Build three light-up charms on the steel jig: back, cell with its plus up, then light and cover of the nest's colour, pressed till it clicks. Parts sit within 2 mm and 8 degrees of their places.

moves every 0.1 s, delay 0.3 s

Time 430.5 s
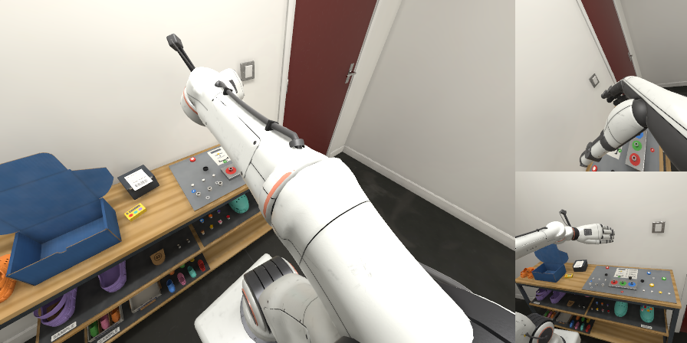C544 R458559402439547564570493571137t521485675i530648677m506649678r482650673l460647646e525540245

hold
Ri499500500m500497500
Ri497500500m500473498r500485502l500497502
Ri494500500m501438479r501441491l502469509
Ri493500499m502423446r502416458l509424494
Rm503444439r503429424l510414454
Rm502477457r501468434l507445436
Rr501494465l501486451
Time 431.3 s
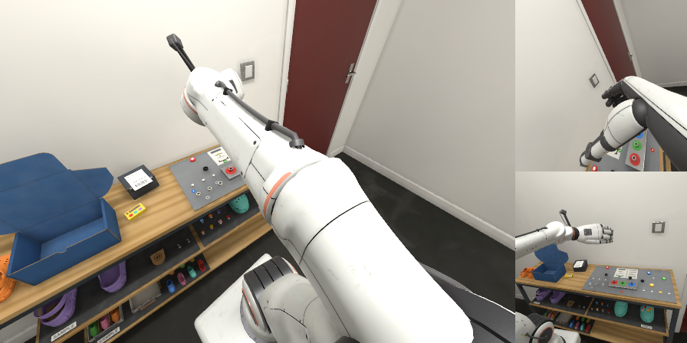C544 R458559402439547564570493571119t521485675i525648677m506601666r483608670l461627654e525540245

Rm500498491l501501481
Ri499501500m500500493r501500497l501501491
R498502502499499498500t500506501i499496500m500500495
R495507504498497495500t500511501i500490500
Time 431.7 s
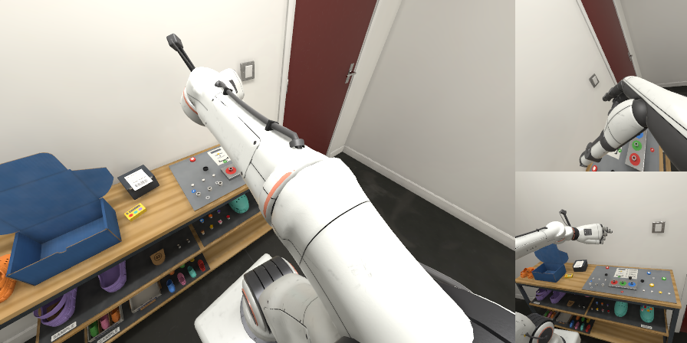C544 R458559402439547564570493571097t521484675i522643678m509562612r485557597l469554594e525541245

R492512507496495491500t500513501i500488500
R490516510494494487500t500513500i500489500
R488518511493493485500t500512500i500488500
R488519511494491486500t500512500i500488500
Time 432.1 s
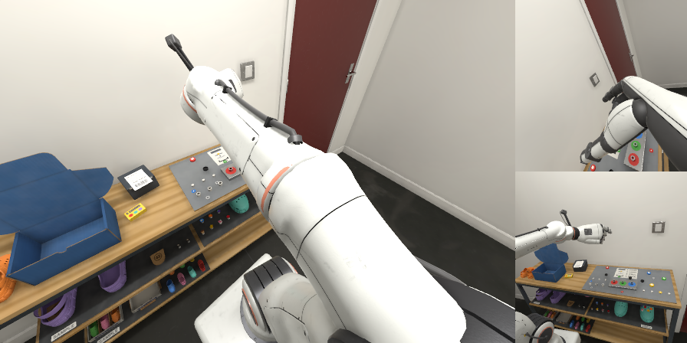C544 R457560403440550562568491573088t522490676i521638678m509562606r486557594l470555585e524540247

R488520511494491487500t500513500i500489500
R489520511494491487500t500512500i500488495
R489521510494489487500t500510499i500488488
R489521510494489487500t500509494i501488481
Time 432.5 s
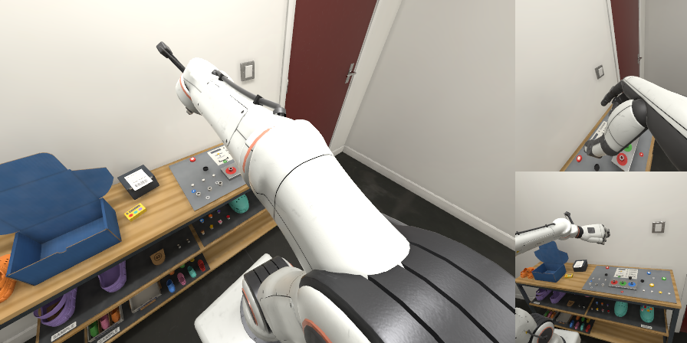C544 R451570407446569549555485582062t522508677i521620678m509562606r486557594l470555585e518536257

R489521510495489487500t500510487i502489484
R489521509495488488500t500508485i502490491
R490522509495487489500t500503491i501497497
R491522509495487489500t501506490i500497499
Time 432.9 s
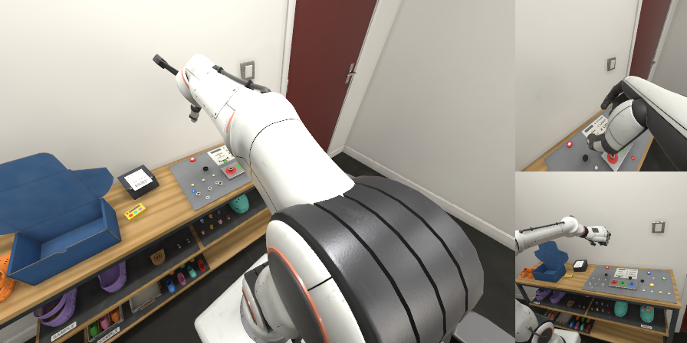C544 R447580411455583534539484591039t522523673i522603662m509562606r486557594l470555585e513533266

R491523509496487490500
R491523508496486491500i500498500
R491524508496485491500t501502498
R491523508496485491500t501502500
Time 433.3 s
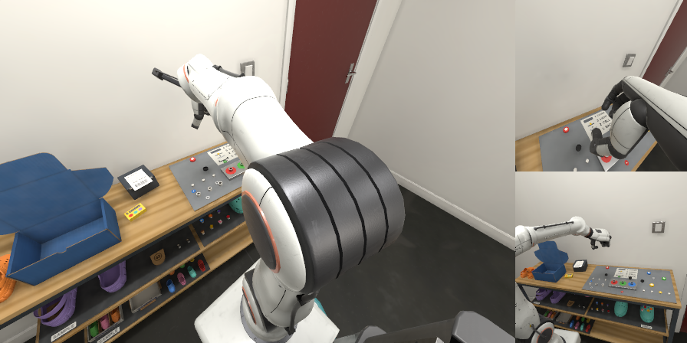C544 R443591414465592519518486597027t523531658i524597656m509562606r486557594l470555585e508532277

R491525507497485492500t501503500
R492525507497484493500i500498499
R493525506498484494500t500506498i501495498m500500497r500501497l500501497
R493525506498484494500t500502499i500498499m500500499r500501500l500500499
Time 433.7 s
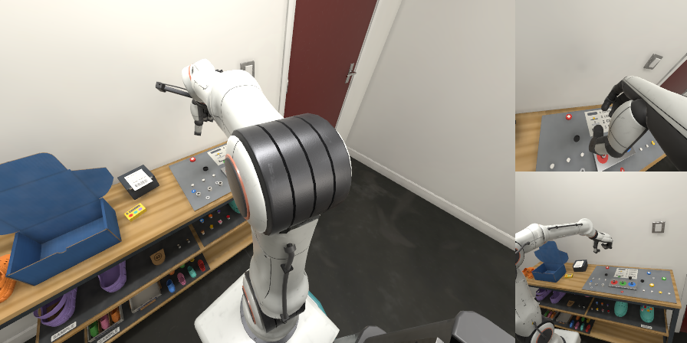C544 R439601417476597506494492599023t524534655i524596657m509562606r486557594l470555585e503533287

R493525505499484495500t500501500i500501500m500500501r500500501
R493526505499483495500i499503501l501500502
R494526504500483496500
R495527504500483497500
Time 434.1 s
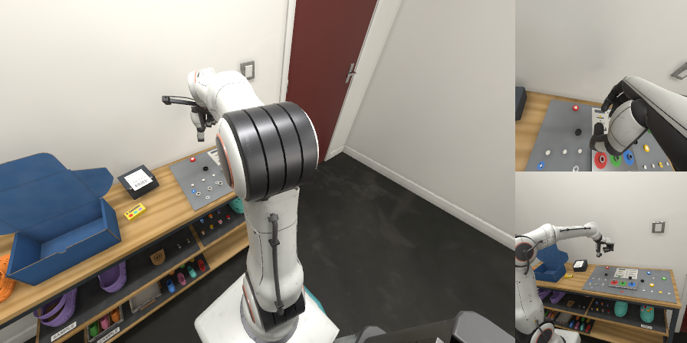C544 R436613419486599498469498595017t524539654i524593655m509562604r486557592l470555583e499535297

R496527504500483497500
R496528503501483498500
R496528502501483499500
R497529502502483499500
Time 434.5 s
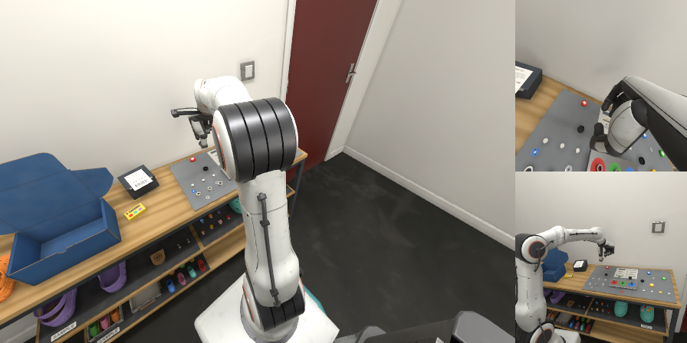C544 R434623421493600494448501586019t524538654i524596656m509562606r486557594l470556585e497537305

R497529502503483500500
R498530501503482501500
R499530500504482501500
R499531499505483502500
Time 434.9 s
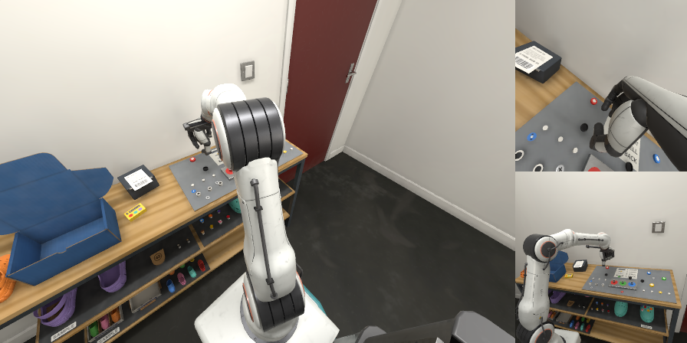C544 R432638422498600495426502567019t524538654i524596656m509562606r486557594l470556585e494542316

R500528499504487502500
R501524499503491502500
R501515499501495501500
hold
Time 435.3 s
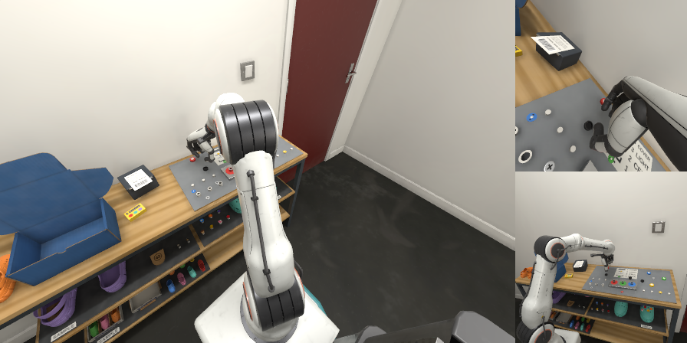C544 R431651423497600500411497545019t524538654i524596656m509562606r486557594l470556585e493546323

hold
hold
hold
hold
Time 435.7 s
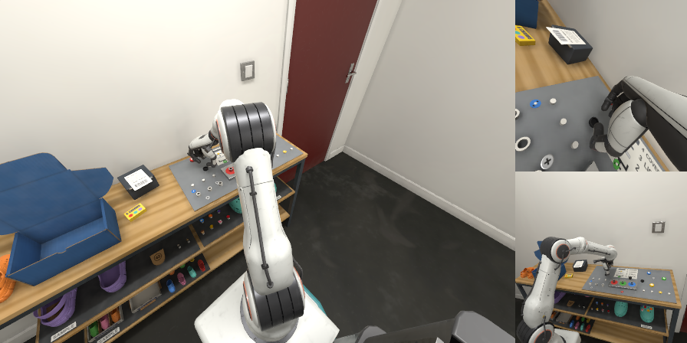C544 R431657423496600501408496539019t524538654i524596656m509562606r486557594l470556585e493548325

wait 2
R502505497
R503512496
R503516497
R502515498
R501512499
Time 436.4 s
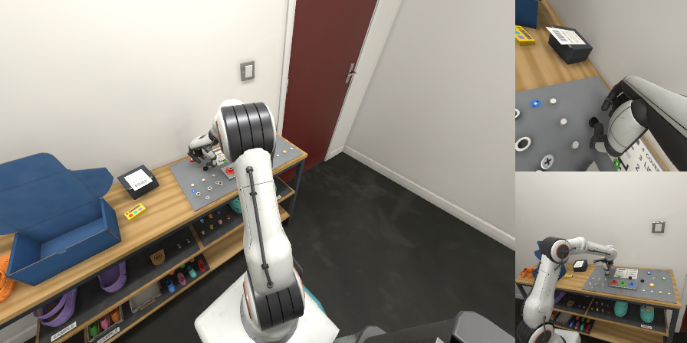C544 R431659422496600501408496539019t524538654i524596656m509562606r486557594l470556585e493548326

R501508499
R501505499
R501503499
hold
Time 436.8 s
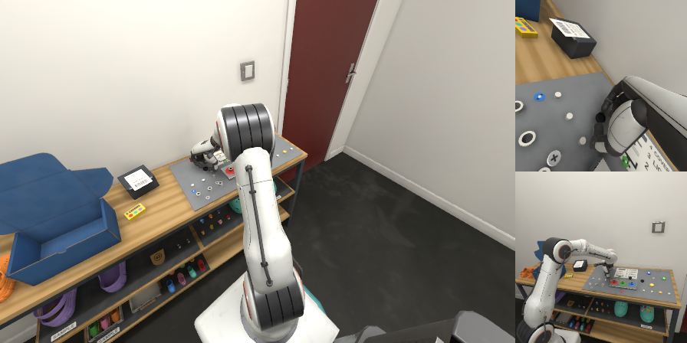C544 R432664422496600501408496539019t524538654i524596656m509562606r486557594l470556585e493549327

hold
R500499499
hold
hold
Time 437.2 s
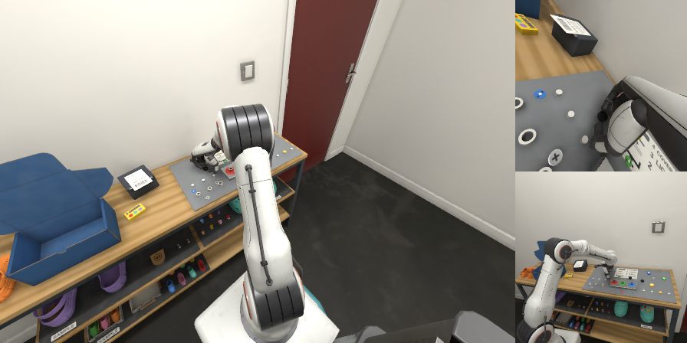C544 R432666422496600501408496539020t524538654i524596656m509562606r486557594l470556585e493550328

R500500500
R500501500
hold
hold
R501499499
R501498499
R500498500t499500501
R500498501t500500501
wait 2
R500499499
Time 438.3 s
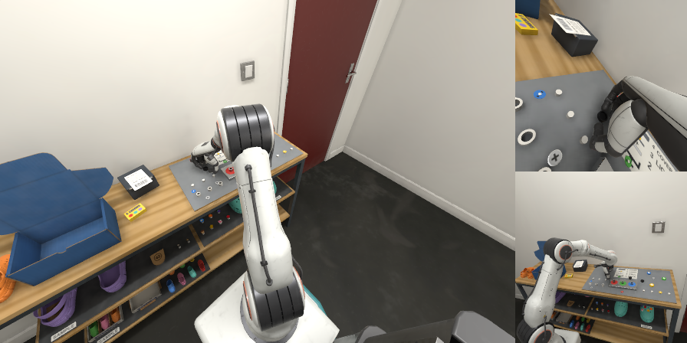C544 R432666422496600501408496539020t524538655i524596656m509562606r486557594l470556585e493550328

hold
Rt500503499i500497500
Rt500505499i500495500
hold
Rt500503500i500495500
Ri500495500
Ri500495500
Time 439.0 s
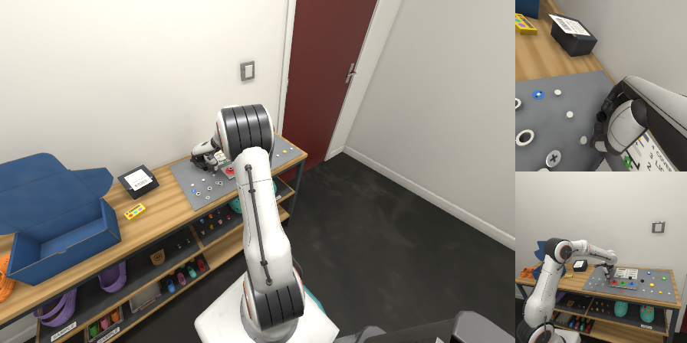C544 R432666422496600501408496539015t524541654i524593657m509562606r486557594l470556585e493550328

Rt500502500i501495500
Rt500499500i500499499
Rt501501499i501497498m500500498r500500498l500500498
Rt501504498i501495497m500499495r500500496l500500496
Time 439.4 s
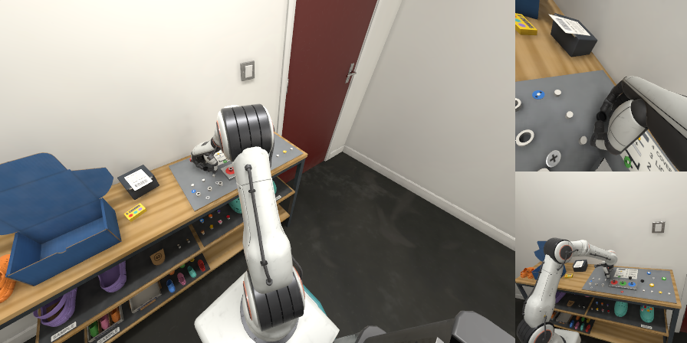C544 R432666422496600501408496539011t524543655i525589657m509561605r486557594l470556585e493550328

Rt501505498r500500496l501500496
Rt500506498i500495498m500500495r500500496l501501496
Rt500506498m500500495r500500496l501501496
Rr500500496
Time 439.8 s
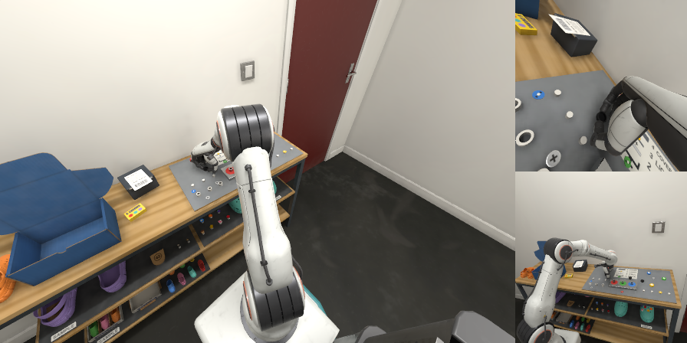C544 R432666422496600501408496539010t525543654i525587656m509561602r486557591l470556582e493550328

Rm500500496r500501496l500501497
Rm500500496r500501496l500501497
R501495499
R502490499m500501496r500501496l500501497
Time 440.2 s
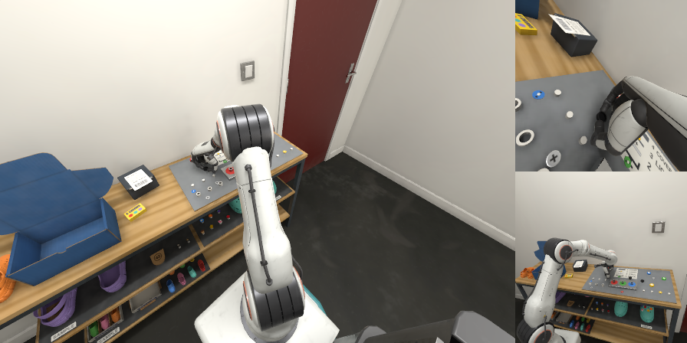C544 R432666422496600501408496539009t524544654i525587656m509561597r486557586l470557578e493550328

R506484498501501500500
R511481498500502500500
R520480497500503500500m500502498r499502499l500501499
R529481495500505500500
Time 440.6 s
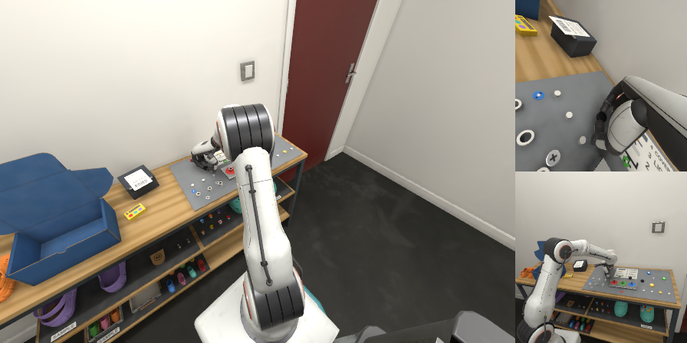C544 R432663422496600501408496540009t524544654i525587656m509562592r486558582l469558574e493548326

R537483493500506500500
R544486493500507500500r500502499
R547492493499507500500
R545497492499506499500
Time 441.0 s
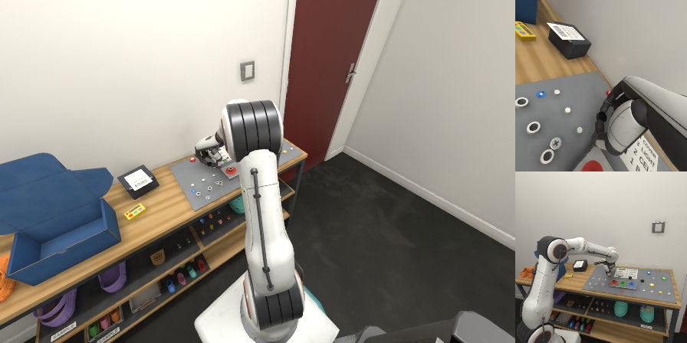C544 R442655421496600502411495545010t524544654i525587656m509564589r486560580l469559573e499543319

R535503494499504499500
R521506496499503499500
R510507498
R503505499
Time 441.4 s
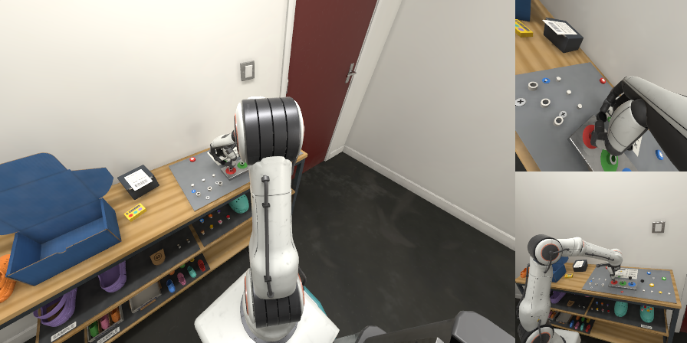C544 R461653418496600503416495553010t524544654i525587656m509564589r486561580l469559573e504540313

hold
hold
hold
R500502499
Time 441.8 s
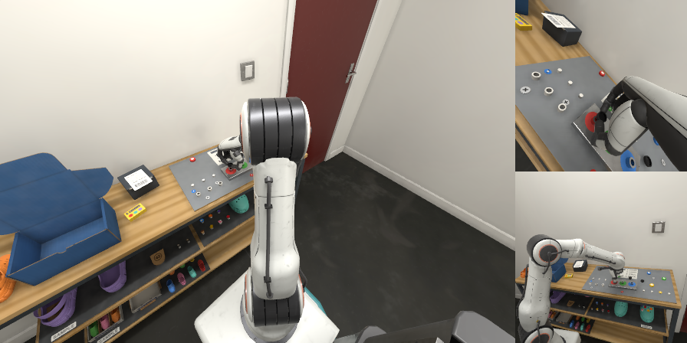C544 R465655418496600502417496555010t524544654i525587656m509564589r486561580l469559573e505540314

R499505499
hold
R500501499
R501500499
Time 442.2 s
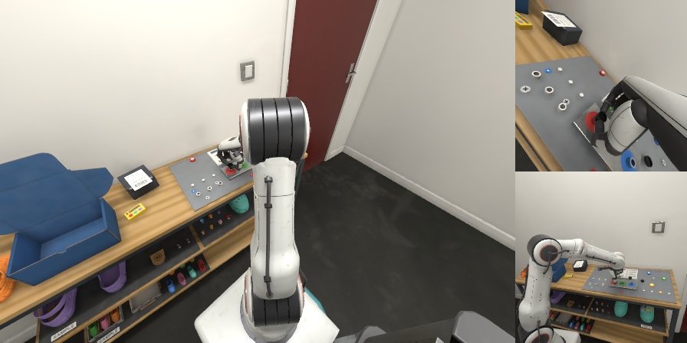C544 R465656418496600502417496555010t524544654i525587656m509564589r486561580l469559573e505540314

hold
hold
hold
R500502499
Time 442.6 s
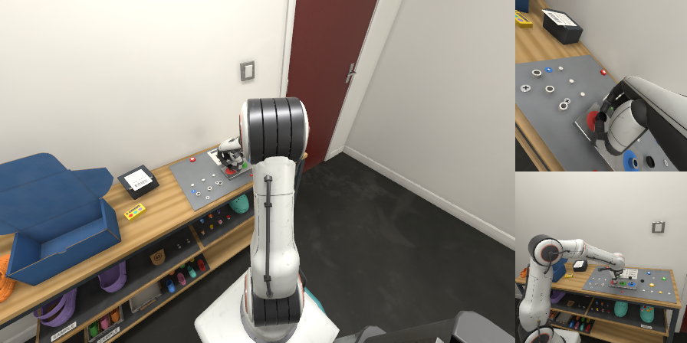C544 R464657418496600502417496555010t524544654i525587656m509564589r486561580l469559573e505540315

R500505499
hold
hold
hold
R500501499
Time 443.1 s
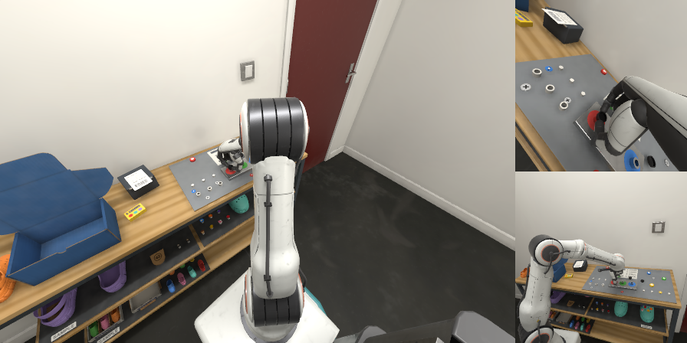C544 R464659418497600502417496555010t524544654i525587656m509564589r486561580l469559573e505541315

R500503500
hold
R501500499
hold
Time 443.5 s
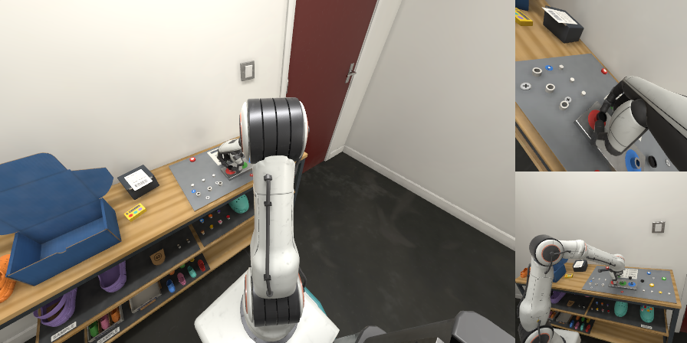C544 R464660418497600502417496555010t524544654i525587656m509564589r486561580l469559573e505541316

hold
Rt501504499i500496499
Rt500501500i500499500
Rt500499500i500501500
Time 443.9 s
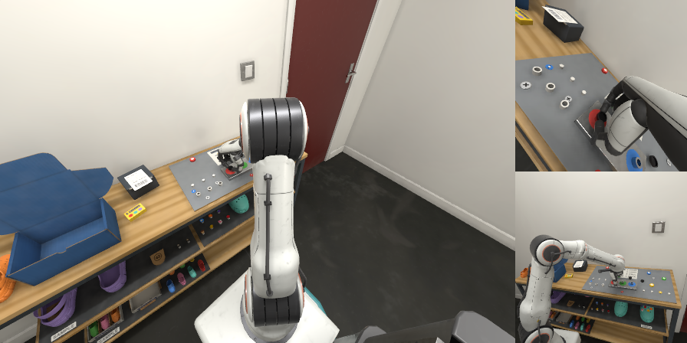C544 R465660418496600502417496555010t524544654i525587656m509564589r486561580l469559573e505541316

Rt500498500
Rt500498500i500502500
Rt500498500i500502500
Rt499496500i499506500m500499502r500499502l500499502
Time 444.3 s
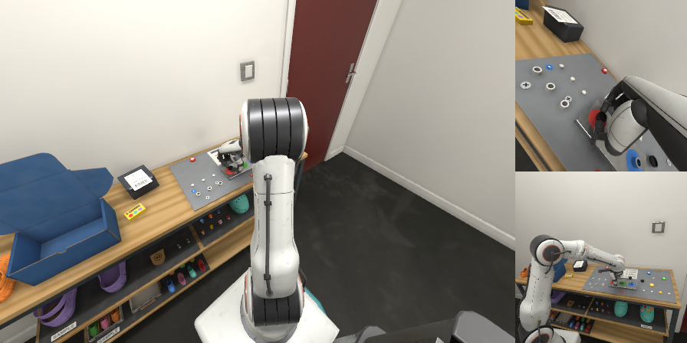C544 R465660418497600502417496555012t524543654i525588656m509564589r486561580l469559573e505541316

Rt500497500m500499508r500500505l500500504
Rm500497511r500498505l500498505
Rm500498510r500497509l501497508
Rm500500508
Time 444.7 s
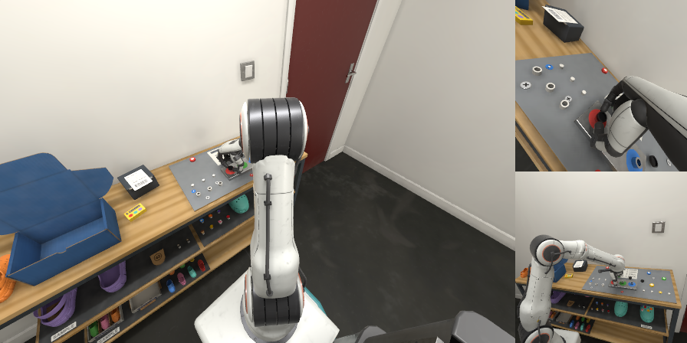C544 R465660418497600502417496555018t524539654i524593656m509563592r486560582l468559574e505541316

Rm500501505r499501505l501499505
Rr500500503
Rr500500503l501500502
Rm500500501r500499502
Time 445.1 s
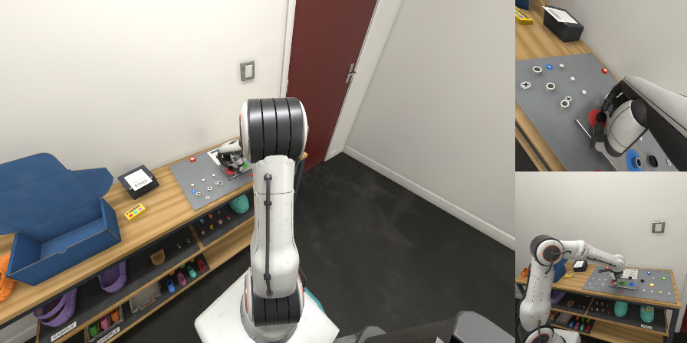C544 R465660418497600502417496555019t524539654i524595656m509562604r486558591l469556582e505541316

R500498500t500499500i500501500
R500493500
R501486501
R505478505
R510473511
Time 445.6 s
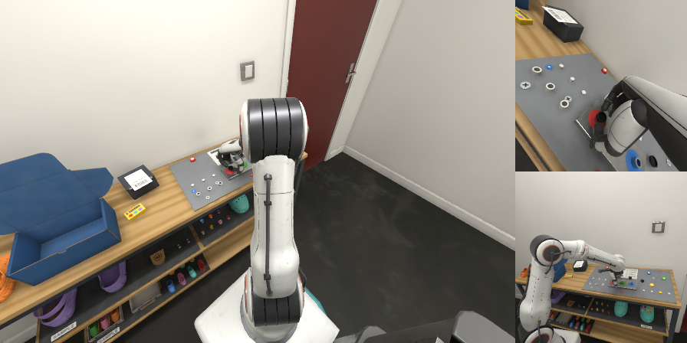C544 R465659418497600502417496555019t524538654i524596657m509562605r486558593l470556584e505541315

R518471521
R525474530
R529482536
R531489539
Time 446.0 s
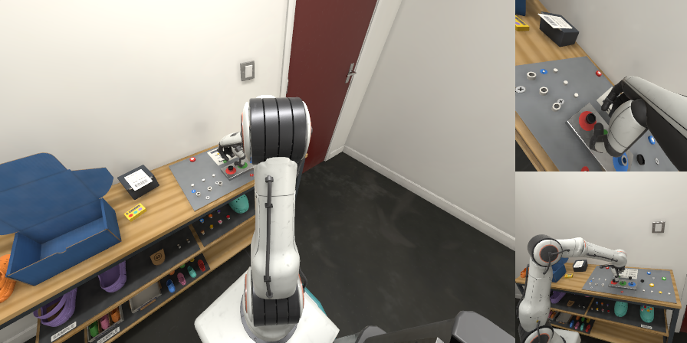C544 R469648423497600502417496555020t524538654i524596657m509562605r486558593l470556584e506540315

R533497540
R533503540501500500500
R532511540
R530517538
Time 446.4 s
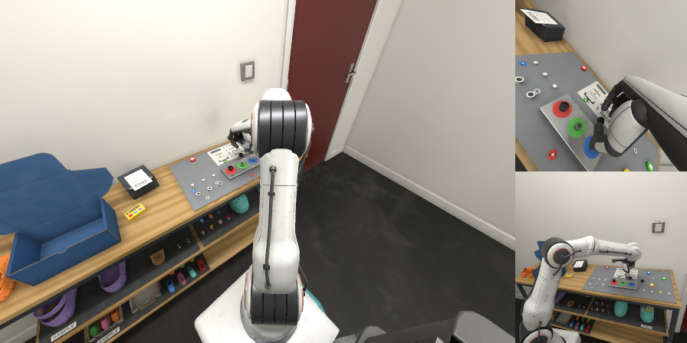C544 R482643440496600501416496555020t524538654i524596657m509562605r486558593l470556584e510547327

R524525531
R519529523
R511527513
R505520506
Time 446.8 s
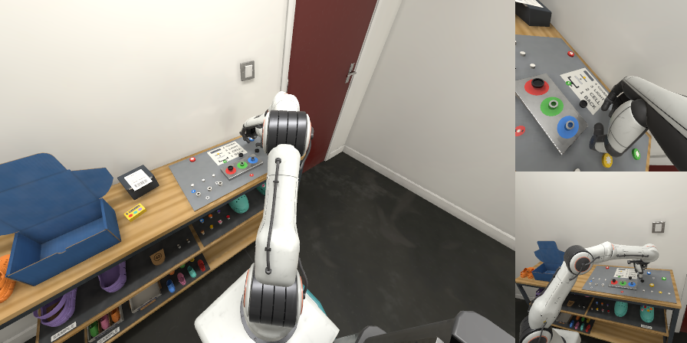C544 R494651456496600501416496555020t524538654i524596657m509562605r486558593l470556584e516561342

R500510501
hold
hold
hold
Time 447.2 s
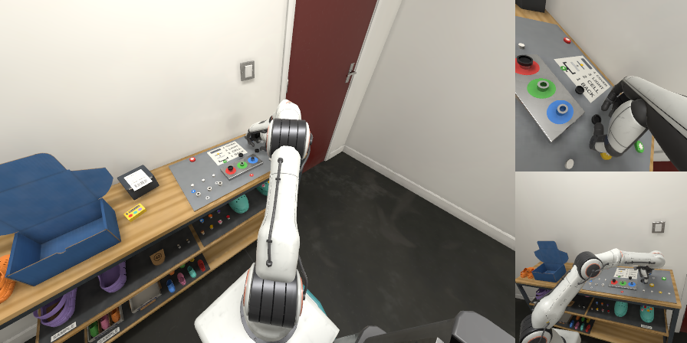C544 R497660460496600502416496555020t524538654i524596657m509562605r486558593l470556584e517567347

hold
hold
R499498498
hold
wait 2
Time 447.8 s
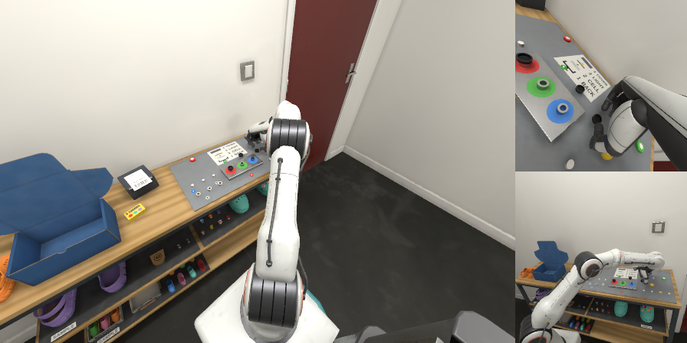C544 R497660460496600502416496555020t524538654i524596657m509562605r486558593l470556584e517566347

R499507499
R499514500
R500515500
R500509500
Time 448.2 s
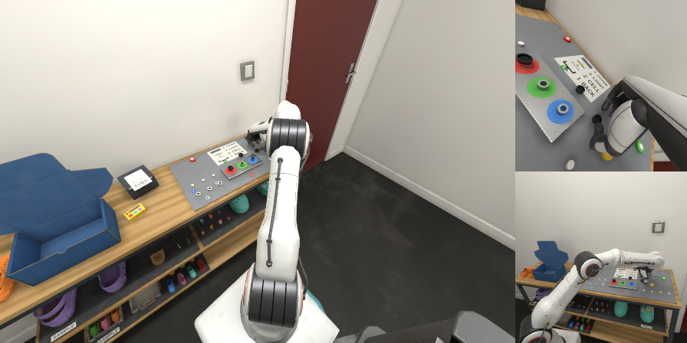C544 R497661460496600502416496555020t524538654i524596657m509562605r486558593l470556584e517567347

R500504499
R500502498
hold
R500500499
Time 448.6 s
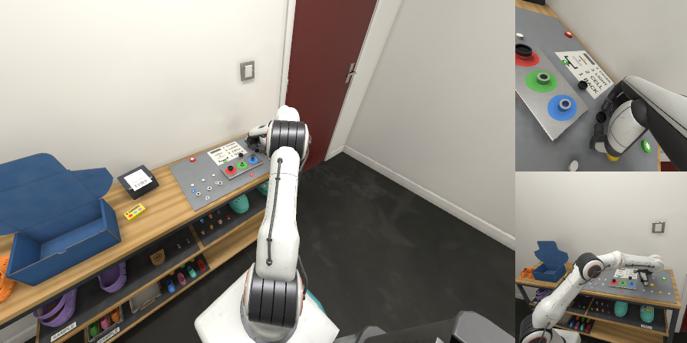C544 R497666460496600502416496555020t524538654i524596657m509562605r486558593l470556584e517569348

Rt500500501
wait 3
R500501499
hold
hold
Rt500504500i501495500
hold
Ri500495500
Ri500495500
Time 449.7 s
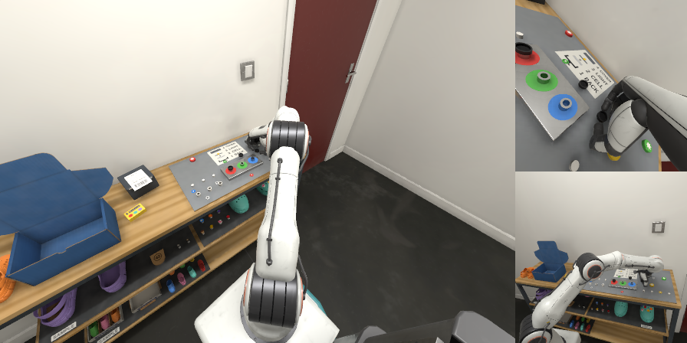C544 R497666461497600502417496555019t524538654i524596656m509562605r486558593l470556584e517569349

Rt500502500i500495500
Rt500503500i501495500
Rt500503500i501495500
Rt499500500i500499499
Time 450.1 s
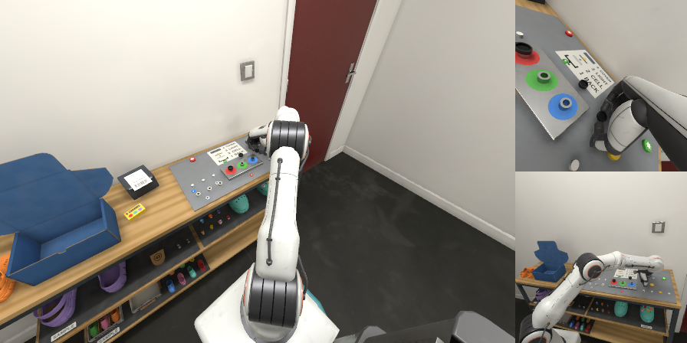C544 R497666461496600502417496555013t524541654i525589657m509562605r486558593l470556584e517569349

Rt500502499i500497498m500500498r500500498l500500498
Rt500504498i500495497m500499495r500500496l501500496
Ri501495498r500500496
Rt501506499i501494498m500500495r500500496l501501496
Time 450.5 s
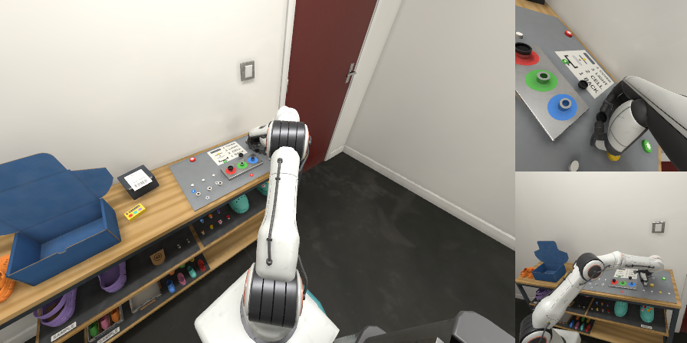C544 R497666461496600502417496555011t524542654i525587657m509562605r486558593l470556584e517569349

Rm500500495r500500496l501501496
Rr500501496
Rm500500496r500501496l500501497
R499498498m500500496r500501496l500501497
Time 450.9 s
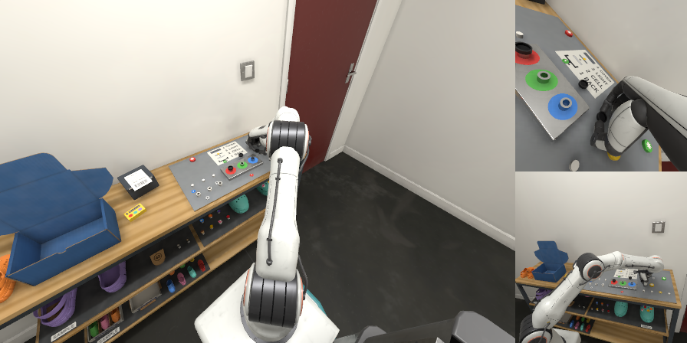C544 R497667461496600502416496555010t524543654i525586656m509561598r486557587l470557579e517569349

R499495498
R498490496m500501496r499501497l500501497
R496484494
R493481489m500502498r499502498l500501498
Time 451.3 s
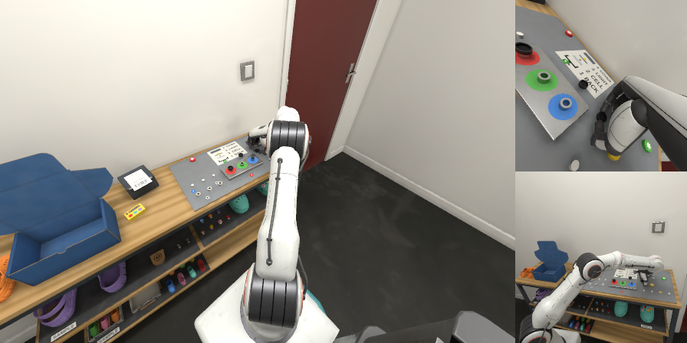C544 R497666460496600502416496555009t525543654i525586656m509561593r486558583l470558575e517568348

R491481483m500502498r500502498
R487482476
R483483470
R479486465
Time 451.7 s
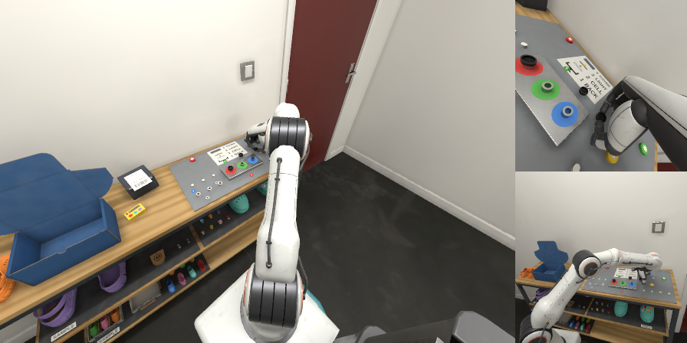C544 R495660457496600503417495555010t525543654i525586656m509563590r485560580l469559573e516565345

R477489461
R477494460
R478497462t500506498i501494498
R482501470
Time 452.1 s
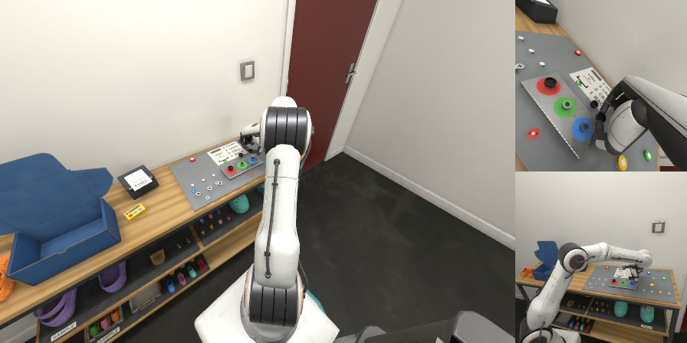C544 R486654442496600503417495555009t525544654i525585656m509564589r486560580l469559572e512550331

R488504479
R493506488
R498505495
R500503499
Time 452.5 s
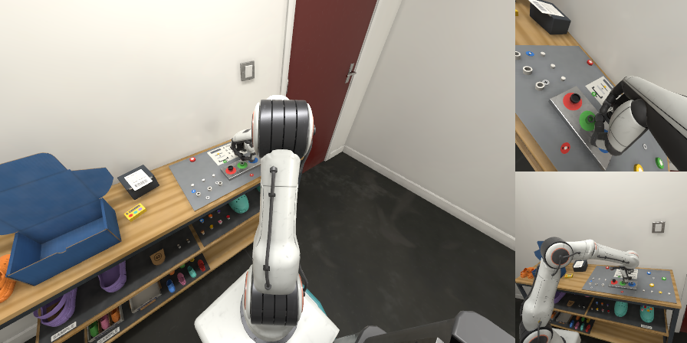C544 R478654429497600503417495555009t524544655i525584656m509564589r486560580l469559572e509544321

hold
hold
hold
hold
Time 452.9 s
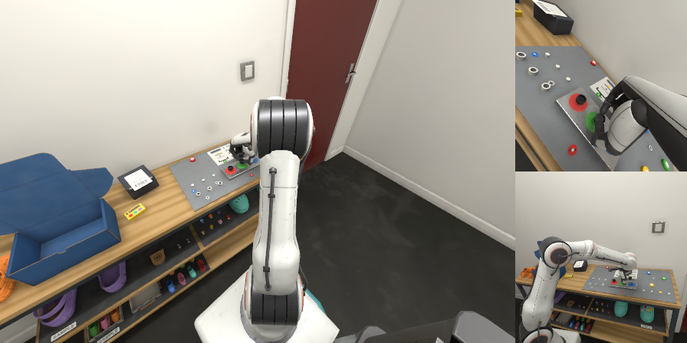C544 R478656428496600502416496555009t524544655i525584656m509564589r486560580l469559572e509544321

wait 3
R500500500
R499502500
R499502499
hold
hold
R500500499
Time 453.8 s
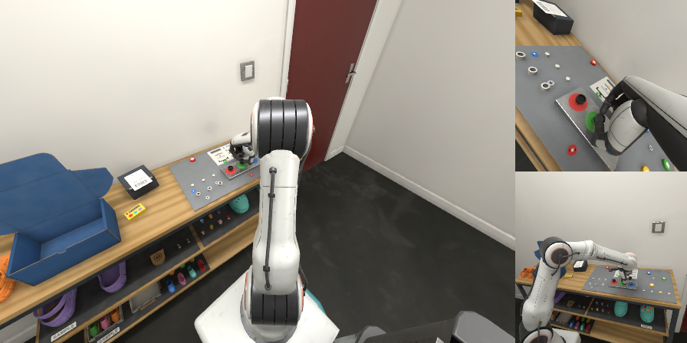C544 R478656428496600502417496555009t524544655i525584656m509564589r486560580l469559572e509544322

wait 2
R500500500
R500501500
R500503500
R500505500
R500505500t501506498i500497500
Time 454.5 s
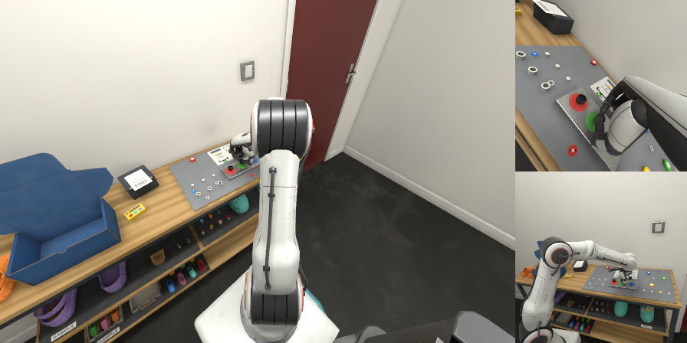C544 R478656428496600502416496555009t524544655i525584656m509564589r486560580l469559572e509544322

Rt501505498i500499501m500499502r500500502l501500502
Rm500499504r500499503l501499503
hold
Rm500500504r500499502l501499502
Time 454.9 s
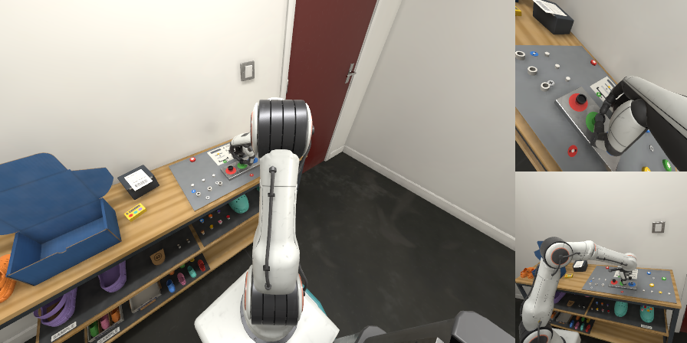C544 R477657429496600503417495555010t524543655i526583655m509564589r486560580l469559572e509544323

R500500499
R500497499
R500496500
R500497500t501506498i501496499
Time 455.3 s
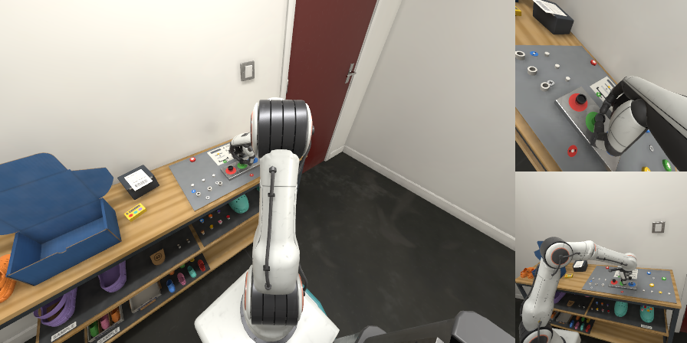C544 R477657429496600503417495555009t525543654i526584655m509563593r486559583l469558575e509544323

Rt501507498i501495498m500500498r499501499l500500499
hold
Rt501507497i501494497m500501496r500501497l500501498
R500500499
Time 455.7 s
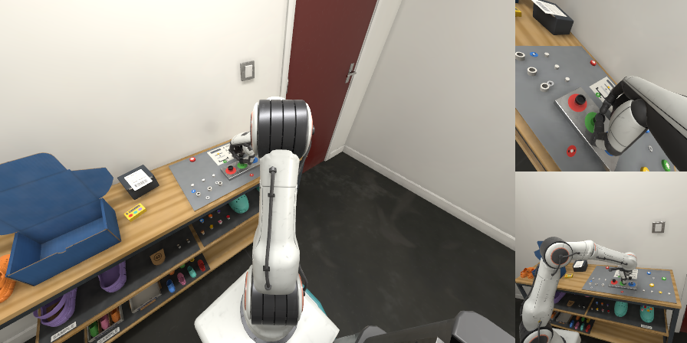C544 R478656428496600502416496555009t525544654i526585657m509563595r486559584l470558576e509544322

R501501498m500501497r500501497l500501498
hold
hold
hold
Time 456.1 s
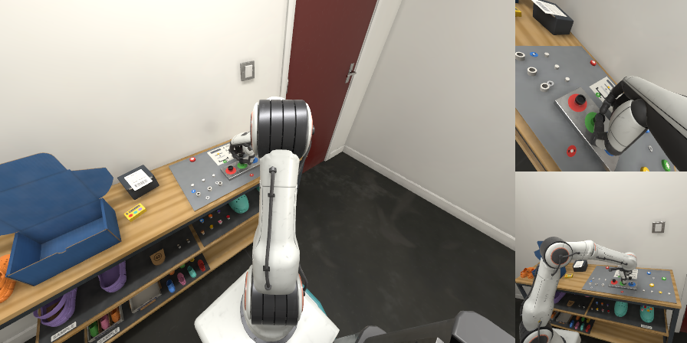C544 R478656428496600502416496555009t525544655i526585657m509564591r486560581l469559574e509544322

hold
R500500499
R500502499
R500503499
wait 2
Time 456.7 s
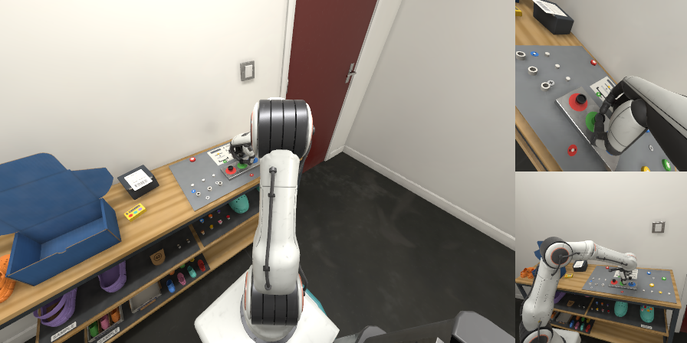C544 R478656428496600502417496555009t525544655i526584656m509564589r486561580l469559573e509544322

hold
R500503500
R500503499
R500502498
hold
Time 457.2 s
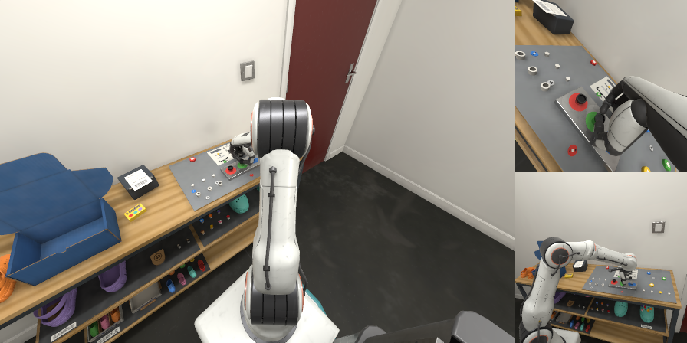C544 R478657428496600503417495555010t525544655i526584656m509564589r486561580l469559573e509544322

R501502498
R501502499
R501502500
hold
R500502500
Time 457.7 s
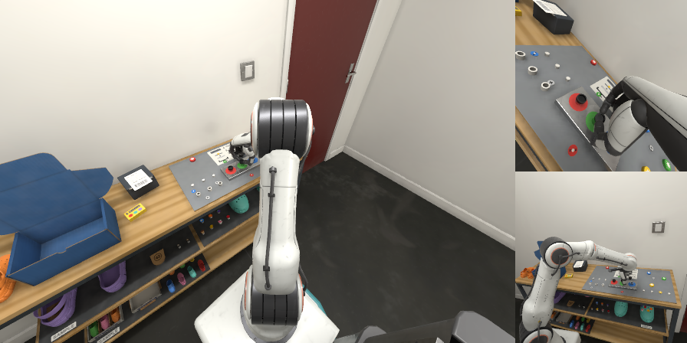C544 R478657428496600502417495555010t525543654i526584656m509564589r486561580l469559573e509544322

hold
hold
R500498500
R500495500
hold
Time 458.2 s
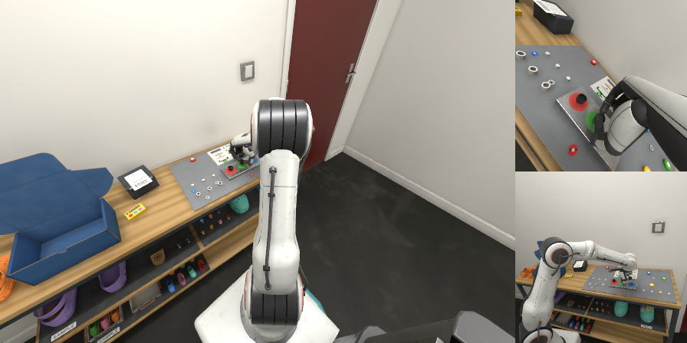C544 R478657428496600502417496555010t525543654i526584655m509564589r486561580l469559573e509544322

R500497499
hold
hold
R500500499
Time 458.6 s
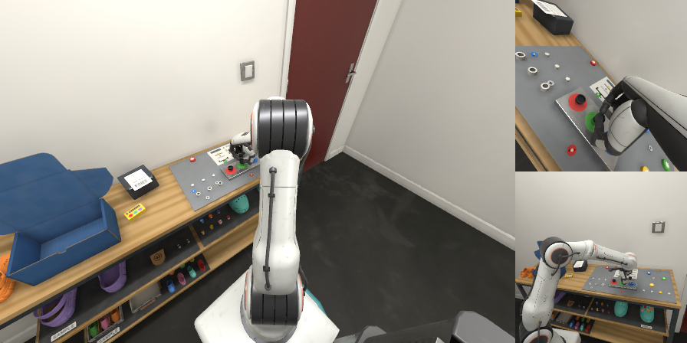C544 R478656428496600502416496555009t525544654i526584656m509564589r486561580l469559573e509544322

R500501499
hold
hold
hold
hold
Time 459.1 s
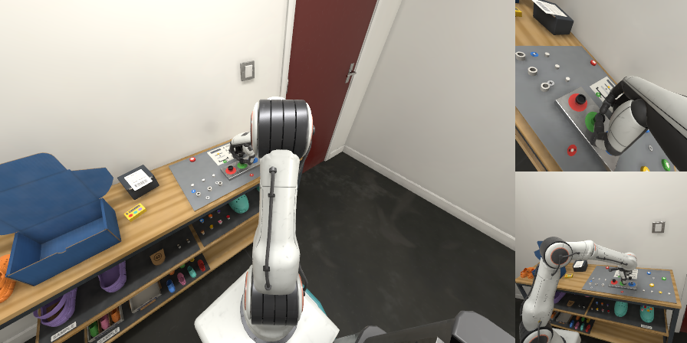C544 R478656428496600502416496555009t525544654i526584656m509564589r486561580l469559573e509544322

R501500499
R501502499
R500503499
R500502499
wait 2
R500502500
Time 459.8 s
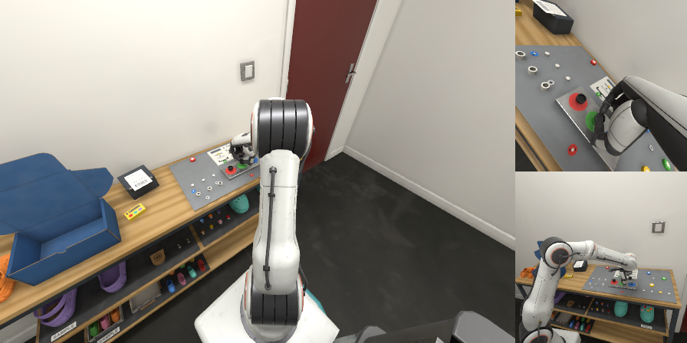C544 R478657428496600503417496555009t525544654i526584656m509564589r486561580l469559573e509544322

hold
R499502499
R500502498
hold
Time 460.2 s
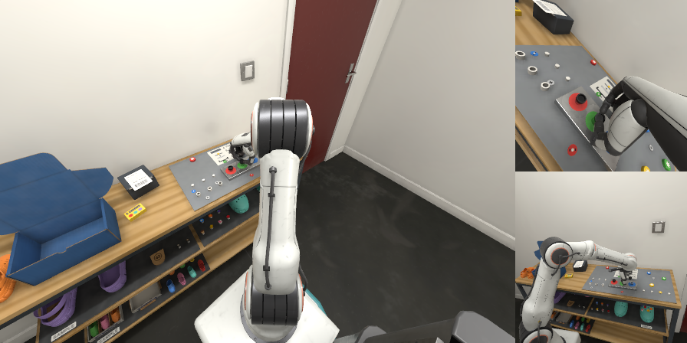C544 R478657428496600503417496555010t525544654i526584656m509564589r486561580l469559573e509544322

R501502499
R502501500
hold
R501502500
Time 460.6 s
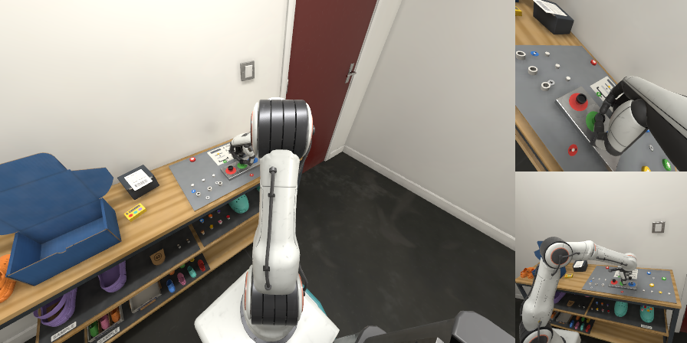C544 R478657428496600503417495555010t525544654i526584656m509564589r486561580l469559573e509544322

hold
hold
R500498500
R500496499
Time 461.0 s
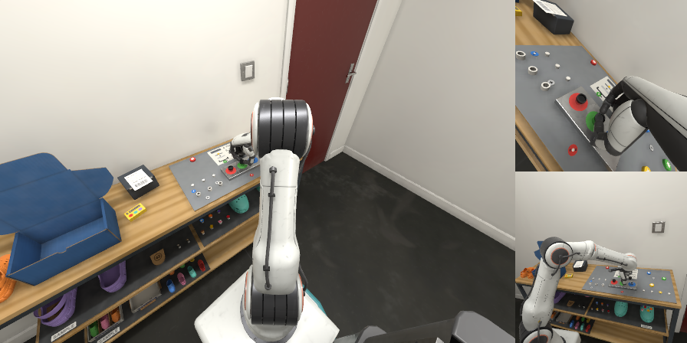C544 R478657428496600502417495555010t525544654i526584656m509564589r486561580l469559573e509544322

R500496499
hold
hold
hold
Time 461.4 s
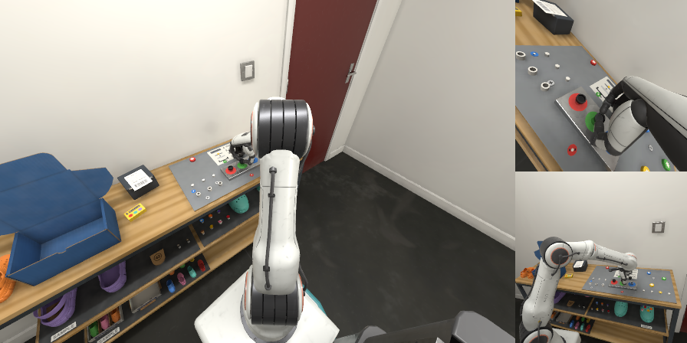C544 R478656428496600502416496555009t525544654i526584656m509564589r486561580l469559573e509544322

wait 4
R500500499
R500503499
R500505499
hold
R500502499
hold
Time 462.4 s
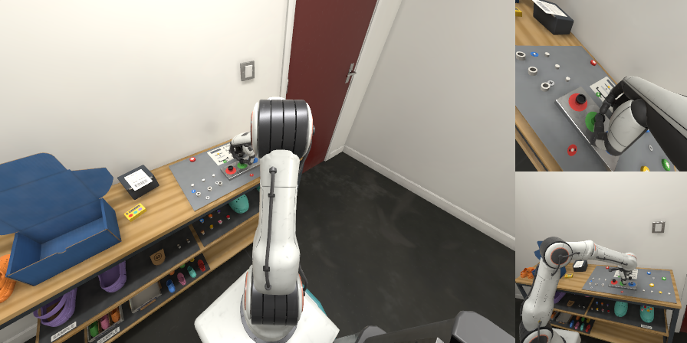C544 R478657428496600502417496555010t525544654i526584656m509564589r486561580l469559573e509544322

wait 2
R499502500
R499502499
Ri500495499r500501499
R500502498
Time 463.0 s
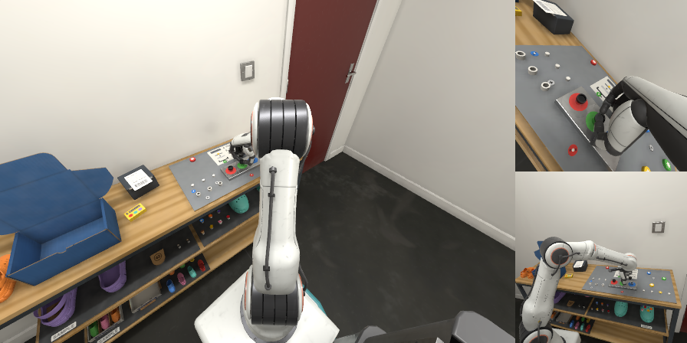C544 R478657428496600503417495555010t525543654i526584656m509564589r486561580l469559573e509544322

R501502498
R501502499
R501502501
hold
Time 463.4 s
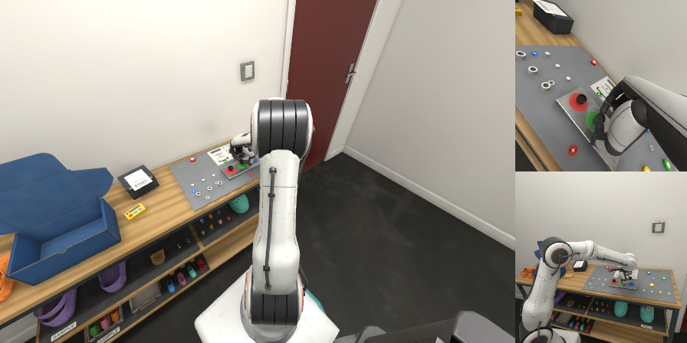C544 R478657428496600503417495555010t525543654i525584656m509564589r486561579l469559573e509544322

R500502500
hold
hold
R500498500
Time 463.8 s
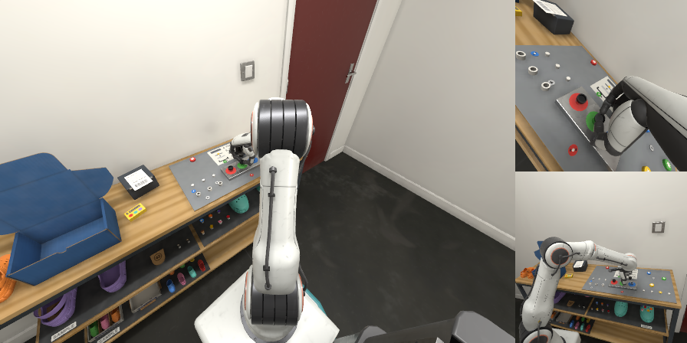C544 R478657428496600502417496555010t525543654i525584656m509564589r486561579l469559573e509544322

R500496500
R500496499
R500497499
hold
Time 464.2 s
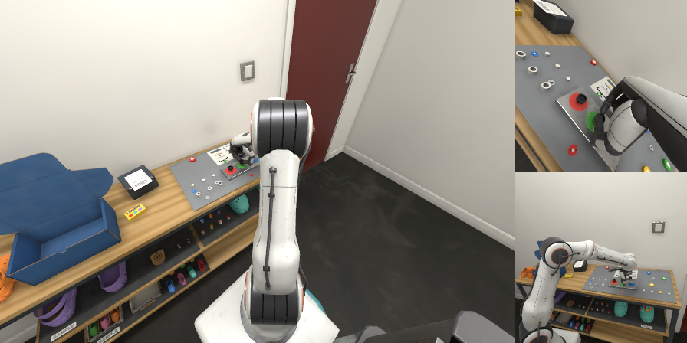C544 R478656428496600502416496555009t525544654i525584657m509564589r486561579l469559573e509544322

hold
R500500499
hold
R500500499
hold
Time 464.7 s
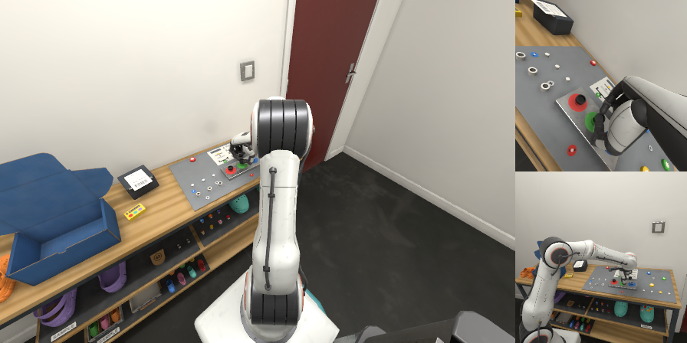C544 R478656428496600502416496555009t525544654i525584657m509564589r486561579l469559573e509544322

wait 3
R501500498
R501502498
R500503499
R500503499
hold
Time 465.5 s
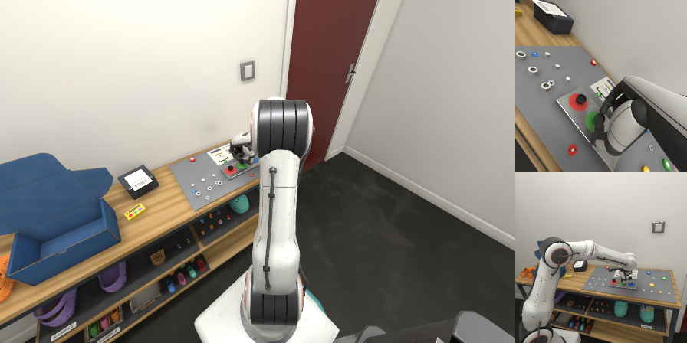C544 R478656428496600502417496555009t525544654i525584657m509564589r486561579l469559573e509544322

hold
R500502500
hold
hold
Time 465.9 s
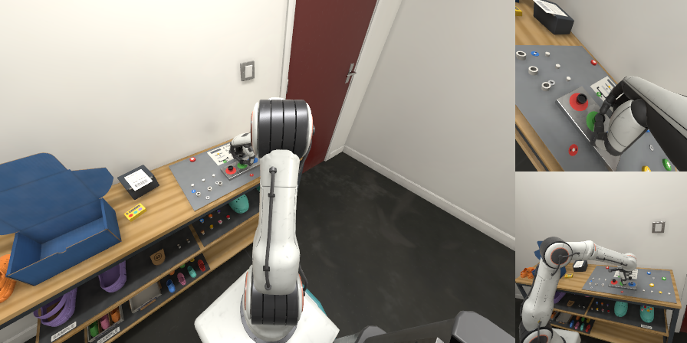C544 R478657428496600503417495555010t525544654i525584656m509564589r486561579l469559573e509544322

R500502499
hold
R501502499
R501502500
hold
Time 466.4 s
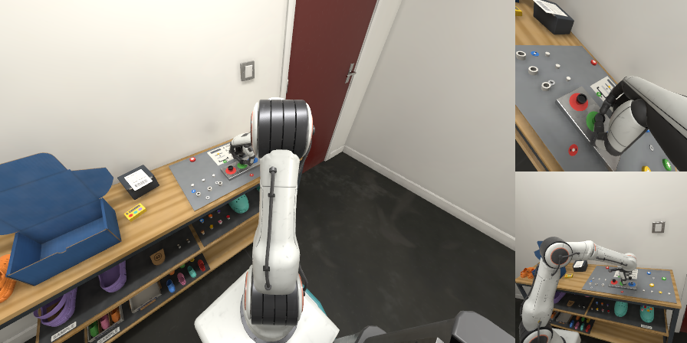C544 R478657428496600503417495555010t525544654i525584656m509564589r486561579l469559573e509544322

hold
hold
hold
R500498500
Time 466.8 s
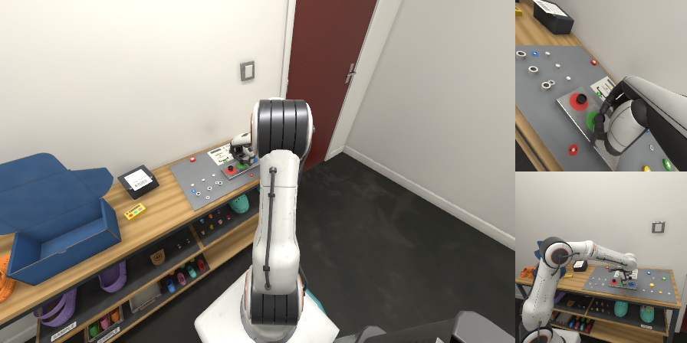C544 R478657428496600503417495555010t525544654i525584656m509564589r486561579l469559573e509544322

R500496500
R500496499
R500497499
hold
hold
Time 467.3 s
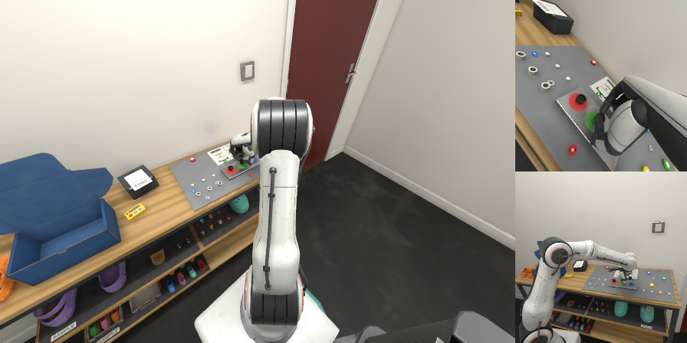C544 R478656428496600502416496555009t525544654i525584657m509564589r486561579l469559573e509544322

R500498499498500499500
R500496499495500498500
R499496500490500496500
R499498501486500494500
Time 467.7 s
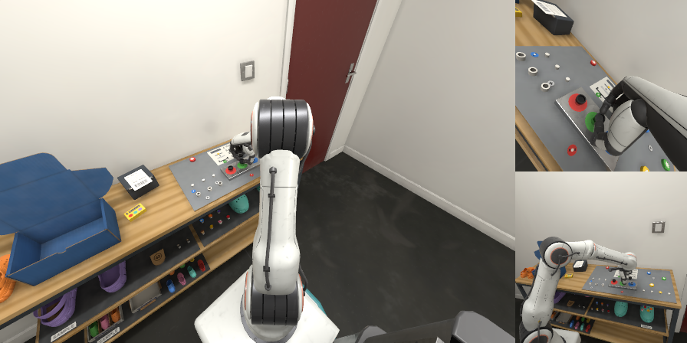C544 R478655428497600501417497555009t525544654i525584657m509564589r486561579l469559573e509544322

R499501502485500493500
R499501501485500493500
R500501501487500494500
R500501500490500495500
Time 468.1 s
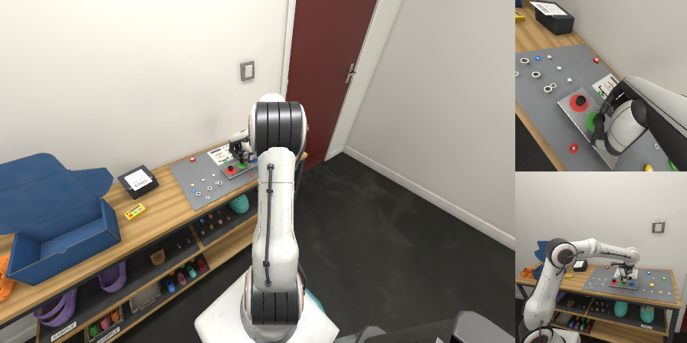C544 R478655428503599486417510554009t525544654i525584657m509564589r486561579l469559573e508547326

R500501499494500497500
hold
hold
hold
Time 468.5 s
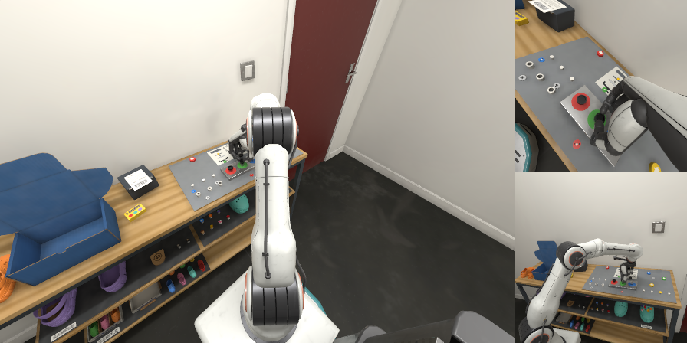C544 R478655427511594468418527551009t525544654i525584657m509564589r486561579l469559573e505555336

R500499500
R499500500
R499501500
R500502499
R500502499
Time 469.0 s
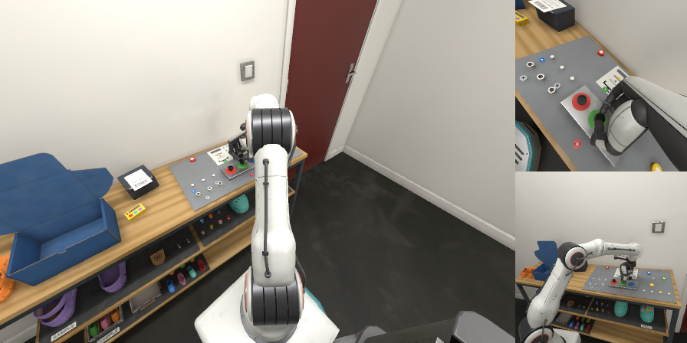C544 R478655428512594468418527551009t525544654i525584657m509564589r486561579l469559573e505555337

R500502499
R500501499t501507498i501494497
hold
hold
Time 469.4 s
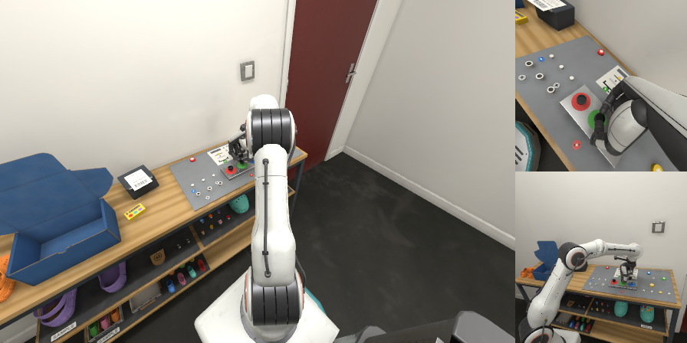C544 R478657428512594468418527551009t525544654i525584657m509564589r486561579l469559573e505555337

R500501498
R500503498
R500502499
hold
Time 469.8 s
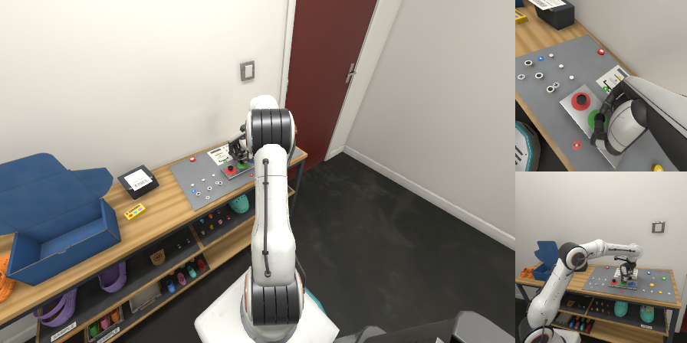C544 R478657428512594468418527551009t525544655i525584656m509564589r486561579l469559573e505555337

hold
Rt501506498i501496499
Rt500502499i500499499
Rt500499500i500501500
Rt500498500
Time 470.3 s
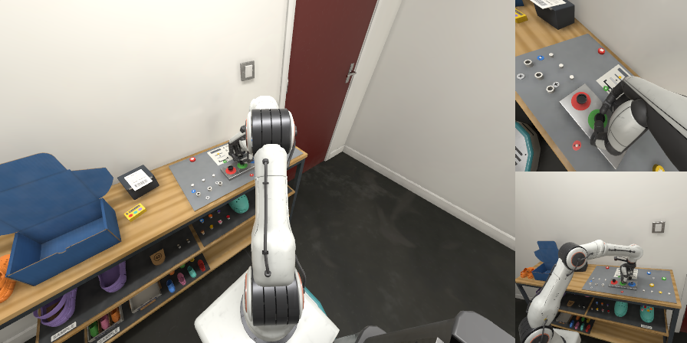C544 R478658428512594468418527551009t525544655i525584656m509564589r486561579l469559573e505556338

Rt500497500i500502500
Rt500497500i499503500
Rt500495500i499508500m500499502r500499502l500499502
Ri499508500m500499508l500500504
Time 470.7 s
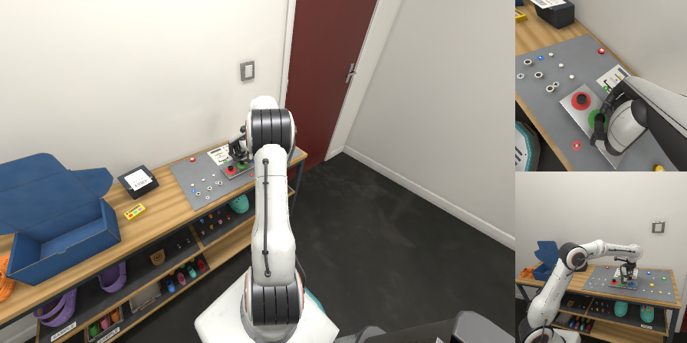C544 R478658428512594468418527551012t525542655i525585656m509564589r486561579l469559573e505556338

Rt499498499m500497511r500497508l501498504
Rm500498511r500498505l502498508
Rm500499508r500496506
Rt500501500i500501500r500497505l500500504
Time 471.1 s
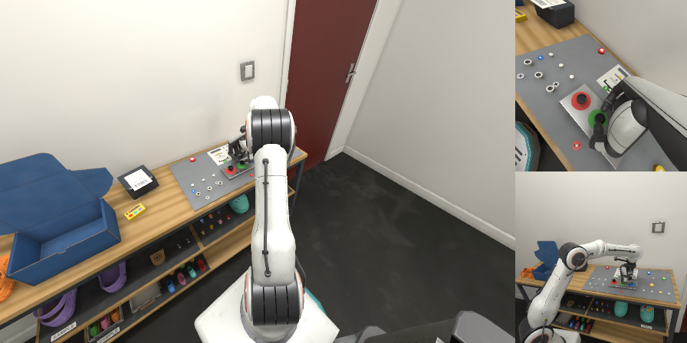C544 R478658428512594468418527551019t525537655i524593656m509562597r486560583l468558576e505556338

Rl500500503
Rm500501501r500500503
Rr500501502
Rr500501502l501499501
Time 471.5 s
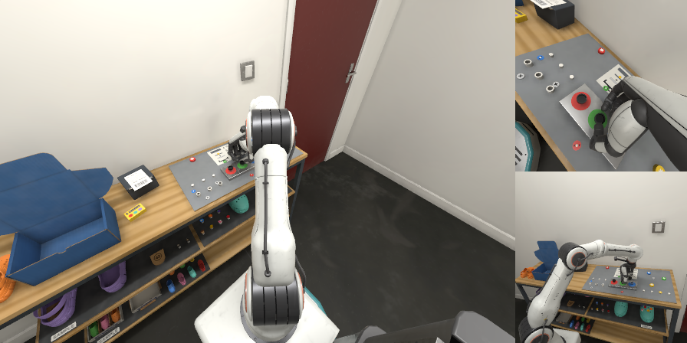C544 R478658428512594468418527551019t524538654i524595656m509561604r486555590l469557582e505556338

Rr500501502
R500498499t500499500
R500493500
R500488501
R499485505501496502500
R499485509503491503500
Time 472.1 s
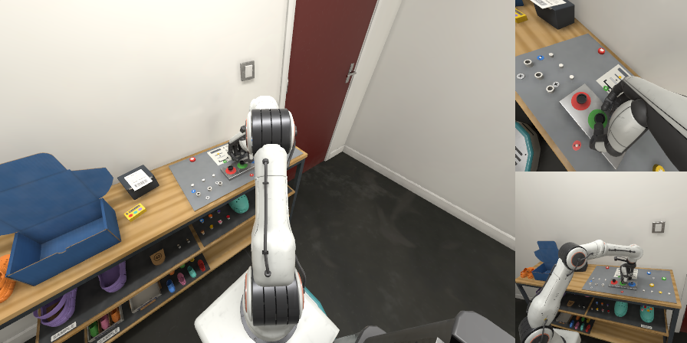C544 R478658428512594468418527551019t524538654i524595656m509562605r486557593l470555584e505556337

R499488512504487504500
R498493512504485505500
R498496513505484506500
R499497513505484506500
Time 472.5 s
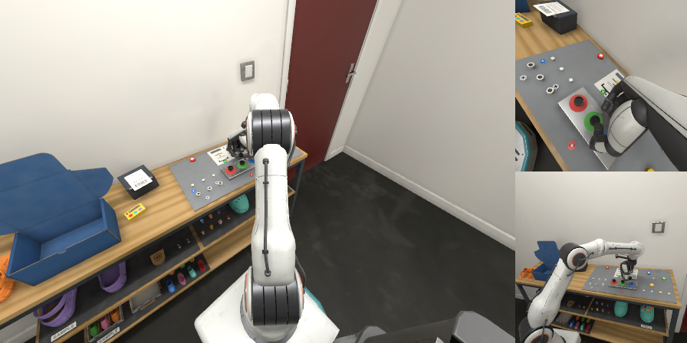C544 R477652431511595472413523544020t524538654i524595656m509562605r486557594l470555584e506558340

R499499513504484506500
R498501513504484506500
R498503513505484505500
R499504513505484505500
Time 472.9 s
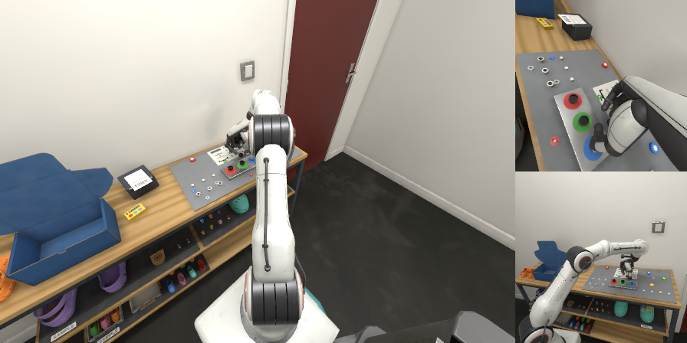C544 R476651438509598482403513523020t524538654i524595656m509562605r486557594l470555584e507565347

R499506512504484506500
R499508511505484506500
R499510510505484505500
R500510508504485505500
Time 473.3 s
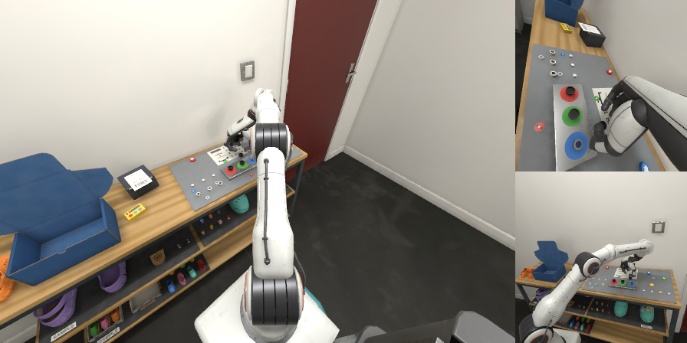C544 R475652444504599490400504499020t524538654i524595656m509562605r486557594l470555584e507577355

R500513506503489504500
R500512503502493502500
R500507500
R500502499500499501500
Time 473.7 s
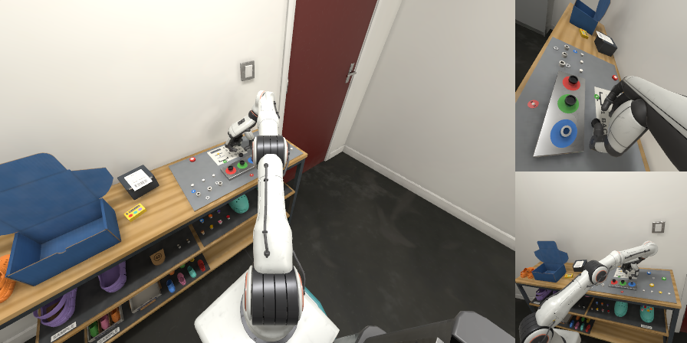C544 R475657450497600498403497476020t524538654i524595656m509562605r486557594l470555584e508592361

hold
R500499499
R499500499
R499507499
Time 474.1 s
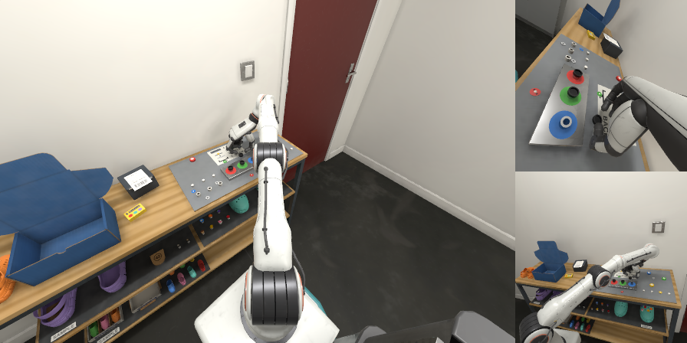C544 R475660450495600499404495471020t524538654i524595656m509562605r486557594l470555584e508595362

R499514500
R499514500
R499509499
R500504499
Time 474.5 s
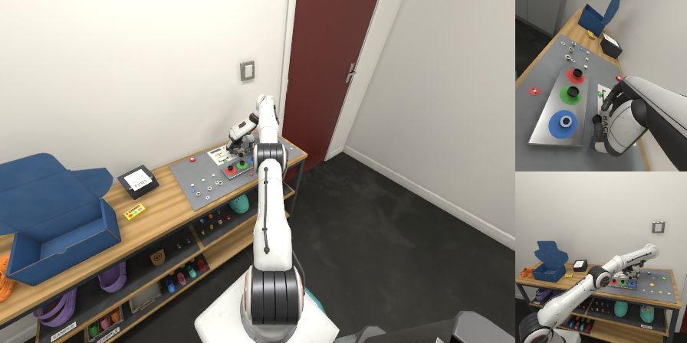C544 R474662450495600498404495471020t524538654i524595656m509562605r486557594l470555584e508597363

R500502499
hold
hold
Rt500503501i500498501
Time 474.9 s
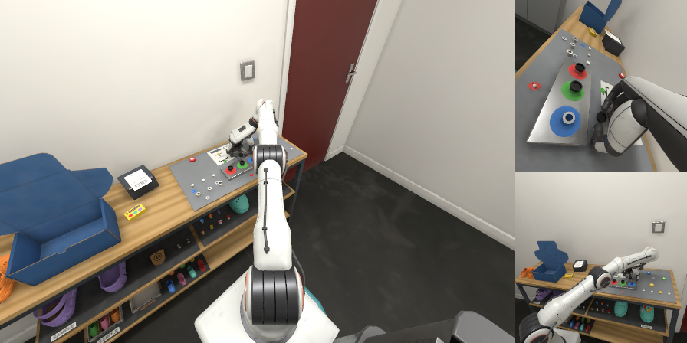C544 R474666451495600498404495471020t524538654i524595656m509562605r486557594l470555584e508597363

Rt500505501i500496501
Ri500495500
R500500499500500500500i500494500
Ri501494500
Rt500502500i501495500
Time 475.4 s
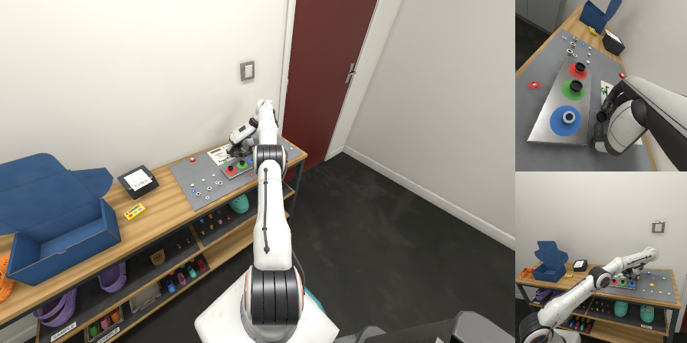C544 R474666451496600499404495471016t524540655i524592657m509562605r486557594l470555584e508597363

R499501498t500503500i500499500
Rt500500499i500498499
Rt500503498i500496498m500500497r500501497l500501497
Rt501504498i501494497m500499495r500500496l501500496
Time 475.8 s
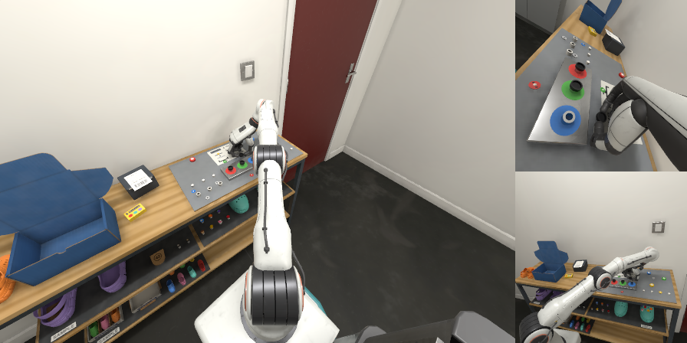C544 R474666451496600499404496471012t524542655i525587657m509562605r486557594l470555584e508597363

Rt501505498r500500496l501501496
Rt501506498i501494498m500500495r500500496l501501496
Rm500500495r500500496
Rt501506499r500501496l500501497
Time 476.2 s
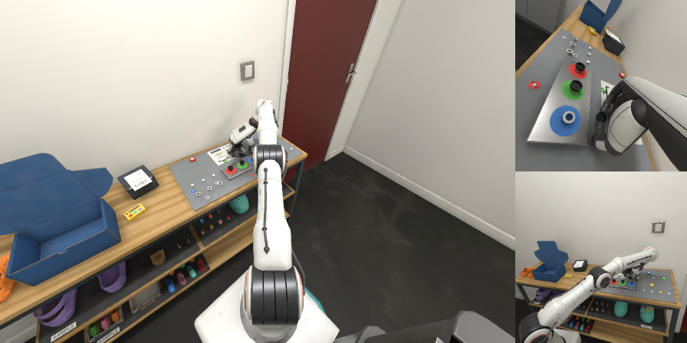C544 R474666451496600499404496471010t524542654i525586656m509562601r486557590l470556581e508597363

Rm500500496r499501496l500501497
R500499499m500500496r499501496l500501497
R500496499
R501492498m500501496r500501497l500501497
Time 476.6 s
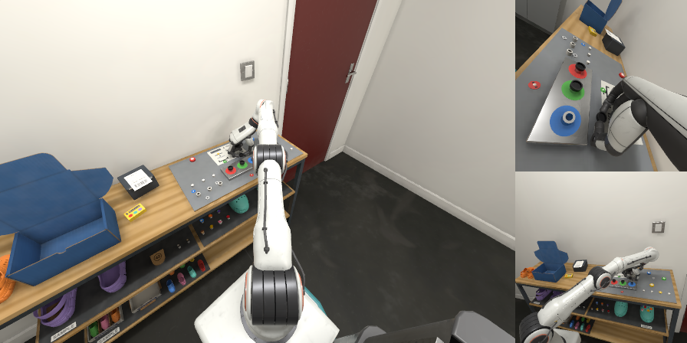C544 R474666451496600499404495471010t524543654i525585656m509561596r486557586l470557577e508597363

R502486497500502500500
R504482496500505500500
R506482494500510500500m500502499r499502499
R508484493501515500500
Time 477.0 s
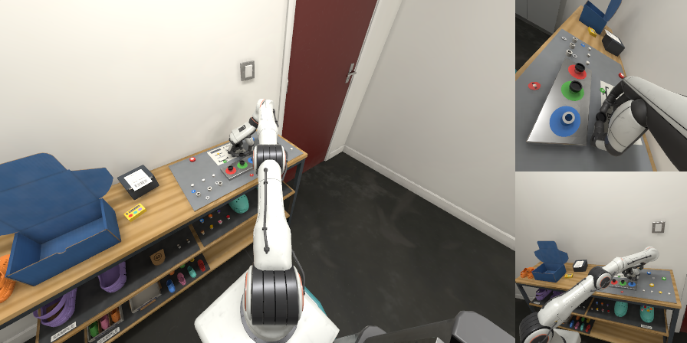C544 R474665451496600498404495472010t524543654i525585656m509562591r486558582l469559574e508595362

R509487492501517500500
R509488491500517500500r500502499l500500499
R511490491500518500500
R511491490501518500500
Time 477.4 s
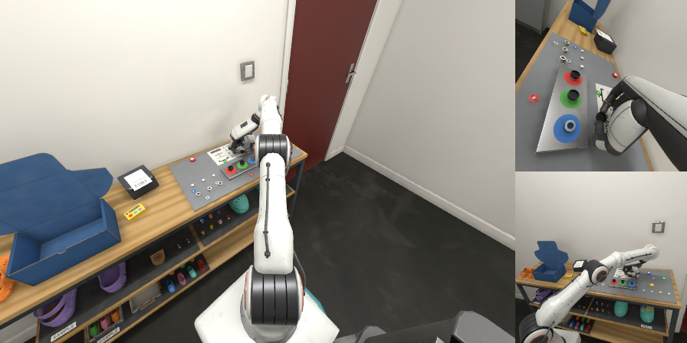C544 R477658448496600499401496489011t524543654i525585656m509564589r485560580l469559573e510577355

R512492489501517500500
R512493490501517500500
R513495490501517500500
R512496489501517500500
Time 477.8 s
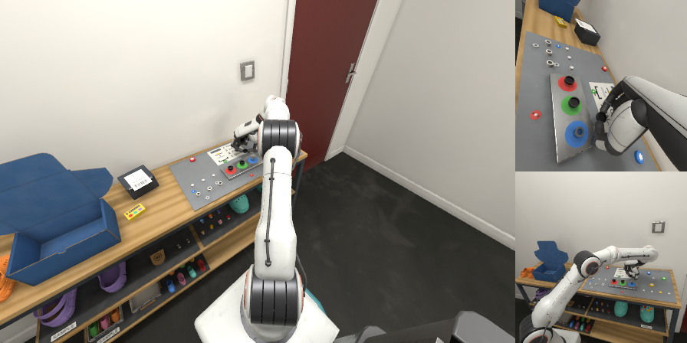C544 R482655445496600500401496515011t524543654i525585656m509564589r486561580l468559572e512563344

R512497489500517500500
R513499489500516500500
R511503490501512499500
R509505492501507499500
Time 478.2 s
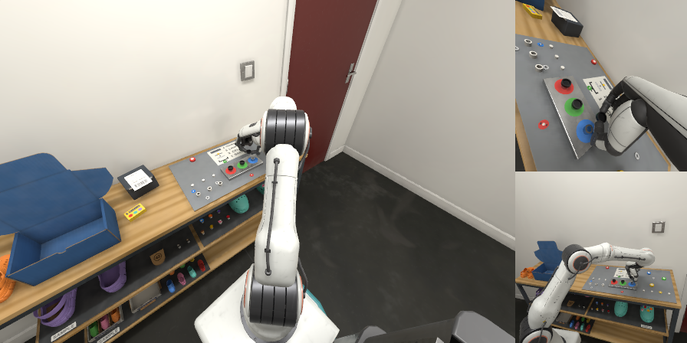C544 R487653441496600501409495541011t524543654i525585656m509564589r486561580l468559572e513553334

R505505496500503500500
R502504498500501500500
hold
R499500499
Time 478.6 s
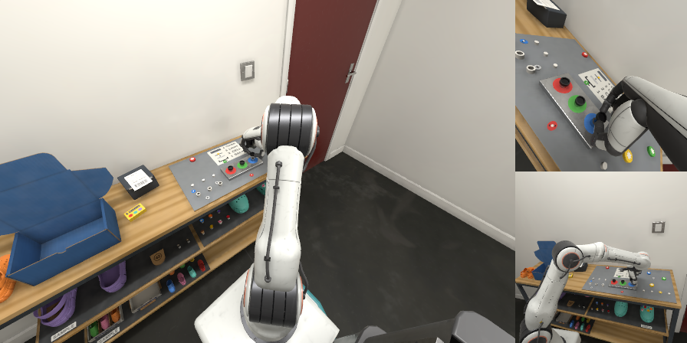C544 R492655438496600502416495555011t524543654i525585656m509564589r486561580l468559572e514549329

hold
hold
R499502500
R498505500
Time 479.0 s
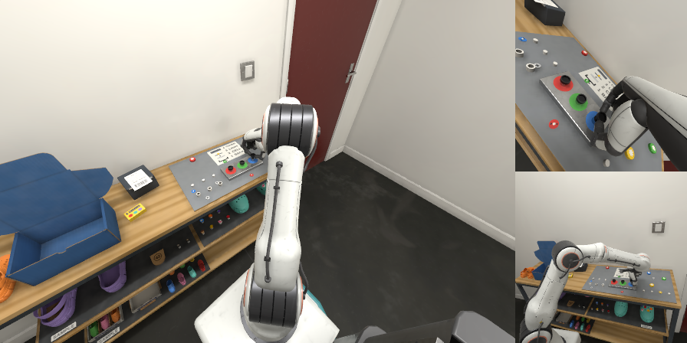C544 R492656438496600502417495555011t524543654i525585656m509564589r486561580l468559572e514549329

R499504500
R500501499
R500499499
hold
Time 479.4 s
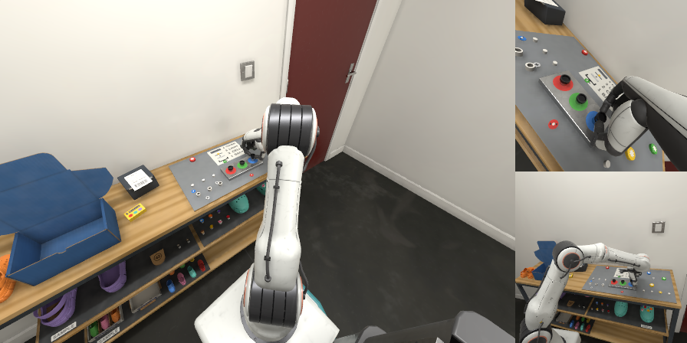C544 R491657438496600502417496555011t524543654i525585656m509564589r486561580l468559572e514550330

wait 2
R499500500
R499502500
R500504499
hold
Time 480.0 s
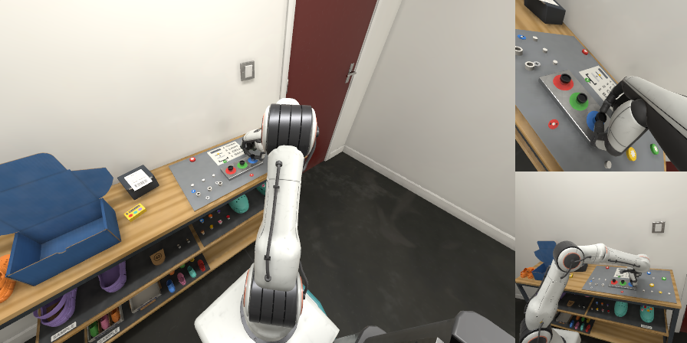C544 R491658438496600502417495555011t524543654i525585656m509564589r486561580l468559572e514550330

hold
hold
hold
R500501499
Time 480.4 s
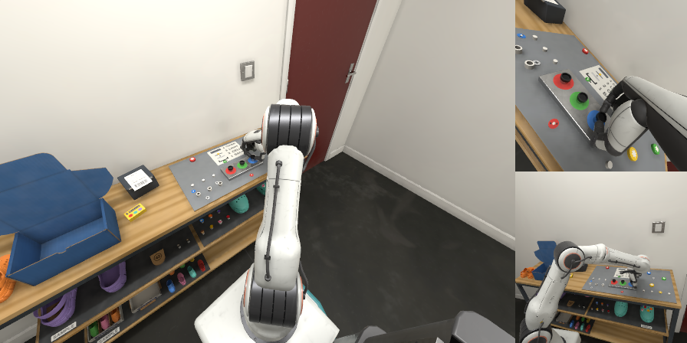C544 R491659439496600502417495555011t524543654i525585656m509564589r486561580l468559572e514550331

R500503499
hold
hold
R500500499
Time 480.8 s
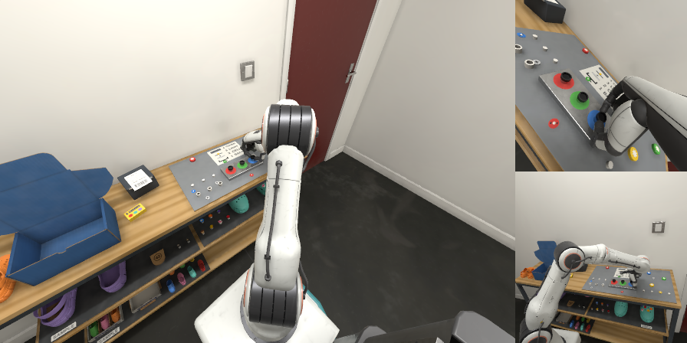C544 R491660439496600502417495555011t524543654i525585656m509564589r486561580l468559572e514551331

hold
Rt501504499i501496499
Rt500502500i500499500
Rt500499500i500501500
Rt500499500
Rt500498500i500502500
Rt500497500i500502500
Rt499494501i499507500m500499502r500499502l500499502
Rt499495500i499507500m500499508r500500505
Rt500499500m500499508r500499506l501497507
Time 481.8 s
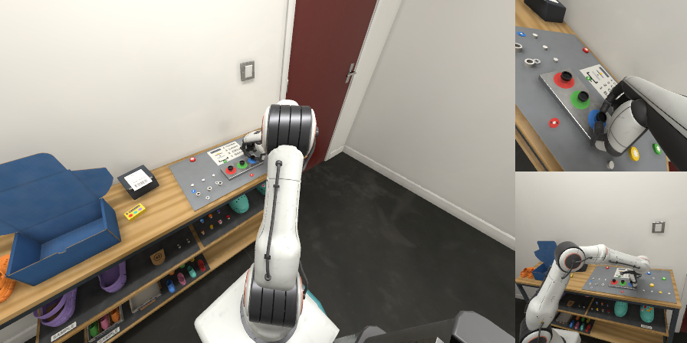C544 R491660439496600502417496555014t525541655i525588657m509564589r486561580l468559572e514551331

Rt500502500m499500509r500495507l501499504
Rm499499508r500496506l501498508
Rm500499507r500499506l501499506
Rm500499504r500501505l501499506
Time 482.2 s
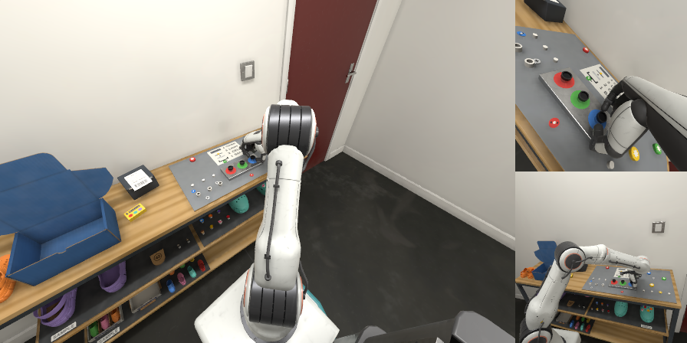C544 R491660438496600502417496555022t524536655i524595657m509563597r486560585l469557577e514551331

Rr500500503
Rm500500501r500500502
R499498499
R499492498
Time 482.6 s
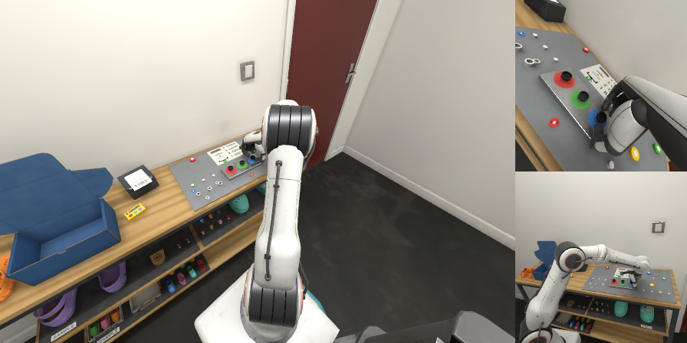C544 R491660438496600502417496555019t524538655i524595657m509562605r486557593l470555584e514551331

R498486496
R494479491500497500500
R488475485500494500500
R480474475500490500500
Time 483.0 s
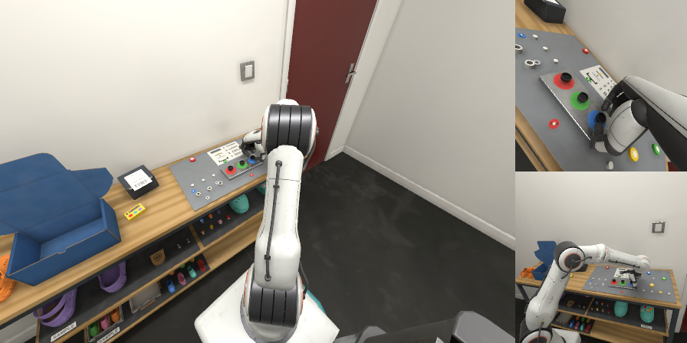C544 R491658438496600502417495555019t524538655i524595657m509562605r486557594l470555585e514550330

R474477467500488500500
R470482461499487500500
R467487459499486500500
R466492458499486500500
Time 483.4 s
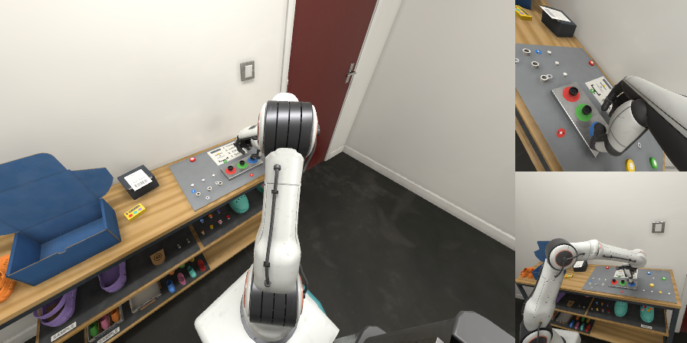C544 R483648428496600503410495543019t524538655i524595657m509562605r486557594l470555585e511544322

R467496458499486500500
R467500458499485500500
R467503458498485501500
R466506458498486501500
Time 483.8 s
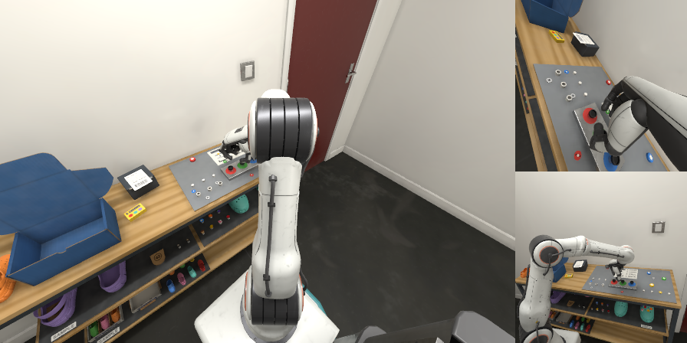C544 R469644411496600502403496524019t524538655i524595657m509562605r486557594l470555585e507539312

R467509458499486500500
R468514459499486500500
R469518462499486501500
R473524467498487501500
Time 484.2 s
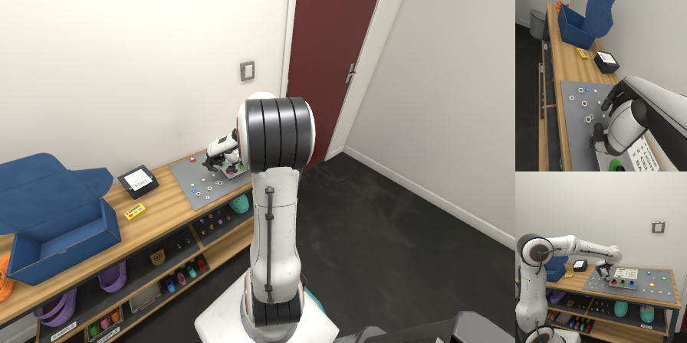C544 R455646393497600501400496503019t524538655i524595657m509562605r486557594l470555585e504537305

R478528472499488501500
R487527482499492501500
R494520492499496501500
R499511497
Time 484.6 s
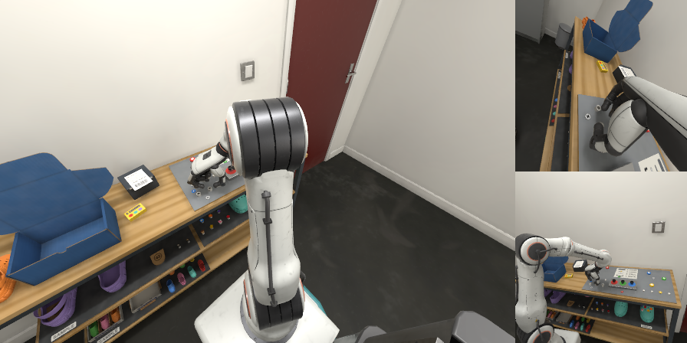C544 R444656379497600500401497484019t524538655i524595657m509562605r486557594l470555585e500537306

R500503499
hold
hold
R501504500t500503500i500497500
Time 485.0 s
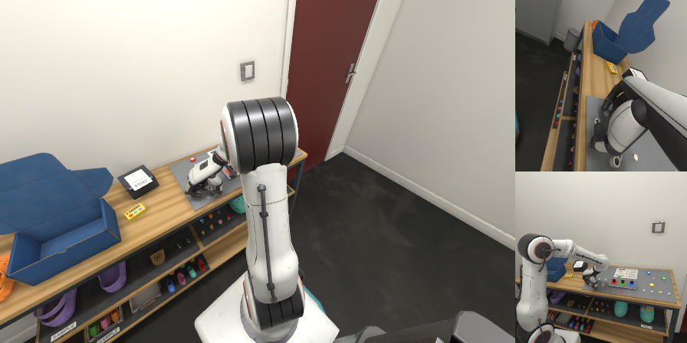C544 R442662377496600499402496480019t524538655i524595657m509562605r486557594l470555585e499538308

R502509501t500505500i500495500
R502510500
R501508500t500499499i500499499
R500505500t500501499i500497499m500500498r500500498l501500498
R500503500t500499500i500499500m499500500r500499500l501500500
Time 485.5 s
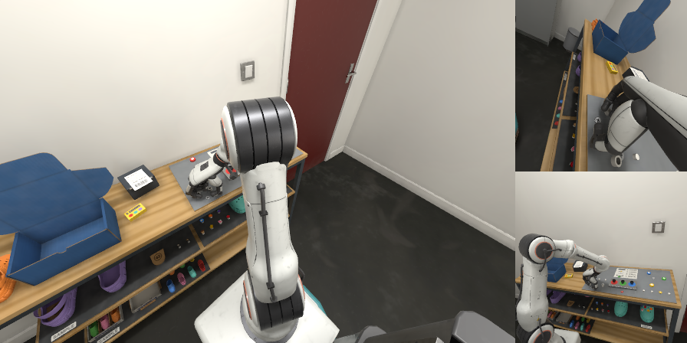C544 R442664377496600499402496480014t524542655i524592657m509562605r486557594l470555585e499539311

R501501499i500499500m500500501r500500501
Rt501502499i501497499m500500499r500500499l500500499
Rt501505499i501494498m500500495r500500496l500500496
Ri501494498l501500496
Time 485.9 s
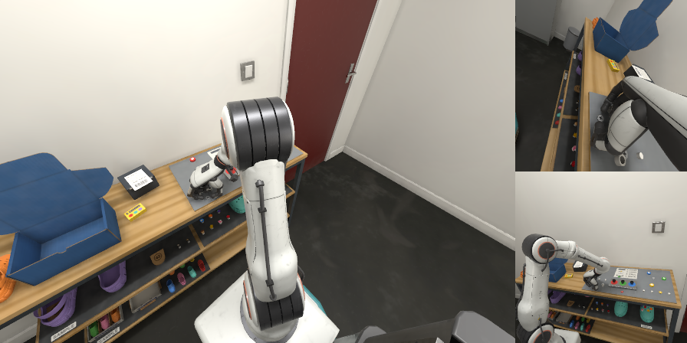C544 R442666377496600499402496480013t524542654i525590656m509562604r486557593l470555584e498539312

R500500499t500500501i499502501m500500503r500500502l500500502
Rm500500503r500500503l500500503
Rt499497502m500500503
R500501500t500497502m500501502r500500501l500500501
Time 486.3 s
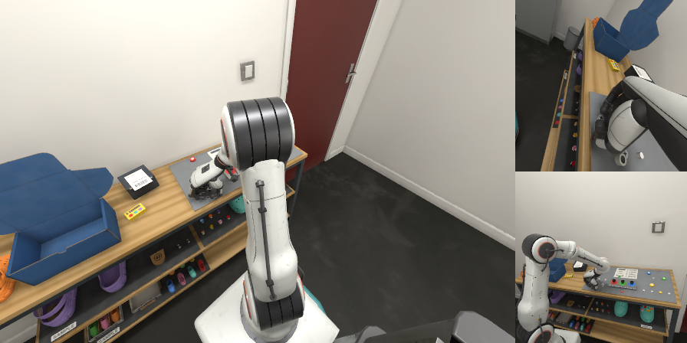C544 R442666377496600499402496480006t525546653i526586655m509561601r486557590l470555582e498539311

Ri500502501
Rt500496502
R500500500t499496502
hold
R501500499
Ri499500500
Rt499497501
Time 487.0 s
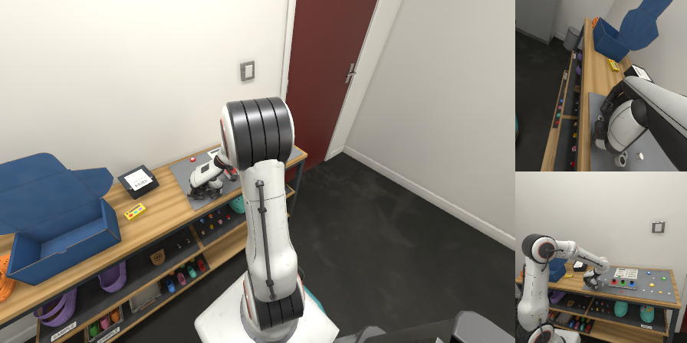C544 R442666377496600499402496480012t525544655i525590657m509562606r486557594l470555585e498539312

Ri500499500
R501501500
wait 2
Rt500503500i501495499
Rt500505500
R501501500i500495500
Ri500495500
Rt500503500
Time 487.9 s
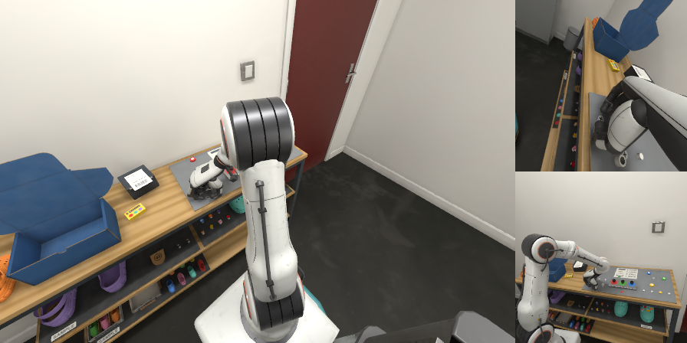C544 R442666377496600499402496480009t524545655i526587656m509562606r486557594l470555585e498539311

Ri501495500
Rt500503500i500495500
Rt500500499i500499500
Rt500502498i500498498m500500497r500501498l501500498
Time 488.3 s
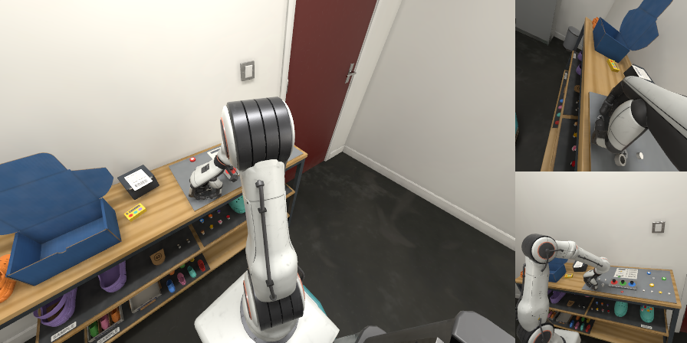C544 R442666377496600499402496480003t524548655i526583657m509562606r486557594l470555585e498539311

Rt501503498i501498498m500499495r500500496l501501496
Rt501504499i501496499r500500496
Rm500500495r500500496l501501496
Rm500500495r500500496l501501497
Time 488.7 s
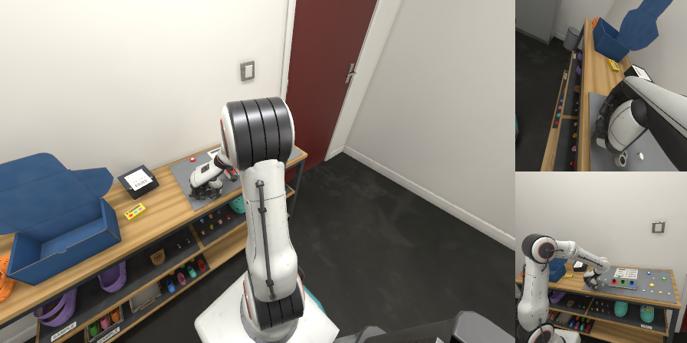C544 R442666377496600499402496480003t524548654i526582656m509562603r486557592l470556583e498540312

Rr500500496l500501497
Rm500500496r500501496l500501497
R501500499m500500496r500501496l500501497
R501496500
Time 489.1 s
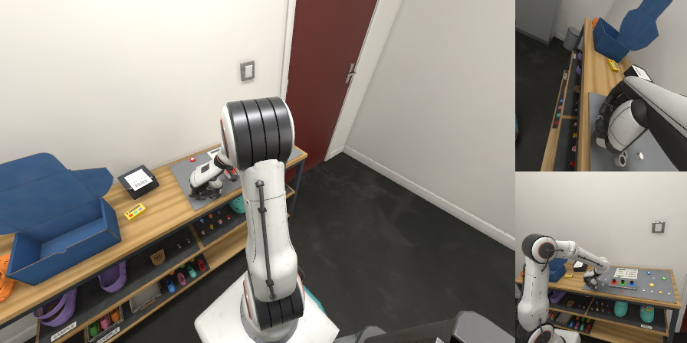C544 R442666377496600499402496480003t525548655i526582657m509561597r486557587l470557578e498539312

R502491502500501500500m500501497r499502498l500501498
R504484506500503500500
R507480511500506500500
R511479518500511500500
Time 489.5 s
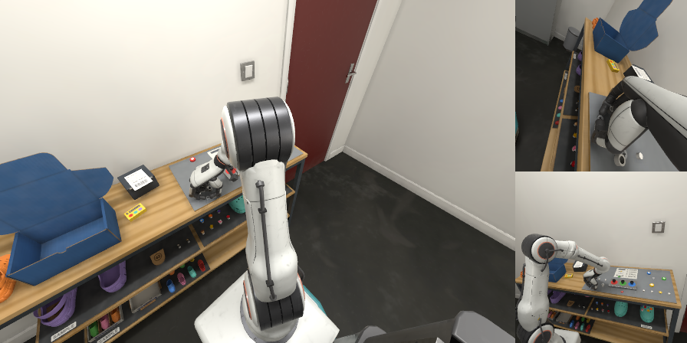C544 R442665378496600499402496481003t525548655i526582657m509562593r486558583l470558575e499539311

R515482524500516500500
R516484528500518500500
R518487531501518500500
R518490532501518500500
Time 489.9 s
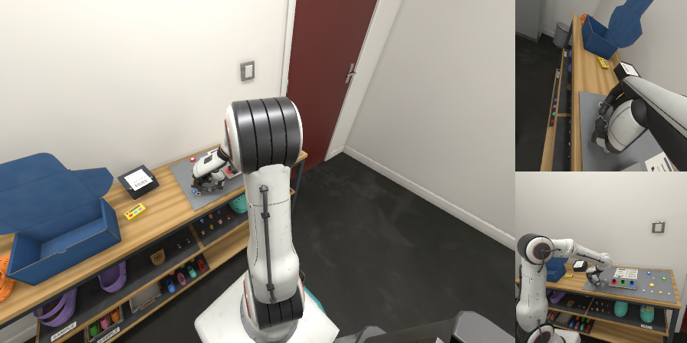C544 R447656385495600499400495497003t525548655i526582657m509563591r486559582l469559574e501538307

R519492532501519500500
R518494532501519500500
R518496532501519499500
R519499532501519499500
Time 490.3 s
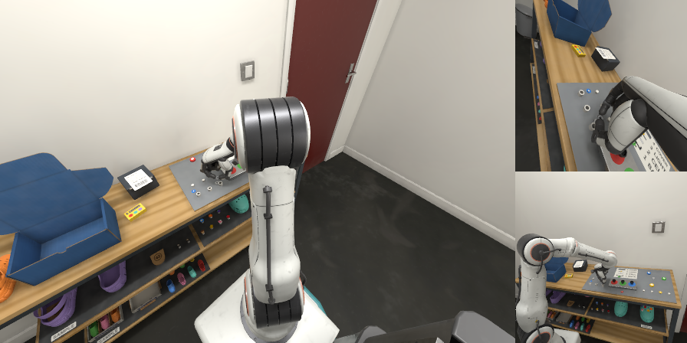C544 R454652399495600500403495524003t525548655i526582657m509563591r486559582l469559574e503538308

R517500530501517500500
R514503524502512500500
R510506517502507499500
R504506507
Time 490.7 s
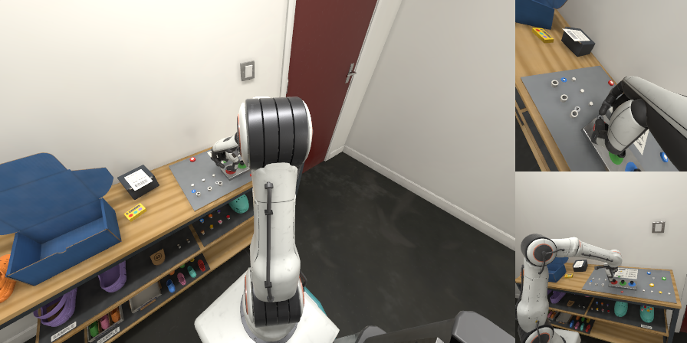C544 R461651411496600501412496547003t525548655i526582657m509563591r486559582l469559574e504538309

R500504501
hold
hold
hold
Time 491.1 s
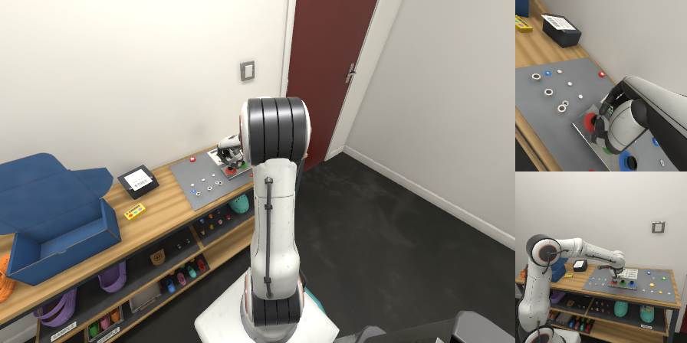C544 R464654418496600502416496555003t525548655i526582657m509563591r486559582l469559574e505540313

R500503498
R500506498
R500506498
hold
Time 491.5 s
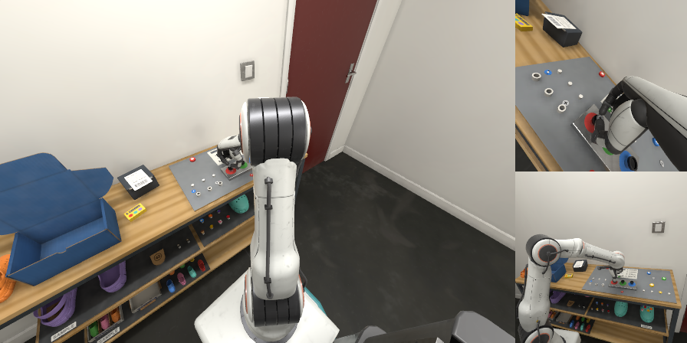C544 R464654418496600503416496555003t525548655i526582657m509563591r486559582l469559574e505540313

hold
hold
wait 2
R501499499
hold
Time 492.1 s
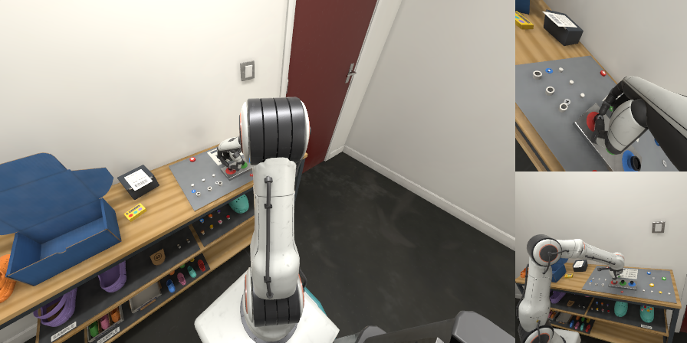C544 R464656417496600503416496555003t525548655i526582657m509563591r486559582l469559574e505540314

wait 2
Rt500502500i500498499
Rt500499500i500499500
Ri500501500
Rt500498500i500502500
Rt500497500i500504500m500500501r500500501l500500501
Rt500498500i499505500m500499507r500499505l500499502
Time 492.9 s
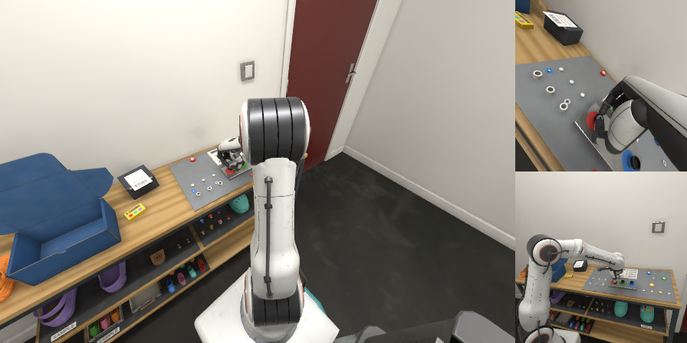C544 R464656417496600503416496555004t525547655i526581657m509563591r486559582l469559574e505540313

Rt500500499m500500509r500498506l501496505
Rt500501500m500500509r500500505l501497505
Rm500500507r500501505l500499503
Ri500500499r500500503l500500502
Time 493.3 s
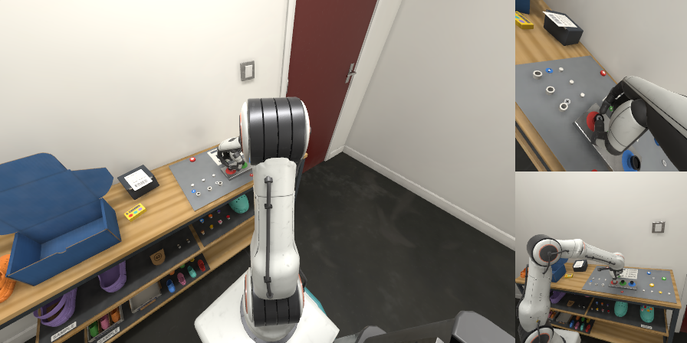C544 R464656417496600503416496555008t525545655i525586657m509562596r486558585l469558576e505540313

Rr500500503l501500502
Rm500500502r500499502l501500502
Rr500499502l501500503
Rr500499502
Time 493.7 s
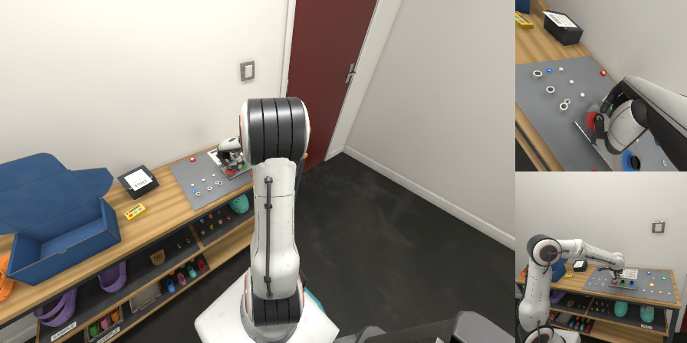C544 R464656417496600503416496555008t525546655i525588657m509562604r486558591l469555581e505540313

Rl500500502
R501496501t500498500i500502500
R504492505
R508490512500501500500t500498500
R513491520500503500500
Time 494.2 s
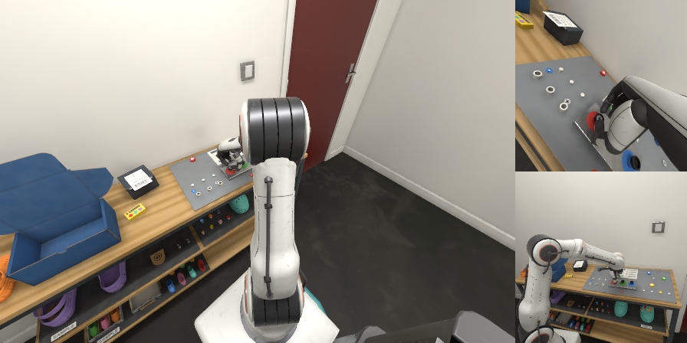C544 R465656417496600503416496555008t525546655i525588656m509561606r486557594l470555584e505540313

R519493529500504500500
R524495536500505500500
R526497541500507500500
R528499544501508500500
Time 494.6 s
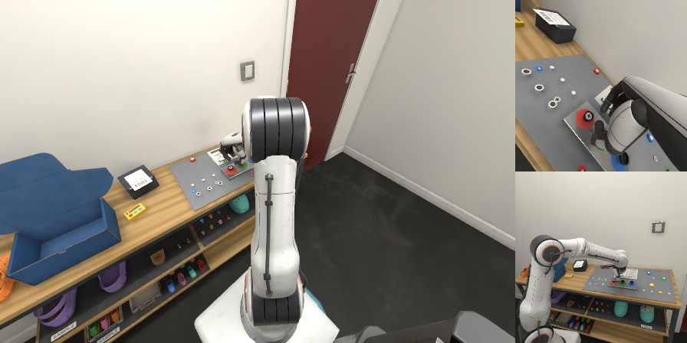C544 R470652426497600502418496557010t524544655i525589657m509562606r486557594l469555584e506542318

R528500544501507500500
R528501544501507500500
R527503544501507500500
R528504544502508500500
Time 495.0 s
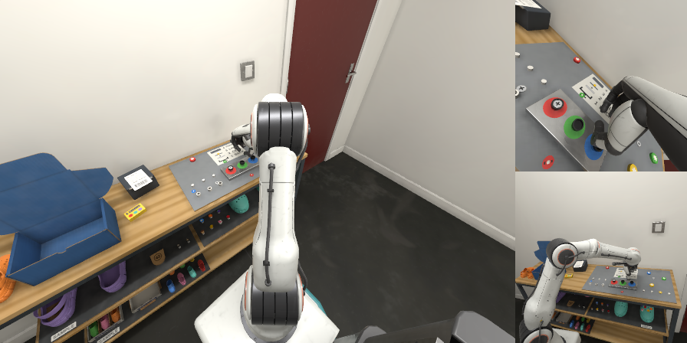C544 R481652445497600502424496565011t524544655i525589657m509562606r486557594l469555584e509550330

R528506544502508500500
R527507543502507500500
R525509541502507499500
R524511539502507499500
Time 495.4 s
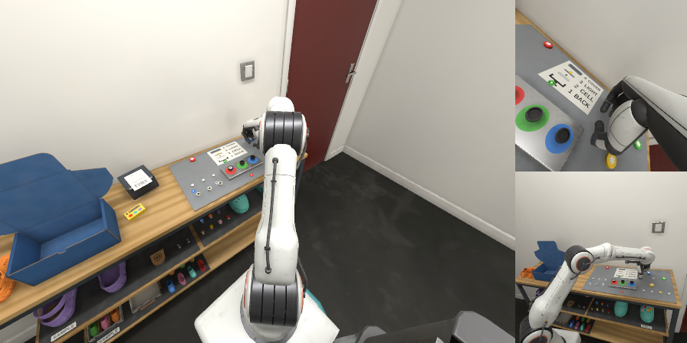C544 R494654464497600502432496573011t524544655i525589657m509562606r486557594l469555584e514562343

R519512530502506500500
R513513520
R506508510
R502503504502501499500
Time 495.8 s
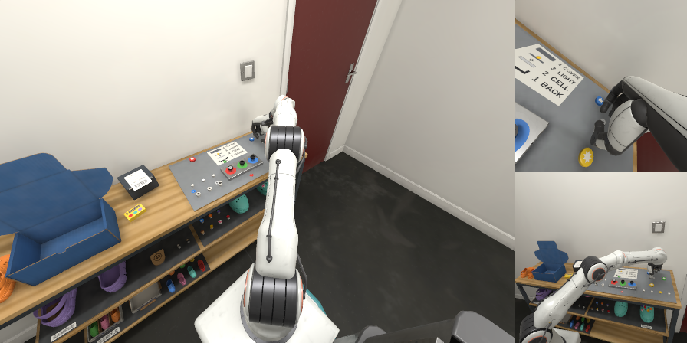C544 R504659481497600502439497579011t524544655i525589657m509562606r486557594l469555584e518579355

R500499500
hold
hold
hold
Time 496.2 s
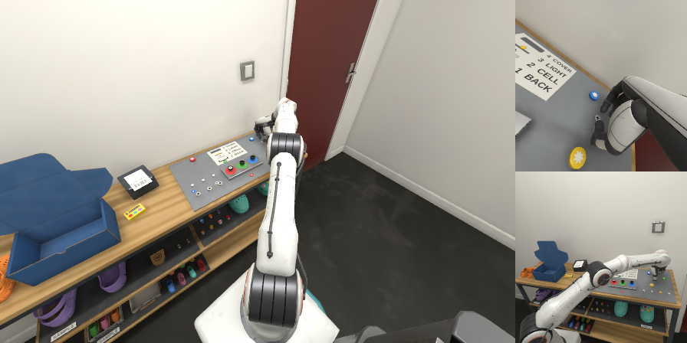C544 R505662483497600503440496580011t524544655i525589657m509562606r486557594l469555584e518582356

hold
R499498499
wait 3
R499503500
R498507501
R497509501
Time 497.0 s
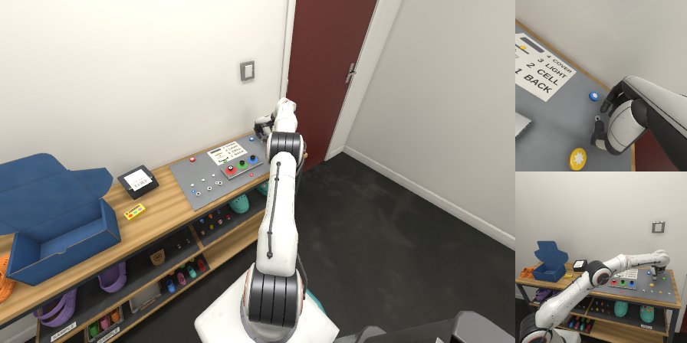C544 R505662484498600504440496580011t524544655i525589657m509562606r486557594l469555584e518582356

R498507500
R499505499
R500502499
R500500499
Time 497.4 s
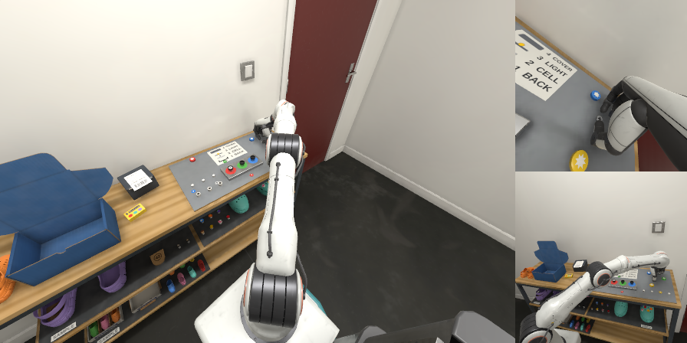C544 R504665484498600504440496580011t524544655i525589657m509562606r486557594l469555584e518583357

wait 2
R500500498
Rt500499500
hold
R500500499
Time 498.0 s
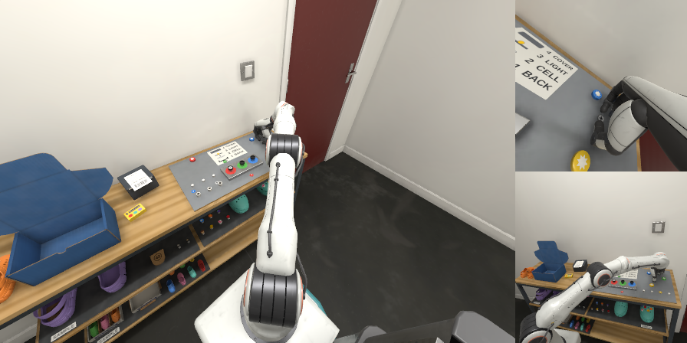C544 R504666484498600504440496580010t524544654i525589657m509562606r486557594l469555584e518584357

hold
Ri499500500
hold
R500500499i499501500
R500501499t500498501
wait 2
Rt500504501i501496501
hold
Ri501495500
Rt500503500i500494500
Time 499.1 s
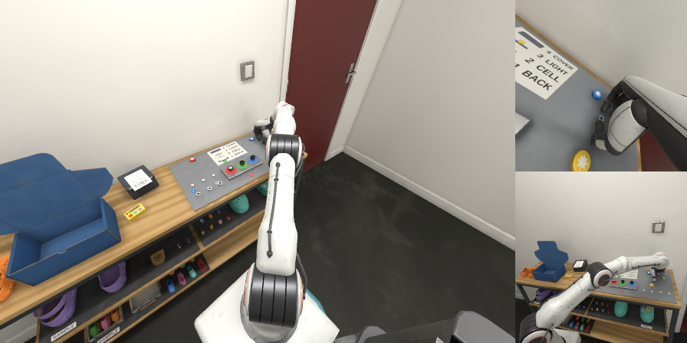C544 R504667485498600504440496580011t524544654i525589656m509562606r486557594l469555584e518584358

Rt500503500
Ri500495500
Rt500503500i501495500
Rt500500499i500498499m499500499r500500499
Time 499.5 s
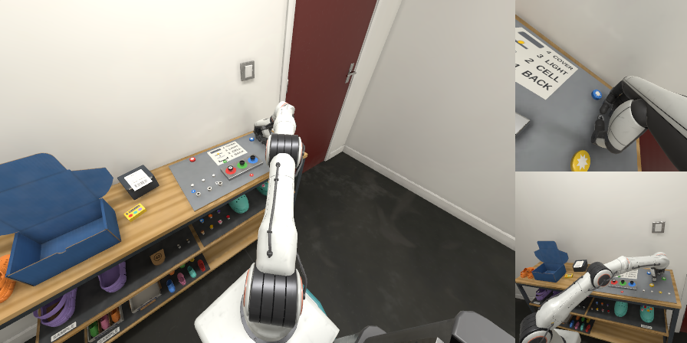C544 R504666485498600504441495580004t524548655i525584657m509562606r486557594l469555584e518584358

Rt501502498i501496498m500500496r500500496l501501497
Rt500503498m500499495l501501496
Rm500500495r500500496
Rt500504499i500496499m500500495r500500496l501501496
hold
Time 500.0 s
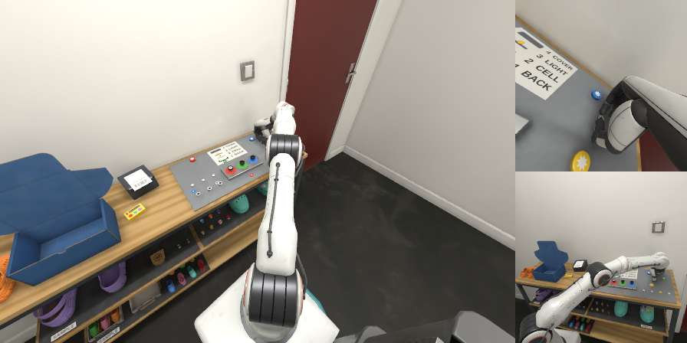C544 R504667485497600504441495580003t525548654i526583657m509561602r486557591l470556582e518584358

Rm500500496r500501496l500501497
Rm500500496r500501496l500501497
R500499498
R500496497m500501497r499501497l500501497
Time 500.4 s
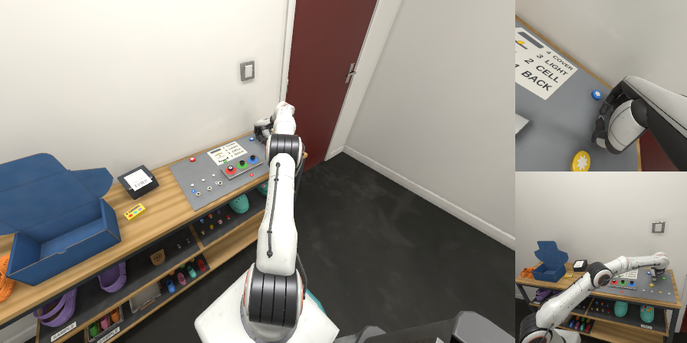C544 R504666485497600504441495580003t524548654i525583657m509561597r486557587l470557578e518584358

R499490494
R497484491500499500500m500501498r499502498
R494481486500498500500t501502499i501497498m500500501r500501500l501499501
R490482479500496500500m500500502r500500502l501499502
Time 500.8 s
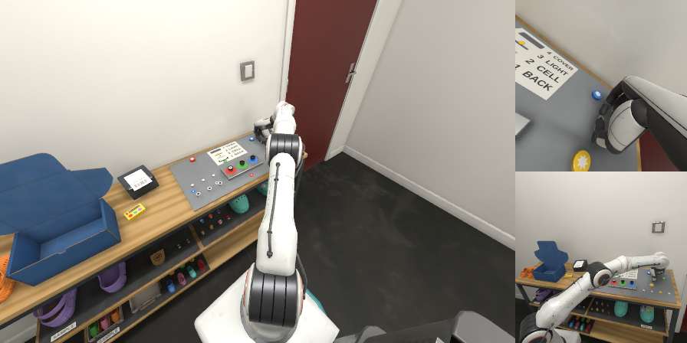C544 R504665484498600504441496580004t524548655i525583657m509562593r486558582l469559574e517582357

R487482472500494500500m500500503r500500503l501499503
R485483466500493500500t500503499m500500503
R482485460499493500500
R479487456499492500500m500500501
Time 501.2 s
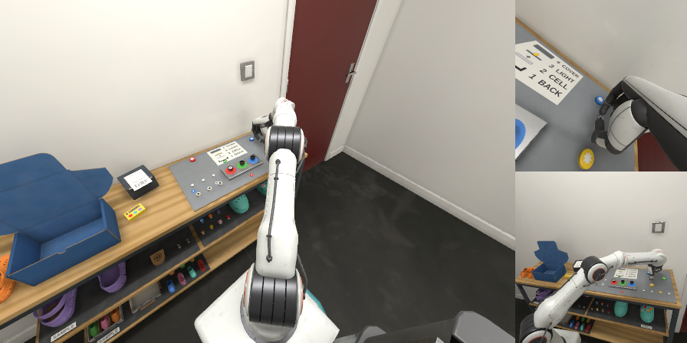C544 R501659477497600504437495578004t525547655i526582657m509562594r486559583l470558576e517575353

R479489455499491500500t500504499i500497499m500500499r500500499l500500499
R479492454498492500500t500505498i500496498m500500498
R479494453498492501500m500501497r500501498l500500498
R478495453498491501500m500501497r500501498l501501498
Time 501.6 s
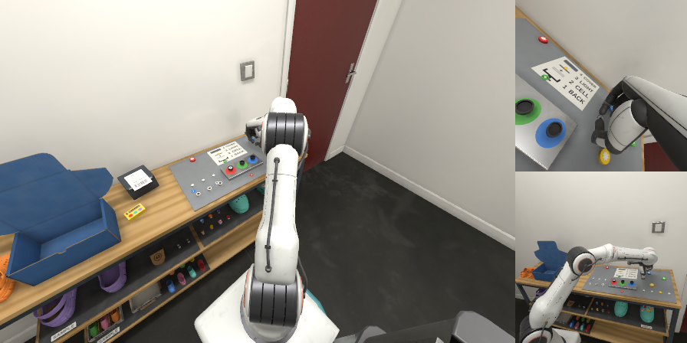C544 R493653460497600505429495570004t525547655i526582657m509562596r486559585l470558577e514560341

R479497455498491500500r500501498
R480500457498492500500
R484502465499494501500
R489504475499496501500
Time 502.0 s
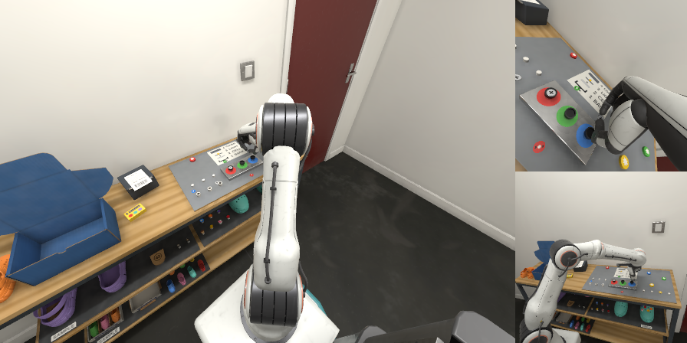C544 R483651438497600504420495560004t525548655i525582657m509563592r486560583l470559575e510547326

R494505486
R497505494t500504498
R499502499t500503499i500497499m500499501r500500501l500499501
R500501500m500499503r500499502l500499502
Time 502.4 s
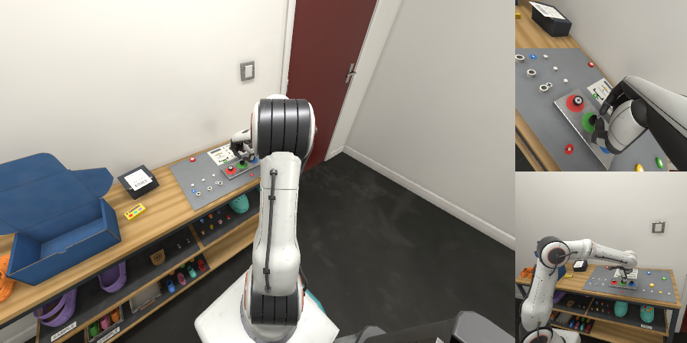C544 R478653427496600504417495555004t525548655i525582657m509563592r486560582l470559574e509543319

hold
Rm500500503r500499502l501499502
hold
R500501499
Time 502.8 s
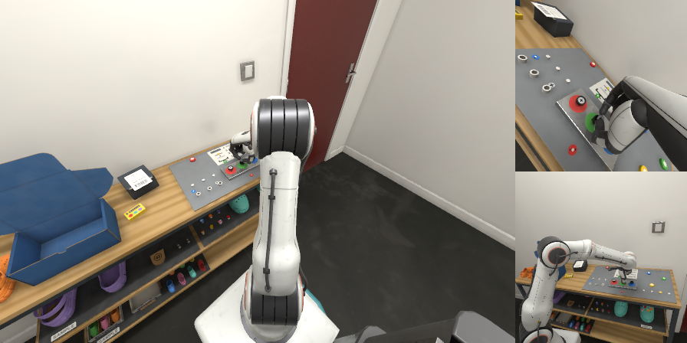C544 R478654427496600503417495555004t524548655i525582657m509562594r486559584l469558576e509543320

R499505499
R499506499
R500504499
hold
hold
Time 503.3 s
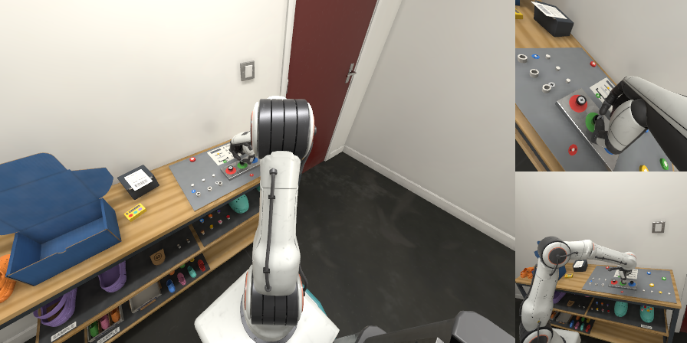C544 R478655427496600503417495555004t524548655i525582657m509562596r486559585l470557577e509544321

hold
Rt500502499i500499499
Rt500501500i500499500
Rt500499500i500501500
Rt500498500i500502500
Rt500497500i500503500
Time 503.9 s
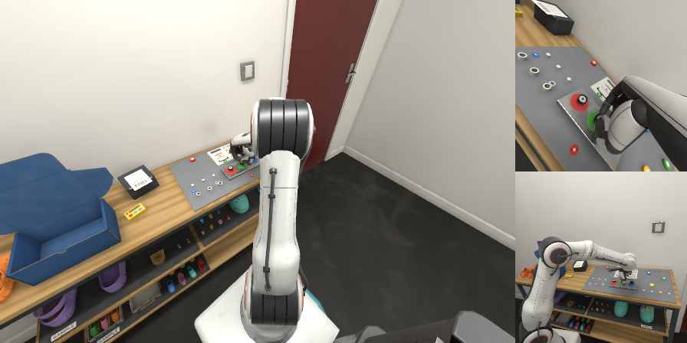C544 R478656427496600503417495555004t524548655i525583657m509562596r486559585l470557577e509544321

Ri499504500m500500503r500500503l500499502
Rt500499500m500498505r500500504
Rt500501500m500498505r499501505l500499502
Rm500499505r499500503l500500502
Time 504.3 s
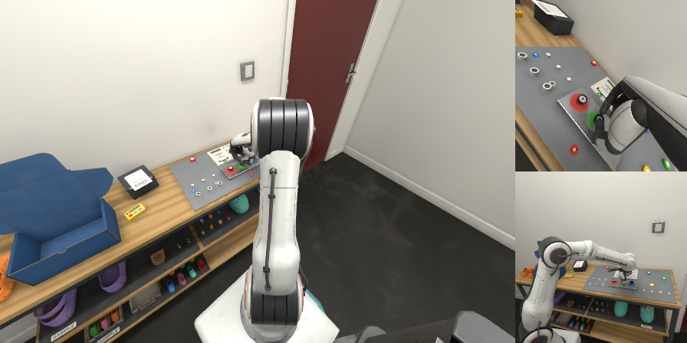C544 R478656427496600503417495555007t524546655i525585657m509562596r486559585l470557577e509544321

Ri500500499r500500503l501500502
Rm499501503l501500502
Rr500499502l501500502
Rm500501502l500500503
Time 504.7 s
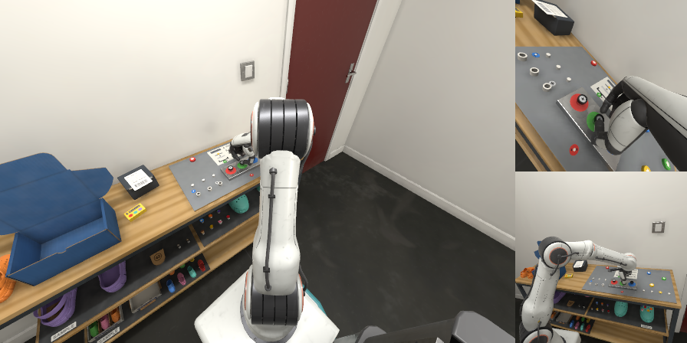C544 R478656427496600503417495555007t524546655i525588657m509560603r485559590l469556580e509544321

R498496497t500497500i500502500r500499501
R496491495m500501501r500499501
R492488492498502498500
R487490489495505494500
R483493488493509491500
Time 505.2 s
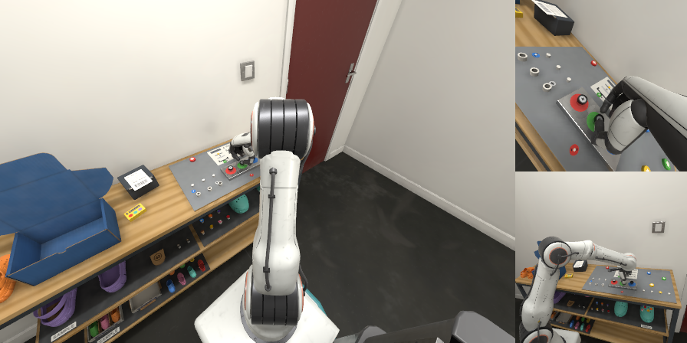C544 R477655427496600503417495555009t524545655i525589657m509562605r486558593l469556584e508543320

R483496488492512490500
R485497489494514491500
R485499488496516491500
R485499487498517491500
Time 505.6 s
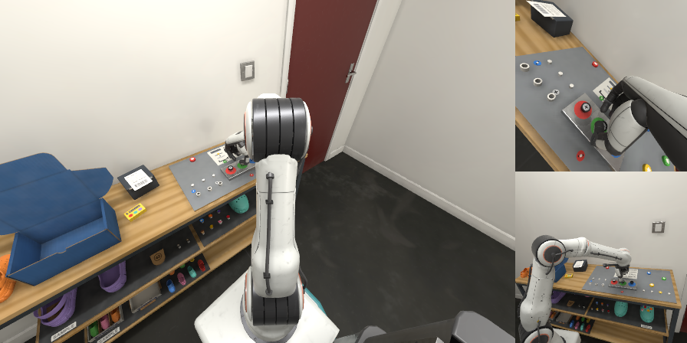C544 R472652422505600494423508563012t524543655i525590657m509562605r486557594l469556584e504541315

R484500487500517492500
R484501487502517493500
R484502485504517494500
R485502484506516496500
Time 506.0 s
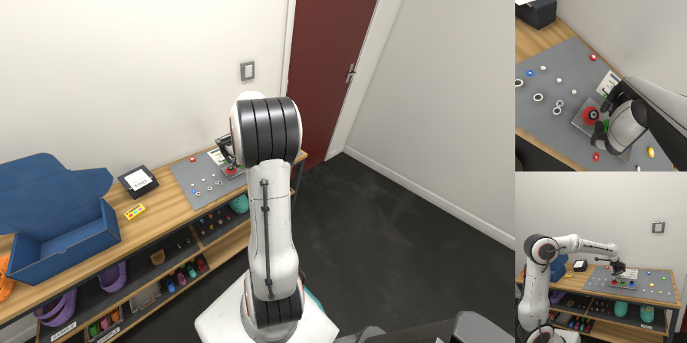C544 R467652417515598486439520577012t524543655i525590657m509562605r486557594l469556584e501539311

R486503484507515499500
R486504485508514501500
R487505485508514502500
R488505485508513504500
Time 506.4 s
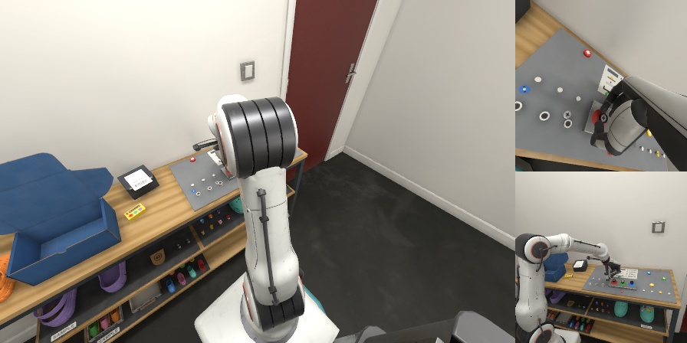C544 R461653411520597487462520590012t524543655i525590657m509562605r486557594l469556584e498537305

R489507485508511507500
R489508486508510508500
R490510487506510509500
R492513490504508508500
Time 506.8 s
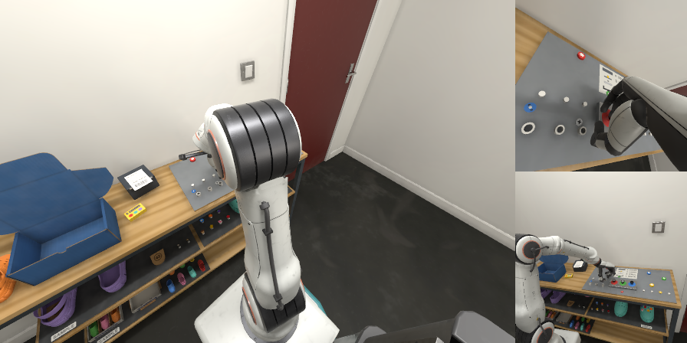C544 R454655405513599497483505598012t524543655i525590657m509562605r486557594l469556584e498535296

R495514493502505506500
R498508497
R500502498500501501500
hold
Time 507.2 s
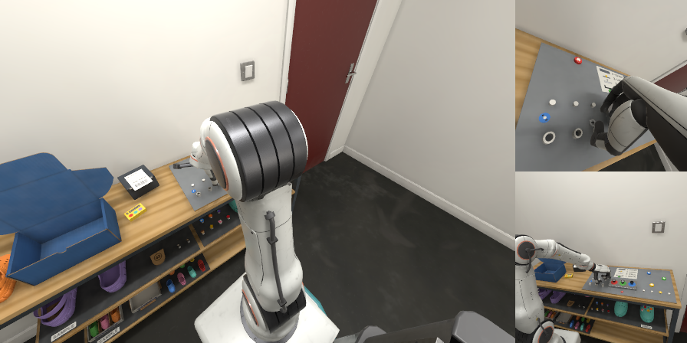C544 R450660401502600504495496600012t524543655i525590657m509562605r486557594l469556584e497535295

hold
hold
hold
R502499501
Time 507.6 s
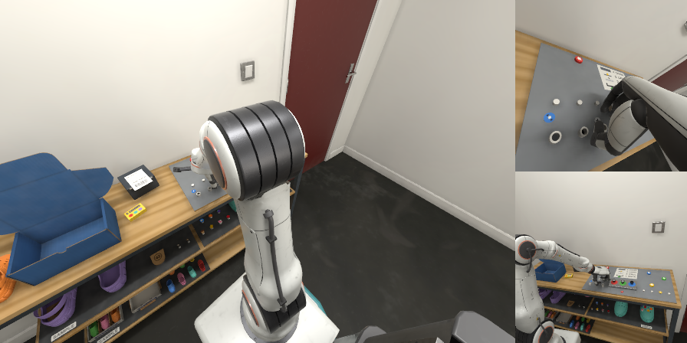C544 R449662400500600504497496600012t524543655i525590657m509562605r486557594l469556584e497535295

R502500502
hold
hold
hold
R501503498
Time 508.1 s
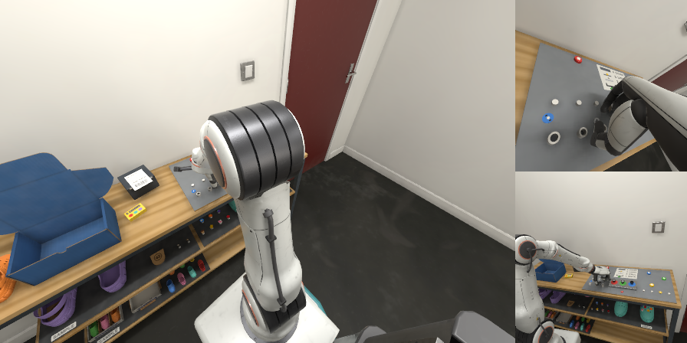C544 R450662401500600504497496600012t524543655i525590657m509562605r486557594l469556584e497535295

R500507497
R500508498
R500507499
R501506499
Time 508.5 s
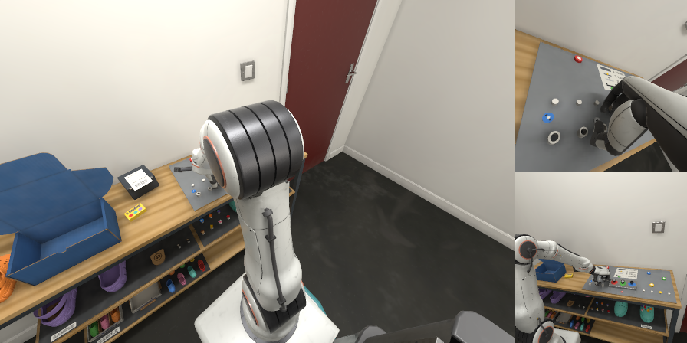C544 R450664400500600504497496600012t524543655i525590657m509562605r486557594l469556584e497535296

R501504499
hold
hold
hold
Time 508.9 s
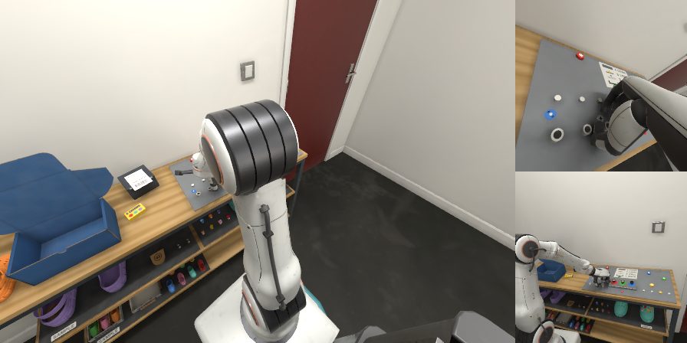C544 R450666400500600504497496600012t524543655i525590657m509562605r486557594l469556584e496535297

hold
hold
R500500499
Rt500500499
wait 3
R501500500t500500501
hold
hold
R500501499
R500502499
hold
R501502500
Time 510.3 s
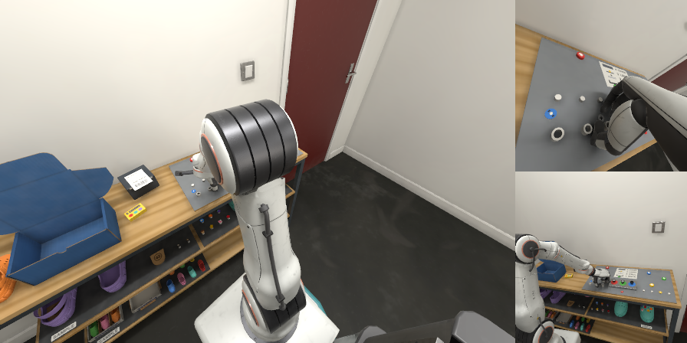C544 R450666400500600504497496600011t524544654i525590656m509562605r486557594l469556584e496535298

Rt500499501
hold
Rt500502501i500497500
Rt500504500i500495500
hold
Rt500504500i500495500
Ri500495500
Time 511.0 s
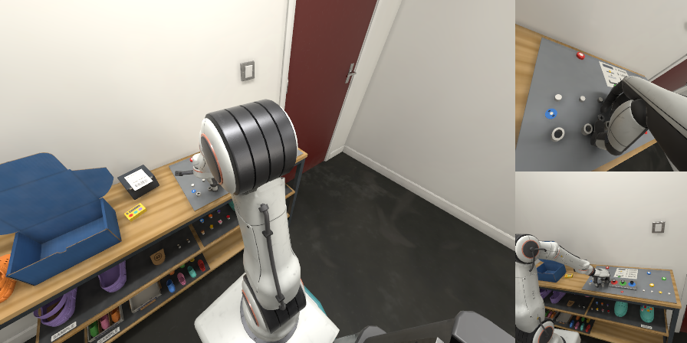C544 R449666400500600504497496600010t524544654i525589656m509562605r486557594l469556584e496535298

Rt500502500
Rt500503500i500495500
Rt500503500i500495500
Rt501500500i500499500
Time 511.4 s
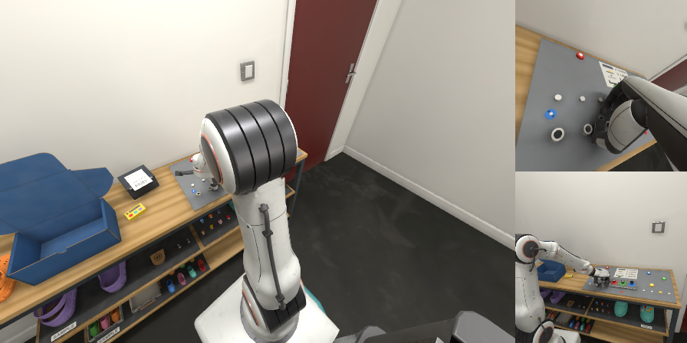C544 R449666400500600505497495600003t524548654i525583657m509562605r486557594l469556584e496535298

Rt501502498i501497498m500500497r500501497l501500498
Rt501503498m500499495r500500496l501501496
Ri501496499r500500496
Ri500496499m500500495r500500496l501501496
Rm500500495r500500496l501501497
Rt500504499r500501496l501501497
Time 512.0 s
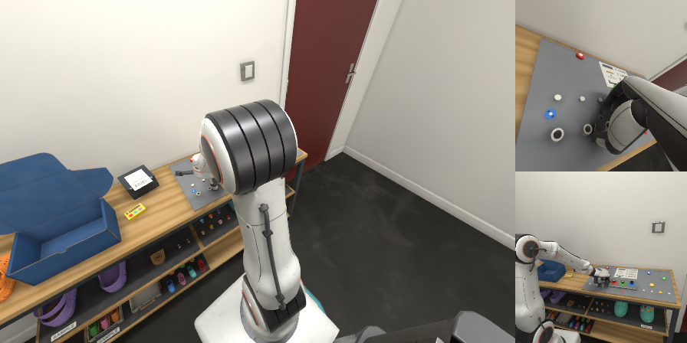C544 R449667400500600504497495600003t525548654i526583656m509561602r486557590l470556581e496535298

R501501499m500500496r500501496l500501497
R501499499
R500496499m500501497r500501497l500501497
R500492500
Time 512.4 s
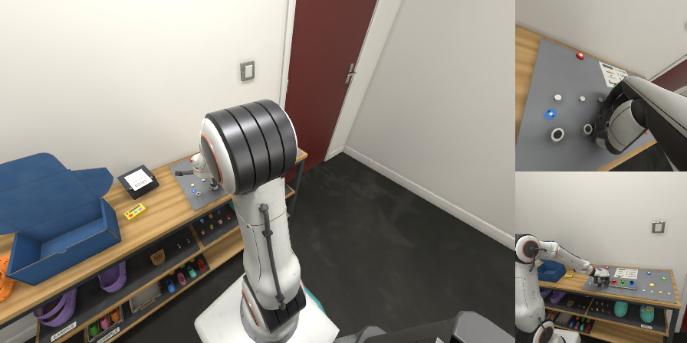C544 R449666400500600505497495600003t524548654i525583656m509561596r486558586l470558577e496535298

R500488501t500502499m500501499r499502499l500500499
R503485502i500497499m500501501r499501501l500499501
R507482505500500499500m500500502r500500502l501499502
R512481511500498495500m500500503r500499502l501499503
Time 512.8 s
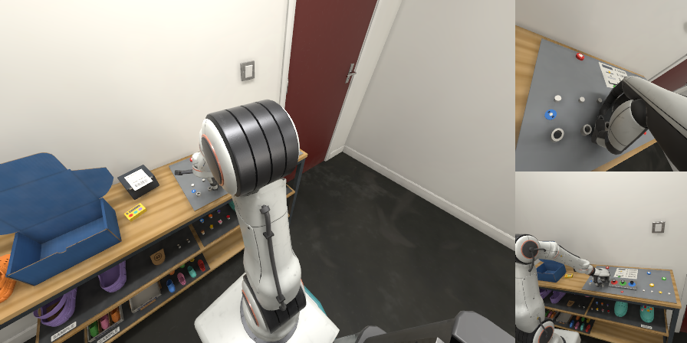C544 R449665400500600504497496600003t524548654i525583657m509562593r486559583l469559574e496535297

R517482517499495490500
R519485520495493488500
R519489520492492489500
R519492519491491491500t501503499i501496498
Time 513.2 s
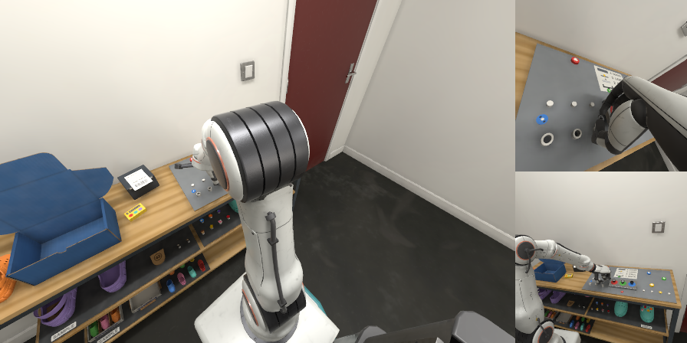C544 R453657404505600504495496600004t524548654i525583657m509562595r486559585l470557577e498534295

R520493519491490492500t501504499l501500500
R520493519490489495500m500500499r500501499l500501499
R521494519490487498500m500500497r500501498l500501498
R522495520491486501500m500501497r500501497l500501498
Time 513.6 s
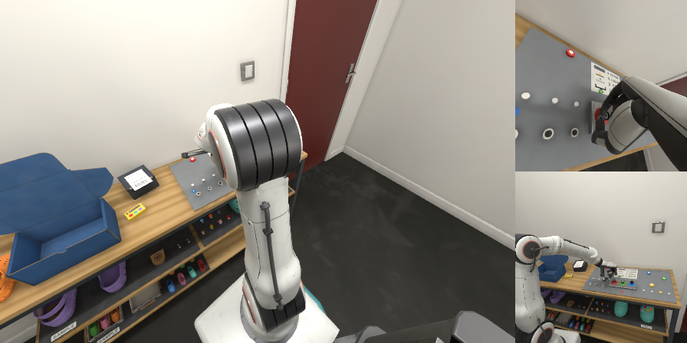C544 R461653411518598496484507598004t524548654i525583657m509562596r486559585l469557577e497536300

R522496519493485503500
R522497518494484505500m500500499l501500499
R522497516496484506500
R522498516498483508500
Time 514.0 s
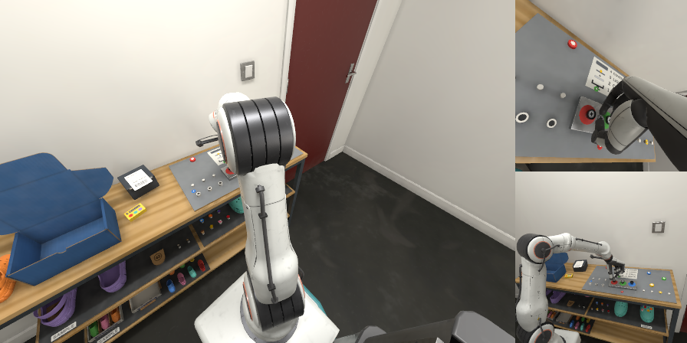C544 R471650420524596484465524591004t525548655i526583657m509563593r486560583l469558575e499539311

R520498514500484509500
R520499513502485510500
R519500512505485510500
R519501512507486510500
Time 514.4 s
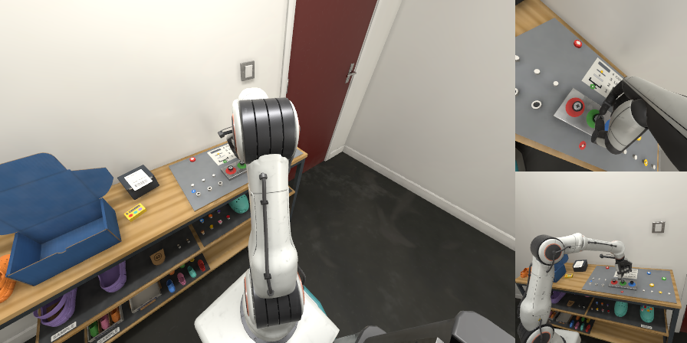C544 R479650427518597484441524577004t525548655i526583657m509563592r486560582l469558574e504543319

R519502511508487510500
R518504510508488510500
R515507508507492508500
R511508506505495505500
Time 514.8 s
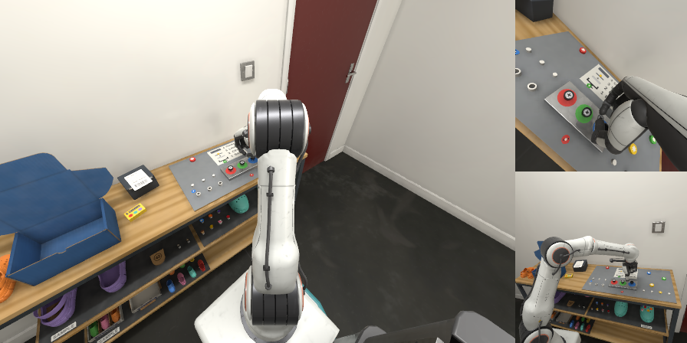C544 R486650433506600494423508564004t525548655i526583657m509563592r486560582l469558574e510546324

R505507502
R501505500500500500500
Rt500503499
Ri500497499m500500502r500500501l500500501
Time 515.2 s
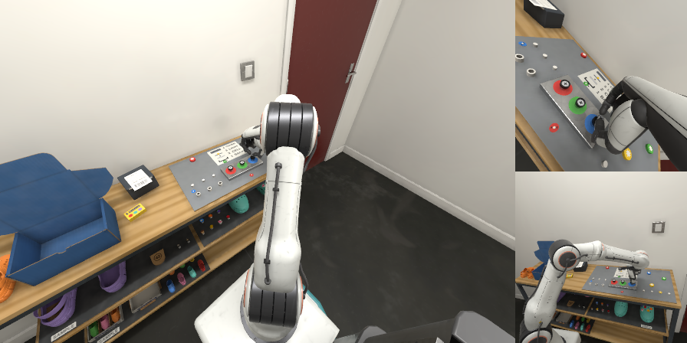C544 R491653437496600503417495555004t525548655i526583657m509563592r486560582l469558574e513548328

Rm500500503r500500502l501499502
Rr500499503
Rm500500502l501499502
hold
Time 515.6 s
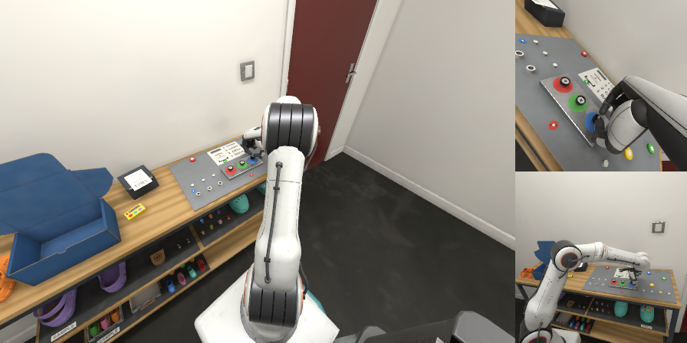C544 R492654438496600503417495555004t525548655i526583657m509563593r486560583l469558575e514549328

R499498498
hold
hold
hold
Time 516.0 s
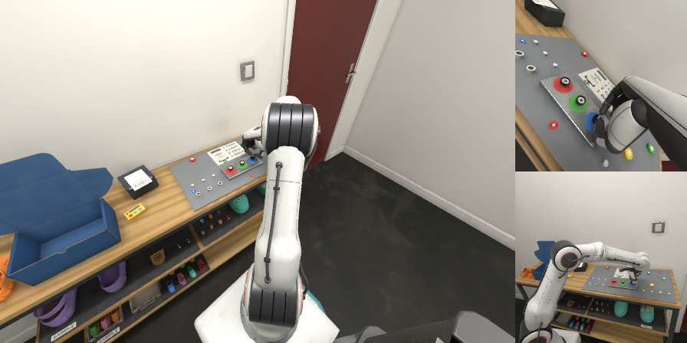C544 R491654437496600503417496555004t525548655i525583657m509563595r486559585l470557577e514549328

R499503499
R499506499
R499505499
hold
hold
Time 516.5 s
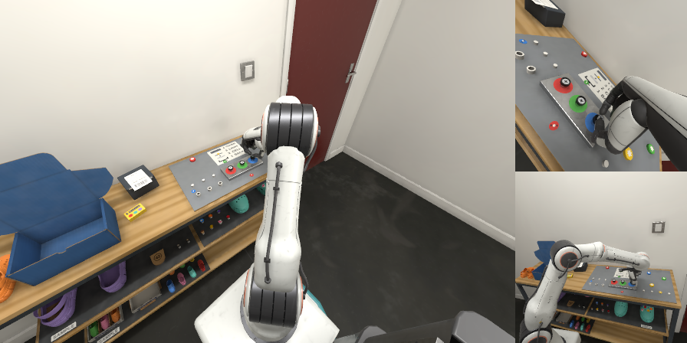C544 R491655437496600502417496555004t525548655i525583657m509563595r486559585l470557577e514549329

Rt500502499i501498499m500500501
Rt500501500i500499500
Rt500499500i500501500m500500499
Rt500498500i499502500m500500499
Rt500497500i500503500
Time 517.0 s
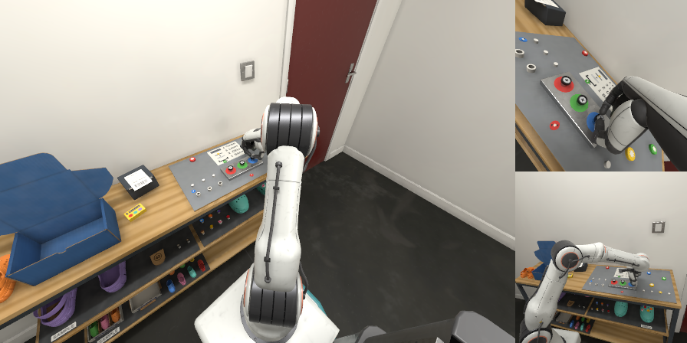C544 R491656437496600503417496555004t525548655i526583657m509562596r486559585l470557577e514549329

Ri499504500m500500503r500500503l500499502
Rt500499500m500498505r500500504
Rm500499508r499501505l500499502
Rt500501499i500500499m500500507r500500503l500500502
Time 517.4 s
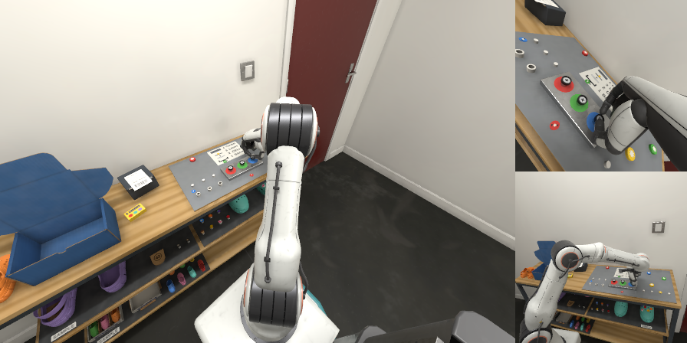C544 R491656437496600503417496555006t524546655i525585657m509562595r486559585l470557577e514549329

Rm500500503r500500503l501500502
Rt500501500m499501502l501500502
Rr500499502l501500502
Rm500501502l500500503
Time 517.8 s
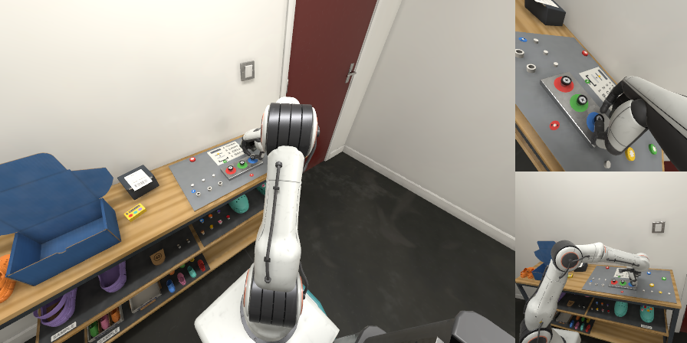C544 R491656437496600503417496555008t524546654i525588657m509561604r486559590l469556580e514549329

Rt500497500i500502500r500499501
R500494496m500500501r500499501
R499489493500499500500t500498500
R499487487500494500500
R499491481500488500500
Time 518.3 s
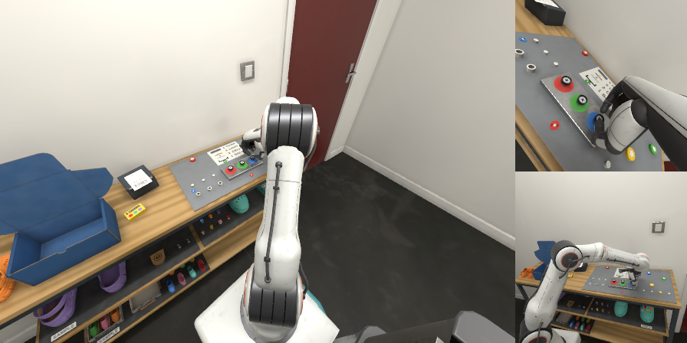C544 R491655437496600502417496555010t524544655i525589657m509562605r486557593l469556584e513549328

R500496480500484500500
R500499481499482500500
R500502481499481500500
R499503481499481500500
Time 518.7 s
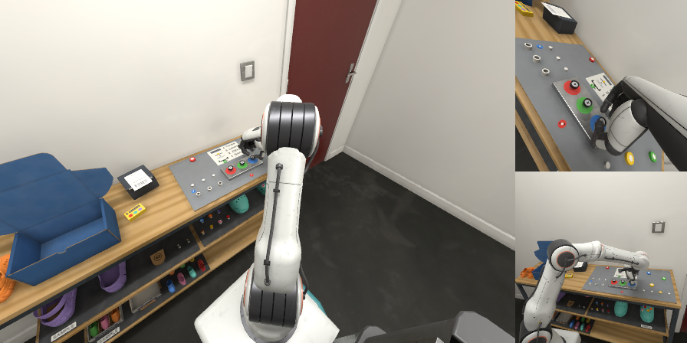C544 R491652431496600503409495542011t524544655i525589657m509562605r486557594l469556584e514547326

R499504481499481500500
R499506482498481500500
R500508483498481500500
R499508484499481500500
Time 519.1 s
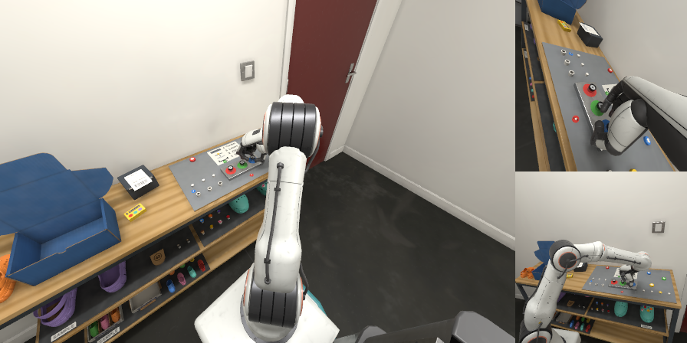C544 R490653423496600502401495515011t524544655i525589657m509562605r486557594l469556584e514548328

R499510484499481500500
R499512486499482500500
R500514489498486500500
R500514493499490500500
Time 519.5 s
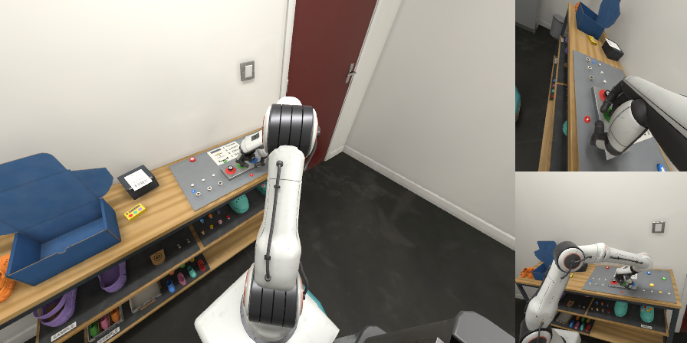C544 R490656417495600501401496490011t524544655i525589657m509562605r486557594l469556584e514550331

R500509496
hold
hold
R499503499
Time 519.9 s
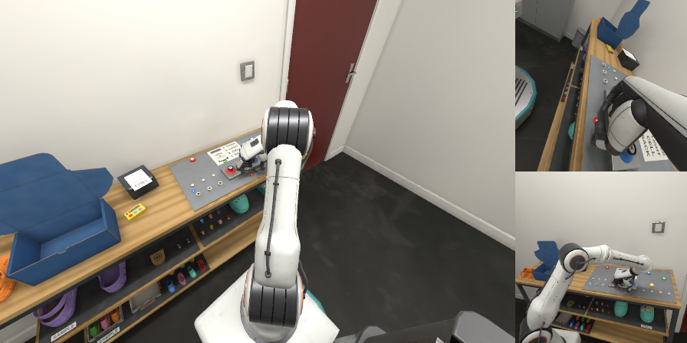C544 R490662413495600499404495471011t524544655i525589657m509562605r486557594l469556584e514554335

R499508498
R499509498
R499507499
R500505499
R500503499
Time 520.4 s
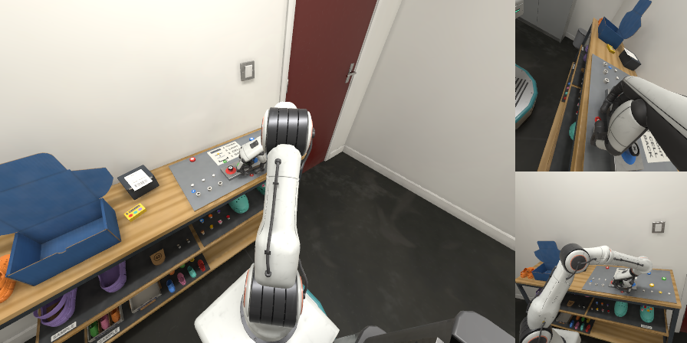C544 R490664413495600499404495472011t524544655i525589657m509562605r486557594l469556584e514555336

R500501499
hold
hold
Rt500506500i500495500
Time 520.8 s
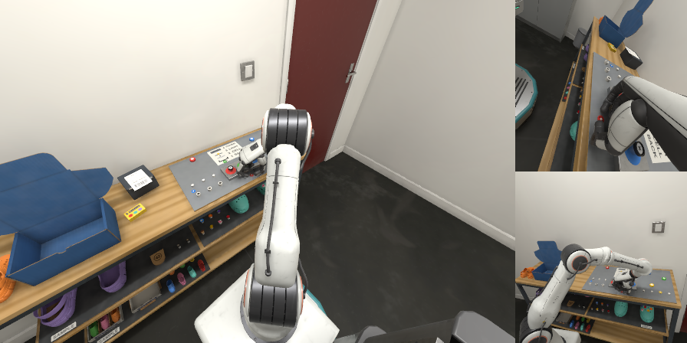C544 R490666413495600499404495472011t524544654i525589657m509562605r486557594l469556584e514555337

hold
Ri500495500
Ri501495500
Rt500501500i501495500
Rt500498500i500498500
Rt500500499i500498499m500500499r500500499
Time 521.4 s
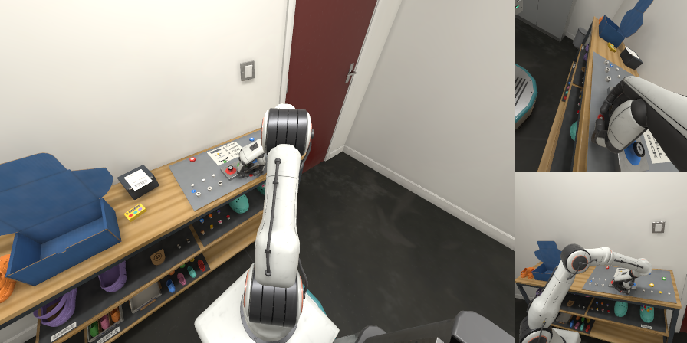C544 R490666413495600499404495472003t525549654i525586657m509562605r486557594l469556584e514555337

Rt500502498i500497498m500500496r500500496l501501496
Rt500504499i500496498m500500495
Rm500500495r500500496
R501500499i501496499m500500495r500500496l501501497
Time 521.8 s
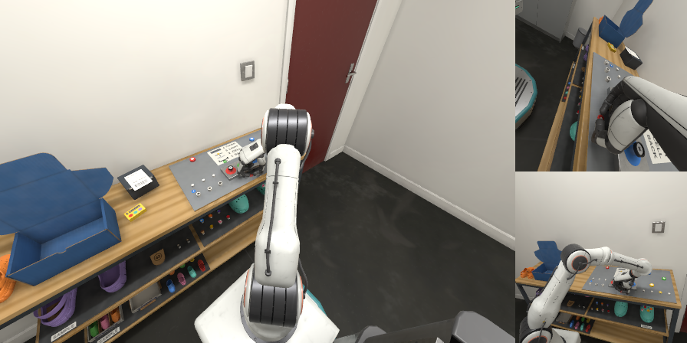C544 R490666413495600499404495472003t524548654i525584657m509562605r486557593l469556584e514555337

Rm500500496r500500496l500501497
Rm500500496r500501496l500501497
R501498499m500500496r500501496l500501497
R500495499
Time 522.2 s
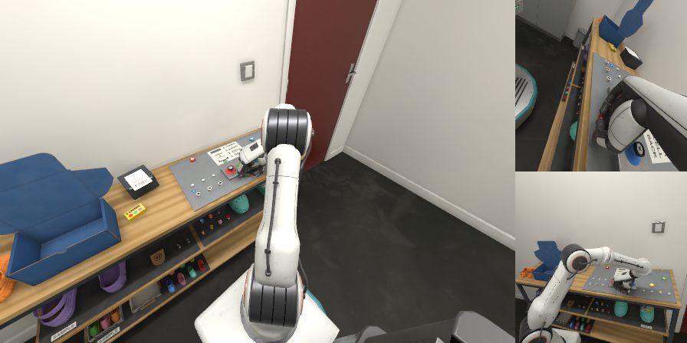C544 R490666413495600499404495472003t524549654i526584657m509562597r486557587l470557578e514555337

R498489499500501500500m500501497r499501497l500501497
R496484500500503500500
R493482500500507500500r499502498l500500499
R490482501500512500500
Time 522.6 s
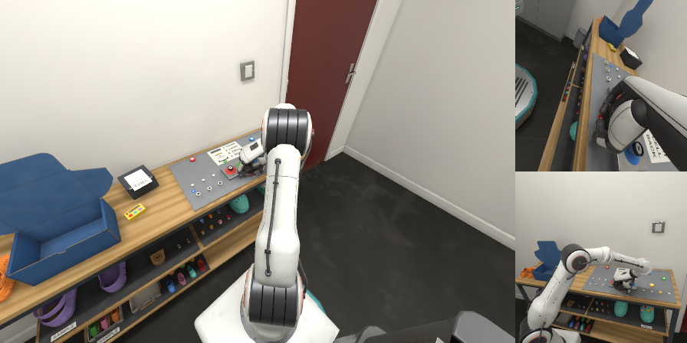C544 R490664413495600499404495472003t524549655i526584657m509562593r486558583l470559575e514554336

R488484501500516500500
R486486501500518500500
R485487501501518500500
R484489501501517500500
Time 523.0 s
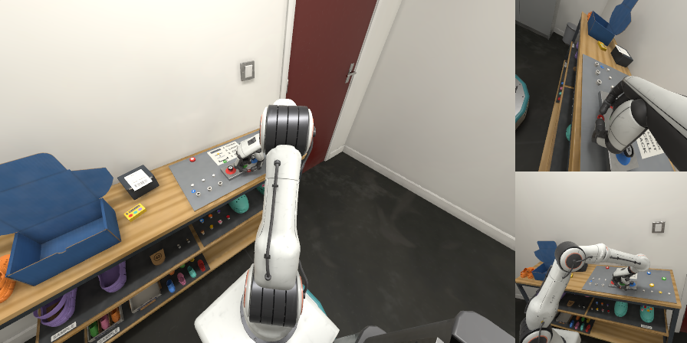C544 R486657413496600499401496488003t524549655i526584657m509563592r486560581l469559574e512550330

R482491502501517501500
R481492502501518501500
R482493502501518500500
R482495502501517500500
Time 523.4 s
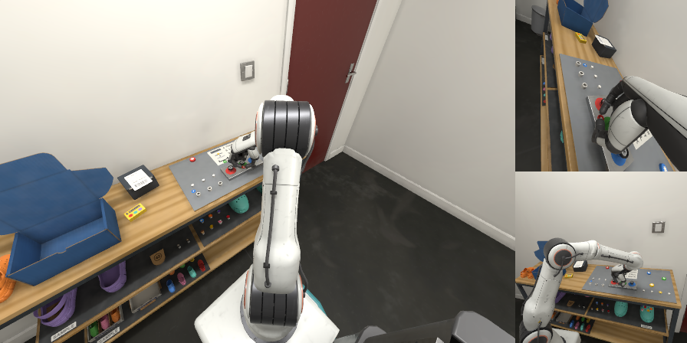C544 R479653415496600500401496515003t524549655i526584657m509563592r486560581l469559574e510544322

R481497502501517500500
R480498502501517500500
R482501502502515500500
R485504502502510501500
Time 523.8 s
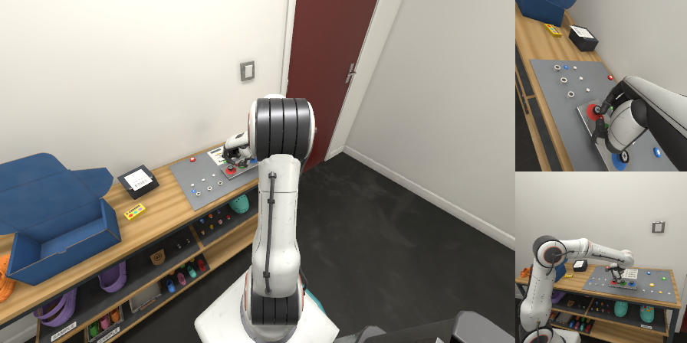C544 R471651416496600501409496540003t524549655i526584657m509563592r486560581l469559574e507541315

R490506501501505501500
R496505500501502500500
R499503499
hold
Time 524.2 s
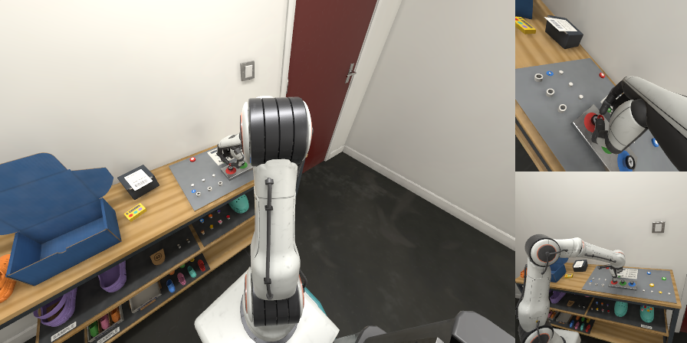C544 R464653417496600502416496554003t524549655i526584657m509563592r486560581l469559574e505539313

hold
hold
R501503498
R501507497
R501506498
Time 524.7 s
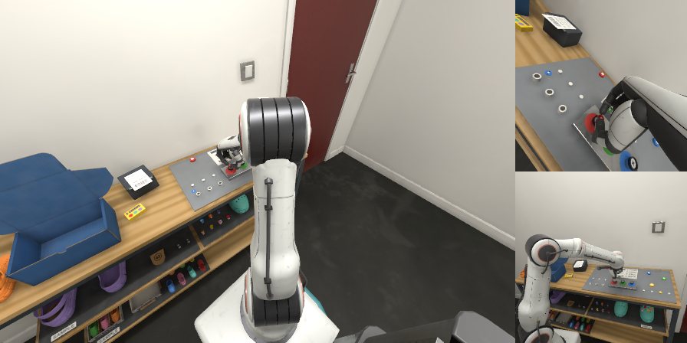C544 R464654417496600503416495555003t524549655i526584657m509563592r486560581l469559574e505539312

hold
R500500500
hold
hold
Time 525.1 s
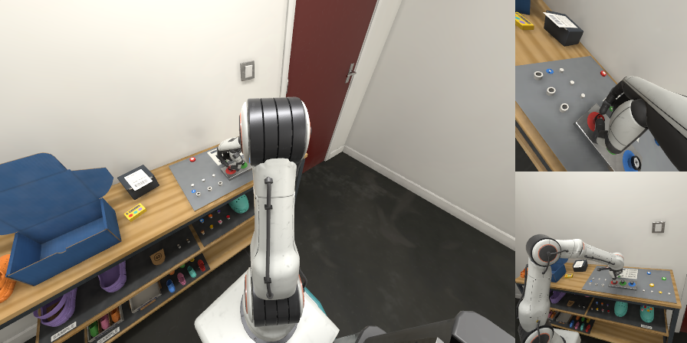C544 R464656417496600503416495555003t524549655i526584657m509563592r486560581l469559574e505540313

hold
Rt501502499i500498499
Rt499500500i500499500
Rt500499500i500501500
Rt500498500i500502500
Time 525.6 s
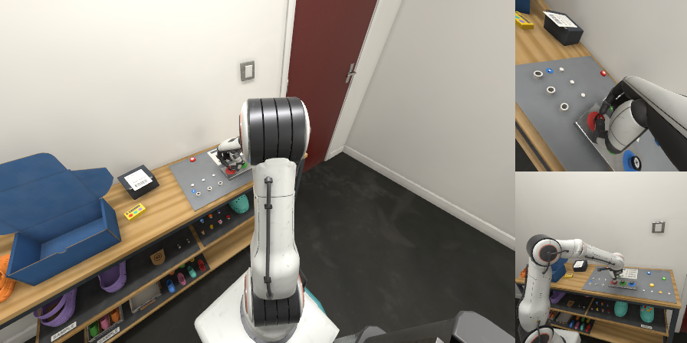C544 R464656417496600503416495555003t524549655i526584657m509563592r486560581l469559574e505540313

Rt500497500i500503500
Rt500498500i499503500m500499506r500498505l500499502
Rm500500509r500499505l501496505
Rm500500509r500499505l501497505
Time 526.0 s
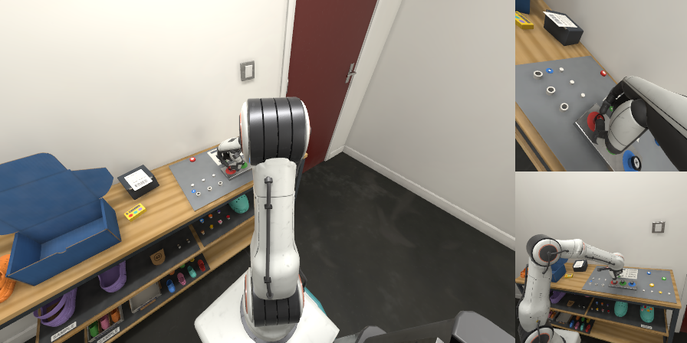C544 R464656417496600503416495555005t524547655i526585657m509563592r486560581l469559574e505540313

Rm500500507r500500503l501498505
Rr500500503
Rm500500503r500500503
Rr500500503l501500503
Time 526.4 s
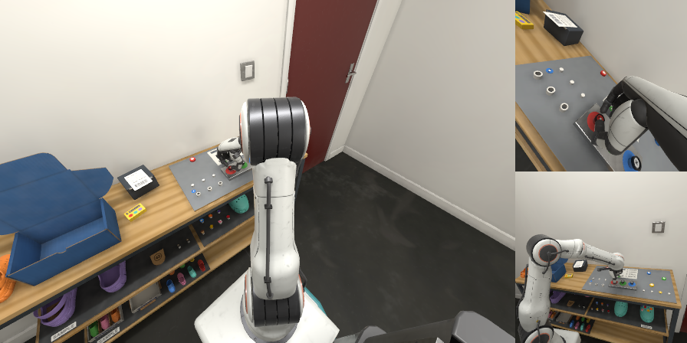C544 R464656417496600503416495555008t524546655i525588657m509562600r486558586l469555578e505540313

Rm500500502r500500503
R500496500t501498500i500502500r500500503
R499490502l500501501
R496488507500497500500t500498500r500499502
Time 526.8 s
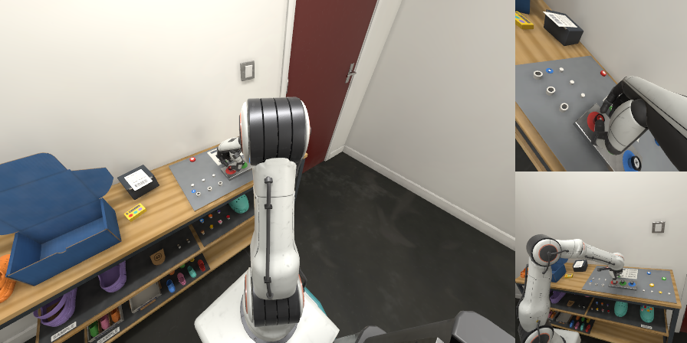C544 R464656417496600503416495555008t524546655i525588657m509562604r486558591l470555583e505540313

R493490513500492500500
R491494518500488500500
R491497520500484500500
R491501519500482500500i500500499
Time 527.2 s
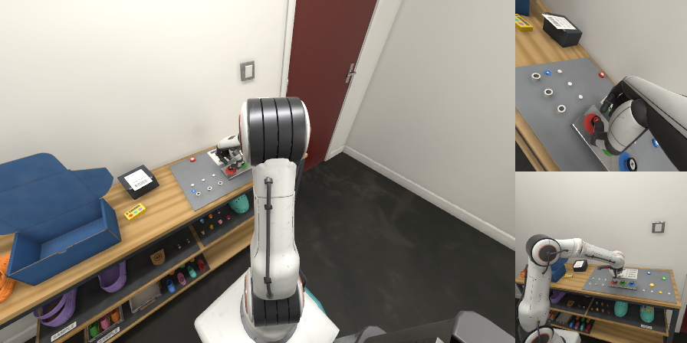C544 R463653419496600503415495552011t525544655i525590657m509562606r486557594l470556584e504541316

R491504518500482500500
R491506518500482501500
R492508518500482501500
R493510516500483500500
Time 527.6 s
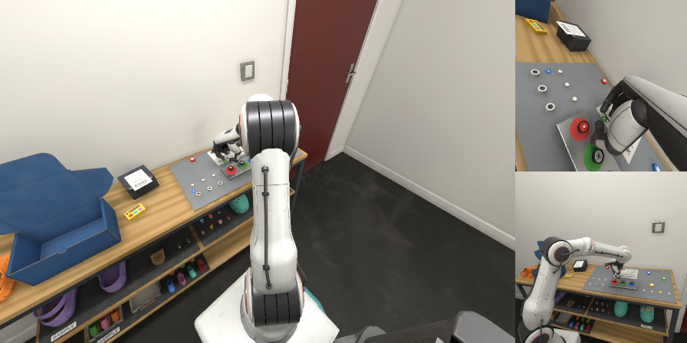C544 R459652428496600502405496530011t524544655i525589657m509562606r486557594l470556584e503549329

R493511514500483500500
R494513511500485500500
R496515507500489501500
R497512504500494501500
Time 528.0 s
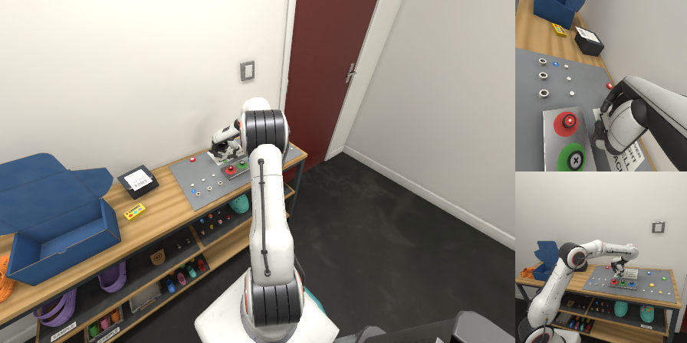C544 R455656435496600500400496503011t524543655i525590656m509562606r486557594l470556584e501562343

R499505501500498500500
hold
hold
hold
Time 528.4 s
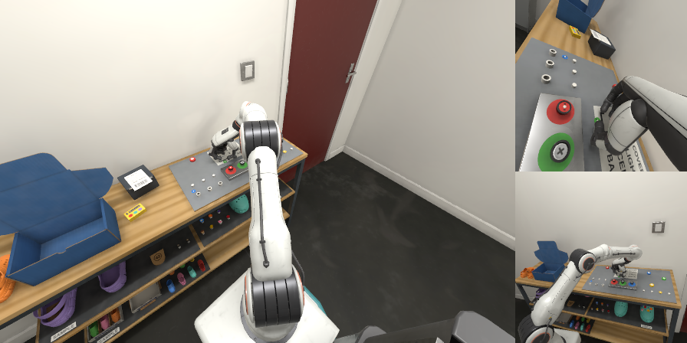C544 R454662438495600499401495488011t524543655i525590656m509562606r486557594l470556584e500570349

R500504499
R499508499
R499509499
R499506499
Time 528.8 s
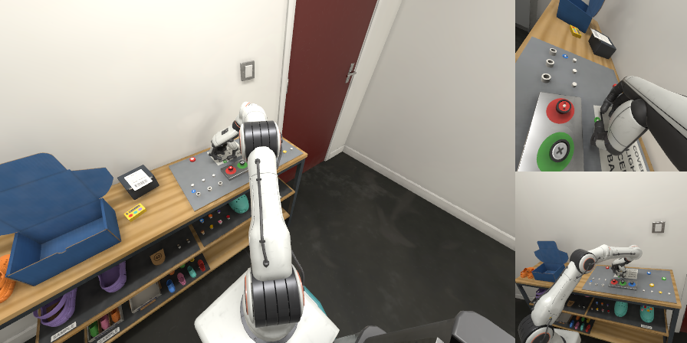C544 R453662438496600499401496488011t524543655i525590656m509562606r486557594l470556584e500570349

R500504499
R500503499
hold
hold
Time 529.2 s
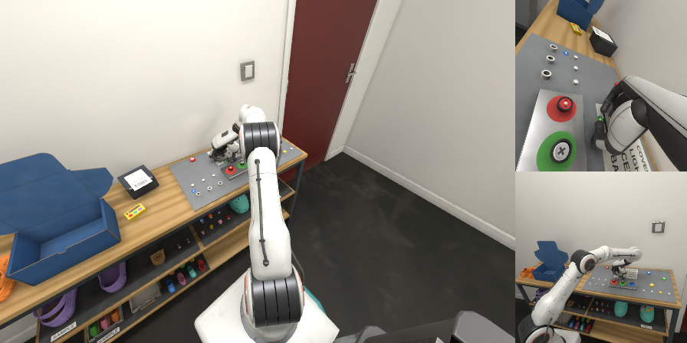C544 R453666438496600499401496488011t524543655i525590656m509562606r486557594l470556584e500571350

Rt500505500i500496500
hold
Ri500495500
Rt500503500i500495500
hold
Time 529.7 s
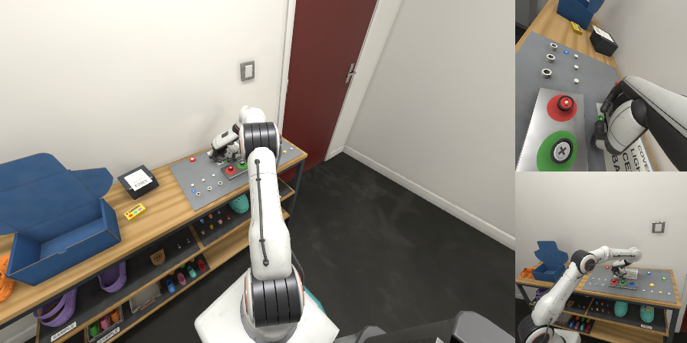C544 R453666438496600499401496488008t524545654i525588656m509562606r486557594l470556584e500571350

Rt500502500i500495500
Rt500499500i500499500
R501501499t501502498i501497498m500500497r500500497l501500498
Rm500499495r500500496l501500496
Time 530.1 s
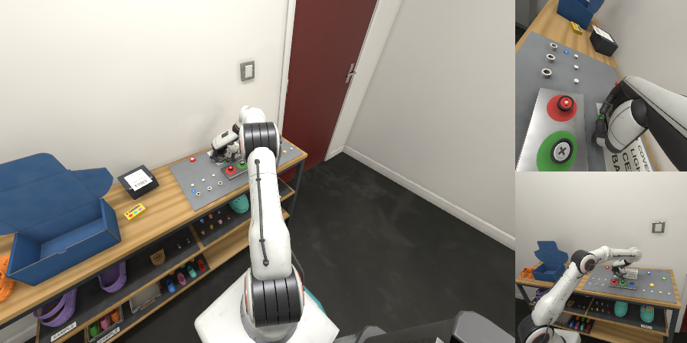C544 R453666438496600499401495488003t524548655i525583657m509561606r486557594l470556584e500571350

Rt501504499i501496499r500500496
Rt500504499m500500495r500500496l501501496
Ri500496499m500500495r500500496l501501497
Rr500501496l500501497
R501498499m500500496r500501496l500501497
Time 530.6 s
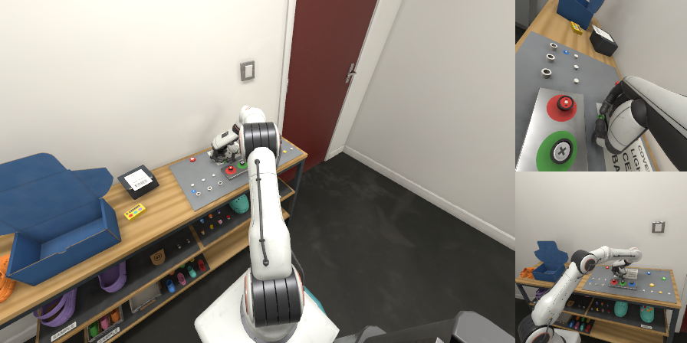C544 R453666438495600499401495488003t525548654i526583656m509561601r486557590l470556581e500571350

R501494499
R503487498500502500500t501503499m500501497r500501497l500501497
R506480496500505500500t500502499i500497499m500502499r499502498l500500499
R510477494500510500500m500501501r499501500l500500501
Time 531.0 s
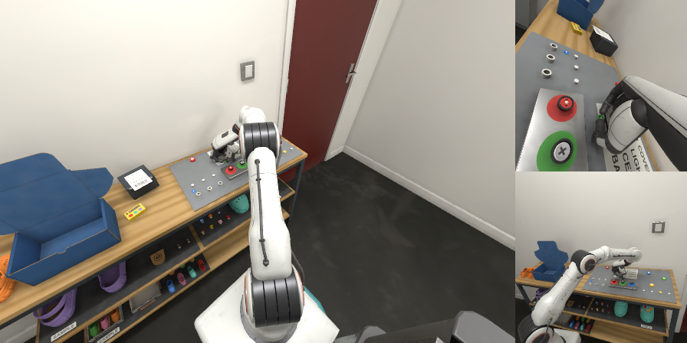C544 R453666438496600499401496488003t524548654i525583657m509561595r486558585l470557576e500571350

R515478492500515500500r500501502
R519481490500518500500m500500502r500500502l501499502
R521484489500519500500
R522487489501519500500t500504499i501496498l501500500
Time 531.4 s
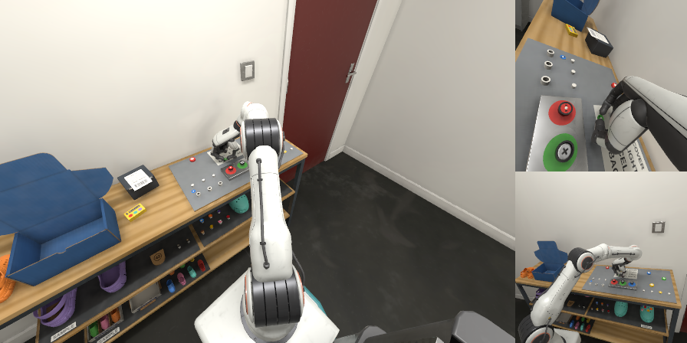C544 R456658437496600500400496499004t524548655i525583657m509562594r486559583l469558576e502561343

R524490488501519500500m500500499r500501499
R524493487500519500500i501495498m500500498r500501498l500501498
R525496487500519500500t500503499m500501497r500501497
R523499489500516499500i500498500
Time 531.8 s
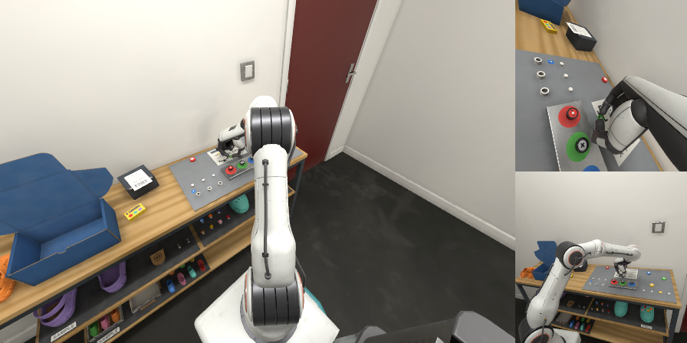C544 R466652433495600501404495528003t524549654i526582657m509562595r486559585l470557577e506550330

R519504490500511499500t500503501i500498501m499499512r500497511l501497509
R512506493500506499500t500503501i500497501
R505505497t500503501i500497501
R501502499t500504500i500497500
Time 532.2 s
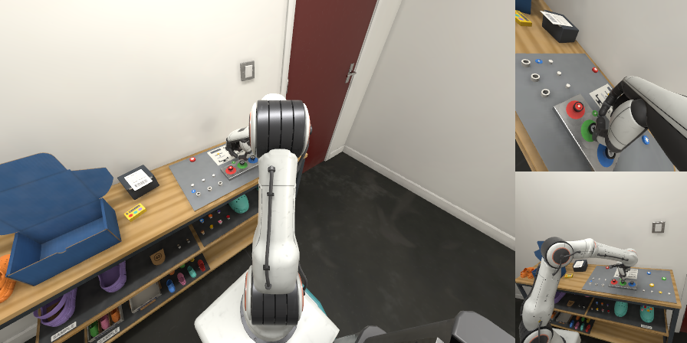C544 R475651429496600502413495550000t524553653i526578655m509563593r486560583l469558575e508544322

R500500499500500500500t500504500i500497500
Rt500500499i500498499r500501500
Rt500502499i501496498m500501497r500501497l500501498
Rt500501499m500500497r500500497l501500497
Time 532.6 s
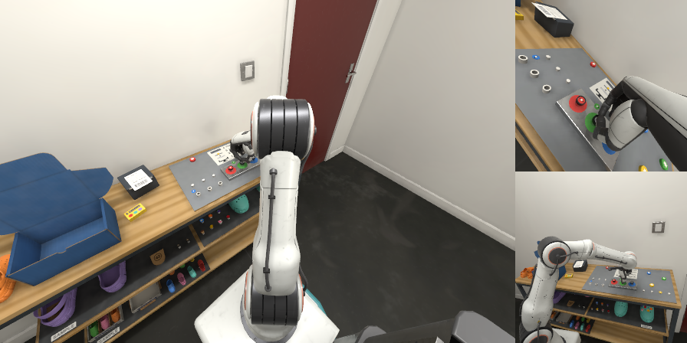C544 R478654427496600502416496555000t524557654i526576657m509561605r486557594l470555584e509543320

R496496501t500498500i500502499l501500498
R492493502500501500500t500490501i499510500m499500502r500500501l500500501
R488495504500507500500t500486502i498516500m499500503r500500502l500500502
R487499504500514500500t500488500m500500503r500500502l500500502
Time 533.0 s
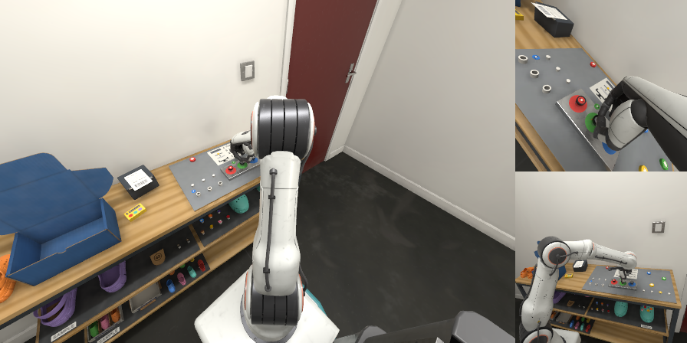C544 R478653427496600502416495555000t524557654i527575656m509562602r486557591l470555582e509543320

R486501504501517500500
R486502504501518500500i499502500l500500501
R487505504501518500500
R488506503501518500500
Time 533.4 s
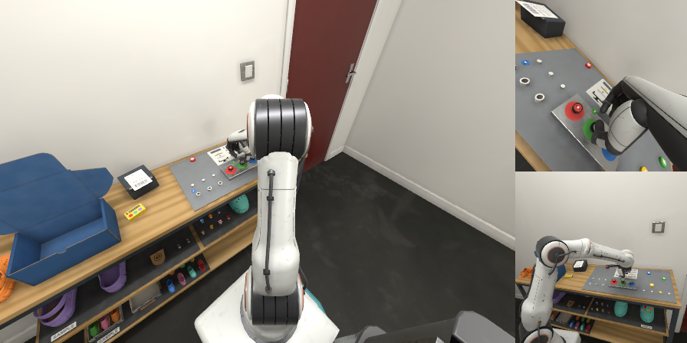C544 R473652429496600502425496566011t524543655i525590656m508561605r486557593l470555584e506542318

R490507503501514499500
R493509502501510499500
R496506501
hold
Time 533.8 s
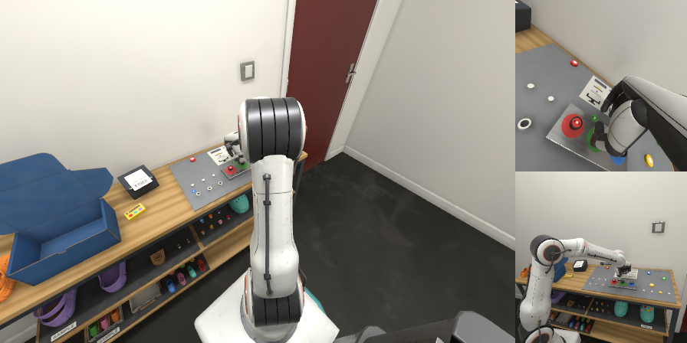C544 R468655431497600503445496583013t524542654i525591656m509561605r486557593l469555585e503541316

hold
hold
R500504499
R501509498
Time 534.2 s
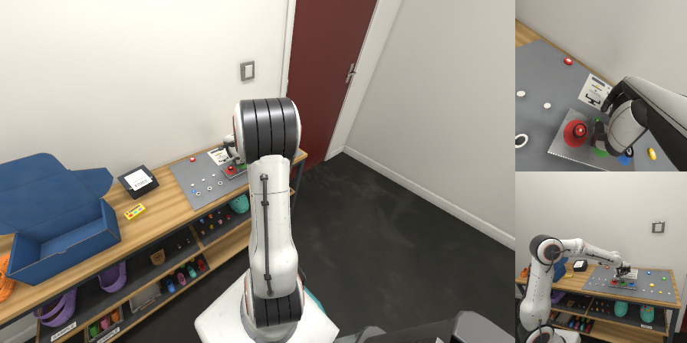C544 R466657432498600504450496586013t524542654i525591656m509561605r486557593l469555585e502541316

R501510498
R501507499
R500505499
R500503499
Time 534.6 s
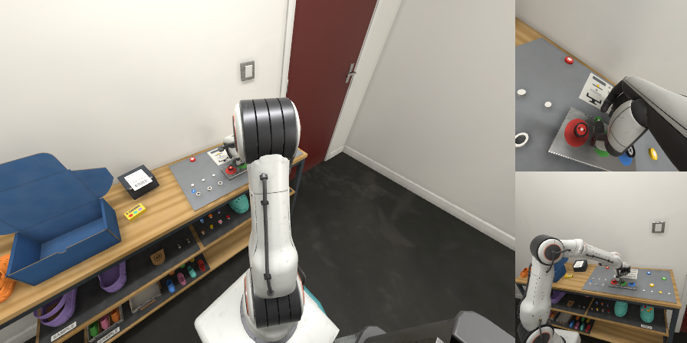C544 R466660432498600504450496586013t524542654i525591656m509561605r486557593l469555585e502542317

hold
R500500499
hold
Rt500500501
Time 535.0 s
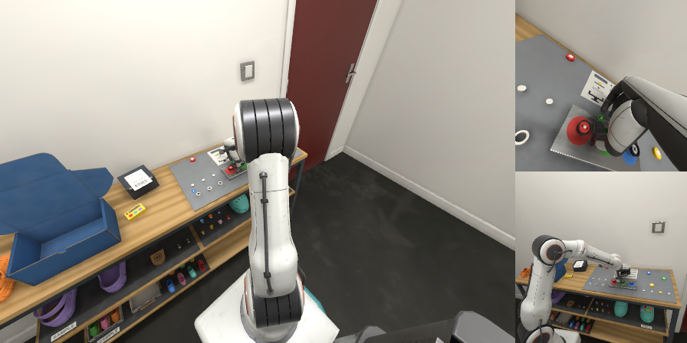C544 R466662432498600504450496586013t524542654i525591656m509561605r486557593l469555585e502542318

Rt500504501i500497500
Rt500506500i500495500
Rt500505500
Ri500495500
R500500500t500502500i500495500
Ri501495500
Rt501503500i501495500
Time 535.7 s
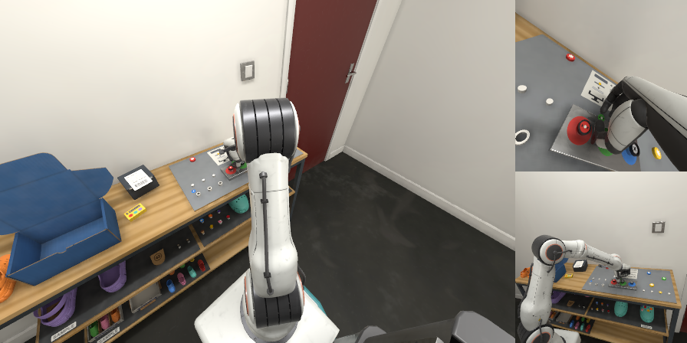C544 R466662432498600504450496586007t524546654i525587657m509561605r486557593l469555585e502542318

Rt501504500i501495500
Rt501500500i500498500
Rt500501499i500498498m500501499r500500499l501500499
Rt500503498i500496497m500500496r500500496l501501496
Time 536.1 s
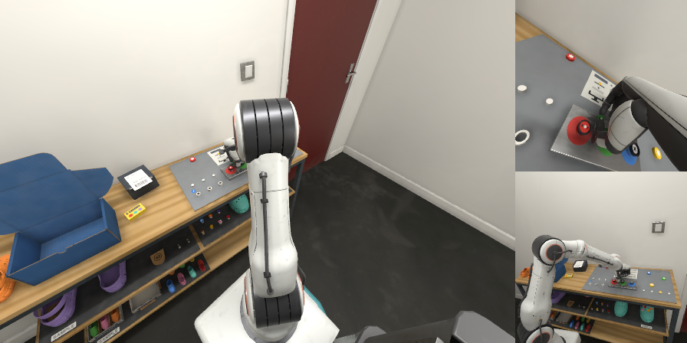C544 R466662432498600504450496586004t524547654i526582657m509561605r486557593l469555585e502542318

Rm500500495
Rt501505499i501495498m500500495r500500496l501501496
Rm500500495r500500496l501501497
Rm500500496r500500496l500501497
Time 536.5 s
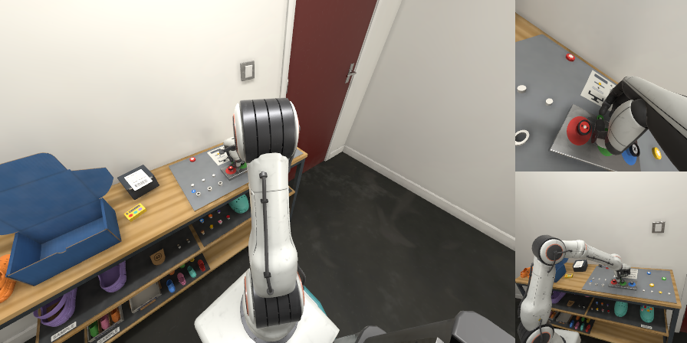C544 R466662432498600504450496586004t524547654i526582657m509562602r486557591l470556582e502542318

Rm500500496r500501496l500501497
R500498499m500500496r499501496l500501497
R500495499
R500490499t500504498i500496498m500501497r499502498l500501498
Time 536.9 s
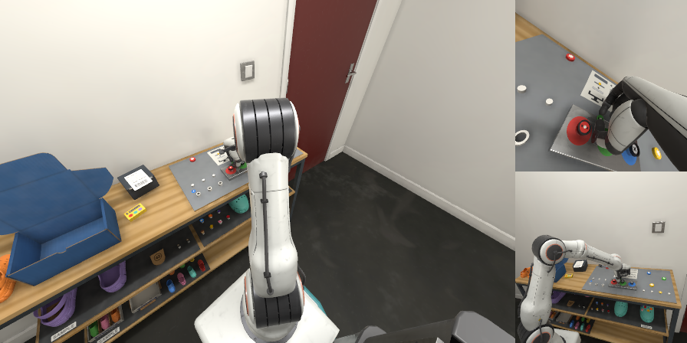C544 R466662432498600504450496586004t524547655i526581657m509562596r486557586l470557578e502542318

R501486500t500503499i500497499m500501500l501500500
R502484499m500501502r500501501l501499501
R505484497500498500500m500500503r500500502l501499502
R508486496500492500500m500500503r500500502
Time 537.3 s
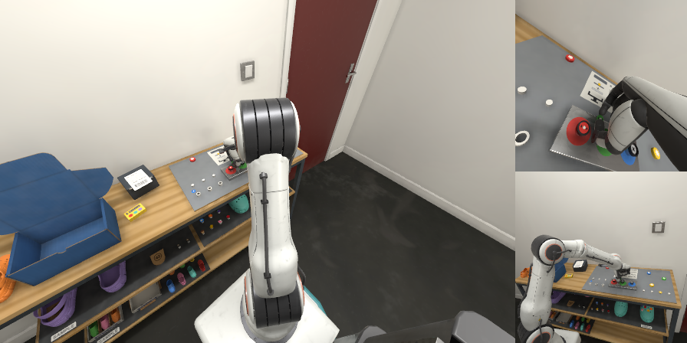C544 R466659432498600504450496586004t524547655i526581657m509562592r486558583l469559575e502541316

R511488495500485500500
R513491495500483500500
R514493494499482501500
R515495494499482501500
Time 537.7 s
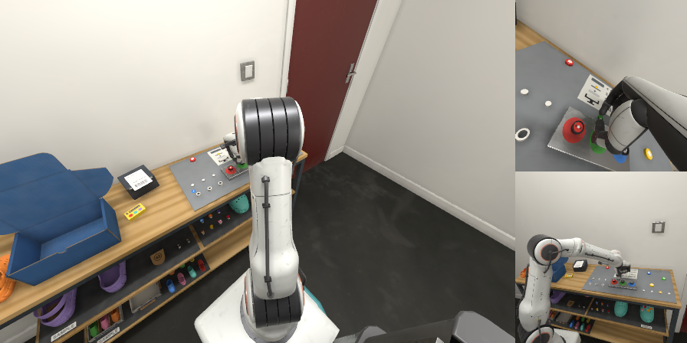C544 R469653431498600504443496582004t524547655i526581657m509562595r486559585l470558577e504540314

R515498494499483500500t500504498i501496498
R513503494499487500500t500505498i501495498m500500499r500501499l500500499
R510506496499491500500m500500498r500501498
R506507497m500501497r500501497l500501498
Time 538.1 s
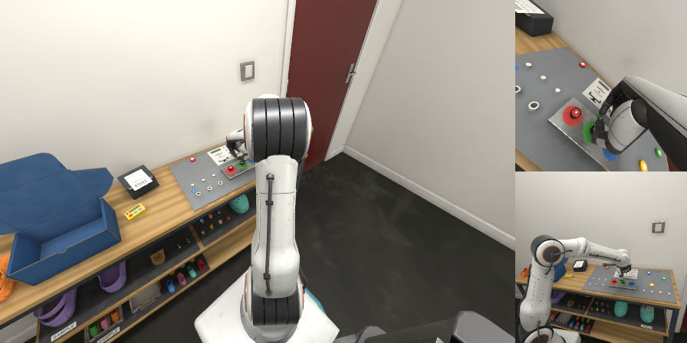C544 R475651429497600504423495564004t524547655i526582657m509562596r486559585l470558577e507542317

R502505498i501495497m500501497
R501502499500500500500
Rt500503499i500496498m500500501r500500501l501499501
Rm500499503r500500502
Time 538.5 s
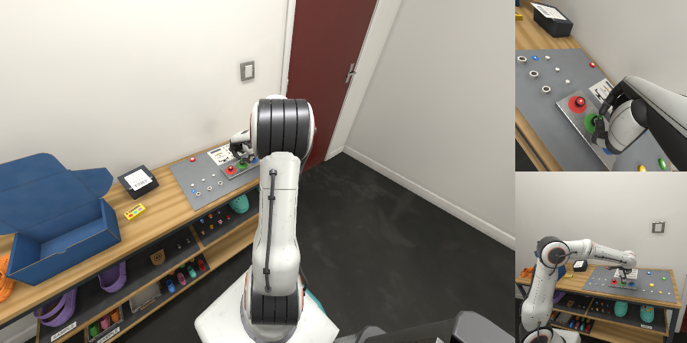C544 R478653427496600502417496555004t524547655i526581658m509563593r486560583l469558575e509543320

Rr500499502l501499502
R499500499t501504498m500499502r500499502
R499504499
R499507499
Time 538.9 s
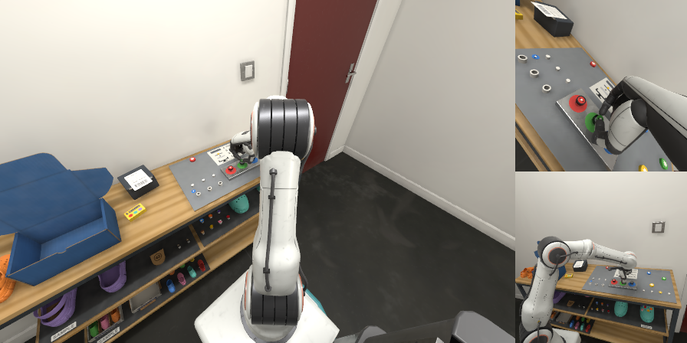C544 R478654427496600502417496555004t524547655i526581657m509563594r486559584l469558576e509543320

R499505499
R499502499
hold
hold
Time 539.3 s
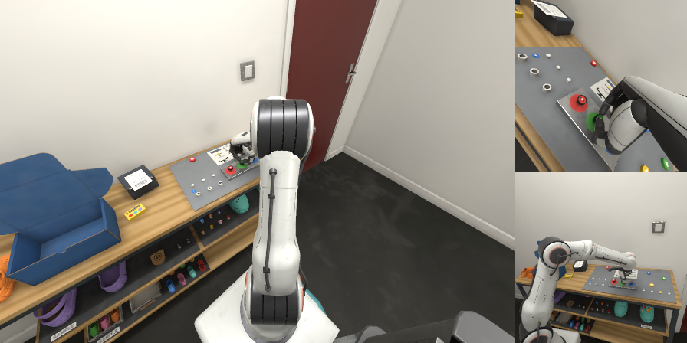C544 R478655427497600502417496555003t524547655i525581658m509562595r486558585l470557577e509544321

hold
R501499500
hold
hold
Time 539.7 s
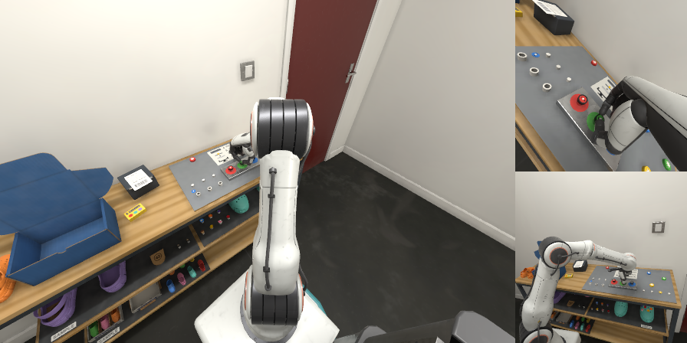C544 R477656427496600502417496555003t524547655i525581658m509562595r486558585l470557577e509544321

hold
Rt500502499i500498499m500500501
Rt500499500i500499500m500500501
Ri500501500m500500499
Rt500498500i500502500m500500499
Rt500497500i500503500
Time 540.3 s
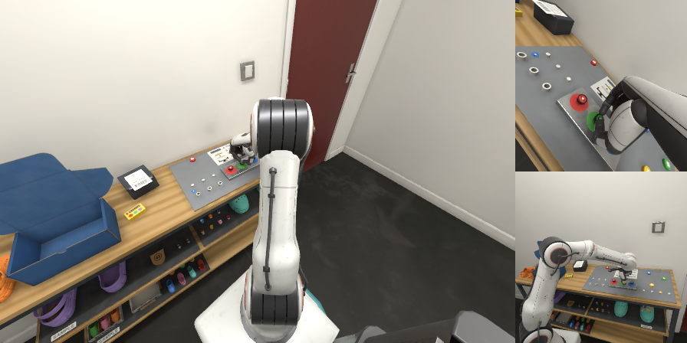C544 R478656428496600502417496555004t524547655i525581658m509562596r486558585l470557577e509544321

Rt500497500i499504500m500500501
Rt500499500i499505500m500500503r500500503l500499502
Rt500502500i499503499m500500508r499501504
Ri500501499m500500503r499501505l500499502
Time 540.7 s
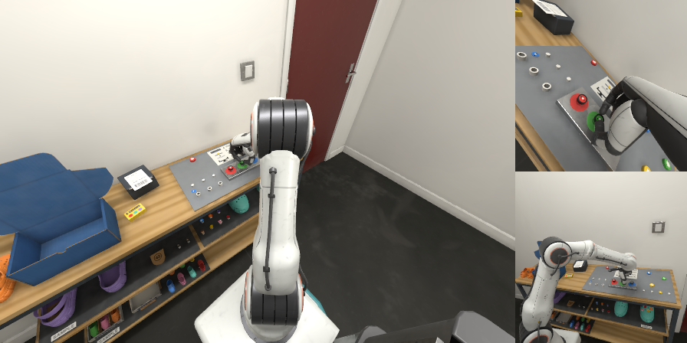C544 R478656428496600502417496555008t524544655i525584658m509562595r486558585l470557577e509544321

Rm500500503r500500503l500500502
Rm499500503r500500503l501500502
Rr500499502l501500502
Rm500500503r500499502l501500502
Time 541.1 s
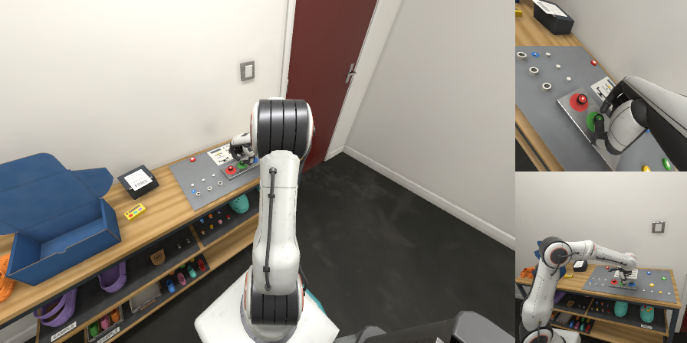C544 R478656428496600502417496555008t524546655i525587657m509562600r486559590l469556580e509544321

Rm500501503l500500503
Rr500499502
R499497498t500498500i500502500
R496493495l501499501
R489490491500497500500
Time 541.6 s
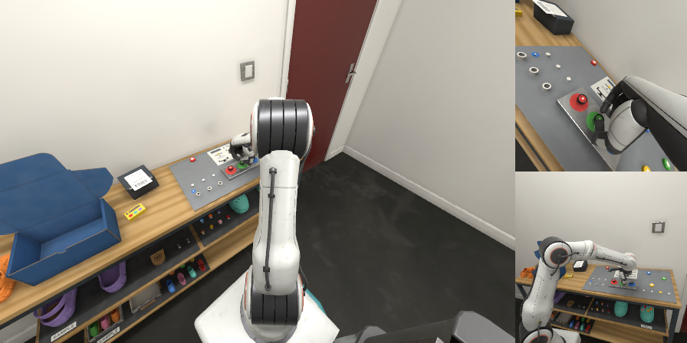C544 R478656428496600502417496555008t524546655i525588657m509562605r486558593l469556584e509544321

R482490485500493500500
R475492481500489500500
R472495478500485500500
R470497477500483500500
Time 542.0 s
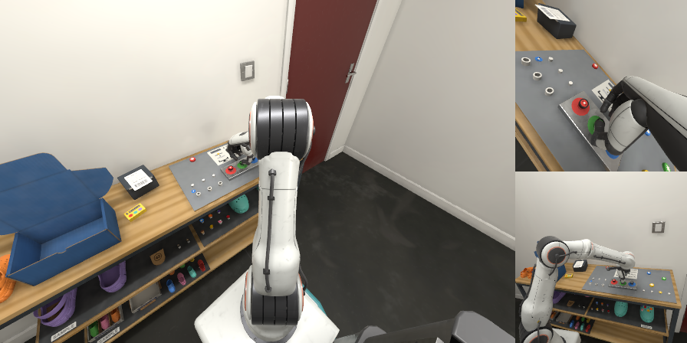C544 R473653424496600502414496551011t524544655i525589657m509562606r486557594l470555585e507542318

R470499476500482500500
R469500476499482500500
R469501476499482501500
R469502476499482501500
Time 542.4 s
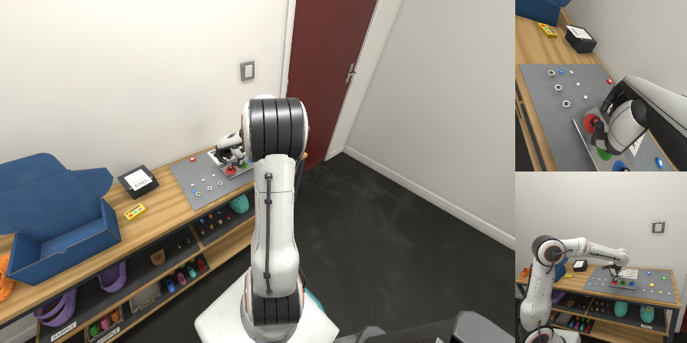C544 R461652414497600502404496529011t524544655i525589657m509562606r486557594l470555585e504541317

R470503477499482501500
R470503477499482500500
R470504477499483500500
R470506476499482501500
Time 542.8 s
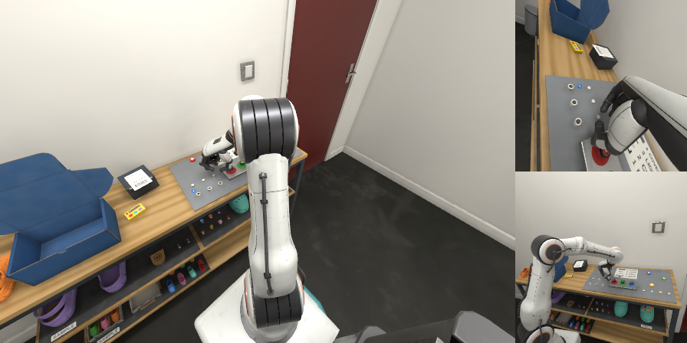C544 R447653404496600501400496502011t524544655i525589657m509562606r486557594l470555585e500542318

R470507477499482501500
R471509478499483501500
R472510478500483500500
R476512481500486500500
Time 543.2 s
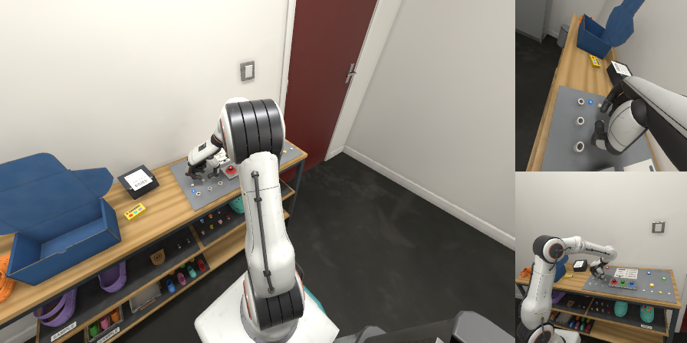C544 R434655394496600499403496476011t524544655i525589657m509562606r486557594l470555585e495544320

R484512487499491501500
R493510493499496501500
R498504498
hold
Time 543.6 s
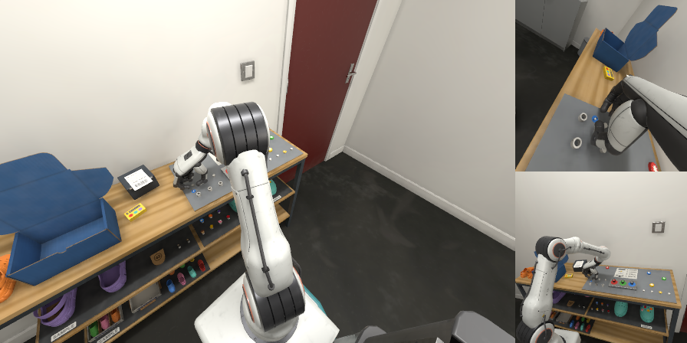C544 R424660386497600498410496456011t524544655i525590657m509562606r486557594l470555585e489547323

hold
hold
hold
R501500500
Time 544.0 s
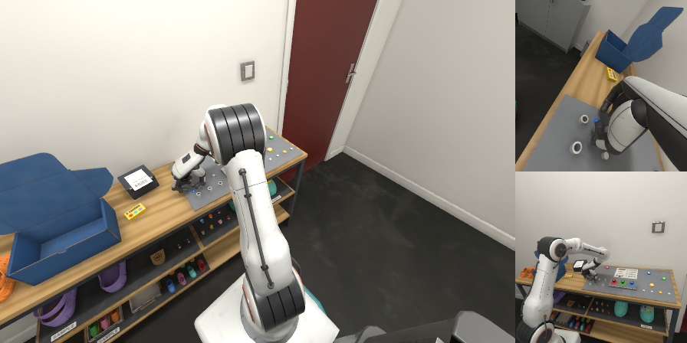C544 R424662386496600498411496455011t524544655i525590657m509562606r486557594l470555585e489548324

hold
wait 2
R502503499
R502507499
R502509499
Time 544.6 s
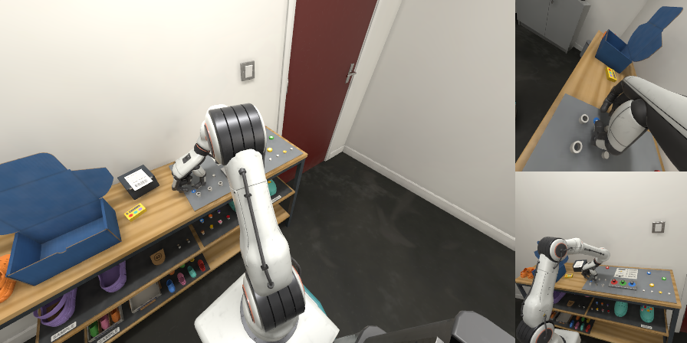C544 R424662386496600498411496456011t524544655i525590657m509562606r486557594l470555585e489548324

R502507499
R501505499
R501503499
hold
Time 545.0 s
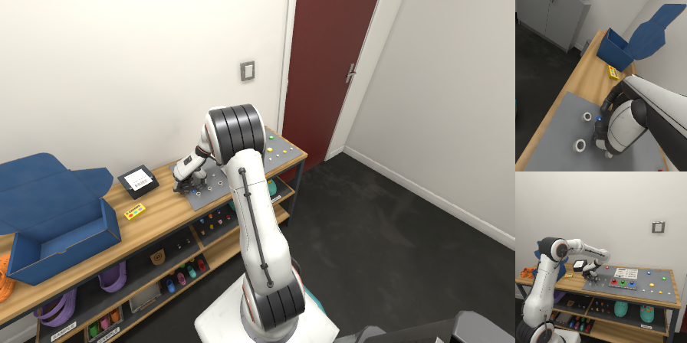C544 R424665386496600498411496456011t524544655i525590657m509562606r486557594l470555585e488549325

Rt500499500
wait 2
Ri499500500
R500501499
hold
Rt501499501
Ri500501500
Ri499501500
Rt500502500i500498500
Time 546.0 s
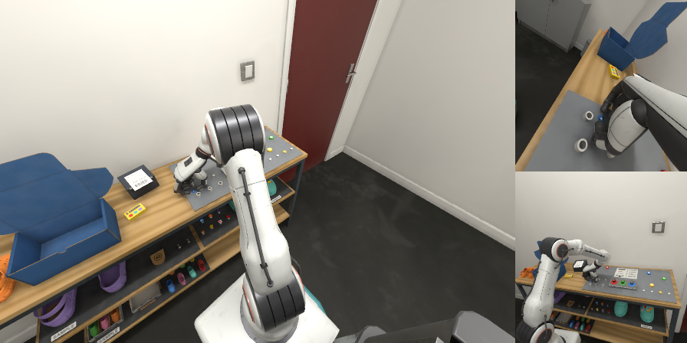C544 R424666386496600498411496456011t524544654i525590656m509562606r486557594l470555585e488549326

R501501499t500505500i500495500
hold
Ri500495500
Rt500502500i501495500
Rt500502500
Rt500503500i501495500
Rt500499500i500499500
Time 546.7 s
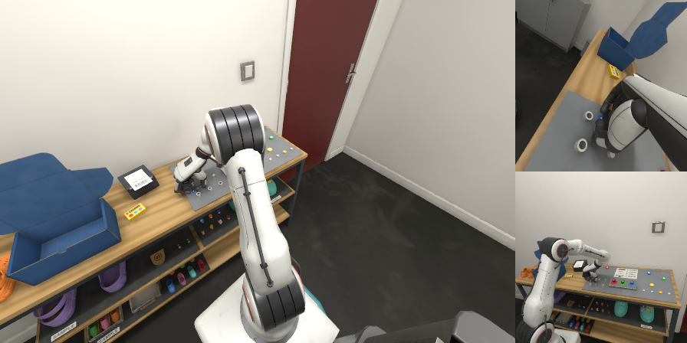C544 R424666386496600498410496456005t524548654i525586656m509562605r486557594l470555585e488549326

Rt500501499i500497499m500500498r500500497l500501498
Rt500502498i500497498m500499495r500500496l501500496
Rt500503499i500496499r500500496l501501496
Rm500500495r500500496l501501496
Ri501496499m500500495r500500496l501501496
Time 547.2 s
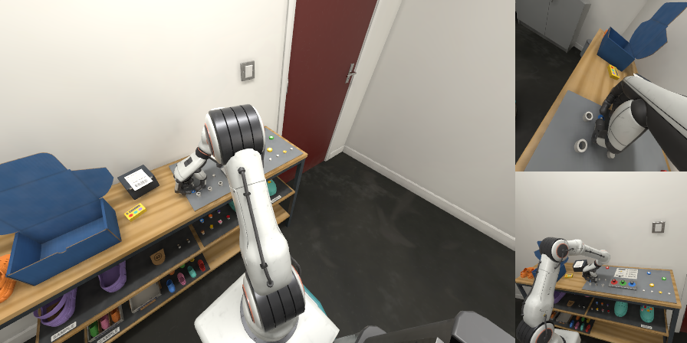C544 R424666386496600498410495456003t524548654i526584656m509562603r486557592l470556583e488549326

Rr500500496
Rm500500496r500501496l500501497
R502500500m500500496r500501496l500501497
R502497500
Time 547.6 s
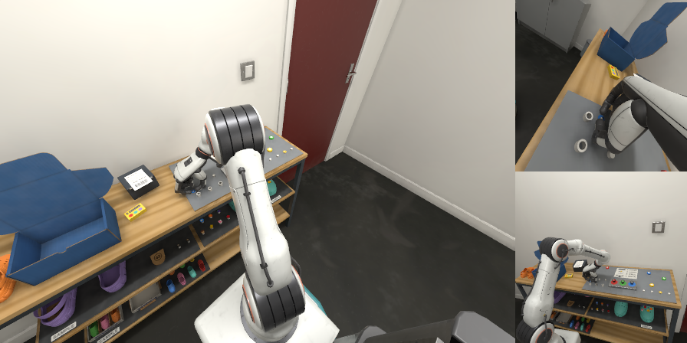C544 R424666386496600498410495456003t524548654i526584657m509561597r486557587l470557578e488549326

R503493501m500501497r499501498l500501498
R506487504500501500500
R511484507500503500500t501504498m500502499r499502498
R518484512500506500500
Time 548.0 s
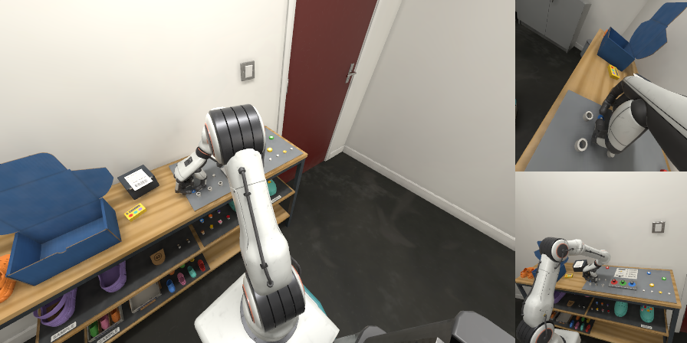C544 R425665386496600498411496456003t524548655i526583657m509562593r486558583l470558575e488549325

R523485516500510500500
R529486521500514500500
R533487524500516500500
R536489526500517500500
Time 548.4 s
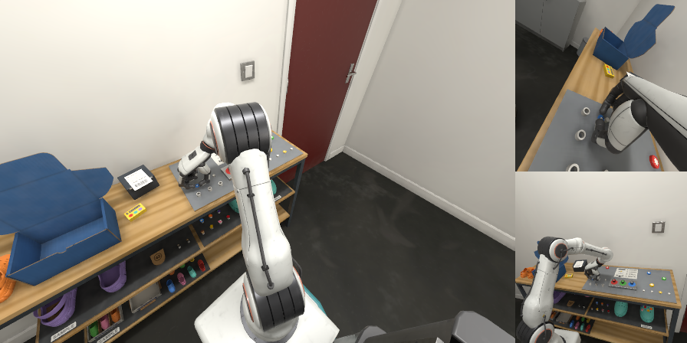C544 R430660390496600498408496462004t525548654i526583657m509563592r485559582l469559574e491547324

R538490527500517500500
R539492527501517499500
R539493528501518499500
R538494528501518500500
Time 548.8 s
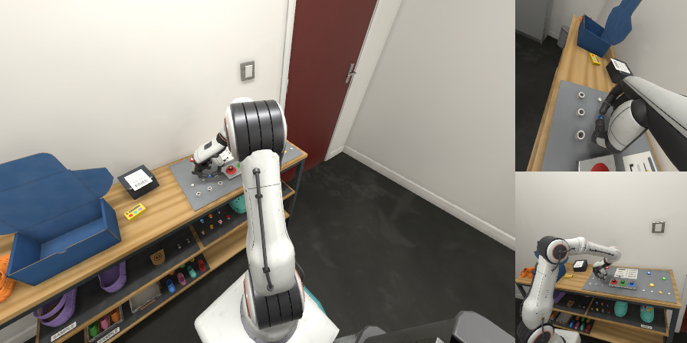C544 R446654403495600499401495488004t525548654i526583657m509564592r485560581l469559574e499545322

R539495528501517500500
R539496527501517499500
R538497528501518499500
R538498528501518499500
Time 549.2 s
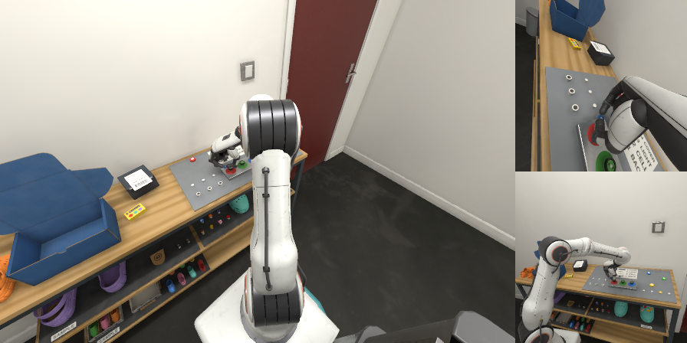C544 R463652416495600500401495515004t525548654i526583657m509564592r485560581l469559574e505545323

R538499527501517499500
R537499527501516499500
R533501524501515499500
R525503518501511499500
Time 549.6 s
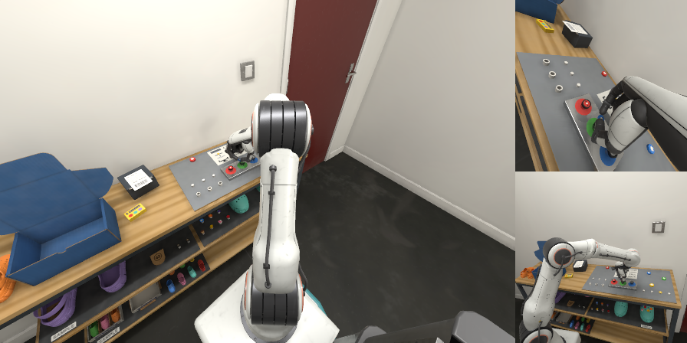C544 R480651428495600501409495540004t525548654i526583657m509564592r485560581l469559574e510546325

R515504511501505499500
R507504506501502499500
R502504501
hold
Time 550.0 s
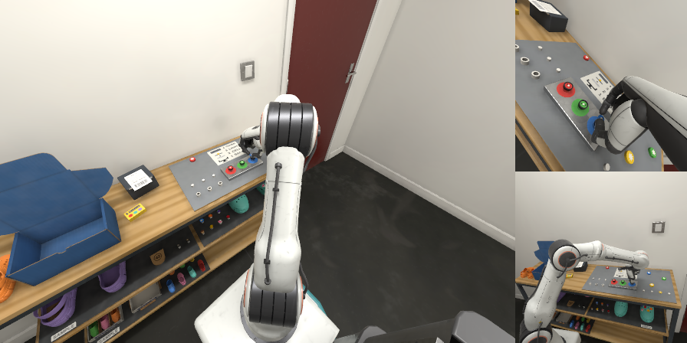C544 R491652437496600501416496555004t525548654i526583657m509564592r485560581l469559574e513548328

R499500499
hold
hold
hold
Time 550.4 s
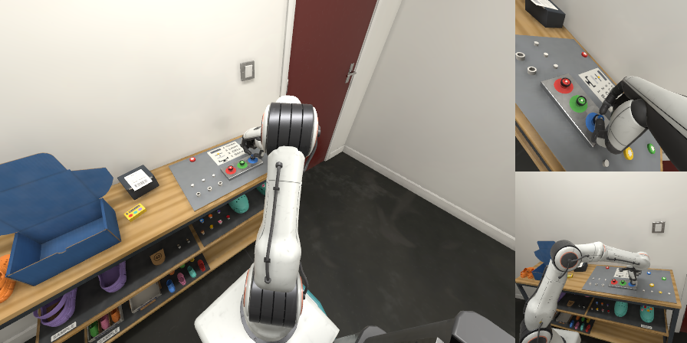C544 R491654437496600502417496555004t525548654i526583657m509564592r485560581l469559574e514548328

hold
R499499498
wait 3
R500502499
R500505499
R500505499
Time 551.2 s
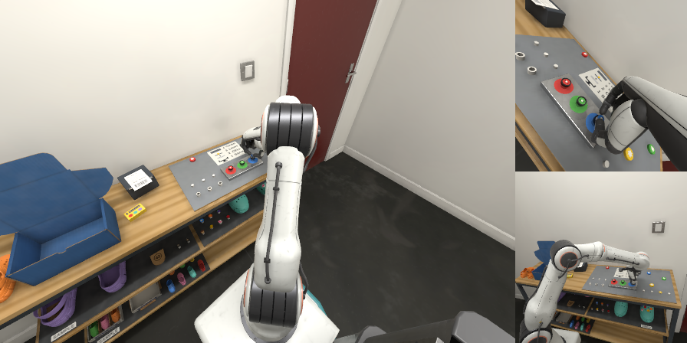C544 R491654437497600502417496555004t525548654i526583657m509564592r485560581l469559574e513548328

R500502499
hold
hold
hold
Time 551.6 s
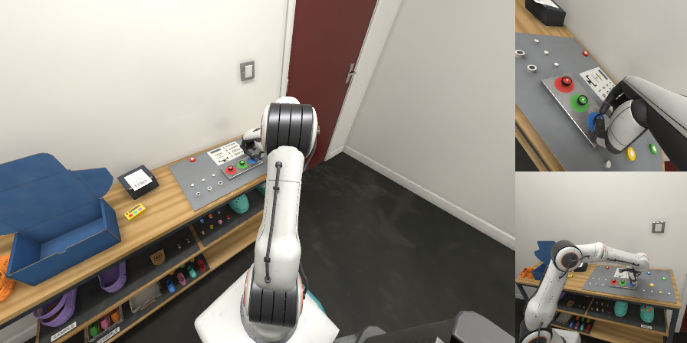C544 R491656437496600502417496555004t525548654i526583657m509564592r485560581l469559574e514549329

Rt500502500i500498499
Rt501500500i500499500
Rt500499500i500501500
Rt500498500i500502500
Rt500497500i500503500
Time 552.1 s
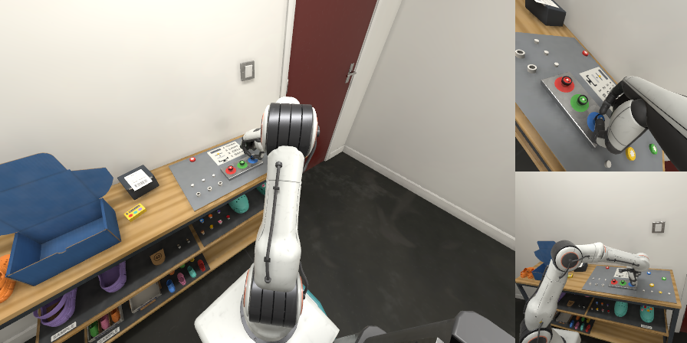C544 R491656437496600502417496555004t525548655i526583657m509564592r485560581l469559574e514549329

Rt500499500i500503500m500499506r500498505l500500503
Rm500498510r500498506l500499505
Ri499501500m500499510l500498504
Rm500500507r500500503l500499503
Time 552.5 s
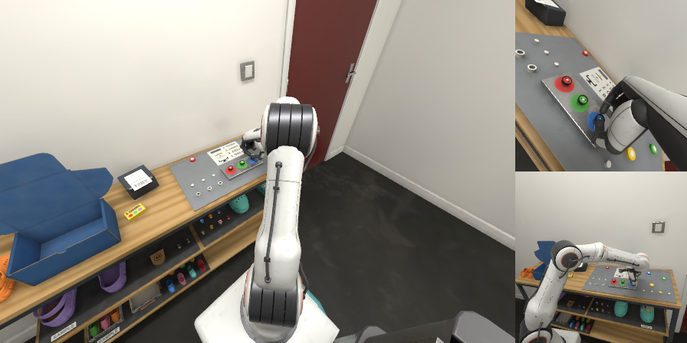C544 R491656437496600502417496555008t525546655i526586657m509563593r485559582l469559574e514549329

Rr500500503l501498506
Rm500500503
Rr500500503
Rr500500503
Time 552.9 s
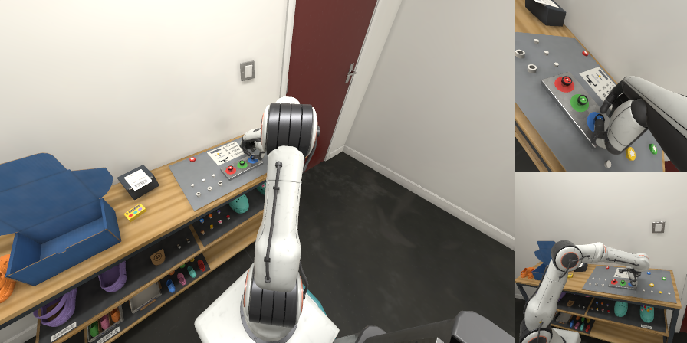C544 R491656437496600502417496555007t525546655i525587657m509562604r486558589l469556580e514549329

R497496499t499494500i499505499r500500503l501500501
R493492499t499490500i499509499
R484490500501499500500
R473490500502498500500
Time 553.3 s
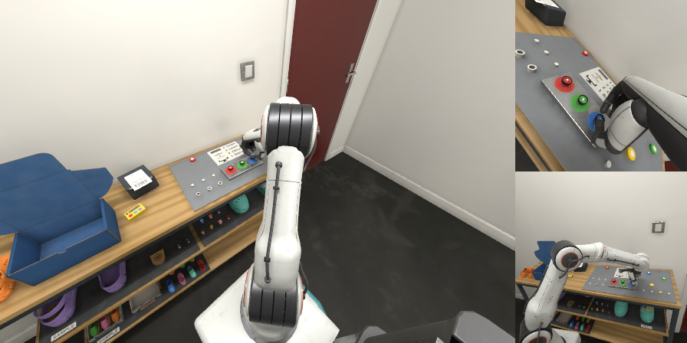C544 R491656437496600502417496555009t525545655i525588657m509562605r486557592l469555584e513549329

R463492501502497499500
R453494501503496498500
R448497501503495499500
R445498501503495499500
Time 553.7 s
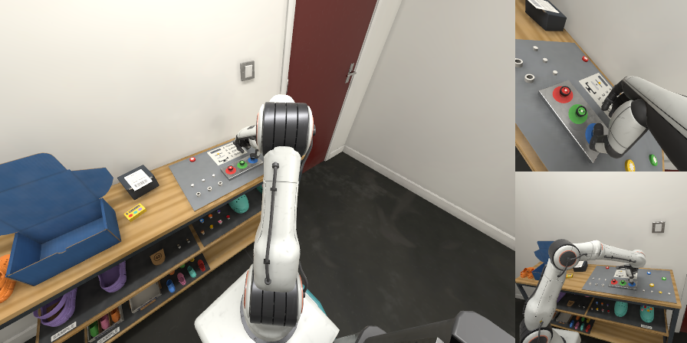C544 R480652438497600504415495553021t524537655i524596656m509562605r486557593l470555585e509548327

R446500502504495499500
R445501502504495499500
R445502502504495499500
R446504501504495500500
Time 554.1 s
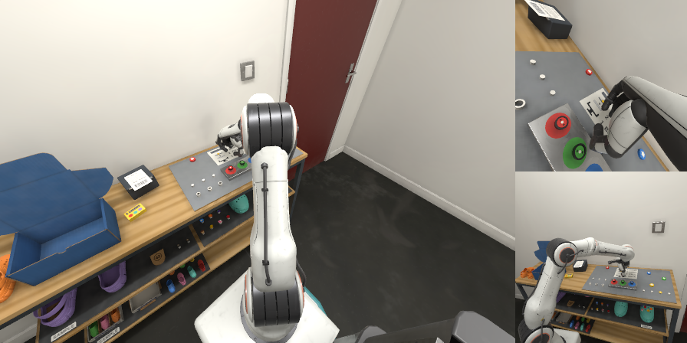C544 R457652439499600508411496546022t524537655i524596656m509562605r486557593l470555585e501549329

R445505501504495500500
R446506502504495500500
R447508502504495499500
R452511502504495499500
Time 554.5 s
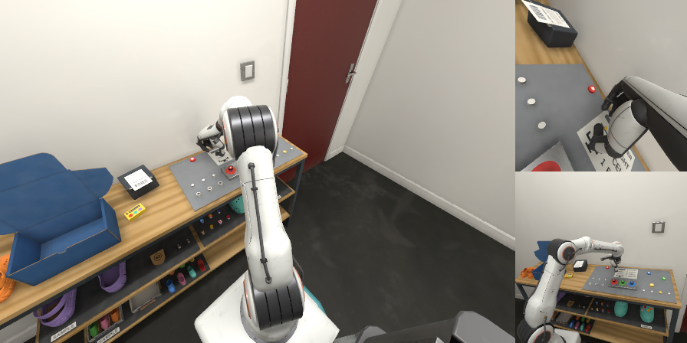C544 R434653440501599512408496539022t524537655i524596656m509562605r486557593l470555585e492552332

R461512501503496500500
R474512501503497501500
R487509500
R496504500
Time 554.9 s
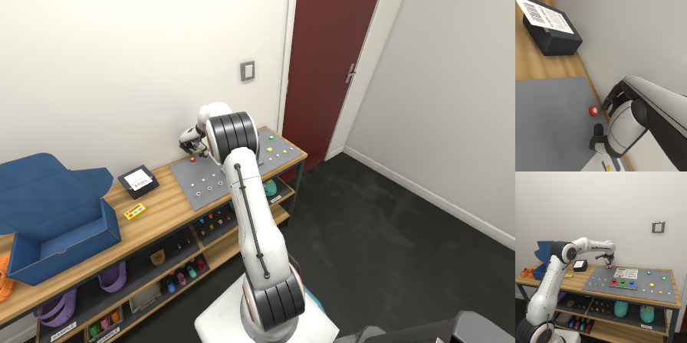C544 R413658441503599516405497532022t524537655i524596656m509562605r486557593l470555585e483559336

hold
hold
hold
hold
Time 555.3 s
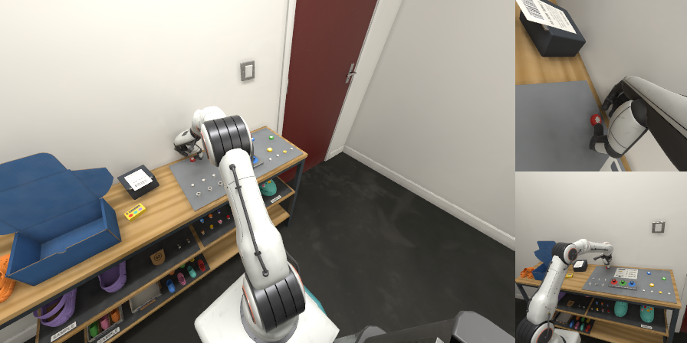C544 R409661442501598518405496531022t524537655i524596656m509562605r486557593l470555585e482560337

hold
R502499500
hold
hold
hold
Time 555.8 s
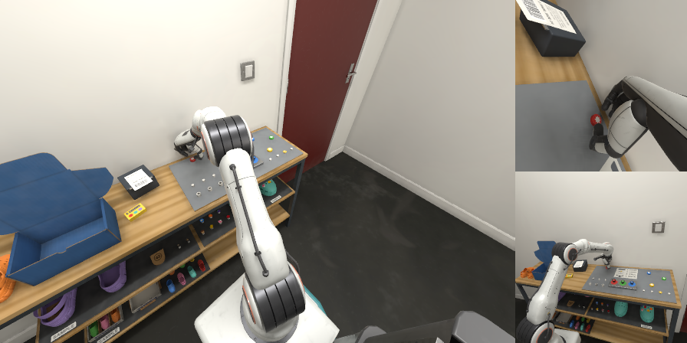C544 R410661442501598518405495531022t524537655i524596656m509562605r486557593l470555585e482560337

R500504499
R499508499
R499509499
R500506500
R501504500
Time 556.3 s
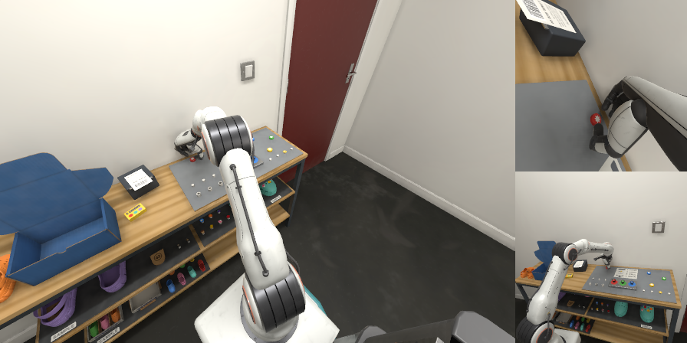C544 R410662442501598518405495531022t524537655i524596656m509562605r486557593l470555585e481561337

R501503499
R500501499
hold
hold
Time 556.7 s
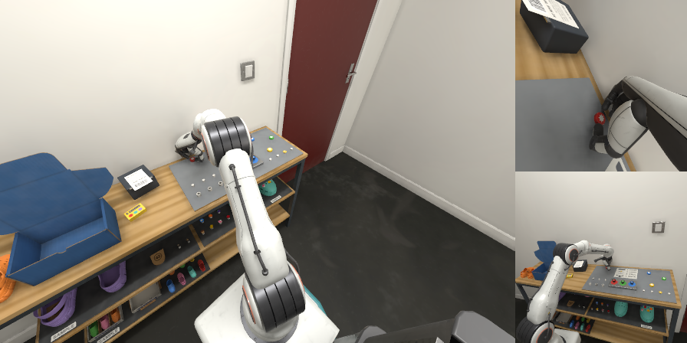C544 R409665442501598518405495531022t524537655i524596656m509562605r486557593l470555585e481562338

hold
Rt500509500i500495500
hold
Rt501507500i501495500
Rt501501500i501495500
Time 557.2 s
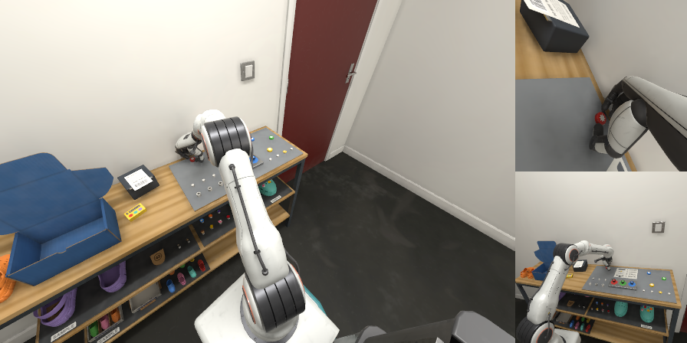C544 R409666442501598518405495531020t524538655i524596656m509562605r486557593l470555585e481562338

Rt500499500
Rt500496499i500499499
Rt500500499i500499499m500500497r500500498l500500498
Rt500501498i500498498m500499495r500500496l501500496
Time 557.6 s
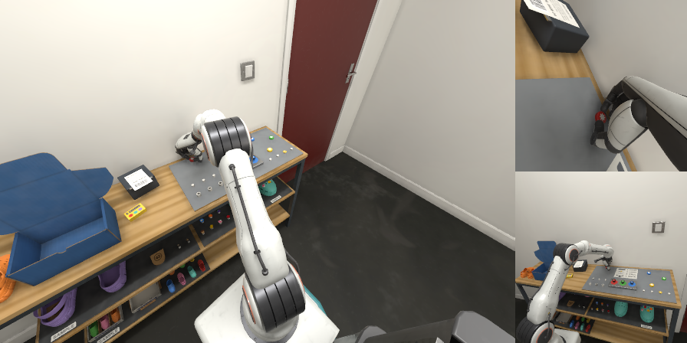C544 R409665442501598518405495531011t524544655i525590657m509562605r486557593l470555585e481562338

Rt501505499i501495499r500500496
Ri501495499m500500495r500500496l501501496
Rt501505499i501494499m500500495r500501496l501501496
Rt500506498r500501496
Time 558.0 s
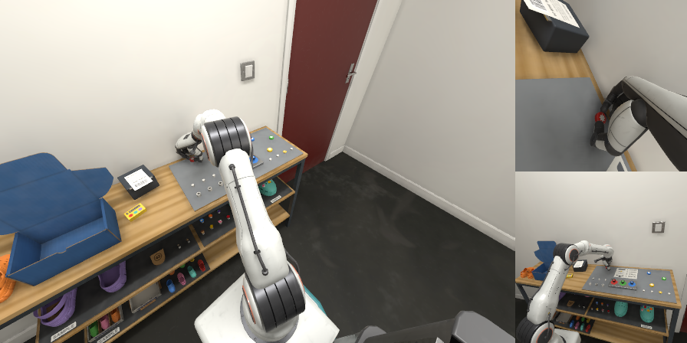C544 R409666442501598518405495531011t524543654i525589655m509561601r486557590l470555581e481562338

Rm500500496r500501496l500501497
R501499499m500500496r500501496l500501497
R501496499m500500496r500501496l500501497
R502492499m500501496r500501497l500501497
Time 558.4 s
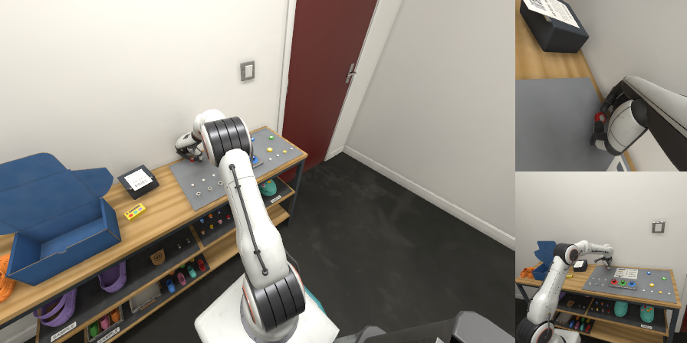C544 R409665442501598518405495531011t525543655i525588656m509561596r486558585l470557577e481562338

R501488499
R503486498m500502498r499502498l500501498
R507484496
R517484492500501500500
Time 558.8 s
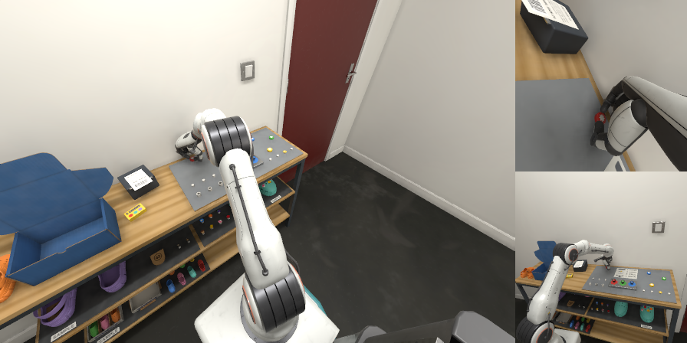C544 R410663442501598518405495531011t524543655i525588656m509562591r486559581l469558574e482561337

R529483487499504500500
R540484482499506500500
R545486479500506500500
R547490478500507499500
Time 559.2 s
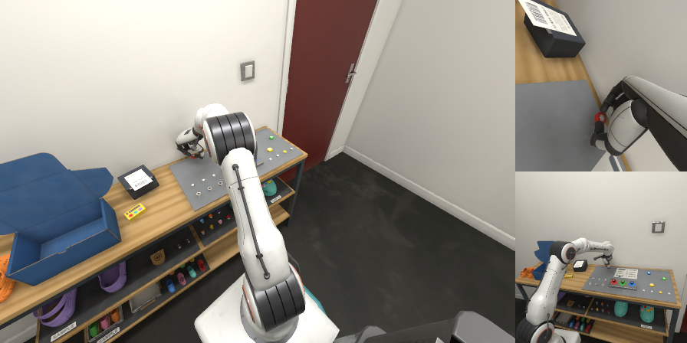C544 R417656439501598518406495533012t524543655i525588656m509563590r486560580l469559572e486555332

R549492478499507499500
R548494477499507499500
R550495477499507499500
R548497478499507499500
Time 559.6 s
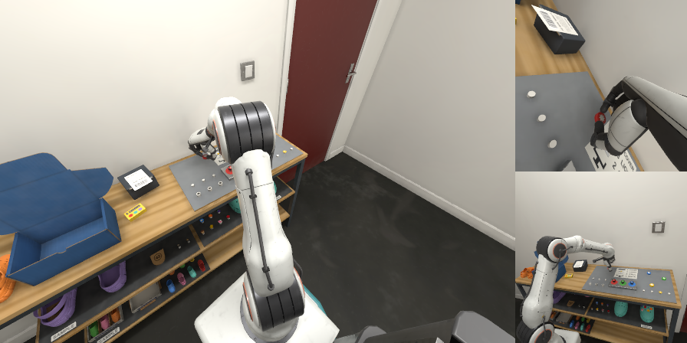C544 R436651430503598519410494543012t524543655i525588656m509563590r486560580l469559572e495544320

R545499480499507499500
R537502483499505499500
R527504488499503499500
R515506493
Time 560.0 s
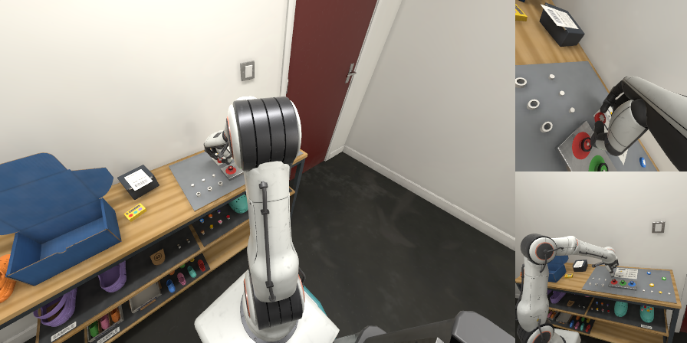C544 R457650421504598518415494552012t524543655i525588656m509563590r486560580l469559572e502538307

R506506496
R501504499499500499500
R501501500499500499500
hold
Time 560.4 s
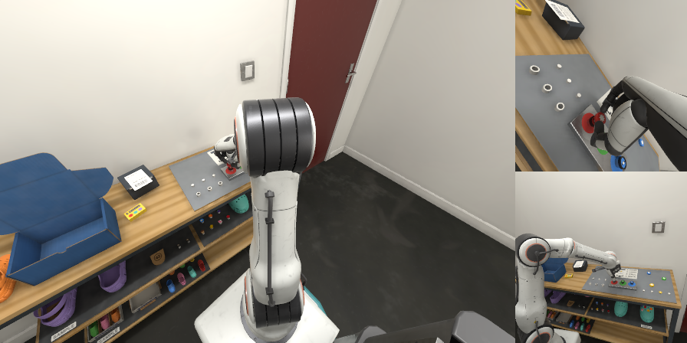C544 R464652417505598518416494554012t524543655i525588656m509563590r486560580l469559572e504537305

R500499499
hold
hold
R500503499
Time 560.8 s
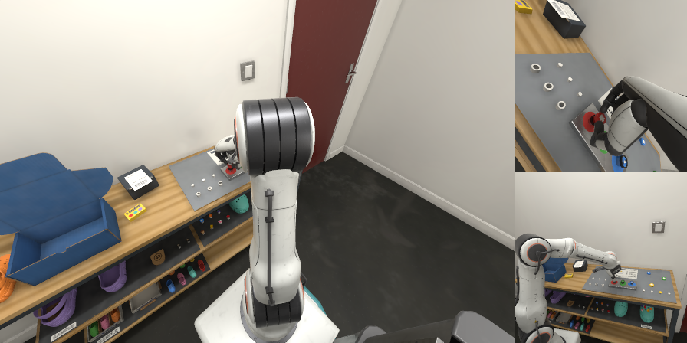C544 R465653417506598517416496555012t524543655i525588656m509563590r486560580l469559572e504537305

R500506499
R500505499
R500502499
hold
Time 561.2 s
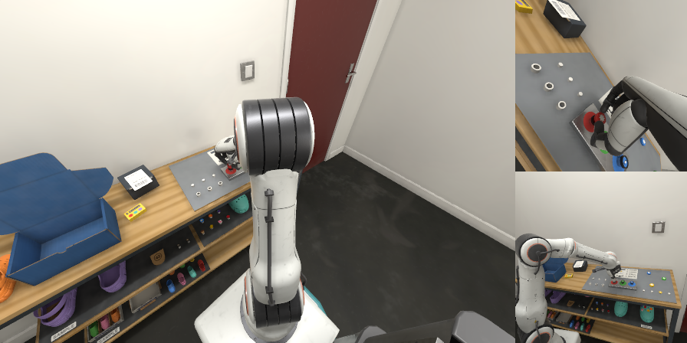C544 R464654417506598517416496554012t524543655i525588656m509563590r486560580l469559572e504537306

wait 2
R501499499
R501500499
R501502499
R501504499
R500503499
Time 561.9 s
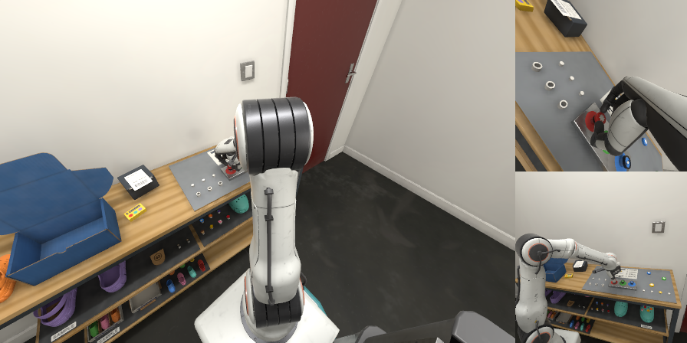C544 R464655417506598517416496555012t524543655i525588656m509563590r486560580l469559572e504537306

hold
hold
hold
hold
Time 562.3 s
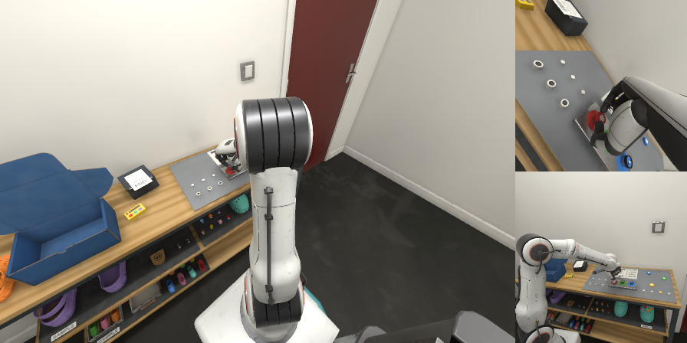C544 R465656417506598517416496554012t524543655i525588656m509563590r486560580l469559572e504537307

Rt501505498i500496498m500500499
Rt500502499i500498499m500500499
Rt500499500i500501500m500500501
Rt500498500m500500501
Rt500497500i500503500
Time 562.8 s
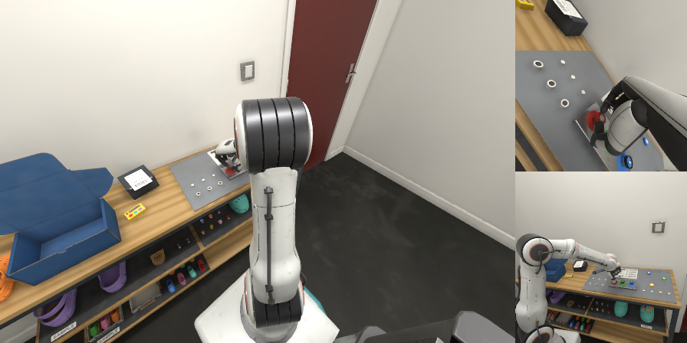C544 R464656417506598517416496555012t524543655i525588656m509563589r486560580l469559572e504537307

Rt500497500i500503500
Rt499495500i499507500m500499503r500499502l500499502
Rm500499508l500499504
Rm500500508r500498509l500499504
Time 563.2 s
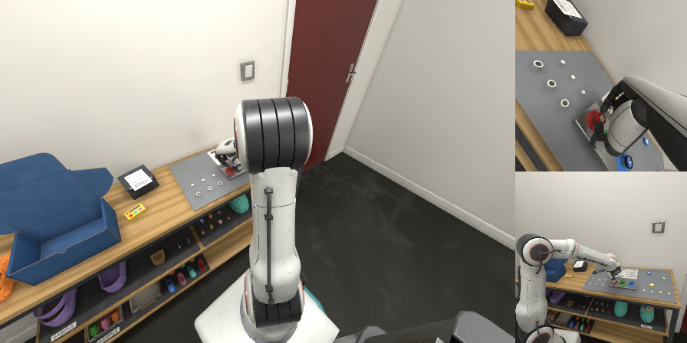C544 R464656417506598517416496555016t524540654i525591656m509563590r486560580l469559572e504537307

Rt500499500m500500509r500498506l501498507
Rm500499507r500499504l501499505
Rm500499506r500500503l500501504
Rr500500503l501500502
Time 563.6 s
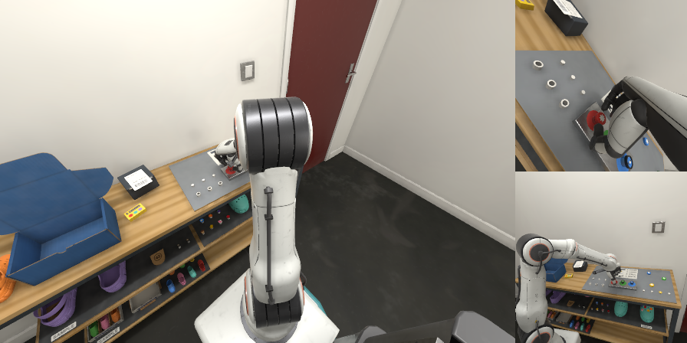C544 R464656417506598517416496555022t524536655i524596656m509563599r486558587l469557578e504537307

Rr500500503l501500502
Rr500500503
Rr500500503l500499502
hold
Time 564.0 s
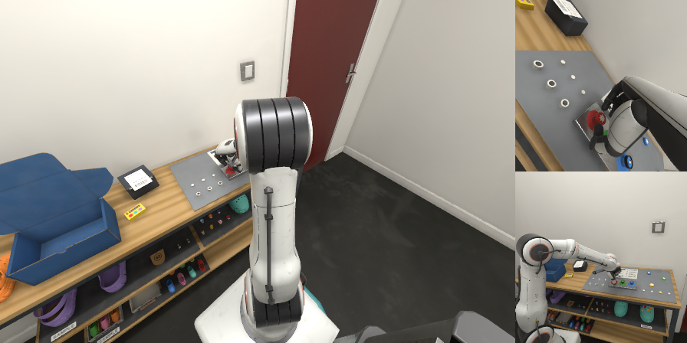C544 R464656417506598517416496555022t524536655i524596656m509562605r486558591l469557583e504537307

Rl501499501
R501496500
R501493499
R502492498
R505493497
R510495495
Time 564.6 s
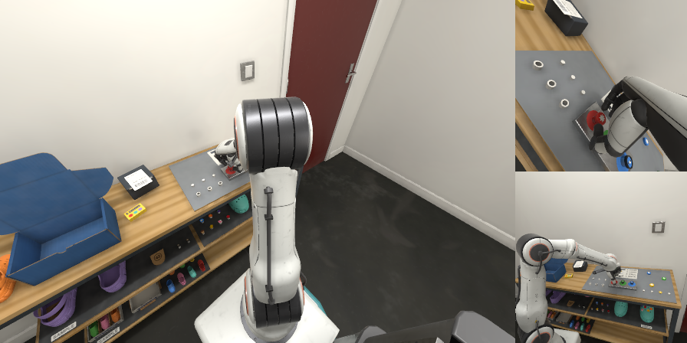C544 R465655417506598517416496555022t524536655i524596656m509562605r486558593l470556584e504537306

R514498494
R513501495
R509502496
R505504498
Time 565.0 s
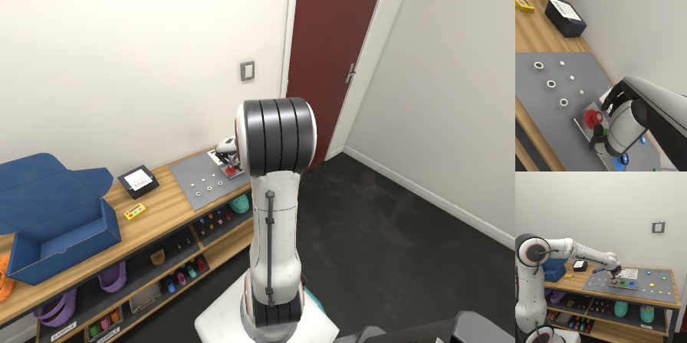C544 R468653416506598517416496554022t524536655i524596656m509562605r486558593l470556584e505536303

R502506499
R500509500
R499512501
R500516502i499502502
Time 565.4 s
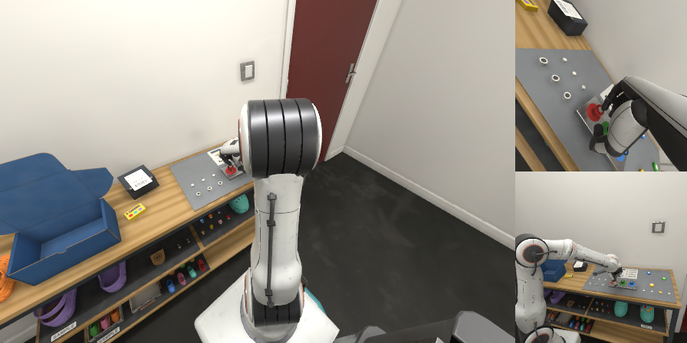C544 R471654415506598517416495554022t524536655i524596656m509562605r486558593l470556584e505536304

R500518501
R501517500i498505506
Ri498507508
Ri497508510
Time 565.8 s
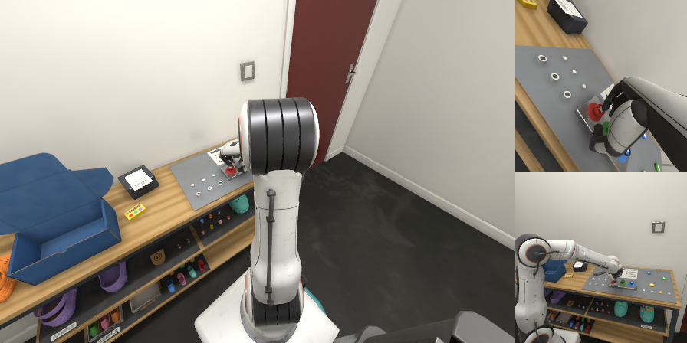C544 R470656416504598518416494555020t524536655i525593651m509562605r486558593l470556584e505537306

Ri497510510
R502514498i497511511
R502508497i497513512
R502502495i496514512
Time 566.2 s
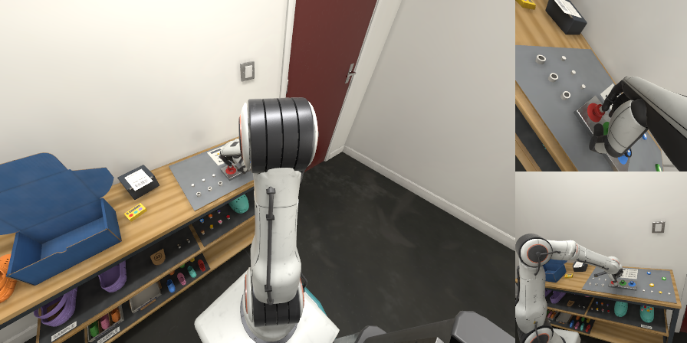C544 R470657417503598518417493555019t524536654i525592651m509562605r486558593l470556584e505537307

R502498496
R501497497i497512507
R500497499i498510504
R498497500i499506501
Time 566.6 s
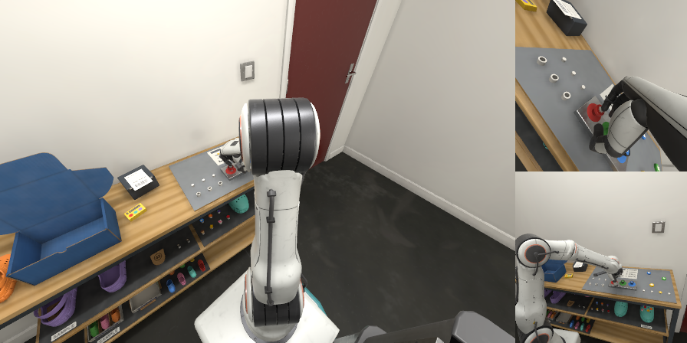C544 R470654415504598518416493554022t524536654i524596658m509562605r486558593l470556584e505536304

R494497502i500501499
R489498504i501495496
R486499505i502492495
R487501505i502493495
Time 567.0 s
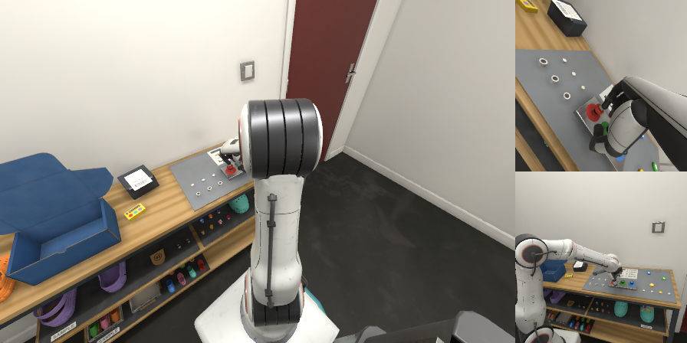C544 R470653415505598517416495555027t524536654i522606663m509562605r486558593l470556584e505536303

R491503503
R496506502i500498499
R499508500
R500508499
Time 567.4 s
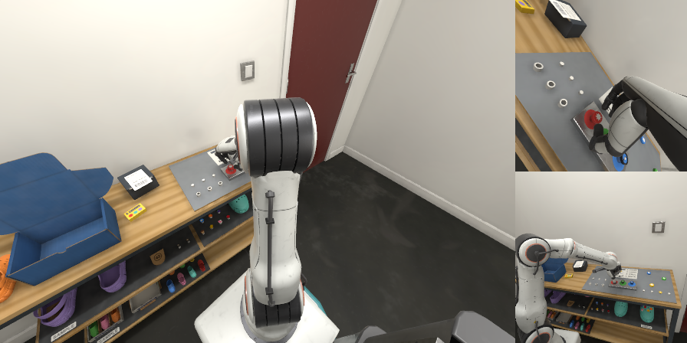C544 R465653417506598516416496554023t524536654i524598657m509562605r486558593l470556584e504537305

R501505499
hold
hold
hold
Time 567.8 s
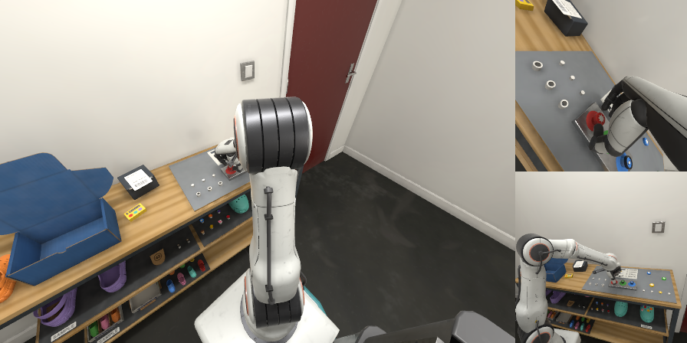C544 R464656417506598517416496554022t524536654i524597656m509562605r486558593l470556584e503537307

Rt501504500i501495500
hold
Ri501495500
Rt500503500i500495500
Ri500495500
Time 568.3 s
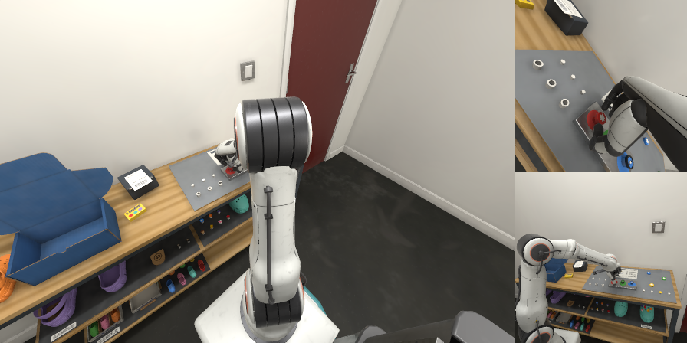C544 R465657417506598517416496555019t524538655i524594657m509562605r486558593l470556584e504537307

Rt500502500i500495500
Rt500503500i500500499
Rt500499500i500499500
Rt500501499i501497499m500500499r500500499
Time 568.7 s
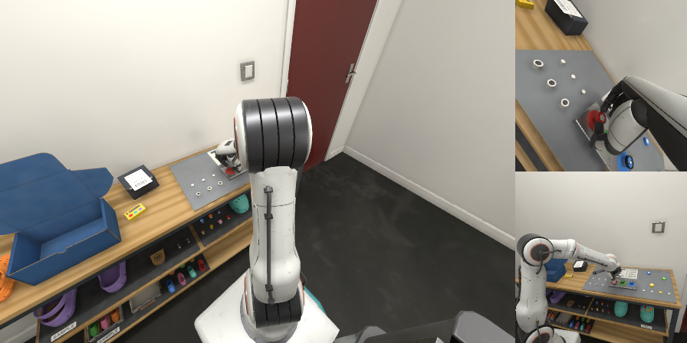C544 R465657417506598517416496555013t524542655i525589657m509562605r486558593l470556584e504537307

Rt500503498i501494498m500500496r500500496l500500496
Rt500504498m500500495l501500496
Rt501505499i501494498m500500495r500500496l501501496
Rt500504499i500495499m500500495r500500496l501501496
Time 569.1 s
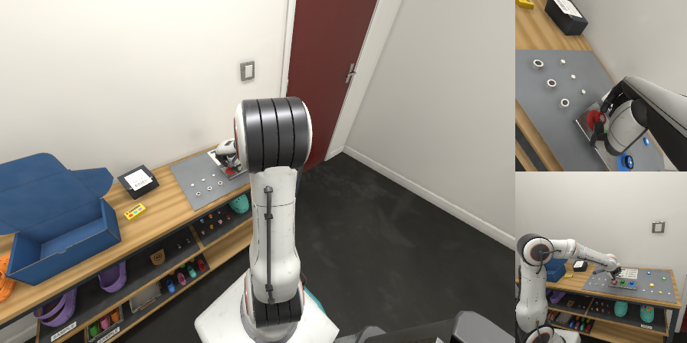C544 R464657417506598517416496555012t524542654i525588657m509562603r486557592l470556583e504537307

Rt500502499i500497499m500500496r500501496
Rm500500496r500501496l500501497
R500499499m500501498r500502498
R500497499m500501500
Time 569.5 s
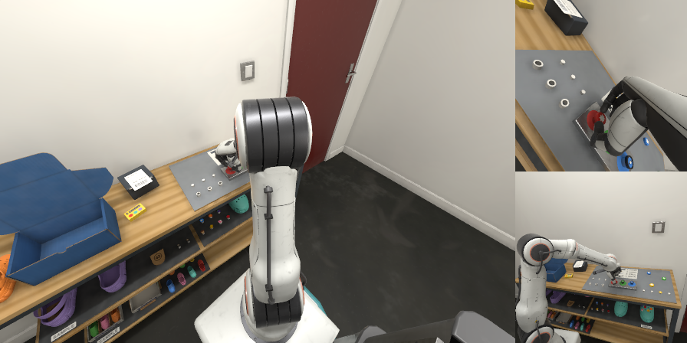C544 R464657417506598517416496555012t524542655i525588657m509562597r486558586l470557578e504537307

R500494499l500500501
Rt500503500r499500501
hold
hold
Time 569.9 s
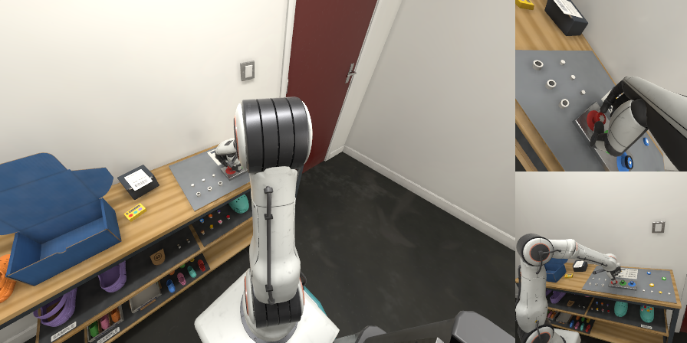C544 R464656417506598517416496554012t524542654i525587657m509563595r486559585l470558576e504537306

hold
R501502500
R501504500
hold
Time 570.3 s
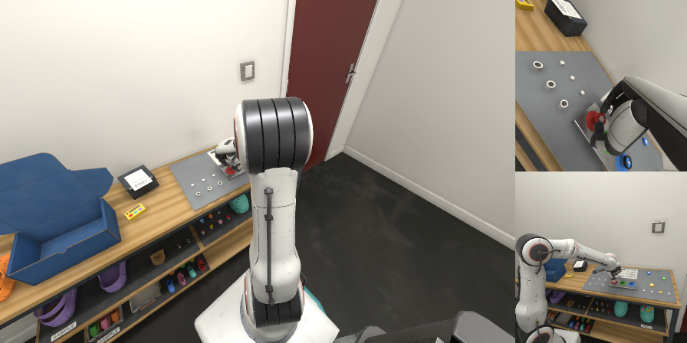C544 R464655417506598517416496555012t524542655i525587657m509563596r486559585l469558577e504537306

R500501499t501503499i501497499
Ri501496499r500500499
Rt501504499m500500498r500501498l501500499
Rm500500497r500501497l500501498
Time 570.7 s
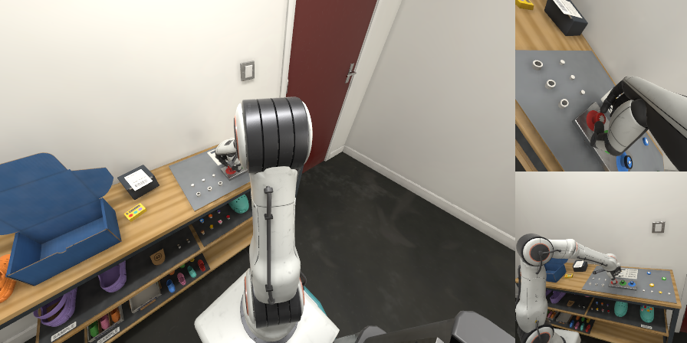C544 R464656417506598517416496555012t524542655i525587657m509563596r486559585l469558577e504537307

Rt500502499i500498499m500500499r500500499l500500499
Rt500499500i500500499m500500502r500499501l500500501
Ri500501500
Rt500498500i500502500
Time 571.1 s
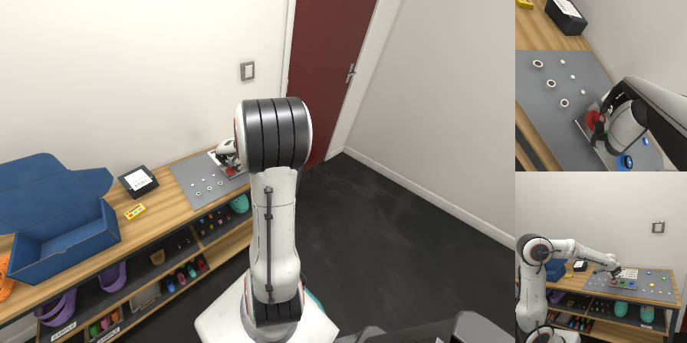C544 R464656417506598517416496555012t524542655i525587657m509563593r486559583l469558576e503537307

Rt500497500i500503500
Rt500496500i500504500
Rt500495500i499508500m500499504r500500503l501499503
Rt500497500m500499507r500501505l501498504
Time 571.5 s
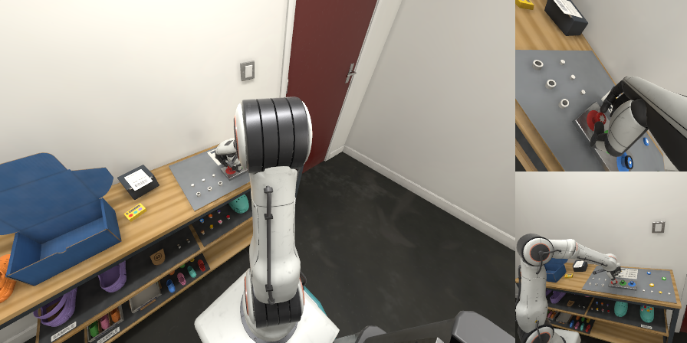C544 R464657417506598517416496555015t524540654i525589657m509563596r486558585l469558577e503537307

Ri499504500m500499507r500501505l501498505
Rm499500505r500500503l501499504
Rr500500502
Rm500500502r500499502l500500502
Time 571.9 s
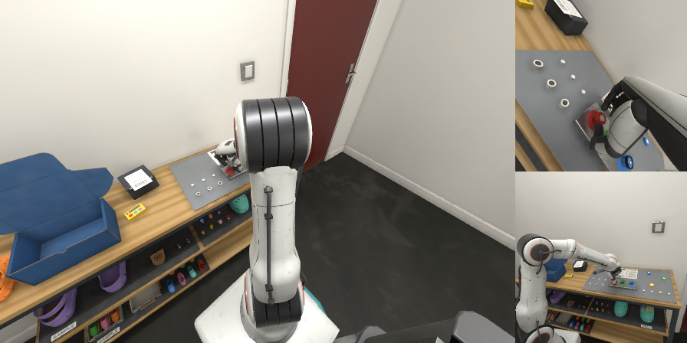C544 R464657417506598517416496555022t524536654i524597657m509562602r486559589l469556581e503537307

Rr500499502
hold
Rr500499502
Rr500499501
Rl501500500
R501496501
R501490503
R504485511500501500500
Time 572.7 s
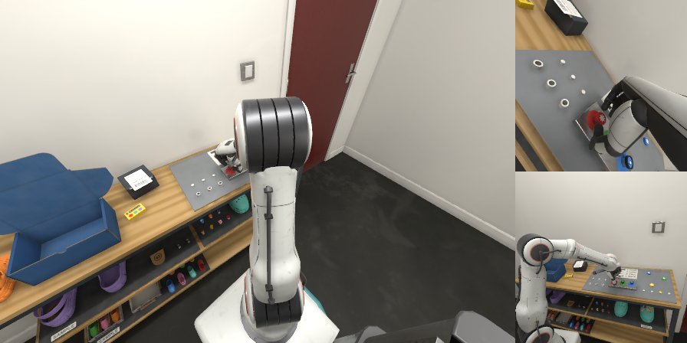C544 R464657417506598517416496555022t524536654i524597657m509561605r486557594l469556584e504537307

R508482521499503501500
R512485533498504502500
R516488543498506502500
R517492548498507502500
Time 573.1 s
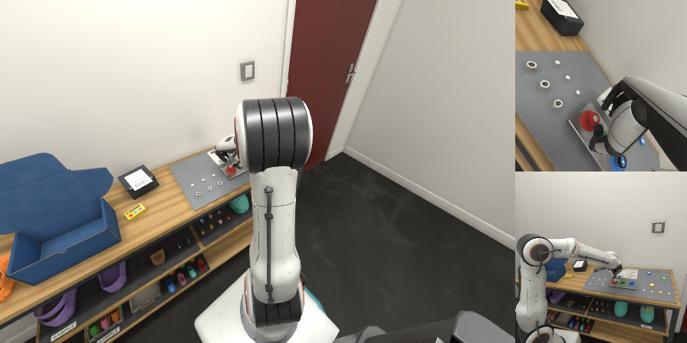C544 R466651422506599516417496556022t524536654i524597657m509561605r486557594l470556584e504538308

R518494550498507502500
R518497551499507503500
R519500552499507503500
R518503551499507502500
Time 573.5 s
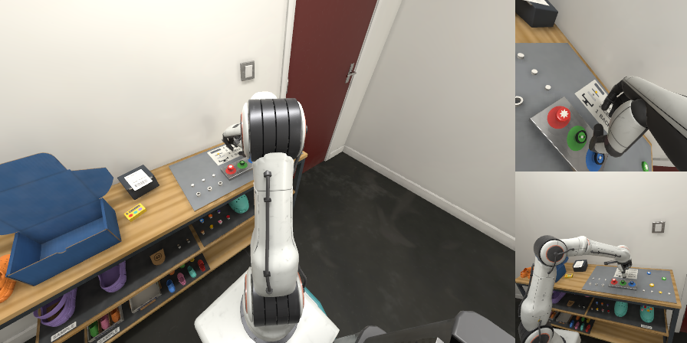C544 R472648439504599512422496563022t524536654i524597657m509561605r486557594l470556584e505542318

R518504551499507502500
R517506549499507502500
R516509547500507503500
R514512542500506503500
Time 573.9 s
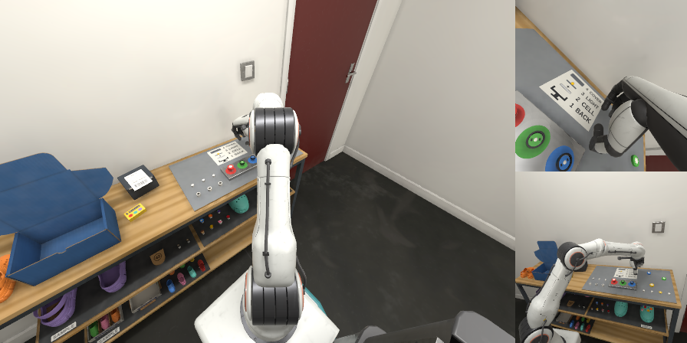C544 R481649465501600506430496571022t524536654i524597657m509561605r486557594l470556584e507558340

R513514537500505502500
R511515532501505501500
R507517523501504501500
R503516513501502501500
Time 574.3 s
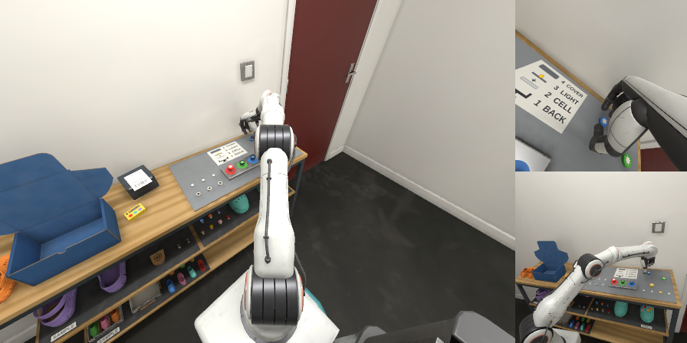C544 R487654483498600503437497578022t524536654i524597657m509561605r486557594l470556584e510579356

R501510505
R500502501
hold
hold
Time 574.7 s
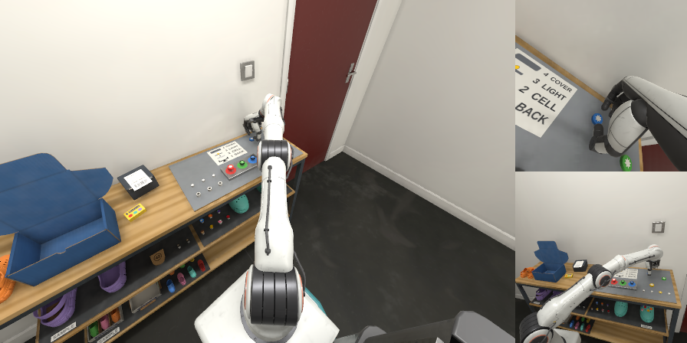C544 R489662490497600502440497580022t524536654i524597657m509561605r486557594l470556584e511592361

hold
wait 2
R499498499
hold
hold
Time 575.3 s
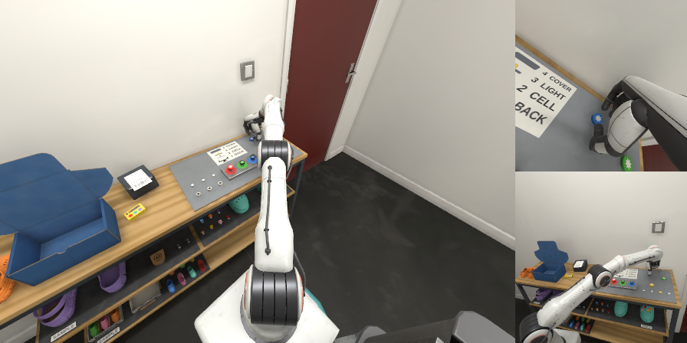C544 R489661490497600503440496580022t524536654i524597657m509561605r486557594l470556584e511592361

hold
R499502499
R498506499
R498509499
R499507500
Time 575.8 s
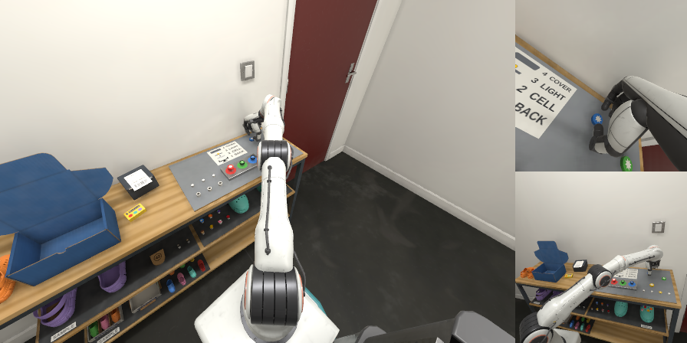C544 R489662490497600503440496580022t524536654i524597657m509561605r486557594l470556584e511592361

R500505499
R500502499
R500500499
hold
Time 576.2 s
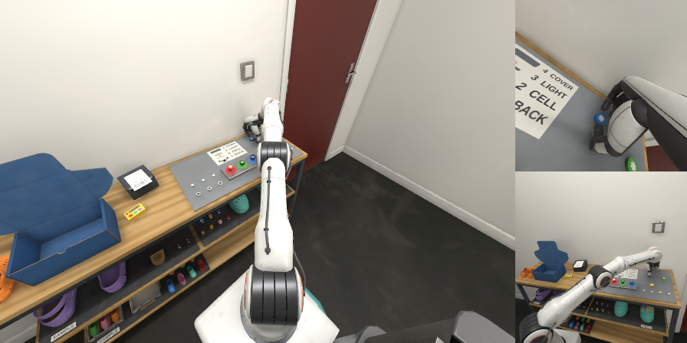C544 R488665491497600503440496580022t524536654i524597657m509561605r486557594l470556584e511594362

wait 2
Rt500505500i500495500
hold
Ri500495500
Ri501495500
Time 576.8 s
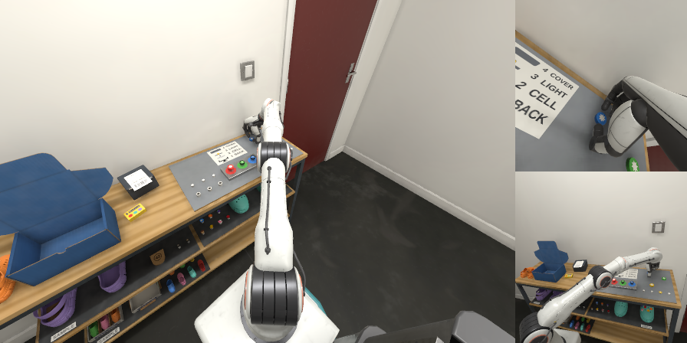C544 R488666491497600503440496580022t524536654i524597657m509561605r486557594l470556584e511594362

R500499498t501501500i501495500
Rt501502500i501495500
Rt500503500i500495500
Rt500499500i500499499
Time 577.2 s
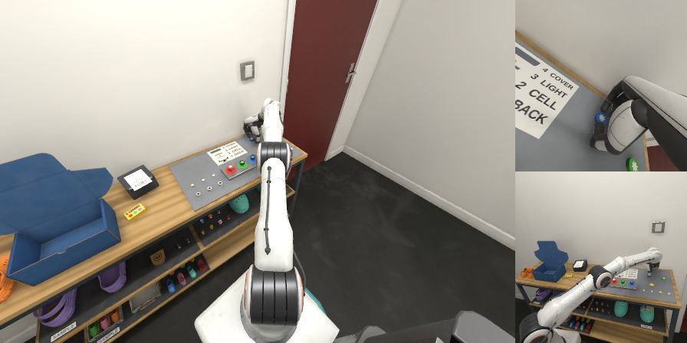C544 R488666491497600503440496580014t524541654i525590657m509561605r486557594l470556584e511594362

Rt500502499i500497498m500500498r500500498l500500499
Rt500504498i501495497m500499495r500500496l501500496
Rt500506498r500500496
Rt500507498i501493498m500500495r500500496l501501496
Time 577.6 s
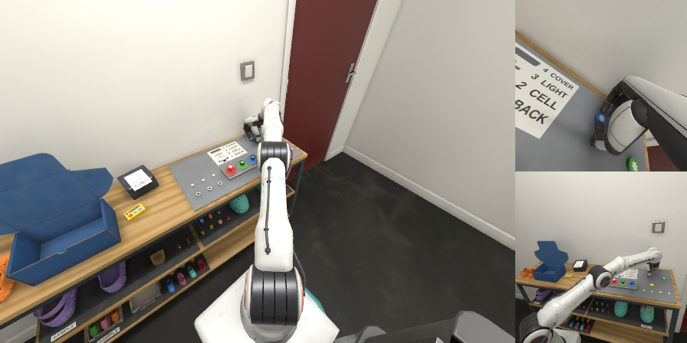C544 R488666491497600503440496580012t524541655i525588657m509561605r486557594l470556584e511594362

Rt501505499i501495499m500500495r500500496l501501496
Rt500503499i500497499r500500496
Rm500500496r500501496l500501497
R500497498m500501497
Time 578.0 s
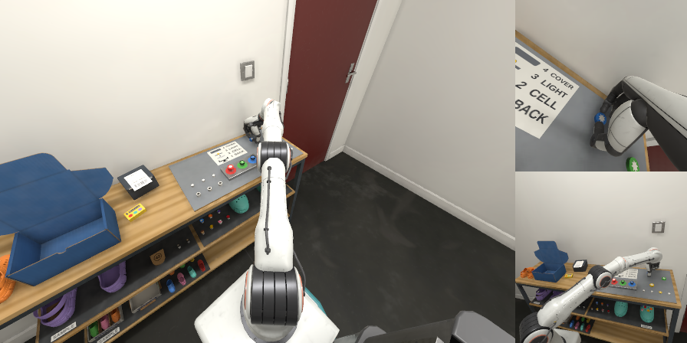C544 R488666490497600503440496580012t524541655i525587657m509561599r486557589l470556580e511593362

R500493498m500502498r499502499
R500487495
R500483491
R501480484500498500500
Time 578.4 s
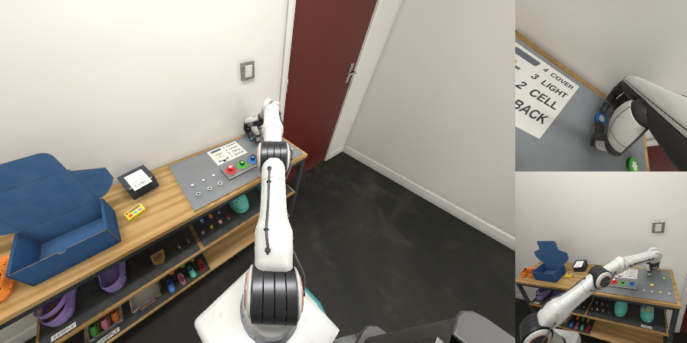C544 R488665490497600503440496580012t524541655i525587657m509562594r486558584l470557576e511593362

R501481477500495500500t501504499m500500501
R501481469500493500500
R502483461500492500500i501496498m500500499r500501499
R502485455499491500500t500505498i501495498m500500498r500501498l500501499
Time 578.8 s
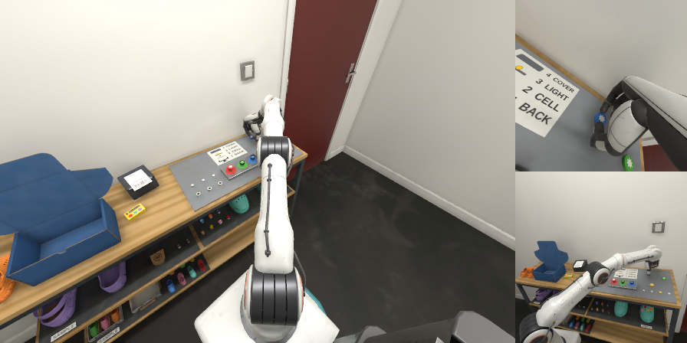C544 R488660487497600503439496579013t524541655i525587657m509563594r486558585l470557576e511585359

R502488450499490500500m500501497r500501497l500501498
R502491448499490500500t500506498i501494498m500501497r500501497l500501497
R503493448498490500500t500507497i501493497m500501497r500501497
R502496450498490500500r499502498
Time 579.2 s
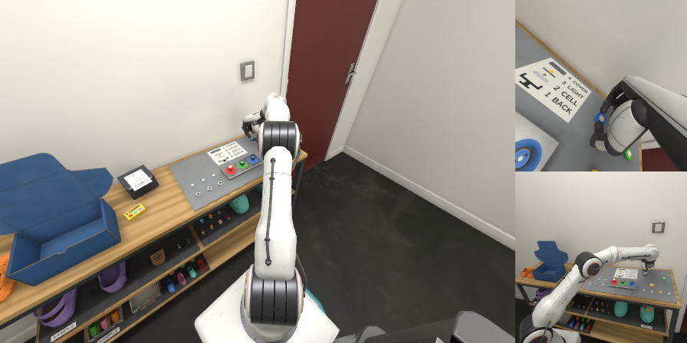C544 R489652469497600504429495571013t524542655i525587657m509563593r486559583l469558575e512563344

R502499452498490500500l500501499
R502501461498492500500m500500499r500501499
R501504472
R500505483498498500500
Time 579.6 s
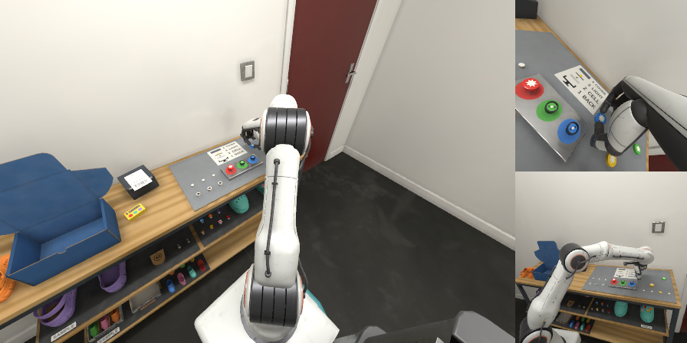C544 R490650448497600505420494560013t524542655i525587657m509564590r486561580l469559573e513551331

R500505493
R500503499t501506498i501494498
Rt501504498i501496498m500500501
Rt501503499i501497499m500499503r500499502l501499502
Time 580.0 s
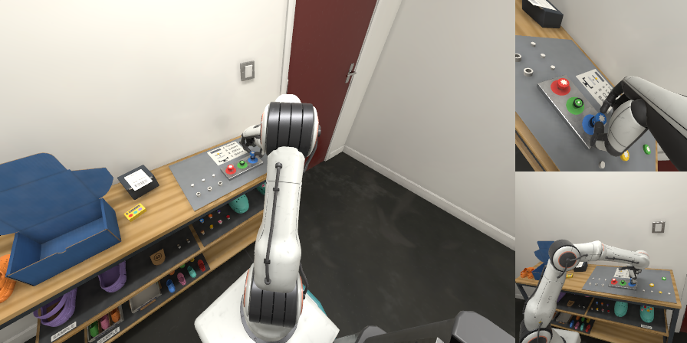C544 R491652438497600504417495555013t524542655i525587657m509564589r486561580l469560572e513548327

Rt500503499m500499504r500499503l501498503
Rm500499504
R500501498r500499502l501499502
R500504498
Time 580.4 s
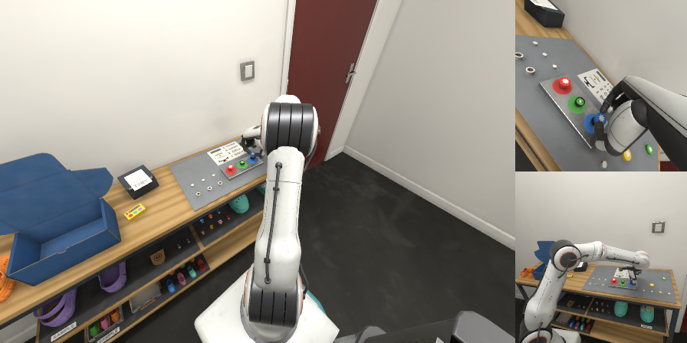C544 R491653438497600503417496555013t525541655i525587657m509563591r486560581l469559573e513548328

R500505498
R499503499
hold
R500499499
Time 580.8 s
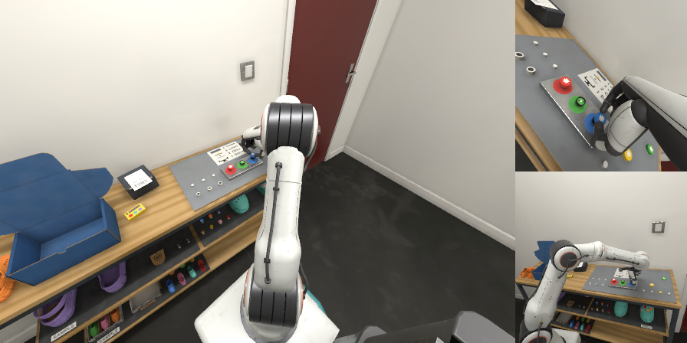C544 R491654437497600503417496555012t524542655i525587657m509563594r486559584l469558576e513548328

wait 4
R500500500
R500503500
R500505499
hold
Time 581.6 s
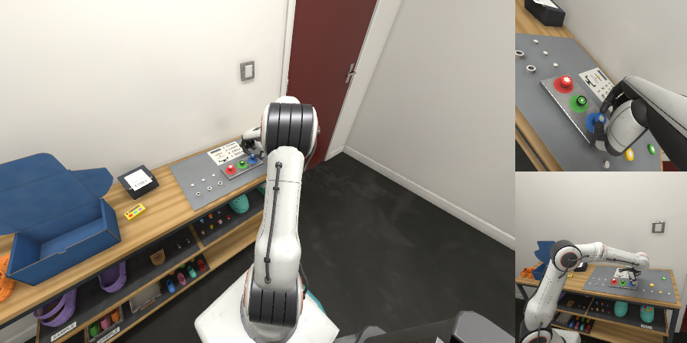C544 R491655437497600503417496555012t524542655i525587657m509563594r486559584l469558576e513549328

R500501499
R500500499
hold
Rm500500501
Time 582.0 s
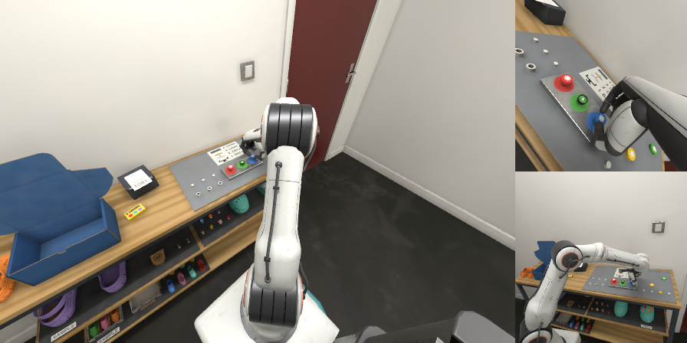C544 R491656438497600503417496555012t524541655i525587657m509563594r486559584l469558576e514549329

Rt500501500i500499500m500500501
Rt500499500i500501500m500500499
Rt500498500i500502500m500500499
Rt500497500i500502500
Rt500497500i500503500
Rt499495500i499507500m500500502r500499502l500500501
Ri499507499m500499506r500499503l500500504
Rt500498500i499505499m500500508l500500504
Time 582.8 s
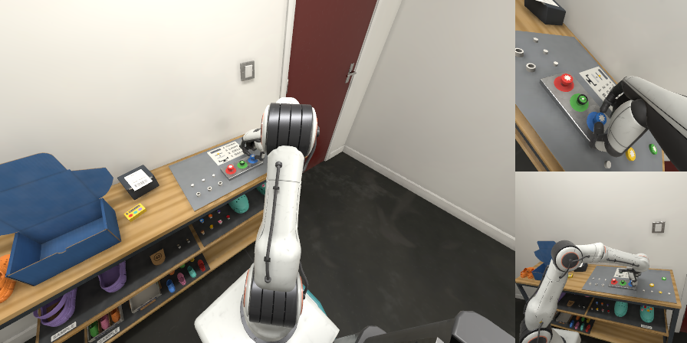C544 R491657438497600503417496555016t524539655i525589657m509563594r486559584l469558576e513549329

Rm500500508r500500503l500500504
Rt500501500r500500503
Rt500501500m500500503l500500502
Rr499500503l500500502
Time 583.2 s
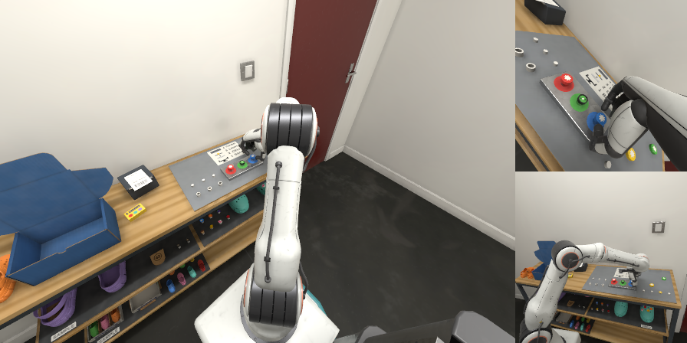C544 R491657438497600503417496555023t523535655i524596656m509562599r486558586l469557579e513549329

Rr499500503
Rm499500501r500500503l501499501
R500498499l501499501
R500495499m500500501r500499502
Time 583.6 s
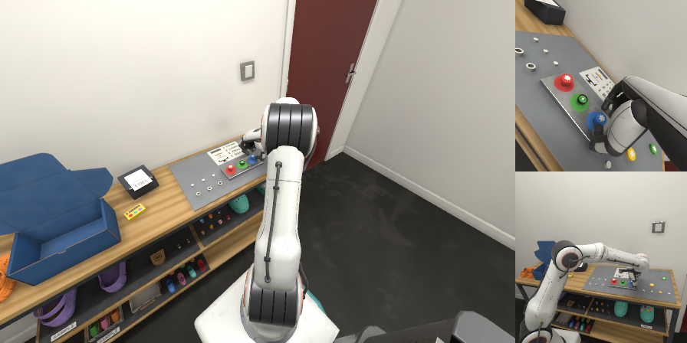C544 R491657438497600503417496555022t524536655i524597656m509562605r486558591l469557582e513549329

R500492499l501499501
R502491498
R505493496
R510495494l500500501
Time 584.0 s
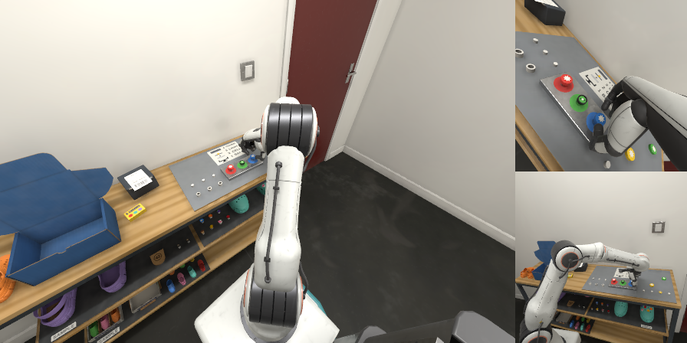C544 R491655438497600503417496555022t524536655i524597656m509562606r486557593l470556584e513549329

R514497492
R514500493
R509503495
R504504497
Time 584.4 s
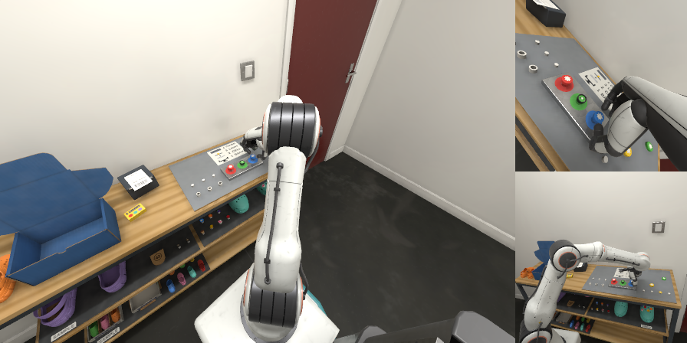C544 R495653436497600503417495555022t524536655i524597656m509562606r486557594l470556585e515547326

R501505499
R500508501
R500511502
R500515502i499501502
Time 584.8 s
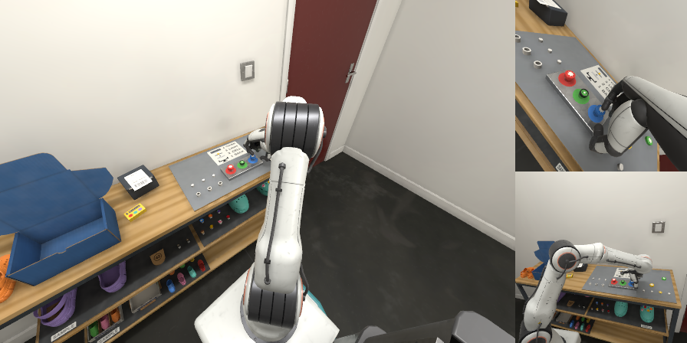C544 R497655435496600503417495555022t524536655i524597656m509562606r486557594l469556585e516548327

R500517502
R502516500i498504506
Ri497507508
Ri497508509
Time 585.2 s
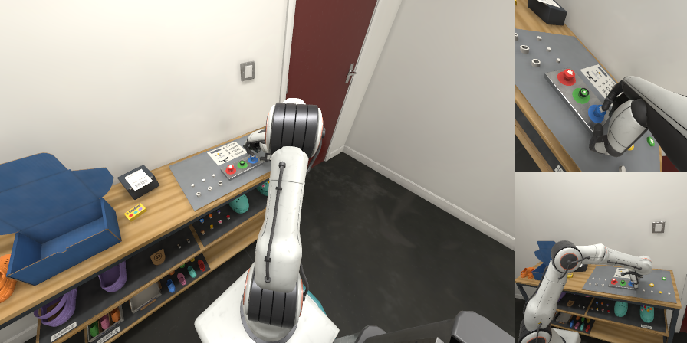C544 R496657436495600504417494555020t524536655i525592651m509562606r486557594l469556585e516549329

Ri497509510
R503514499i497511510
R503508497i496512510
R503501496i496513511
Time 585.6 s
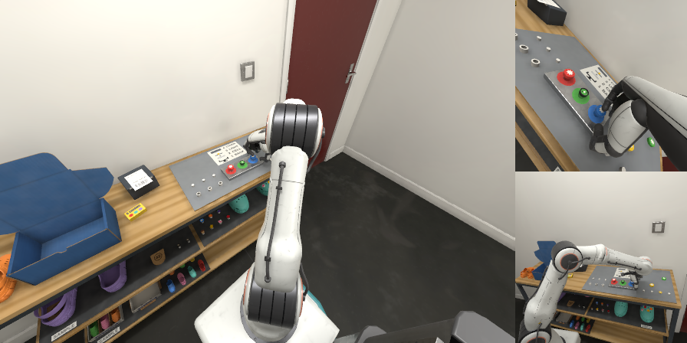C544 R497657437494600504417493555020t524537655i525592652m509562606r486557594l469556585e516549329

R502497496i496513509
R501496497i497511507
R499496499
R498496500499500499500i498505501
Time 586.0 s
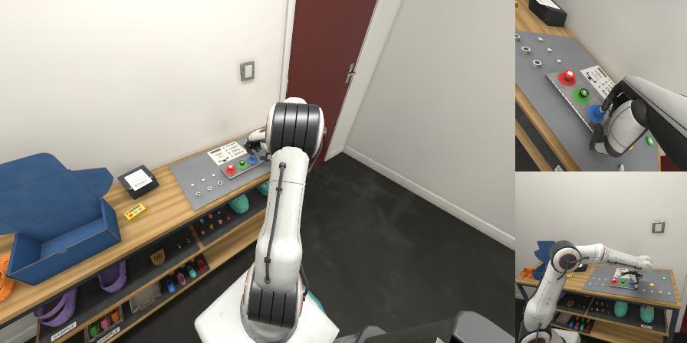C544 R498654435495600504417494555022t524536655i523598659m509562606r486557594l469556585e516548327

R493496502i499501499
R489497504i501495496
R486499505i502492495
R486501505i502493495
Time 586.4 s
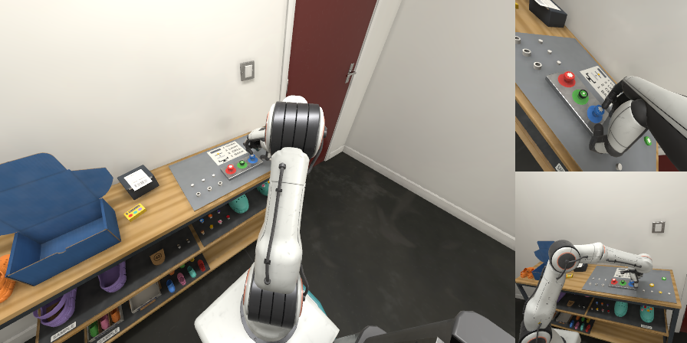C544 R497653435496600503417495555027t524536655i522606662m509562606r486557594l469556585e515547326

R490503503
R496505501
R499507499
R500508499
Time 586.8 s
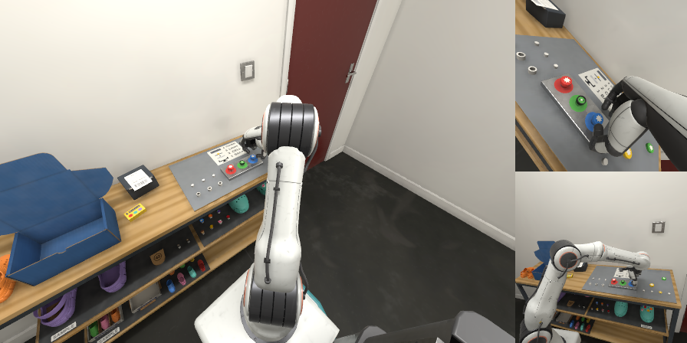C544 R491653437497600502417496555022t524536655i524597656m509562606r486557594l469556585e513548328

R500505499
hold
hold
Rt500502500i500497500
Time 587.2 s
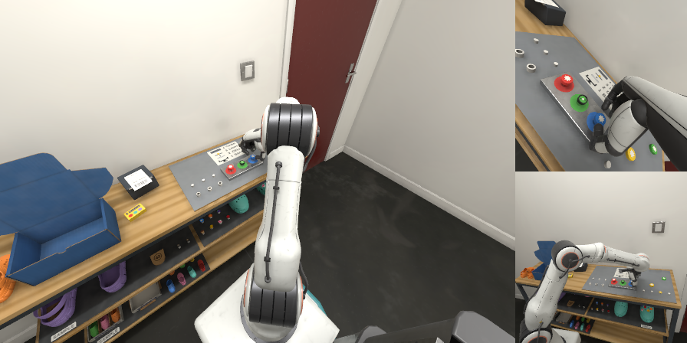C544 R491657437496600502417496555022t524536655i524597656m509562606r486557594l469556585e514549329

Rt500504500i500495500
hold
Rt501503500i501495500
Rt501502500i501495500
Rt501502500i501495500
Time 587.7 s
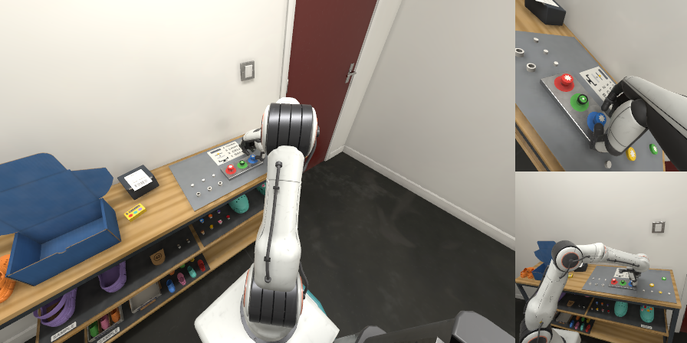C544 R491657437496600502417496555017t524539655i524593656m509562606r486557594l469556585e514549329

Rt500503500i500495500
Rt500503500i500495500
Rt500499500i500499500
Rt500502498i500497498m500500498r500500498l501500498
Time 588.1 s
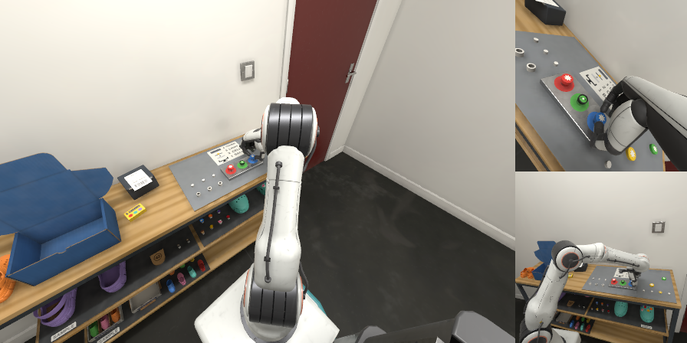C544 R491657437496600503417496555012t524542655i525588657m509562606r486557594l469556585e514549329

Rt500504497i501495497m500499495r500500496l501500496
Rr500500496
Rt501507498i501494498m500500495r500500496l501501496
Rm500500495r500500496l501501496
Rr500501496
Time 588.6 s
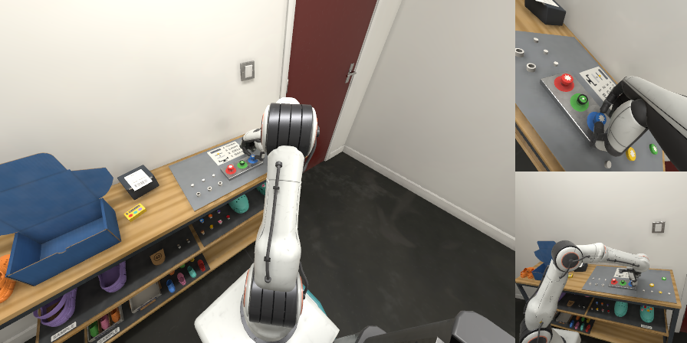C544 R491657437496600502417496555012t524541654i525587656m509562602r486557591l470556582e514549329

Rm500500496r500501496l500501497
Rm500500496r500501496l500501497
R500499499
R500497499m500500496r500501496l500501497
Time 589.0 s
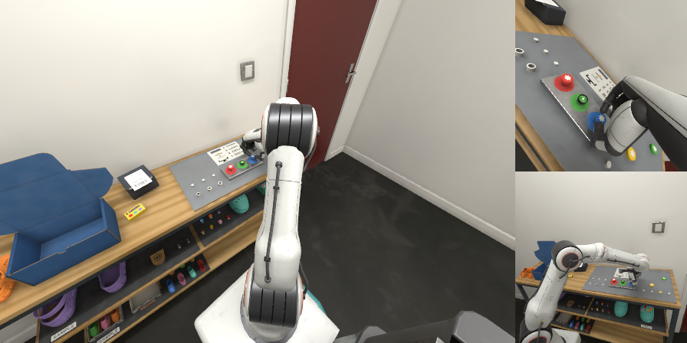C544 R491657438496600503417496555012t524541655i525587657m509562597r486557587l470557578e514549329

R500494499
Rm500501497r499502498l500501498
hold
Rm500502498r499502499l500501499
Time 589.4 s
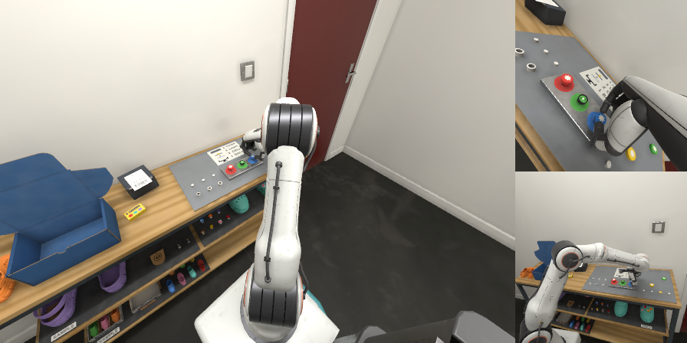C544 R491656437496600502417496555012t524542655i525587657m509562592r486558582l469558574e514549329

hold
hold
R500501499
R500503499
R500503499
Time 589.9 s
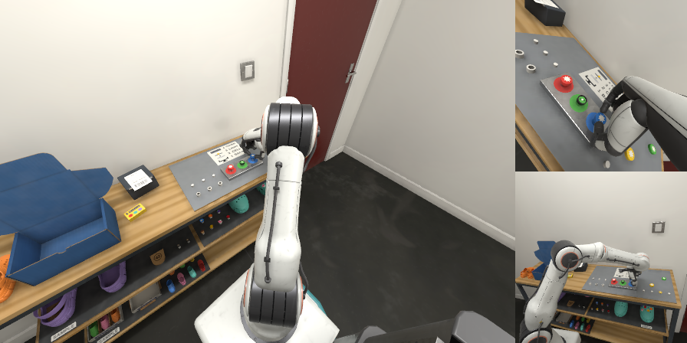C544 R491655438496600503417496555013t524542655i525587657m509564589r485560580l469560572e514549329

hold
hold
Rt500505499i501495498r500501499
Rt500502499i500498499
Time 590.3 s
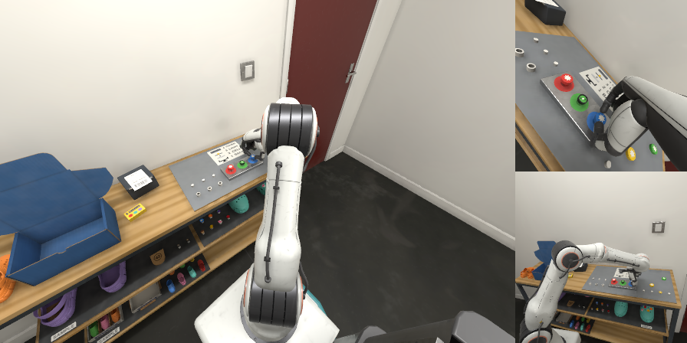C544 R491657438496600502417496555013t525542655i525587657m509564589r485560580l469560572e514549329

Rt500499500i500501500r500499500
Rt500498500i500502500r500499500
Rt500497500i500503500
Rt500497500i500503500
Rt499494500i499508500m500498507r500500505l500499502
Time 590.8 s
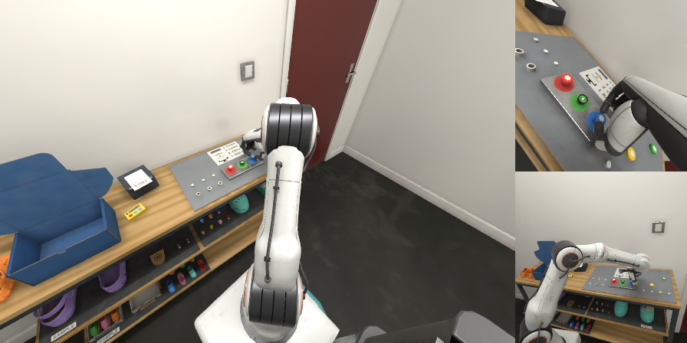C544 R491657438496600503417496555014t524541655i525588657m509564589r486560580l469560572e514549329

Rt500497500m500497510r500499505l501496505
Rm500499512r500498510l501497508
Rt500501500m500500509l501499504
Rm500501506r500499506l501500502
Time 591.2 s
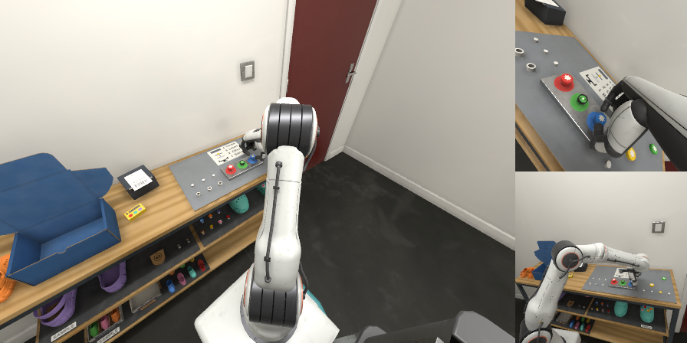C544 R491657438496600502417496555022t524536655i524596657m509562595r486559583l469558575e514549329

Rr500500503l501500502
Rm500500502r500500503l500500502
Rl500500502
Rl500500502
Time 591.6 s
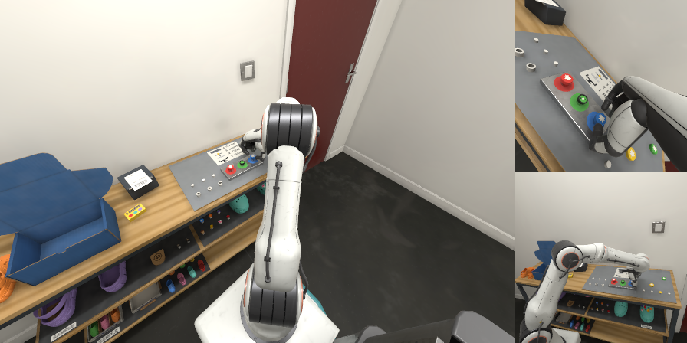C544 R491657438496600502417496555022t524536655i524597657m509562604r486557592l470556580e514549329

R500498499l501500502
R501493501l501500502
R502487504l501499502
R506483512500503500500
R511482522500507500500
R517485533500510500500
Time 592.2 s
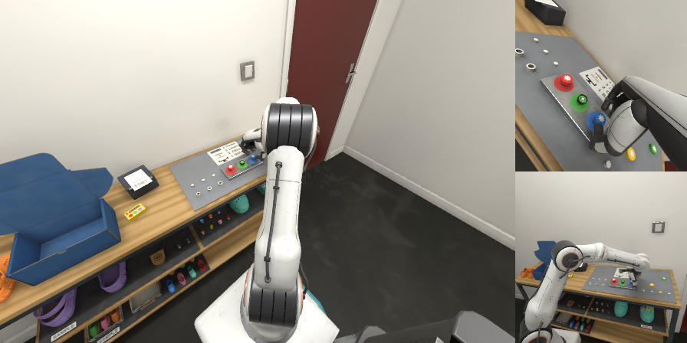C544 R491655438496600503417495555022t524536655i524597657m509562605r486557593l470556583e514549329

R521489542500513500500
R523494546500514500500
R523497547501514500500
R523501547502515500500
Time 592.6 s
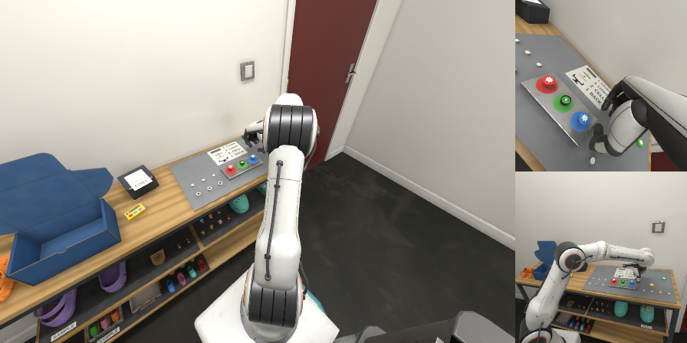C544 R497648450497600502423496564022t524536655i524597657m509562605r486557594l470555584e516554335

R523504547502515499500
R523508547502515499500
R523512546502515499500
R521517542502514500500
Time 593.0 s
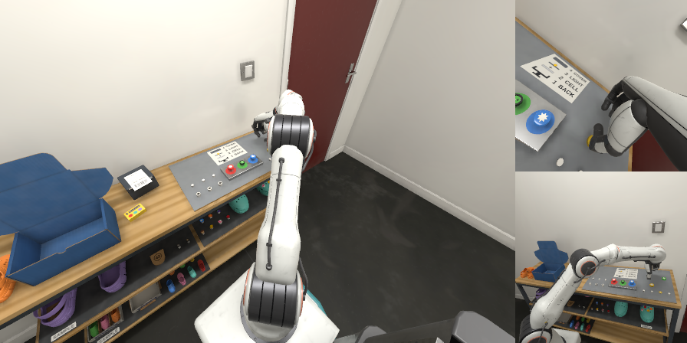C544 R507648470497600502439497579022t524536655i524597657m509562605r486557594l470555584e519568347

R517520536503512500500
R511521524503509499500
R506518513502505499500
R502509505502502499500
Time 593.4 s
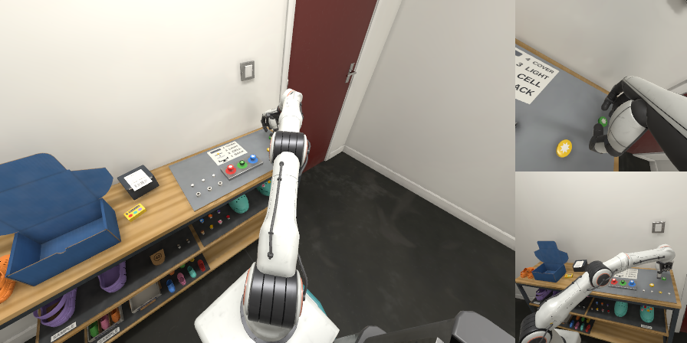C544 R516655489497600502457497590022t524536655i524597657m509562605r486557594l470555584e521589359

hold
hold
hold
R500504500
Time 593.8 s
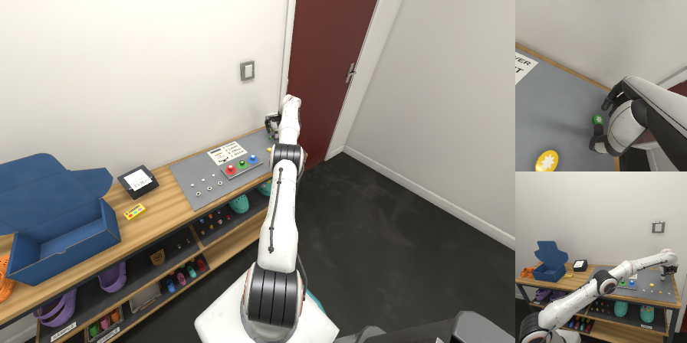C544 R519661494498600503463496593022t524536655i524597657m509562605r486557594l470555584e521595361

R500508502
R500509501
R500507500
R500504499
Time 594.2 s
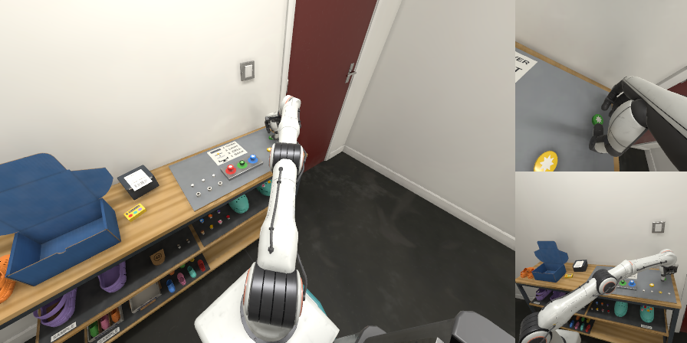C544 R519662495499600504463496593022t524536655i524597657m509562605r486557594l470555584e521596362

R500503499
hold
R500499499
hold
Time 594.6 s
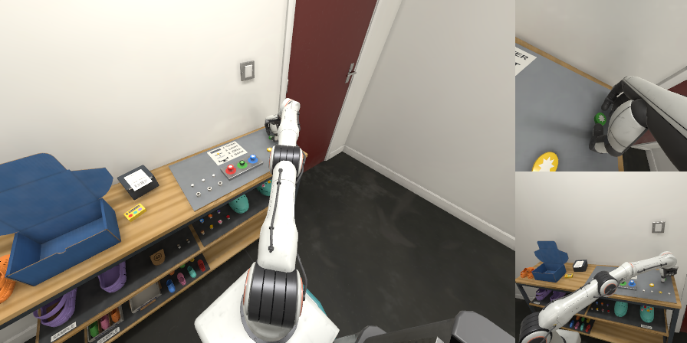C544 R519666496499600504463496593022t524536655i524597657m509562605r486557594l470555584e521598362

hold
Rt500503500i500497500
Rt500505500i500494500
hold
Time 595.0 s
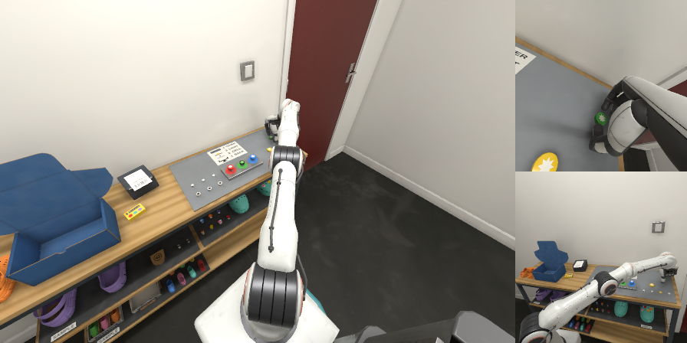C544 R519666496499600504463496593022t524536655i524597657m509562605r486557594l470555584e521598362

Ri501494500
Ri501494500
Rt500501500i501494500
Rt500499500i500498500
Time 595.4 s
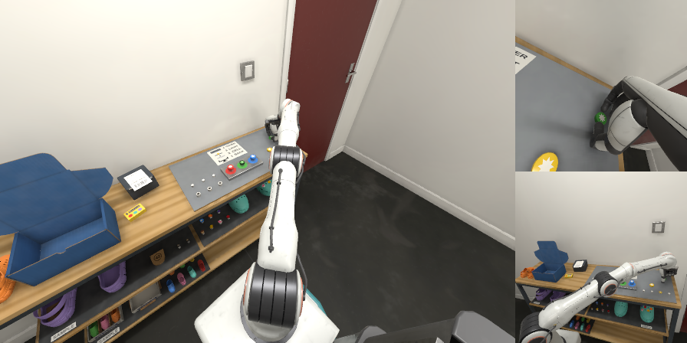C544 R519666496499600504463496593014t524541655i524591657m509562605r486557594l470555584e521598362

Rt500501499i500498499m500500499
Rt501503498i501497498m500500496r500500496l500501497
Rt501506498i501495497m500499495l501500496
Rt501505498m500500495r500500496l501501496
Rt501507498i501493498m500500495r500500496l501501496
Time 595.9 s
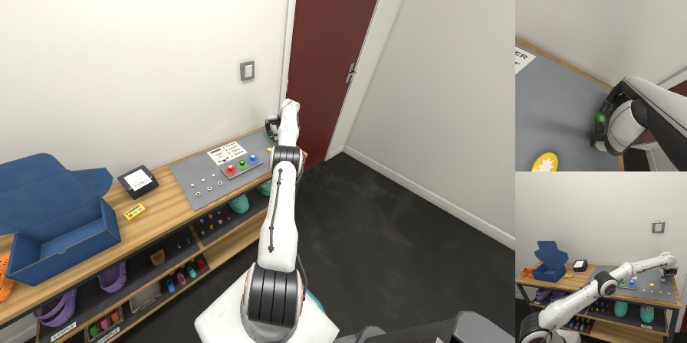C544 R519666496499600504463496593013t524540655i525587657m509562605r486557594l470555584e521598362

Rt500505499i500495499m500500495r500500496
Rt500504499i500497499m500500496r500501496l500501497
Rm500501496r500501497l500501497
Rm500501498
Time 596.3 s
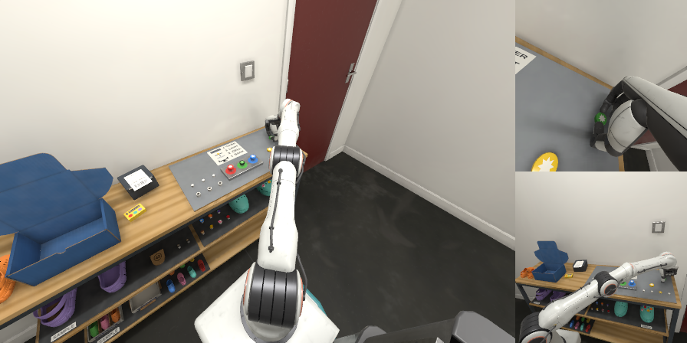C544 R519666496499600504463496593012t524541655i525587657m509562598r486557588l470557579e521598362

R500495498m500501500r499502499l500500499
R499490496
R496485492
R492483486500498500500
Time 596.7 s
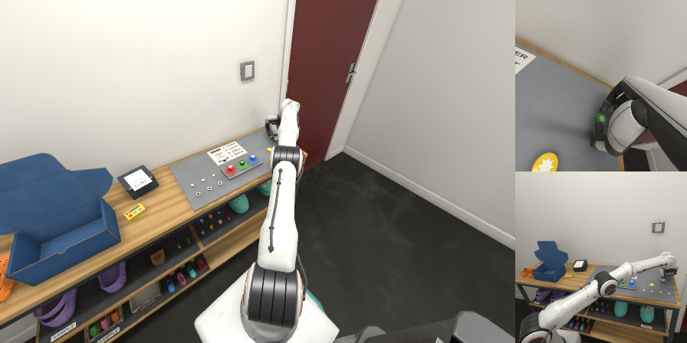C544 R519666496499600504463496593013t524541655i525587657m509562594r486558584l470558576e521598362

R488482479500495500500
R485483474500493500500l501500501
R480484467500491500500
R476486461499489500500t501505498i501496498m500500499r500500499l501500500
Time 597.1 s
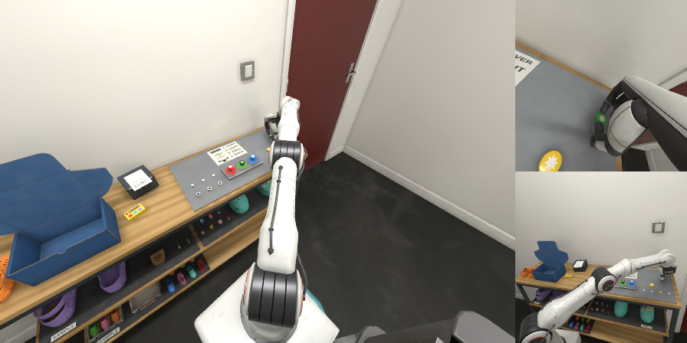C544 R516660492498600504461496592013t524541655i525587657m509563594r485560584l469558576e520585357

R474488457499489500500i501495498m500500498r500500498l500500498
R473490455499488501500t501506498m500501497r500501497l500501497
R472491454499488501500i501494498m500501497r500501497
R473492454498488500500t500507497i501494497m500501497r500501497l500501498
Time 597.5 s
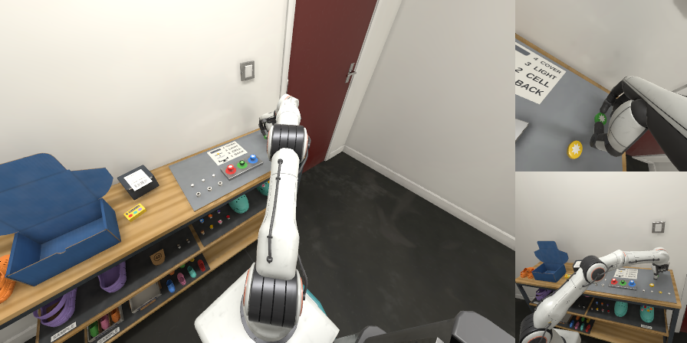C544 R508654477498600505449495586013t524541655i525587657m509563594r486560584l469558576e517567347

R472494454498487500500r500501498
R472496454498487501500
R472497453498488501500m500500499
R472498454498488500500
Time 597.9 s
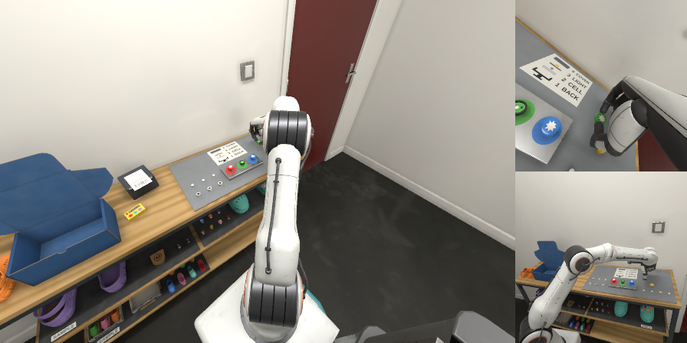C544 R496651458498600505435495576013t524541655i525587657m509564590r486560580l469559573e513553334

R473499457498488500500
R476501462498489501500
R482503470499492501500
R488505480
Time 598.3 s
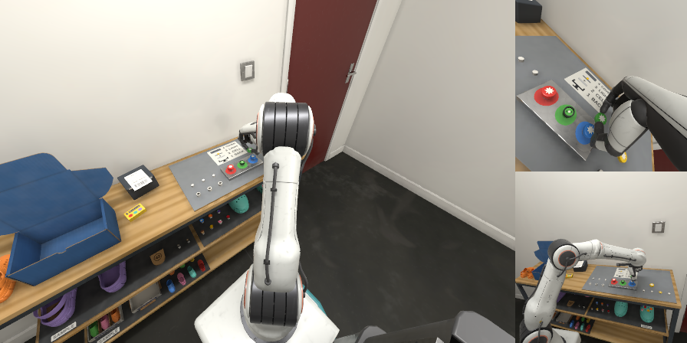C544 R484650438497600504422495563013t524541655i525587657m509564589r486561580l469559572e510545323

R494505490
R498504497t501505498i501495498
R500502500499499500500t500504499i500497499m500499502r500500501l501500501
R500500500m500499503r500499502l501499502
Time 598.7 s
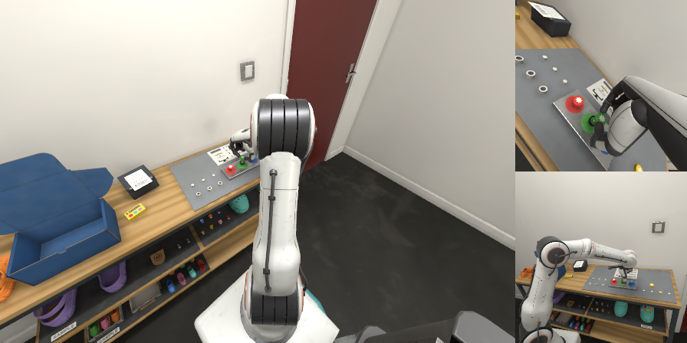C544 R478652427497600504417495556013t524541655i525587657m509564589r486561580l469559572e508542319

Rm500499504r500499503l501499503
Rt501504499m500500503
hold
R500502499
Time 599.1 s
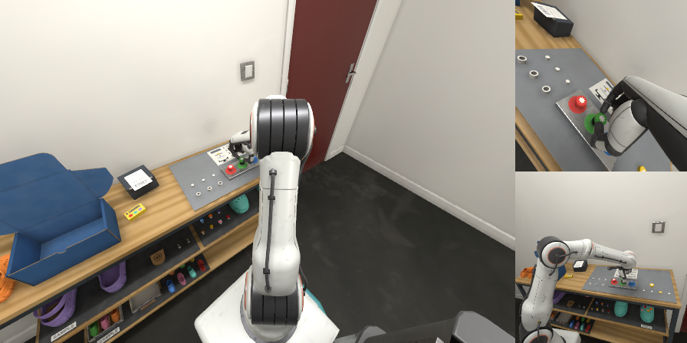C544 R477653427497600503416496555013t524541655i525587657m509563591r486560582l469558574e508543320

R501505498m500499501r500499501l501499501
R501504498
R500501499
hold
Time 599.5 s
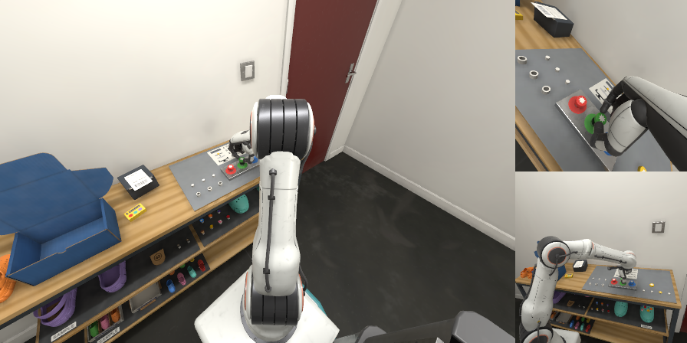C544 R477653427497600503417496555013t525541655i525587657m509563594r486560583l469558575e508543320

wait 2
R500500499
hold
R500503499
R501505499
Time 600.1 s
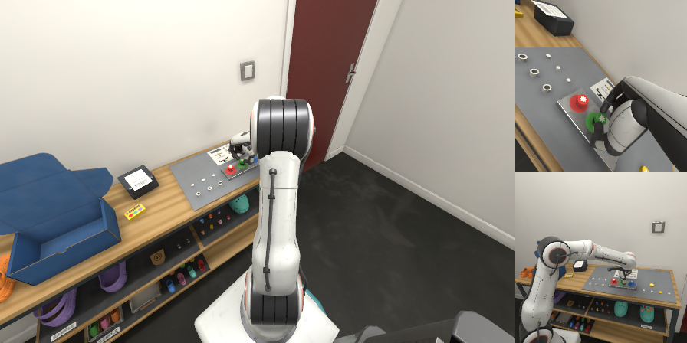C544 R478655427497600503416496555012t525541655i525587657m509562594r486559584l470557576e509543320

hold
R500500499
hold
hold
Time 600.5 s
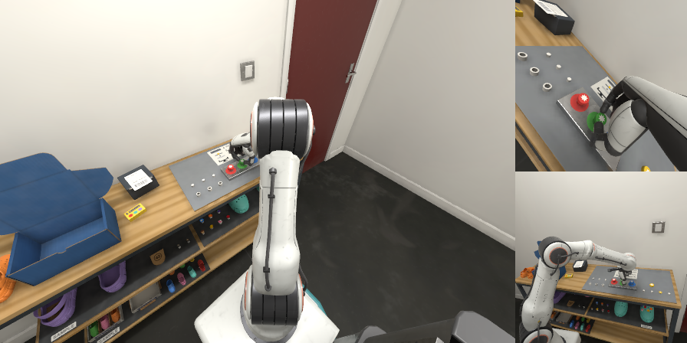C544 R478656427497600503417496555012t525541655i525587657m509562594r486559584l470557576e509544321

hold
R500500499
hold
hold
R500500499t500503499
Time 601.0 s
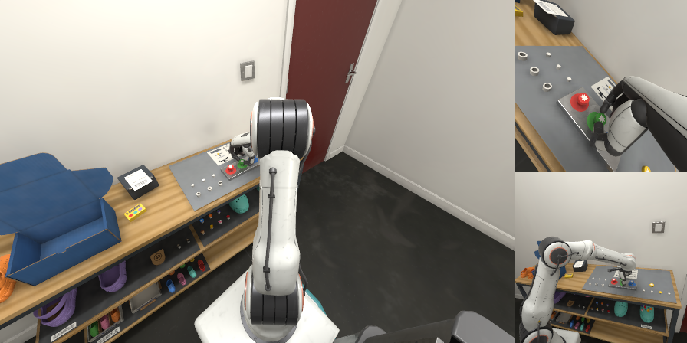C544 R478656427497600503417496555012t525541655i525587657m509562594r486559584l470557576e509544321

Rt500501500i500499500
Rt500499500i500501500
Rt500498500i500502500
Rt500497500i500502500
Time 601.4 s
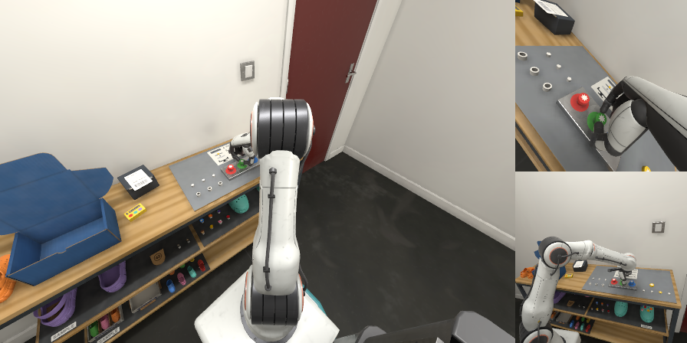C544 R478656427497600503417496555012t524541655i525587657m509562594r486559584l470557576e509544321

Rt500497500i500503500
Rt499495500i499507500m500500502r500500502l500500501
Ri499508500m500500506r500498504l500499502
Rt500499499i499505499m499500508r500497505l500499502
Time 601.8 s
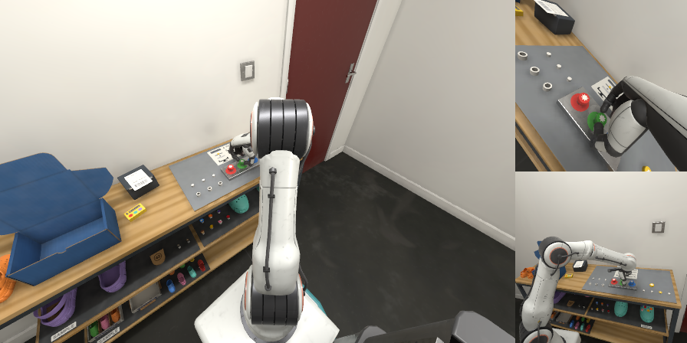C544 R478657427497600503416496555016t524539655i525590657m509562594r486559584l470557576e509544321

Rm499500507r500498505l500500502
Rt500501500m500500505l500500502
Rm500500503r500500503l501500502
Rr500500503l501500502
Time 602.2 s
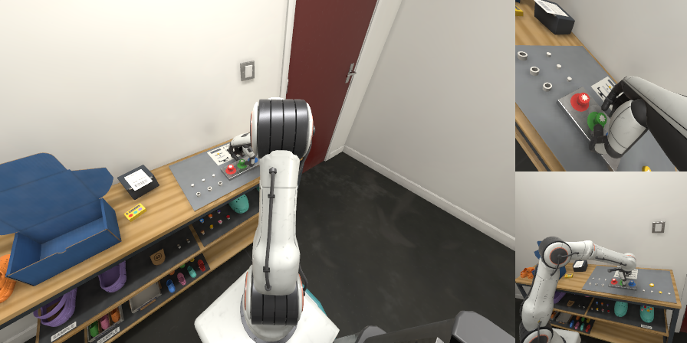C544 R478657427497600503417496555022t524536654i524597656m509562602r486556589l469556578e509544321

Rr500501502l500500502
Rl500500502
Rr500501501l500500503
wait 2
R500496499l501499501
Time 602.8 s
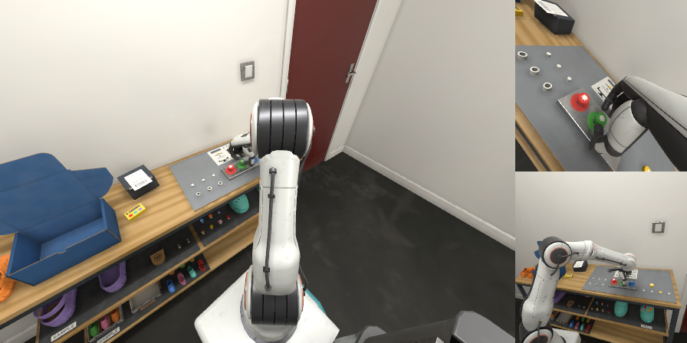C544 R478657427497600503417496555022t524536655i524597656m509562605r486557593l469556583e509544321

R501492499
R503491498
R505493497
R510495495
R515497493
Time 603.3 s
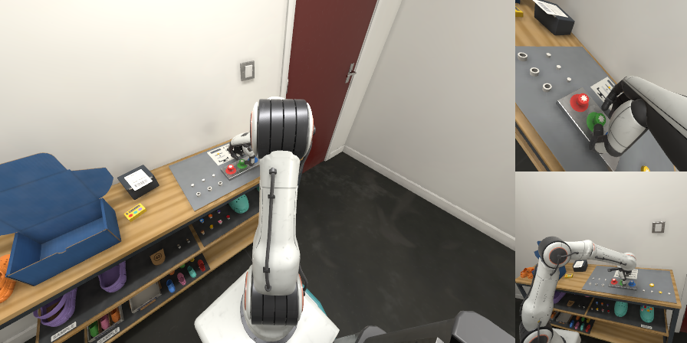C544 R478655427497600503416496555022t524536655i524597656m509562605r486557594l470555585e509543320

R514500493
R509502495
R504505498
R501506499
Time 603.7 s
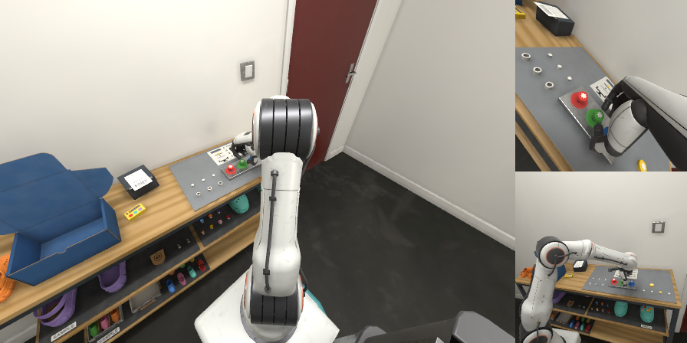C544 R483653425497600503417495555022t524536655i524597656m509562605r486557594l470555585e510542318

R500509500
R500512501
R500516502
R501518502i499503504
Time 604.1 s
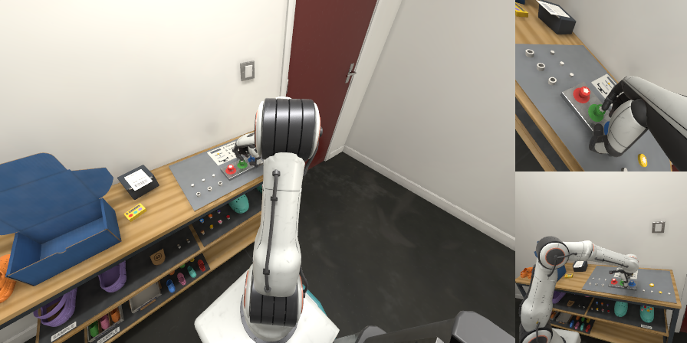C544 R484655425496600503417495555022t524536655i524596655m509562605r486557594l470555585e511543319

R502516500499500499500i499504506
R503515499i498506508
Ri497508510
Ri497509511
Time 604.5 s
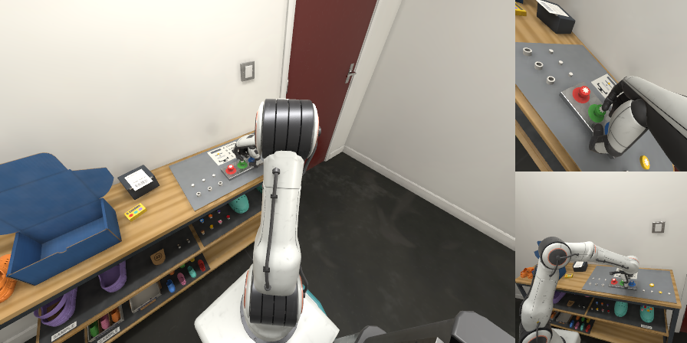C544 R483657426495600504417494555020t524536655i525592650m509562605r486557594l470555585e511544321

R503514498i497510511
R503508497i496512511
R503502496i496513511
R502498496
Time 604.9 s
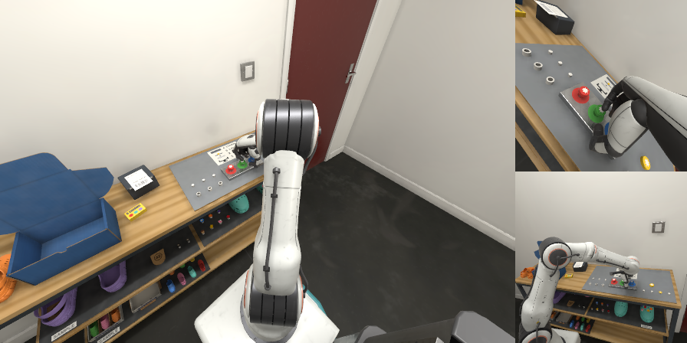C544 R483657427494600504417493555020t524536655i525592652m509562605r486557594l470555585e511544321

R501496497i497511507
R500496498i498509504
R498496499i498506501
R493497502i499501499
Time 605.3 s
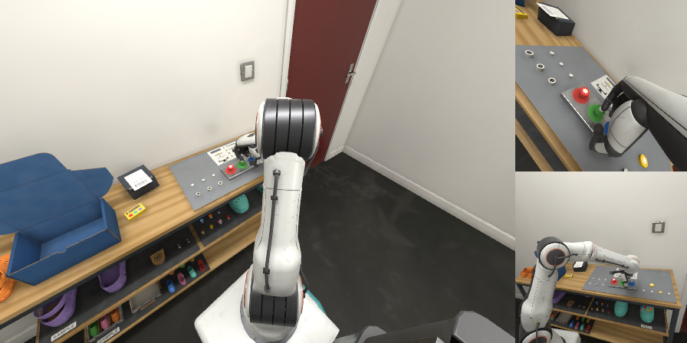C544 R484654425495600503417494555023t524536655i523599660m509562605r486557594l470555585e511542319

R489498505i501495496
R487500506i502492495
R487501505i501493495
R490503503i501496497
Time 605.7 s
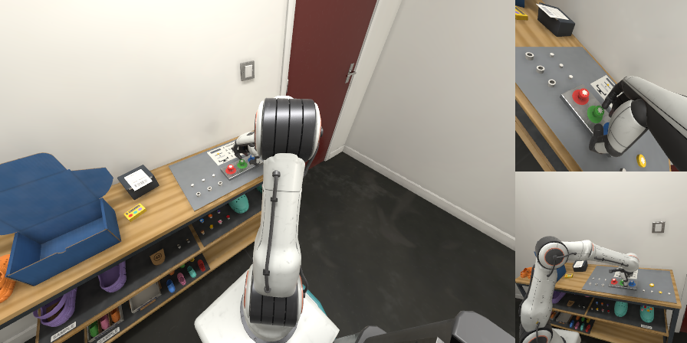C544 R482653425496600502417495555026t524536655i522605662m509562605r486557594l470555585e510542319

R495505501
R500507500
R501508499
hold
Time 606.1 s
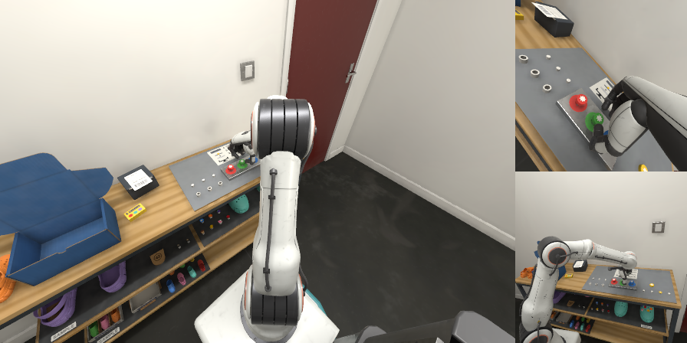C544 R478654427496600502417496555023t524536655i524597657m509562605r486557594l470555585e509543320

R500501499
R500499499
hold
Rt500502500i500497500
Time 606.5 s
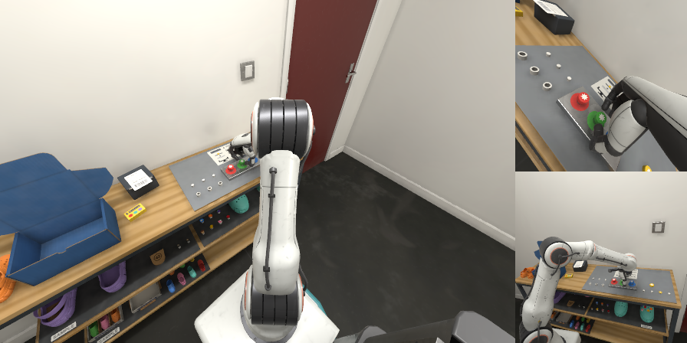C544 R478657427496600502417496555022t524536655i524597656m509562605r486557594l470555585e509544321

Rt501504500i501495500
Rt501504500
Rt501504500i501495500
Ri500495500
Rt500502500i500495500
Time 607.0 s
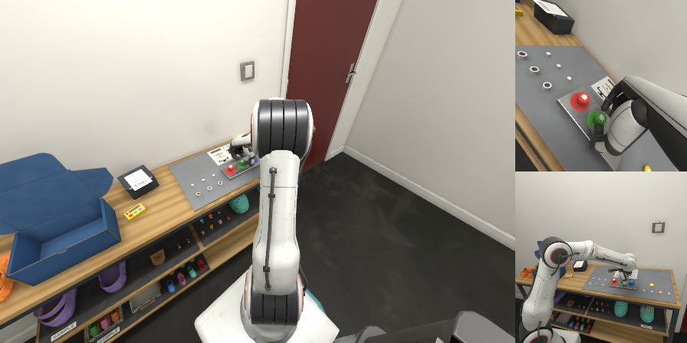C544 R478657427496600502417496555017t524539655i525593656m509562605r486557594l470555585e509544321

Rt500502500i500495500
Rt500503500i500499500
Rt500500499i500498499r500500499
Rt500502498i501496498m500500496r500500496l500501497
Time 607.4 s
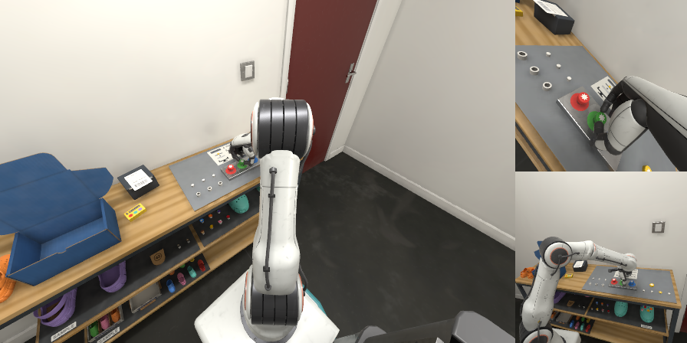C544 R478657427496600502417496555012t525542655i525588657m509562605r486557594l470555585e509544321

Rt500503498l501500496
Rt501505498i501495498m500500495r500500496l501501496
Rm500500495r500500496l501501496
Rr499500496
Rt500503499i500497499m500500496r499500496l500501497
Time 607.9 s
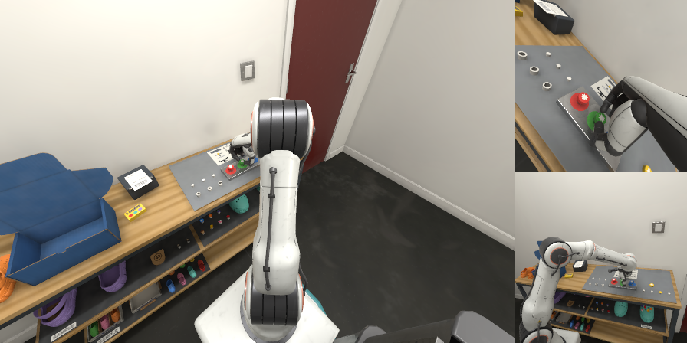C544 R478657427496600502417496555012t524542654i525588656m509562601r486557590l470556581e509544321

Rm500501496r500501497l500501497
Rm500501498r500502498l500501499
hold
R501500499
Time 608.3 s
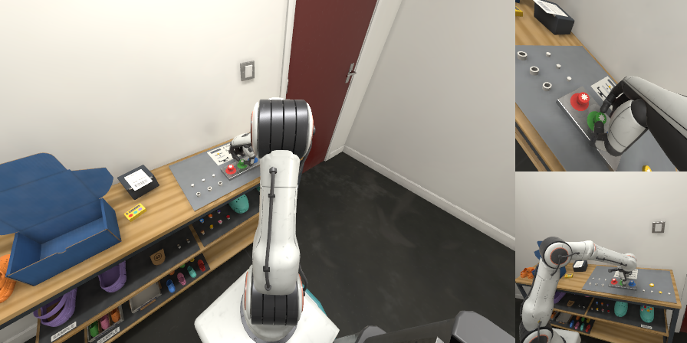C544 R478657427496600502417496555012t524542654i525588656m509562595r486557585l470557577e509544321

Rm500500501r500500501l500499501
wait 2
R500497499t501504499i501496499m500500499r499501498l501501499
R500495499i501495498m500500497r499501497l501501497
R500495499r500501497
Rt500503499i500497499m500500499
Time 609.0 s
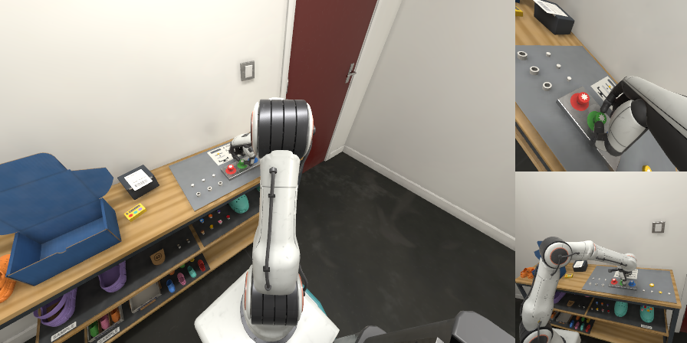C544 R478657427496600502417496555012t524542654i525588657m509563595r486559585l469557577e509544321

Rm500500501r500500501l501500501
Rm500500502
Rm500500503r500500502l500499502
R500501499
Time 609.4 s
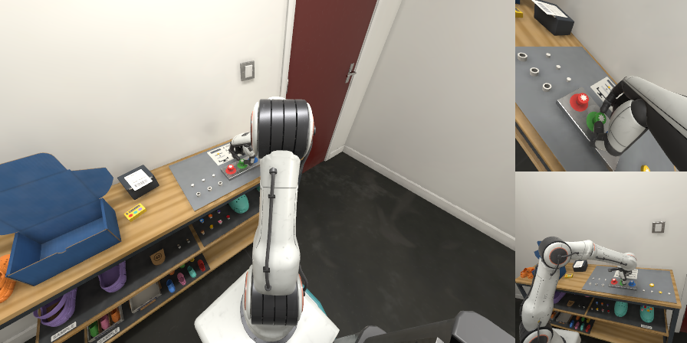C544 R478656427496600502417496555012t525542655i525588657m509563593r486559583l470558575e509544321

R500503499
R500503499
hold
hold
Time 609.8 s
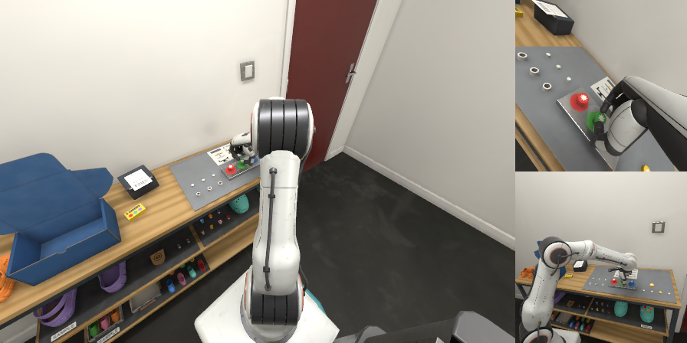C544 R478656427496600502417496555012t525542655i525588657m509563596r486559585l469557577e509544321

Rt500502499
Rt500501500i500499500
Rt500499500i500501500
Rt500498500i500502500
Rt500497500i500502500
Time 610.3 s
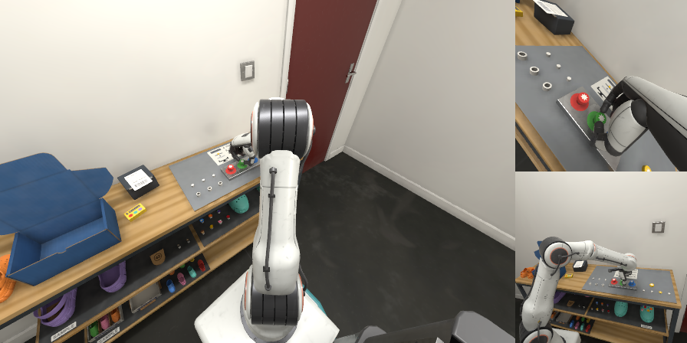C544 R478657427496600502417496555012t524542654i525588657m509563596r486559585l469557577e509544321

Rt500497500i500503500
Rt499494500i499507500m500500502r500499502l500500502
Rt500497500m500499505r500499503l501498503
Rt500498500m500499507r499501504l501498504
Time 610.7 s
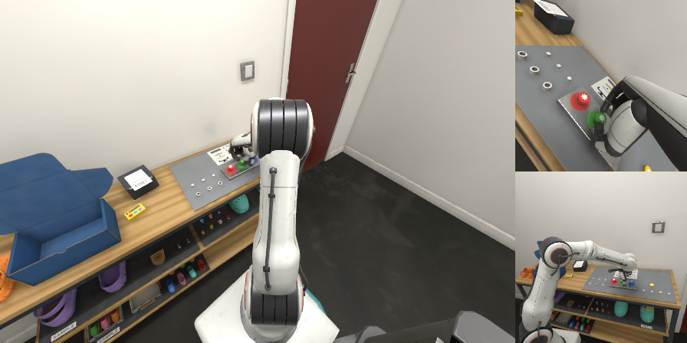C544 R478657427496600502417496555016t524539654i525590657m509563596r486559585l469557577e509544321

Rm500499506r499501504l501498504
Rm500500504r500500503l500500503
Rr500500503l500500502
Rt500501500m500500502r500499502l500501502
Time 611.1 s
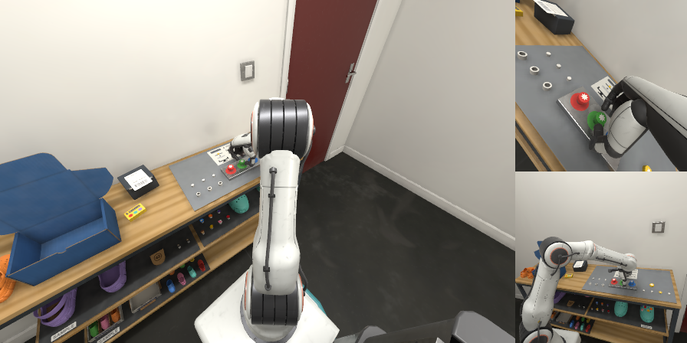C544 R478657427496600502417496555022t524536654i524596657m509562602r486559588l470555580e509544321

Rm500500501r500499502
hold
Rr500499502
hold
R501498499501500500500t499497500i499503499
R501492498503500501500t498492507i498508507
R500484497507500502500t495489515i498513517
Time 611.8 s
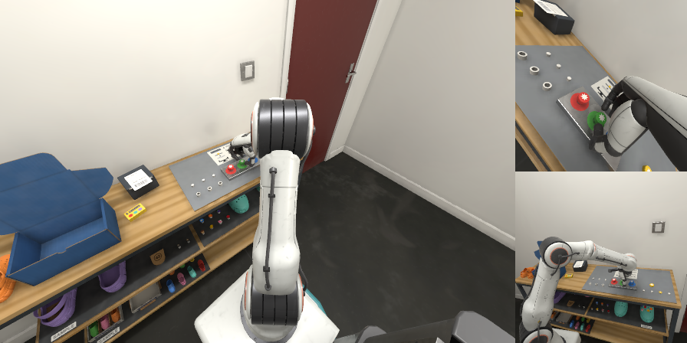C544 R478657427496600502417496555022t524536654i524597657m509561605r486557593l469556584e509544321

R500474497511500503500t498486519i499514519
R501467497515500503500t501485514i500510511
R501462497517500504500t501490507i500509505
R500461498518500504500
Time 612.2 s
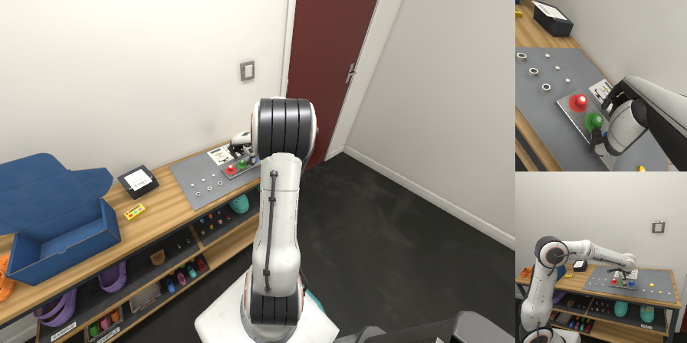C544 R478651427494599512417488554041t520524669i521611673m509562605r486557594l469556584e509541315

R500460500518500504500t499497501
R500461502518500505500
R499463504518500505500
R498464506518500504500
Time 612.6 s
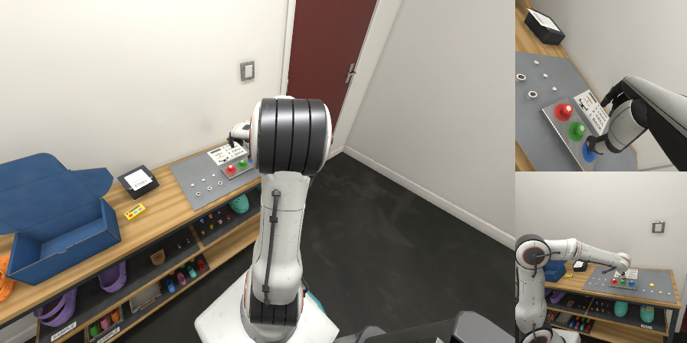C544 R478633429488592538418469549055t521514677i521620678m509562605r486557594l469556584e509535301

R498463507518499504500
R498465506517499504500
R499471504512500504500
R499480502507500502500
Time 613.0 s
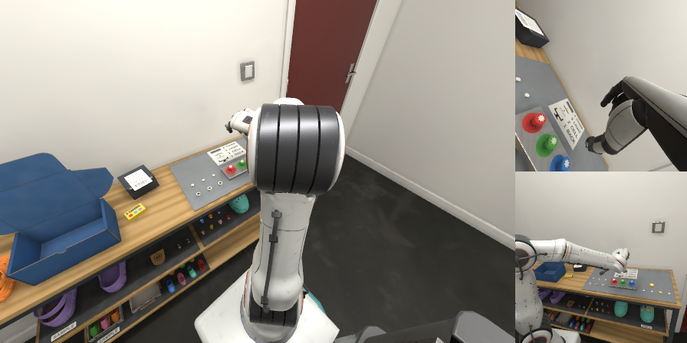C544 R477617432483577561421452538057t521513677i521620678m509562605r486557594l469556584e509534293

R499489501
hold
R499499499500500501500
hold
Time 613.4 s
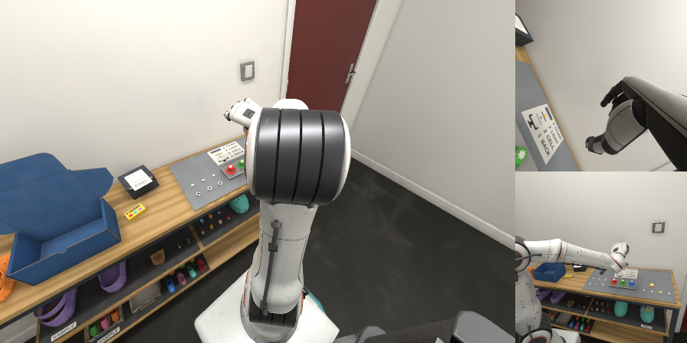C544 R477607434480569570422446531057t521513677i521620678m509562605r486557594l469556584e509533290

hold
hold
hold
hold
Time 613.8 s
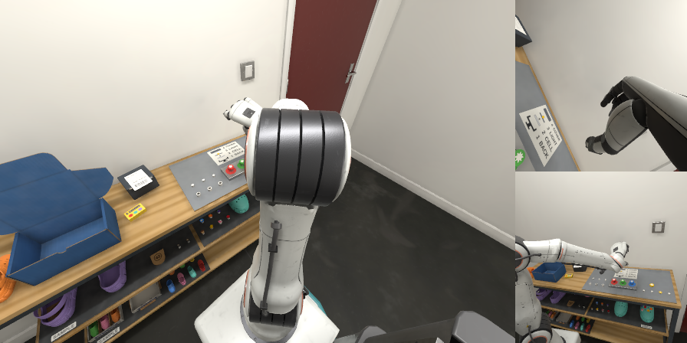C544 R476607434480568570423445531057t521513677i521620678m509562605r486557594l469556584e509533290

hold
hold
hold
hold
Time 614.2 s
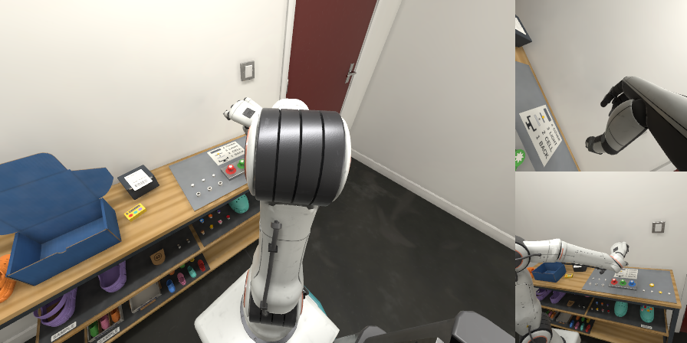C544 R476607434480568570423445531057t521513677i521620678m509562605r486557594l469556584e509533290

hold
hold
hold
hold
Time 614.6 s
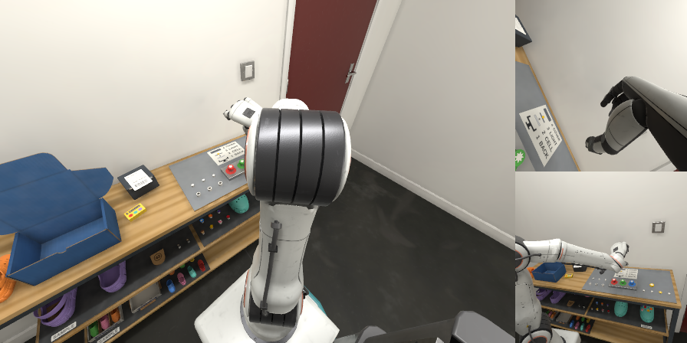C544 R476607434480568570423445531057t521513677i521620678m509562605r486557594l469556584e509533290

done
